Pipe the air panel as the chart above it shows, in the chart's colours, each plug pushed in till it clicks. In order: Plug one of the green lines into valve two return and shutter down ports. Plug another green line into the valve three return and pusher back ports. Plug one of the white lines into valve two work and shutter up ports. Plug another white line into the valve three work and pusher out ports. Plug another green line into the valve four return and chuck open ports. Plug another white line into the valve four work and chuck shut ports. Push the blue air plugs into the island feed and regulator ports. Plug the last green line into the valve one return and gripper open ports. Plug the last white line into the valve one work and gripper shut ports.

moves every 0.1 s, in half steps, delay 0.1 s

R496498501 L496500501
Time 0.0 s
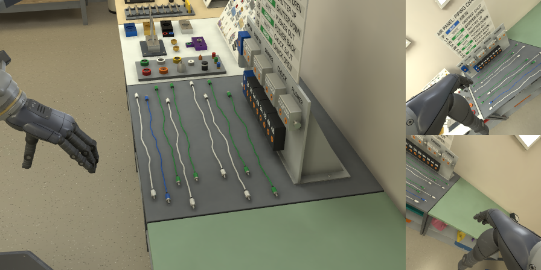C535 R432644437500600500600500508096t515488623i521606624m504606625r487607622l472604602e349644425 L421623621500600500400500491096t515512623i521394624m504394625r487393622l472396602e365630661

Lm500502500
Li498500500m500519499r500511501l500502501
Li496500500m500544485r500542494l502524507
Li495500500m501555462r502563467l506554496
Lm502541456r503551448l507561468
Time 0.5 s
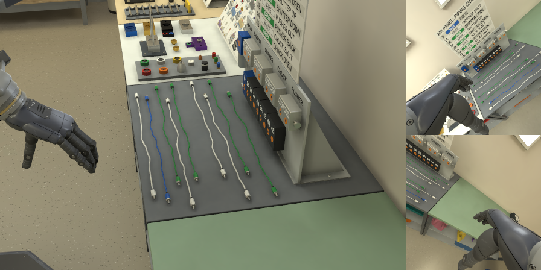C535 R432644437500600500600500508096t515488623i521606624m504606625r487607622l472604602e349644425 L421623621500600500400500491091t515512623i519394624m504416623r487410622l472402605e365630662

L498498501i498500500m502518469l505539455
Lm501504487l501511465
Lm500501494l500499484
Lm500500496r500499495l500499494
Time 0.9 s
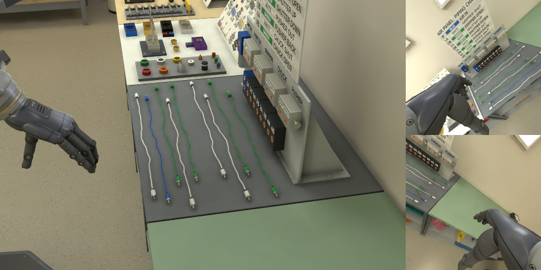C535 R432644437500600500600500508096t515488623i521606624m504606625r487607622l472604602e349644425 L421623621500600500400500491071t515512623i516395624m506457579r490461571l479462566e365630661

Rm500498500 Lm500500497
Ri498500500m500481499r500489501l500498501
Ri496500500m500456485r500458494l502476507
Ri495500500m502445462r502437467l506446496
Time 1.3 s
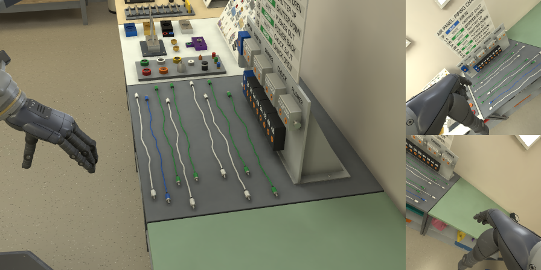C535 R432644437500600500600500508096t515488623i521606624m504601625r487604622l472604603e349644425 L421623621500600500400500491072t515512623i515394624m506456575r490460567l478461560e365630661

Rm502459456r503449447l507439468
Ri498500500m502482469r502477457l505461455
Rl501489465
Rm500499494r500500496l500500486
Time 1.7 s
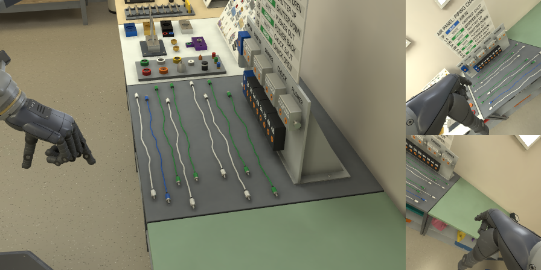C535 R432644437500600500600500508071t515488623i516604624m506544581r490539574l479538577e349644425 L421623621500600500400500491072t515512623i515394624m506456575r490460566l478461560e365630661

Rm500500495r500500498l501500497
Rr500500498l501500498 B503500501
Rr500500498 B510502502
R501500502r500500498 B519504504
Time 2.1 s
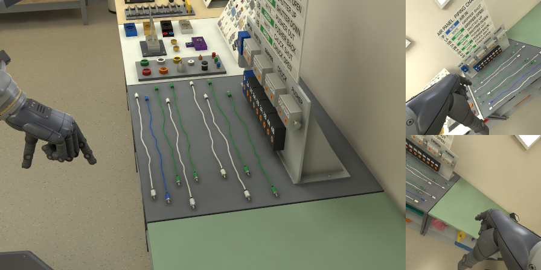C535 R432644437500600500600500508072t515488623i515605624m506543574r490539569l479538563e350644425 L421623621500600500400500491072t515512623i515394624m506456575r490460566l478461560e366630661

Rr500500498l500500498 B529505506
B538507508
Rl500501499 B545508510
Rr500501499 B549509511
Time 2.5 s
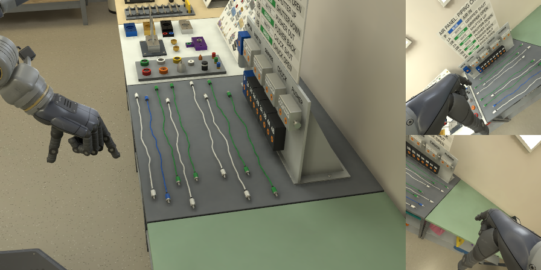C535 R445644442500600500599500510072t515488623i515605624m506543574r490539567l479538560e363644429 L431622626500600500401500490072t515512623i515394624m506456575r490460566l478461560e375630666

B552510512
B553510512
B553510511
B551509511
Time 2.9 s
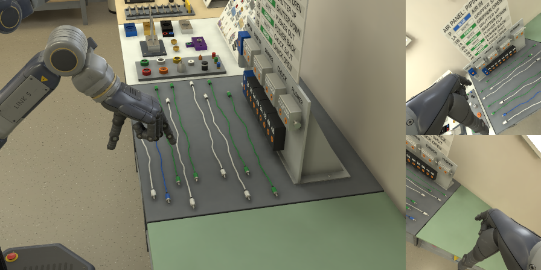C535 R472644453500600500599500514072t515488623i515605624m506543574r490540566l479539560e389644438 L451623637500600500401500486072t515512623i515394624m506456575r490460566l478461560e393630674

B547509510
B540507509
B533506507
R491496499 B525504506
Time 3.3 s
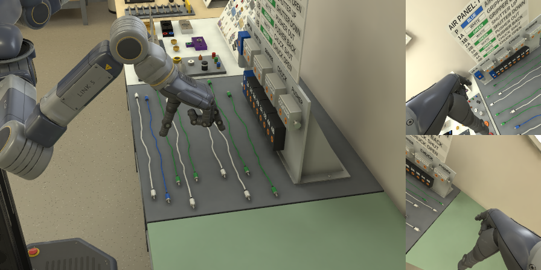C535 R495644464499600500599501517072t515488623i515605624m506543574r490540566l479539560e413644446 L469623648499600500401499483072t515512623i515394624m506456575r490460566l478461560e409630683

B515503503
hold
hold
hold
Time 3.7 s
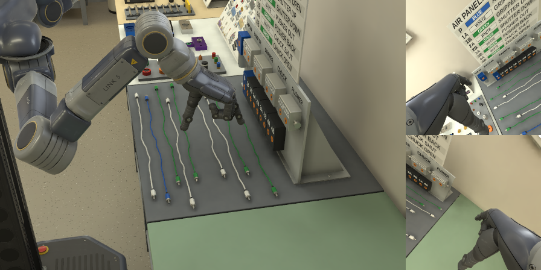C535 R503644469499600500598501518072t515488623i515605624m506543574r490540566l479539560e421644449 L474623651499600500402499482072t515512623i515394624m506456575r490460566l478461560e415630686

L498500501
hold
hold
hold
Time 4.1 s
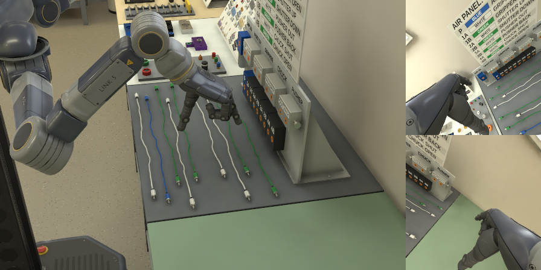C535 R502644468500600500598500518072t515488623i515605624m506543574r490540566l479539560e421644449 L473623651500600500402500482072t515512623i515394624m506456575r490460566l478461560e415630686

hold
hold
hold
R498500501 L498502501
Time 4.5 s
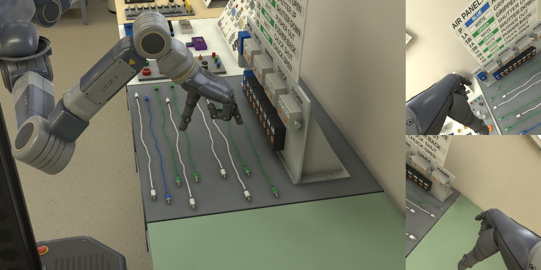C535 R502644468500600500598500518072t515488623i515605624m506543574r490540566l479539560e421644449 L474623651500600500402500482072t515512623i515394624m506456575r490460566l478461560e415630686

R499512503e503512501 L499512503e502512499
R499528503e503528501 L498528501e502528499
R498540501e500540500 L498542501e500540500
R497544499e500544500 L498546501e500546500
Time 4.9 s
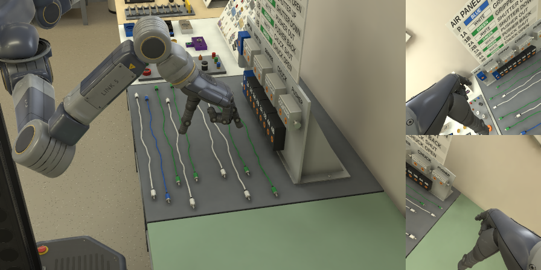C535 R502647468500600500598500518072t515488623i515605624m506543574r490540566l479539560e421647449 L474626651500600500402500482072t515512623i515394624m506456575r490460566l478461560e415633686

R496540501e503542501 L496542501e502544499
R496530501e504534501 L496530501e502534499
R498514501e504518501 L496514501e501516497
hold
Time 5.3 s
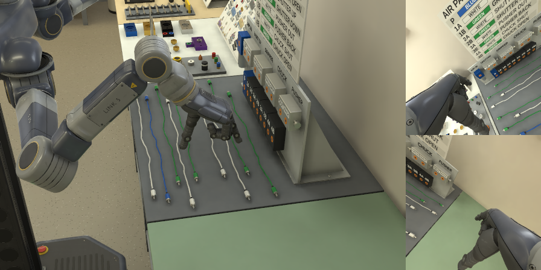C535 R502656468500600500598500518072t515488623i515605624m506543574r490540566l479539560e421656449 L474635651500600500402500482072t515512623i515394624m506456575r490460566l478461560e415642686

hold
hold
hold
R495514529492490494500t500503501i500497501 L519538500503500501500t500497501i500503501e486504509
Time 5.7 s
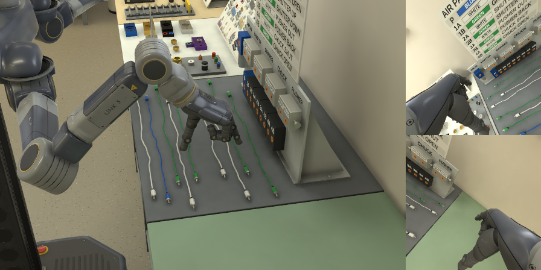C535 R502657468500600500598500518072t515488623i515605624m506543574r490540566l479539560e421656449 L474635651500600500402500482072t515512623i515394624m506456575r490460566l478461560e415642686

R492530558483478487500t500511501i500489501 L540574501506500500500t500489501i500511501e468504519
R491536568478474484500t500511501i500489501 L547590503506500500500t500489501i500511501e466504520
R491536568478474486500t500512500i500487497 L547590503506500500500t500488500i500513497e488514508
R491536566480474485500t500509496i500487488 L547590501506498500500t500491496i500513488e508532499
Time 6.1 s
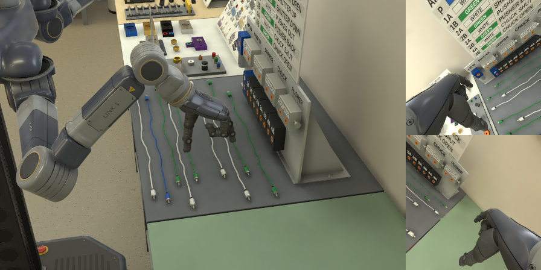C535 R502662477508599490595495530057t515497625i516595625m506543574r490540566l479539560e420662449 L481648651499600504402499482057t515503625i516405625m506456575r490460566l478461560e410643689

R492536564480474485500t500511490i500486483 L549590501506498500500t500489490i500514483e519542494
R491534562480474485500t501512483i501489486 L551588500508500499500t501488483i501511486e522540491
R491534562478472486500t500510486i501490494 L549588501508500499500t500490486i501510494
R491532560480474485500t500511492i501490499 L546588499508500499500t500489492i501510499
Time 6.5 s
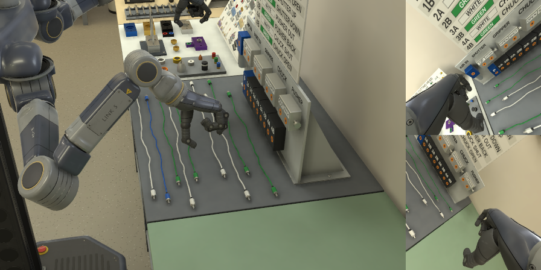C535 R501670491522595477587492549034t516512615i516578609m506543574r490540566l479539560e419669450 L492668652497600509402499481034t516488615i516422609m506456575r490460566l478461560e413650688

R492532558480474485500t501510497i501495500 L547588501508500499500t501490497i501505500
R491532556480474485500t501505499i501495500 L549588501509500501500t501495499i501505500
R491532554480474485500 L548590499509498501500
R490530552480474485500e502518506 L548588499508498499500
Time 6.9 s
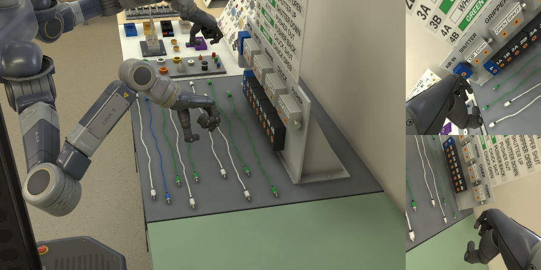C535 R500677503537587469574492567018t517523607i517569608m506543574r490540566l479539560e420675452 L503687652496599515402499481018t517477607i517431608m506457575r490460566l478461560e418659684

R492530551480474484500t500501500e503514508 L549588501510500499500t500499500
R492530551478474484500t500503500 L549588501510500499500t500497500
R492528551480474485500 L547582501508500499500
R492522539486480490500t500500499i500498499 L534564501506500500500t500500499i500502499l500500499
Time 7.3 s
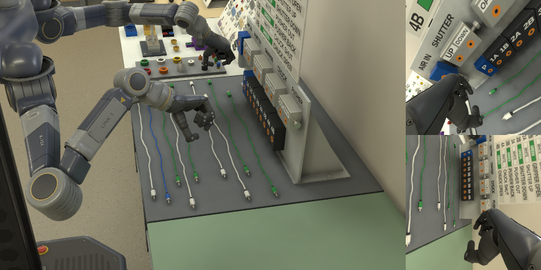C535 R499683514554577464559497581016t517524607i518567608m506543574r490540566l479539560e420679453 L514707652495597522402500481016t517476607i518433608m506457575r490460566l478461560e424667678

R495514523492488494500t501504499i501495498m500500498r500500498l500500498 L519540500t500496499i500506498m500500498r500500498l501499498
R495506510497494497500t500501499i500498499m501500500r500500499l500500499 L506516500502500499500t500499499i500502499m500500499r500500499l500500499
Rt500505499i500496499m500500499r500500498l500500498 L500502500t501495499i501503499m500500498r500500498l500500499
Rt500500501i499503501m500500502r500500501l500500501 Lt500500501i499497501m500500501r500500501l500500501
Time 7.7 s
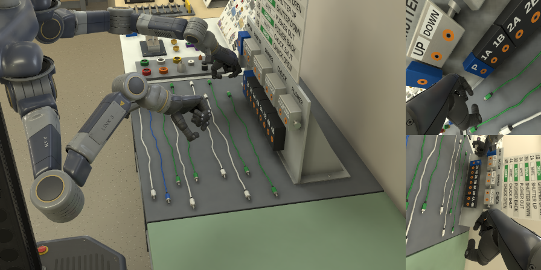C535 R499687520561571465550500587011t517527606i518563607m506543573r490540565l479539559e420681454 L519717652495597525402499481011t517473606i518437607m506457573r490460565l479461559e427671674

hold
Li499497501
Lt500501500
hold
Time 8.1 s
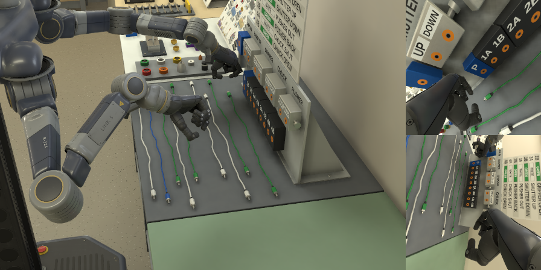C535 R499687520562571465549500587012t517528606i517566608m506543575r490540566l478539560e420681454 L520717652495597525402500481012t517472606i517434608m506457574r490460566l479461560e427671674

hold
hold
hold
L496498501
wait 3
L509532503502498499500e507508489
L520562504e512520479
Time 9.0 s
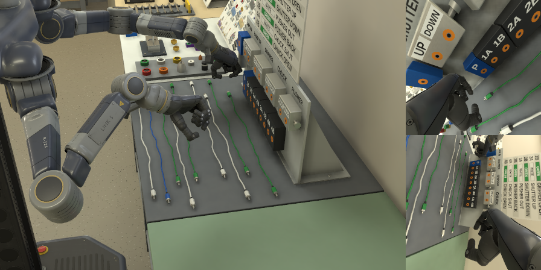C535 R499687520562571465549500587012t517528606i517566608m506543575r490540566l478539560e420681454 L520717653495597525402500481012t517473606i517434608m506457574r490460566l479461560e427671674

L518570503e508524480
L511562503499500498500
L505542503
L498526501
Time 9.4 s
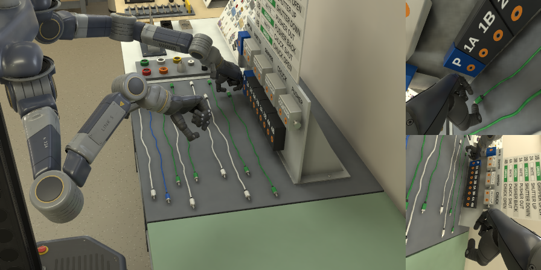C535 R499687520561571465549500587012t517528606i517566608m506543575r490540566l478539560e420681454 L523732653495597526402500480012t517473606i517434608m506457574r490460566l479461560e429676670

L497514499
L498510501
hold
hold
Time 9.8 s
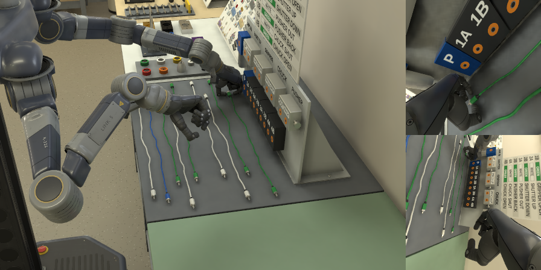C535 R499687520562571465549500587012t517528606i517566608m506543575r490540566l478539560e420681454 L524735653495597526402501480012t517473606i517434607m506457574r490460566l479461560e429678669

Lt500496500i500504500
Lt500495500
Li500504500
Li500504501
Lt500498500i500504501
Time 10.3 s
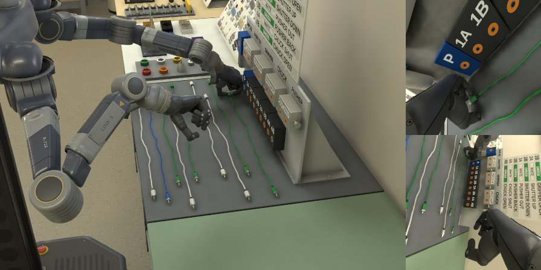C535 R499687520561571465549500587012t517528606i517566608m506543575r490540566l478539560e420681454 L524735653495597526402501480006t517469606i518437607m506457574r490460566l479461560e429678669

Li500504501
Lt501497500i501505500
hold
Lt501498499i501503499
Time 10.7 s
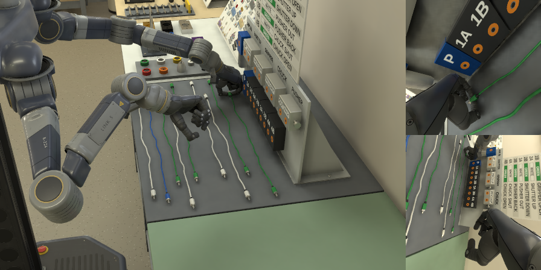C535 R499687520562571465549500587012t517528606i517566608m506543575r490540566l478539560e420681454 L524735653495597525402501480002t517467606i518442608m506457574r490460566l479461560e429678669

Lt501490494i501509494m500500498r500500498l500500498
Lt502483489i503516489m500500497r500500497
Lt502481488i504518488m500500497l501500497
Lt502481489i504519488m500500497r500500497
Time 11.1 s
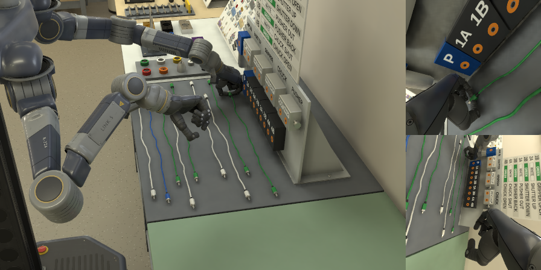C535 R499687520562571465549500587012t517528606i517566608m506543575r490540566l478539560e420681454 L524735653495597525402501480000t518465605i518443607m506457572r490460564l478461558e429678669

Lm500500497r500500497l501499498
Lm500500497r500500497l501500498
Li504519487m500500497r500500497l500500498
hold
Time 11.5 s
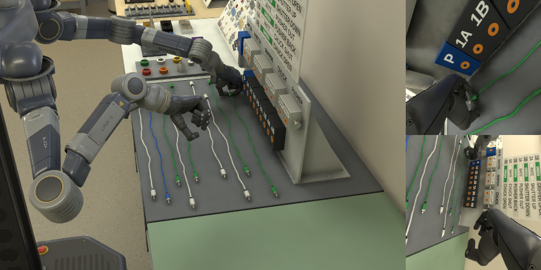C535 R499687520562571465549500587012t517528606i517566608m506543575r490540566l478539560e420681454 L524735653496597526402501480000t518464605i519443607m506457568r490460561l479460555e429678669

L496498499m500500497r500499497l500500498
L496482499
L494462500500504500500t502483490i504518488m500500497l500499498
L487460498500516500500t501487493i503514491r499499498l500499498
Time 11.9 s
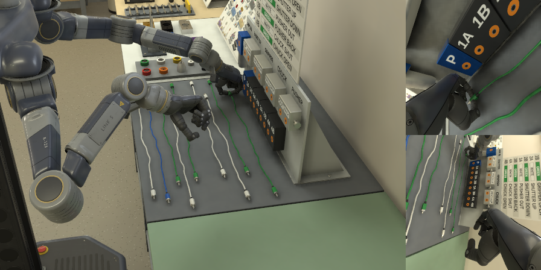C535 R499687520561571465549500587012t517528606i517566608m506543575r490540566l478539560e420681454 L523733653495597525402500480000t518464606i519443608m506457565r491459558l479460553e429678670

L477474495500526500500t500492496i502510494m500499498
L473492494500530500500t500493496l500499499e472498528
L475506494500530500500m500498499r500498499e472504524
L484522495500520500500t500491496m500499500e479510513
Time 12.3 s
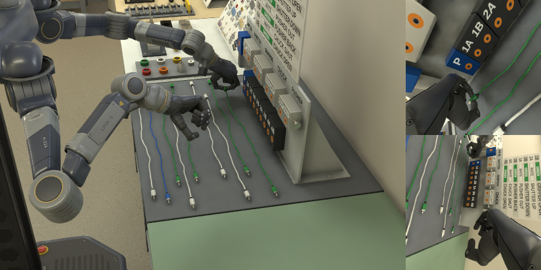C535 R498687520562571465549500587012t517528606i517566608m506543575r490540566l478539560e420681454 L519728652500596526400501499000t518465606i518443608m506456563r490458556l478459551e424676675

L491534497500508500500t500492497i502509495l500499500
L498528501500502500500
L498516501
hold
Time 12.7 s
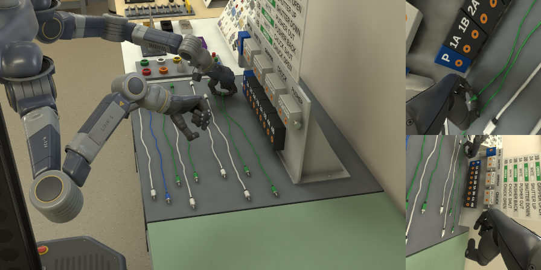C535 R499687520561571465549500587012t517528606i517566608m506543575r490540566l478539560e420681454 L518735652502596526400500506001t518465606i519443608m506455563r490457556l478458551e421679677

hold
hold
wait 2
Lt500496498i500505497
Lt500499500i500501500
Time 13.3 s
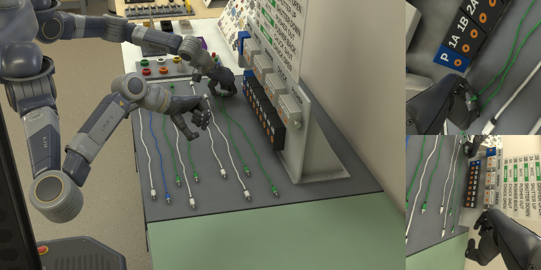C535 R499687520562571465549500587012t517528606i517566608m506543575r490540566l478539560e420681454 L518735651502596526400500506001t517465606i519443608m506455563r490457556l478458551e421679677

Lt500502500i500499500
Lt500503500i500497500
Lt500504500i500496500
Lt500505500i500493500m500501503r500501502l500501501
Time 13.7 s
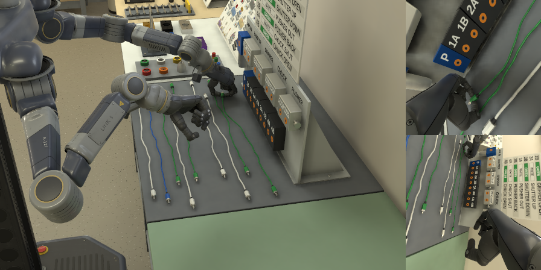C535 R499687520562571465549500587012t517528606i517566608m506543575r490540566l478539560e420681454 L518735651502596526400500506005t517468606i519441608m506455563r490457556l478458551e421679677

Lt500503500i499495500m500501506r500504504l501502505
Li499496500r500501505l500501503
Li499498500m500500506r500501503l501502505
Li499500500m500500505r500499505l501501504
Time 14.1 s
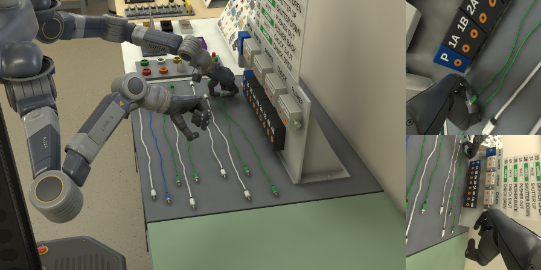C535 R499687520562571465549500587012t517528606i517566608m506543575r490540566l478539560e420681454 L518735651502596526400500506011t517471606i518435608m506456568r490459560l478459554e421679677

L498492501m500501505
L498482501
L498462501r500500502l500500502
L497442499
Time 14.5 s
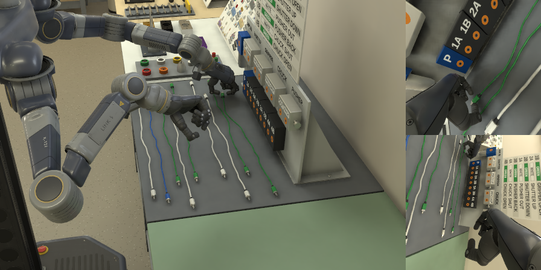C535 R499687520561571465549500587012t517528606i517566608m506543575r490540566l478539560e420681454 L518732651502596526400500506010t517471606i517435608m506457574r490459564l479461558e421679677

L497444499r500501501
L497470499r500501501
hold
hold
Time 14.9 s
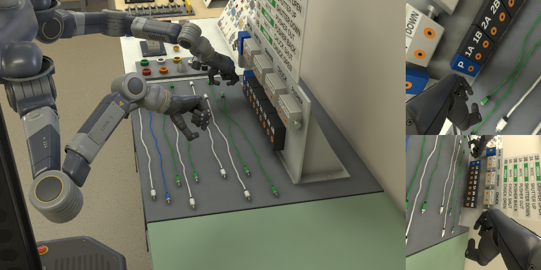C535 R499687520562571465549500587012t517528606i517566608m506543575r490540566l478539560e420681454 L518723651502596526400500506010t517471606i517435608m506457574r490460566l479461560e421675678

hold
hold
R530518501497516499500 L497496499511498501500t500501501i500499500e511484496
R563538500495532497500 L497492497521496499500
R578548501495536497500 L498490494527496499500t500501500i500499500
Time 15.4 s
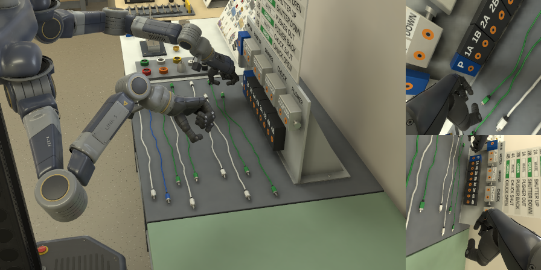C535 R503690520559570460556500583012t517528607i517566608m506543575r490540566l478539560e423682455 L517723651502595531400500505011t517472606i517434608m506457574r490460566l479461560e422674678

R578548501495536497500 L498490494527496499500
R574544501494538496500 L498488494527496499500
R570542502496538495500e563506555 L497488497527496499500
R568542503496536495500e559502558 L497490497527496499500
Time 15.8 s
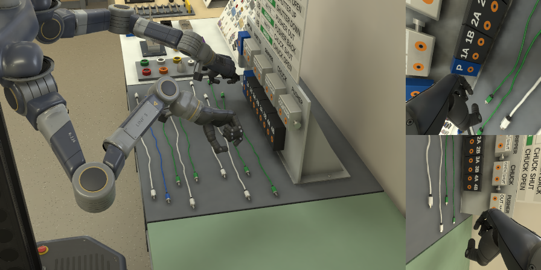C535 R520700519546567442577502564012t517528607i517566608m506543575r490540566l478539560e437685466 L518721651501587550400500502012t517472606i517434608m506457574r490460566l479461560e427670674

R570540500494536496500e559500563 L496490495527496499500
R568540501494536496500 L498490494525496500500
R567538499494536496500 L499490496525496500500
R565538499495538497500 L497490497528496501500
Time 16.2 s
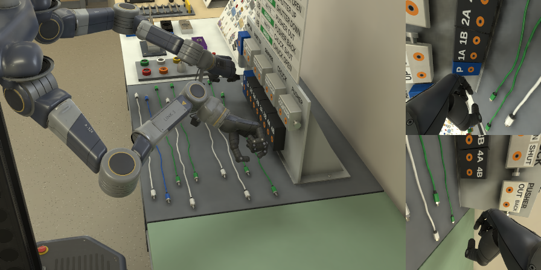C535 R535709519530564429591502540012t517528607i517566608m506543575r490540566l478539560e449685479 L517718651499575566400500499012t517472606i517434608m506457574r490460566l479461560e432668669

R563534500496536495500 L497490497527496499500
R547526501496526495500 L497494497519496500500
R527516499499516496500 L497496497513498500500
R510506499
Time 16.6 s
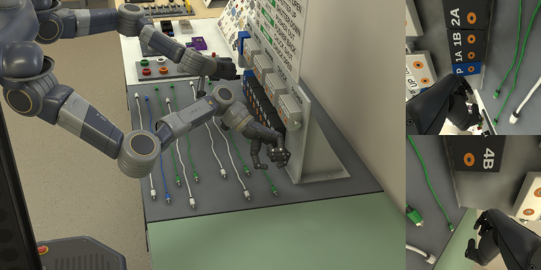C535 R546716519514561422598501518012t517528607i517566608m506543575r490540566l478539560e459684495 L517716650497563578400500496012t517472606i517434608m506457574r490460566l479461560e437667664

hold
R497498499500500500500
hold
hold
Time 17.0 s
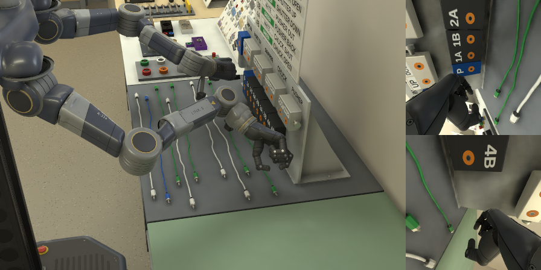C535 R547716518513562422599500516012t517528607i517566608m506543575r490540566l478539560e460683497 L517716650497562579400500496012t517472606i517434608m506457574r490460566l479461560e437667663

hold
hold
Le501512496
Le492538496
R498500501 Le487562492
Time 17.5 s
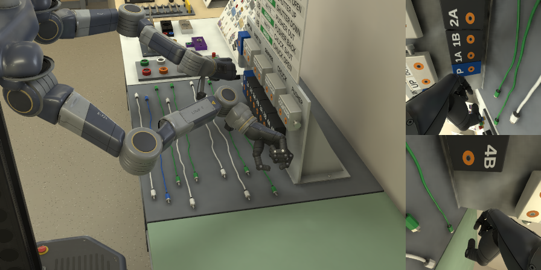C535 R547716518513562422599500517012t517528607i517566608m506543575r490540566l478539560e460683497 L517716650497562579400500496012t517472606i517434608m506457574r490460566l479461560e437667663

Le484568489
Le485566482
Le484566476
Le484562472
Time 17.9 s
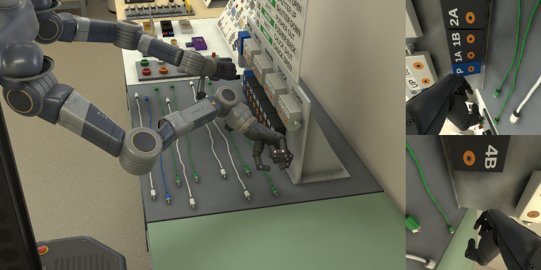C535 R547716519513562422599500517012t517528607i517566608m506543575r490540566l478539560e460683498 L517716650497562578400500496012t517472606i517434608m506457574r490460566l479461560e434681661

Le485558467
Le485554463
Le486550458
Le487546456
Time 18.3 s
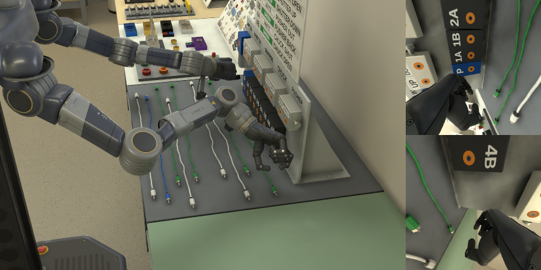C535 R547716519513562422599500517012t517528607i517566608m506543575r490540566l478539560e460683497 L517716650497562578400500496012t517472606i517434608m506457574r490460566l479461560e430694655

Le487542454
Le488536451
Le488532451
Le490528451
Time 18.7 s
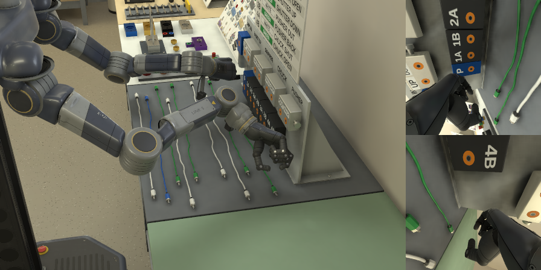C535 R547716519513562422599500517012t517528607i517566608m506543575r490540566l478539560e460683498 L517716650497562578400500496012t517472606i517434608m506457574r490460566l479461560e427704645

Le492524452
hold
hold
hold
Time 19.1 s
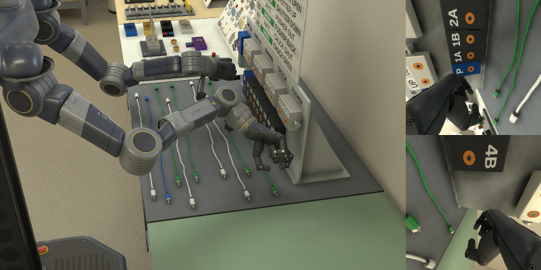C535 R547716518513562422599500517012t517528607i517566608m506543575r490540566l478539560e460683498 L517716650497562578400500496012t517472606i517434608m506457574r490460566l479461560e424709636

hold
hold
Re496518512
R498498501e489536523
Re484544528
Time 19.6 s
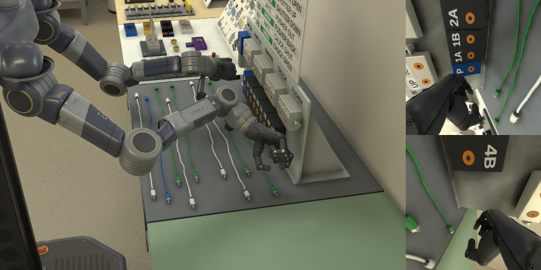C535 R547716518513562422599500517012t517528607i517566608m506543575r490540566l478539560e459685498 L517716650497562579400500496012t517472606i517434608m506457574r490460566l479461560e424709636

Re485542530
Re485540532
Re484536535
Re485532537
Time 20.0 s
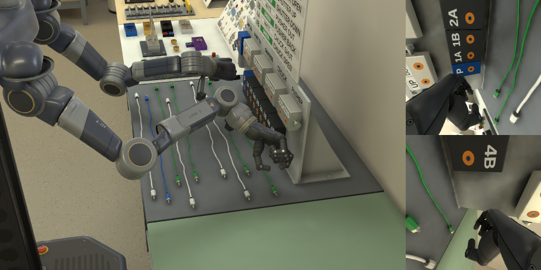C535 R547716519513562422599501516012t517528607i517566608m506543575r490540566l478539560e456694504 L517716650497562579400500496012t517472606i517434608m506457574r490460566l479461560e424709636

Re485528537
Re485526539
Re486524540
Re489516531
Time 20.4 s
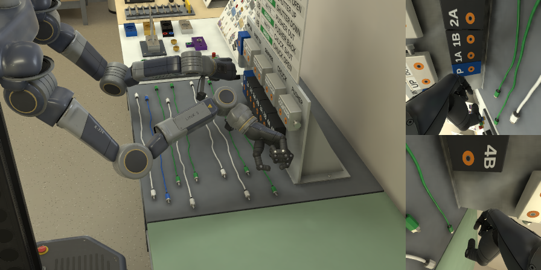C535 R547716519513562422599501516012t517528607i517566608m506543575r490540566l478539560e452701512 L517716650497562579400500496012t517472606i517434608m506457574r490460566l479461560e424709636

hold
hold
R497502499 L498504501
R499528498 L499530498
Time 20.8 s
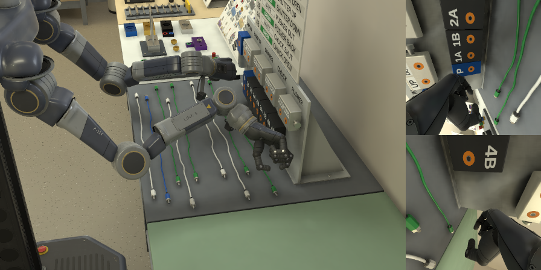C535 R547716519513562422599501517012t517528607i517566608m506543575r490540566l478539560e450703515 L517716650497562579400500496012t517472606i517434608m506457574r490460566l479461560e424709636

R504556499499500498500 L501556497500498500500
R504562499 L501562497
R500552500 L500552500
R498538501 L497540499
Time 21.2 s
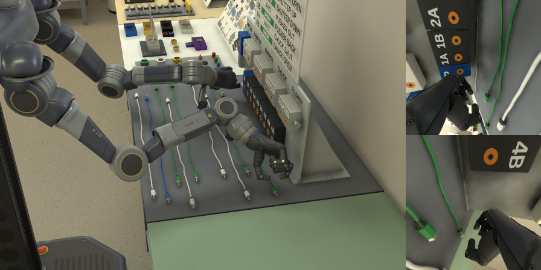C535 R548726518513561422599500516012t517528607i517566608m506543575r490540566l478539560e448705516 L518726650496562579400500495012t517472606i517434608m506457574r490460566l479461560e423710635

R496530501 L496530499
R498522501 L498522501
R498516501 L498518501
R497508499
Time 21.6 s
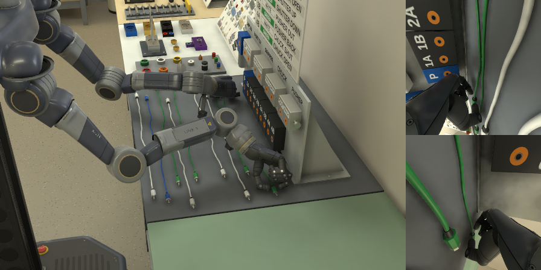C535 R548733518513561422599500516012t517528607i517566608m506543575r490540566l478539560e447707516 L518734650496562579400500495012t517472606i517434608m506457574r490460566l479461560e421712635

R497506499
L498508501
Rt502499500 Lt501501501
hold
R497502499 L498504501
R497500499t502499501 L498502501t502501501
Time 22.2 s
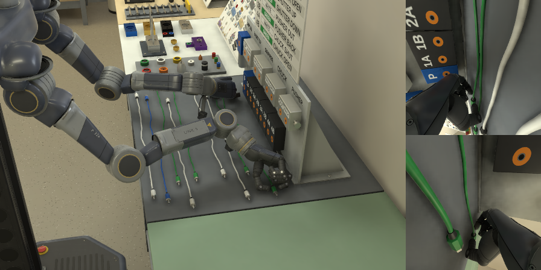C535 R548734518514561422599499517012t516527606i517566607m506543575r490540566l478539560e447707516 L518734650497562579400501495012t516472606i517434608m506457574r490460566l479461560e421712635

hold
R497500499 L496500501
Rt502500501 Li500499500
R497500499
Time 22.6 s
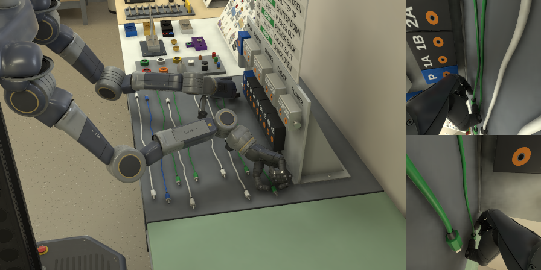C535 R548734518513561422599500517013t517527606i517566608m506543575r490540566l478539560e447707516 L518734650497562579400500495012t517473606i517434608m506457574r490460566l479461560e421712635

hold
Rt502504500i501496500 Lt501496500i500504500
Rt501505500i501495500 Lt501495500i501505500
Li501505500
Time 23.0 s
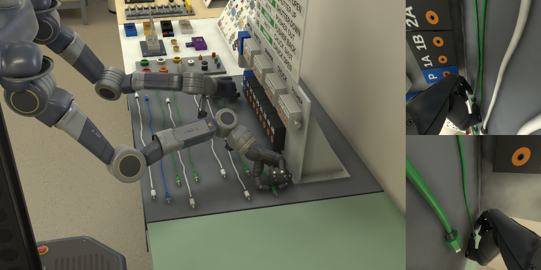C535 R548734518513561422599500517010t517529606i518565608m506543575r490540566l478539560e447707516 L518734650496562579400500495010t517471606i517435608m506457574r490460566l479461560e421712635

Ri500495500 Li501505500
Ri500495500 Li500505500
Rt500502500i500495500 L498502501t500498500i500505500
Rt500503500i500495500 Lt500497500i500505500
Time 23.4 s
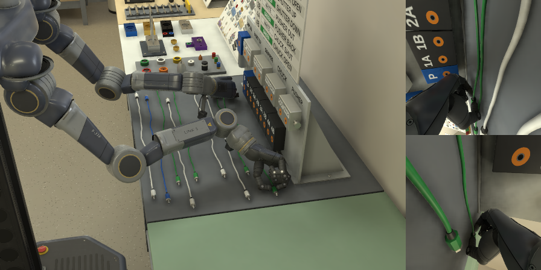C535 R548734518514561422599500517004t517532606i518559608m506543575r490540566l478539560e447707516 L518734650496562579400500495004t517468606i518441608m506457574r490460566l479461560e421712635

Rt500503500i500495500 Lt501497500i501505500
Rt501502498i501497498m500500499 Lt500500499i500501499
Rt501510494i502490493m500500497r500500498l501500498 Lt502492495i502508495m500500499r500500499l500500498
Rt503518489i504483488r500500497 Lt502484491i503516490m500500497r500500497
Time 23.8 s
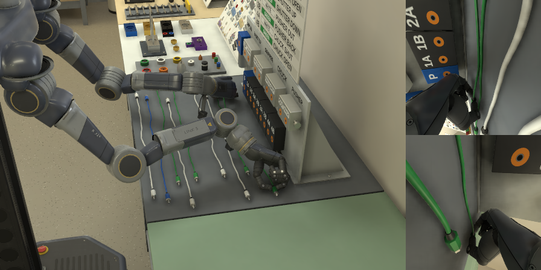C535 R548733518514561422599499517002t517534606i518557608m506543574r490540566l478539560e447707516 L518734650496562579400500495002t517467606i518443608m506457574r490460566l479461560e421712635

Rt502519488i504482487m500500497l501500497 Lt503479488i504520487l501500497
Rt503521488i505480487m500500497r500500497 Lm500500497r500500497
Rm500500497r500500497l501500498 Lt503479487i504520486m500500497r500500497l501499497
Rm500500497r500500497l501500498 Lm500500497r500500497
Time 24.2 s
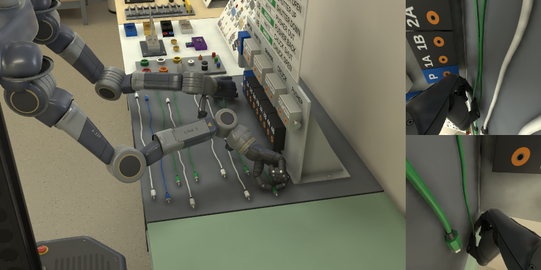C535 R548733518514561422599499517001t517534606i518557608m506543570r490540562l479539556e447707516 L518733650497562579400500495001t517466606i519443608m506457570r490460563l479461557e421712635

Rm500500497r500500497l500500498 Lm500500497r500500497l500500498
Lm500500497r500500497l500500498
Ri505480486m500500497r500501497l500500498
R495498497 L498498501t503478486i505521485m500500497r500499498l500499498
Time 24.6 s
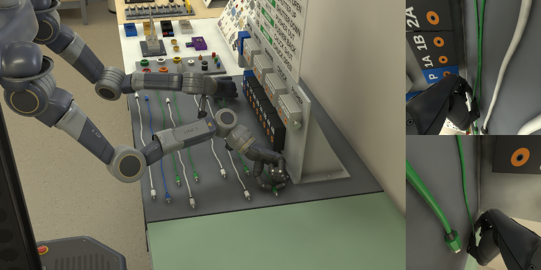C535 R548733519514561422599499517001t517534606i518557608m506543567r490540559l479539554e447707516 L518734650497562579400500495001t517466607i518443608m506457566r490460559l479460554e421712635

R484476503500500500500 L496478495
R475454513499496498500t502519488i504482487m500501498r500501498l500501498 L496454489500504500500
R467452534499484498500t502515491i503485490m500501498 L494442483499516498500t503482489i504518488m500499498r499499498l500499498
R463466554500472500500t502514492i503486491 L489444480500526500500t502486492i503514491
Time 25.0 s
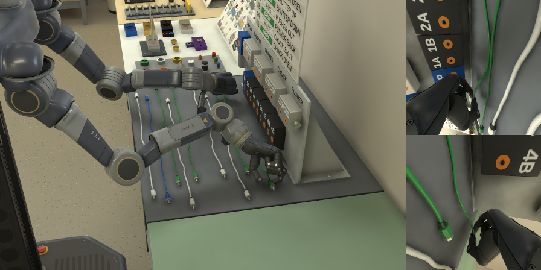C535 R545728521516561423598499520001t517534606i519557608m506544564r490541557l479540552e445708515 L518728648499562579400500498001t517466607i518443609m506457564r491459557l479459552e421712635

R465478566500466500500t501513493i502487492m500501499r499501499l500501499 L487454481500532500500t501489494i502511493
R470484567498464501500t501514492i502486491r499502499 L488462483500534500500m500499499r500498499
R470488567499464503500t502513493i502487491l500501499 L488468483500534500500m500499500
R472488566501464502500t501509495i500490493 L488466483498532501500
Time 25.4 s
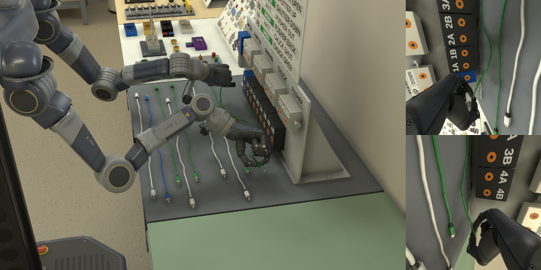C535 R538723535535561429590499544001t517534606i520556609m506545562r490542555l478541551e439713514 L516718644518562577403500522001t517466607i518443609m506455562r490458555l478458551e417714637

R471488565500464500500i501490494 L488466483498532501500
R471486565500464500500 L488466483500532500500
R471486565501464502500l500500501 L490466482500532500500
R471488565503464501500 L490466482500532500500
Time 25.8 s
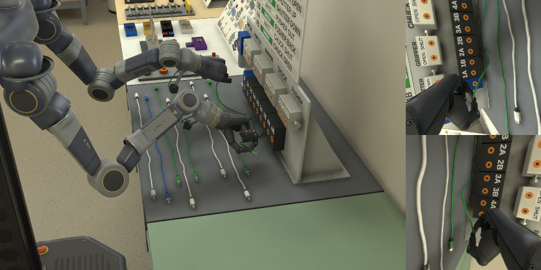C535 R533720550553561441574500567002t517534606i519557608m506545562r490543555l478542550e435716514 L515711640536562570411500546002t517466607i518443609m506455562r490457555l478458550e413716640

R471488565503464501500t501511494i502489493 L489466485500532500500
R472488562500464500500t501510495i502490494e501498491 L488466483499534503500
R473488564500464500500l501500500 L491464484498534501500
R472488562501464502500t501511494i502489493 L491464484498532501500t502488494i503512493
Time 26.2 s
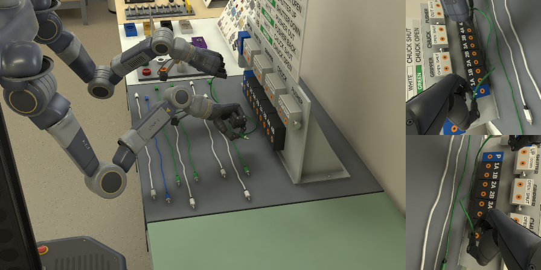C535 R528718565567562458553500585002t517534606i519557608m506545562r490543555l478542551e433717513 L513704635552563558425499567002t517466607i518443609m506455562r490457555l478458550e411716644

R473488564501462502500t501510495i501490493 L489466485500532500500t501489494i502511493
R473486564502462499500i503489493 L491466484500532500500
R472486562502464499500t502513493i503487491 L493466485498532501500
R474488561501464502500t502512494i502488492 L496468487499534503500t502488494i503512493
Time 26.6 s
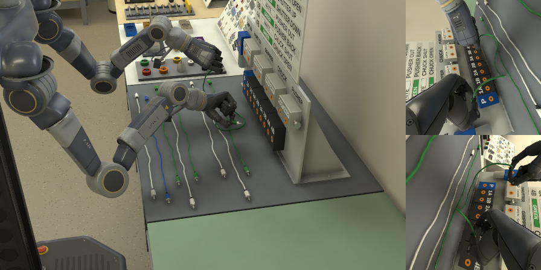C535 R522716580575562478528500596001t517534606i522556608m506545562r490543555l478542551e435716512 L512696631564563544444500583002t517466607i518443609m506455562r490457555l478458550e412713648

R482490559501464502500t502513494i499488492 L500470487501534502500t502486492i503514491
R492494553501464502500t502511495i500490493 L508472491500532500500t502488494i503512493
R513502544501462502500t502513493i502487492 L522478495498532501500t502489494
R534508533501464502500t502515491i503486490 L539484502498532501500t502488494
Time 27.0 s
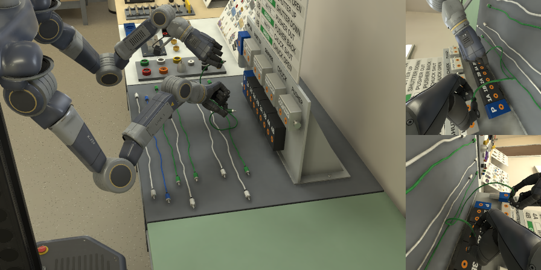C535 R519714593578563499500501600002t518534607i518557608m506545562r490543555l478542551e440713511 L514690629573563527466499594002t517466607i518443609m506455562r490457555l478458550e416708653

R557516519502470499500t503517490i504484489 L556490509498528501500
R569522511502476499500t503519489i503482487 L565496512500520500500t502486492i503514491
R556518504t503521487i504481485 L551498508499510498500t502484491i503516490
R532510502 L528498503499504498500t502482489i504518488
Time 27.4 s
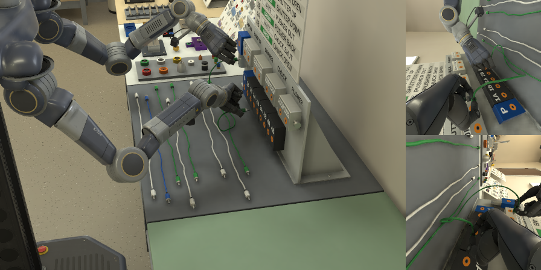C535 R532718598576563515480500598002t518534607i518556608m506545562r490543555l478542551e449704511 L527689630576564513484500599002t517466607i519443609m506455562r490457555l478458550e424699656

R511502501t502519488i504482487 L509496501t502483490i503517489
Rt502515491i503486490m500500499l500500499 Lt501487493i502513492m500500499
Rt501511495i502490494r500501499 Lt501489494i502511493
Rt501510495
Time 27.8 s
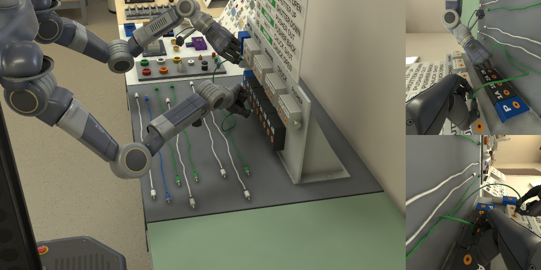C535 R535719599576563516480500598002t518534607i519556608m506545562r490543555l478542550e451702513 L529688631576563512485500599001t517466607i519444609m506455562r490457555l478458550e427697656

Lm500500501
R497500499m500500501r500500501l501500501 L497500499
hold
hold
R504500499500496500500 L504498499
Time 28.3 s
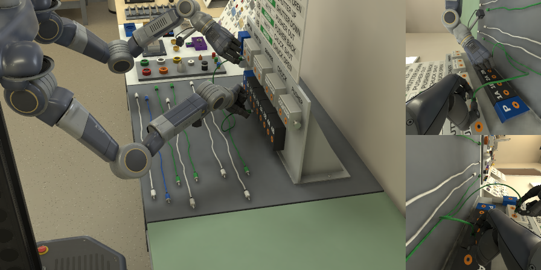C535 R535719599576563516480500598002t518534607i518556608m506545562r490544556l478542551e451702513 L529689631576563512485500599002t517466607i518443609m506455563r490457555l478458550e426697656

R510502499501496497500 L510500499
R513502500501498497500 L513500500502500499500
R511502501500498500500 L511500501
R512500498 L509498503
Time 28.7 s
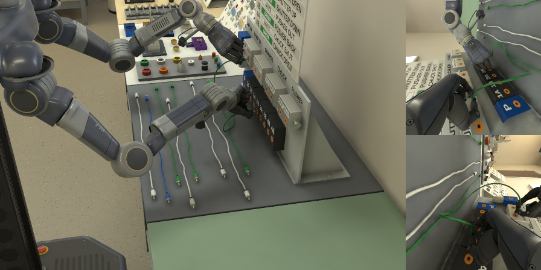C535 R537720599576563518477500597002t518534606i518557608m506545562r490544556l478542551e451702513 L531689631576563512485500599002t517466606i519443609m506455563r490457555l478458550e428696656

R514500497t501512494i503489493 L512498504t502487493i502513492
R516500497t501514492i503487491 L515500506t502485492i503515491
R514502497t501516491i501485490 L513502506t502483491i502517489
R511500503t502518490i498484489 L512502504t502481490i501518488
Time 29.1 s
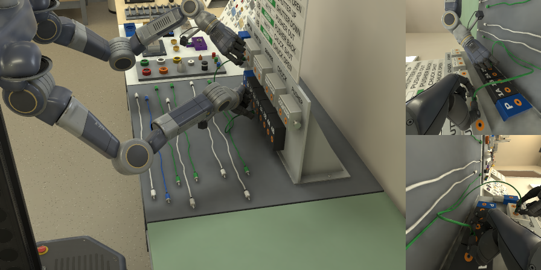C535 R538720599576563518477500597001t518534606i522556607m506545562r490544556l478542551e453700514 L533689631576563512485499599001t518466606i520443608m506455563r490457555l478458550e429695656

R513498502t503520489i503481488 L512500504t502479488i503520486
Rt502521488i504480487 L514502504t502478487i504521485
R515500499
R516502499 L514504504
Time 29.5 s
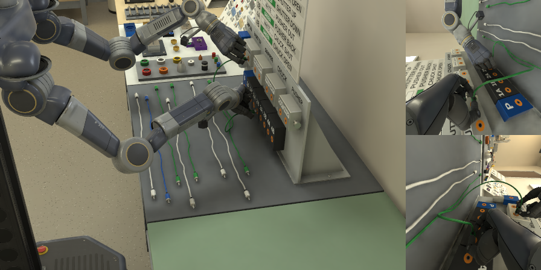C535 R539720600576563518477500597002t520534606i519557608m506545562r490544556l478542551e453700515 L533689631576563512485500599002t519466606i519443608m506455563r490457555l478458550e429694655

L515504506
R516502497 L515504506
R516500497 L510502505
hold
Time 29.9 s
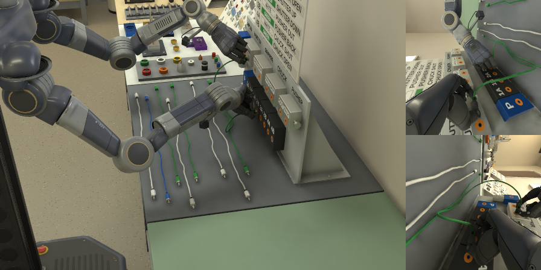C535 R540720600576563518477500597002t520534606i519557608m506545562r490544556l478542551e453699515 L534689631577563512485500599002t519466606i519443608m506455563r490457555l478458550e430694655

L510502505
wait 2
R503500497499502503500t499517491i503483489 L503500503t501482490i504518488
R497498497499502504500t499512494i502487493r500500499 L496498499t500487493i503514491
R491498497499500504500t498509495i501490494 L489500497t500490495i502511493
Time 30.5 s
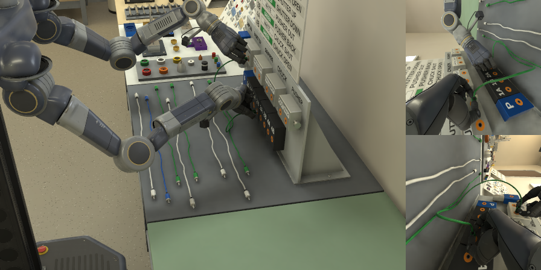C535 R540720600575564518477500597002t519534606i519557608m506545562r490544556l478542551e454699515 L534689631577563512485500599002t519466606i518443609m506455563r490457555l478458550e430694655

R484500497t498507496i501492495 L482500497499500503500t500492497i502509495
R478500497t499504498i501494496 L477500495t500494498i502507496
R475500496t500503499i501495497r500500501 L477500495500500500500
R478498497m500500501r500499501l500500501 L479500494t501495497i501506496
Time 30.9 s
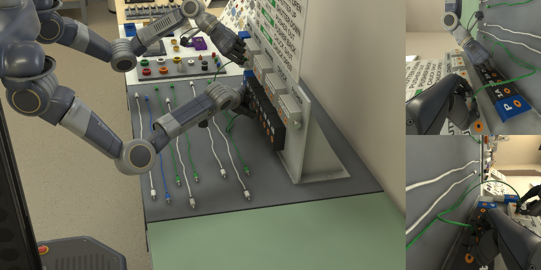C535 R538720599574565518477500597002t516534607i518557608m506545562r490543555l478542551e453700514 L532689631576564512485500599002t517466607i519444609m506455563r490457555l478458550e428696656

Rt501502499i501497498m500499502r500499502 Lt501496498i500504497m500500501r500500501l500500501
R499498498t501502499i500499500m500499503r500499502l501499502 L497498499t501497498i500502499m500501502r500501502
R508500499m500499503r500499503l501499502 L507500502t501498499i500501500m500501503r500501503l501501502
R511498501m500500503l501499502 L511498503m500501503r500501503l501501503
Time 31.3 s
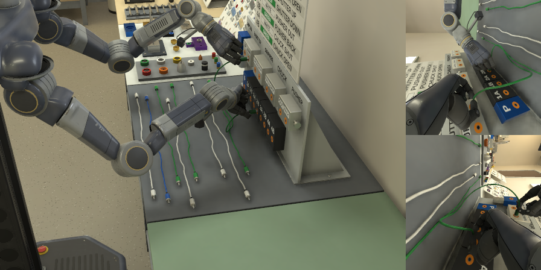C535 R536720599574565518477500597000t517536606i519554607m506544565r490542558l478541552e452701513 L530689630576564512485500599000t518464606i519446607m506455564r490458557l478458551e427697656

R511496501 L511496503
R510496499l500500501 L511496503m500500502r500501502
R510496499m500500501r500500501 L509496503
R510500499 L509498503
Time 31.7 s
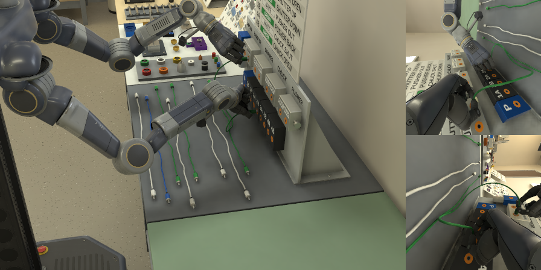C535 R537719599574565518477500597000t519536605i519555607m507544567r490542560l478541554e453700514 L531689631576564512485500599000t519464606i519446607m506456567r490459560l479459554e428695655

R513502500 L511502503
hold
hold
R503500497i500498500 L501500504l501500501
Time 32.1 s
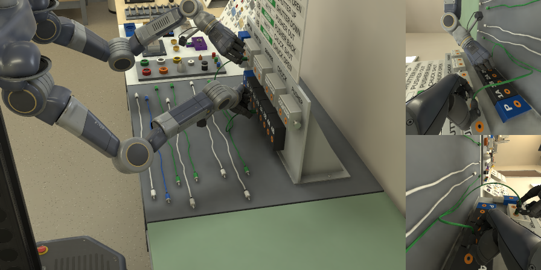C535 R537720599574565518477500597000t519536605i519555607m507544568r490542560l478541554e453700515 L532689631576564512485500599000t519464605i519446607m506456567r490459560l479459554e428695655

R491496492t499500501i500501500m500500502r500499501l500500501e497502486 L488500502t498500500i499499500m500500502r500500502l500500501
R467476484t498495503i499506501m500499504r500500502l500500502 L457496504t499504502i499494500m500501505r500500503l500500502
R442452473t499493502i499509500m500499504r500500502l501498505 L423490504t499507502i498491500m500500502r500500504
R420438470i499508500m500499504r500500502 L399484502t500507502i499492500m500500502r500500502l500500502
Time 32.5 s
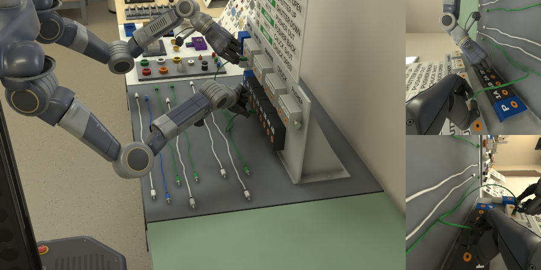C535 R534717597574565517477500597002t518534607i518559608m507543570r490541562l478541556e452701511 L527689631576564512485500599002t518466606i518441608m507457571r490459562l479459556e426698656

R413438468t500497499m500500502r500500502 L391484503500498500500t500504500m500500502r500500502e448536515
R415444465500502500500m500501502r500500502l500500501 L396492510500490500500t500501499m500500502r500500502l500500502
R422450461499508503500r500500502 L408502516501480502500m500500502
R442464454499520503500 L429510522501472502500m500500502r500501501l500501501
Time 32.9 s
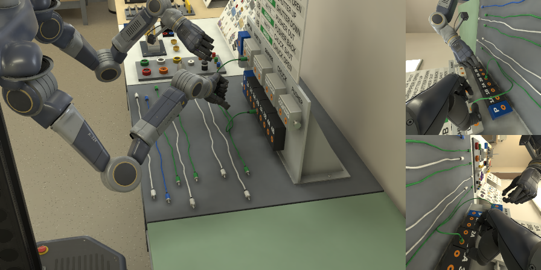C535 R516704589575564517478500598010t517530606i518565608m507543574r490541564l479539560e446706503 L504686633576563516479500598010t518471607i517435608m507456573r490459565l478459558e414707658

R466478450498530501500r500499501 L449514525501466502500
R487494454500536500500 L466516526500464500500
R503506457500538500500 L477516527500462500500l501501501
R512512460497538499500 L484518527500462500500
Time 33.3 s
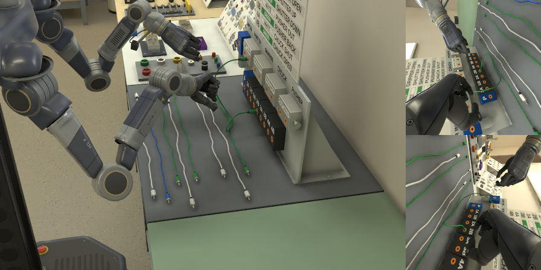C535 R510700579576565499501499600010t517529606i518565608m507544574r490540566l479539560e440710501 L494690639569563535455500589010t518471606i517435608m507457574r490460566l478460559e404714655

R517514463497538499500 L488518527500464500500
R518516466499536498500 L492520528502464499500
R518516466499536498500 L496520527502462499500
R518516466497538499500 L501520527502462499500
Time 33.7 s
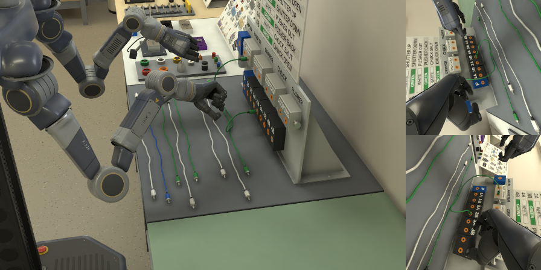C535 R514704570574564478529500596010t517529606i518565608m507544574r490540566l479539560e437713504 L491694647557563553432500573010t518471606i517435608m507457574r490460566l479461559e400719650

R520514466497538499500 L505520528500464500500
R518514466499536498500e508498510 L507522527500464500500
R518514466499536498500 L511524528502462499500
R519514468499538498500 L514524529502462499500
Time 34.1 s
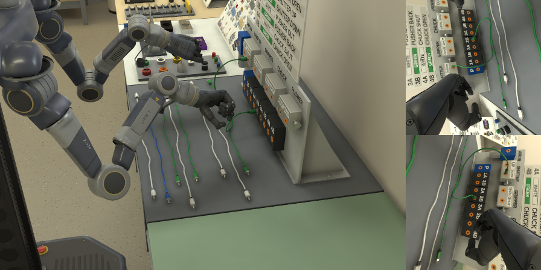C535 R519707562565563457555501584010t517529606i518565608m507544574r490540566l479539560e437714506 L492699653540563567414499551010t518471606i517435608m507457574r490460566l479461559e400720646

R519512468500538500500 L516524530502464499500
R520512470500536500500 L520524529502464499500
R520514470497536499500 L522524528502462499500
R519514468497536499500 L525524530500462500500
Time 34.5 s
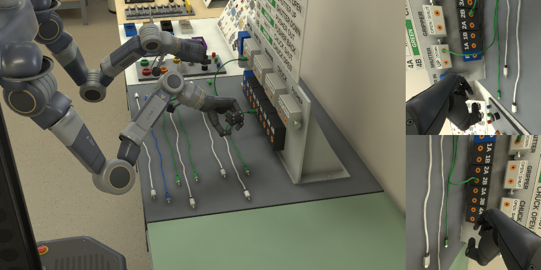C535 R523710554550563441576501565010t517529606i518565608m507544574r490540566l479539560e439713510 L496705660519562576403499525010t518471606i517435608m507457574r490460566l479461559e403720645

R519512468499536498500 L525524532500464500500
R517512469499536498500 L525526532502464499500
R517512469499538498500 L527526531502464499500
R519512468499538498500 L527526531501464497500
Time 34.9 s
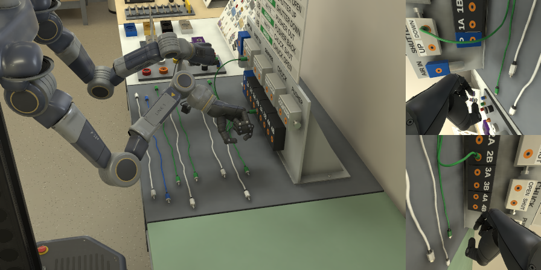C535 R527713547532562429591500542010t517529606i518565608m507544574r490540566l479539560e443710514 L501711668497562578400499497010t518471606i517435608m507457574r490460566l479461559e411716644

R520512470499534498500 L525524530501466497500
R513508477500526500500 L518518523500474500500
R506504485500516500500 L509510514500484500500
R502500493 L502502506
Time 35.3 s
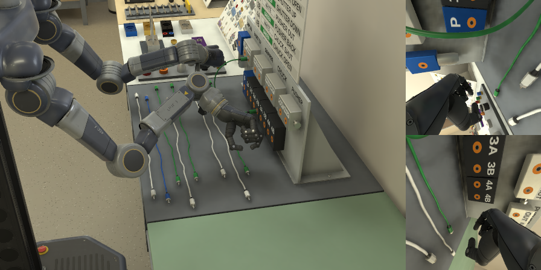C535 R530716541515562423598500520010t517529606i518565608m507544574r490540566l479539560e447706519 L506716674479562576403499475010t518471606i517435608m507457574r490460566l479461559e419711643

R499500496500502500500
L497498499500500500500
hold
R498498501
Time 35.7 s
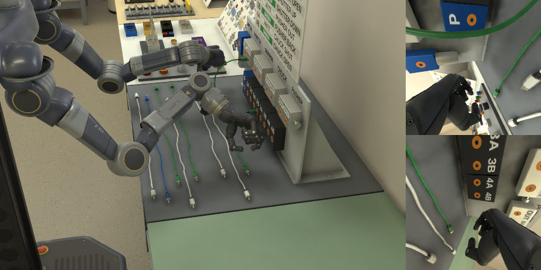C535 R530716541514562423598500518010t518529606i518565608m507544574r490540566l479539560e448706519 L506716674478562576404499473010t518471606i517435608m507457574r490460566l479461559e420710643

hold
hold
R497530499 L498530501
R499560498497502499500 L501560502501500497500
R499566498 L500566500
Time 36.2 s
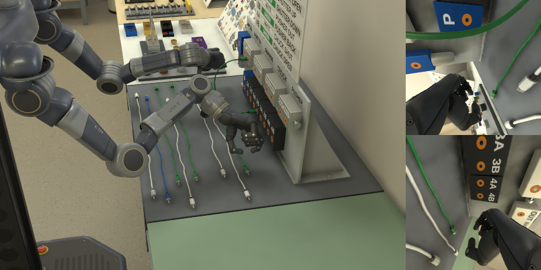C535 R530721541514562423598500517010t518529606i518565608m507544574r490540566l479539560e447707519 L506721674478562576404499473010t518471606i517435608m507457574r490460566l479461559e420711643

R498552501 L498554501
R498538501 L497540499
R497526499 L497526499
R497516499 L497516499
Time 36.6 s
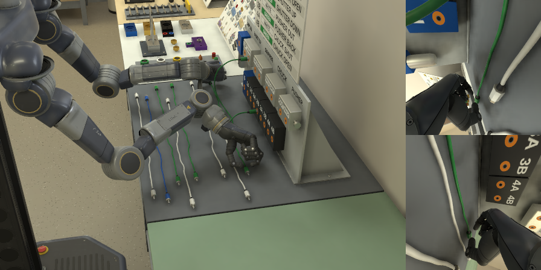C535 R530731541513561422599500517010t517529606i518565608m507544574r490540566l479539560e444709520 L506731674479562576404500473010t518471606i517435608m507457574r490460566l479461559e416714642

R497510499 L497510499
R498506501
hold
L498500501
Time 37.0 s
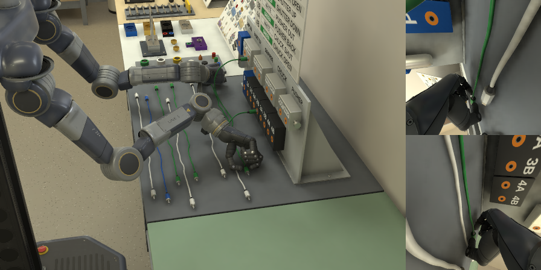C535 R530734541514561422599500517010t517529606i518565608m507544574r490540566l479539560e444710520 L506734674479562576404500473010t517471606i517435608m507457574r490460566l479461559e416714641

hold
Rt500504500i500496500 Lt500496500i500504500
Rt501505500i501495500 Lt500495500i500505500
Li501505500
Ri501495500 Li501505500
Ri500495500 Li501505500
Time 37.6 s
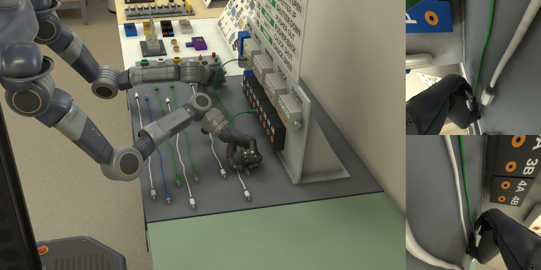C535 R530733541514561422599500517004t517533606i518561608m507544574r490540566l479539560e444710520 L506734674479562576404500473004t517466606i518439608m507457574r490460566l479461559e416714641

Rt500501500i500495500 Lt500499500i500505500
Rt500502498i500496498 Lt501499498i501504497m500500499
Rt501511494i502488493m500500497r500500498l500501498 Lt502490494i502510493m500500497r500500498l500500498
Rt503519489i504482488r500500497l501500497 Lt503483489i504516488r500500497
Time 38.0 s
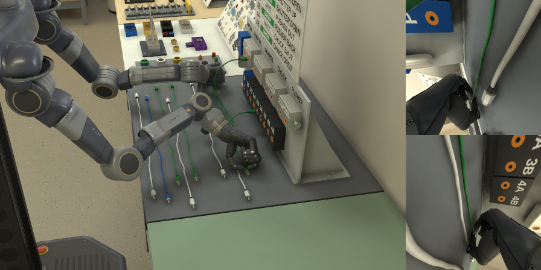C535 R530733541514561422599500517002t517534606i518558608m507544574r490540566l479539560e444710520 L506733674479562576404501473002t517466606i518442608m507457574r490460566l479461559e416714641

Rt502516491i503484490m500500497l501500497 Li503515490m500500497l501500497
Rt502517491m500500497r500500497l501501497 Lt502481489i504517488m500500497r500500497
Rt503519489i504482488m500500497r500500497l501500497 Lt502484491i504516490m500500497r500500497l501499497
Rt503521488i503480486m500500497l500500498 Lt502482489i504518488m500500497r500500497
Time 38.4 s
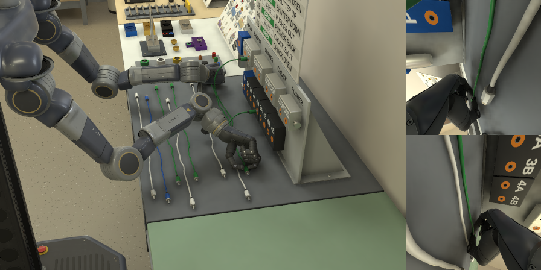C535 R530733541514561422599500517001t517535606i520557608m507544570r490540562l479539556e444710520 L506734674479562576404500473001t518465605i519442607m507456570r490460563l479461556e416714641

Rm500500497r500500497l500500498 Lm500500497r500500497l500500498
Rt503521487i504480486m500500497l500500498 Lm500500497r500500497l500500498
R499496498m500500497r500501497l500501498 L499496498m500500497l500500498
R497476503500498500500e509490495 L499472492e509492508
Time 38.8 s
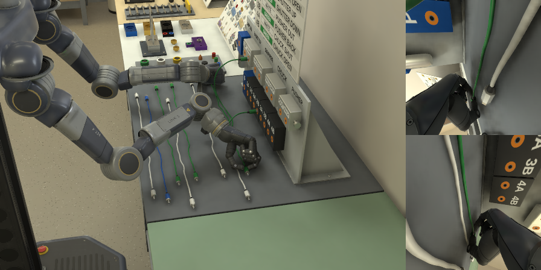C535 R530733541514561422599500517001t517535606i519557608m507544566r491540559l479540553e444710520 L506734674479562576404500473001t518465606i518442608m507456566r491460559l479460554e416714641

R496452506500494500500t503519488i504481487m500501498l500501499 L496442480499504498500t502484490i504516489m500499498r499499498l500499499
R494444502500482500500t502515491i503485490m500501498r499501498l500501498 L484428457499514498500t501488493i503512492m500499498l500499499
R491450497500472500500t501510494i502489493m500501498 L468430437500524500500t501493496i502508495m500499498l500499498
R489458493500468500500t501509495i502490494r499501499l500501499 L462432424500530500500t501492496i502509495m500499498r500499499l500499499
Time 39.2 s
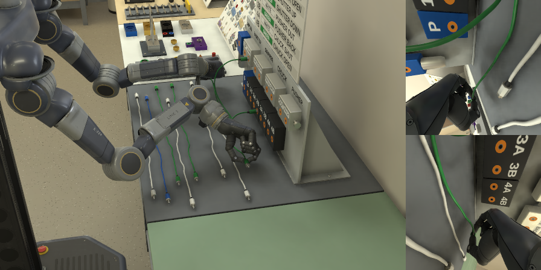C535 R530726542519561423597500523001t517535606i518557609m507545563r490541557l478541552e444709518 L505724670483562577403501478001t518465606i518442608m507456564r490460557l479459552e416714642

R491464491500468500500r500502499 L461432422500530500500t501490494i503511493m500499499r500498499
R494468489500468500500r500502500 L461434422501530502500t501488493i502512492l500499500
R494470489500468500500 L463438420501532502500t501486492i501514490m500500501
R492468490500466500500 L470442415500534500500t502484491i498515490r500499500
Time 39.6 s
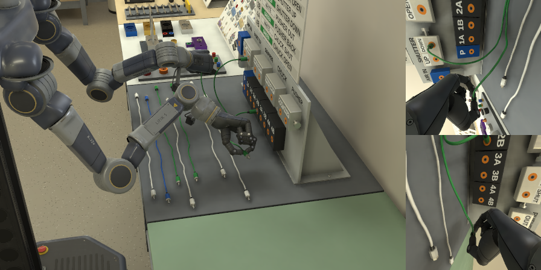C535 R529718540537561430589500546002t517535606i518557608m507545562r490543555l478542550e439713510 L498709653501562578400501501001t518465605i524443608m507455562r490458556l478458551e411717640

R491468491501466502500 L475448411498536501500t503483490i498516488
R492468490501468502500 L485460410499536503500i502518487
R494470489500468500500t501511494i502489493 L496472411501536502500t503482489
R494470489502468499500t501510495i502490494 L506484411500538500500e517490494
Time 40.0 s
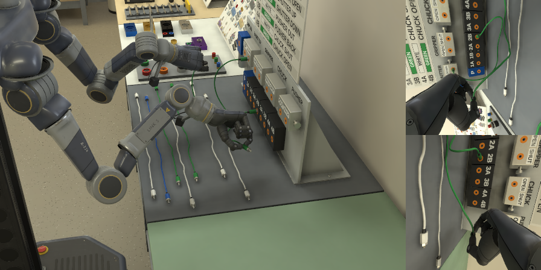C535 R528711539553561441574501567002t517535606i518557608m507545562r490543556l478542551e435714503 L494699634522562575404500527001t517465606i519443608m507455563r490457556l478458551e413717638

R492468490503468501500t501511494i502489493 L513490411498538501500t503486492i503514490m500500499
R492468490501466502500t501510495 L515496413498538501500t502490495i502510493r499499499
R494468489500466500500t501511494e502484461 L518498414500538500500t502494496i502507495
R494468489500468500500t502513493i503487492 L520500415500538500500t501491495i502509494
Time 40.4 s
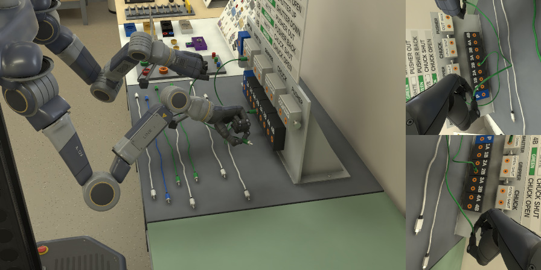C535 R528704537565562457555501584002t517535606i518557608m507545562r490543556l478542551e433714497 L497696614542563566415500553001t518465606i519443608m507455562r490457556l478458551e417715636

R494468489501468502500t502515491i503485490 L520500415498538501500t501492496i500508495
R495468491501466502500t502517490i504483488 L520502415498538501500t501490495i500510494m500500501
R497470491501466502500t502515492i503485490 L521502417497538499500t501488494i501512493
R499470492503468501500t502517490i503483488 L528508427497538499500t502486492i503514491
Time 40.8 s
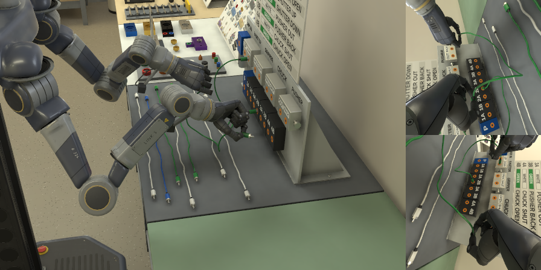C535 R527698535574562474533501595001t517535606i519557608m507545562r490543556l478542551e434710489 L503697594558563552434499575001t518465605i518442607m507455562r489457555l478458551e421712633

R501470491503468501500t503519489i504481487 L539520439498538501500t502484490i503516489
R506472494500466500500t502518489i503482487 L552534455498538501500t502482489i503517487
R511476494500466500500t502515492i503485490 L565548472498538501500
R525480498501468502500t502517490i503483488 L574558488499536498500t503480488i504520487
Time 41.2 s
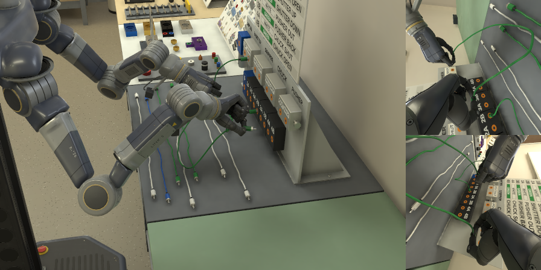C535 R528692534577563493508501600001t517535606i519557609m507545562r490543556l478542551e436704483 L512701579570564533458499591001t518465605i519443608m507455563r489457555l478458551e424710633

R539484502501468502500t502516491i503484489 L578562499497534499500i504520487
R556490509502472499500t501512494i502488492r500500499 L578560508498528501500
R563496513502480499500 L575550511497520499500
R550498511500488500500t502509495i501490493 L554534509
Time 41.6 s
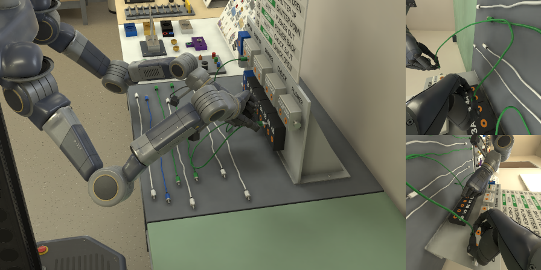C535 R537689535576563512485500599001t517535606i520557609m507545562r490543556l478542551e445696483 L529714577575564515481500598001t519465606i518443608m507455563r489457555l478458551e428705636

R527496506t502511494i500488492 L530516509499504498500
R508496504i499489493 L511504507
Rt502509495i501490494 Lt501483490i504516489m500500499
Rt501510495 Lt500487493i502512492l500500499
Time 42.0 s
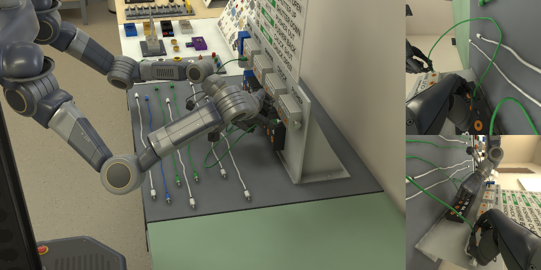C535 R545688536575564516479499598002t517534606i518557608m507545562r490543555l478542550e450690486 L538719578576564511486500599001t519465606i518443608m507455563r489457555l478458551e432702635

R498500501 Lt500490495i502510495
Li500510494
hold
hold
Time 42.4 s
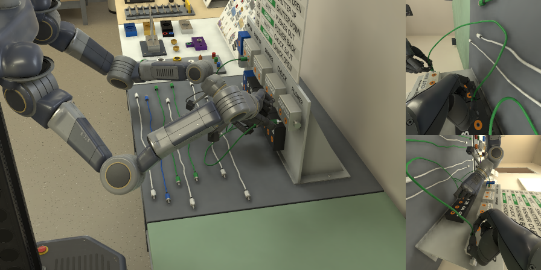C535 R545689536576564516479500598001t517535606i520557608m507545562r490543555l478542550e450691486 L538719578576564511486500599001t517465606i520443609m507455562r489456555l478458550e432702635

hold
hold
R497498503
L498498501
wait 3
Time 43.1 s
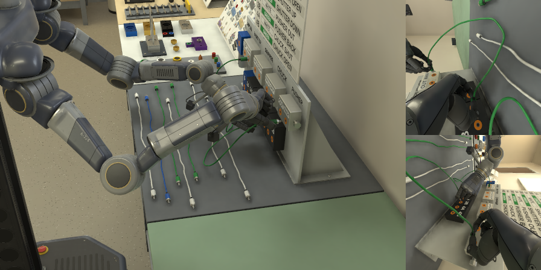C535 R545689537576564516479500598001t517535606i520557608m507545562r490543555l478542550e450691486 L538719578576564511486500599001t517465606i518443608m507455562r489456555l478458550e432702635

R505498503499500496500 L508498504499500503500
R514500504500500494500 L517498507500500506500
R516500505 L517498507499502504500
R514498504e507488502 L512500504
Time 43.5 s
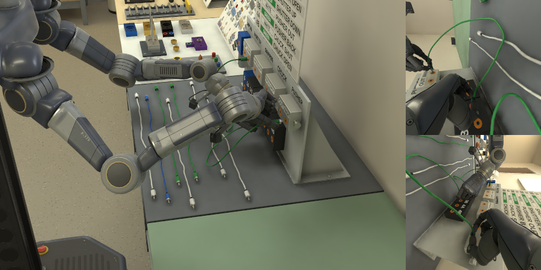C535 R547689537577562516479500598001t517535606i520557608m507545562r490543555l478542550e451691486 L540719579574566511486500599001t517465606i518443608m507455562r489456555l478458550e434700635

R509498503 L510498505
R509498501t502512494i501488493r500500501 L511498507t501488494i502511493m500500501r500500501l501500501
R513500500t503514492i502486491 L511500509t501486493i503513492
R513500500t503516491i502485490 L512500511t501484491i503515490
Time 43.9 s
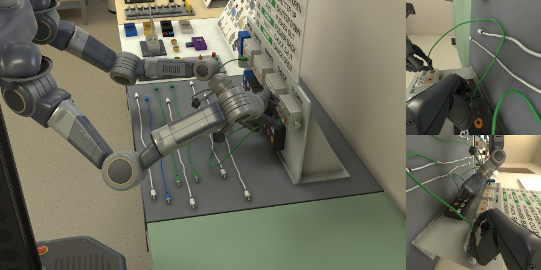C535 R549689537577561516479500598001t518535606i520557608m507545562r490543556l478542550e452689487 L542720579574566510487500599001t518465606i518443608m507455562r489457556l478458550e435698634

R511500503t502518490i502483489 L513500508t502482490i504517489
R511500503t502520488i505481487 L513498506t502480488i504519487
R511502503t501521487 L513500506
R514504504 L515502506
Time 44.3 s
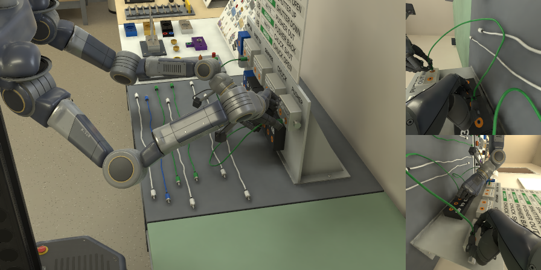C535 R550688537577562517479500598002t520534606i518557608m507545562r490543556l478542551e453688487 L543719579574566509487500599001t520465606i519443608m507455563r490457556l478458551e436697633

hold
R515504501 L513504508
L514502510
R515502501 L516502509
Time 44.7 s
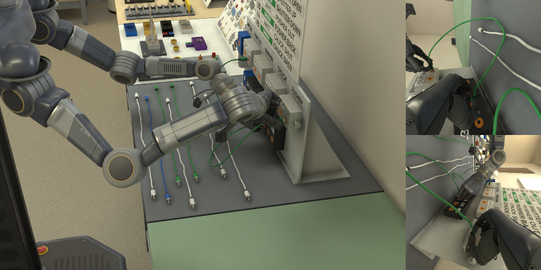C535 R550689537577561517479500598002t520535606i518557608m507545562r490543556l478542551e453688488 L543719579574566509487500599001t520465606i519443608m507455563r490457556l478458551e436696633

hold
R508500499
hold
hold
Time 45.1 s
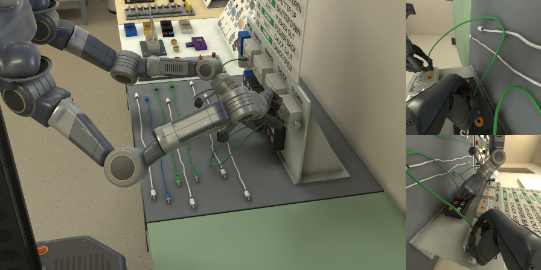C535 R551689538577562517479500598002t520535606i518557608m507545562r490543556l478542551e454687488 L544719579575566509487500599001t520465606i519443608m507455563r490457556l478458551e437696633

R503500501t500517490i504483489r500500499 L501500504500498500500t499483491i503516490r500500499
R494498502498502501500t499513494i503487493 L496498501t498488494i502513493m500500499
R487498500t498509496i502490495 L490498501t498491496i502510495
R483500499t498507496i502492495 L483500499t498493497i501508496
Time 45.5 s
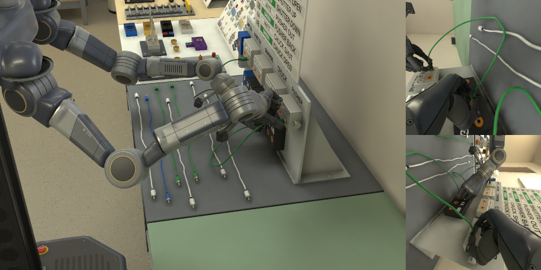C535 R551689538577562516480501598002t519534606i518557608m507545562r490543555l478542550e453688487 L544719579574566510486500599001t519465606i519443608m507455562r490457556l478458551e436697633

R478500499t498504498i501495497 L476502497t498496498i500506497
R477500499m500500501 L473500496t500497498i500504497m500500501
R478498499i501496498r500500501l500500501 L478500497m500501502r500501501l500501501
Rt501503498i501497498m500500502 L487498500t502498499i501503498
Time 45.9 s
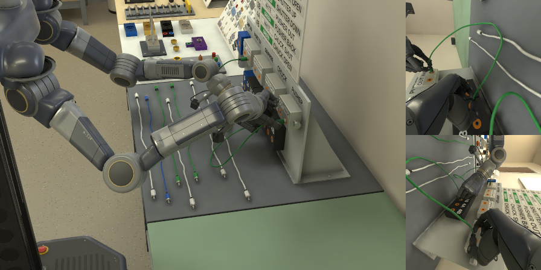C535 R548689537577562516480501598001t516535606i519556607m507545563r490543555l478542550e451690486 L540720579574566510486500599001t516465606i519444608m507455562r490457556l478458551e434699634

R501498502t501502499i500498499m500499502r500499502l501499502 L499498503t501499500i500501500m500501503r500501503l501501502
R508500504t501501500m500499502r500499502l501499502 L508500504m500500503l501501502
R509498503i500499500m500499502 L510498505t500498501i500502501m499501510r500502509l501502508
R511496503t500501500m500500502r500499502l500500502 L510496505t500499500i500501500r500502507
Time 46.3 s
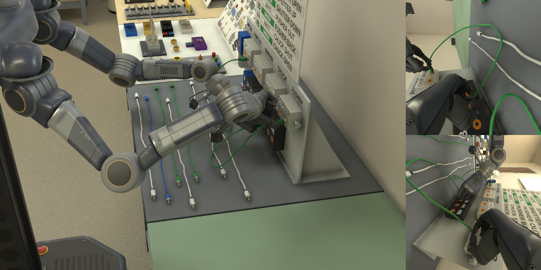C535 R548689537577562516480501598000t517537605i519554606m507544565r490542558l479541553e451690486 L540720578574566510486500599000t518464606i519446607m507456566r490458559l479460553e434699634

R509496501m500500502 L510496505t500498499m500500504r500501503l500500503
R509498501l500499501 L510496505500500500500i500502499m500499498r500499498l500499498
R509500501 L511498507m500500497r500500497
R509502503 Lm500500497r500500497l501500498
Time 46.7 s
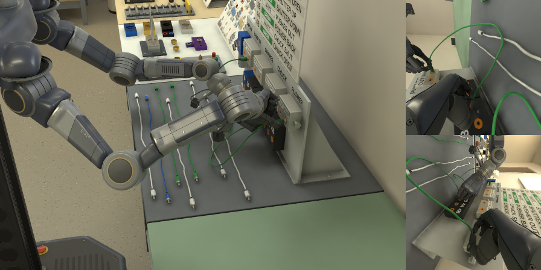C535 R549688537577562516480501598000t519537605i519555607m507544567r490541560l478540554e452689487 L541719578574567510487500599000t519464605i519445607m506456571r490459563l478460557e435698634

hold
hold
R501502502t499500500i500499500 L502500506i500501500r500499500
R489502497t500500501i500499500 L489496504t499502501i500497500m500500502r500500502l500500501e494506513
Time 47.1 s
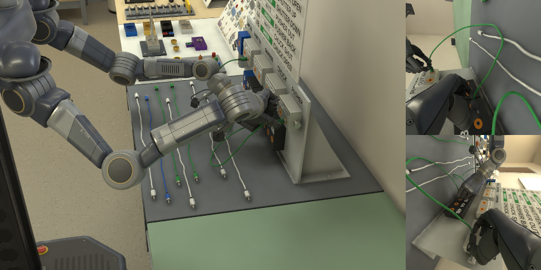C535 R549688537577562516480501598000t519537605i519555607m507544567r490541560l478540554e452688487 L541719578574567510487500599000t519464605i519445607m506456569r490459561l479460556e435698634

R461498485t500498500i500502500 L462476506t499506501i499492500r500499503l500500503e483514525
R432490474t501497501i500503500 L433452508t499508502i499491500m500499503r500499503l500501504e474522530
R411484467t500495500i499505499 L413436504i499493500m500500502r500500502l500501502e470524529
R404486465t500495500i499508500m500500503r500500502l500500502 L404436503t499502500m500500502l500500501
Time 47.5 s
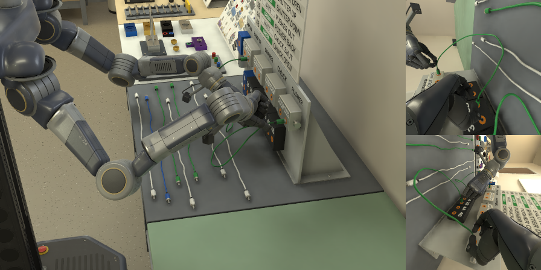C535 R540688533577562515480501598001t519535605i519557607m507544567r490541560l478540554e447693483 L532713580574566510486500599008t518470607i518437608m506456572r490458564l479461559e431701638

R413496466501510502500t499496501m500500505r500498503l501499503e443538475 L405440504500498500500t500500499m500500502r500501501
R429506471501520502500t499497501m500500505r500498503e444540483 L407446512501494502500m500500502r500501501
R453514480501528502500m499500504r500499503l501499503e452538495 L411452525501484502500
R472518486500532500500l500500502 L416458539500472500500r500500501
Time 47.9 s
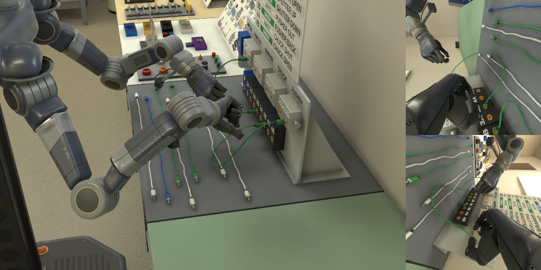C535 R522688525578562507490500600009t518530606i518564607m507544572r490539563l479539557e434702478 L512700581574566512483500599010t517471606i518435607m506456574r490460565l478461559e425707643

R486518490500534500500r500500502 L427472546500464500500
R494520494500536500500m500500501r500500502l500500501 L441482551503462501500
R498520494500536500500l500500501 L452488552503462501500
R501522496498534501500r500501501 L456490553502460499500
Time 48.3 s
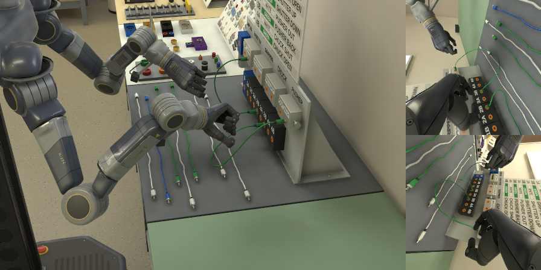C535 R520692522577562487517500599010t518529606i518565607m506544574r490539565l479539559e427709480 L497695592569566531459500591010t517471606i518435607m506456574r490460566l478461559e419711643

R503520497498534501500 L456492553502460499500
R504522499500534500500 L456490551502460499500
R506522498499536498500 L458492550502460499500
R508522497499536498500 L460492551502460499500
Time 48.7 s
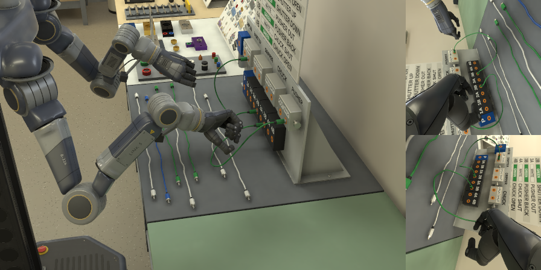C535 R521698520571562467542500591010t518529606i518565607m506544574r490540566l479539560e425713485 L488693604557565550434500575010t517471606i518435607m506456574r490460566l478461559e415714642

R509522497500534500500 L465494552503460501500
R509522495498534501500 L469498553503460501500
R509522495498536501500 L477502552502460499500
R509520497499536498500 L484508554502462499500
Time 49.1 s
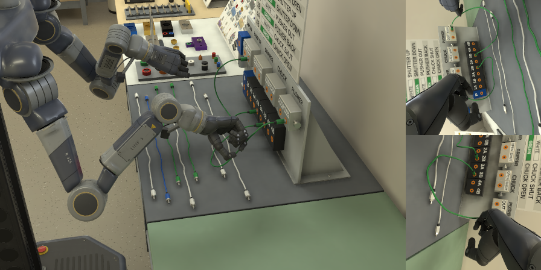C535 R523703518560562449564501577010t518529606i518565607m506544574r490540566l479539560e426716491 L480692616540564565415499553010t517471606i518435608m506456574r490460566l478461559e415715641

R509522497499534498500 L495514554504462499500
R509522497500534500500 L508520554504460499500
R509522495500536500500 L522530554502460499500
R511522494497536499500 L537538555502462499500
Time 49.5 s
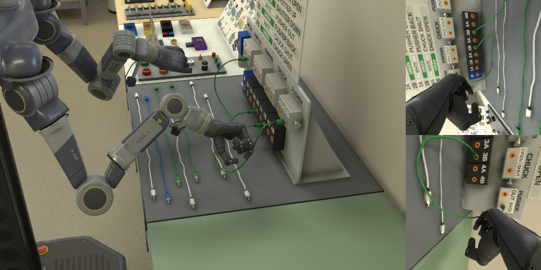C535 R525708517544562435582500557010t518529606i518565607m506544574r490540566l479539560e429716496 L480696628520563575403499526010t517471606i518435607m506456574r490460566l478461559e414715641

R511522494497534499500 L554548554502464499500
R509520495500534500500 L566556554501464497500e516486505
R509522495500534500500 L573560554501464497500
R511522494500534500500 L570558552501466497500
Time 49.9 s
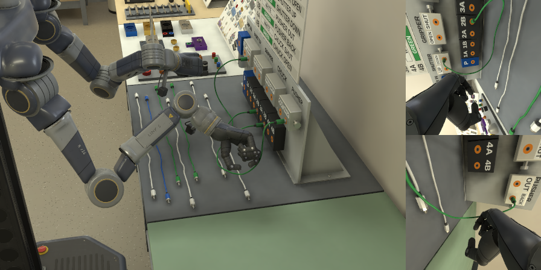C535 R527713515526562426594500533010t518529606i518565607m506544574r490540566l479539560e434714501 L492707640498562579400500497010t517471606i518435608m506456574r490460566l478461559e415714641

R507514496500526500500 L553544537501474497500
R503506497499516498500 L533526523499486498500
R499502498 L514510510499494498500
hold
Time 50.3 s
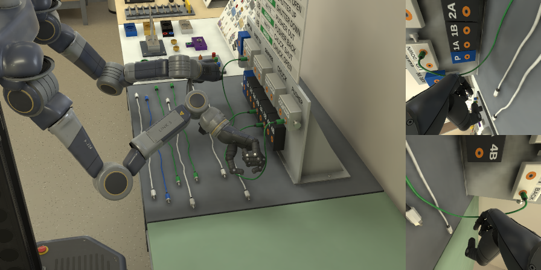C535 R529716514513561422599500517010t518529606i518565607m506544574r490540566l479539560e439712505 L502716647484561577402500480010t517471606i518435607m506456574r490460566l478461559e421710640

hold
hold
L500500500
hold
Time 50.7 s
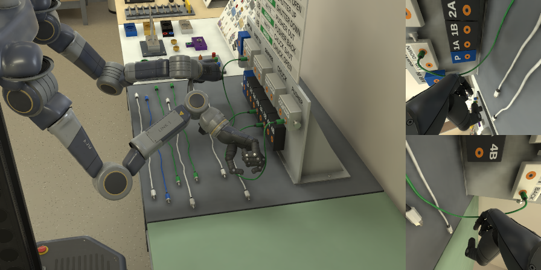C535 R528716514514561422599500517010t518529606i518565607m506544574r490540566l479539560e439712505 L502716647484562577402501480010t517471606i518435607m506456574r490460566l478461559e422710640

hold
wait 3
R497500499
hold
hold
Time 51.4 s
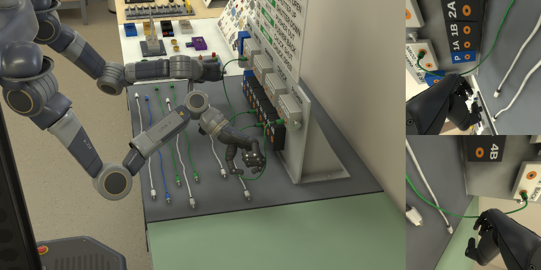C535 R528716514513561422599500517010t518529606i518565607m506544574r490540566l479539560e439712505 L502716647485562577402501480010t517471606i518435607m506456574r490460566l478461559e422710640

hold
R497530499501502502500e497502497 L497530499
R499560498 L497560499501498502500
R499564498500502500500 L498566501
R497552499i500500501 L500554500
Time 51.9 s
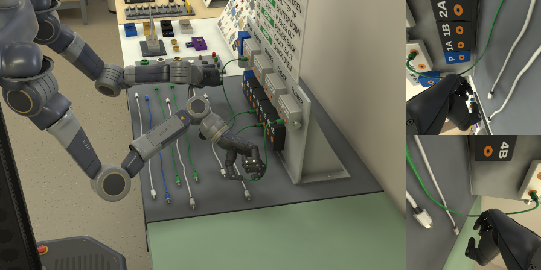C535 R528723514512562422599501516010t518529606i518565607m506544574r490540566l479539560e437713505 L502723647483561577402500479010t517471606i518435607m506456574r490460566l478461559e420712639

R497538499 L499538498
R497526499 L497526499
R497518499i499500500 L498518501
R498512501 L498512501
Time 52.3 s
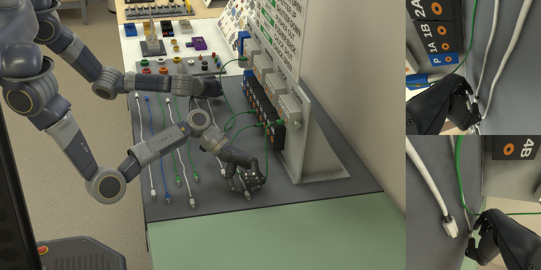C535 R528732514512562422599500516010t518529606i518565608m506544574r490540566l479539560e434715505 L502732647483561577402500479010t517471606i518435607m506456574r490460566l478461559e417714638

Ri499499500
hold
hold
Rt500505500i501494499 Lt500496500i500505500
hold
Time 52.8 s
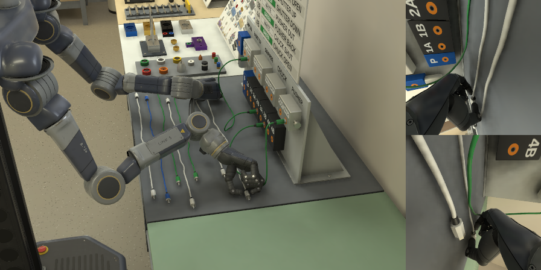C535 R528734514512562422599500516010t517529606i517565608m506544574r490540566l479539560e434716505 L502734647483561577402500479010t517470606i518435607m506456574r490460566l478461559e417714638

hold
Ri500495500 Lt500498500i500505500
Rt500501500
Rt500499500i500499500 Lt500499500i500505500
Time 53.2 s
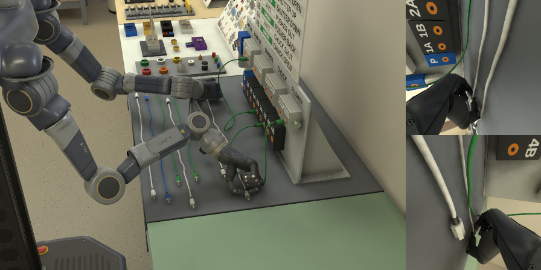C535 R528733514512562422599500516002t517534606i518559608m506544574r490540566l479539560e434716505 L502734647483561577402500479003t517466606i518440608m506456574r490460566l478461559e417714638

Rt501507497i502492496m500500499r500500499l500500499 Lt501499499i501503498
Rt502515492i503485491m500500497r500500497l501500497 Lt501491495i502510494m500500497r500500497l500500498
Rt502518490i503483489 Lt502483490i503516489l501500497
Rt503519488i504481487m500500497r500500497l501501497 Lt502486493i503513492m500500497r500500497
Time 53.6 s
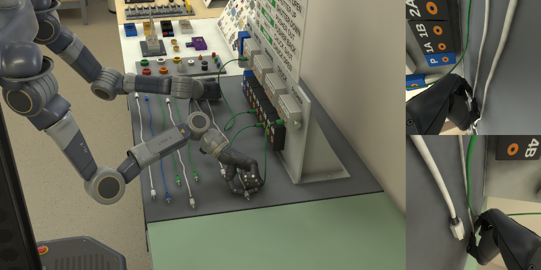C535 R528733514512562422599500516001t517535606i519557608m506544572r491540564l479539558e434716505 L502734647483561577402500479001t518466605i518442607m506456573r490460565l478461558e417714638

Rt503520487i504480486m500500497r500500497l501500497 Lt501489495i502511494m500500497r500500497l501499497
Rm500500497l500500498 Lm500500497r500500497
Rt502517490i504483489m500500497r499500497l500500498 Lt501490495m500500497r500500497l500500498
Rm500500497r499500497l500500498 Li502511494m500500497r500500497l500500498
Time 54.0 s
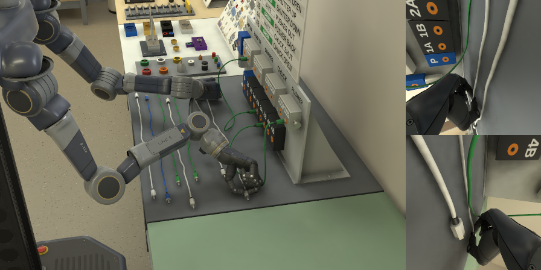C535 R528733514512562422599500516001t518535606i518558608m506544569r491540561l479539555e434716505 L502733647483561577402500479001t518465606i519442608m506456569r490460561l479460555e417714638

Rt502519488i504481487m500500497l500501498 Lt501488494i502512493m500500497l500500498
R497486503t503521487i505479486m500500497r500501498l500501498 L497486497t502485492i503515491m500500497r500499497l500499498
R495460510500498500500m500500497r500501498 L493464492500502500500t502483490i502517489m500500497l500499498
R487436523498492501500t502517490i503482489l500501499 L477448487500510500500t502484491i502516489
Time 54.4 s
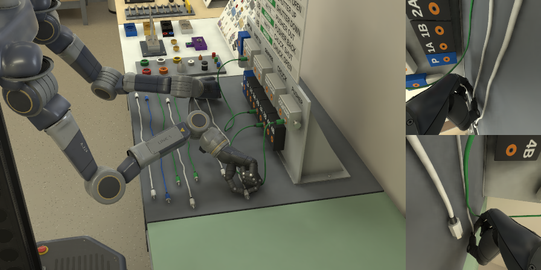C535 R528732514512562422599501516001t517535607i518557609m506544565r490541558l479540552e434716505 L502732647483561577402500479001t517465606i519442608m506456565r490459558l479459552e417714638

R470428542499482503500t502514492i503486491m500501498r500501498l500501498 L445454487500522500500t502488493i503512492m500499497r500499498l500499498
R455426555499474503500t501511494i502489493 L422466486499530498500t501490495i502511494
R448428559497470503500i502488493m500501499r500501499l500501499e501498496 L411472487497532499500t502488493i503512492m500499499r499499499e406542508
R449430561497468503500t502514492i503486491r500502500e508494497 L414474489497534499500t501486492i503514491r499498500
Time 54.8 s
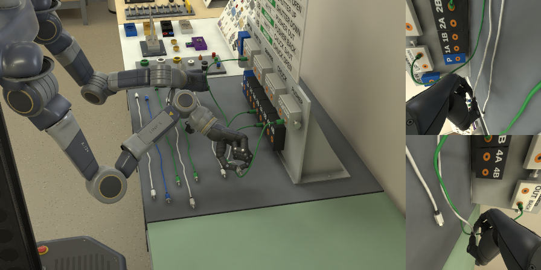C535 R522716524523561424595502531001t517535607i518557609m506545563r490541556l478541550e435715506 L490723643498562578400500497001t518465606i518443608m507455562r490458556l478458550e407719640

R453434562497468503500t502516491i502484490e513490502 L420476487500534500500t502483490i504517489
R456440565497466503500t503518489i500483488e519488506 L433474489500534500500t502481489i504519488l500500501
R458446571497466503500t504520488i504480486 L451470493497534499500t503479487i505521486
R465458573497466503500t504522486i505479484 L472466497497532499500t502481488i504519487
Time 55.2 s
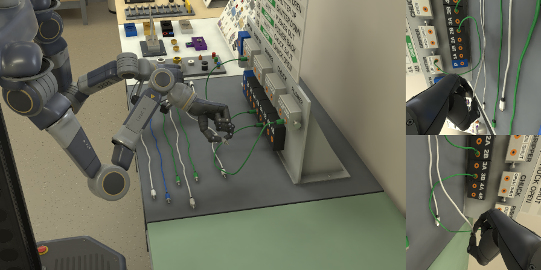C535 R512703538540560431584505554001t517535607i518557609m506545562r490543556l478542550e437714506 L475717641519563575403501523001t518465606i518443609m506455562r490457556l478458551e385727635

R472470575497464503500t504520487i505480486 L491462499499532498500t501485491i503515490r500500499l500500499
R479480577497464503500t503518488i504482487 L509458501499534498500t501489494i502511493m500499499
R484488579497464503500t502514492i503486491m500501499r499501499 L523454505499534498500
R487494580497464503500t502511494i503489493 L531454504498534501500t502487493i503513492m500500501l501500500
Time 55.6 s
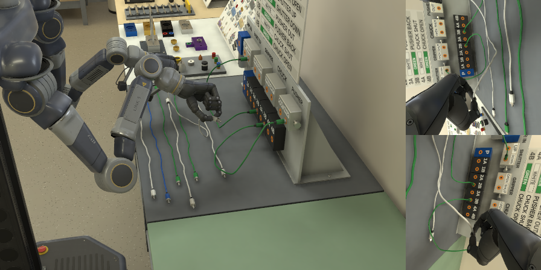C535 R507697555556559442567509574001t517535607i518557609m506545562r490543556l478542550e441711509 L475708640538563567412503547002t517465606i518443609m506454562r490457555l478458550e379728632

R489498580497464503500r500500499 L534456506498534501500t502485491i504515490m500501501l501500501
R489500580499464503500t502512494i501488492m500499501 L533454504497534499500t502483489i504517488
R491500579499464503500t502514493i497487492r500499500 L533454504497534497500t502481488i504519487
R491500579499464503500t503516491i497485490e522482514 L535454503497534499500t503479486i505520485
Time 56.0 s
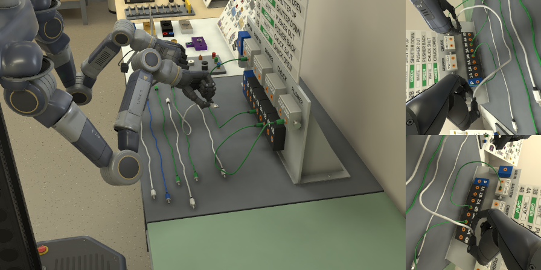C535 R506697574569559458544512589000t516535606i524556609m506545562r490543555l478542550e445709514 L484698641554564555427504568001t518465606i518443609m506455563r490457555l478458550e390723646

R492500578497464505500t504518489i499483488 L537456504497534499500
R501506573497464505500t504519488i501481486 L541460503497536499500
R512516568499464503500t504521486i503479484 L545466502497536499500
R526528559499464503500i504479484 L551474502497534497500
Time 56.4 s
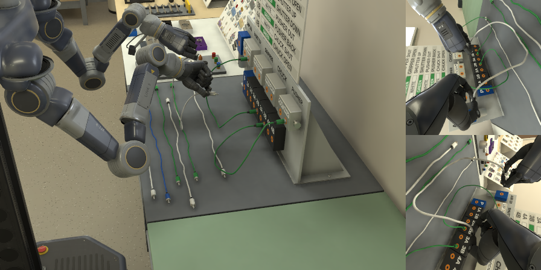C535 R506698592576561476518515597001t516535607i519557609m506545562r490543555l478542550e449705517 L493690642567564538447505585001t518465606i518443609m506455562r490457555l478458550e399715658

R544542549499464503500 L559482499497534497500
R559554539499466503500 L567492499497534499500
R569562530499468503500 L577502497497534499500
R571560523501472502500 L581508496499532496500
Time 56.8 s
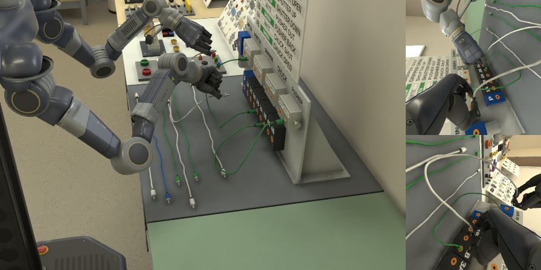C535 R516708603578562495492518598000t516535606i519557609m506545562r490543555l478542550e451703518 L508687641575564518470507595001t518465606i518443609m506455562r490457555l478458550e408707665

R571554518501478502500 L580508499499526496500
R559538514500486500500 L566504501499516498500e545458502
R540522506 L540502501
R519510500 L519498500
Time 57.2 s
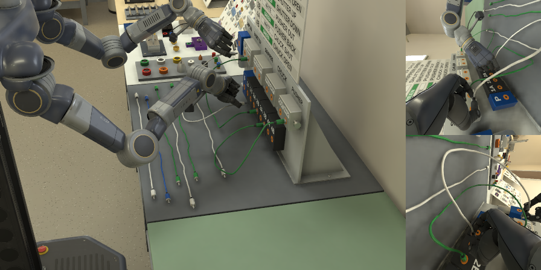C535 R530718608577563505479518596000t516536606i519557609m506545562r490543555l478542550e455698521 L524689641577563505486508599001t518465606i518443609m506455562r490457555l478458550e418697666

Rt504519488i504480486 Lt501480488i504519487
R499498496502498499500t503515491i503484489m500501499r500501500 L497498499t501485491i503515490m500500499
Rt503510495i502488493r500501499 Lt500489494i502511493m500499499l500499499
R499500498500500500500i502489493r500501500 Lt501490495
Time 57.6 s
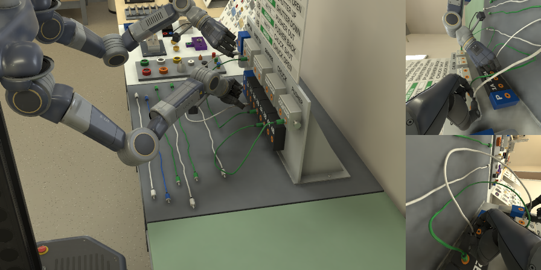C535 R532719608577563506478517596000t516536606i519556609m506545562r490543555l478542550e455697521 L526689642577563505486509599001t518465606i519443609m506455562r490457555l478458550e420696666

Ll501500500
Rm500499501 Lm500501501l501501501
hold
hold
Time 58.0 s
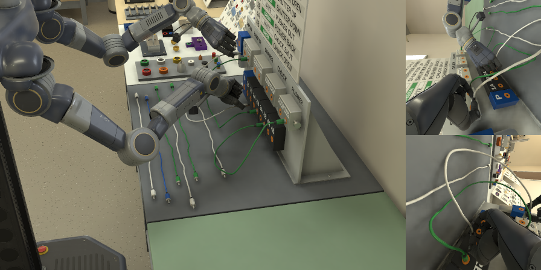C535 R532719608577563506478518596000t517536606i521556609m506545562r490544555l478542550e455697521 L526689642577563505486508599001t518466607i518443609m506455562r490457555l478458550e420696666

hold
hold
L499498496
hold
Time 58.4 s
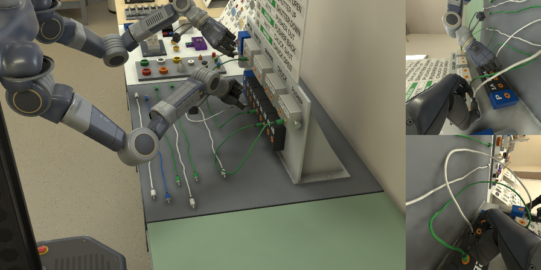C535 R532719608577563506478518596000t517535606i521556609m506545562r490544555l478542550e455697521 L526689642577563505486508599001t518466607i518443609m506455562r490457555l478458550e420696666

hold
hold
R508498497500502500500 L508498499499502498500
R516496497500506500500 L520498502
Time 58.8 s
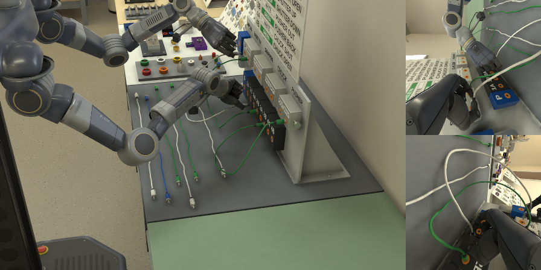C535 R532719608577563506478518596000t517535606i521556609m506545562r490544555l478542550e455697521 L526689641577563505486508599001t518466607i518443609m506455562r490457555l478458550e420696666

R518496498 L520498502499502498500
R515500499 L515498501
R511500501 L511498503
R512500498 L511498503t500487493i502512493
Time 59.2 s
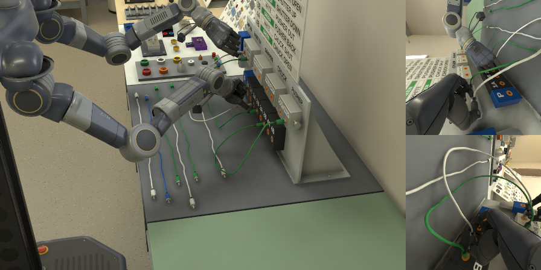C535 R536719609577563504480518596001t518535606i521557609m506545562r490544555l478542550e456696523 L530689642578562504488509599001t519466606i518443608m506455562r490457555l478458550e423694665

R514500497t502512494i500487492r500499500 L514500504t501485492i503514492
R513500496t502515492i501485490 L514502504t501483490i502516490
R514500497t502517491i501483489 L513502500t501482490i500517489
R514500497t502519489i502481487 L513500502t502480488i504520486
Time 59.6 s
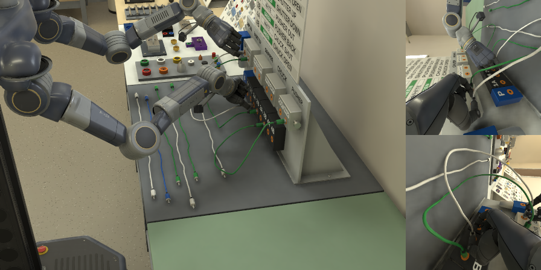C535 R536719609577564504480518596001t518535606i519557609m506545562r490543556l478542550e457695524 L531688642578562504488509599001t519465606i519443608m506455562r490457555l478458550e424692665

R514500497t502521488i504479485 L513502502t501479487
R514502497t502522487 L515504501
R516504497i504479484
R518504496 L516506503
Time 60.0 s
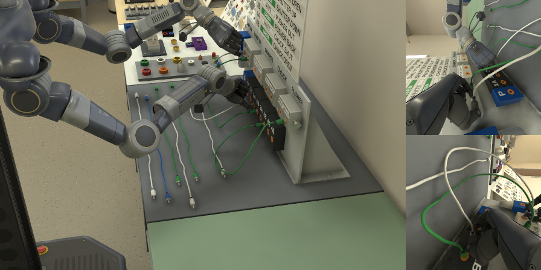C535 R537719609577563504480518596001t519535606i519557609m506545562r490543556l478542550e457694525 L531688642578562504488509599001t520465606i518443608m506455562r490457555l478458550e425692664

R517502494 L513504502
hold
R511500494
hold
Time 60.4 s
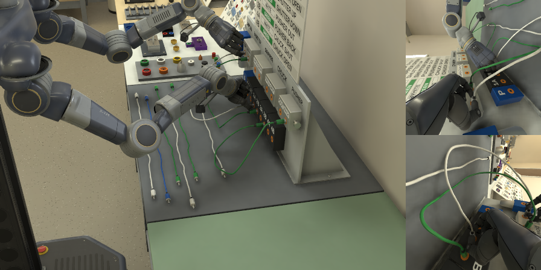C535 R538719609577563504480518596001t520535606i519557608m506545562r490543556l478542550e457694525 L532688643578562504488509599001t520465606i518443608m506455562r490457555l478458550e425692664

hold
R504498494t499518490i503482488 L504500499501498502500t500483491i504517489
R496498495t498514493i502486491 L497498497t499487494i503513492
R490500495t498510495i502489494 L490500495501500502500t498490495i502510494
R483500493t498508496i501491495 L483500493t498492496i502508495
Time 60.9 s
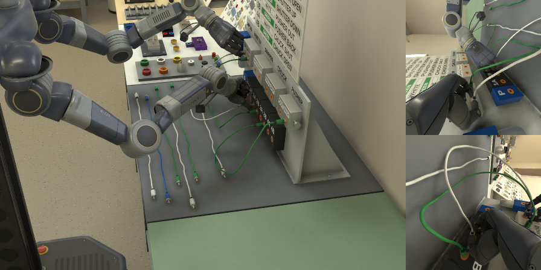C535 R538719609577563504480518596001t519535607i520557609m506545562r490543556l478542550e457694525 L532688642578563504487509599001t519465606i518443608m506455562r490457555l478458550e425692664

R479500494t499504498i498494497 L478502492t499494497i502507496
R477500493t501504498l500500501 L476500491t500495497i501506496
R477500495i500494496m500500501r500500501l501500501 L478498492i500505497
L485498494t501496498i500504498m500500501r500500501l500500501
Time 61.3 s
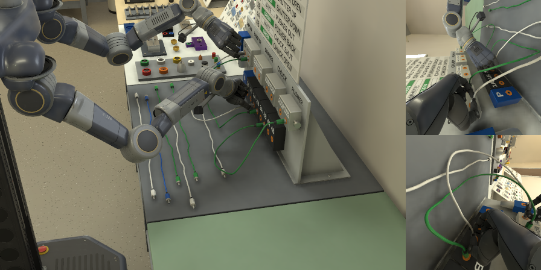C535 R536720608577563504481518596001t515535607i518557609m506545562r490543556l478542550e456696523 L530689642577563504488509599002t516466607i519443608m506455562r490457555l478458550e423694665

R497498499i501496498m500500502r500500502l501499502 L497498497m500500502r500501502
R508498497t501501500i500499500m500499503r500499502 L506500500r500501502l501501502
R512498498m500499503r500499502l500499502 L511498503t501499500i500501500m500501503r500501502l501501502
R515496499m500500503r500499502l500499502 L513496502m500501503r500501502l501501502
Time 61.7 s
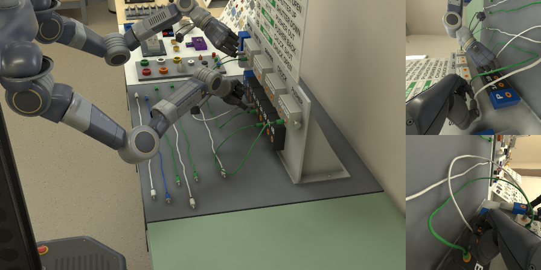C535 R534720608577563504480518596000t517537606i519554607m506544565r490543558l478541552e456697523 L528689641577563504488509599000t517463605i519446607m507455564r490458557l478459552e422694665

R512496498t500502499i500498499m500500502 L511498503r500501502l500500502
R512496498 L509498503m500500502l500500502
L511500503
R513500496 L511504501
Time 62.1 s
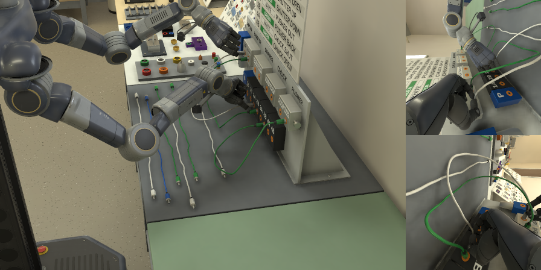C535 R535719609577564504480518596000t518536605i519555608m506544567r490542560l478540554e456695524 L529688642577563504488509599000t519463605i519446607m507456567r490459560l478459554e424693665

hold
hold
R504500494r500500501l501500501 L502504499i500501500
R493496492t500500501i500501500m500500502r500500502l501500502 L489504499t499500500
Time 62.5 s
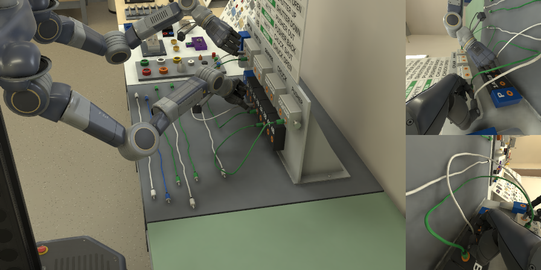C535 R535719609577563504480518596000t518536605i519555607m506544567r490542560l478540554e456695524 L530688642577563504488509599000t519463604i519446607m507456568r490459560l478459555e424693664

R469476483t499495502i499505500m500501503l501499503e496508474 L458500501t500501500i500499500
R442452471t500492502i499509500m500501504r500500502l500498503 L427492501t501503500i500498499
R421438465m500501503r500500502l500499503 L402484503t501504501i500496500e445534518
R413438466t500497499m500500502r500500502 L393484502500500500500t500507502i499491500m500500502r500500502l500500502
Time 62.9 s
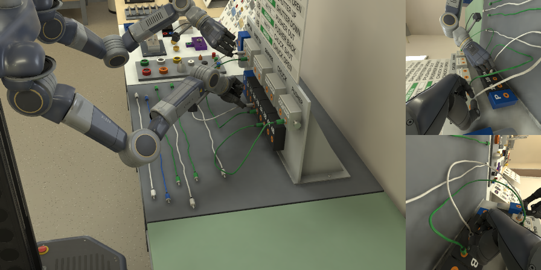C535 R530715605577563504481518596005t517533607i518560608m506544570r490542562l479539557e455698518 L523688642577563504488509599000t519464605i519444607m507456568r490459560l478459555e418698666

R415442465501502502500t500499499m500500502r500500502 L396492505501492502500t499505501i499492501m500499503r500502503
R422446461501506502500 L408502510501482502500m500500505r500502503
R433454451500518500500m500499501r500499501l500500501 L429510513501474502500t499501500m500500504r500501503l500500502
R447466442502530499500m500499501r500499501 L448512515501468502500m500501503
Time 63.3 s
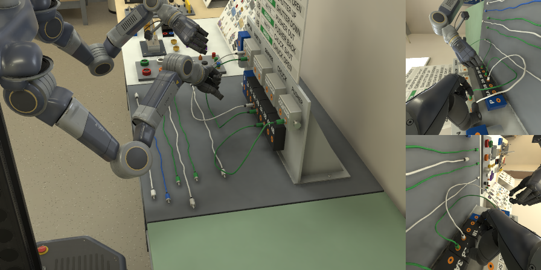C535 R512702598578563503482517597010t518529606i518565608m506544573r490542564l479539559e451702511 L500687644577563510481508598009t518470606i518436607m507456571r490460563l478459557e404707667

R465478440503536497500 L465514516501466504500r500500502
R481488443501538497500r500499501 L476516516501464504500r500499502l501501501
R491494448501538497500 L483518518503464501500
R496498451503538497500 L487518519503464501500
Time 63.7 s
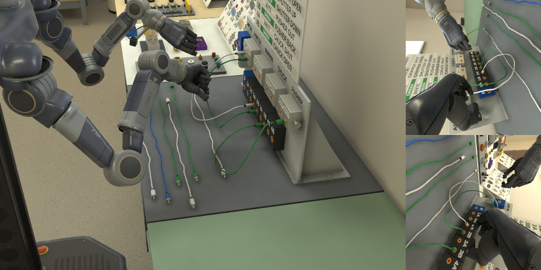C535 R504697584577562486506515599010t518529606i518565608m506543574r490540566l478539560e447706509 L492690649571564529457507590009t518470606i518435608m507457574r490460565l478460558e396714662

R501502451503538497500 L489520516503464501500l500501501
R501504451501538497500 L491520516503464501500
R503506453501538497500 L493520517503464501500
R504510456503536497500 L495520516503464501500
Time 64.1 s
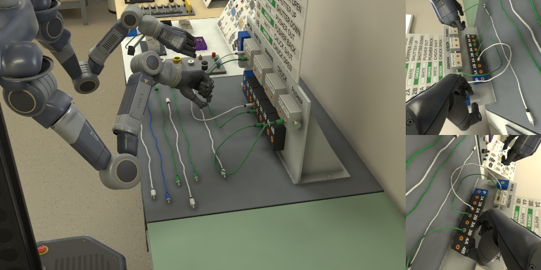C535 R504697573572561466534512593010t518529606i518565608m506543574r490540566l478539560e444708509 L489695654560564548434505575009t518470606i518435608m507457574r490460566l478461559e393718656

R507514458503536495500 L497522518503464501500
R507516458501538496500e494504500 L497524518503464501500
R509518457501538497500 L499524517503464501500
R511520456503538497500 L499524517503464501500e506502492
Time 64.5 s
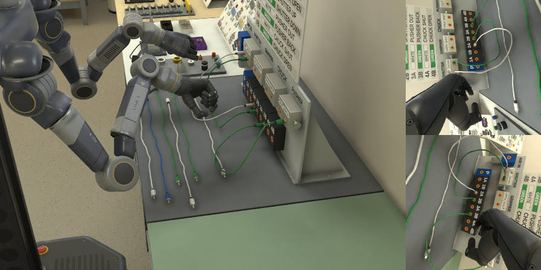C535 R505700563561560448559509580010t518529606i518565608m506543574r490540566l478539560e442710510 L488700659543564563416504554009t518470606i518435608m507457574r490460566l478461560e393721651

R512524460503536497500 L502524518503466501500e511502494
R513524462503536495500 L503524520503464501500e515500493
R512526460503536495500 L504526518503464501500
R514526460503536497500 L504526518503464501500
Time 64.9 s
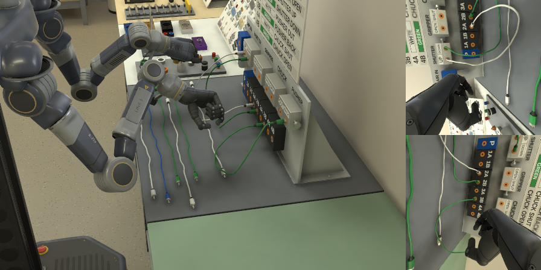C535 R508705554546560434579506561010t518529606i518565608m506543574r490540566l478539560e441712511 L488706663524564573404502530009t518470606i518435608m507457574r490460566l478461560e395721649

R514526460503538497500 L504526520503464501500
R516526461503538497500 L506526519503466501500
R515528461503536497500 L506526519503466501500
R515526461501534497500 L504524520503466501500
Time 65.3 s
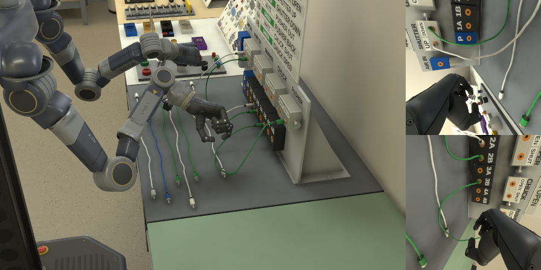C535 R511711544527561425593503536010t518529606i518565608m506543574r490540566l478539560e440712512 L489712668503563578400501503009t518470606i518435608m507457574r490460566l478461560e399720647

R509520472501526497500 L503518514503474501500
R504510482501516497500 L501510508502484499500
R501504491501508497500
L496500501500498500500
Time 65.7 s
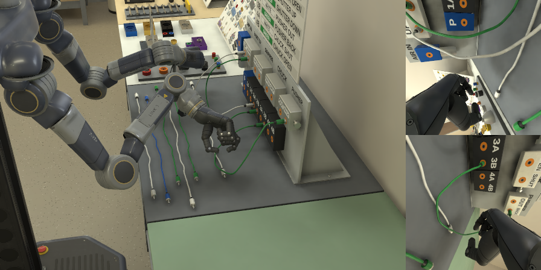C535 R513716538513561422599501517010t518529606i518565608m506543574r490540566l478539560e441712514 L489716671487561578401500483009t518470606i518435608m507457574r490460566l478461560e404718647

R497498499
hold
L499498498
hold
hold
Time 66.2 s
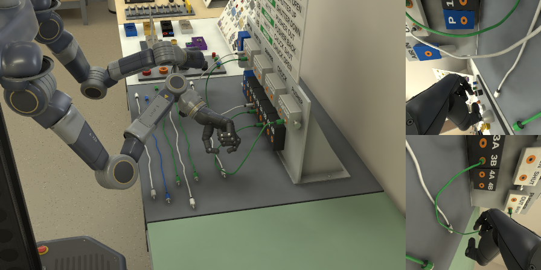C535 R513716538512562422599500516010t518529606i518565608m506543574r490540566l478539560e441712514 L489716671486561578402500482009t518470606i518435608m507457574r490460566l478461560e404718647

hold
R504522488
R509544478
R512550473
R509544472
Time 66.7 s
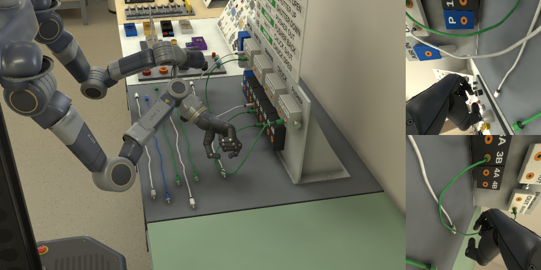C535 R514721536512561422599500516010t518529606i518565608m506543574r490540566l478539560e438714512 L489716671486561578402500482009t518470606i518435608m507457574r490460566l478461560e405718647

R506534473
R502522474500500500500
R500514481e494502487
R501506489
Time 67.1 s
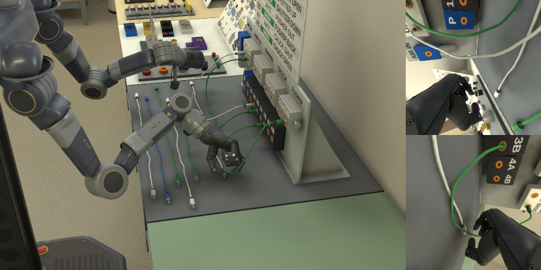C535 R516729530512562422599500515010t518529606i518565608m506543574r490540566l478539560e434716510 L489716671486561578402500482009t518470606i518435608m507457574r490460566l478461560e405718647

R500502494
hold
hold
hold
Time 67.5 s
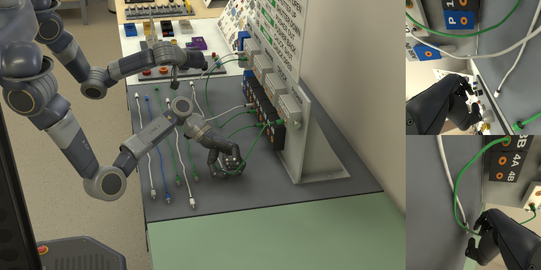C535 R516730528512562422599500516010t518529606i518565608m506543574r490540566l478539560e433716508 L489716671486561578402500482009t518470606i518435608m507457574r490460566l478461560e405718647

hold
Rt500505500i501495500
hold
Ri501495500
Ri500495500
Rt500501500i500495500
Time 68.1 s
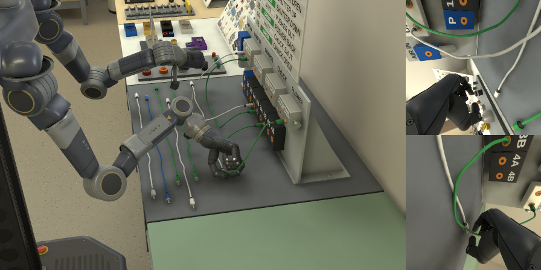C535 R516730528512562422599500516003t518534606i519560608m506543574r490540566l478539560e433716508 L489716671486561578402500482009t518470606i518435608m507457574r490460566l478461560e405718647

Rt500501500i500495500
Rt500503500i501495500
Rt500503500i501495499
Rt500503500i501495499
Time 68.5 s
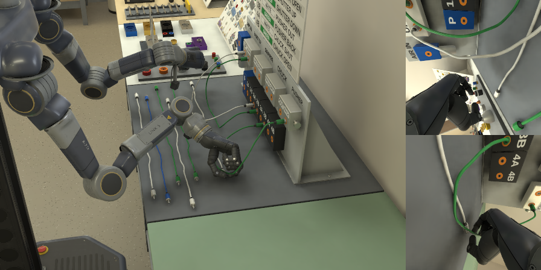C535 R516730528512562422599500516000t518536606i519554608m506543574r490540566l478539560e433716508 L489716671486561578402500482009t518470606i518435608m507457574r490460566l478461560e405718647

Rt500503500i501495499
Rt500504500i500496499
Rt500505500
Rt500501499i500498499
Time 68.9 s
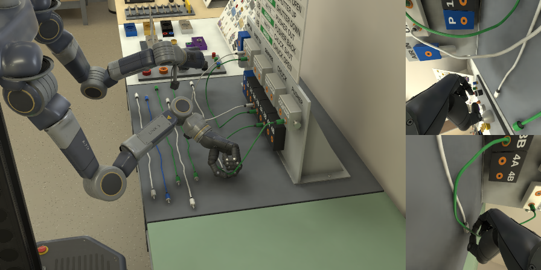C535 R516730528512562422599500516000t518538607i519550608m506543574r490540566l478539560e433716508 L489716671486561578402500482009t518470606i518435608m507457574r490460566l478461560e405718647

Rt500504497i501496497m500500499r500500499l500501499
Rt501506496i502493495m500500497r500500497l501500497
Rt501507496i502492495l501501497
Rm500500497r500500497
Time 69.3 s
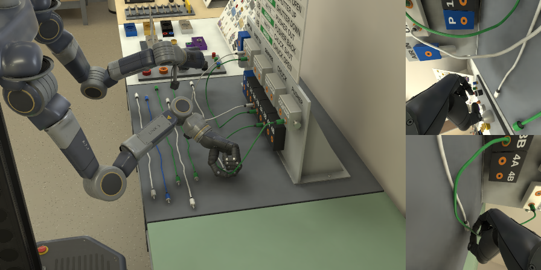C535 R516730528512562422599500516000t517540606i520549607m506544572r490540564l479539558e433716508 L489716671486561578402500482009t518470606i518435608m507457574r490460566l478461560e405718647

Rm500500497r500500497l501500497
Rt501506497m500500497r500500497l500500498
R506488498m500500497r500500497l500500498
R522466495m500500497r500500497l500500498
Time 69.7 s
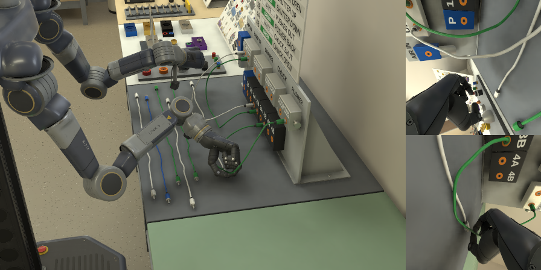C535 R517730528512562422599500516000t517539606i520549607m507544568r490540561l479539555e433716508 L489716671486561578402500482009t518470606i518435608m507457574r490460566l478461560e405718647

R540462487m500500497l500501498
R556480479m500500497r500501498l500501498
R563502475m500500497l500501498
R559520476m500501498r499501499
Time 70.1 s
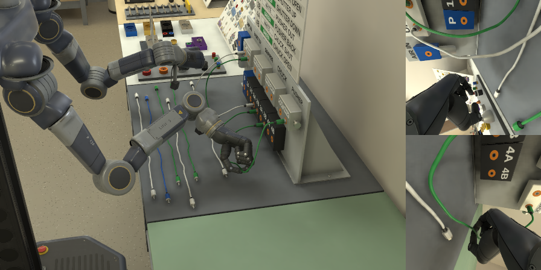C535 R527724525512561422599500515000t517539606i520549607m507544565r491540558l479540552e440712508 L489716671486561578402500482009t518470606i518435608m507457574r490460566l478461560e405718647

R544526481r499501499l500501499
R524522490m500501499
R509514497r500501499
R502506499r500501499
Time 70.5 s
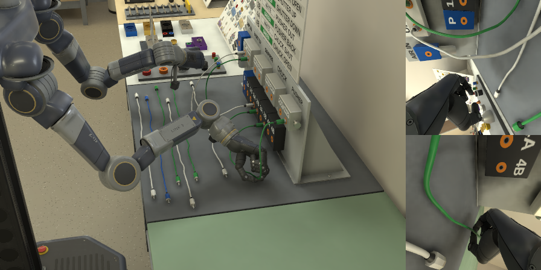C535 R535729522512561422599501515000t517539606i520549607m507545563r490541557l478541551e444709509 L489716671486561578402500482009t518470606i518435608m507457574r490460566l478461560e404718647

Rr500502499
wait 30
Rt501506497i501496497m500500501
Rt501500499i500503499m500498503r500498504l500500502
Rt500493500i498512500m500500507r500496505l501497505
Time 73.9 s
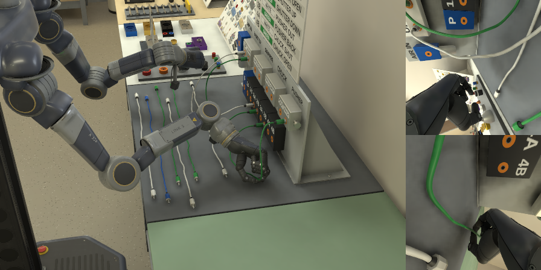C535 R536730522512562422599500516000t517539606i520549607m507545563r490543556l478542551e443709509 L489716671486561578402500482009t518470606i518435608m507457574r490460566l478461560e404718647

Rt501490502i498515501m499499510r500498508l501498507
Ri498512501m499500508r500499506
Rt500495500m500499504r500501504l500500503
Rm500500502r500500502l500500502
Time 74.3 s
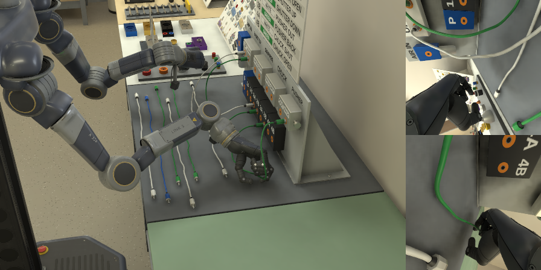C535 R536730522512562422599500516009t518530608i518564608m506543573r490540564l479539558e443709509 L489716671486561578402500482009t518470606i518435608m507457574r490460566l478461560e404718647

hold
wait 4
R497490505
R496470518
R487454532
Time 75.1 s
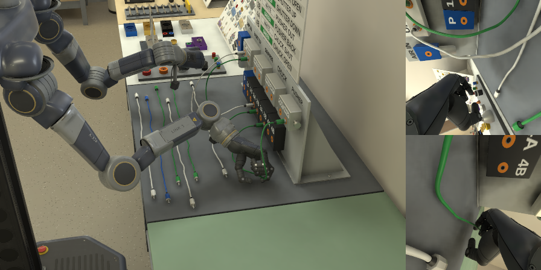C535 R536729522512562422599500516010t517529606i518565608m506543574r490540566l479539560e444709509 L489716671486561578402500482009t518470606i518435608m507457574r490460566l478461560e404718647

R470448542
R454452545
R439464544e499502509
R424478538
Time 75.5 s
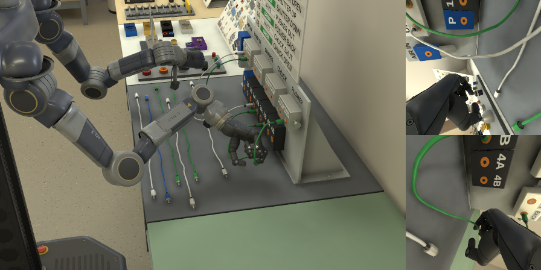C535 R530719531513562422599500516010t517529606i518565608m506543574r490540566l479539560e446708512 L489716671486561578402500482009t518470606i518435608m507457574r490460566l478461560e404718647

R418488532
R432496523
R463498510
hold
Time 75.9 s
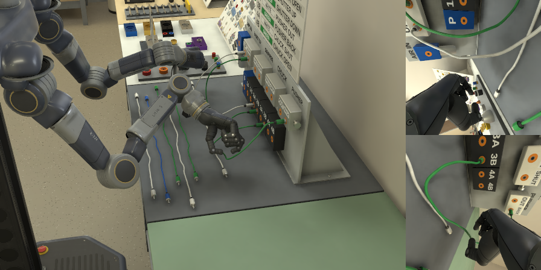C535 R514716538513562422599500516010t517529606i518565608m506543574r490540566l479539560e442711513 L489716671486561578402500482009t518470606i518435608m507457574r490460566l478461560e404718647

hold
hold
hold
hold
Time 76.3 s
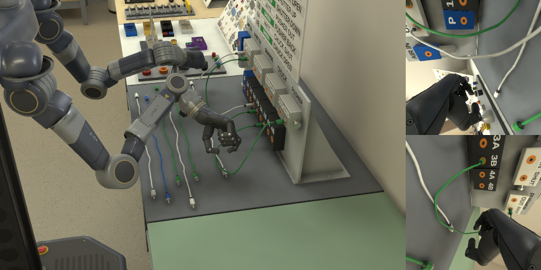C535 R513716538512562422599500516010t517529606i518565608m506543574r490540566l479539560e441711513 L489716671486561578402500482009t518470606i518435608m507457574r490460566l478461560e405718647

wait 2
L498532501
L496562501500498500500
L496566501
L498552501
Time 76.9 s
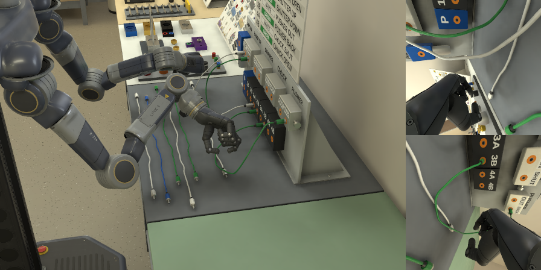C535 R513716538512562422599500516010t517529606i518565608m506543574r490540566l479539560e441711513 L489723672485561578402500482009t518470606i518435608m507457574r490460566l478461560e402720646

L497538499
L497526499
L497518499
L500512500
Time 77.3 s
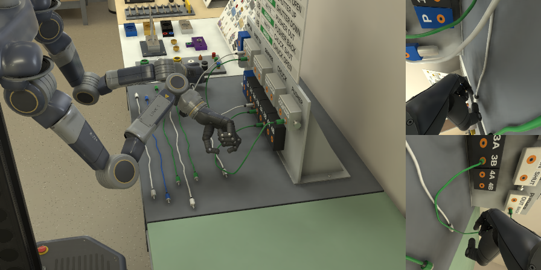C535 R513716538512562422599500516010t517529606i518565608m506543574r490540566l479539560e441711513 L489732672485561578402500481009t518470606i518435608m507457574r490460566l478461560e398722643

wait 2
R498500501
hold
Lt500501501
hold
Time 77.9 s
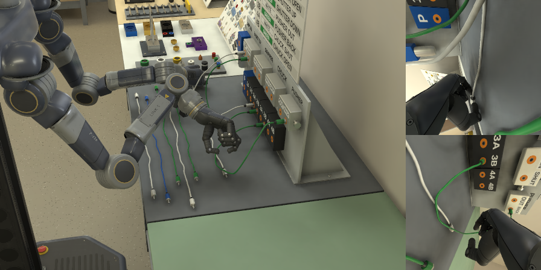C535 R513716538512562422599500516010t517529606i518565608m506543574r490540566l479539560e441711513 L489734672485561578402500481010t517471606i518435608m507457574r490460566l478461560e398722643

hold
R497498499 L498500501
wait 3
Lt500495500i500505500
hold
hold
Lt501498500i501505500
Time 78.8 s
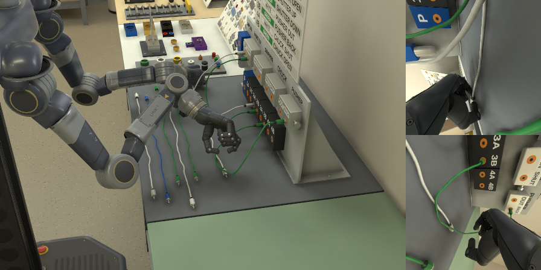C535 R513716538512562422599500516010t517529606i518565608m506543574r490540566l479539560e441711513 L489734672485561578402500481004t517467606i518439608m507457574r490460566l478461560e398722643

Li501505500
Lt501498500i501505500
Lt500498498i500503498
Lt501490494i502510493m500500498r500500497l501499498
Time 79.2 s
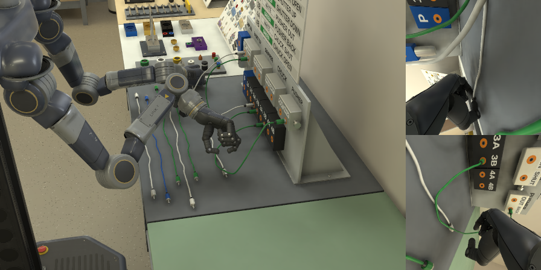C535 R513716538512562422599500516010t517529606i518565608m506543574r490540566l479539560e441711513 L489733672486561578402500481001t517466607i519442608m507457574r490460566l478461560e398722643

Lt502483489i503516488m500500497
Lt503481489i504518488m500500497r500500497l501499497
Lt503480488i504520487m500500497r500500497
Lm500500497r500500497l500500498
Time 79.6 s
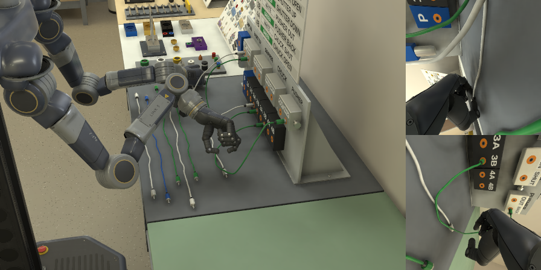C535 R513716538512562422599500516010t517529606i518565608m506543574r490540566l479539560e441711513 L489734672485561578402500481001t517465606i519442608m507457571r490460563l479460557e398722643

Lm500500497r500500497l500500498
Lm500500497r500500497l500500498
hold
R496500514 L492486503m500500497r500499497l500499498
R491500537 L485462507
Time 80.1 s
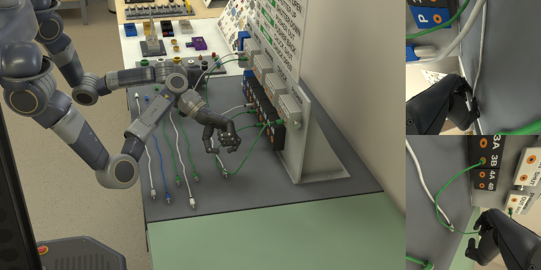C535 R513716538512562422599500516010t517529606i518565608m506543574r490540566l479539560e441711513 L489734672486561578402500482001t517465606i518443608m507457567r490460559l479460554e398722643

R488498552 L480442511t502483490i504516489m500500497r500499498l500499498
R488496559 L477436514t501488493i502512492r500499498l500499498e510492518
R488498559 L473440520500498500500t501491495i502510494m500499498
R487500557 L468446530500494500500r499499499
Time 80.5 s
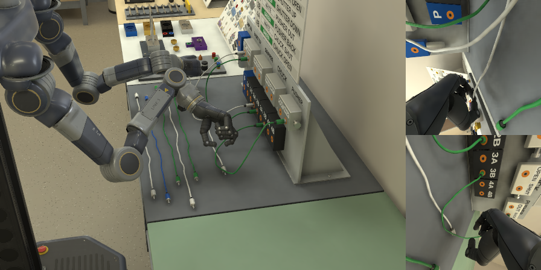C535 R511716548512561422599500515010t517529606i518565608m506543574r490540566l479539560e444709520 L485723674486562578402500482000t518465606i521443608m507457563r490459557l478459552e398721645

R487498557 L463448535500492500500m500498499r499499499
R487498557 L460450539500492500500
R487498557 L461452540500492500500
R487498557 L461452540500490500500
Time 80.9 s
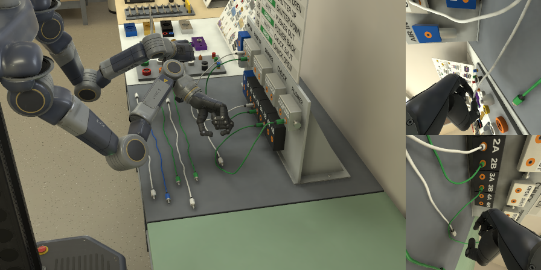C535 R509716561512561422599500515010t517529606i518565608m506543574r490540566l479539560e447706529 L478712681482562577403500477002t518466606i518443608m507455562r490458556l478458551e398721648

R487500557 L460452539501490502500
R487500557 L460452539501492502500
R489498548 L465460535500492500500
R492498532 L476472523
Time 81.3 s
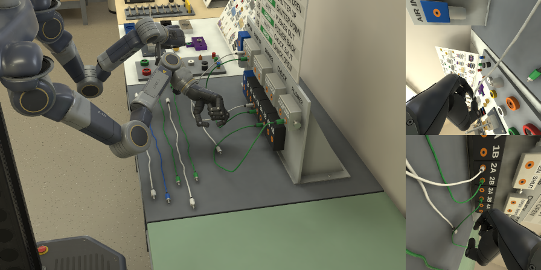C535 R506716574512561422599500515010t517529606i518565608m506543574r490540566l479539560e448702539 L469702690477562575404500471002t518466606i518443608m507455562r490457555l478458551e399719652

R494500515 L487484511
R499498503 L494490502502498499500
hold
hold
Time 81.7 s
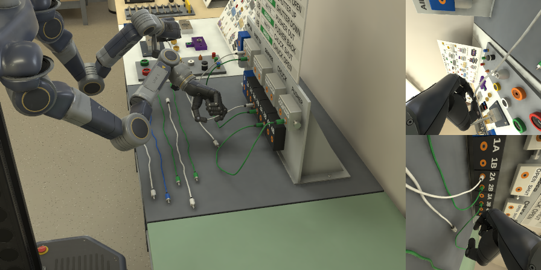C535 R505716579512561422599500515010t517529606i518565608m506543574r490540566l479539560e448701543 L466698694475562575405500468002t518466606i518443608m507455562r490457555l478458551e399718653

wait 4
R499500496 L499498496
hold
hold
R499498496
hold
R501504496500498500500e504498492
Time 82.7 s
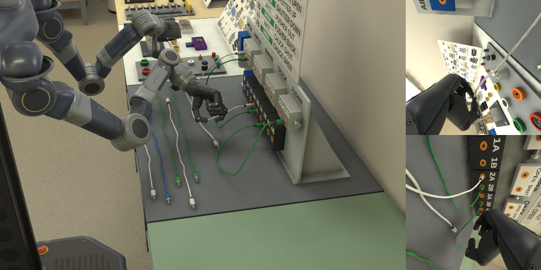C535 R506716579512561422599500516010t517529606i518565608m506543574r490540566l479539560e448701543 L466698694475562575405500468002t518466606i518443608m507455562r490457555l478458551e399718653

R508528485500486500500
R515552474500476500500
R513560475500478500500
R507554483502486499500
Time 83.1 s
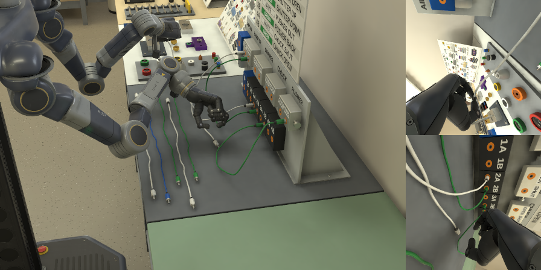C535 R508722576519561423597500525010t517529606i518565608m506543574r490540566l479539560e446705537 L466698694475562575405500468002t518466606i518443608m507455562r490457555l478458551e399718653

R501540491
R499528496500498500500
R499518498
R499512498
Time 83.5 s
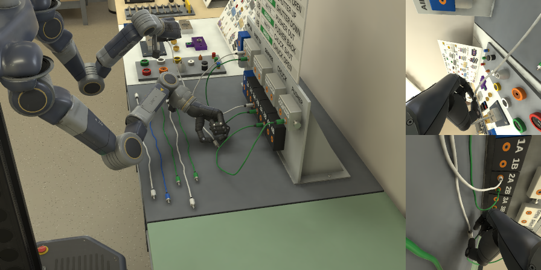C535 R509732574524561425595500531010t517529606i518565608m506543574r490540566l479539560e443709532 L466698694475562575405500468002t518466606i518443608m507455562r490457555l478458551e399718653

R497506499
hold
hold
hold
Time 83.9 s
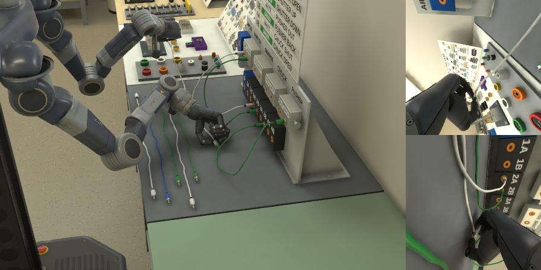C535 R509734574524561425595500531010t517529606i518565608m506543574r490540566l479539560e442709532 L466698694475562575405500468002t518466606i518443608m507455562r490457555l478458551e399718653

Rt500505500i500495500
hold
Ri501495500
Ri501495500
Ri501495500
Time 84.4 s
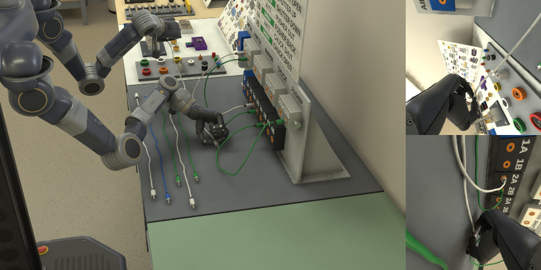C535 R509733574524561425595500531003t517534606i518560608m506543574r490540566l479539560e443709532 L466698694475562575405500468002t518466606i518443608m507455562r490457555l478458551e399718653

Rt500502500i500495500
Rt501502499i501496498m500500499
Rt502512494i502488493m500500497r500501498l500500498
Rt503519488i504481487r500500497l501500497
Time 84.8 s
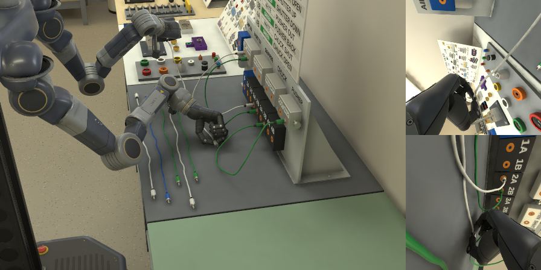C535 R509733574524561425595500531001t517534606i519557608m506543574r490540566l479539560e443709532 L466698694475562575405500468002t518466606i518443608m507455562r490457555l478458551e399718653

Rm500500497
Rt502517490i504483489m500500497r500500497l501501497
Rt502518489i504482488m500500497r500500497
Rt502520488i504480487m500500497l500500498
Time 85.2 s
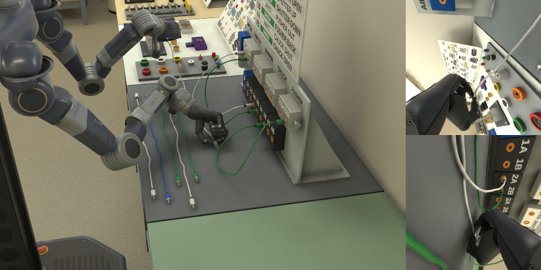C535 R509733574524561425595500531001t518535606i518557608m506543570r490540562l479540556e443709532 L466698694475562575405500468002t518466606i518443608m507455562r490457555l478458551e399718653

Rt503521487i505479486m500500497r500500497l500500498
Ri505479485m500500497l500500498
R499486498500498500500m500500497r500501497l500501498 L504498475500508500500
R498462501500496500500 L517496437501524502500
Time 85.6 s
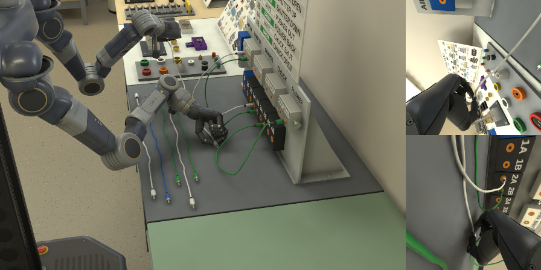C535 R509733574524561425595501531001t518535607i518557609m506544566r490540559l479540553e443709532 L466698694475562575405500468002t518466606i518443608m507455562r490457555l478458551e399718653

R501446496498490501500t502518489i504482488m500501497r500501498l500501498 L525494411501534502500e503502491
R503446484499478503500t501514492i503486491r500501498 L527494404501538502500
R506454475497470503500t501510494i502489493m500501498l500501498 L527494404501538502500t501489495i502511493m500500501r500499500
R509462470497468503500m500501499r499501499 L529494404501538502500t501491496i502510494
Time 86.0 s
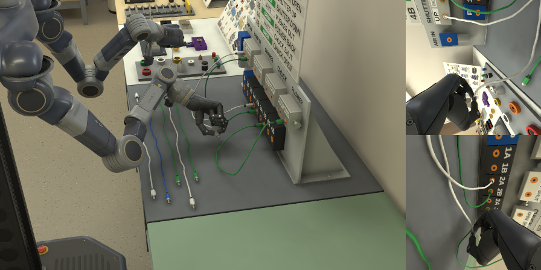C535 R510723573532561428590502543001t518535607i518557609m506544563r490542556l478541551e444709529 L473697675494561579400499493002t518466606i518443608m507455562r490457555l478458551e400719651

R510466467497468503500r499502499e494508445 L529496404501536502500
R511466469496468501500 L529498404499536503500
R509466470496466501500 L529498404499538503500t501490495
R509466470497466503500 L529498404501538502500
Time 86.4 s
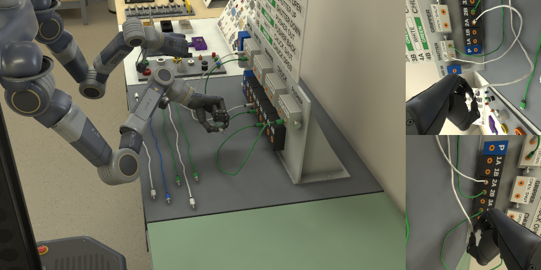C535 R513715566548560436577505563002t518534606i518557609m506545562r490543555l478542550e442711518 L480697654515561578402497521002t518466607i518443608m507455563r490457556l478458551e403718648

R508466468497468503500 L531498403501536502500
R510466467499468503500t501512494i503488493m500500501l500500501 L531498403501536502500e531486498
R511466469499468503500t501511495i502489494 L531498403501536502500
R511466469497468503500t501512494i502488493 L531500403499536503500t501488494i503511492
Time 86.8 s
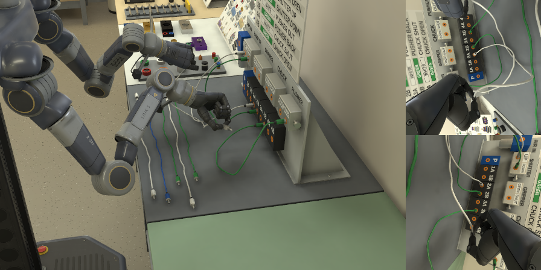C535 R516708560562560449559508580001t518535606i521557609m506545562r490543555l478542550e440712508 L489697633535561571412495547002t518466606i518443608m507455563r490457556l478458551e408716647

R511466469497468503500t502514493i501486491 L531500403499538503500t501489494i502511493
R511466469497468503500t502512494i502488493 L531498403500538500500t501488494
R511464469497468503500t502514493i502486491 L532500405500536500500t502486493i502513491
R513466468497468503500t502516490i503484489 L532500405499536503500t502484492i504515490
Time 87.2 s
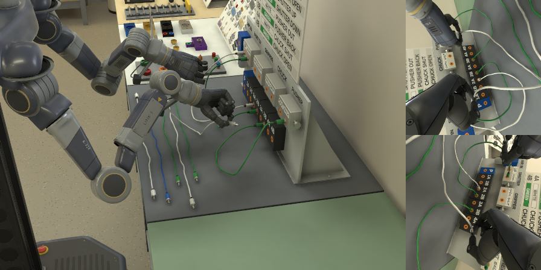C535 R519701554571560464537512592001t517535607i519557609m506545563r490543555l478542551e439710499 L497697611552561559429493570002t517466606i518443608m507455563r490457556l478458551e416713644

R513466468497466503500t502518489i503482487 L536504412499538503500t502482490i504517488
R513468470497466503500t503520487i505481486e511468456 L544514422501538502500t502480488i504518487
R516468472497468503500t503522486i504479484 L554528442500538500500t502479487i504519486
R521470474497468503500 L565542461498538501500
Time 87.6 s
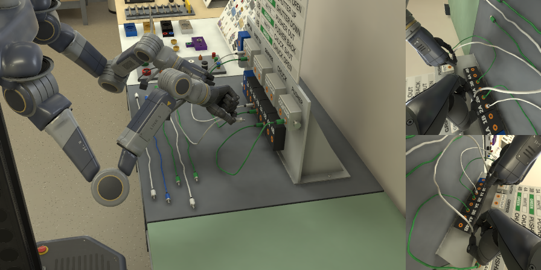C535 R523694548577561481513515598002t517535607i518557609m506545563r490543555l478542551e441704490 L506699592565562543451491587002t518466607i519443608m507455563r490457556l478458551e423709641

R530474482497466503500 L572554482499536503500
R541480491497466503500 L577562496498536501500
R554486499499470503500 L579562503498532501500
R566492508501476502500 L579556509500524500500
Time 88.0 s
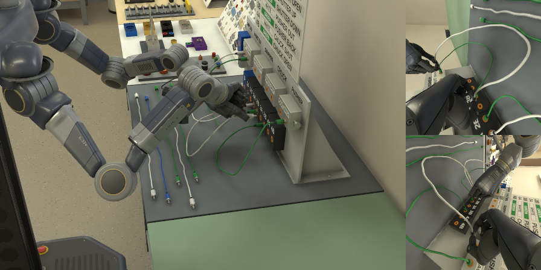C535 R531689545578563498488517598001t517535607i519557609m506545563r490543555l478542551e446696485 L523712586573564524476491597001t517465606i519443608m507455563r490457556l478458551e425706643

R560498509500486500500 L565542510499516498500
R539500508497494499500 L541524509
R518498504t503520488i504480486 L520508508
Rt503516491i503484489m500500499l500500499 Li503519487
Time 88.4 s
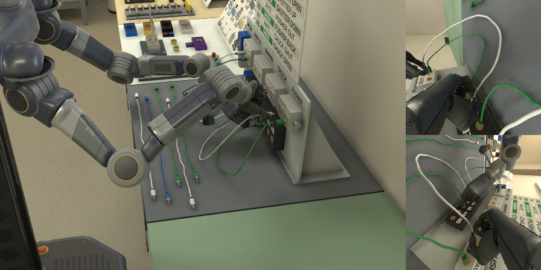C535 R543689547577563505479518596001t517535607i519557609m506545563r490543555l478542551e453689489 L536720587575564517485491598001t517465606i519443608m507455563r490457556l478458551e430701642

Rt502511494i502488493m500500498 Lt503484491i503515490m500500499l500500499
Ri502489493m500500499 Lt502489494i501511493r500499499
Rl501500500 Lt502489495i502511494
Rm500500501
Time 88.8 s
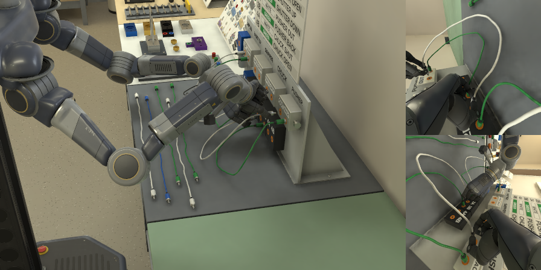C535 R543689547577563505479518596002t518535607i518557609m506545561r490543555l477542550e454688489 L536719588575563517485491598002t517466607i518443608m507455562r490456555l478458550e431701642

Lr500501500l501500501
hold
hold
hold
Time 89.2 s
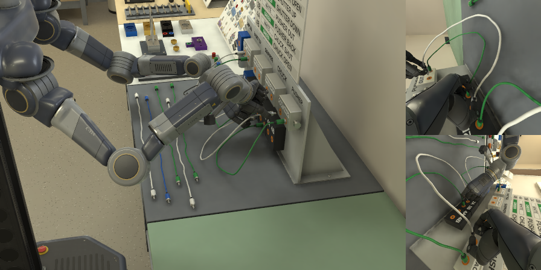C535 R543689547577563505479518596002t518534607i518557609m506545562r490543555l478542550e454688489 L536719588575563517485491598001t517465607i520443609m507455562r490457555l478458551e431701642

R497498503
R497498505 L497500503
hold
hold
hold
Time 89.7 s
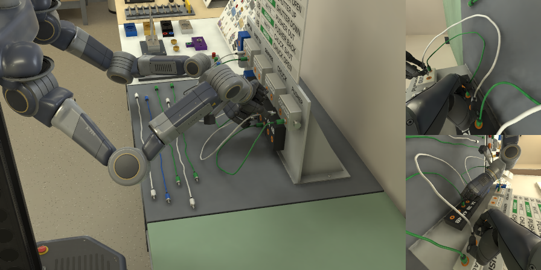C535 R543689547577563505479518596002t518535607i518557609m506545562r490543555l478542550e454688490 L536720588575563517485491598001t517465607i520443609m507455562r490457555l478458551e430701642

R508496504502498499500 L507496502498500507500
R515496508503498497500 L516494503498498513500
R517496507501498497500 L518496504
R514498504 L515498506
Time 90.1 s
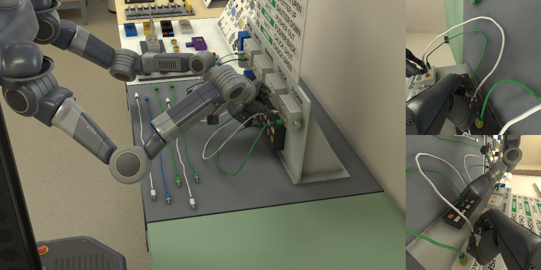C535 R546689548578562507478517596002t518535607i518557609m506545562r490543555l478542550e455688491 L538719589571568517485491598001t517465607i520443609m507455562r490457555l478458551e433698641

R511498503 L510498505
R511500501t501513493i503487492l500500501 L510498505
R513500500t501515492i503485491 L511500507t502487493i501513492m500500501
R513500500t501517490i504483489 L511502509t502485492i501515491
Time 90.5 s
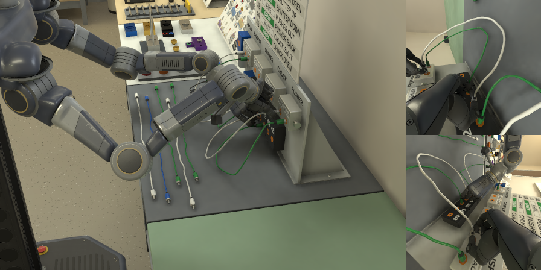C535 R547688549578562507478517596002t519535606i518557608m506545562r490544555l478542550e456686492 L540719589571568517485491598001t517465606i520443609m507455562r490457555l478458551e435696640

R513500500t501519489i504482488 L513500506t502483490i502517489
R513500500t501521487i505480486 L513498506t502481489i503518488
R513502502t501522487i505479485 L513500506t502479487i503520486
L514502504t502478486i504521485
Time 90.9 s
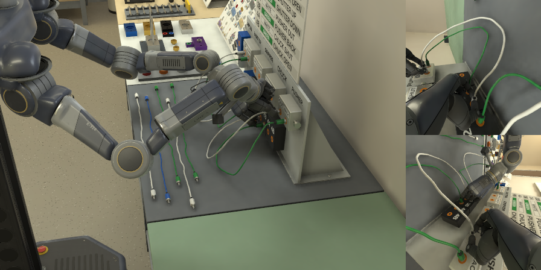C535 R548688549578562507477517596001t520535606i518557608m506545562r490544555l477542551e457685492 L540719589571568517485491599001t518465606i519443609m507455563r490457555l478458551e436695639

R513504502 L515504506
R515504501 L515504508
hold
L518502509
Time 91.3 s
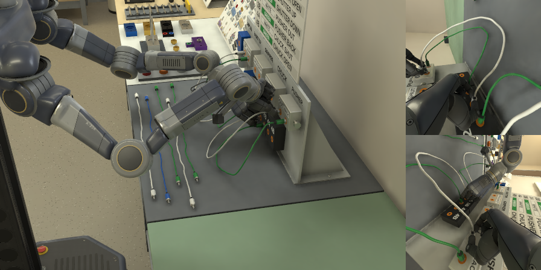C535 R548688549578562507478517596001t520535606i518557608m506545562r490544555l477542551e457685493 L541719589571568516486491599001t519465607i519443608m507455563r490457555l478458551e436695639

R517504501
hold
L515502508
R511502501
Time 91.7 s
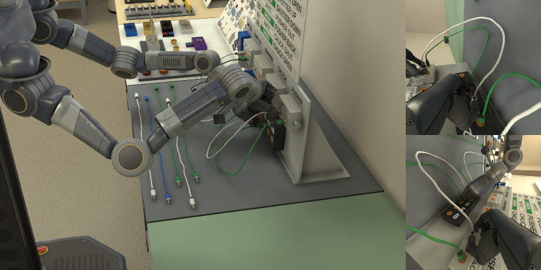C535 R549688549578562507478517596001t520535606i518557609m506545562r490544555l477542551e457685493 L541719589571568516486491599002t519466607i519443608m507455563r490457555l478458551e436695639

hold
hold
hold
R503502501501500497500t499520489i504480486 L501502504501500497500t501479487i504519487
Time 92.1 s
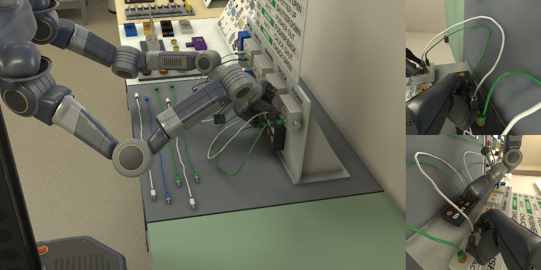C535 R549688549578562507477517596002t520535606i518557609m506545562r490544555l477542551e457685493 L542719589571568517485492599001t519466607i518443608m507455563r490457555l478458551e436694639

R496500501501500496500t499515492i504484490l501500500 L494502502501500496500t500484490i503515490m500500499
R489500499t498511494i503487492 L487502500501500496500t500488493i503512493e491508511
R483502499t498509496i502489494 L482504497t500490495i502510495
R477502499t498506497i502492495 L478504499t501492496i502508496
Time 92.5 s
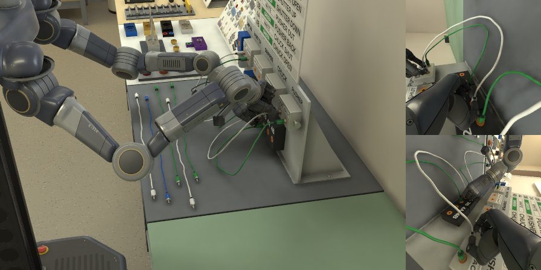C535 R549689549579561508478517596002t518534607i518557609m506545562r490544555l478542551e456687492 L541719589573566517485492599001t518465607i518443609m507455562r490457555l478458551e435696640

R474500498t499505498i501494496 L474504498t501494497i502507496
R478498497m500500501r500499501 L478502497t502495497i500506496m500500501
Ri501495497l501499501e497498492 L487502498r500500501
R498500501t502503498i500498499m500499502r500499502 L496502501t501496498m500501502
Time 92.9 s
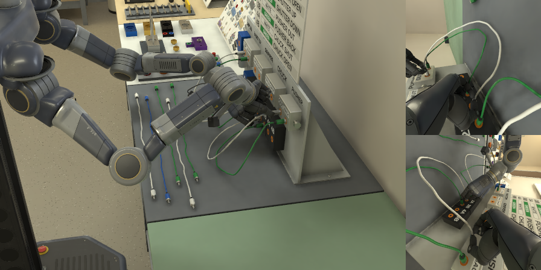C535 R545689548579561508478517596000t516537606i519553606m506545563r490543556l478542551e454689491 L538720588573566517485491599000t518463605i519447607m507455562r490457555l478458551e433698642

R507500502m500499502l501499502 L506500504t500499500i500501500m500501502r500500502l500501502
R511498503m500499503r500499502 L510498505m500501503r500501502
R513498502t501501500i500500501m500500503r500499502l500499502 L513498506i500500501m500501503r500501503l501501503
R513498502r500499502 L513498506m500500503
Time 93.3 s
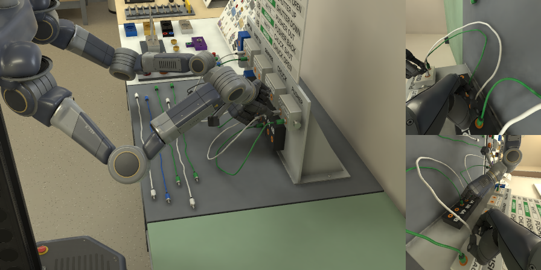C535 R546688548579561508478517596000t518537605i519553605m506544565r490542558l479541553e454688490 L538720588573566516485491599000t518462605i519448606m507456565r490458558l478459553e433697641

R513500500m500500502l500500502 L513500506
R509502501r500500501l501500501 L508502506
R511502501 L506504506
Lr500501501
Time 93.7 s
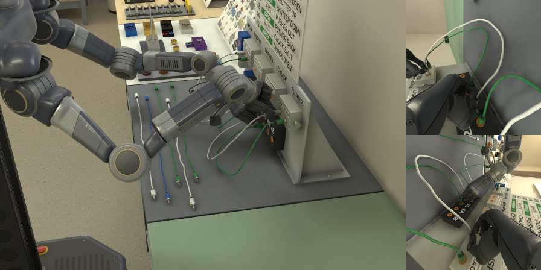C535 R547688548579561508478517596000t518537604i519554607m506544568r490541560l478540555e455687491 L540719589573566516485492599000t518462605i519447606m507456567r490458560l479459554e434696641

hold
hold
R499504498i500499500 L497506505
R488504496t499500500i500499500 L486502503i500500501r500499499
R461500484t500498500i500501500 L461482504t500502500i500499500
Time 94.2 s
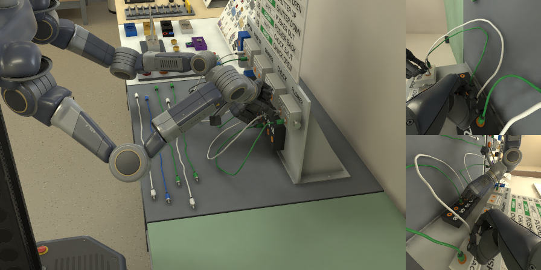C535 R546688548579561508478517596000t518538605i519554607m506544568r490541560l479540555e455687491 L539719589573566517485492599000t518462605i519447607m507456567r490459560l479459554e434696641

R432492472t501497500i500503500 L435454507t500503499i500497499
R410484465t500494501i499508500m500500501r500500501l500500501 L415438505t500508502i499491500m500500502r500501502l500501501
R402484465t500494502i499510500m500499503r500499503l500500502 L406436504t500507501i499490501m500501504r500502503l500500502
R404492467500508500500i499507500m500500505r500499504e447536467 L407440506t500505501i499492501m500501505r500502503l500500502
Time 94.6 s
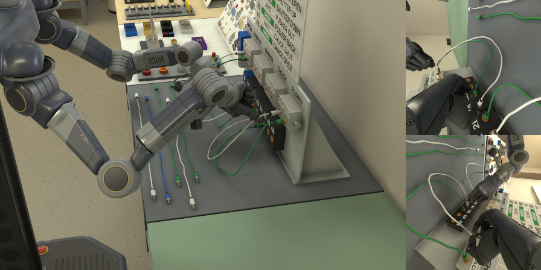C535 R532687542579560507478517596004t518533605i519560607m506544568r490541561l478540555e448693485 L525710590573566517485492599003t518467606i519441607m507456569r490459561l479460555e429701646

R410502471502516499500t499497501r500499503l500500502 L411446511501496502500t500502500r500501503l500500502
R426510480502526499500m500500503r500500502l500500502 L414454527500486500500m499500503
R444514491503532501500i500500501r500500502 L420462546500474500500r500500502l500500502
R460514499504534499500m500500501 L436474559499466498500t500501500e468518517
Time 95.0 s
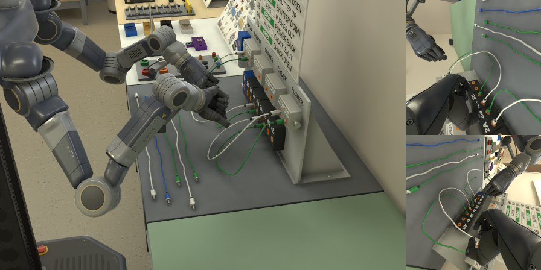C535 R515688536580560496493516598010t517529606i518565607m506543573r490540564l478540558e435702480 L506699594572566522478492597009t518470606i518435607m506457573r490460564l478460557e422705650

R469516502504536499500l501500501 L453486566499464498500r500499502
R475518502504536499500 L464496569501462497500l500501501
R480520504503534497500 L468500570501462497500
R480520504503534497500l500499501 L470500567501462497500
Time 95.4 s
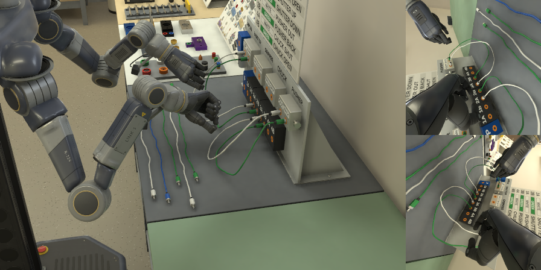C535 R508692535577559477519513597010t517529607i518565608m506543574r490540566l479540559e429710484 L496697609565564540453493588010t518471606i518435607m506457574r490460566l478460559e415710653

R480520504503536497500 L469502565499462498500
R482520502503536497500 L471506565499462498500
R482522504502536499500 L473510564501462497500
R484522503502536499500 L474512561501462497500
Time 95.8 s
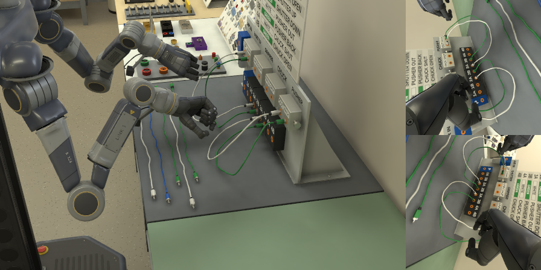C535 R504696535570559459545509589010t517529607i518565608m506544574r490540566l478539560e425716491 L490698624553564556430494571010t518471606i518435607m506457574r490459566l478461559e408714652

R485524501503536497500 L473514559501462497500
R484524501503536497500 L473518559501462497500
R484524503503534497500 L475520559501462497500
R485524501503534497500e503504520 L475522559501462497500
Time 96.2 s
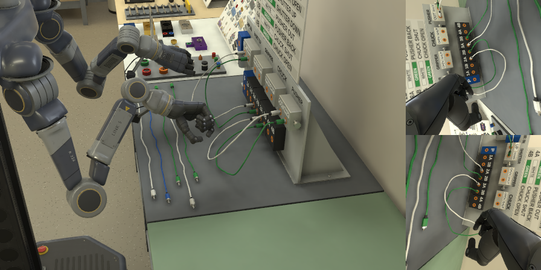C535 R501702535557559443567506574010t517529607i518565608m506544574r490540566l478539560e423719497 L484701637536563569413496549010t518471606i518435607m506457574r490459566l478461559e401719649

R485526501501536497500 L477526556501462497500
R485526501501536497500 L477528556499464498500
R486526503504534499500 L477528556499464498500
R487526500504536499500 L477528556501462497500e481506494
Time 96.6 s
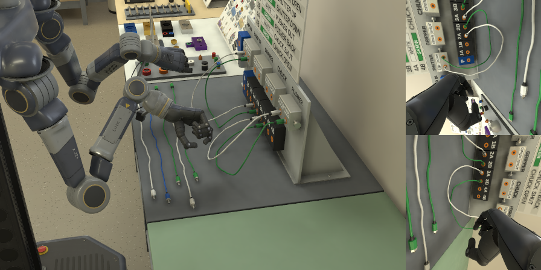C535 R497708535542559431584504554010t517529607i518565608m506544574r490540566l478539560e423720502 L478707650516562577403497523010t518471606i518435607m506457574r490459566l478461559e395722646

R487526500503536497500 L479528556501462497500
R487526500503534497500 L479528558501464497500
R487524500503534497500 L479526556501464497500
R489518499501526497500 L482518542501472497500
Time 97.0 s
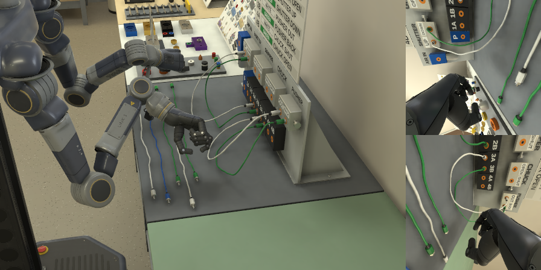C535 R494714534523561424595500530010t517529607i518565608m506544574r490540566l478539560e426720507 L473714663495562578400499494010t518471606i518435607m506457574r490459566l478461559e390724644

R493510498502516499500 L489512523499484498500
R495504497 L493506511
R497502499500502500500 L497500503500498500500
R498500501 L497498499
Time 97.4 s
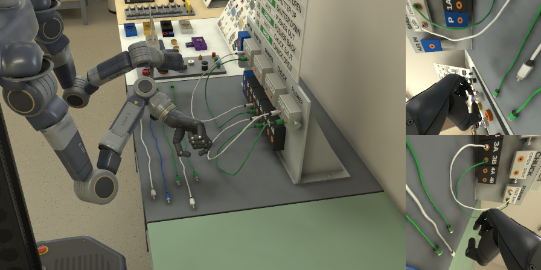C535 R493716534516562423598499519010t517529607i518565608m506544574r490540566l478539560e427720509 L470716668487562577401500484010t518471606i518435607m506457574r490459566l478461559e389724643

hold
hold
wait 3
R499500496
hold
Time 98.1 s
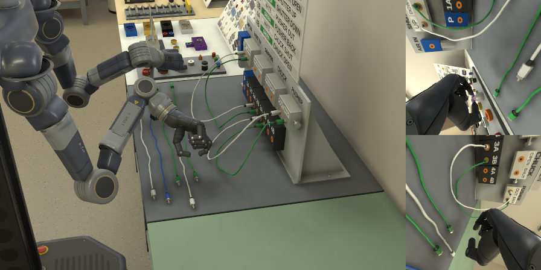C535 R493716534516561423598499519010t517529607i518565608m506544574r490540566l478539560e427720509 L470716668487562577401500483010t518471606i518435607m506457574r490459566l478461559e389724643

hold
hold
R498530501 L500530500
R497560499501498502500 L500560500502498499500
R497564499 L499566498
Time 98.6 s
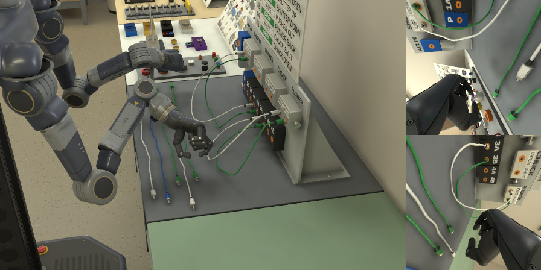C535 R493719534515562423598499519010t517529607i518565608m506544574r490540566l478539560e425721509 L471719668487562577401500483010t518471606i518435607m506457574r490459566l478461559e388725642

R497554499 L499554498
R498540501 L497540499
R500526500e488502496 L497526499
R499516498e494500496 L498516501
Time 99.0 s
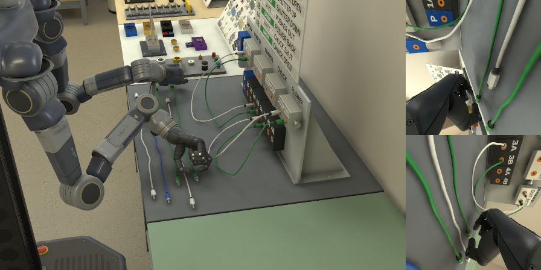C535 R493731534515562423598500520010t517529607i518565608m506544574r490540566l478539560e417724509 L471731668486561578402500483010t518471606i518435607m506457574r490459566l478461559e381727636

R499512498e495502497 L500512500
hold
hold
Lt500500501
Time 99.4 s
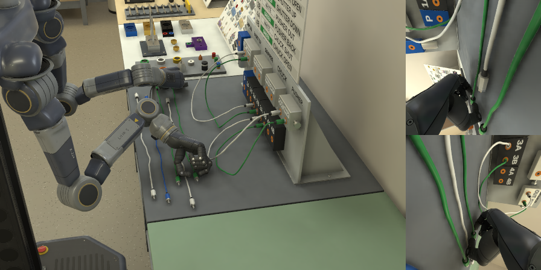C535 R493733534516562423598500520010t517529606i518565608m506544574r490540566l478539560e416724508 L471734668486561578402500483010t517471606i518435607m506457574r490459566l478461559e380727634

Rt501500500
Rt501504500i500495500 Lt500496501i500504501
Rt500505500 Lt500495500
Rt500505500i500495500 Li500505500
Ri501494500 Li500505500
Li500505500
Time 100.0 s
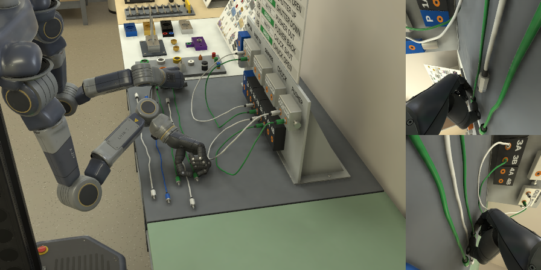C535 R493733534516562423598500520004t517533607i518560608m506543574r490540566l478539560e416724508 L471734668486561578402500483004t517467606i518439608m506457574r490459566l478461559e380727635

Rt500498499i500499499 Lt500499500i500505500
Rt501507496i501491495m500500499r500500499l501500499 Lt501499498i501504497r500500499l501500500
Rt502515491i503484490m500500497r500500497l501500497 Lt501490494i502511493m500500498r500500497l501500498
Rt503518490i504483489 Lt503483489i504517488m501500497
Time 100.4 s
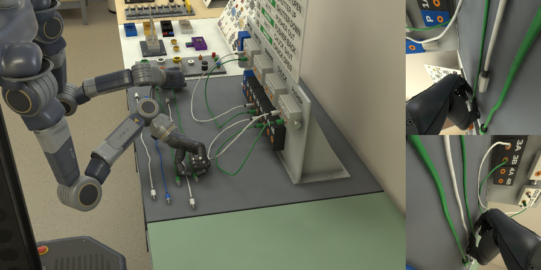C535 R493733534516562423598500520002t517533606i518557608m506544574r490540566l479539559e416724508 L471733668486561578402500483002t517466606i518442608m506457574r490459566l478461559e380727635

Rt502516492i503484490m500500497r500500497l501500497 Lt502486493i503513492m501500497r500500497l501500497
Rt503517490i504482488m500500497r500500497l501500497 Lt501491495i502509494m500500497r500500497
Rt502516491i503483489m500500497 Lt501493497i502508496m500500497l501500498
Rt502518490i503482488m500500497r500500497l500500498 Lm500500497r499500497l500500498
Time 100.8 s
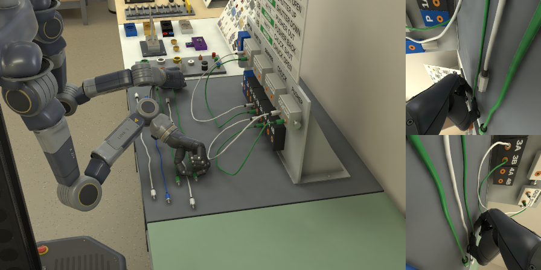C535 R493733534516562423598500520001t517535606i519557608m506544570r490540562l479539556e416724508 L471734668486561578402500483001t518465606i518442607m507457570r491460562l479461556e380727635

Rt503520488i504480486m500500497r500501497l500500498 L497500499m500500497l500500498
Rt503520487i504479485m500500497 Lt501491495i501510494m500500497r500500497l500500498
R498496501500498500500m500500497r500501498l500501498 L497496499t501488493i502512492m500500497r500499497l500499498
R498472507500494500500r500501498 L501472491500502500500t501485492i502514491m500500497l500499498
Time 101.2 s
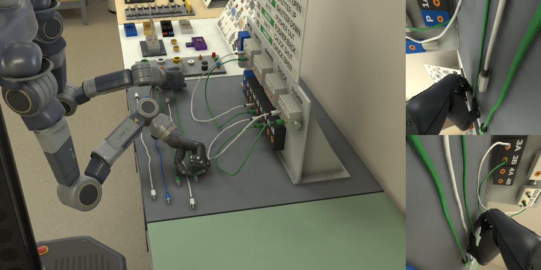C535 R493733534516562423598500520001t517535606i519557609m506544566r490541558l479539553e416724508 L471733668486561578402500483001t518465606i519443608m507457566r490460559l479461554e380727634

R500446513500490500500t503519488i504481486m500501498 L504442482500504500500t501489494i502511493r500499498
R505444515500478500500t502515491i503484489m500501498r499501498l500501499 L510428461500514500500t501493496i502508495m500499498r500499498l500499499e542488537
R509454516500468500500t501510494i502488493m500501498l500501499 L518428441500524500500l500499499e546484535
R511464513500462500500t501509495i502489493m500501499r499501499 L521428432500528500500m500498499r499499499e553482533
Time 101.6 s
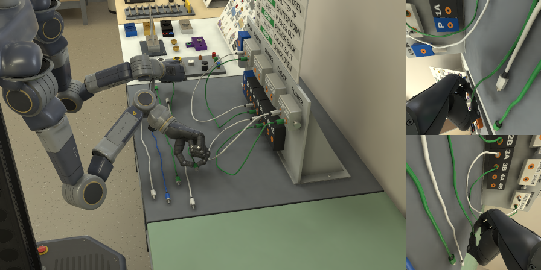C535 R494725537523562425596501529001t517535606i519557609m506545563r490542557l479540551e419723508 L473724663490562578401500488001t518466606i518443608m507456563r490459557l479459552e386726639

R511470513502462499500r500502499l500501499 L524428427500530500500t500493496r499498499e560478528
R511472513502462499500t502512493i503487492l500501500 L523430425500532500500e565474525
R513472515500462500500t502514492i503486490r500501500 L525432424498534501500t500491495i501509494r500499500
R513472515500462500500t502516491i504484489 L527438422498536501500t501493497i501508496
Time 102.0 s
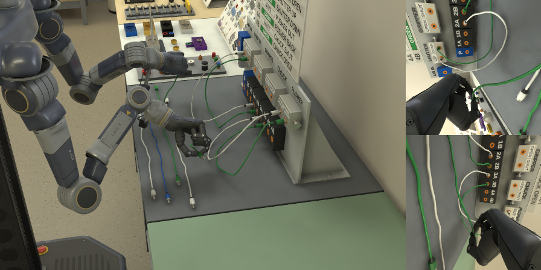C535 R498718540543562435583500555002t517534606i518557609m506545562r490543555l478542550e416724505 L479708648508561579401500511002t518465605i519443607m507455562r490457556l478459551e398721645

R513472513500462500500t502518489i504482487 L527444417500536500500t501492496i501509495
R512472511502462499500t502520488i504480486e508490472 L528454415500536500500t500493497i501508496
R513470513502460499500t503521487i505480485e515486468 L530462412498536501500t500493496
R513472513501460502500 L532472411498536501500t501492496i502509495
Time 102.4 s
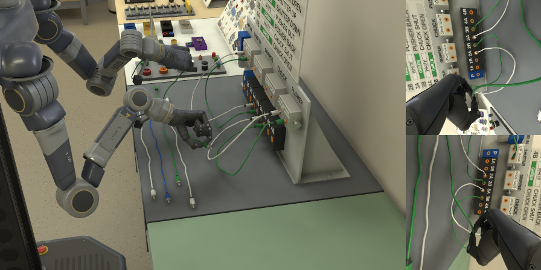C535 R502712544560562450564501577002t517534606i519557609m506545562r490543556l478542551e417723500 L486696630529562573407499537002t518465606i518443608m507455562r490457556l478459551e412714646

R515472512501462502500 L532478411498538501500t501490494i502511493
R515472512502462499500 L532480411497538499500t502488493i503513492
R515472512502462499500 L532480411499538498500t501486492i503514491
R515474514501462502500 L532480411500538500500t502484490i504516489
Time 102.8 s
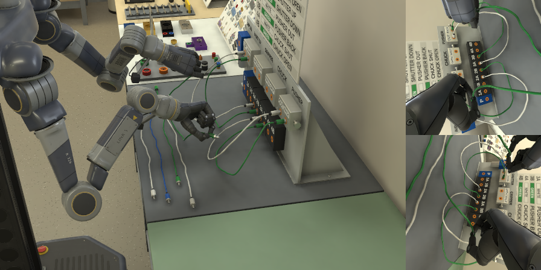C535 R506706548571563469539501592002t518534606i518557609m506545562r490543556l478542551e421719493 L494691610548563562421499561002t518465606i518443608m507455562r490457556l478459551e422709643

R519478513501462502500 L532480413498538501500t502482489i504518488e536468488
R523484513501460502500 L535482417497538499500
R530490515502462499500 L542486425497538499500t502479488i504520487
R546506516502464499500 L551490439498538501500
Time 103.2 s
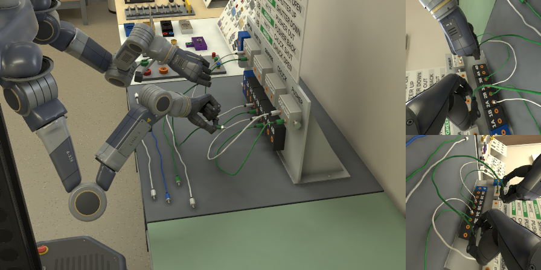C535 R510702551577564491511501599002t518534607i518557609m506545562r490543556l478542551e428712486 L503687590563563546442499581002t518465606i519443608m507455562r490457556l478459551e430702640

R561526518503466501500 L563496456498538501500
R573548516502472499500 L578506476497538499500
R577562515500480500500 L590512491497538499500
R577562515500486500500 L594510503497532499500
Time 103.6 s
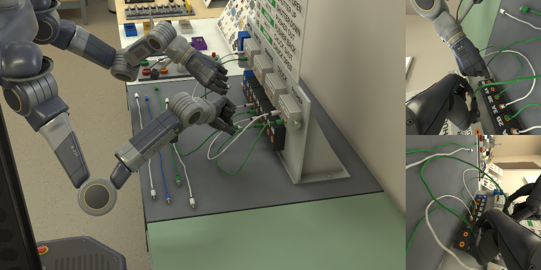C535 R524707555576564511486500599002t518534607i518557609m506545562r490543556l478542551e435706484 L517687578573564526467499594001t518465606i519443609m507455562r490457556l478459551e435696639

R570552515500490500500 L587506507497524499500i504520485
R550534511 L562504509499514498500
R528516508 L535502509
R508504506t501519487i504481486 L513498506t503481488i504519486
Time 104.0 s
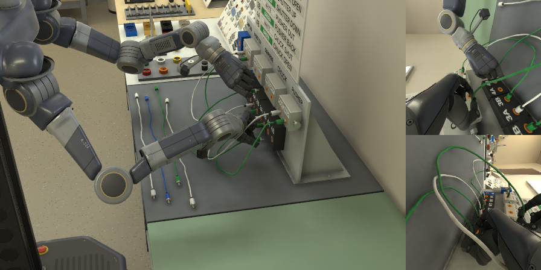C535 R539719558575564516479500598002t518534607i518557609m506545562r490543556l478542551e443702490 L536688577576564512484500599001t517465606i519443609m507455562r490457556l478459551e440689638

R499500503t500515491i503485490r500500499l500500499 Lt502485492i503515490m500500499r500500499l500499499
R496500501499500498500t499511494i502489493m500500499 Lt501490495i502511493r500499499
Rt500509495 Lt502491495
Rm500500501l501500500 Li502510493
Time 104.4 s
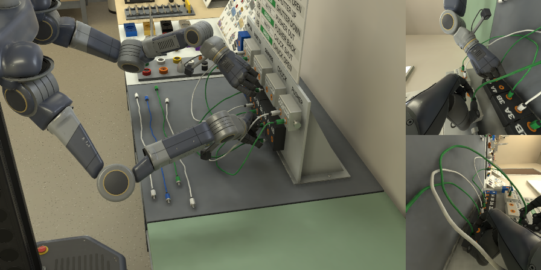C535 R541719559575564516479500598002t517535606i518557609m506545562r490543555l478542550e444702491 L537688578576563512485500599001t517465606i518443609m507455562r490457555l478458550e441688638

Rm500500501r500500501l501500501 Lm500500501l500500501
hold
hold
hold
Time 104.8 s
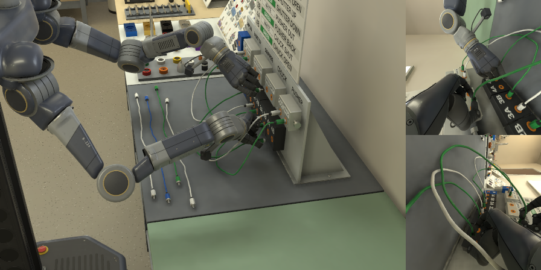C535 R541719559575564516479500598002t517534606i518557609m506545562r490543556l478542551e444702491 L538688578576563512485500599002t518466606i518443608m507455562r490456555l477458551e441688638

hold
R497498503
hold
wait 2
R509498503501500502500 L506500506500502500500
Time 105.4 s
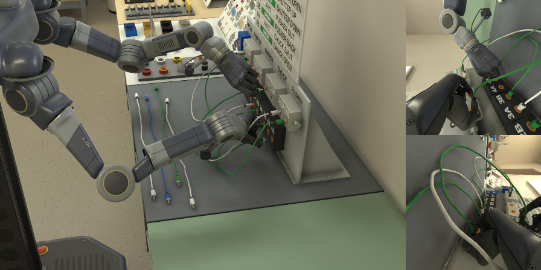C535 R540719559575564516479500598002t517534606i518557609m506545562r490543556l478542551e444702491 L538688578576563512485500599002t518466606i518443608m507455562r490456555l477458551e441688638

R521498506 L514500510499504498500
R521498506e522480508 L515500508
R515498506 L513500506
R511498501 L509498503
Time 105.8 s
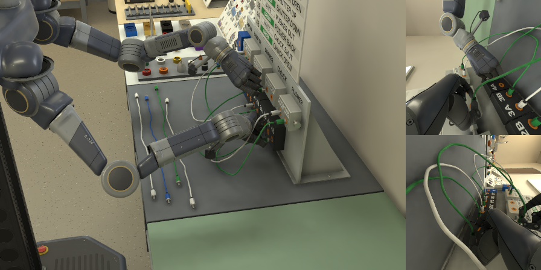C535 R544719560575564516479500598002t517534606i518557609m506545562r490543556l478542551e447699492 L540689579577563510486500599002t518466606i518443608m507455562r490456555l477458551e441687638

R511500501t501512494i503487492 L511498507t499489495i502511494r500501501
R513500500t501514493i503485491 L511500509t500487493i503513492
R515500499500500500500t501516492i503484489 L512502511t500485492i503515491
R515500499t501518490i504482487 L513500508t500483490i503516489
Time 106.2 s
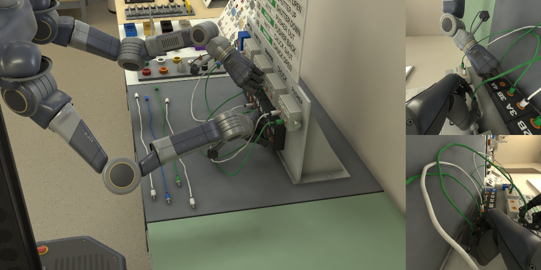C535 R545719560575564517478500598002t517534606i518557609m506545562r490543556l478542551e448698493 L542688579577563510487500599002t519466606i518443608m507455562r490457556l477458551e442686637

R513500502t502520488i504480485 L513500506t500481489i504518488
R511502503 L513502506t501479487i504520486
R514504504 L515504506t500479488
R516504503 L515504508
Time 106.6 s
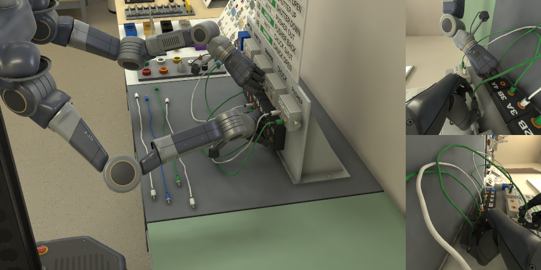C535 R546719560574565517478500598002t517534606i519557608m506545562r490543556l478542551e449698494 L542688579577563510487501599002t519465606i519443608m507455562r490457556l477458551e442685636

R515504501 L516506509t500480488
R515504501 L516504509
R511502501
hold
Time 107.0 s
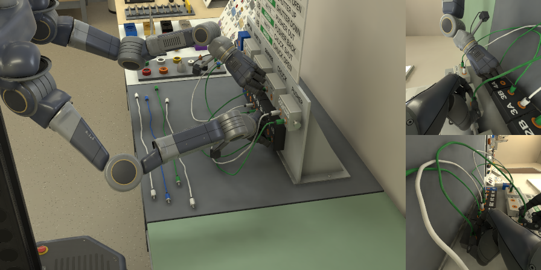C535 R547719560574565517478500598002t517534606i519557608m506545562r490543556l478542551e450697494 L543689579577563510487501599002t519466606i519443608m507455562r490457556l477458551e442685636

hold
hold
R503498501t501517491i503483488 L502500506t499483491i503517490r500500499
R496498501t500512494i502486492r500500499 L496498501t499488494i503513493
R489498499t500509496i502489494 L490500501t498491495i502510494
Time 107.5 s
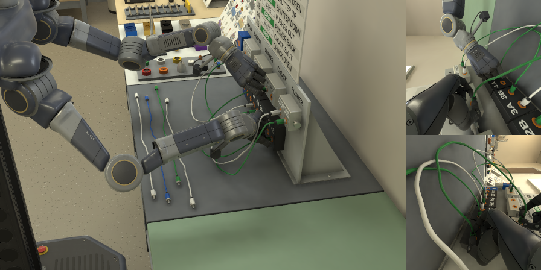C535 R547719560575564517478500598002t517534606i519557608m506545562r490543556l478542551e450697494 L543689580577563510487501599002t519466606i519443608m507455562r490457556l477458551e442685636

R483498499t500507497i501491495 L483500499t498493496i502508495
R477500499t500505498i499494497 L478502499t498496498i501506497
R474500498t501504498i498495497 L476500497
R476498497 L478498499i501505497
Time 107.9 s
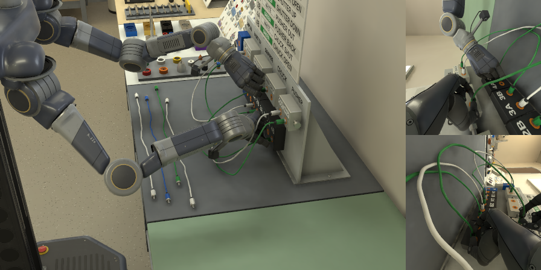C535 R545720560575564517479500598002t515534607i518556609m506545562r490543555l478542551e448699493 L542689579577563510486501599002t516466606i518443608m507455562r490457555l477458551e441687637

R485498499t502504498i501496497m500499501r500500501 Lt501498499i501504498m500501501r500500501l501501500
R498500501i501496498m500499502r500499502l501499501 L498498501t502497499m500501503r500501502l501501502
R507500502i500499500m500499503l501499502 L507500502m500501503r500501503l501501502
R511498503t501501500m500500503r500499503l501499503 L510500505m500501503r500501503l501501502
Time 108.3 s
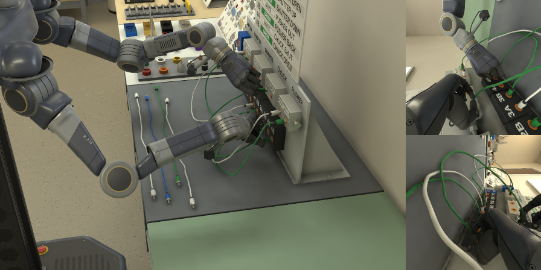C535 R543720560575564517478500598000t517536605i519553607m506544564r490542557l478541551e446700492 L540689579577563510486500599000t517463605i519447607m507456564r490458557l478459552e441688638

R513498502m500500503 L510498505m500500503l501501502
R511498501 L510498505m500500502r500500502
R511498501m500500502r500500501 L510498505r500500501
hold
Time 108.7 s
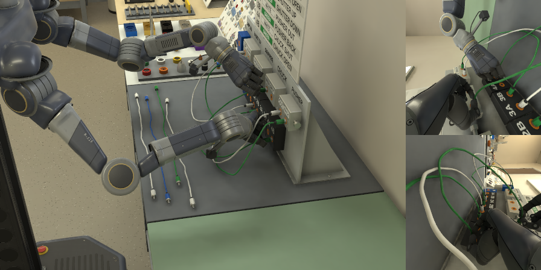C535 R544719560574565517478500598000t518536605i519554607m507544567r490542559l479541554e448699493 L541689579577563510487501599000t519463605i519446607m507456567r490458560l479460554e441686637

R511500503 L511502507
hold
hold
hold
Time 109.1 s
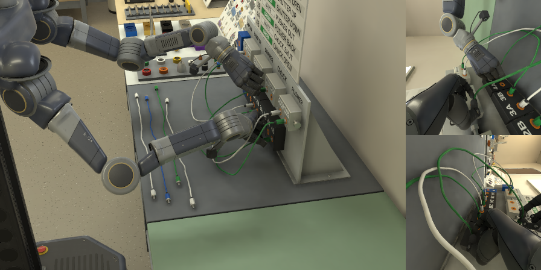C535 R544719560574565517478500598000t519536605i519554607m507544568r490542560l479541554e448699493 L541688579577563510487501599000t519463605i519445607m507456567r490458560l479460554e442686637

R504502499i500499500 L501504504t499500500i500501500
R492498494t500500501i500499500 L489502504t500500501i500501500
R468478485t500498500i500501500 L462498506t500502500i500498500
R441454475t501496500i500503500e470508460 L432492506t501503500i500497500e477528531
R420438470t500493500i499508500m500500501r500500501l500500501e461508454 L409486505t501505501i500496499
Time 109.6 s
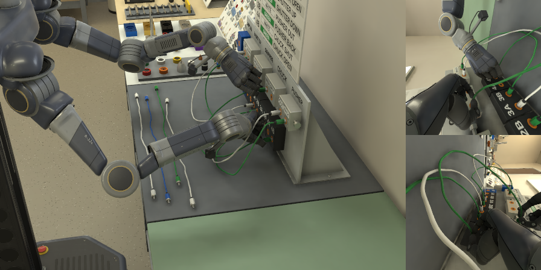C535 R542718559575565517479500598000t519536605i519554608m507544568r490542560l479541554e446700491 L539689580577563510486501599000t519464605i519444608m507456567r490458560l479460554e440689639

R411436468t500494501i499509500m500500502r500500502l500499502e459512459 L400484504t500506502i499492500m500500503r500500502l500500502
R413442468500502500500t499497501i499507500r500500503l500498503e459512465 L403490507500498500500t499504501m500501505r500502503l500501503
R419448466500506500500t499499501m500499505l500499504e458512468 L410496513501494502500t498503500m500500505r500502504l500502503
R424456462500516500500r500500502l500499502 L416504526501484502500l500501503
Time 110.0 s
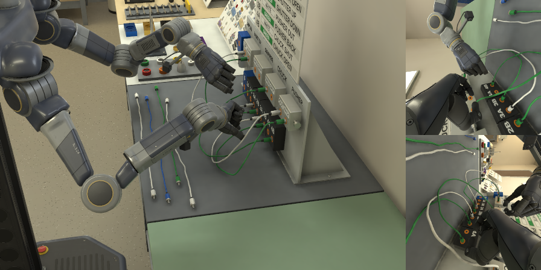C535 R525705551575564516479500598009t519530606i518563607m507544569r490542562l479540556e436703481 L518686581578562511486501599008t519470606i518437607m507456570r490459562l479460556e433697645

R432464460501528502500r500500502l500500502 L422510537501476502500m500500502r500500502
R447474461500534500500 L435512545500470500500r500500502
R460486463498536501500r500499501 L449516551502466499500
R470494468498538501500r500499501 L460520551503466501500r500500501
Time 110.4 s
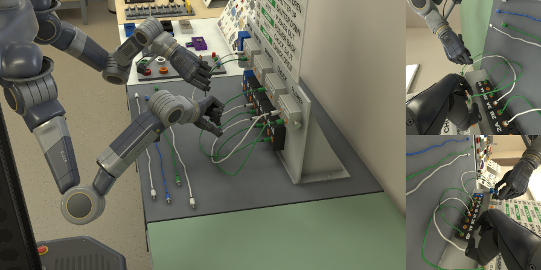C535 R511697542577563502497500600009t518530606i518565608m507543574r490542564l478539559e425708477 L502688588575562523470501595010t518471606i518435607m507457574r490460565l478461559e424705648

R477498470500538500500m500500501 L466522551501466502500
R479500469500538500500r500499501 L468522549500466500500
R480504471498536501500 L466520549502466499500
R480508471497536499500 L467520547502466499500
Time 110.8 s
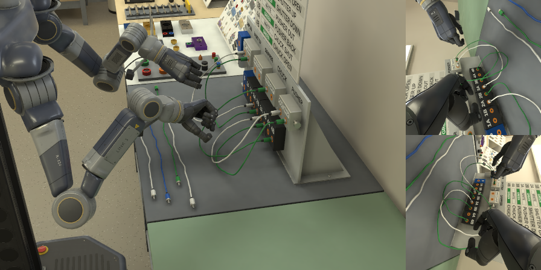C535 R506697533575564480526500597009t518530606i518565608m507543574r490540565l478539559e420712480 L494693600566563541447500585010t518471606i518435607m507457574r490460566l478461559e416712647

R480510473499538498500 L469522546500466500500
R482512472500538500500 L469524546500466500500
R482516472498538501500 L471526546501466502500
R483518474497536499500 L470526544503468501500
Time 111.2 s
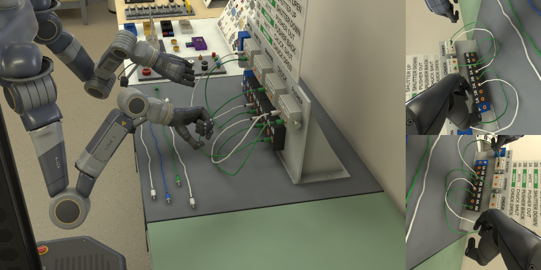C535 R502699526566563460552500586009t518530606i518565608m507543574r490540566l478539559e416717485 L487698611554562557427501569010t518471606i518435607m507457574r490460566l478461559e409717645

R485520473497536499500 L470526544502468499500
R485522473497538499500 L472526543500466500500
R485524473500538500500 L474526542500466500500
R485526473500538500500e486510522 L474528542502468499500
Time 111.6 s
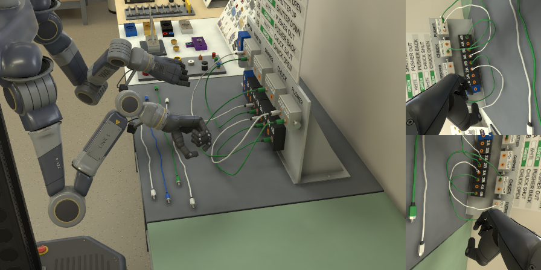C535 R498704519553562442573500568009t518530606i518565608m507543574r490540566l478539559e412721492 L480704621538562568413500549010t518471606i518435607m507457574r490460566l478461559e401721642

R485528473497538499500e487508519 L474528542502468499500
R485528473497536499500 L474528542500466500500
R487528473500536500500 L474528542500466500500
R487530473500538500500 L474528542502466499500
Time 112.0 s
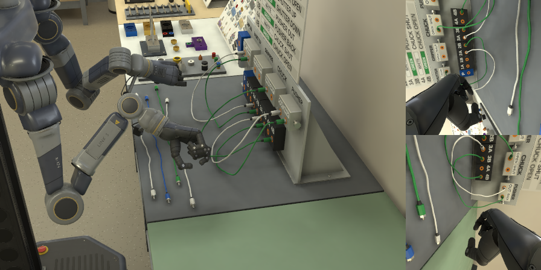C535 R494710513535562430589500545009t518530606i518565608m507543574r490540566l478539559e408724497 L474710630520562576403500526010t518471606i518435607m507457574r490460566l478461559e394724639

R487528473497536499500 L475528540502468499500
R489520480497526499500 L481520532500476500500
R492510488500516500500 L485512520500486500500
R496504493500508500500 L492504509500494500500
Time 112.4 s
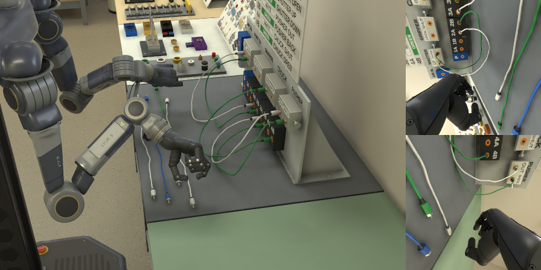C535 R491716507517561423598500521009t518530606i518565608m507543574r490540566l478539559e408725500 L469716639503562579400500503010t518471606i518435607m507457574r490460566l478461559e389726636

hold
L498498501
hold
hold
R498530501500502500500 L500530500500498500500
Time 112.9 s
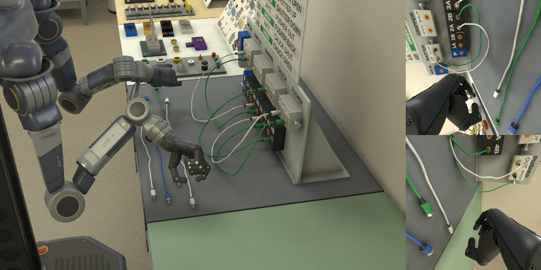C535 R491716506514561422598500518009t518530606i518565608m507543574r490540566l478539559e408725500 L468716640501562579400500500010t518471606i518435607m507457574r490460566l478461559e388726636

R498560501500504500500 L500560500501496502500
R498564501500504500500e455512530 L498564501
R498552501500502500500 L498554501
R498540501 L497540499
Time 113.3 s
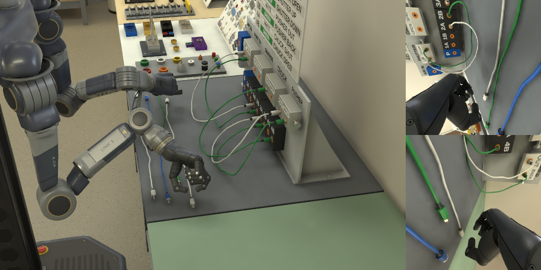C535 R491726506512561422599500515009t518530606i518565608m507543574r490540566l478539559e400727505 L468726640498562579400499498010t518471606i518435607m507457574r490460566l478461559e382728632

R498526501 L497526499
R498516501 L498516501
R498512501 L500512500
R498506501
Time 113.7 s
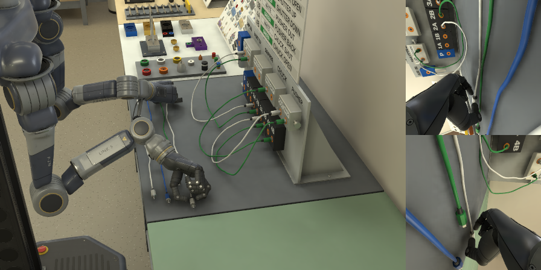C535 R491733506512561422599500515009t518530606i518565608m507543574r490540566l478539559e395728510 L468733640499561579400499499010t518471606i518435607m507457574r490460566l478461559e377728629

L498502501
hold
Rt500499500 Lt501500501
Rt500504500i500496500 Lt501496501i500504501
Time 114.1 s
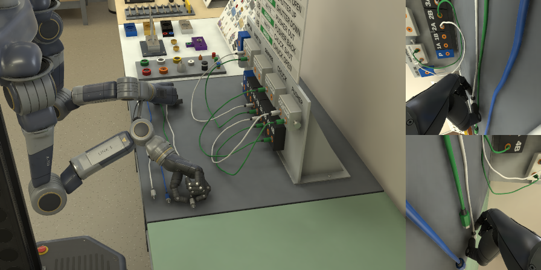C535 R491734507512561422599500515009t517530606i518565608m507543574r490540566l478539559e394728511 L468734640499562579400499499010t517471606i518435607m507457574r490460566l478461559e376728628

Ri500495500
Lt500496500i500505500
Rt501502500i501495500 Lt501497500i501505500
Rt500502500i500495500 Li501505500
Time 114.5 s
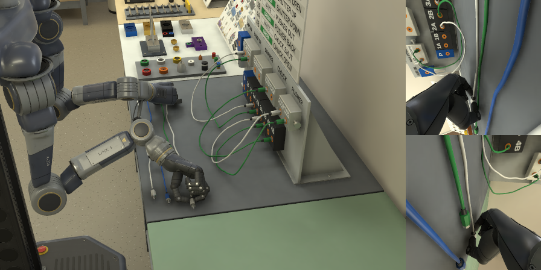C535 R491734506512561422599500515004t517533606i518561608m507543574r490540566l478539559e394728511 L468734640499562579400499499005t517468607i518439608m507457574r490460566l478461559e376728628

Lt501498500i501505500
Rt501501498i501497498 Lt501501499i500501499
Rt501510494i502490493m500500497r500501498l501500498 Lt501492496i501509495m500500499r500499499l501500499
Rt503517490i504484489r500500497 Lt502484491i503515490m500500497r500500497l501499498
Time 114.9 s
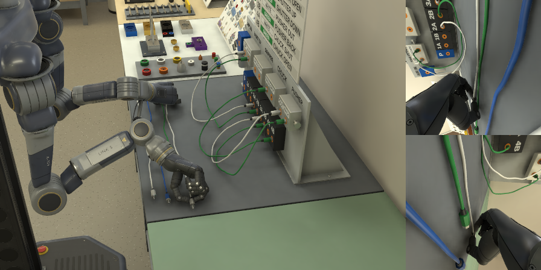C535 R491733507512561422599500515002t517534606i518558608m507543574r490540566l478539559e394728511 L468733640499562579400500499002t517467607i519443608m507457574r490460566l478461559e376728628

Rt502514493i503487492m500500497l501501497 Lt503479488i504519487l501499497
Rt501509495i502490494m500500497r500500497 Lm500500497r500500497
Rt501507497i502492496m500500497r500500497l501500498 Lt503479487i504520486m500500497r500500497l500500498
Rm500500497l500500498 Lm500500497r500500497l500500498
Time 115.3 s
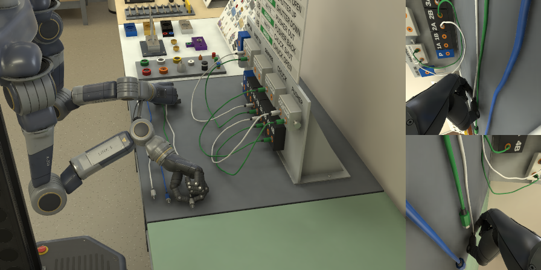C535 R491734507512562422599500515001t518535605i518558607m507543571r491540563l479540556e394728511 L468733640499562579400500499001t517466606i519443608m507457571r490460563l479460556e376728628

Rt501508496i502491495m500500497r500500497l500500498 Lm500500497r500500497l500500498
Rt501510495i502489494m500500497l500500498
R498496501t501513493i502487492m500500497r499500497l500501498 L499496498i504521486m500500497r500499497l500499498
R498472507t502515491i502485490m500500497r499501498l500501498 L499472492
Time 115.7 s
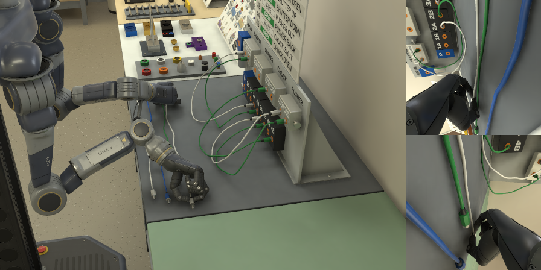C535 R491733506512561422599500515001t518535605i520557607m507543567r491540559l479540554e394728511 L468733640499562579400500499000t517465606i519443608m507457567r491460559l479460554e376728628

R501444515500494500500t502517490i501483488m500501498 L504442482502504499500t504480488i504520487m500500497l500499498e556492540
R507424521502482499500t502516491i503485490m500501498r500501499l500501499 L515426461503514501500t503484491i503516490m500500497r499499498l500499498
R511416526502470499500t501512494i502488493r500501498l500501499 L522424446501524502500t502489494i502512493m500499498
R514416529502464499500t501507496i501492495m500501498 L527422436499528503500
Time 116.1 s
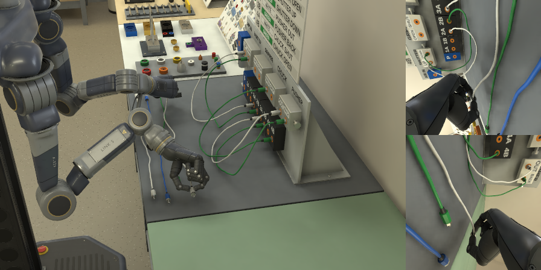C535 R492723509517562423598500521001t518535606i519557608m507544564r490541557l478541552e403726503 L470723636502561579400499504001t516465607i518443609m507457564r490459557l478459552e387727635

R516420528502462499500t501508495m500501499r500501499e561472454 L530424433501530502500t502490494i502511493m500498499r500498499
R518426528502462499500t502510494i501489493r500502499 L534428430501532502500
R518434528502462499500t502513493i503487492 L535434427501534502500
R516440530504462499500t502515491i503486490 L536444425501536502500t502488494i502512493
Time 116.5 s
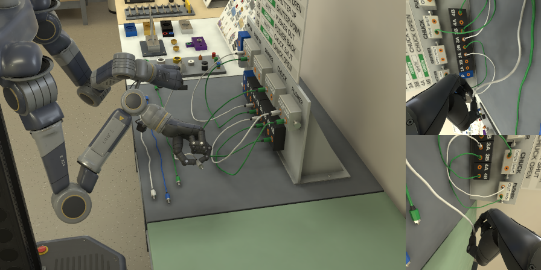C535 R497706516538563432588499548002t518535606i518557608m507545562r490542556l478542551e415721494 L477707621519561577404498526002t516466607i518443609m507455562r490457555l478458551e407719639

R516446528504462499500t502517490i504484489 L536458425501538502500t502486492i503514491m500501501
R518452530502462499500t502519488i504482487 L537472427501538502500t503484491i503516490
R520458529502462499500 L537482427501538502500t503482490i502517488e535474492
R520462529504462499500t502521488i504480487 L537492427499538503500t503480488i503519486e528478495
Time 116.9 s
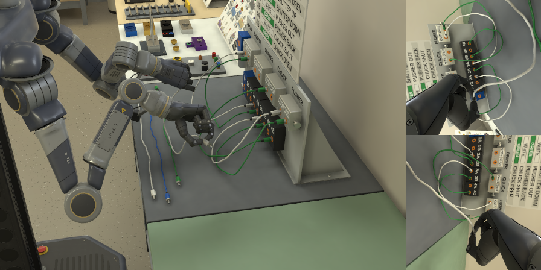C535 R502694523556563446571498571002t518535606i518557608m507545562r490543555l478542551e424715488 L487698604539560570415495552001t516466606i520444609m507455563r490457555l478458551e420712636

R520464529504462499500 L537498427499538503500t504478486i504521484
R518468530504462499500 L537500429500540500500
R521470531504460499500 L536500431500540500500
R523472532504460499500 L535500429499538503500
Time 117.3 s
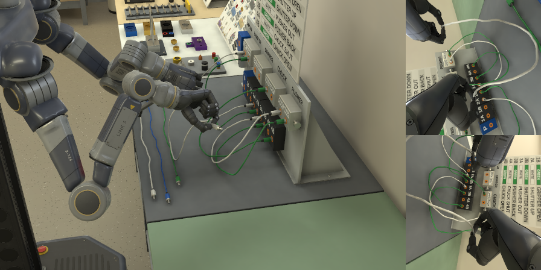C535 R507687530569564466548496588001t518535606i519557609m507545562r490543555l478542551e430709483 L496696587556561556433493574001t516466607i519444609m507455563r490457555l478458551e426707634

R525474536504462499500 L540502430499538503500
R529480543502462499500t503521487i504480485 L545506432501540502500
R535488549501462497500 L550514441500538500500
R543500559503462497500 L563534462498534501500
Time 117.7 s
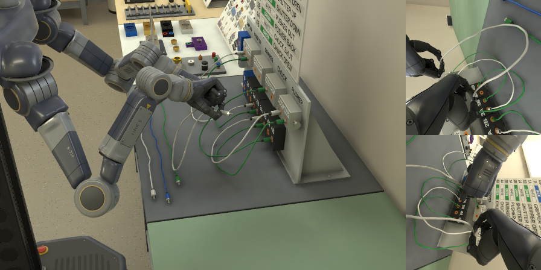C535 R513681539576564488520494598001t518535607i519557609m507545562r490543555l478542551e436703481 L506697571568562539457491590001t516466607i519444609m507455563r490457555l478458551e431703632

R549512572504464499500 L577552485498528501500
R554522579502468499500 L582564504498522501500
R558530580502470499500e543478534 L582568517500518500500
R560528573502474499500e544474536 L579566522500512500500
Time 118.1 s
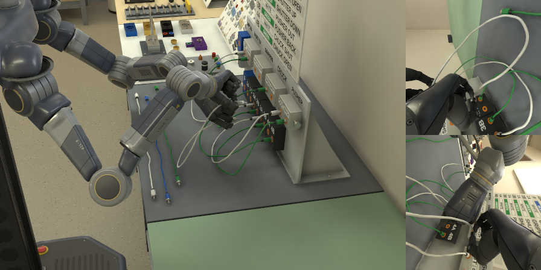C535 R525684554576564510493492599001t518535607i519557609m507545562r490543555l478542551e444698485 L522707564574563523477491597001t516466607i519444609m507455563r490457555l478458551e434700632

R560522560501480497500 L574556520499508498500
R546512537501490497500 L553536514499506498500
R528504516 L530518513
R511498503t502519488i504481486 L511508509
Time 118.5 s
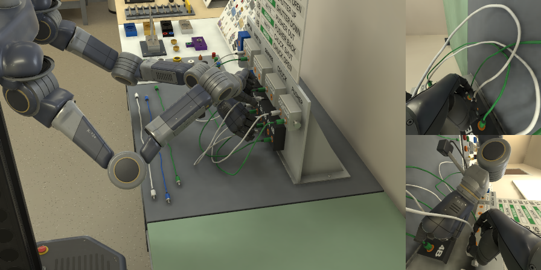C535 R538689567574563522479491597001t518535607i519557609m507545562r490543555l478542551e452693493 L538718567575563518484491598001t516466607i519444609m507455563r490457555l478458551e437696630

Rt502515491i503485490l500500499 Lt504482489i503517488m500499499
Rt501510494i502489493m500500499l500501499 Lt503486492i502513491l500499499
Rt501509495 Lt503489494i501511493
Rm499500500
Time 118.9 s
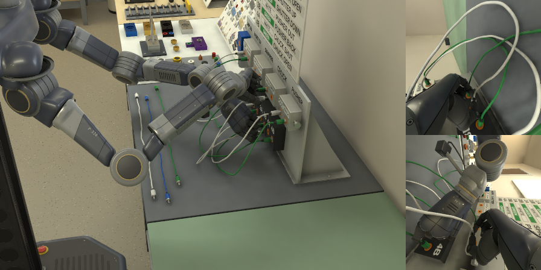C535 R539689568574563522479491597002t518535607i518557608m507545562r490543555l478542550e453692494 L539719568576563518485491598001t516466607i519444609m507455562r490457555l478458550e437695630

Rt501510495i502490494m500500501l500499500
hold
hold
hold
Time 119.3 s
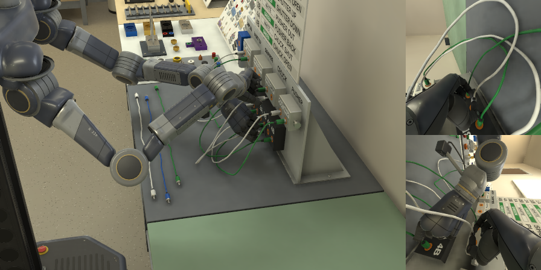C535 R539689568574563522479491597002t518534606i518557608m507545562r490543555l478542550e453692494 L539720568576563518485491598002t517466607i518444609m507454562r490457555l478457550e437695630

R506498504500498500500 L509498503498500501500m500500501l500501501
R515498508501498502500 L518498504
R517498507 L518496504498502501500
R514498504 L515498506
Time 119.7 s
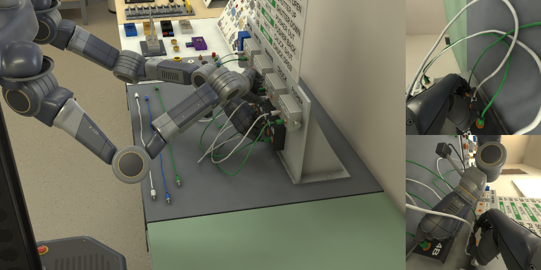C535 R542689568574564523478491597002t518534606i518557608m507545562r490543555l478542550e454691495 L542720568575564517485492598002t518466607i518444609m507454563r490457555l478458551e439694629

R511498501 L511498507500500500500
R513500500t501512494i503488493r500500501l501500501 L511500507t501486493i503513492l501500500
R515502499t501514492i503486491 L511502509t501484492i503515491
R515502499t501516491i504484490 L514502510t501482490i504517489
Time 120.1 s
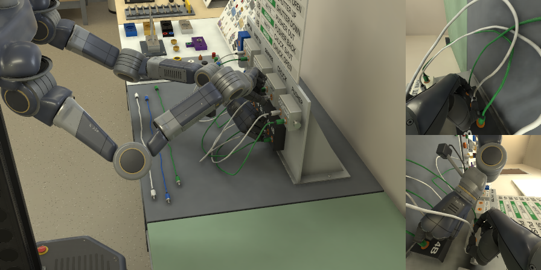C535 R543688569574564523478491597002t519534606i518557608m507545562r490543556l478542551e456690496 L544719569575564516486492599002t519466607i518444608m507454563r490457555l478458551e440692628

R513502500t501518490i504483488 L513500508t501480488i504519487
R513502502t501520489i505481487 L513500506t501478487i504520486
R513502502t501521488i505480486 L515500506t502477486i505521485
R513504502 L515502506
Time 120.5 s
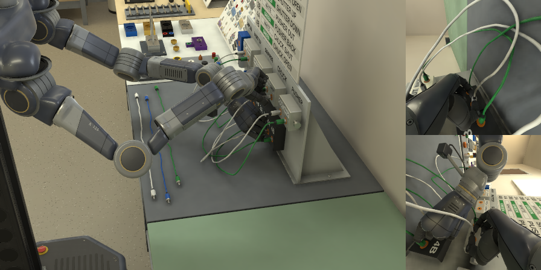C535 R544688569574564523478491597002t519534606i518557608m507545562r490543556l478542551e456689497 L544719569575564516486492599002t519466606i519444608m507454563r490457555l478458551e440691627

L517504507
R515504499
L516504509
L513504508
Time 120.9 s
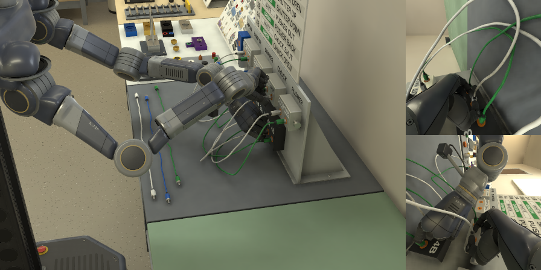C535 R545689569573564523478491597002t520534606i518557608m507545562r490543556l478542551e457689498 L545719569575564516486492599002t519466607i518444608m507454563r490457555l478458551e441690627

hold
R510500499
hold
hold
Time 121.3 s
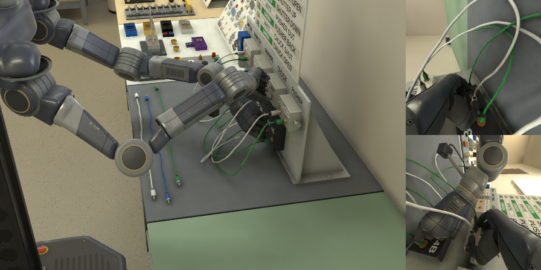C535 R545689569574564523478491597001t520535606i518557608m507545562r490543556l478542551e457689498 L546719569575564516486492599002t519466607i518444608m507454563r490457555l478458551e441690627

hold
hold
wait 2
R500500500499500503500t499519488i504482487 L503502503501498497500t501479487i505519486
R496498499497500505500t498515492i503485491r500500499 L494500502501500496500t500483491i503516490m500500499
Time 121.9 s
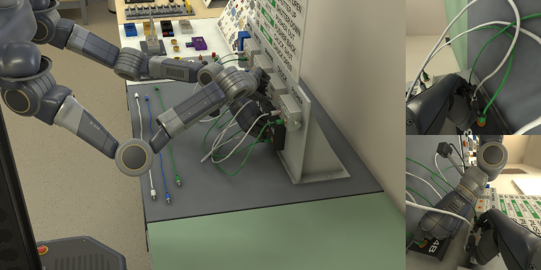C535 R546689569573564523478491597001t520535606i518557608m507545562r490543556l478542551e457689498 L545719569575564516486492599002t519466607i518444608m507454563r490457555l478458551e441690627

R487500500t497510494i502489493 L487502500501500496500t499487493i502512493
R480500498t497508496i502491495 L482502497t499490495i502510495
R476500497t497504498i501494497l500500499 L476504497t500492496i499507495
R474500498t499504498i501495497 L473504494t501493497i497507496
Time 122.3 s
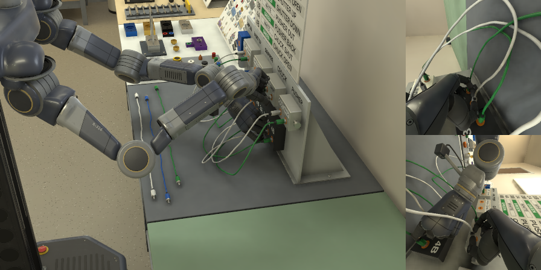C535 R545689569572566522478491597002t516534607i519557608m507545562r490543556l478542551e457689497 L545720569577562516485492599001t516466607i521444609m507454562r490457555l478458551e439693629

R477498499l501500500 L475500496t502494497i500507496m500500501
R485498499t502504498m500500501r499500501 L482500497i501507496m500501501r500500501
R496500501t503504498i500497498m500499502l501500502 L496500499t501495497i501506496m500501502l500500501
R507500502t502501500i500500501m500499503r500499503l500499502 L504498501t501497499i501503498m500501502r500501502l501501502
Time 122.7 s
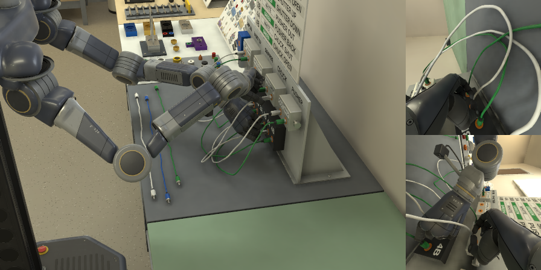C535 R541689568572565522478491597000t516537605i519553606m507545563r490543556l479542551e455691496 L541720569577562516486492599000t517464606i519447608m507455563r490457556l478458551e438695630

R511498503m500499503l500499503 L509498503t501498500m500501503r500501502l501501502
R511498503m500500503r500499503 L513498506i500502499m500500503r500501503l501501502
R511498503i500498499r500499502 L511498507t500498499m500500503l500500502
R513498502m500500502l501500501 L511498507l500500502
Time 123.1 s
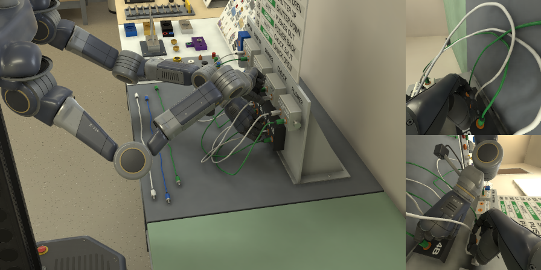C535 R542689568572566522478491597000t518537605i519555607m507544566r490542559l478540554e456689496 L542719568577562516486492599000t519464606i519447607m507456566r490458559l479459553e438694629

L511500507
R511502503
L511502507
hold
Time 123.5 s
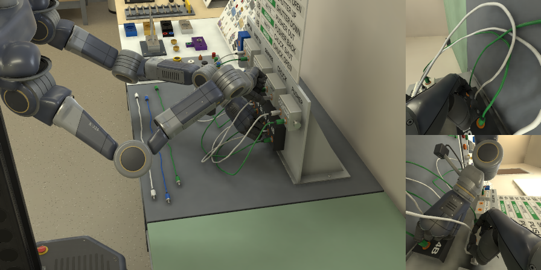C535 R543688568572566522478491597000t519537605i519554607m507544568r490541560l479540554e456689497 L543719568577562516486492599000t519464605i519446607m507456567r490458560l478459555e439693628

hold
R502504499i500499500 L502502506t499499500i500501500
R490502495t500500501i500499500e493504485 L489498506t500500501i500501500
R472492472t500498500i500501500 L465478508t500502500i500498500e490512527
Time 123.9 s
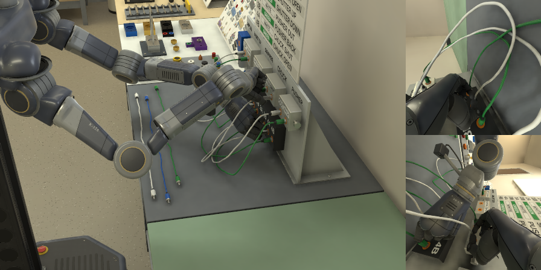C535 R543689568572565522478491597000t518537605i519555607m507544568r490541560l479540554e456689497 L543719569577562516486492599000t519464605i519446607m507456567r490458560l478459555e439693629

R452478444t501496500i500503500 L437454506t501504500i500497500e483518537
R434470429t501495501i500503499 L417440504t500506500i499492500m500500501r500500501l500500501
R423470429t500494501i499507499m500500502r500500502l500500502 L408440501t499506501i499491500m500500502r500501503l500500502
R424472430t499496500i499507500m500500504 L408442503t499503501i499493500m500501505r500501504
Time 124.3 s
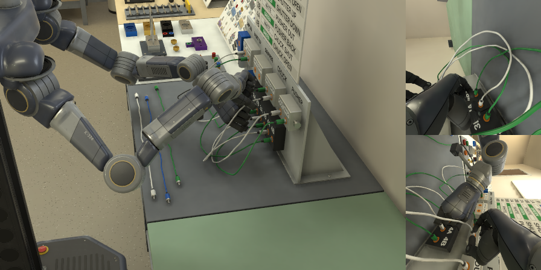C535 R532685557572565522478491597003t519533606i519558607m507544568r490541560l479540554e451692488 L529710570577562516486492599005t519468605i518441607m507456568r490458560l478459555e435698636

R429478433501502502500t499497500m500500505l500500503 L412446508501496502500t499501501m500501505r500502503l500500502
R428488436499510503500r500500502e447524461 L413454523501490502500r500501503
R425498439496520501500t499499501m499500502r500500502e438530466 L413460535500482500500m499500502l500500501
R430512448496528501500r500500502l500500501e436538479 L420472550500472500500r500500502l500500501
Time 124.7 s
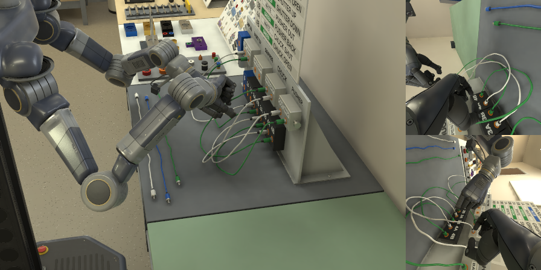C535 R517681541573566518484492598010t518529606i518565607m507544573r490541563l478540558e440698479 L510699573576562520481492598009t518470607i518436607m507457573r490460565l478460557e430703640

R440522459498532501500m500500501r500500502l500499501 L428486562500466500500l501501502
R450528470498536501500m500500501 L436494568499464498500
R456532477496536501500r500499501 L443498570499462498500
R461532479496536501500r500499501l501500501 L445500569499462498500
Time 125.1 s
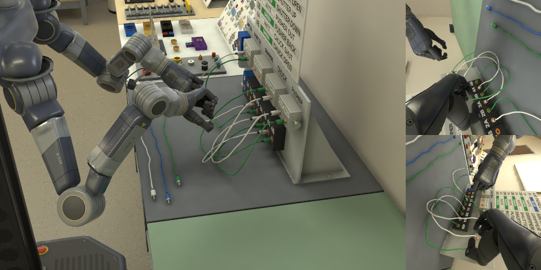C535 R505687532575566498509493599010t517529606i518565607m506544574r490541565l478539559e426707477 L495696586570561537458493591009t518470607i518436608m506457574r490460566l479460559e422709642

R464532480496536501500 L446502566499462498500
R464532480496536501500 L446506566499462498500
R464532480496536499500 L448510566500462500500e466520501
R465532482496536499500 L449514563498460501500e465520501
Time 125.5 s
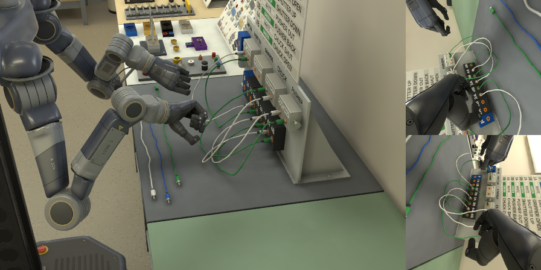C535 R497694526572566476535495594010t517529606i518565607m506544574r490540566l479540560e415716484 L484697601559560554435495576009t518470607i518436608m506457574r490460566l479460559e413715642

R466532482496536501500 L451516563499460498500e459522497
R468532481498536501500 L453520562499462498500
R468532481497536499500 L453524560499464498500
R468532481496536499500 L454528558499462498500
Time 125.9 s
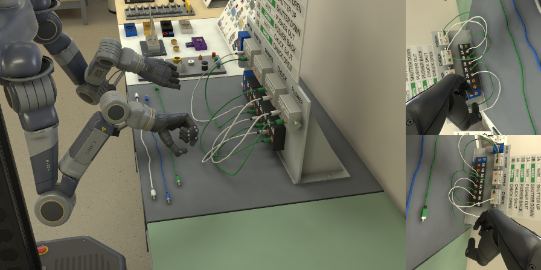C535 R490701521562565457559497581010t517529606i518565607m506544574r490540566l479540560e403724497 L473701615542561567416497555009t518470607i518436608m506457574r490460566l479460559e403720642

R470532480496536499500 L456530557499462498500
R472532480496536499500 L458532556499464498500
R473530482496536501500 L458532556500464500500
R471532482496536501500e434476611 L457532554500462500500
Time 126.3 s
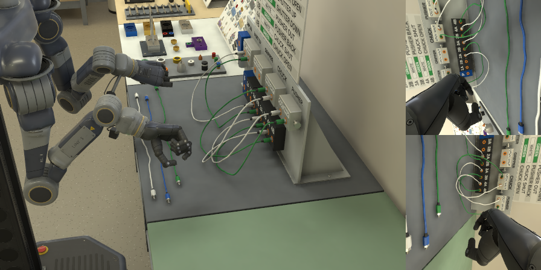C535 R484708516548564440578498562010t517529606i518565607m506544574r490540566l479540560e388728521 L463708628523561576405499530009t518470607i518436608m506457574r490460566l479460559e388726636

R472534480496536499500e434468604 L457534554499462498500
R470534479496536499500e444466578 L458534556499464498500
R472532480496534499500e457470554 L459530554501466497500
R480524485496526501500e473478539 L469522540501474497500
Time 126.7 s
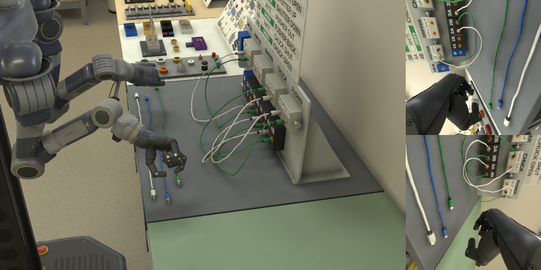C535 R477716512530563428592499539010t517529606i518565607m506544574r490540566l479540560e374722542 L453716640501562579400500502009t518470607i518436608m506457574r490460566l479460559e370728624

R486514490498516501500e485486520 L481514525500484500500
L491506511500492500500
R497502499500502500500
L497500499
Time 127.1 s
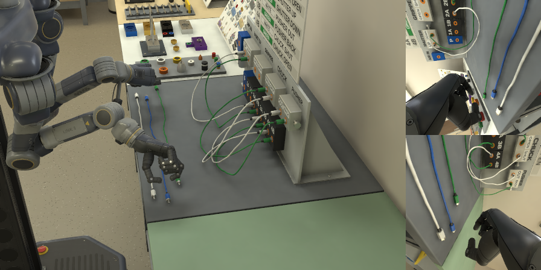C535 R474718510523562425596500529010t517529606i518565607m506544574r490540566l479540560e370719547 L449718645493562578400500491009t518470607i518436608m506457574r490460566l479460559e364727616

hold
hold
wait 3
R499500496 L499498498
hold
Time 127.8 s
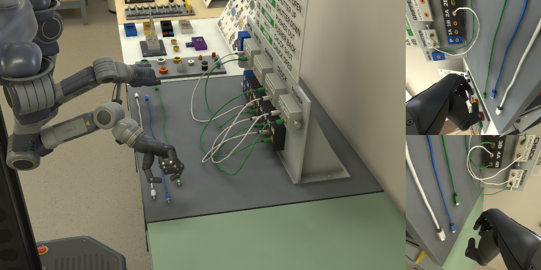C535 R474718510523562425596500529010t517529606i518565607m506544574r490540566l479540560e370719547 L449719645493562578400500491009t518470607i518436608m506457574r490460566l479460559e363727616

hold
hold
R499524492499512498500 L500526500500490500500
R503548484499520498500 L503550501500482500500
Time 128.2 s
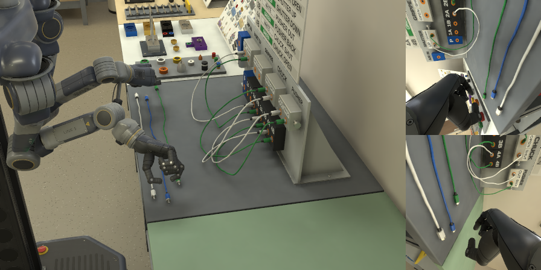C535 R475719509522562424596500528010t517529606i518565607m506544574r490540566l479540560e370719547 L449719645493562578400500490009t518470607i518436608m506457574r490460566l479460559e364727616

R504554488500516500500 L503554501502486499500
R500546494500508500500 L499544498500494500500
R497536497 L497532497500498500500
R496528501 L497524499
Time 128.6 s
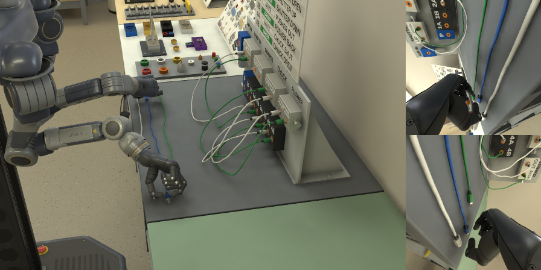C535 R475730507514562422598500518010t517529606i518565607m506544574r490540566l479540560e369717549 L449730645486562577402500482009t518470607i518436608m506457574r490460566l479460559e361726614

R497516509e491492511 L500518500e488496483
R497506518 L500512500
R496500520
R494502519
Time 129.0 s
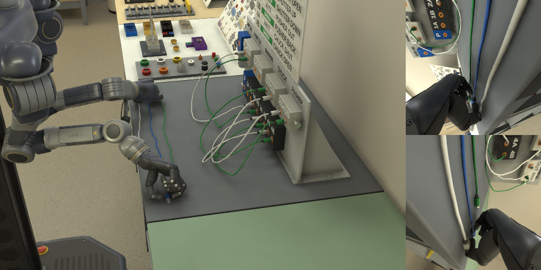C535 R475733509514561422598500518010t517529606i518565607m506544574r490540566l479540560e367716551 L450734645485561578402500482009t518470606i518436608m506457574r490460566l479460559e359725610

R496502514 Lt500501500
hold
Rt501500500
hold
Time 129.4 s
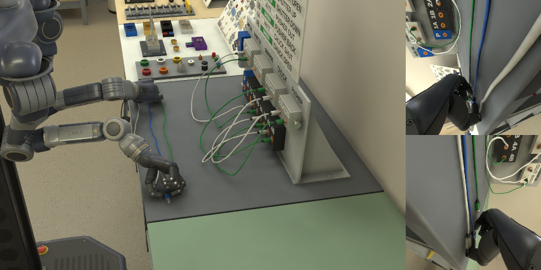C535 R474734512514562423598500518010t517529606i518565607m506544574r490540566l479540560e366715552 L449734645486561578402500482010t517471606i518436608m506457574r490460566l479460559e359725610

Rt501504500i500496501 Lt500496500i500504500
Rt500505500 Lt500495500i500505500
R497500499i500495500
Ri501494500 Li501505500
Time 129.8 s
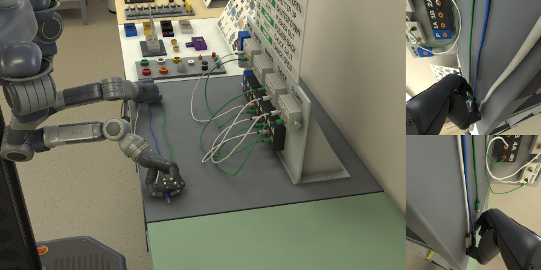C535 R474734512514562423598500518005t517533606i518562608m506544574r490540566l479540560e366715552 L449734645486561578402500482005t517468606i518439608m506457574r490460566l479460559e359725610

Lt501498500i501505500
Rt501502500i501495500 Li501505500
Rt501502498i501496497 Lt501498498i501504498
Rt502510494i502489493m500500497r500500498l500500498 Lt501489494i502511493m500499498r500500498l500500498
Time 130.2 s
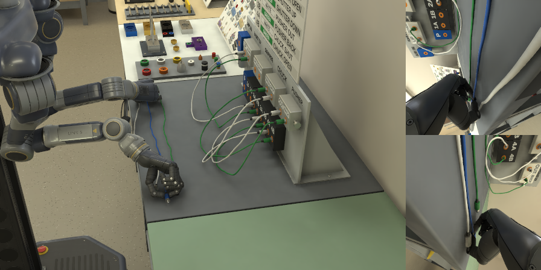C535 R474733512514562422598500518002t517534607i519558609m506544574r490540566l479540560e366715552 L450733645486561578402500482002t518466607i519442608m506457574r490460566l479460559e359725610

Rt502517489i503483488r500500497 Lt502481489i503518488m501500497r500500497
Rt502514492i503486491m500500497l500500497 Lt502484491i503516490m501500497l501500497
Rt501510495i502489494m500500497r500500497 Lt502483491m500500497r500500497
Rt501512493i502487492m500500497r500500497l501501498 Lt503481489i504519488m500500497r500500497l501500498
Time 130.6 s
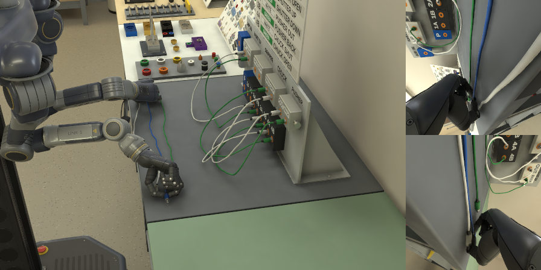C535 R474734511514562423598500518001t518534606i519557608m506544571r490540563l479540557e366715552 L449733645486561578402500482001t517465606i519443608m507457571r490460563l479460557e359725610

Rt501510494i502489493m500500497r500500497l501501498 Lt502485492i503515491m500500497r500500497l500500498
Rt501512493i502487492m500500497r500500497l500501498 Lm500500497r500500497l500500498
Rt502514492i503485490m500500497l500500498 Lt502482490i504517489m500500497r500500497l500500498
Rt502512493i503487492m500500497r500501497l500500498 Lt503480488i504519487m500500497l500499498
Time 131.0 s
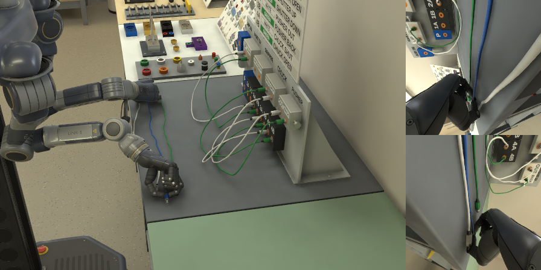C535 R474734511514562423598500518001t518535606i518557608m506544567r490540560l479541554e366715552 L450733645486561578402500482001t517465606i519443608m506456567r491460560l479460554e359725610

Rt502514492i503485490m500500497l500500498 Lt503478486i504521485m500500497r500499498l500499498
Rt502516491i504484489l500501498 Li505521485m500499498l500499498
Rt502518489i504482487m500501498r499501499 Lr499499499
Rr499501499l500501499e499514473 Lm500499499r499499499l500499499
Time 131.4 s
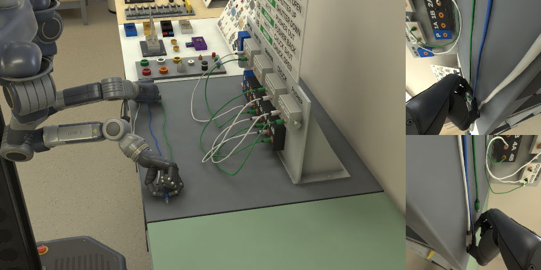C535 R474734511514562423598500518001t518535606i518557608m506544564r490541557l478541552e366715552 L449733645486561578402500482001t517465606i519443609m507456564r491460558l479459552e359725610

Ri504481488e502528442
Rt502518490i504482489r500501499e507530432
Rt501513493i502486492m500501499r500501499l500500499e510526435 Lr500498499
Rt501513493e511522439
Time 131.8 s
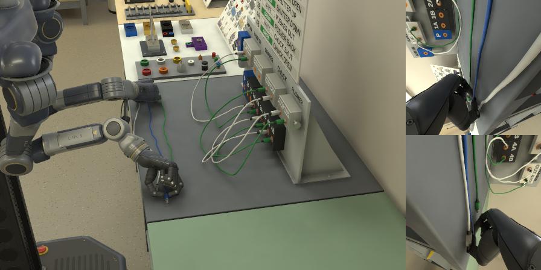C535 R474733512515561423598500518001t518535606i518557608m506545563r490542556l478542551e367719542 L449733645486561578402500482001t517465607i518443609m506455563r490459557l478458551e359725610

Rt502514492i503485490e513518445
Rt502516491i501483489e513514449
Rt503518489i502482487m500499501e513512456
Rt503521487i504480485e514510460
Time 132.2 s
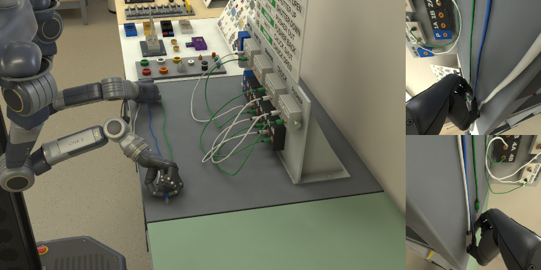C535 R474733512515562423598499518002t517534606i519557608m506546562r490543556l478542550e369723530 L449733645486561578402500482001t517465607i518443609m506455563r490457556l478458551e359725610

Re513508464
Re513506468
Re511504471
Re510504473
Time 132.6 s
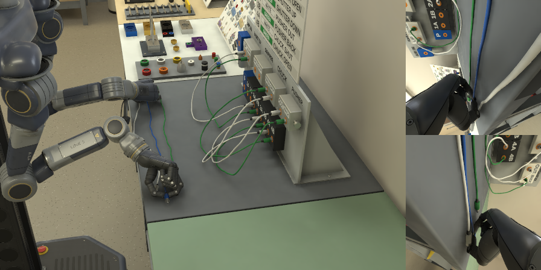C535 R474733511515562423598500518001t517535606i519557608m506545563r490543556l478542550e372725522 L449733645486561578402500482001t517465607i518443609m506455563r490457556l478458551e359725610

Re509502478
Re509502478
Re509502478
hold
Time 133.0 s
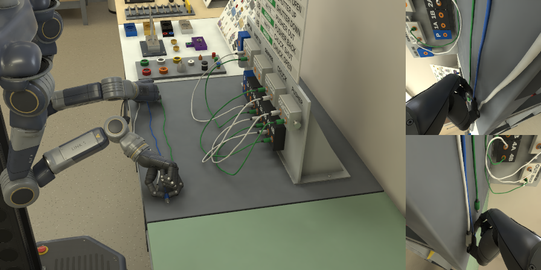C535 R474733511514562423598500518001t517535606i519557608m506545563r490543556l478542550e374726517 L449733645486561578402500482001t517465607i518443609m506455563r490457556l478458551e359725610

Re509502482
R498496501 L498496501
R499470509e524504490 L501476496
R499442522499496498500t503518489i503482487e538506500 L504452494500504500500t503480488i505519487
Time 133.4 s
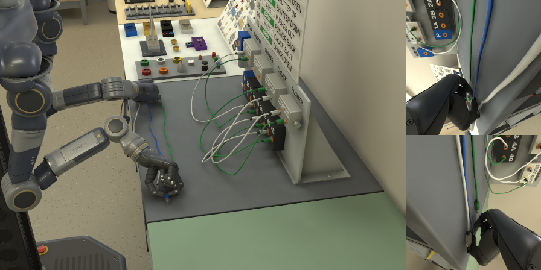C535 R474733512514562423598500518001t517535606i519557608m506545563r490543556l478542550e376726513 L449733645485562577402500482001t517465607i518443609m506455563r490457556l478458551e359726610

R505430547500484500500t503514492i503485490m500501499r500501499 L510440499500512500500t502484491i503516490m500499499r500499499l500499499
R511430566498476501500t502509495i501489493 L518436504500518500500t501489494i502512493
R515430577500472500500i502490494 L524434509500524500500
R516434579500470500500i502490494 L525434513500528500500
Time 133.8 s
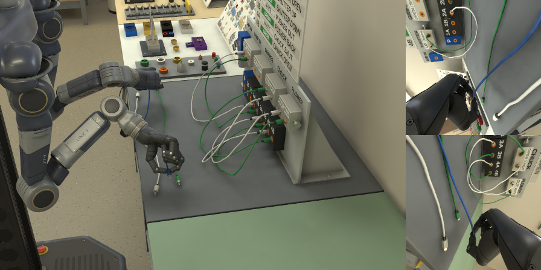C535 R476718523524561425595500531002t518534606i518557608m506546562r490543555l478542550e387728515 L453720645494561579400500492002t517466607i518443609m506454562r490456555l478457550e367728620

R516434579500470500500 L525436513500530500500t502488493l500501501
R514436580500468500500 L527440512500530500500t502486492i503514491m500501501
R515442583501466502500 L527446512498530501500t502484491i503516490
R518452587501466502500 L528452514498530501500t502482489i504518488
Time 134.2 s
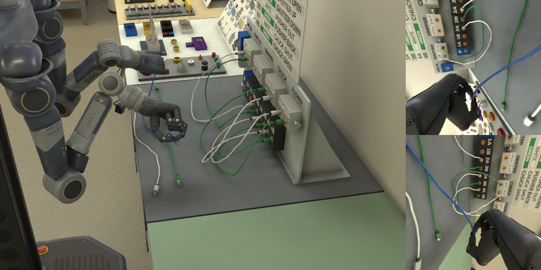C535 R481704541541561433585500552002t518534606i518557608m506546562r490543555l478542550e403728522 L460706647511561578401500515001t517465607i519443609m506455562r490456555l478458551e379727633

R519464589500464500500 L528458514500530500500t503480488i504520486
R519474589502462499500t501511495i502489493m500499501r500500501 L528462514499530498500t503478486i504521484
R518484587502462499500t501513494i503487492 L528466514497530499500e523480549
R518494587502462499500t501515492i503485490 L530470513498530501500
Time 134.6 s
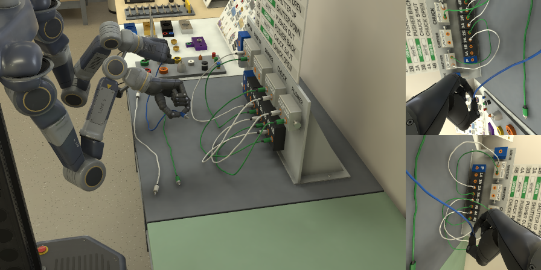C535 R486697562558562447568500574002t518534606i518557608m506545562r490543555l478542550e415724530 L467698651528562573407500537001t517465607i519443609m506455563r490456555l478458551e388724644

R520498586503462501500t502517490i504484488 L530474513500530500500
R520500586503462501500t502519489i504482487 L530478513500530500500
R520500584502462499500t502521487i504480485 L530480515500530500500
R520500584502462499500 L530482515498530501500
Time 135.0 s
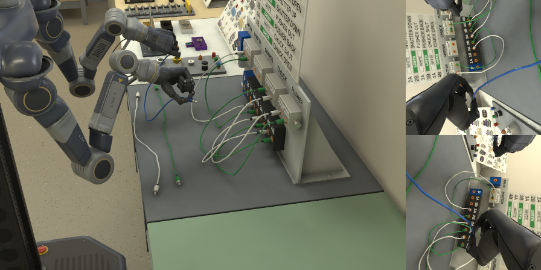C535 R491697582570563465544501590002t518534606i519557608m506545563r490543556l478542550e421722534 L475692654544562565418499557001t517465607i519443609m506455563r490456555l478458551e391720654

R522500583502462499500 L530482513497530499500
R522500583503462501500 L532484513499530498500
R523500583503462501500 L532486515500528500500
R528506579502462499500 L534486514500530500500
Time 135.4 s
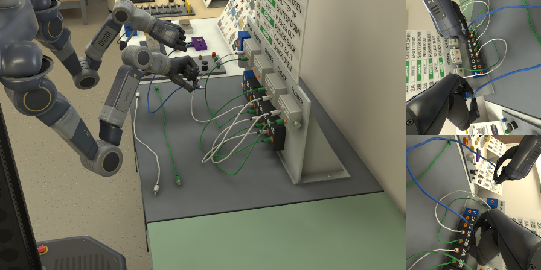C535 R496697602576563486517501598001t518534606i519557608m506545563r490543556l478542550e427718538 L483689657557563553432499574001t517465607i519443609m506455563r490456555l478458551e393715661

R540520571502462499500 L537488511500530500500
R554536560503464501500 L539490510498530501500
R567554537503472501500 L545492508498530501500t504480488i504520486
R574564520502478499500 L549492507499530498500t504479487i505520485
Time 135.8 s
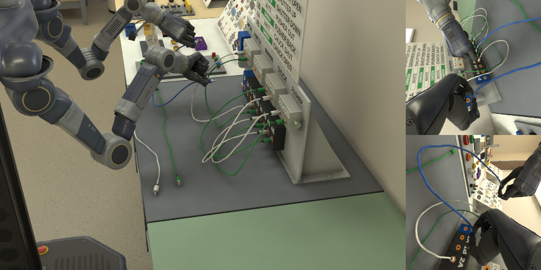C535 R506702618577563507491501600001t518534606i519557608m506545563r490543556l478542550e434714540 L492687660567564538450500587001t517465607i519443609m506455563r490456555l478458551e397710667

R570564521502482499500e520486502 L554496503499530498500t503480488i504519486
R558556534503486501500 L559502501500530500500t503482489i504518487
R534536552 L567506499500530500500t502486493i503514491m500499499l500499499
R516520562502498499500 L571508497500528500500t502489495i502511493
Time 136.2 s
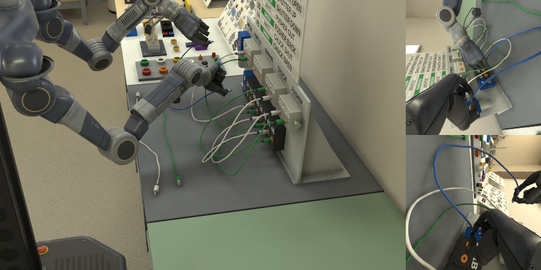C535 R519715626575564516479500598001t518534606i519557608m506545563r490543556l478542550e439710541 L505687660574564522472500596001t517465607i518443609m506455563r490456555l478458551e404703672

R516516560 L569506498500522500500t502488494i502512492l501500500
R526516546 L563504500499514498500t502486492i503514490
R527514525 L544502500t503484491i503516489
R523510507t502522486i504479485 L523498501502502499500t503482490i500517488m500501501
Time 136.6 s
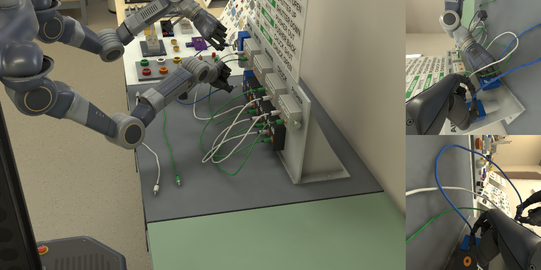C535 R524718638575564517478500598001t518534607i519557608m506545563r490543556l478542550e443703548 L520689660576564510486501599001t517465606i522444609m506454562r490456555l478458550e415694672

Rt502520488i504481487 L508496499t503483490
Rt502516491i503485490m500501499r500500499 Lt503487493i503513492m500500499
Rt501512494i502489493 Lt502489494i502511493m500500499
Rt501511494i502489494
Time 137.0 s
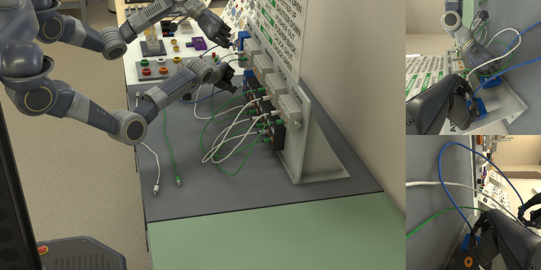C535 R526719639575564517478499598002t518534607i518556608m506545562r490543556l478542550e444701550 L523689660576564511486500599001t518466607i518443609m506455562r490456555l478458551e418692671

Lm500500501
hold
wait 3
R499498498 L497498497
L496498495
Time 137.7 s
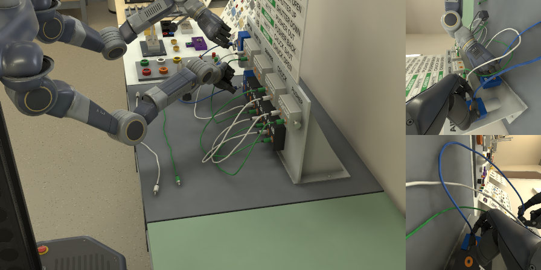C535 R526720638575564517478499598002t518534607i518556609m506546562r490543555l478542550e444701550 L523689660576564511486500599001t518466607i518443609m506455563r490456555l478458551e418692671

hold
hold
R499498498 L499498498
R508496499498500507500 L508496499499500503500
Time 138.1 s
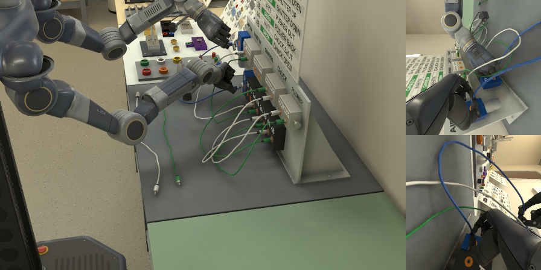C535 R527720639575564517478499598002t518534607i518556609m506546562r490543555l478542550e444700550 L522689660576564511486500599001t518466607i518443609m506455563r490456555l478458551e417692671

R520494502496500514500 L517494501
R520496502497500511500t501513494i502488493m500499501 L518496503
R514498497t501511494i502489493 L513500502
R509498497t501512494i501488493 L511500501500498500500
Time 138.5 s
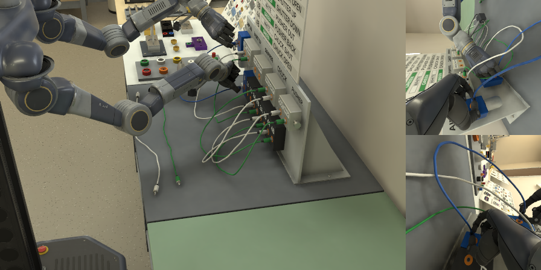C535 R530720639570569516478500598001t518534607i523556609m506545562r490543555l478542550e448694553 L526688661576565510486501599001t518466607i518443609m506455563r490456555l478458551e420689671

R513500500t501515492i498487491 L511500503t501487492i503513492
R514500497t502517491i504484490 L512502504t500484491i503515491
R515500495t501519489i504482488 L515502506t501482490i504517489
R514500497t501521488i503481487 L514500504t500481489i504519488
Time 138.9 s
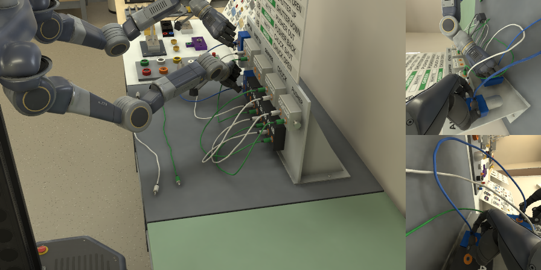C535 R531719639570569516478500598002t519534607i519556608m506545563r490543555l478542550e449692553 L527688661575565510486501599001t519465606i518443609m506455563r490456555l478458551e421688671

R516498497t502523486i504479485 L513500502t501479487i505520486e506488504
R516498499 L513502502t501478486i505521485
R516500499 L513504502
R516502499 L516506503t500478486
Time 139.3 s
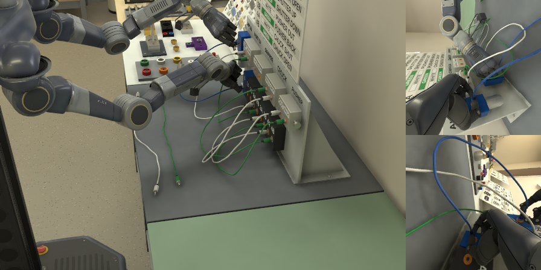C535 R531719640570569516478500598002t519534606i519556608m506545563r490543555l478542550e449691554 L527688661575565510486501599001t520465606i518443608m506455563r490456555l478458551e422687671

R518502496
hold
R513500496 L511502503
hold
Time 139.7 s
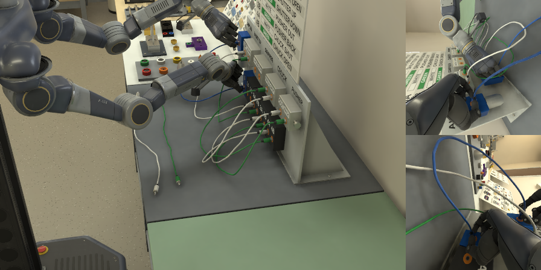C535 R532719640570569516478500598002t519534606i519556608m506545563r490543555l478542550e449690554 L528688661575565510486501599001t519465606i518443608m506455563r490456555l478458551e422686671

hold
hold
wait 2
R506500498t501521488i503481487m500500501r500500501l500500501
R501498497t500512493i502490493m500499505r500497503l501499503
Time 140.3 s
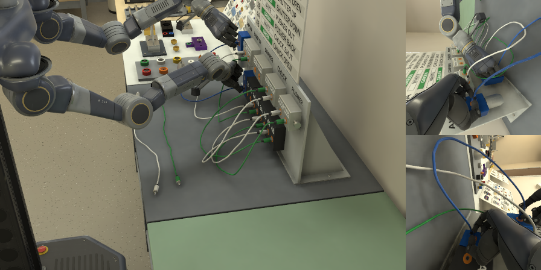C535 R532719640570569516478500598002t519534607i519556608m506545563r490543555l478542550e449690554 L528688661575565510486501599001t519465606i518443608m506455563r490456555l478458551e423686671

R499498498t499502498i500501498m500499509r500496506l501499505
R497500499t498498500i498506499m500501508r500498509l501498507
Ri497506500m500500506l501498506
Rt499497501i498505500m500500504l500499504
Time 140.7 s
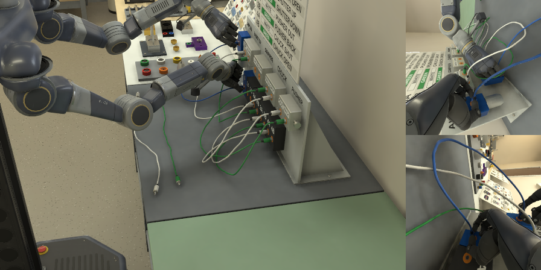C535 R532719639571569516478500598002t518534606i520559607m506544571r490540561l479540555e449691554 L528688661575565510486501599001t520465606i518443608m506455563r490456555l478458551e422687671

Ri499502500m500500501r500500502
Ri499500500m500500501l500500501
Rt500501500i500499500
hold
R501500497
R503500497
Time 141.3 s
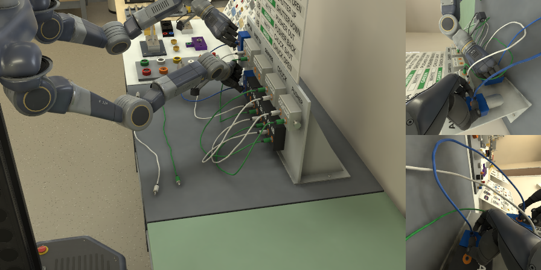C535 R532719640571569516478500598006t517532607i518562608m506544574r490540566l479539560e449691554 L528688661575565510486501599001t520465606i518443608m506455563r490456555l478458551e422687671

hold
R501500497 Lt499478486
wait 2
L502500499t498482489i504518488
L497498497t496486492i503515491
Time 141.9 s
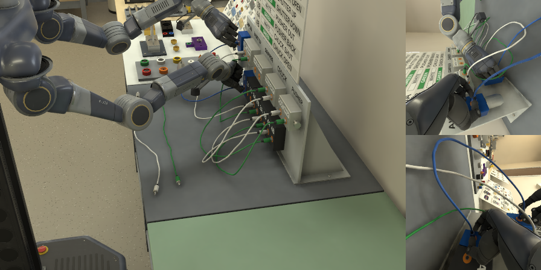C535 R532719639571569516478500598006t517532607i518562608m506544574r490540566l479539560e449691554 L528688661575565510486501599001t519465606i518443609m506455563r490456555l478458551e422687671

L490500495t496490494i502512493
R497498497 L483500493t497492495i502510494
L480500492t499493496i501508495
L478500492t501494497i500506496
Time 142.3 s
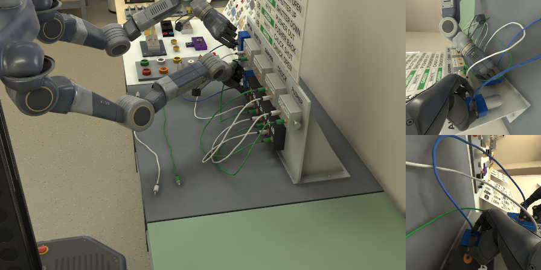C535 R533720640571569516478500598006t517532607i518562608m506544574r490540566l479539560e449691554 L527689661576565511485501599001t514466606i519444609m506455563r490456555l478458551e421688671

L481500494t503495498
Li501505497m500500501r500501501
L497498499t503497499m500501502r500501502l501501501
L506498500i500501500m500501503r500501503l501501502
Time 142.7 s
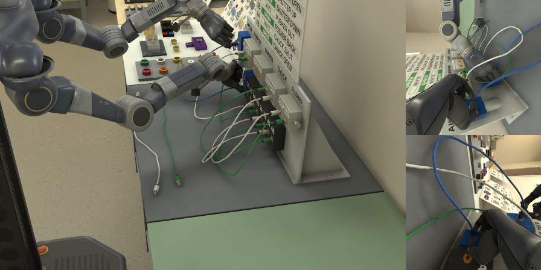C535 R533719639571569516478500598006t517532607i518562608m506544574r490540566l479539560e449692554 L525689661576565511486501599000t516463606i519446607m506455563r490457556l478458551e419690672

L511498501m500501503r500501503l501501503
L511498501m500500503
L509498501r500501502
L511496501
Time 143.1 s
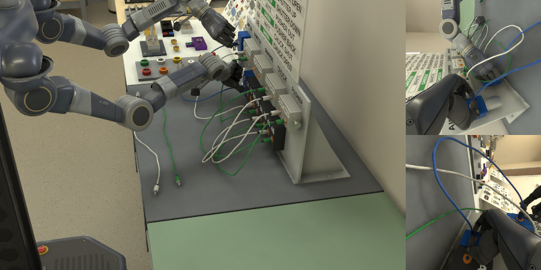C535 R532719640571569516478500598006t517532607i518562608m506544574r490540566l479539560e449691554 L526689661575565510486501599000t518463605i519446607m507456567r490458559l479459554e420689672

L511498501
L511502501
hold
hold
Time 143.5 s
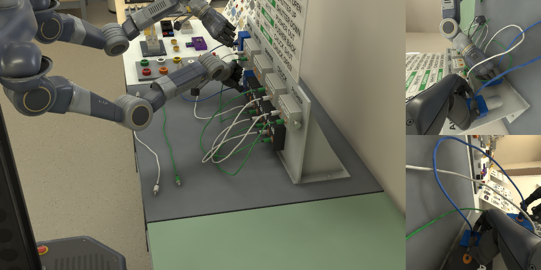C535 R532719639571569516478500598006t517532607i518562608m506544574r490540566l479539560e449691554 L526688661575565510486501599000t519463605i519446607m507456567r490459560l479459554e421688671

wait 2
Rt500497500i500502500 L502502499t499499500i500501500
R494496496 L489502499t500500501i500501500
R468478485 L462498500501500502500t500502500i500498500
R436458473 L435492501t501504501i500497499
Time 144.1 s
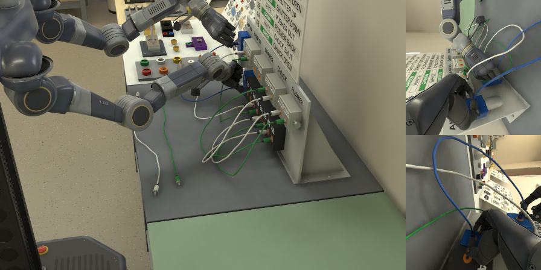C535 R532719639571569516478500598008t517530607i518564608m506544574r490540566l479539560e449692554 L526689661576565511486501599000t518463605i519445607m507456567r490459560l479459554e420689672

R415444467 L412484502t500505500i499495499
R413442466 L399484500t500505500i499492500m500501503r500500502l500501502e441534513
R415444465 L399490500500496500500t499504501i499493501m500501505l500502503e435538507
R418446462 L403498499500488500500m500500505e435544496
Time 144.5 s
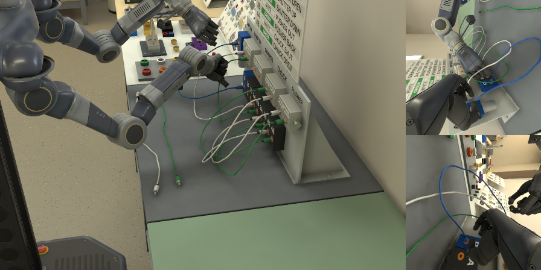C535 R517709633571569516478500598010t517530607i518564608m506544574r490540566l479539560e443703547 L508687662575565511485500599005t519468605i518440607m507456568r490459561l479460554e409697674

R424454449498508501500 L415508497501478502500m500500504r500500502l500501502e439548487
R432460434498518501500 L427512495501470502500l500500502
R446472421497526499500 L443514494500466500500r500500502
R461484414497532499500 L456516494500464500500r499500502l500500502
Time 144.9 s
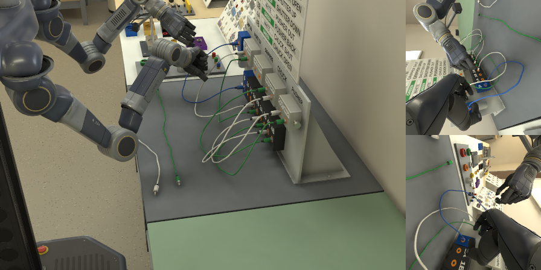C535 R500699623572568512484500599010t517529607i518564608m506544574r490540566l479539560e437710542 L490688662573565523470500595009t518470606i518435608m507457574r490459563l479461558e395707671

R473494412497536499500 L465518495500464500500
R481496411497538499500 L470518497502464499500r500501501
R484500413497540499500 L472520497502466499500r500501501
R484502413497540499500 L473520494502466499500
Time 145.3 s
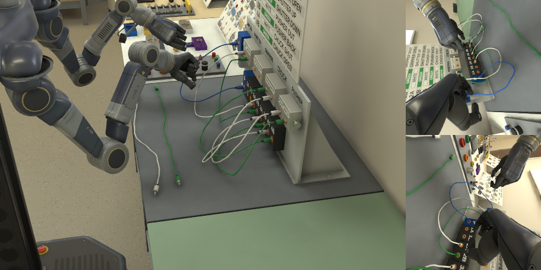C535 R494697603573567492509501600010t517529607i518564608m506544574r490540566l479539560e431716537 L481692662564564542445500584009t518471607i518435608m507457574r490459565l478461559e388715663

R482504415497538499500 L473520494502464499500
R485506417497538499500 L473522496502464499500
R485512418497538497500 L473524496500464500500
R486516420497538497500 L475524496500466500500
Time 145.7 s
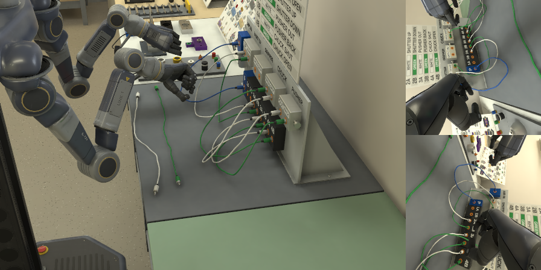C535 R491697584569567471537502593010t517529607i518564608m506544574r490540566l479539560e425721533 L475697663551563558425500566010t518471607i518435608m507457574r490460566l478461560e384722653

R485520423497538499500 L476524497502466499500
R485522425497538499500 L476524497502464499500
R487524424497538497500 L476526497503464501500
R488528426497538497500 L477526499503464501500
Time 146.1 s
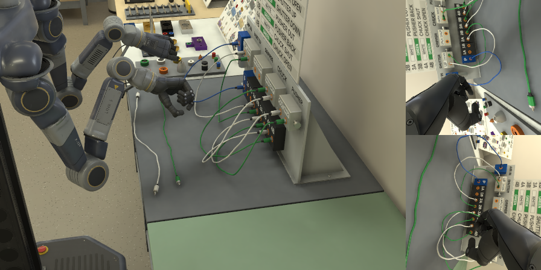C535 R487702567559565452561502579010t517529607i518564608m506544574r490540566l479539560e417724529 L469703663534563569410500544010t518471607i518435608m507457574r490460566l478461560e380726641

R487530429497536499500 L477528499502464499500
R487530430497536499500 L477528499502464499500
R487530430499538496500 L477528499502464499500
R489532428499538496500 L478528499502466499500
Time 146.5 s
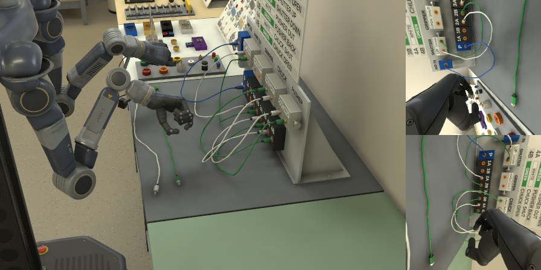C535 R484708551545563437581502559010t517529607i518564608m506544574r490540566l479539560e408727524 L464709663514563577402500519010t518471607i518435608m507457574r490460566l478461560e377728632

R489532428497536499500 L477528501502466499500
R489530430497536499500 L477526501502464499500
R490524446497528499500 L484522501502472499500
R494516464497518499500 L489514499502482499500
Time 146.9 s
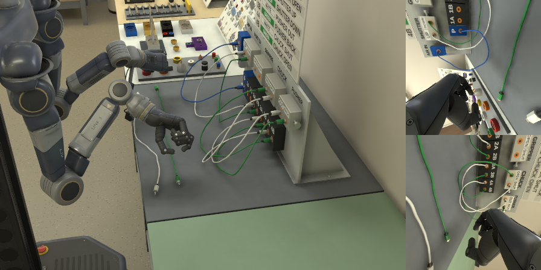C535 R482715535527562426594500534010t517529607i518564608m506544574r490540566l479539560e401728520 L458715663494562578400500492010t518471607i518435608m507457574r490460566l478461560e375728628

R496506482499510498500 L494506500500490500500
L496500499
R497500499
hold
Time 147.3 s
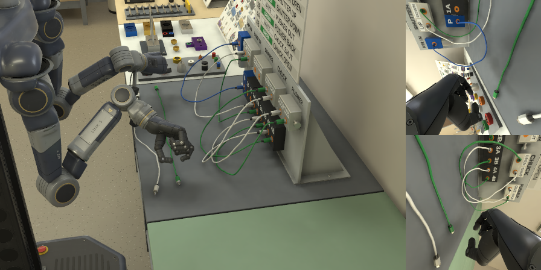C535 R481717530520561424597500526010t517529607i518564608m506544574r490540566l479539560e399728519 L457717663487561578401501483010t518471607i518435608m507457574r490460566l478461560e376728629

hold
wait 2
R498498501 L498500501
R497498503 L499502503
hold
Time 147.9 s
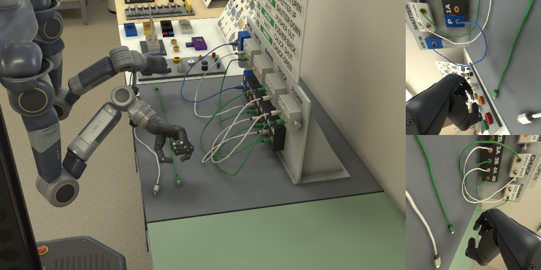C535 R481717530520561424597500526010t517529607i518564608m506544574r490540566l479539560e399728519 L457717663487561578401500483010t518471607i518435608m507457574r490460566l478461560e375728629

hold
hold
R499528498501504502500 L499528498500496500500
R499556498501508502500 L499556496498492501500
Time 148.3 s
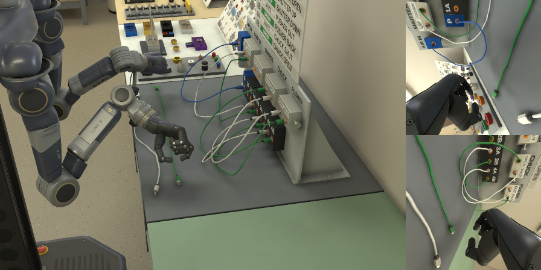C535 R481718530520561424597500525010t517529607i518564608m506544574r490540566l479539560e399728519 L457718664487561578401501483010t518471607i518435608m507457574r490460566l478461560e375728629

R499560498500508500500 L499558496500494500500
R497548499 L499548498500496500500
R497536499 L498536501
R498526501 L498524501
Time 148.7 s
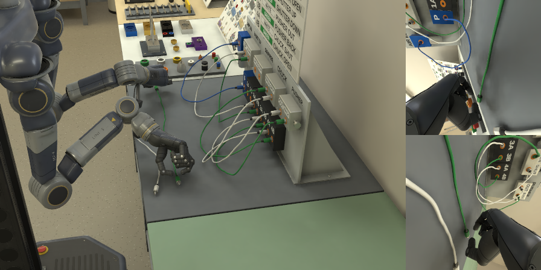C535 R481730530516561423598501521010t517529607i518564608m506544574r490540566l479539560e394728517 L457730663483562577402500479010t518471607i518435608m507457574r490460566l478461560e370728622

R500516500 L499518498
R498512501 L500512500
R497506499 L498504501
hold
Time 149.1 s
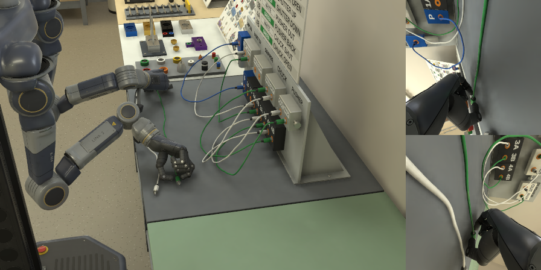C535 R481733530516561423598500521010t517530607i518564608m506544574r490540566l479539560e392728517 L457734663483562577402500479010t518471606i518435608m507457574r490460566l478461560e368728619

L497500499
hold
Rt500504500i500496500 Lt500496500i500504500
Rt500505500i500495500 Lt500495500i500505500
Ri500495500
Ri501495500 Li501505500
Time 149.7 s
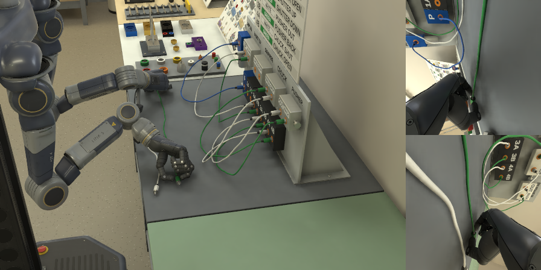C535 R481733530516561423598500521005t517532607i518561608m506544574r490540566l479539560e392728516 L457734663483562577402500479005t517468606i518438608m507457574r490460566l478461560e368728619

Ri501495500 Li501505500
Rt501500498i501497498 Lt500499500i500503500
Rt502509494i502490494m500500497r500500498l500500498 Lt501495496i501506496m500500499r500500499l501499499
Rt502517490i503485489r500500497l501500497 Lt502487492i503512492m500500497r500500497l501499498
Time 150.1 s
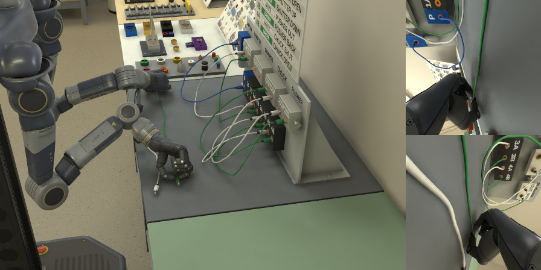C535 R481733530517561423598500521002t517533607i519558608m506544574r490540566l479539560e392728517 L457733663483562577402500479002t517466607i518442608m507457574r490460566l478461560e368728619

Rt501514493i502487492m500500497r500500497 Lt502486491i503514491l501499497
Rt501511495i502489494m500500497r500500497l501501497 Lt501490495i500510494m500500497r500500497
Rt501509496i501491495m500500497r500500497 Lt502487493i498513492m500500497r500500497l501500498
Rt501511495i500489494m500500497r500500497l500500498 Lt503485492i501516491m500500497l500500498
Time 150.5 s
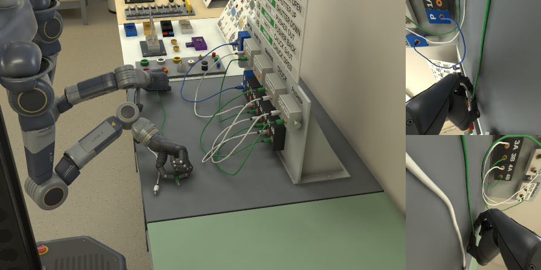C535 R481733530517561423598500521001t518535605i521557607m506544571r490540563l479539557e392728517 L457733663483562577402500479000t517465605i521442607m507457571r490460563l479460557e368728619

Rt502513494i500487493m500500497r500500497l500500498 Lt503488494i502512493m500500497r500500497l500500498
Rt502512494i501488493m500500497l500500498 Lt502490495i502510495m500500497l500500498
Rt502513493i502487492m500500497r500501497l500501498 Lt502488494i502512493m500500497r500499497l500499498
Rt501509496i501491495m500500497l500501498 Lt501486492i501514491m500500497l500499498
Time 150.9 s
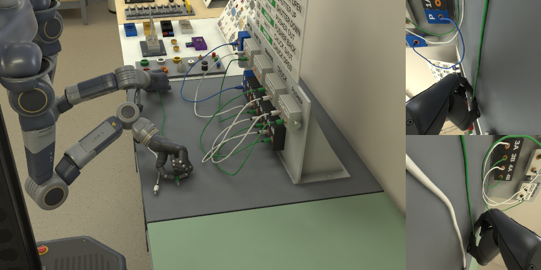C535 R481733530517561423598500521001t518535606i519557608m506544567r490540559l479540554e392728517 L457733663483562577402500479000t518465606i520443608m507457567r490460560l479460554e368728619

Rt501510495i500489494m500500497 Lt502484491i503515490r500499498l500499498
Rt501507497i500492496m500500499 Lt502481489i502518488m500499498r500499498l500499498
Rt500502499i501497499m500500501r500500501l500500501 Lt503480488i503519487
Rt500499500i501501500m500500502 L498500501t503482489i504517488m500499499r500499499
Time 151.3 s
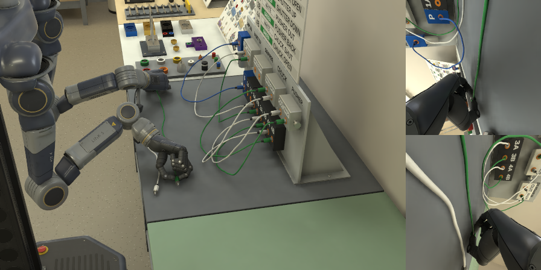C535 R481733530517561423598500521001t517535606i518557608m506544563r490541557l479541552e392728516 L457734663483562577402500479001t518465606i518442608m507456564r490459557l478459552e368728619

Rt500498500i501502500 Lt503480488i504519487m500499499r500498499
Rt501496501i501504500 Lt503480487
Rt500497501
Rt500498499i501503500
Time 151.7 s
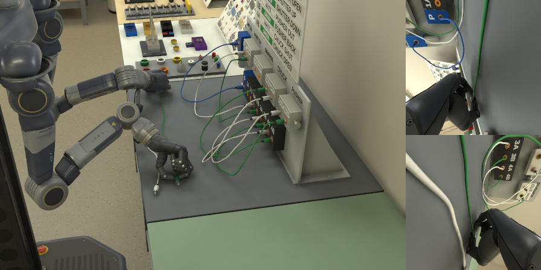C535 R481733530517562423598500521004t518532607i519559608m506544565r491541558l478541553e392728516 L457734663483562577402500479001t518465606i518442608m507455562r490457556l478458551e368728619

Ri501503501
Rt500500499
R500498500t500501500i501503501
hold
R500498494
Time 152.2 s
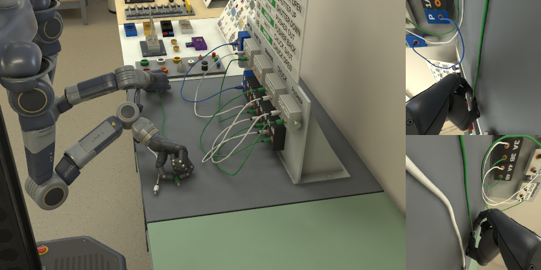C535 R481733530517562423598500521007t518531606i521562608m506544565r491541558l478541553e392728517 L457734663483562577402500479001t518465606i518442608m507455562r490457556l478458551e368728619

R501500489
R500500487
R501500489i499501501
R500502494i499500501
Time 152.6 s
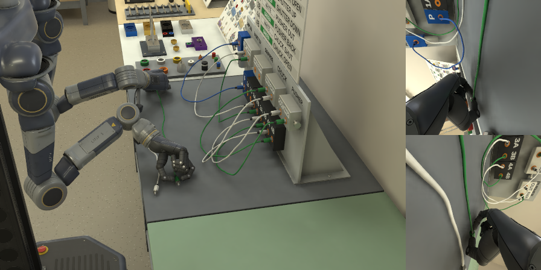C535 R481733528517562423598500521007t518531606i521563608m506544565r491541558l478541553e391728516 L457734663483562577402500479001t518465606i518442608m507455562r490457556l478458551e368728619

R499504498
hold
Ri500499501
hold
Ri500499500
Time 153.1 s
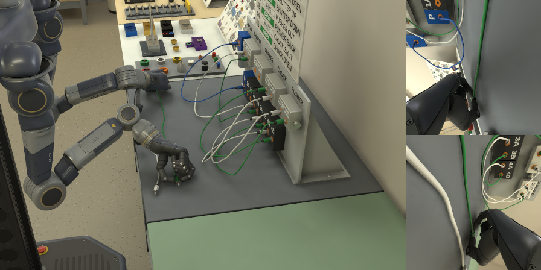C535 R481733527517561423598500521007t518531606i520563608m506544565r491541558l478541553e391728516 L457734663483562577402500479001t518465606i518442608m507455562r490457556l478458551e368728619

hold
Rt500505501i499494500m500500509r500500508l501498507
Ri499495500
Rt500504500i499495500m500500507
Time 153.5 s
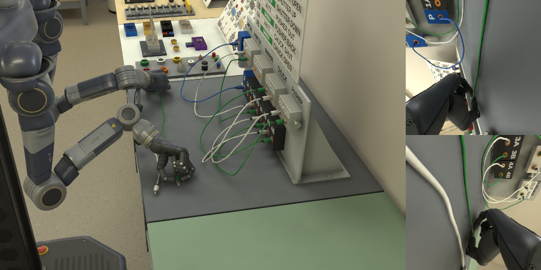C535 R481733527517562423598500521005t518532606i520561608m506544567r491540560l479540554e391728516 L457734663483562577402500479001t518465606i518442608m507455562r490457556l478458551e368728619

Rt500499499i500498499
Rt501508494i501491494m500500498r499500498l500501498
Rt502516490i503484489m500500497r499500497l500500497
Rt503519489i504482488m500500497
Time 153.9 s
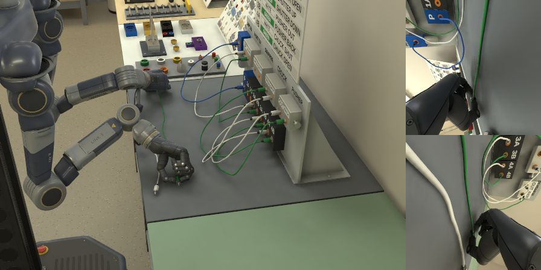C535 R481733527516562423598500521001t517534606i518558608m506544574r490541566l479539559e391728516 L457734663483562577402500479001t518465606i518442608m507455562r490457556l478458551e368728619

Rt502514492i503486491m500500497r500500497l501500497
Rt501511494i502488493m500500497r500500497
Rt502513492i503486491m500500497l501501498
Rt502515491i503484490m500500497r500500497l500500498
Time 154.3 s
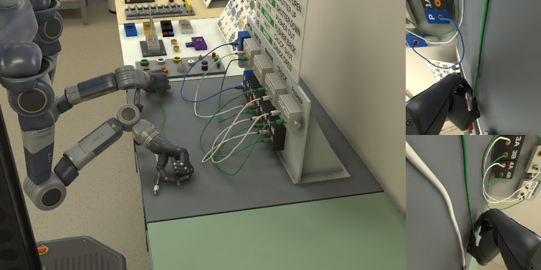C535 R481733527517561423598500521001t518535606i519558608m507544569r490540562l479539555e391728516 L457734663483562577402500479001t518465606i518442608m507455562r490457556l478458551e368728619

Rt501511495i502489494m500500499r500500499
Rt500503499i501497499m500500501r500500501l500500501
Rt500499500i500501500m500500502
Rt500497501i500503500
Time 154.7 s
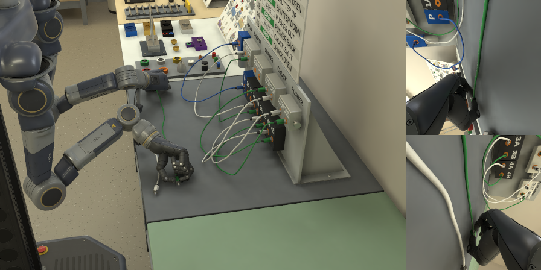C535 R481733527517562423598500521001t517535606i518558608m507544567r490540560l479540554e391728516 L457734663483562577402500479001t518465606i518442608m507455562r490457556l478458551e368728619

Rt500496500i500504500
hold
hold
Rt500501500
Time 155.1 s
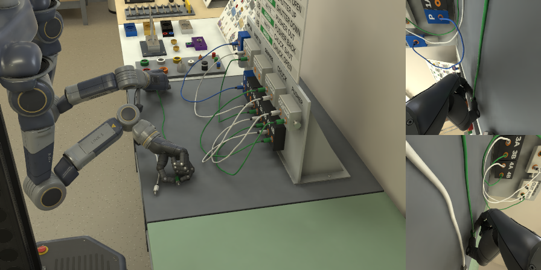C535 R481733527517562423598500521006t517531606i519561607m507544569r490540561l479540555e391728516 L457734663483562577402500479001t518465606i518442608m507455562r490457556l478458551e368728619

Ri500502501
R498498501
R498496501 Lt503481488i505519486
R497496505
R496498508m500500501r500500501l500499501
R497498509t500499500i499500499m500500503r500500502l500500502
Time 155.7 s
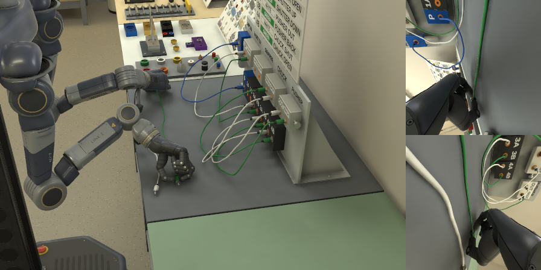C535 R481733528517562423598500521006t517532606i519563608m507544569r490540561l479540555e391728516 L457734663483562577402500479001t518465606i518443608m507455562r490457556l478458551e368728619

R498500507m500500504l500499502
Rm500500504r500500502l500500502
R498502501r500500502
Rr500500502l501500502
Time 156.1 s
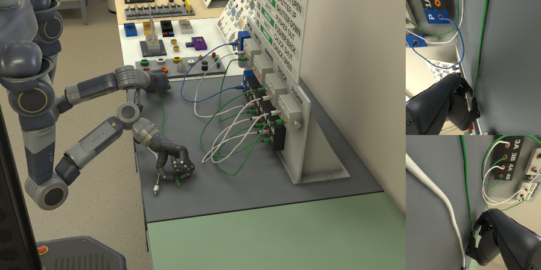C535 R481733529517562423598500521007t517531606i518563607m507544573r490540564l478539558e392728516 L457734663483562577402500479001t518465606i518443608m507455562r490457556l478458551e368728619

Rr500500502
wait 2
Rt500505500i500496500
hold
Ri500495500
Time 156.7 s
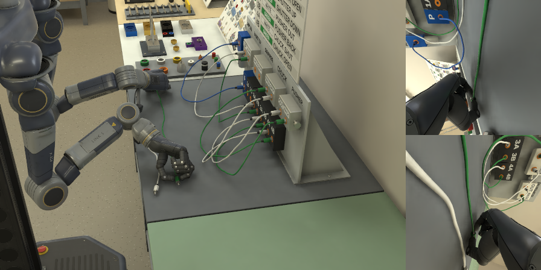C535 R481734529517561423598500521004t517533606i518561608m507544574r490540566l479539560e392728516 L457734663483562577402500479001t518465606i518442608m507455562r490457556l478458551e368728619

Ri500495500
Rt501502498i501495498r500500499
Rt502510494i503489493m500500497r500500497l500500498
Rt503517489i504484488
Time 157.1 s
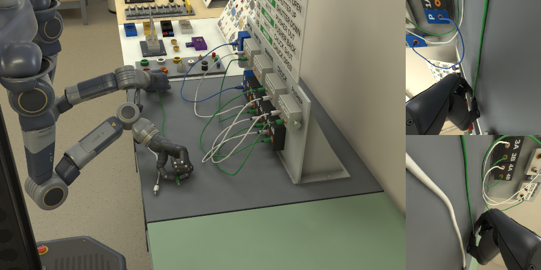C535 R481733529517562423598500521001t518534606i518558608m507544574r490540566l479539559e392728516 L457734663483562577402500479001t518465606i518443608m507455562r490457556l478458551e368728619

Rt502514493i502487492m500500497r500500497l501500497
Rt501515492i501486491m500500497r500500497l501501497 Lt502482490i504518487
Rt501513492i502487492m500500497r500500497 Lt503481489i505519486
Rt502514491i503487491m500500497r500500497l500500498 Lt503481488
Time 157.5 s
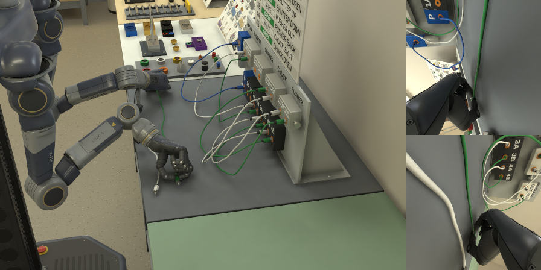C535 R481733529517561423598500521001t518535606i519558608m507544569r490540562l479539556e392728516 L457734663483562577402500479001t518465606i518442608m507455562r490457556l478458551e368728619

Rt501512493i500488492m500500497r500500497l500500498 Lt503481489
Rt502514492i500486491m500500497l500500498 Lt502485492i504516489
Rt502513492i502487492m500500497r500501497l500501498 Lt502484491i504517488
R498500501t502515491i502485490m500500497l500501498 Lt503481489i505519486
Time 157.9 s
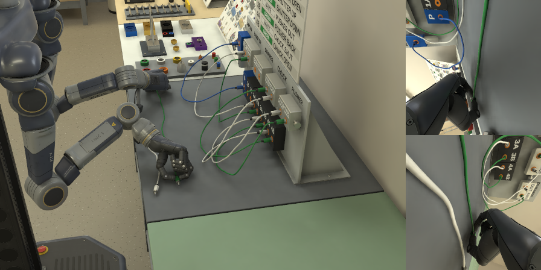C535 R481733529517562423598500521001t518535606i519558607m507544566r490540559l479540553e392728516 L457734663483562577402500479001t518465606i518443608m507455562r490457556l478458551e368728619

R497478505t502514492i503487492m500501498 L500478494500502500500t503480488
R499450511500498500500t501509495i502491495m500501498r500501498l500501498 L504450486500504500500
R506430523500488500500t501507496i501493496 L513428477499514498500t502481489
R512420536500476500500m500501499r499501499l500501499 L525420466497526499500t501485492i503515489e553498569
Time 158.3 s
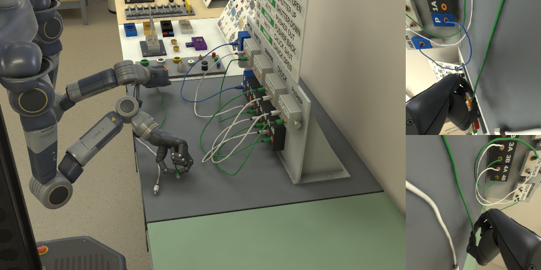C535 R481727531518562423597500523002t518535606i518558607m507545563r490541556l478541551e395728518 L458727661485562577402500481001t518465606i518443608m507455562r490457556l478458551e370728622

R516416543500468500500r499502500 L530416458497534499500t501490495i503512493m500500499r499499499l500499499e565492580
R518416547501464502500 L532418458499536498500i502511493r499500499
R520422548501462502500t501510495i502490495 L534426457499538498500t501488494i502513491
R520430548502462499500t501512494i502488494 L535436459497538499500t501486492i503515490m500500501l501500500
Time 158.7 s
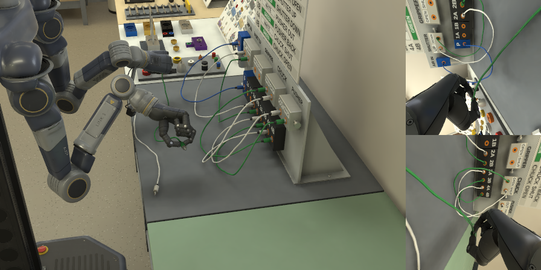C535 R486709541536562430589501546002t518535606i518558607m507545562r490543556l478542550e406727522 L466709652506563578400501507002t518466606i518443608m507455561r490456555l478457550e383727637

R520436548502464499500t502515493i503486493m500500501 L536450456497538499500t502483490i504516488r500500501
R522444547500464500500t502517491i503485491 L536460456497538499500t502481489i504518487l501501501
R522450547500462500500t502519489i504483489 L536470456497538499500t502480488i505519486
R522456547502462499500t502521487i504481486 L536478456497538497500
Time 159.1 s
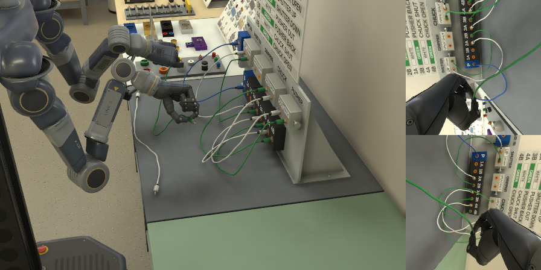C535 R492696553554562443572501569002t518535606i519557608m507545563r490543556l478542550e419724528 L475699643528564572406502535001t518465606i519443608m507455562r490457556l478458551e395722647

R523460549503462501500i504481486 L538486456497538497500
R523464549503464501500 L539492458499538496500
R525468549500464500500 L539496458499538498500
R525470551500462500500 L539498458497538499500
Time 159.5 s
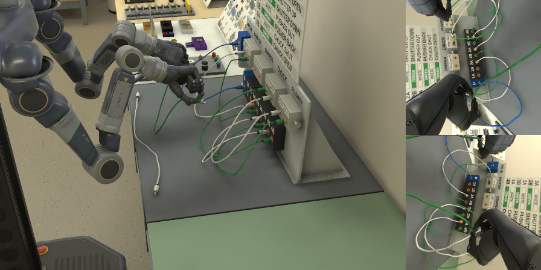C535 R497687565567563460550501587001t517535606i519558608m507545563r490543556l478542550e428719532 L485696633548564560420504560002t518465607i518443608m507455563r490457556l478458551e399719650

R525470551502462499500 L540500457497540497500e509486520
R528472552502462499500 L541504459497540497500
R532480557503462501500 L545508464497538497500
R538486563503462501500 L552516466497538497500
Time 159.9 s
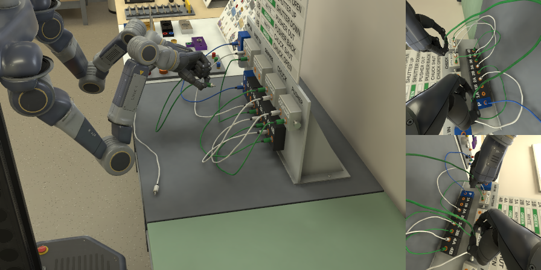C535 R504681577575563481524501597001t517535606i519558608m507545563r490543556l478542550e437713534 L495697623564564542441505581002t518465607i518443608m507455563r490457556l478458551e402716654

R546498569502464499500 L560528472499538498500
R553512575502468499500 L566542478499538498500
R556524578500470500500 L573556486497538499500
R558530578500472500500e518474521 L578564493497536497500
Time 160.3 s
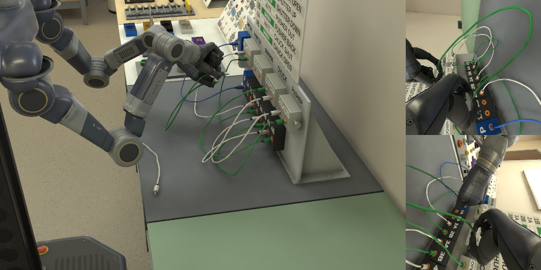C535 R515682594577564501498501600001t517535606i519558608m507546563r490543556l478542550e443708536 L509704617574564522466507594002t518465607i518443608m507455563r490457556l478458551e405713657

R559530571502474499500 L580564501497530497500
R560524560502480499500 L577558504499522498500
R551514540502488499500 L560542503499514498500
R535506516 L537522503
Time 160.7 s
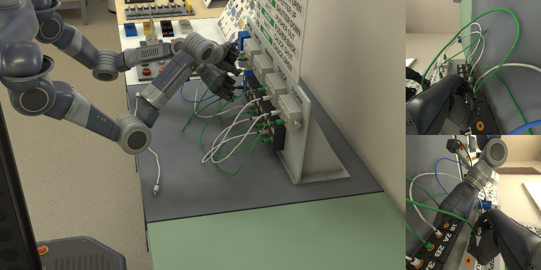C535 R528688609575564514481501598001t517535606i519558608m507546563r490543556l478542550e448701541 L527717617577563506486509599001t518465607i518443608m507455563r490457556l478458551e413707659

R516502503 L515508501
Rt504518489i504483488m500500499 Lt501483490i504517488
Rt503514492i502486491r500501499 L497500499t500487493i503514491m500500499r500500499l500499499
Rt503509495i502490494 Lt499492496i502510494
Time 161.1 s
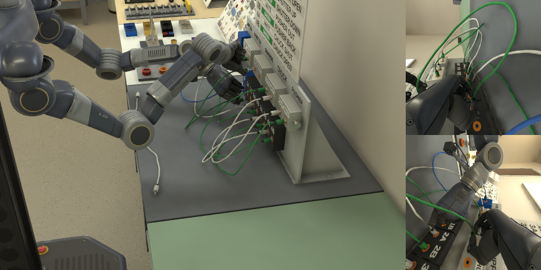C535 R532688611575564515480500598002t517535606i518558608m507546562r490543556l478542550e450697542 L530719617578563504487509599002t518466607i518443608m507455563r490457556l478458551e417705658

Rr500500499
hold
Rt501510495i501491494 Lm500500501l500501501
hold
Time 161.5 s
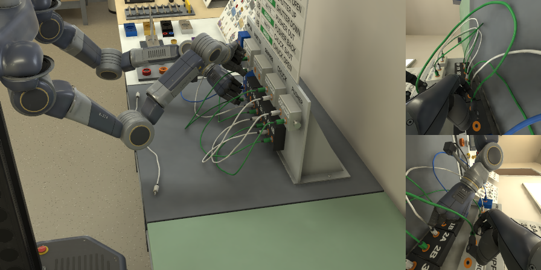C535 R532689611575564515480500598002t519534606i519557608m507545562r490543555l478542550e450698542 L530719617578563504487509599002t517466606i518443608m507455562r490457555l478457550e417705658

hold
hold
R509498497501498496500 L509498501501498502500
R518498498502496493500 L518498503
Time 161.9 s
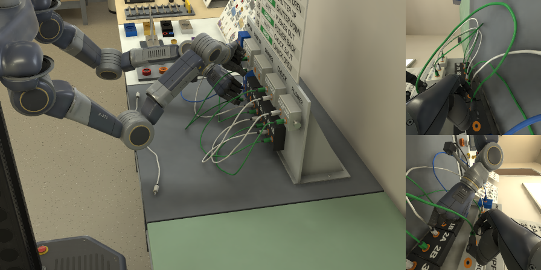C535 R532689611576564515480500598002t518535606i518557608m507545562r490543555l478542550e450698542 L530720617577563505487509599002t517466606i518443608m507455563r490457555l477458551e417705658

R520498497503498495500 L518498503501498502500
R515498499 L513500502
R511498501 L511500503
R512500498t500512494i502489493m500500501r500500501l500500501 L512500504t501489495i502511493r500500501l501500500
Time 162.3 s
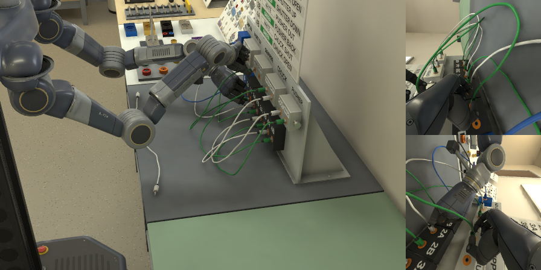C535 R536688611577561517478500598002t519535606i518558608m507545562r490543555l478542550e451696542 L534720618576564505486509599002t517466606i518443608m507455563r490457555l477458551e420703657

R515502495t501514493i503487492 L513500506t502487493i503513491
R515500495t500516492i503485491 L513500506t502485492i504515490
R515500495t501518490i504483490 L512498504t502483491i504516489
R516500497t501520488i504482488 L514498504t501481490i504518488
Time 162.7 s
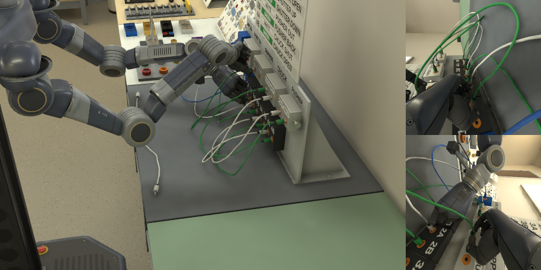C535 R537688611577561518478500598002t519535606i519558607m507545563r490543556l478542551e452695542 L535720618576564505486508599002t519466606i519443607m507455563r490457556l478458551e421702657

Ri504481487 L513500502t501480488i504518487
R516502499 L513504502
R516504499 L514504504
R518504496 L515504506
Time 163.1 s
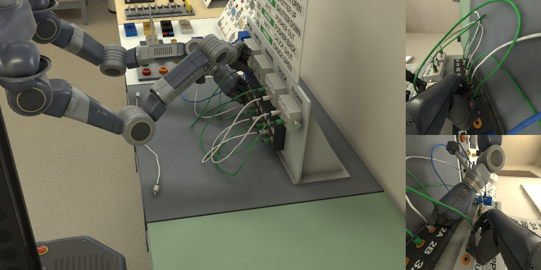C535 R537688612577561517478500598002t520535606i519558607m507546563r490543556l478542551e453694542 L535719618576564505486508599002t520466606i519443606m507455563r490457556l478458551e422701656

hold
L515502506
hold
hold
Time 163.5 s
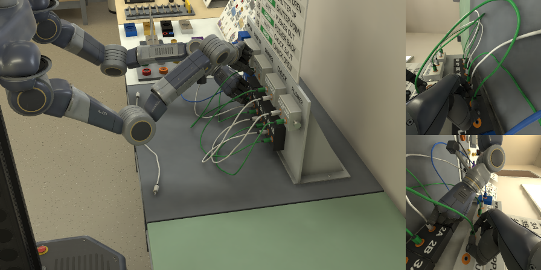C535 R538688612577561517478500598002t520535606i519558607m507546563r490543556l478542551e453694542 L536720618576564505486509599002t520466606i519443606m507455563r490457556l478458551e423701656

R511500494
hold
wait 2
R504498494t499517491i503484490m500500499r500500499 L503498501499498503500t498484491i503515491r500500499
R496498495t498512494i502488493 L497498499500498506500t498488494i502511494
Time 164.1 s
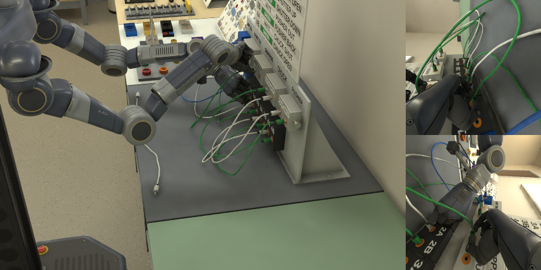C535 R538688612577561517478500598002t520535606i519558607m507545563r490543556l478542551e453694542 L536720618576564505486509599002t520466606i519443606m507455563r490457556l478458551e423701656

R488498496t498509496i502490495 L491498497500500506500t497492496i501509496
R481500494t498507497i501492496 L484500497t497494497i501507497
R475502494t499504498i501494497 L481500494t498496498i500505497
R472500492 L479500494t500498499i501504498r500500501
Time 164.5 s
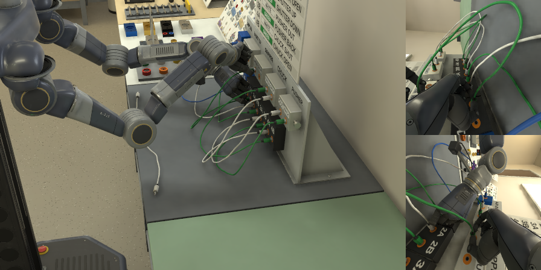C535 R537689611577561517479500598001t516535607i519558608m507545562r490543556l478542551e452696542 L535720618574567505485509599002t516466606i518443608m507455563r490457555l478458551e422701657

R477498495t502503498i501495496m500500501 L481500494m500500501l501500501
R488500496t501502499i500496497r500500501 L488500496i501503498
R499500498t501500500i499500501m500499503r500499502l501499502 L499498498t502498499i500501500m500501503r500501502l501501502
R508500499m500499504r500499503 L507500502m500501503r500501503l500501502
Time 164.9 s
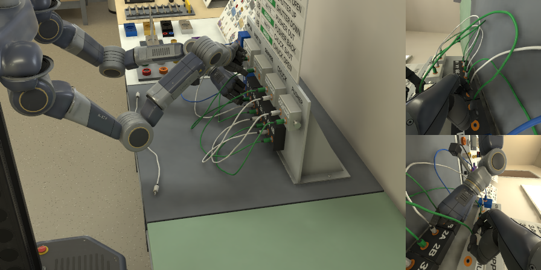C535 R533689610577561517479500598000t517538605i519554605m507545563r490543556l478542551e450698541 L532720617574567505485509599000t517464605i519446606m507455563r490457556l478458552e420703657

R511498501r500499503l501499503 L511498503t501499500m500501503l500501502
R512498498t500501500i500500501m500499503r500499502 L511496503i500501500
R510496499 L509494503m500500502r500501501l501500501
R510496499 L509496503
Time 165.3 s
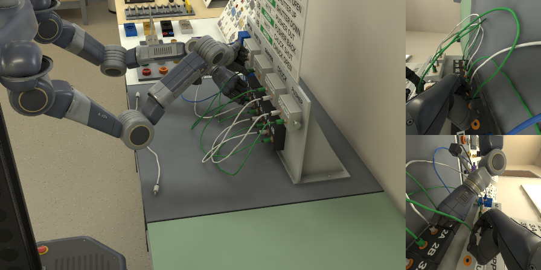C535 R535689611577561517479500598000t518537605i519555607m507544567r490542560l478540554e451697541 L534720618574567505486509599000t519464605i519445607m507456567r490458559l478460554e421702657

R512500498i500498500r500500501 L512498504t499499500
L512500504
hold
hold
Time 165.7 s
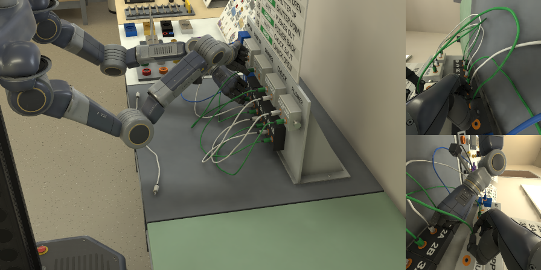C535 R535688611577561517478500598000t518537605i519555607m507543568r490542560l478540554e451696542 L534720618574567505486509599000t519464605i519445607m507456568r490459560l479460554e422701657

hold
Le504506488
Le504512475
Le504514469
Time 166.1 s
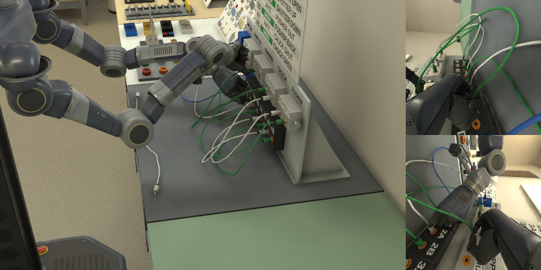C535 R535688611577561517478500598000t518537605i519555607m507543568r490542560l478540554e451696542 L534720618574567505486509599000t519464605i519445607m507456568r490459560l479460554e422702656

Le506512468
R507502496i500499500 L508498504r500500501l500500501
R500502494t500501500i500499500 L499498503t498502501i499497501m500500502r500500502l500500502e496510489
R481500487t500498500i500501500 L484490503t499506503i499492501m500499503r500501505l501502503
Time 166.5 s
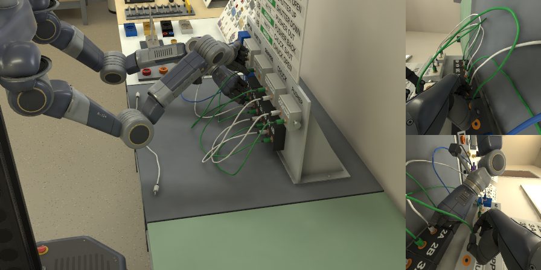C535 R535688611577561517478500598000t518537605i519555607m507543568r490542560l478540554e451697542 L534720618574567505486509599000t519464605i519445607m507456568r490459560l479460555e422705650

R451494474t500496500i500503500 L465472503t499507502i499491501m500499504r500501505l500502503
R421488465t500495501i500504499 L444454502i499493500m500500502r500501503l500501503
R405484462t500494501i499508500m500500502r500500502l500500501 L426448499m499500502r500500502
R402486459500502500500m500500504l500499503 L422450499m500501503
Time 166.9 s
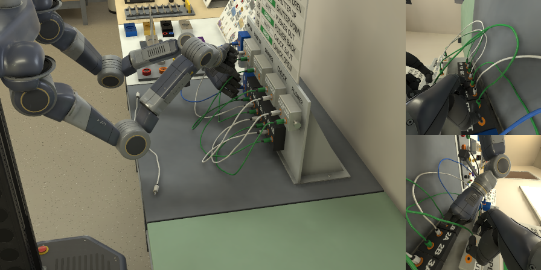C535 R524687606577561517479500598003t518533605i519559607m507543568r490542561l478540554e447703539 L526713619574567505485509599010t518470607i518436608m507455572r490460565l479461559e418709651

R407494455498506501500t499497501m500500505l501498503 L426454499m500500502
R415502448498514501500r500500502l501499503 L427456501m500501501
R425506441500526500500m500500502r500500502l500500502 L425458504501496502500
R438510434501532502500m500500501 L423462509501490502500
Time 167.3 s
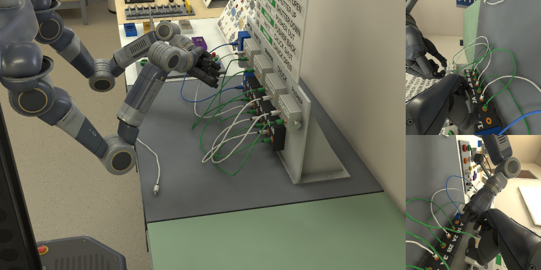C535 R505687595579560511486500599010t518530606i518565608m507543573r490541563l479539558e438713534 L509703619574567506485509598010t518471607i517435607m506456574r490460566l479461559e410713652

R451514436501536502500r500499501l500500501 L420468514503482501500
R461516439498538501500r500499501 L422476520503476501500
R466518442498536501500r500499501 L431486521503472501500
R468518441500536500500m500500501r500499501 L438494523503470501500
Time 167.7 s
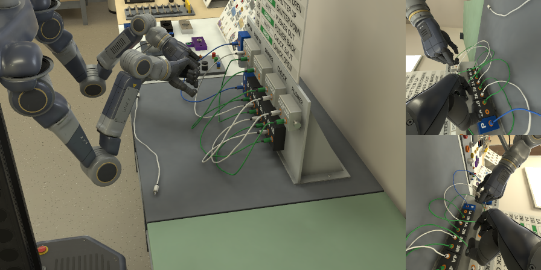C535 R495690580579561490513500599010t517529607i518565608m507543574r490541565l479539559e427720530 L493697623573567517471507595010t518471607i517435607m506457574r490460566l479461559e401718650

R470520442500538500500 L444498523503468501500
R470520442498536501500r500500501 L447500524504468501500
R471520444498536501500 L449504523504470501500
R472522446500536500500 L451508523503470501500
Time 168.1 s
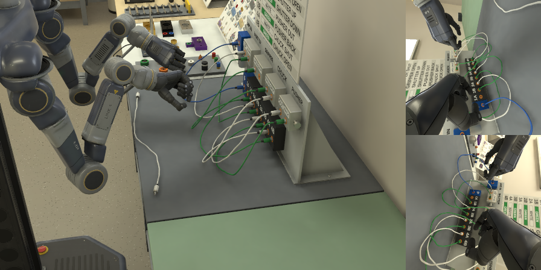C535 R488694567573561469539500592010t517529607i518565608m507543574r490540566l479539559e418724527 L480697629566566535449505586010t518471607i518435607m506457574r490460566l479461559e393723645

R472524446500536500500 L453510522503470501500
R473524446500538500500 L454512520504470501500
R474524448500538500500 L454516520504470501500
R475526449498536501500 L454520522503470501500
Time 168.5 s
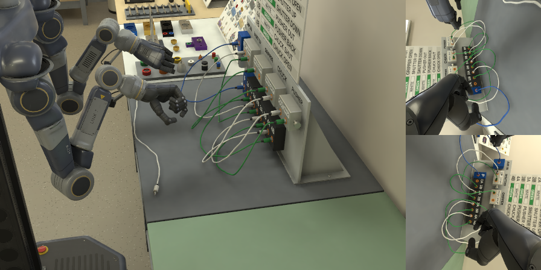C535 R482700555562561450563499578010t517529607i518565608m507543574r490540566l479539559e408727524 L470699635556565550431503572010t518471607i518435607m506457574r490460566l479461559e384727636

R475526449498536501500 L456522521503468501500
R475528449500536500500 L456524521504468501500
R477528451500536500500 L456526519504470501500
R477528451500536500500 L458528518504470501500
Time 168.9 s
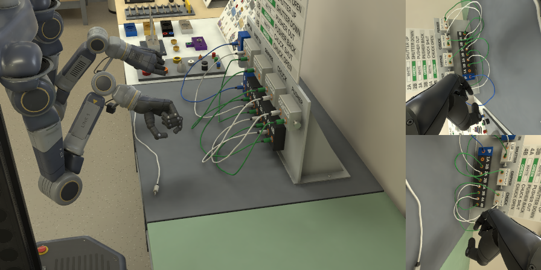C535 R477706543546561436582500558010t517529607i518565608m507543574r490540566l479539559e400728520 L460705640542565563416502554010t518471607i518435607m506457574r490460566l479461559e371728623

R477530451501536502500 L458532520504470501500
R477530451501536502500 L459532522503470501500e430472429
R477530451498536501500 L459532522502470499500e435466433
R477528451498536501500 L461534522504470499500e441464444
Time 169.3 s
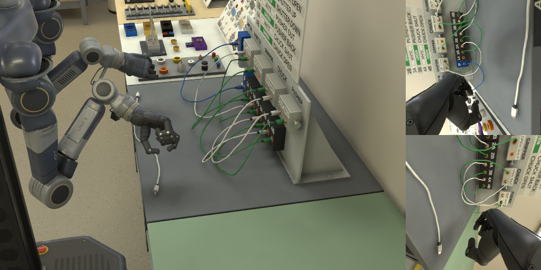C535 R471712532526562426594500534010t517529607i518565608m507543574r490540566l479539559e395728517 L450711645527564572406500534010t518471607i517435607m506457574r490460566l479461559e355724607

R479528450500536500500 L460534520504470501500e448468465
R481526456500532500500 L464528518504474501500e460476486
R485518469500524500500 L475520515502480499500e475486500
R491510484500514500500 L484512509500488500500e489494504
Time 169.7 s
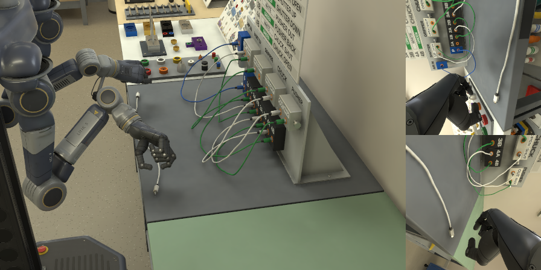C535 R466718521507562422600500509010t517529607i518565608m507543574r490540566l479539559e391728516 L442718649511562578401500514010t518471607i518435607m506457574r490460566l479461559e344717599

hold
R497500499
hold
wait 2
R500522500500510500500 L500522500500488500500e503504508
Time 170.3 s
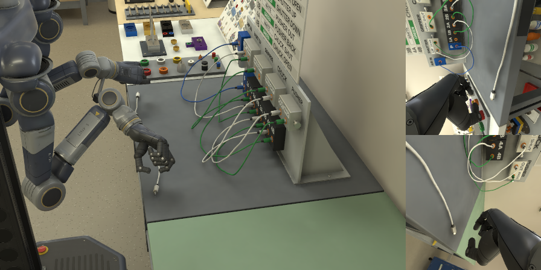C535 R466719520504562421600500505010t517529607i518565608m507543574r490540566l479539559e390728516 L441719650508562578401500511010t518471607i517435607m506457574r490460566l479461559e342717599

R501544502500520500500 L501542502502478499500e504506513
R503550501500518500500 L501548502502482499500e498502507
R501544502500510500500 L500546500500490500500e492494496
R497534499 L497536499
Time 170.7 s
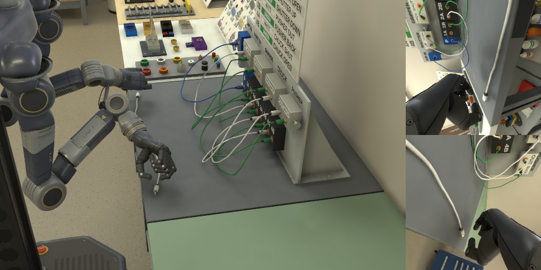C535 R466727520496561421600500495010t517529607i518565608m507543574r490540566l479539559e391728516 L441726650500561579400500500010t518471607i517435607m506457574r490460566l479461559e343717601

R497524499 L496524499
R498518501 L497518499
R498512501 L500512500
R498506501 L498506501
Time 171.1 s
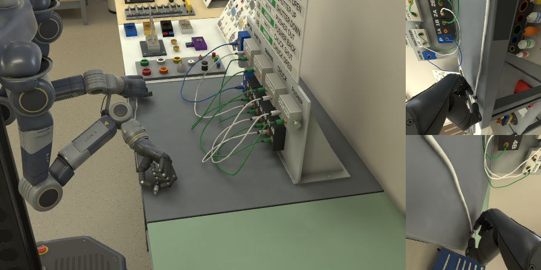C535 R466733520494561421600500493010t517529607i518565608m507543574r490540566l479539559e388728515 L441733650498561579400500498010t518471607i517435607m506457574r490460566l479461559e341716600

hold
hold
hold
Rt501505500i501495500 Lt500495500i501505501
hold
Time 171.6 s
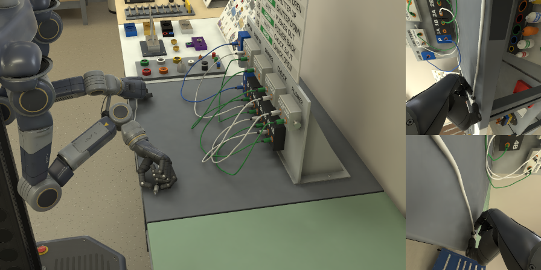C535 R466734520495561421600500493010t517530607i518565608m507543574r490540566l479539559e388728515 L441733650498561579400500498009t517470607i518435607m506457574r490460566l479461559e341716599

Ri500495500 Li500505500
Ri500495500 Li500506500
Ri500495500 Li500506500
Rt500499500i500499500 Lt500502499i500501499
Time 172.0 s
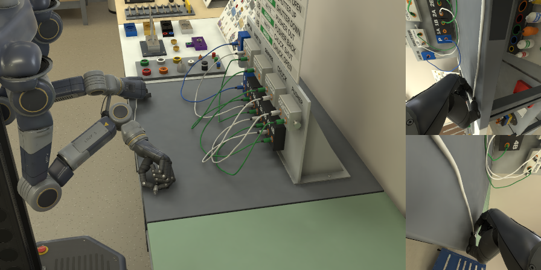C535 R466733520495561421600500493002t517534607i518559608m507543574r490540566l479539559e388728515 L441733650498561579400500498002t517466607i518441609m506457574r490460566l479461559e341716599

Rt501505496i501494496m500500498r500500499l500500499 Lt501494496i502507495m500500499r500500498l500500499
Rt502513492i503487491m500500497r500500497l501500497 Lt502486491i503513490m500500497r500500497l501499498
Rt502516491i503485490m500500497 Lt502485492i503513491l501499497
Rt501511494i502489493m500500497r500500497l501501497 L499500498t501491496i501509495m500500497r500500497
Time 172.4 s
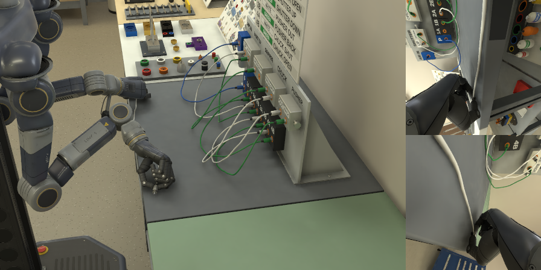C535 R466734520495561421600500493001t518534605i518558607m507543572r490540564l479539557e388728515 L441733650498561579400500498001t518465605i519442607m506457572r490460564l479461558e341716599

Rt501509497i502491496m500500497r500500497l501501498 Lt501493497i501508496m500500497r500500497l500500498
Rm500500497r500500497l500500498 Lm500500497r500500497l500500498
Rm500500497r500500497l500500498 Lm500500497r500500497l500500498
Rt501510495i502488494m500500497r500500497l500500498 Lt501491496i502510495m500500497r500500497l500499498
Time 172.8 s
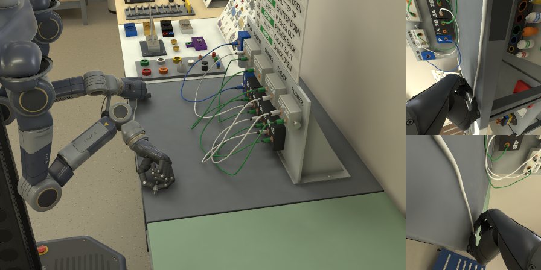C535 R466733520495561421600500493001t518535606i519558608m507543568r490540561l479540555e388728515 L441734650498561579400500498001t518465606i518442608m506457568r490460561l479460555e341716599

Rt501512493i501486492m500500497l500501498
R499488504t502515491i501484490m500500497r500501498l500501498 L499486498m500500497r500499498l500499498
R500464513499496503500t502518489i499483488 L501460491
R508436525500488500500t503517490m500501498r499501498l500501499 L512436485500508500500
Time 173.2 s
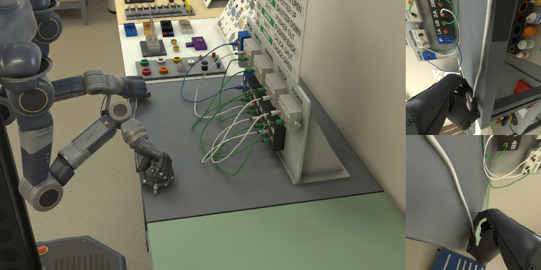C535 R466731521495561421600500494000t517535606i521557608m507543565r491541558l479541552e389728515 L441731650498561579400500498001t518465606i519443608m506457565r490459558l479459552e341716600

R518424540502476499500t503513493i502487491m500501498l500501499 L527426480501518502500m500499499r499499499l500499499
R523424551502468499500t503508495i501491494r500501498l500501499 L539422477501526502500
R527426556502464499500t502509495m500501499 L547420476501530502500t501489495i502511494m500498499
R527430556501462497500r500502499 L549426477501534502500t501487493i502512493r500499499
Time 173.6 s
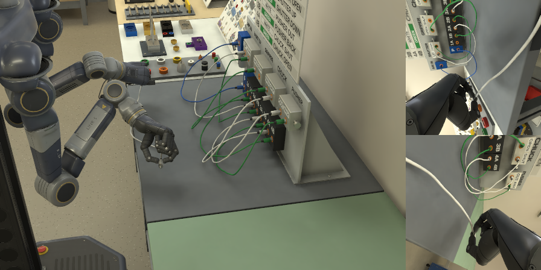C535 R471715530510562422599500513002t519534606i518557608m507544563r490542556l478542551e398728519 L448715645510561578401499513001t518466606i519443608m506456563r490459557l478458551e351723608

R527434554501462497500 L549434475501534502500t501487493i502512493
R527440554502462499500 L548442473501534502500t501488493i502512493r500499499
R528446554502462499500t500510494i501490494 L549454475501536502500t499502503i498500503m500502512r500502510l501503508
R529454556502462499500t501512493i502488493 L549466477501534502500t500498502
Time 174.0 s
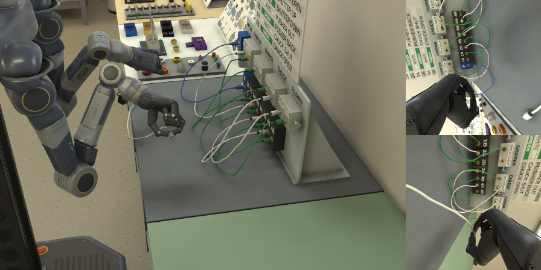C535 R478702543532563429591499541002t519534606i519557608m507545562r490543555l478542551e410726526 L460702640529561574408497538000t518460605i520450606m506455563r490458556l478458551e377728629

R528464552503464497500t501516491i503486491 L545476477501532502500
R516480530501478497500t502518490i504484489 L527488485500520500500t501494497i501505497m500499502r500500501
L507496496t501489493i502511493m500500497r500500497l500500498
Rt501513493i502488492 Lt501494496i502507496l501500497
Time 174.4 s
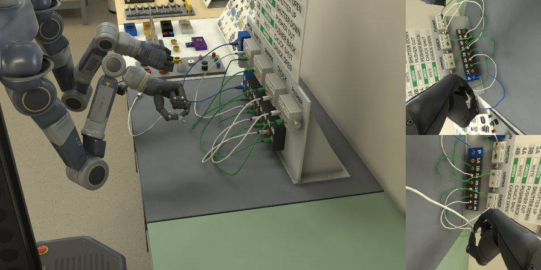C535 R484695552546563438581498558002t518534606i518557608m507545562r490543555l478542551e417724530 L469698636541561568416495555000t518459606i519449608m507456574r490460565l479461559e389725638

R497498499t501509495i502491495 L496500499t500498499i500503499l501500498
Rt500509495 L475516513500492500500t500501499i499499499
L449534530499484498500t500507500i498492500m500500502r500500502l500500501
L434544537497480497500t500511501i499486500m500500503l500500502
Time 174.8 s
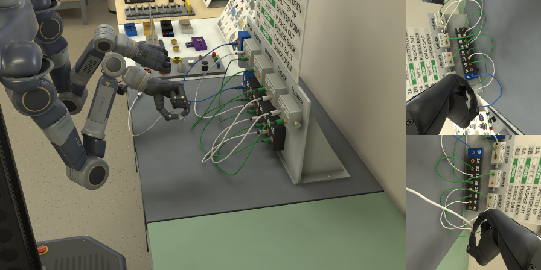C535 R484695552546563438581498558002t518534606i520557608m507545562r490543555l478542551e418724530 L465700638539561569414496551000t517461606i520448607m506457571r490460563l479461557e386726636

L432544537499480496500t500510501i498487501r500500502e363490368
L432544537499478496500t500506500r500500502l500500502
L431548540499478498500
L439544537499480498500e403444423
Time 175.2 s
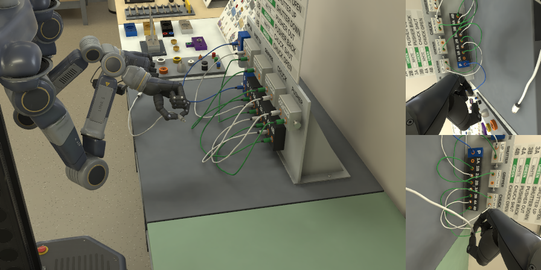C535 R483695552546563438581498558002t517534606i519557608m507545562r490543555l478542551e418724530 L450710647529562573407499537010t517471607i518435608m506457574r490460566l479461559e357725609

L456530525499486498500i500501500e431460470
L477516512e463478496
L491506505e487492500
Le498500501
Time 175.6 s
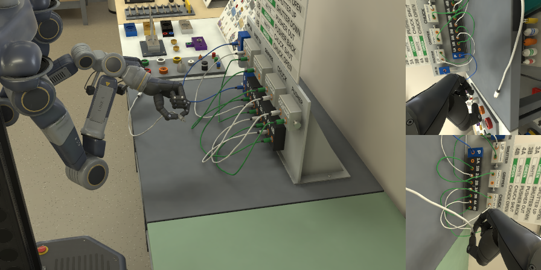C535 R484695552546563438581498558002t517534606i519557608m507545562r490543555l478542551e418724530 L442716652524561575404500530010t517471606i518435608m506457574r490460566l479461560e341716599

hold
hold
hold
L497530499500498500500
Rt502509496i501491494 L499562498e466478499
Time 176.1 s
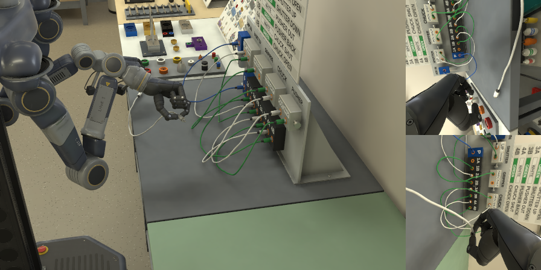C535 R484695552546563438581498558002t517534606i519557608m507545562r490543555l478542551e418724530 L442717652523561575404500529010t517471606i518435608m506457574r490460566l479461560e341716599

L499566498e467482503
L497552499e480486496
L497538499e491490492
L497526499e496492495
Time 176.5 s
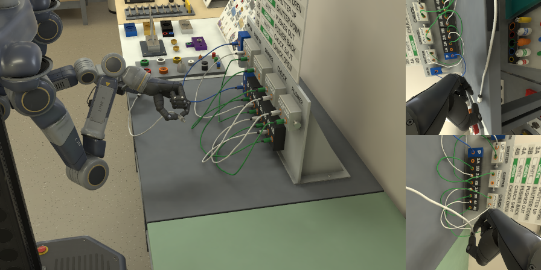C535 R484695552546563438581498558002t518534606i518557608m507545562r490543555l478542551e418724530 L442730651523562575404500529010t517471606i518435608m506457574r490460566l479461560e335712598

L498518501e497496497
L498512501e499498498
Le500498500
hold
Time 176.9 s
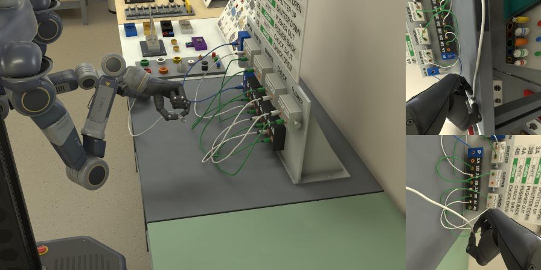C535 R484695552546563438581498558002t518534606i518557608m507545562r490543555l478542551e418724530 L442734652523561576404500529010t517471606i518435608m506457574r490460566l479461560e334711597

hold
hold
Lt500495500i500505500
hold
Li501505500
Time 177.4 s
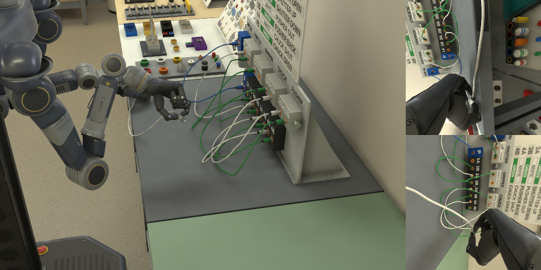C535 R484695552546563438581498558002t518534606i518557608m507545562r490543555l478542551e418724530 L442734652523562576404500529007t517469606i518438608m507457574r490460566l479461560e334710597

Li501506500
Lt500499500i501506500
Li500501499
Lt501494496i501507495m500500499r500499499l500500499
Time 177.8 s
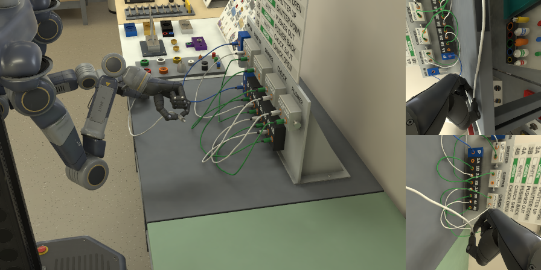C535 R484695552546563438581498558002t518534606i518557608m507545562r490543555l478542551e418724530 L442733651523561576404500529002t517467607i519443609m507457574r490460566l479461560e334710597

Lt502486492i503513491m500500497r500500497l500500497
Lt502486492i503515491l501500497
Lt501491495i502510494m500500497r500500497
Lt501493496i502508495m500500497r500500497l501499497
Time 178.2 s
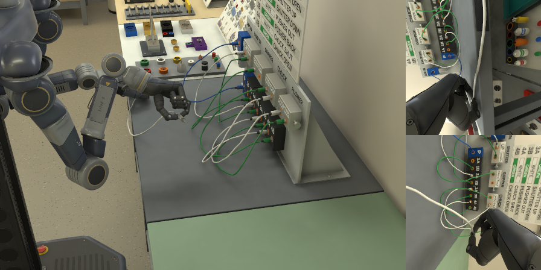C535 R484695552546563438581498558002t518534606i518557608m507545562r490543555l478542551e418724530 L442734652523562576404500529001t518466606i519443608m507457571r490460563l479461557e334710597

Lm500500497r500500497
Lm500500497r500500497l500500498
Lm500500497r500500497l500500498
Lt501491495i502510494m500500497l500500498
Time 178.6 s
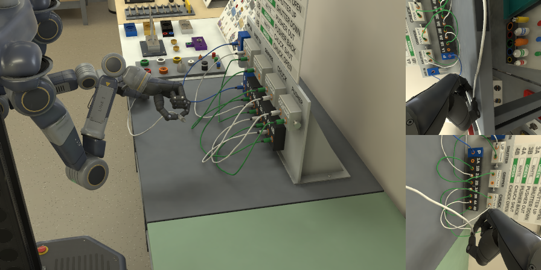C535 R484695552546563438581498558002t518534606i518557608m507545562r490543555l478542551e418724530 L442733652523561576404500529001t518466605i519443608m507457567r490460560l479461554e334710597

R503496508500494500500 L499486496t501488494i502513492m500500497r500499498l500499498
R509492522500482500500 L499460490t502486492i502515490m500499498
R516488530502474499500 L508434485500506500500t502487493i501514491m500499498r500499498l500499499
R518488534504472499500 L525424479501514502500t502492495i502511493m500499498l500499499
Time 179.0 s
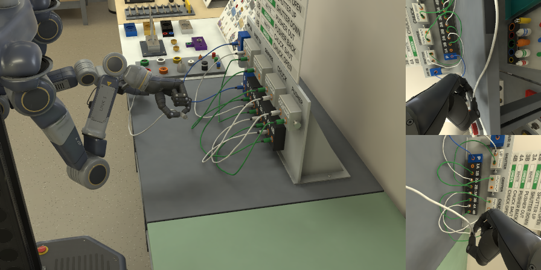C535 R486694556552563442576498565002t518534606i518557608m507545562r490543555l478542551e418723531 L443728650523562575404500529001t518465606i518443608m507456564r490459558l479460552e335711598

R518488534502472499500 L540420476503522501500t501493496i502509495m500499498r499499498l500499499
R520488534502472499500 L548418473501524502500t500493496m500499499l500499499
R520486534502472499500t500510495i502490494 L554420472501528502500t500491495i501510493r499498499
R520488534502472499500t501512493i503488492 L559428468501532502500t501489494i502512492
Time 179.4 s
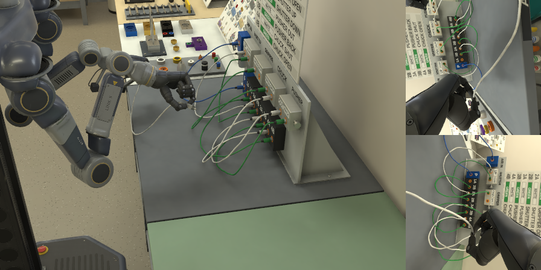C535 R491692564563564455560497580002t518534606i518557608m507545562r490543555l478542551e421722531 L453710645534561571410499544002t518465606i519443608m507455562r490458556l478458551e350723610

R520488534504472499500t500509495i502491494 L561440467501534504500t501487493i503514491
R518488534504472499500t501510495i502490494 L563452466501534504500t502485491i504516489
R517488532502474499500 L563466468501534502500t502483490i504518488
R519486532502474499500t501509496i502491495 L563478468501536502500t502482489i504518487
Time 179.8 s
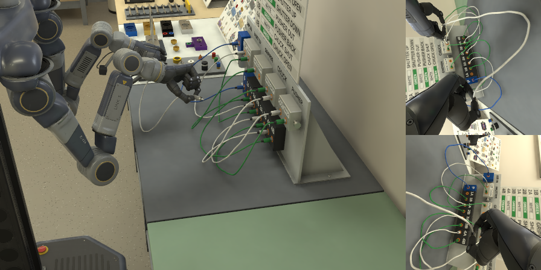C535 R495690572571564470543495590002t518534606i518557608m507545562r490543555l478542551e425721532 L467698637550561561425496566002t518465606i518443608m507455562r490457556l478458551e381728628

R520486534502472499500t500509496 L563488468501536502500t502480488i505521486
R522488533503472497500t500510495i502490494 L565494468501536502500
R523490532504472499500t501512494i502488492 L565498468501536502500
R527490531502472499500t502514493i503486491 L563500468501536502500
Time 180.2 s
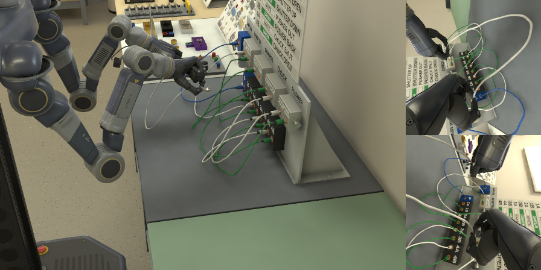C535 R501687580576564486523494597002t518534606i519557608m507545562r490543555l478542551e430718532 L482696630563562546445494583002t518466606i518443609m507455562r490457556l478458551e395724637

R534492533502472499500t501512494i502488492 L568506471501536502500
R539496534502472499500t501514493i502486491 L576514475501534502500
R547498533502472499500t501516491i503485489 L581528484500530500500e535478524
R558502534504474499500t502518489i503483487 L581546496500524500500
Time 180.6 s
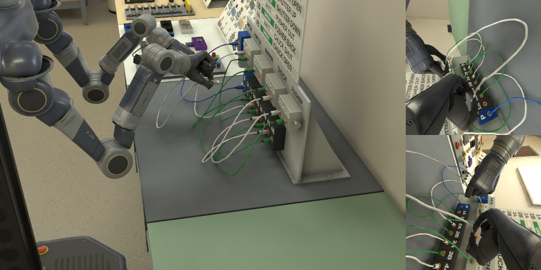C535 R509686589577564503502493600002t518534606i519557608m507545562r490543555l478542551e436714532 L499699624572563529469492595002t518466606i518443609m507455562r490457556l478458551e406719642

R563506532504476499500t502520488i504481486 L578558508500516500500
R566508528502478499500 L575562511500512500500
R565508525502482499500 L572562514502510499500
R563506519501486497500 L570556515501508497500
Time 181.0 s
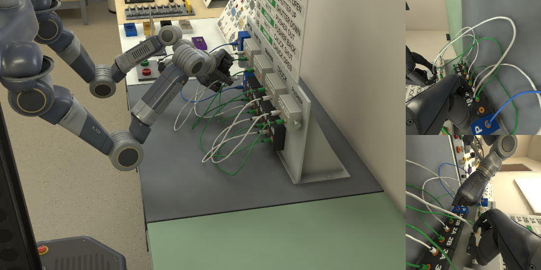C535 R523688596575564517485491598002t518534606i519557608m507545562r490543556l478542551e444708533 L517711625574564520481491598002t518466606i518443609m507455562r490457556l478458551e412715645

R551502513 L558542510
R532500506 L538524506500502500500
R513498502 L518510503
Rt502516491i503484489 Lt501481488i504519486
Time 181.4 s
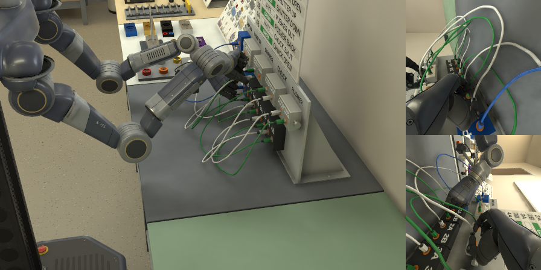C535 R533689599574563521480491598002t518534606i519557608m507545562r490543556l478542551e449702534 L528719627575564518484491598002t518466606i518443609m507455562r490457556l478458551e417711646

Rt501512494i502488492m500500499r500501499l500500499 Lt501484491i503517490
R497500499t501509495i502491494 Lt501489494i503513493m500500499r500499499
Ri502491494 L498500501t501489495i502512493
Rm500500501r499500500l500500501 Lm500500501r500499500
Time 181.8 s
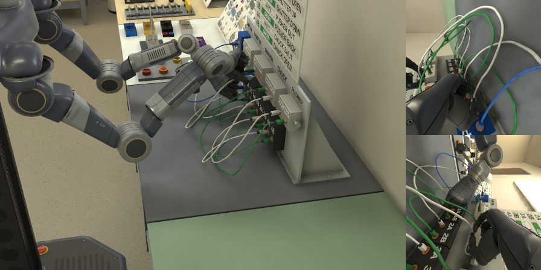C535 R534688599575563521480491598002t518534606i520557608m507545561r490544555l478542550e450702534 L528719627575564518484491598002t517466607i518444609m507455562r490457555l478458550e418711646

Lm500500501
hold
hold
hold
R508498499501500496500 L509498501501502502500
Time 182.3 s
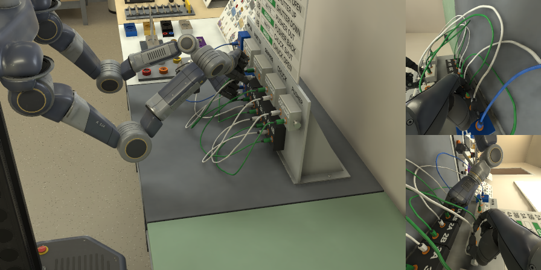C535 R534688599575563521480491598002t518534606i520557608m507545562r489544555l478542551e450702534 L528720627575564518484491598002t517466607i518444609m507455562r490456556l478458550e418711646

R517500501502500493500 L518498503501504502500
R517500501 L520498502
R515500499 L516498503
R511498501499500498500 L512498504500500500500
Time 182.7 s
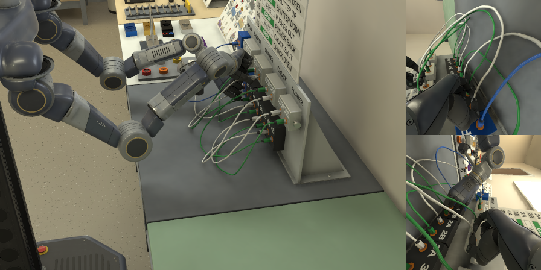C535 R537689600576561521480491598002t518534606i520557608m507545562r489544555l478542551e450701534 L532720628575565516486491599002t518466607i518444609m507455562r490456556l478458550e421708646

R512498498i500490494r500500501 L512498504t501486493i503514492
R514500497t501512494i501488492 L514500504t501484492i503516490
R513502496t502514493i503486491 L515500506t502482490i504518488
R513502496t501516491i503484490 L515500506t502480489i504519487
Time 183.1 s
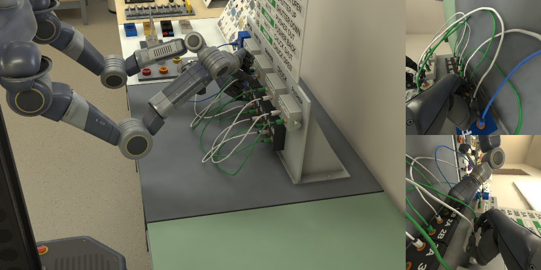C535 R538688600577560522479491597002t519534606i519557607m507545562r489543556l478542551e451700535 L533719628574565516487491599002t518466606i519444609m507455562r490456556l478458550e422707646

R514500497t501518490i504483489 L514498504t502478487i505521485
R514502497t501520489i504481488 L513500502t502478486i505522484
R515504499
L515502506
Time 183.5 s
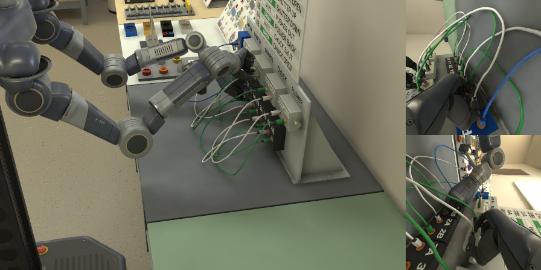C535 R539688600577560522479491597002t520534606i519557607m507545562r489544556l478542551e452699535 L533719628574565516487491599002t520466606i518444609m507455562r490456556l478458550e423706646

R516506497i504481487 L516504505
R516506497 L516502505
R516504497
hold
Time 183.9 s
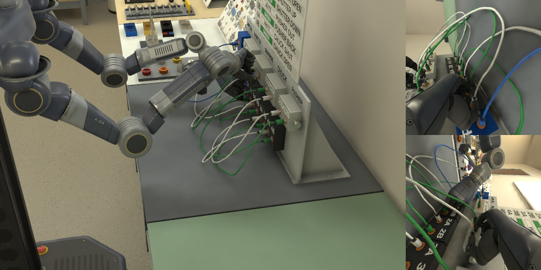C535 R539688600577560522479491597002t520534606i519557607m507545562r489544556l478542551e452699535 L533719628575565515487491599002t520466606i518444609m507455562r490456556l478458550e424706646

hold
hold
L507500502t500488494i502512493
L500498500t499500500i500501500
R516504497 L497500497t500502500i499499500
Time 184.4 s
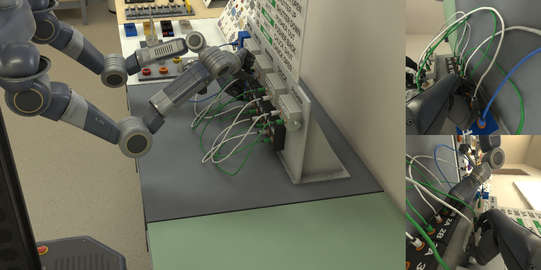C535 R539688600577560522479491597002t520534606i519557607m507545562r489544556l478542551e452699535 L534719628575564516487491599001t520466606i520444609m507455562r490456556l478458550e423706646

Lt500504500i496497499
Lt501505501i499496499
Lt500506501i499492499m500501503r500501502l500501501
Lt498505501i498491500m500501506r500503504l501502505
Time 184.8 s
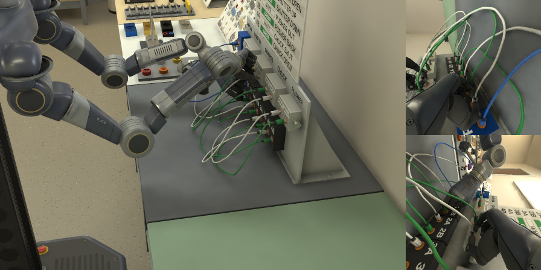C535 R540688601577560521479491597002t520534606i519557607m507545562r489544556l478542551e452699535 L533719628575565516486491599006t520469606i519442608m507455562r490456556l478458550e423707646

Lt497504500i498492500r500502507l500501504
L501502497i498494500m500500506r500501504l501502504
Lt499500500i498495501m500500506l501501504
Lt500496500m500501505r500500502l501501504
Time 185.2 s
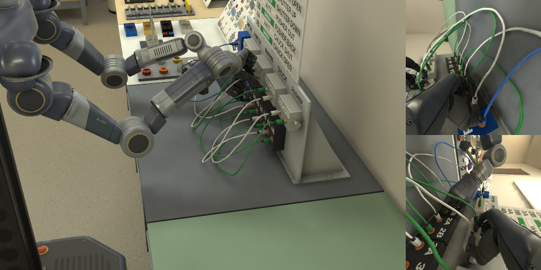C535 R540688601577560521479492598002t520534606i519557607m507545562r489544556l478542551e452699535 L533719628575565516486491599013t517474607i518436606m507456569r490459562l478460555e423707646

hold
L500502494r500500502
L489504493i498497502r500500502l500500501
L476508491501500502500
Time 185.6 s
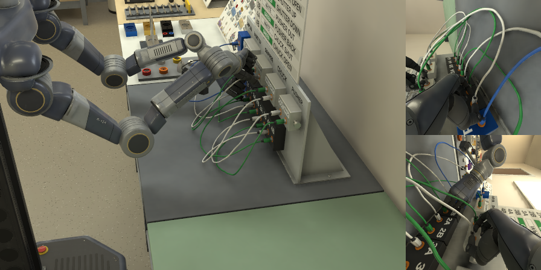C535 R540688601577560521479492598002t520534606i519557607m507545562r489544556l478542551e452699535 L533719628575565516486491599010t517471607i518435607m507457574r490459564l479461559e422707646

Rt499520488 L481506494
Li499500501r500501501
Li499501500
hold
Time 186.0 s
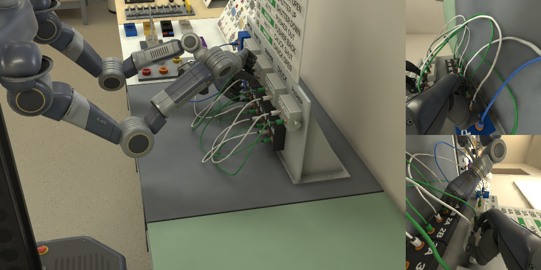C535 R540688601577560521479491597002t520534606i519557607m507545562r489544556l478542551e452699535 L530720627574565516486491599010t517470607i517433609m507457574r490459565l478461559e420709646

Li499501500
Li499501500
Li500502499
hold
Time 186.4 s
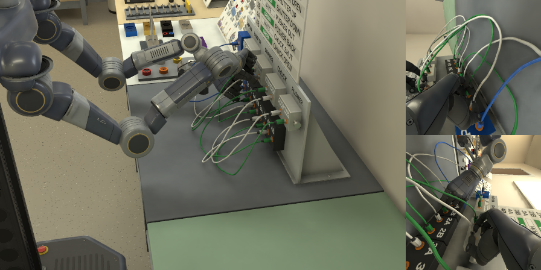C535 R540688601577560521479491597002t520534606i519557607m507545562r489544556l478542551e452699535 L530720627574565516486491599009t517470607i517435609m507457574r490460566l479461559e420709646

L499502498
hold
hold
hold
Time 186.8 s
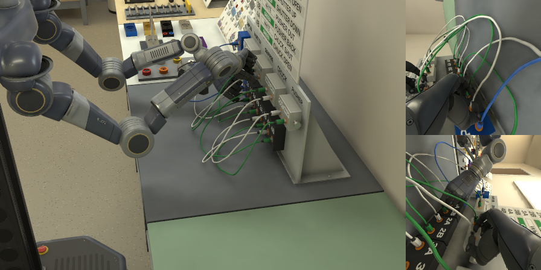C535 R540688601577560521479491597002t520534606i519557607m507545562r489544556l478542551e452699535 L530720627574565516486491599009t517470607i518436608m507457574r490460566l479461559e420709646

Lt500496500i500505500
Li501505500
Li501505500
Lt500498500i501505500
Lt500498500i500505500
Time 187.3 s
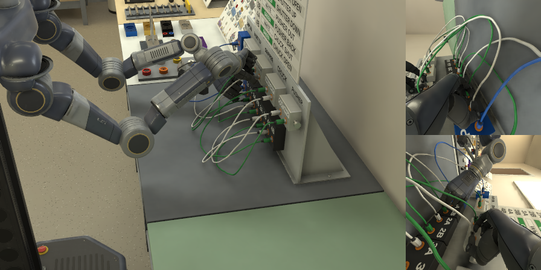C535 R540688601577560521479491597002t520534606i519557607m507545562r489544556l478542551e452699535 L530720627574565516486491599002t517466607i518441608m507457574r490460566l479461559e420709646

Lt500498500i500505500
Lt500497500i500505500
Li501505499
Lt500497500i501505499
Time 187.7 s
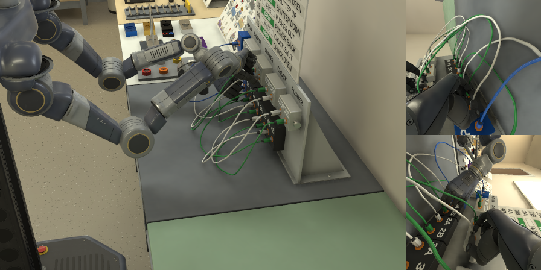C535 R540688601577560521479491597002t520534606i519557607m507545562r489544556l478542551e452699535 L530720627574565516486491599000t518464607i519447609m507457574r490460566l479461559e420709646

Lt500499498i500503498
Lt500496497i501505497m500500499r500500498l500500499
Lt500494496i501507496m500500497r500500497l501500497
hold
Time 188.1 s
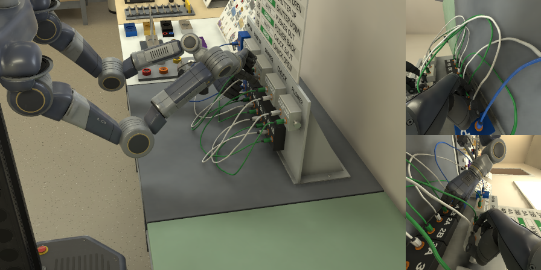C535 R540688601577560521479491597002t520534606i519557607m507545562r489544556l478542551e452699535 L530720627574565516486491599000t518464607i519447609m507457573r490460565l478461559e420709646

Lm500500497r500500497l501499497
Lm500500497r500500497l501499497
Lm500500497
Lm500500497r500500497l500500498
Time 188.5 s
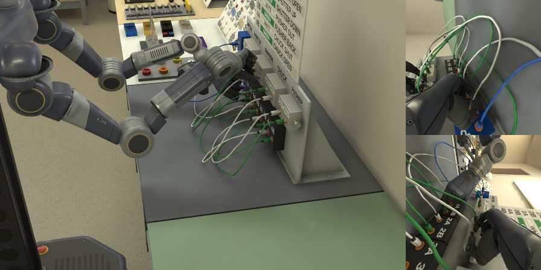C535 R540688601577560521479491597002t520534606i519557607m507545562r489544556l478542551e452699535 L530720627574565516486491599000t518465607i519448609m507457569r490460561l479460555e420709646

L504498499
L506498500m500500497r500499497l500500498
L508498499
L511498501
L513498502m500499498r500499499l500499499
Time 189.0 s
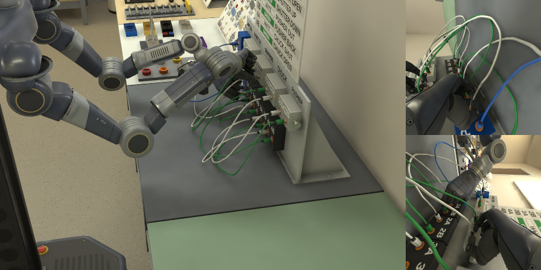C535 R540688601577560521479491598002t520534606i519557607m507545562r489544556l478542551e452699535 L530720627574565516486491599000t518465607i519448609m507457565r490459558l479460552e420709646

Rt498520488 L514498504
L514498504
L516498503m500499499r499499499l500499499
L516498503
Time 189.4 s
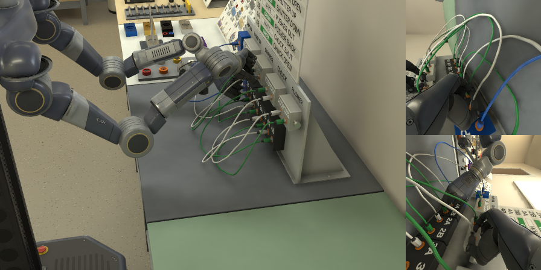C535 R540688601577560521480491598002t519534606i519557607m507545562r489544556l478542551e452699535 L531720627574566516487491599000t518465606i519447608m507456563r490458557l478459552e421708646

L514500504
L512498504
hold
hold
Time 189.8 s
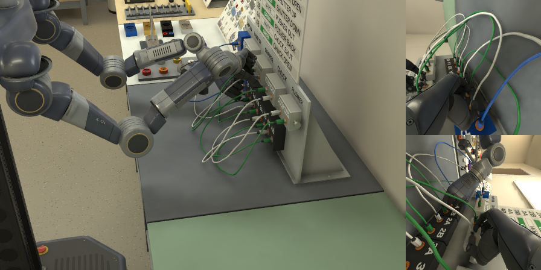C535 R540688600577560521480491598002t519535606i519557607m507545562r489544556l478542551e452699535 L532720627574566516487491599000t519465606i519447608m507455563r490458556l478458551e422707646

hold
hold
hold
R503500495502502493500t497516491i503484490r500500499 L512498504
R496500495503502489500t496511494i502487493
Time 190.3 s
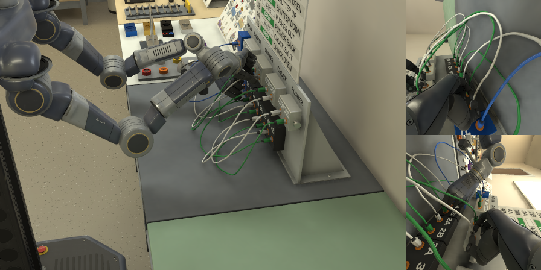C535 R540688600577560521480491598002t519535606i519557607m507545562r489544556l478542551e452699535 L532720627574566516487491599000t519465606i519447608m507455563r490458556l478458551e422707646

R490500495t496508495i502490494
R484502497t500504497i500494496 L512498504
R480502498t502503498i497496497
R478502497t504503498
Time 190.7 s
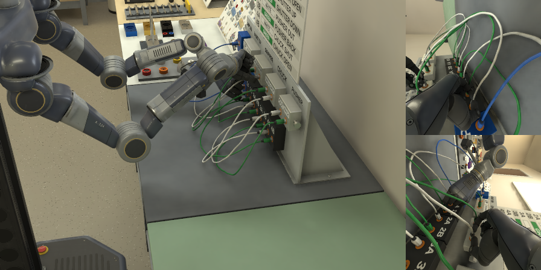C535 R538688600580556521480491598001t513535606i520557608m507545562r490543555l478542551e450702534 L532720627574566516487491599000t519465606i519447608m507455563r490458556l478458551e422707646

R484504497t503502499i500496498
Rt503502500m500500501r500500501
R504502501m500499502r500499501l501499501
R509500501t501501500r500499502l501499502
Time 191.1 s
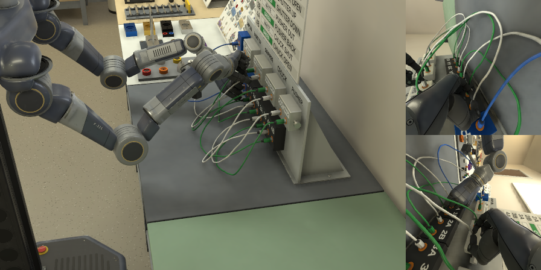C535 R536689599580556521480491598000t517537605i519553606m507545563r490543556l478542551e448704533 L532720627574566516487491599000t519465606i519447608m507455563r490458556l478458551e422707646

R513498500i500500501m500499503r500499502l501499502
R515498499r500499503l501499502
R515500499m500500503
R515500499l501500501
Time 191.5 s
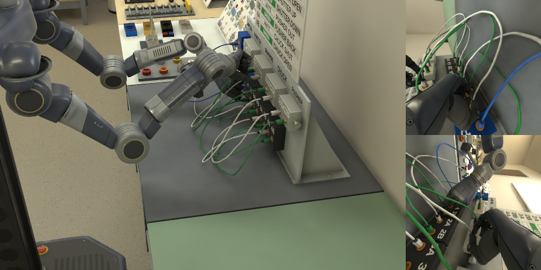C535 R537688600580556522480491598000t518537605i520551604m507544566r490542559l478540553e449703534 L532720627574565516487491599000t519465606i519447608m507455563r490458556l478458551e422707646

R514502497l500500501
R514504497r500500501
R506506500
hold
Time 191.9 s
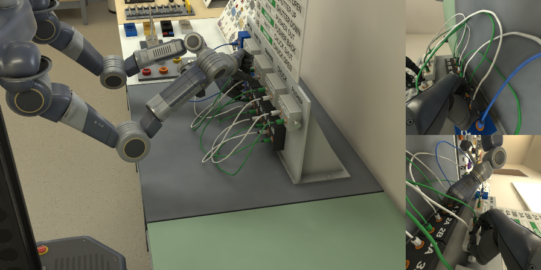C535 R538688600580556522480491598000t518538605i520552605m507544568r490542560l478540554e450702534 L532720627574565516487491599000t519465606i519447608m507455563r490458556l478458551e422707646

hold
R497506499t500500501i499502502m500500501l501500501 L503498503t499494498i501505497m500500501l500500501
R485506494t499495503i498507503m499499503r500500502l501500502 L492494503t499500501i500497499m500500502r500501504l501501503
R459502484t500491502i498513503m499501504r500500503l501499504 L470476504t499506500i499488499m499501506r500502508l501502507
R432494472t499490501i498514502r500500502l500499504 L442454504t499509500i498486499m499501506l501502505
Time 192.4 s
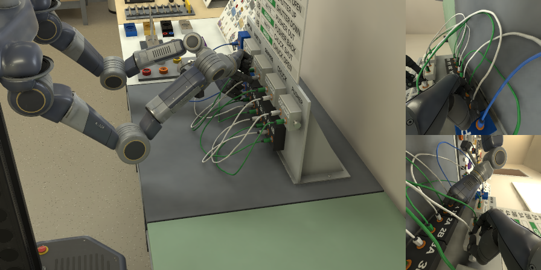C535 R537688599580556521480491598000t518535607i519556607m506544570r490542562l479540556e449703534 L531719628574565516486491599000t518465606i519445608m507455564r490459558l478459553e421708646

R413486466m500500502r500500502 L423442503m500500506
R405486462m500500502r500500502 L415442499m500500506r500500502l500500502
R408488457500502500500t500499499 L415446499m500501505r500500502
R417490448499504503500m500499502r500499501 L417448503499498503500l500500502
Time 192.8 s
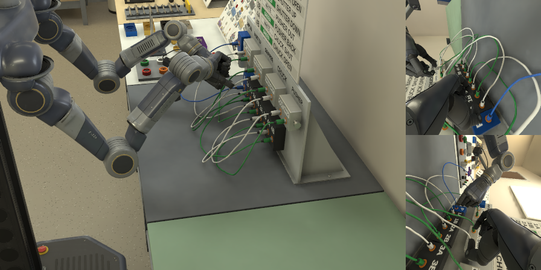C535 R518686591580556521480491598014t517527607i517568608m506544573r490542565l478539559e441711529 L515707628575565516486491599014t517473606i517432607m506456572r490460564l478461558e415712648

R432494434499510504500m500499501r500499501e462526487 L418450513499494503500
R448496420498518507500 L420454520498488501500r500500501
R465498413498524507500 L427460533496478501500
R477498406498526507500 L436466542494470502500
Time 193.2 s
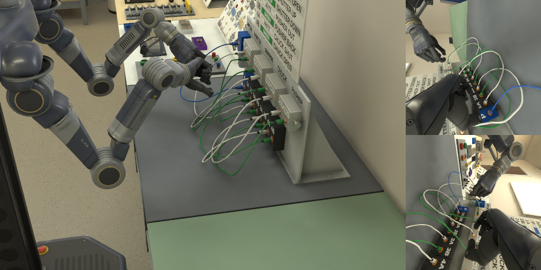C535 R505685576580558513490491599014t517527606i517568608m506543574r490541566l478539559e432718526 L497697632573565521479492598014t517473606i517432607m506457574r490460566l478461559e408716648

R485500404497526509500 L448474547494466502500
R489500403497528509500 L456480546495466504500
R489500403497530509500 L460482545494466502500
R489500403497532509500 L460482545496466501500
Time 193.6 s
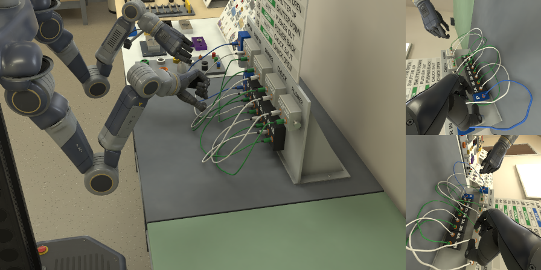C535 R502685554578563496511493599014t517527606i517568608m506543574r490541566l478539559e429720522 L486692643565567535456496590014t517473606i517432607m506457574r490460566l478461559e404718649

R489500405497532509500 L461484542496466501500
R489500405497532509500 L463482542496466501500
R489500405497532509500 L465484541494466502500
R489500411497532511500 L466484539496466501500
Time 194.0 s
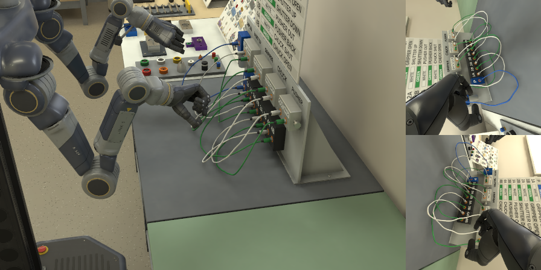C535 R500686533570568477534496594014t517527606i517568608m506543574r490541566l478539559e429720518 L478688653554569548435499576014t517473606i517432607m506457574r490460566l478461559e402718649

R492500433499524509500 L474488530496474501500
R494500458497516505500 L483492518498484501500
R495498478
R496498495 L496498501
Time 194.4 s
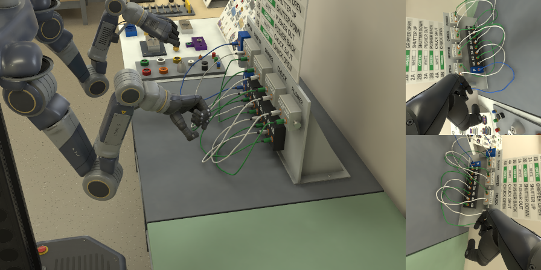C535 R498686519561571466549500587014t517527606i517568608m506543574r490541566l478539559e431718515 L473686659545570555423500564014t517473606i517432607m506457574r490460566l478461559e403718650

L497498499500500500500
hold
hold
hold
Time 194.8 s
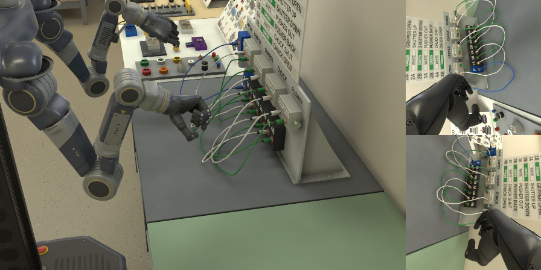C535 R498686519561571465549500587014t517527606i517568608m506543574r490541566l478539559e432718515 L473686659545570555423500564014t517473606i517432607m506457574r490460566l478461559e403718650

hold
L498498501
hold
hold
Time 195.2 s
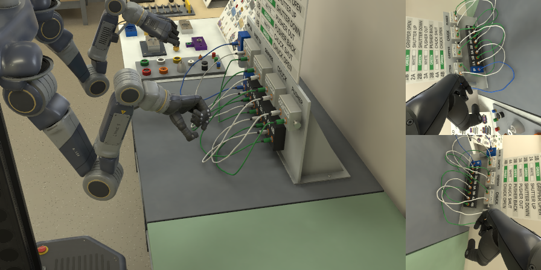C535 R498686519561571465549500587014t517527606i517568608m506543574r490541566l478539559e432718515 L473686659545570555423500564014t517473606i517432607m506457574r490460566l478461559e403717650

hold
hold
hold
hold
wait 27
done
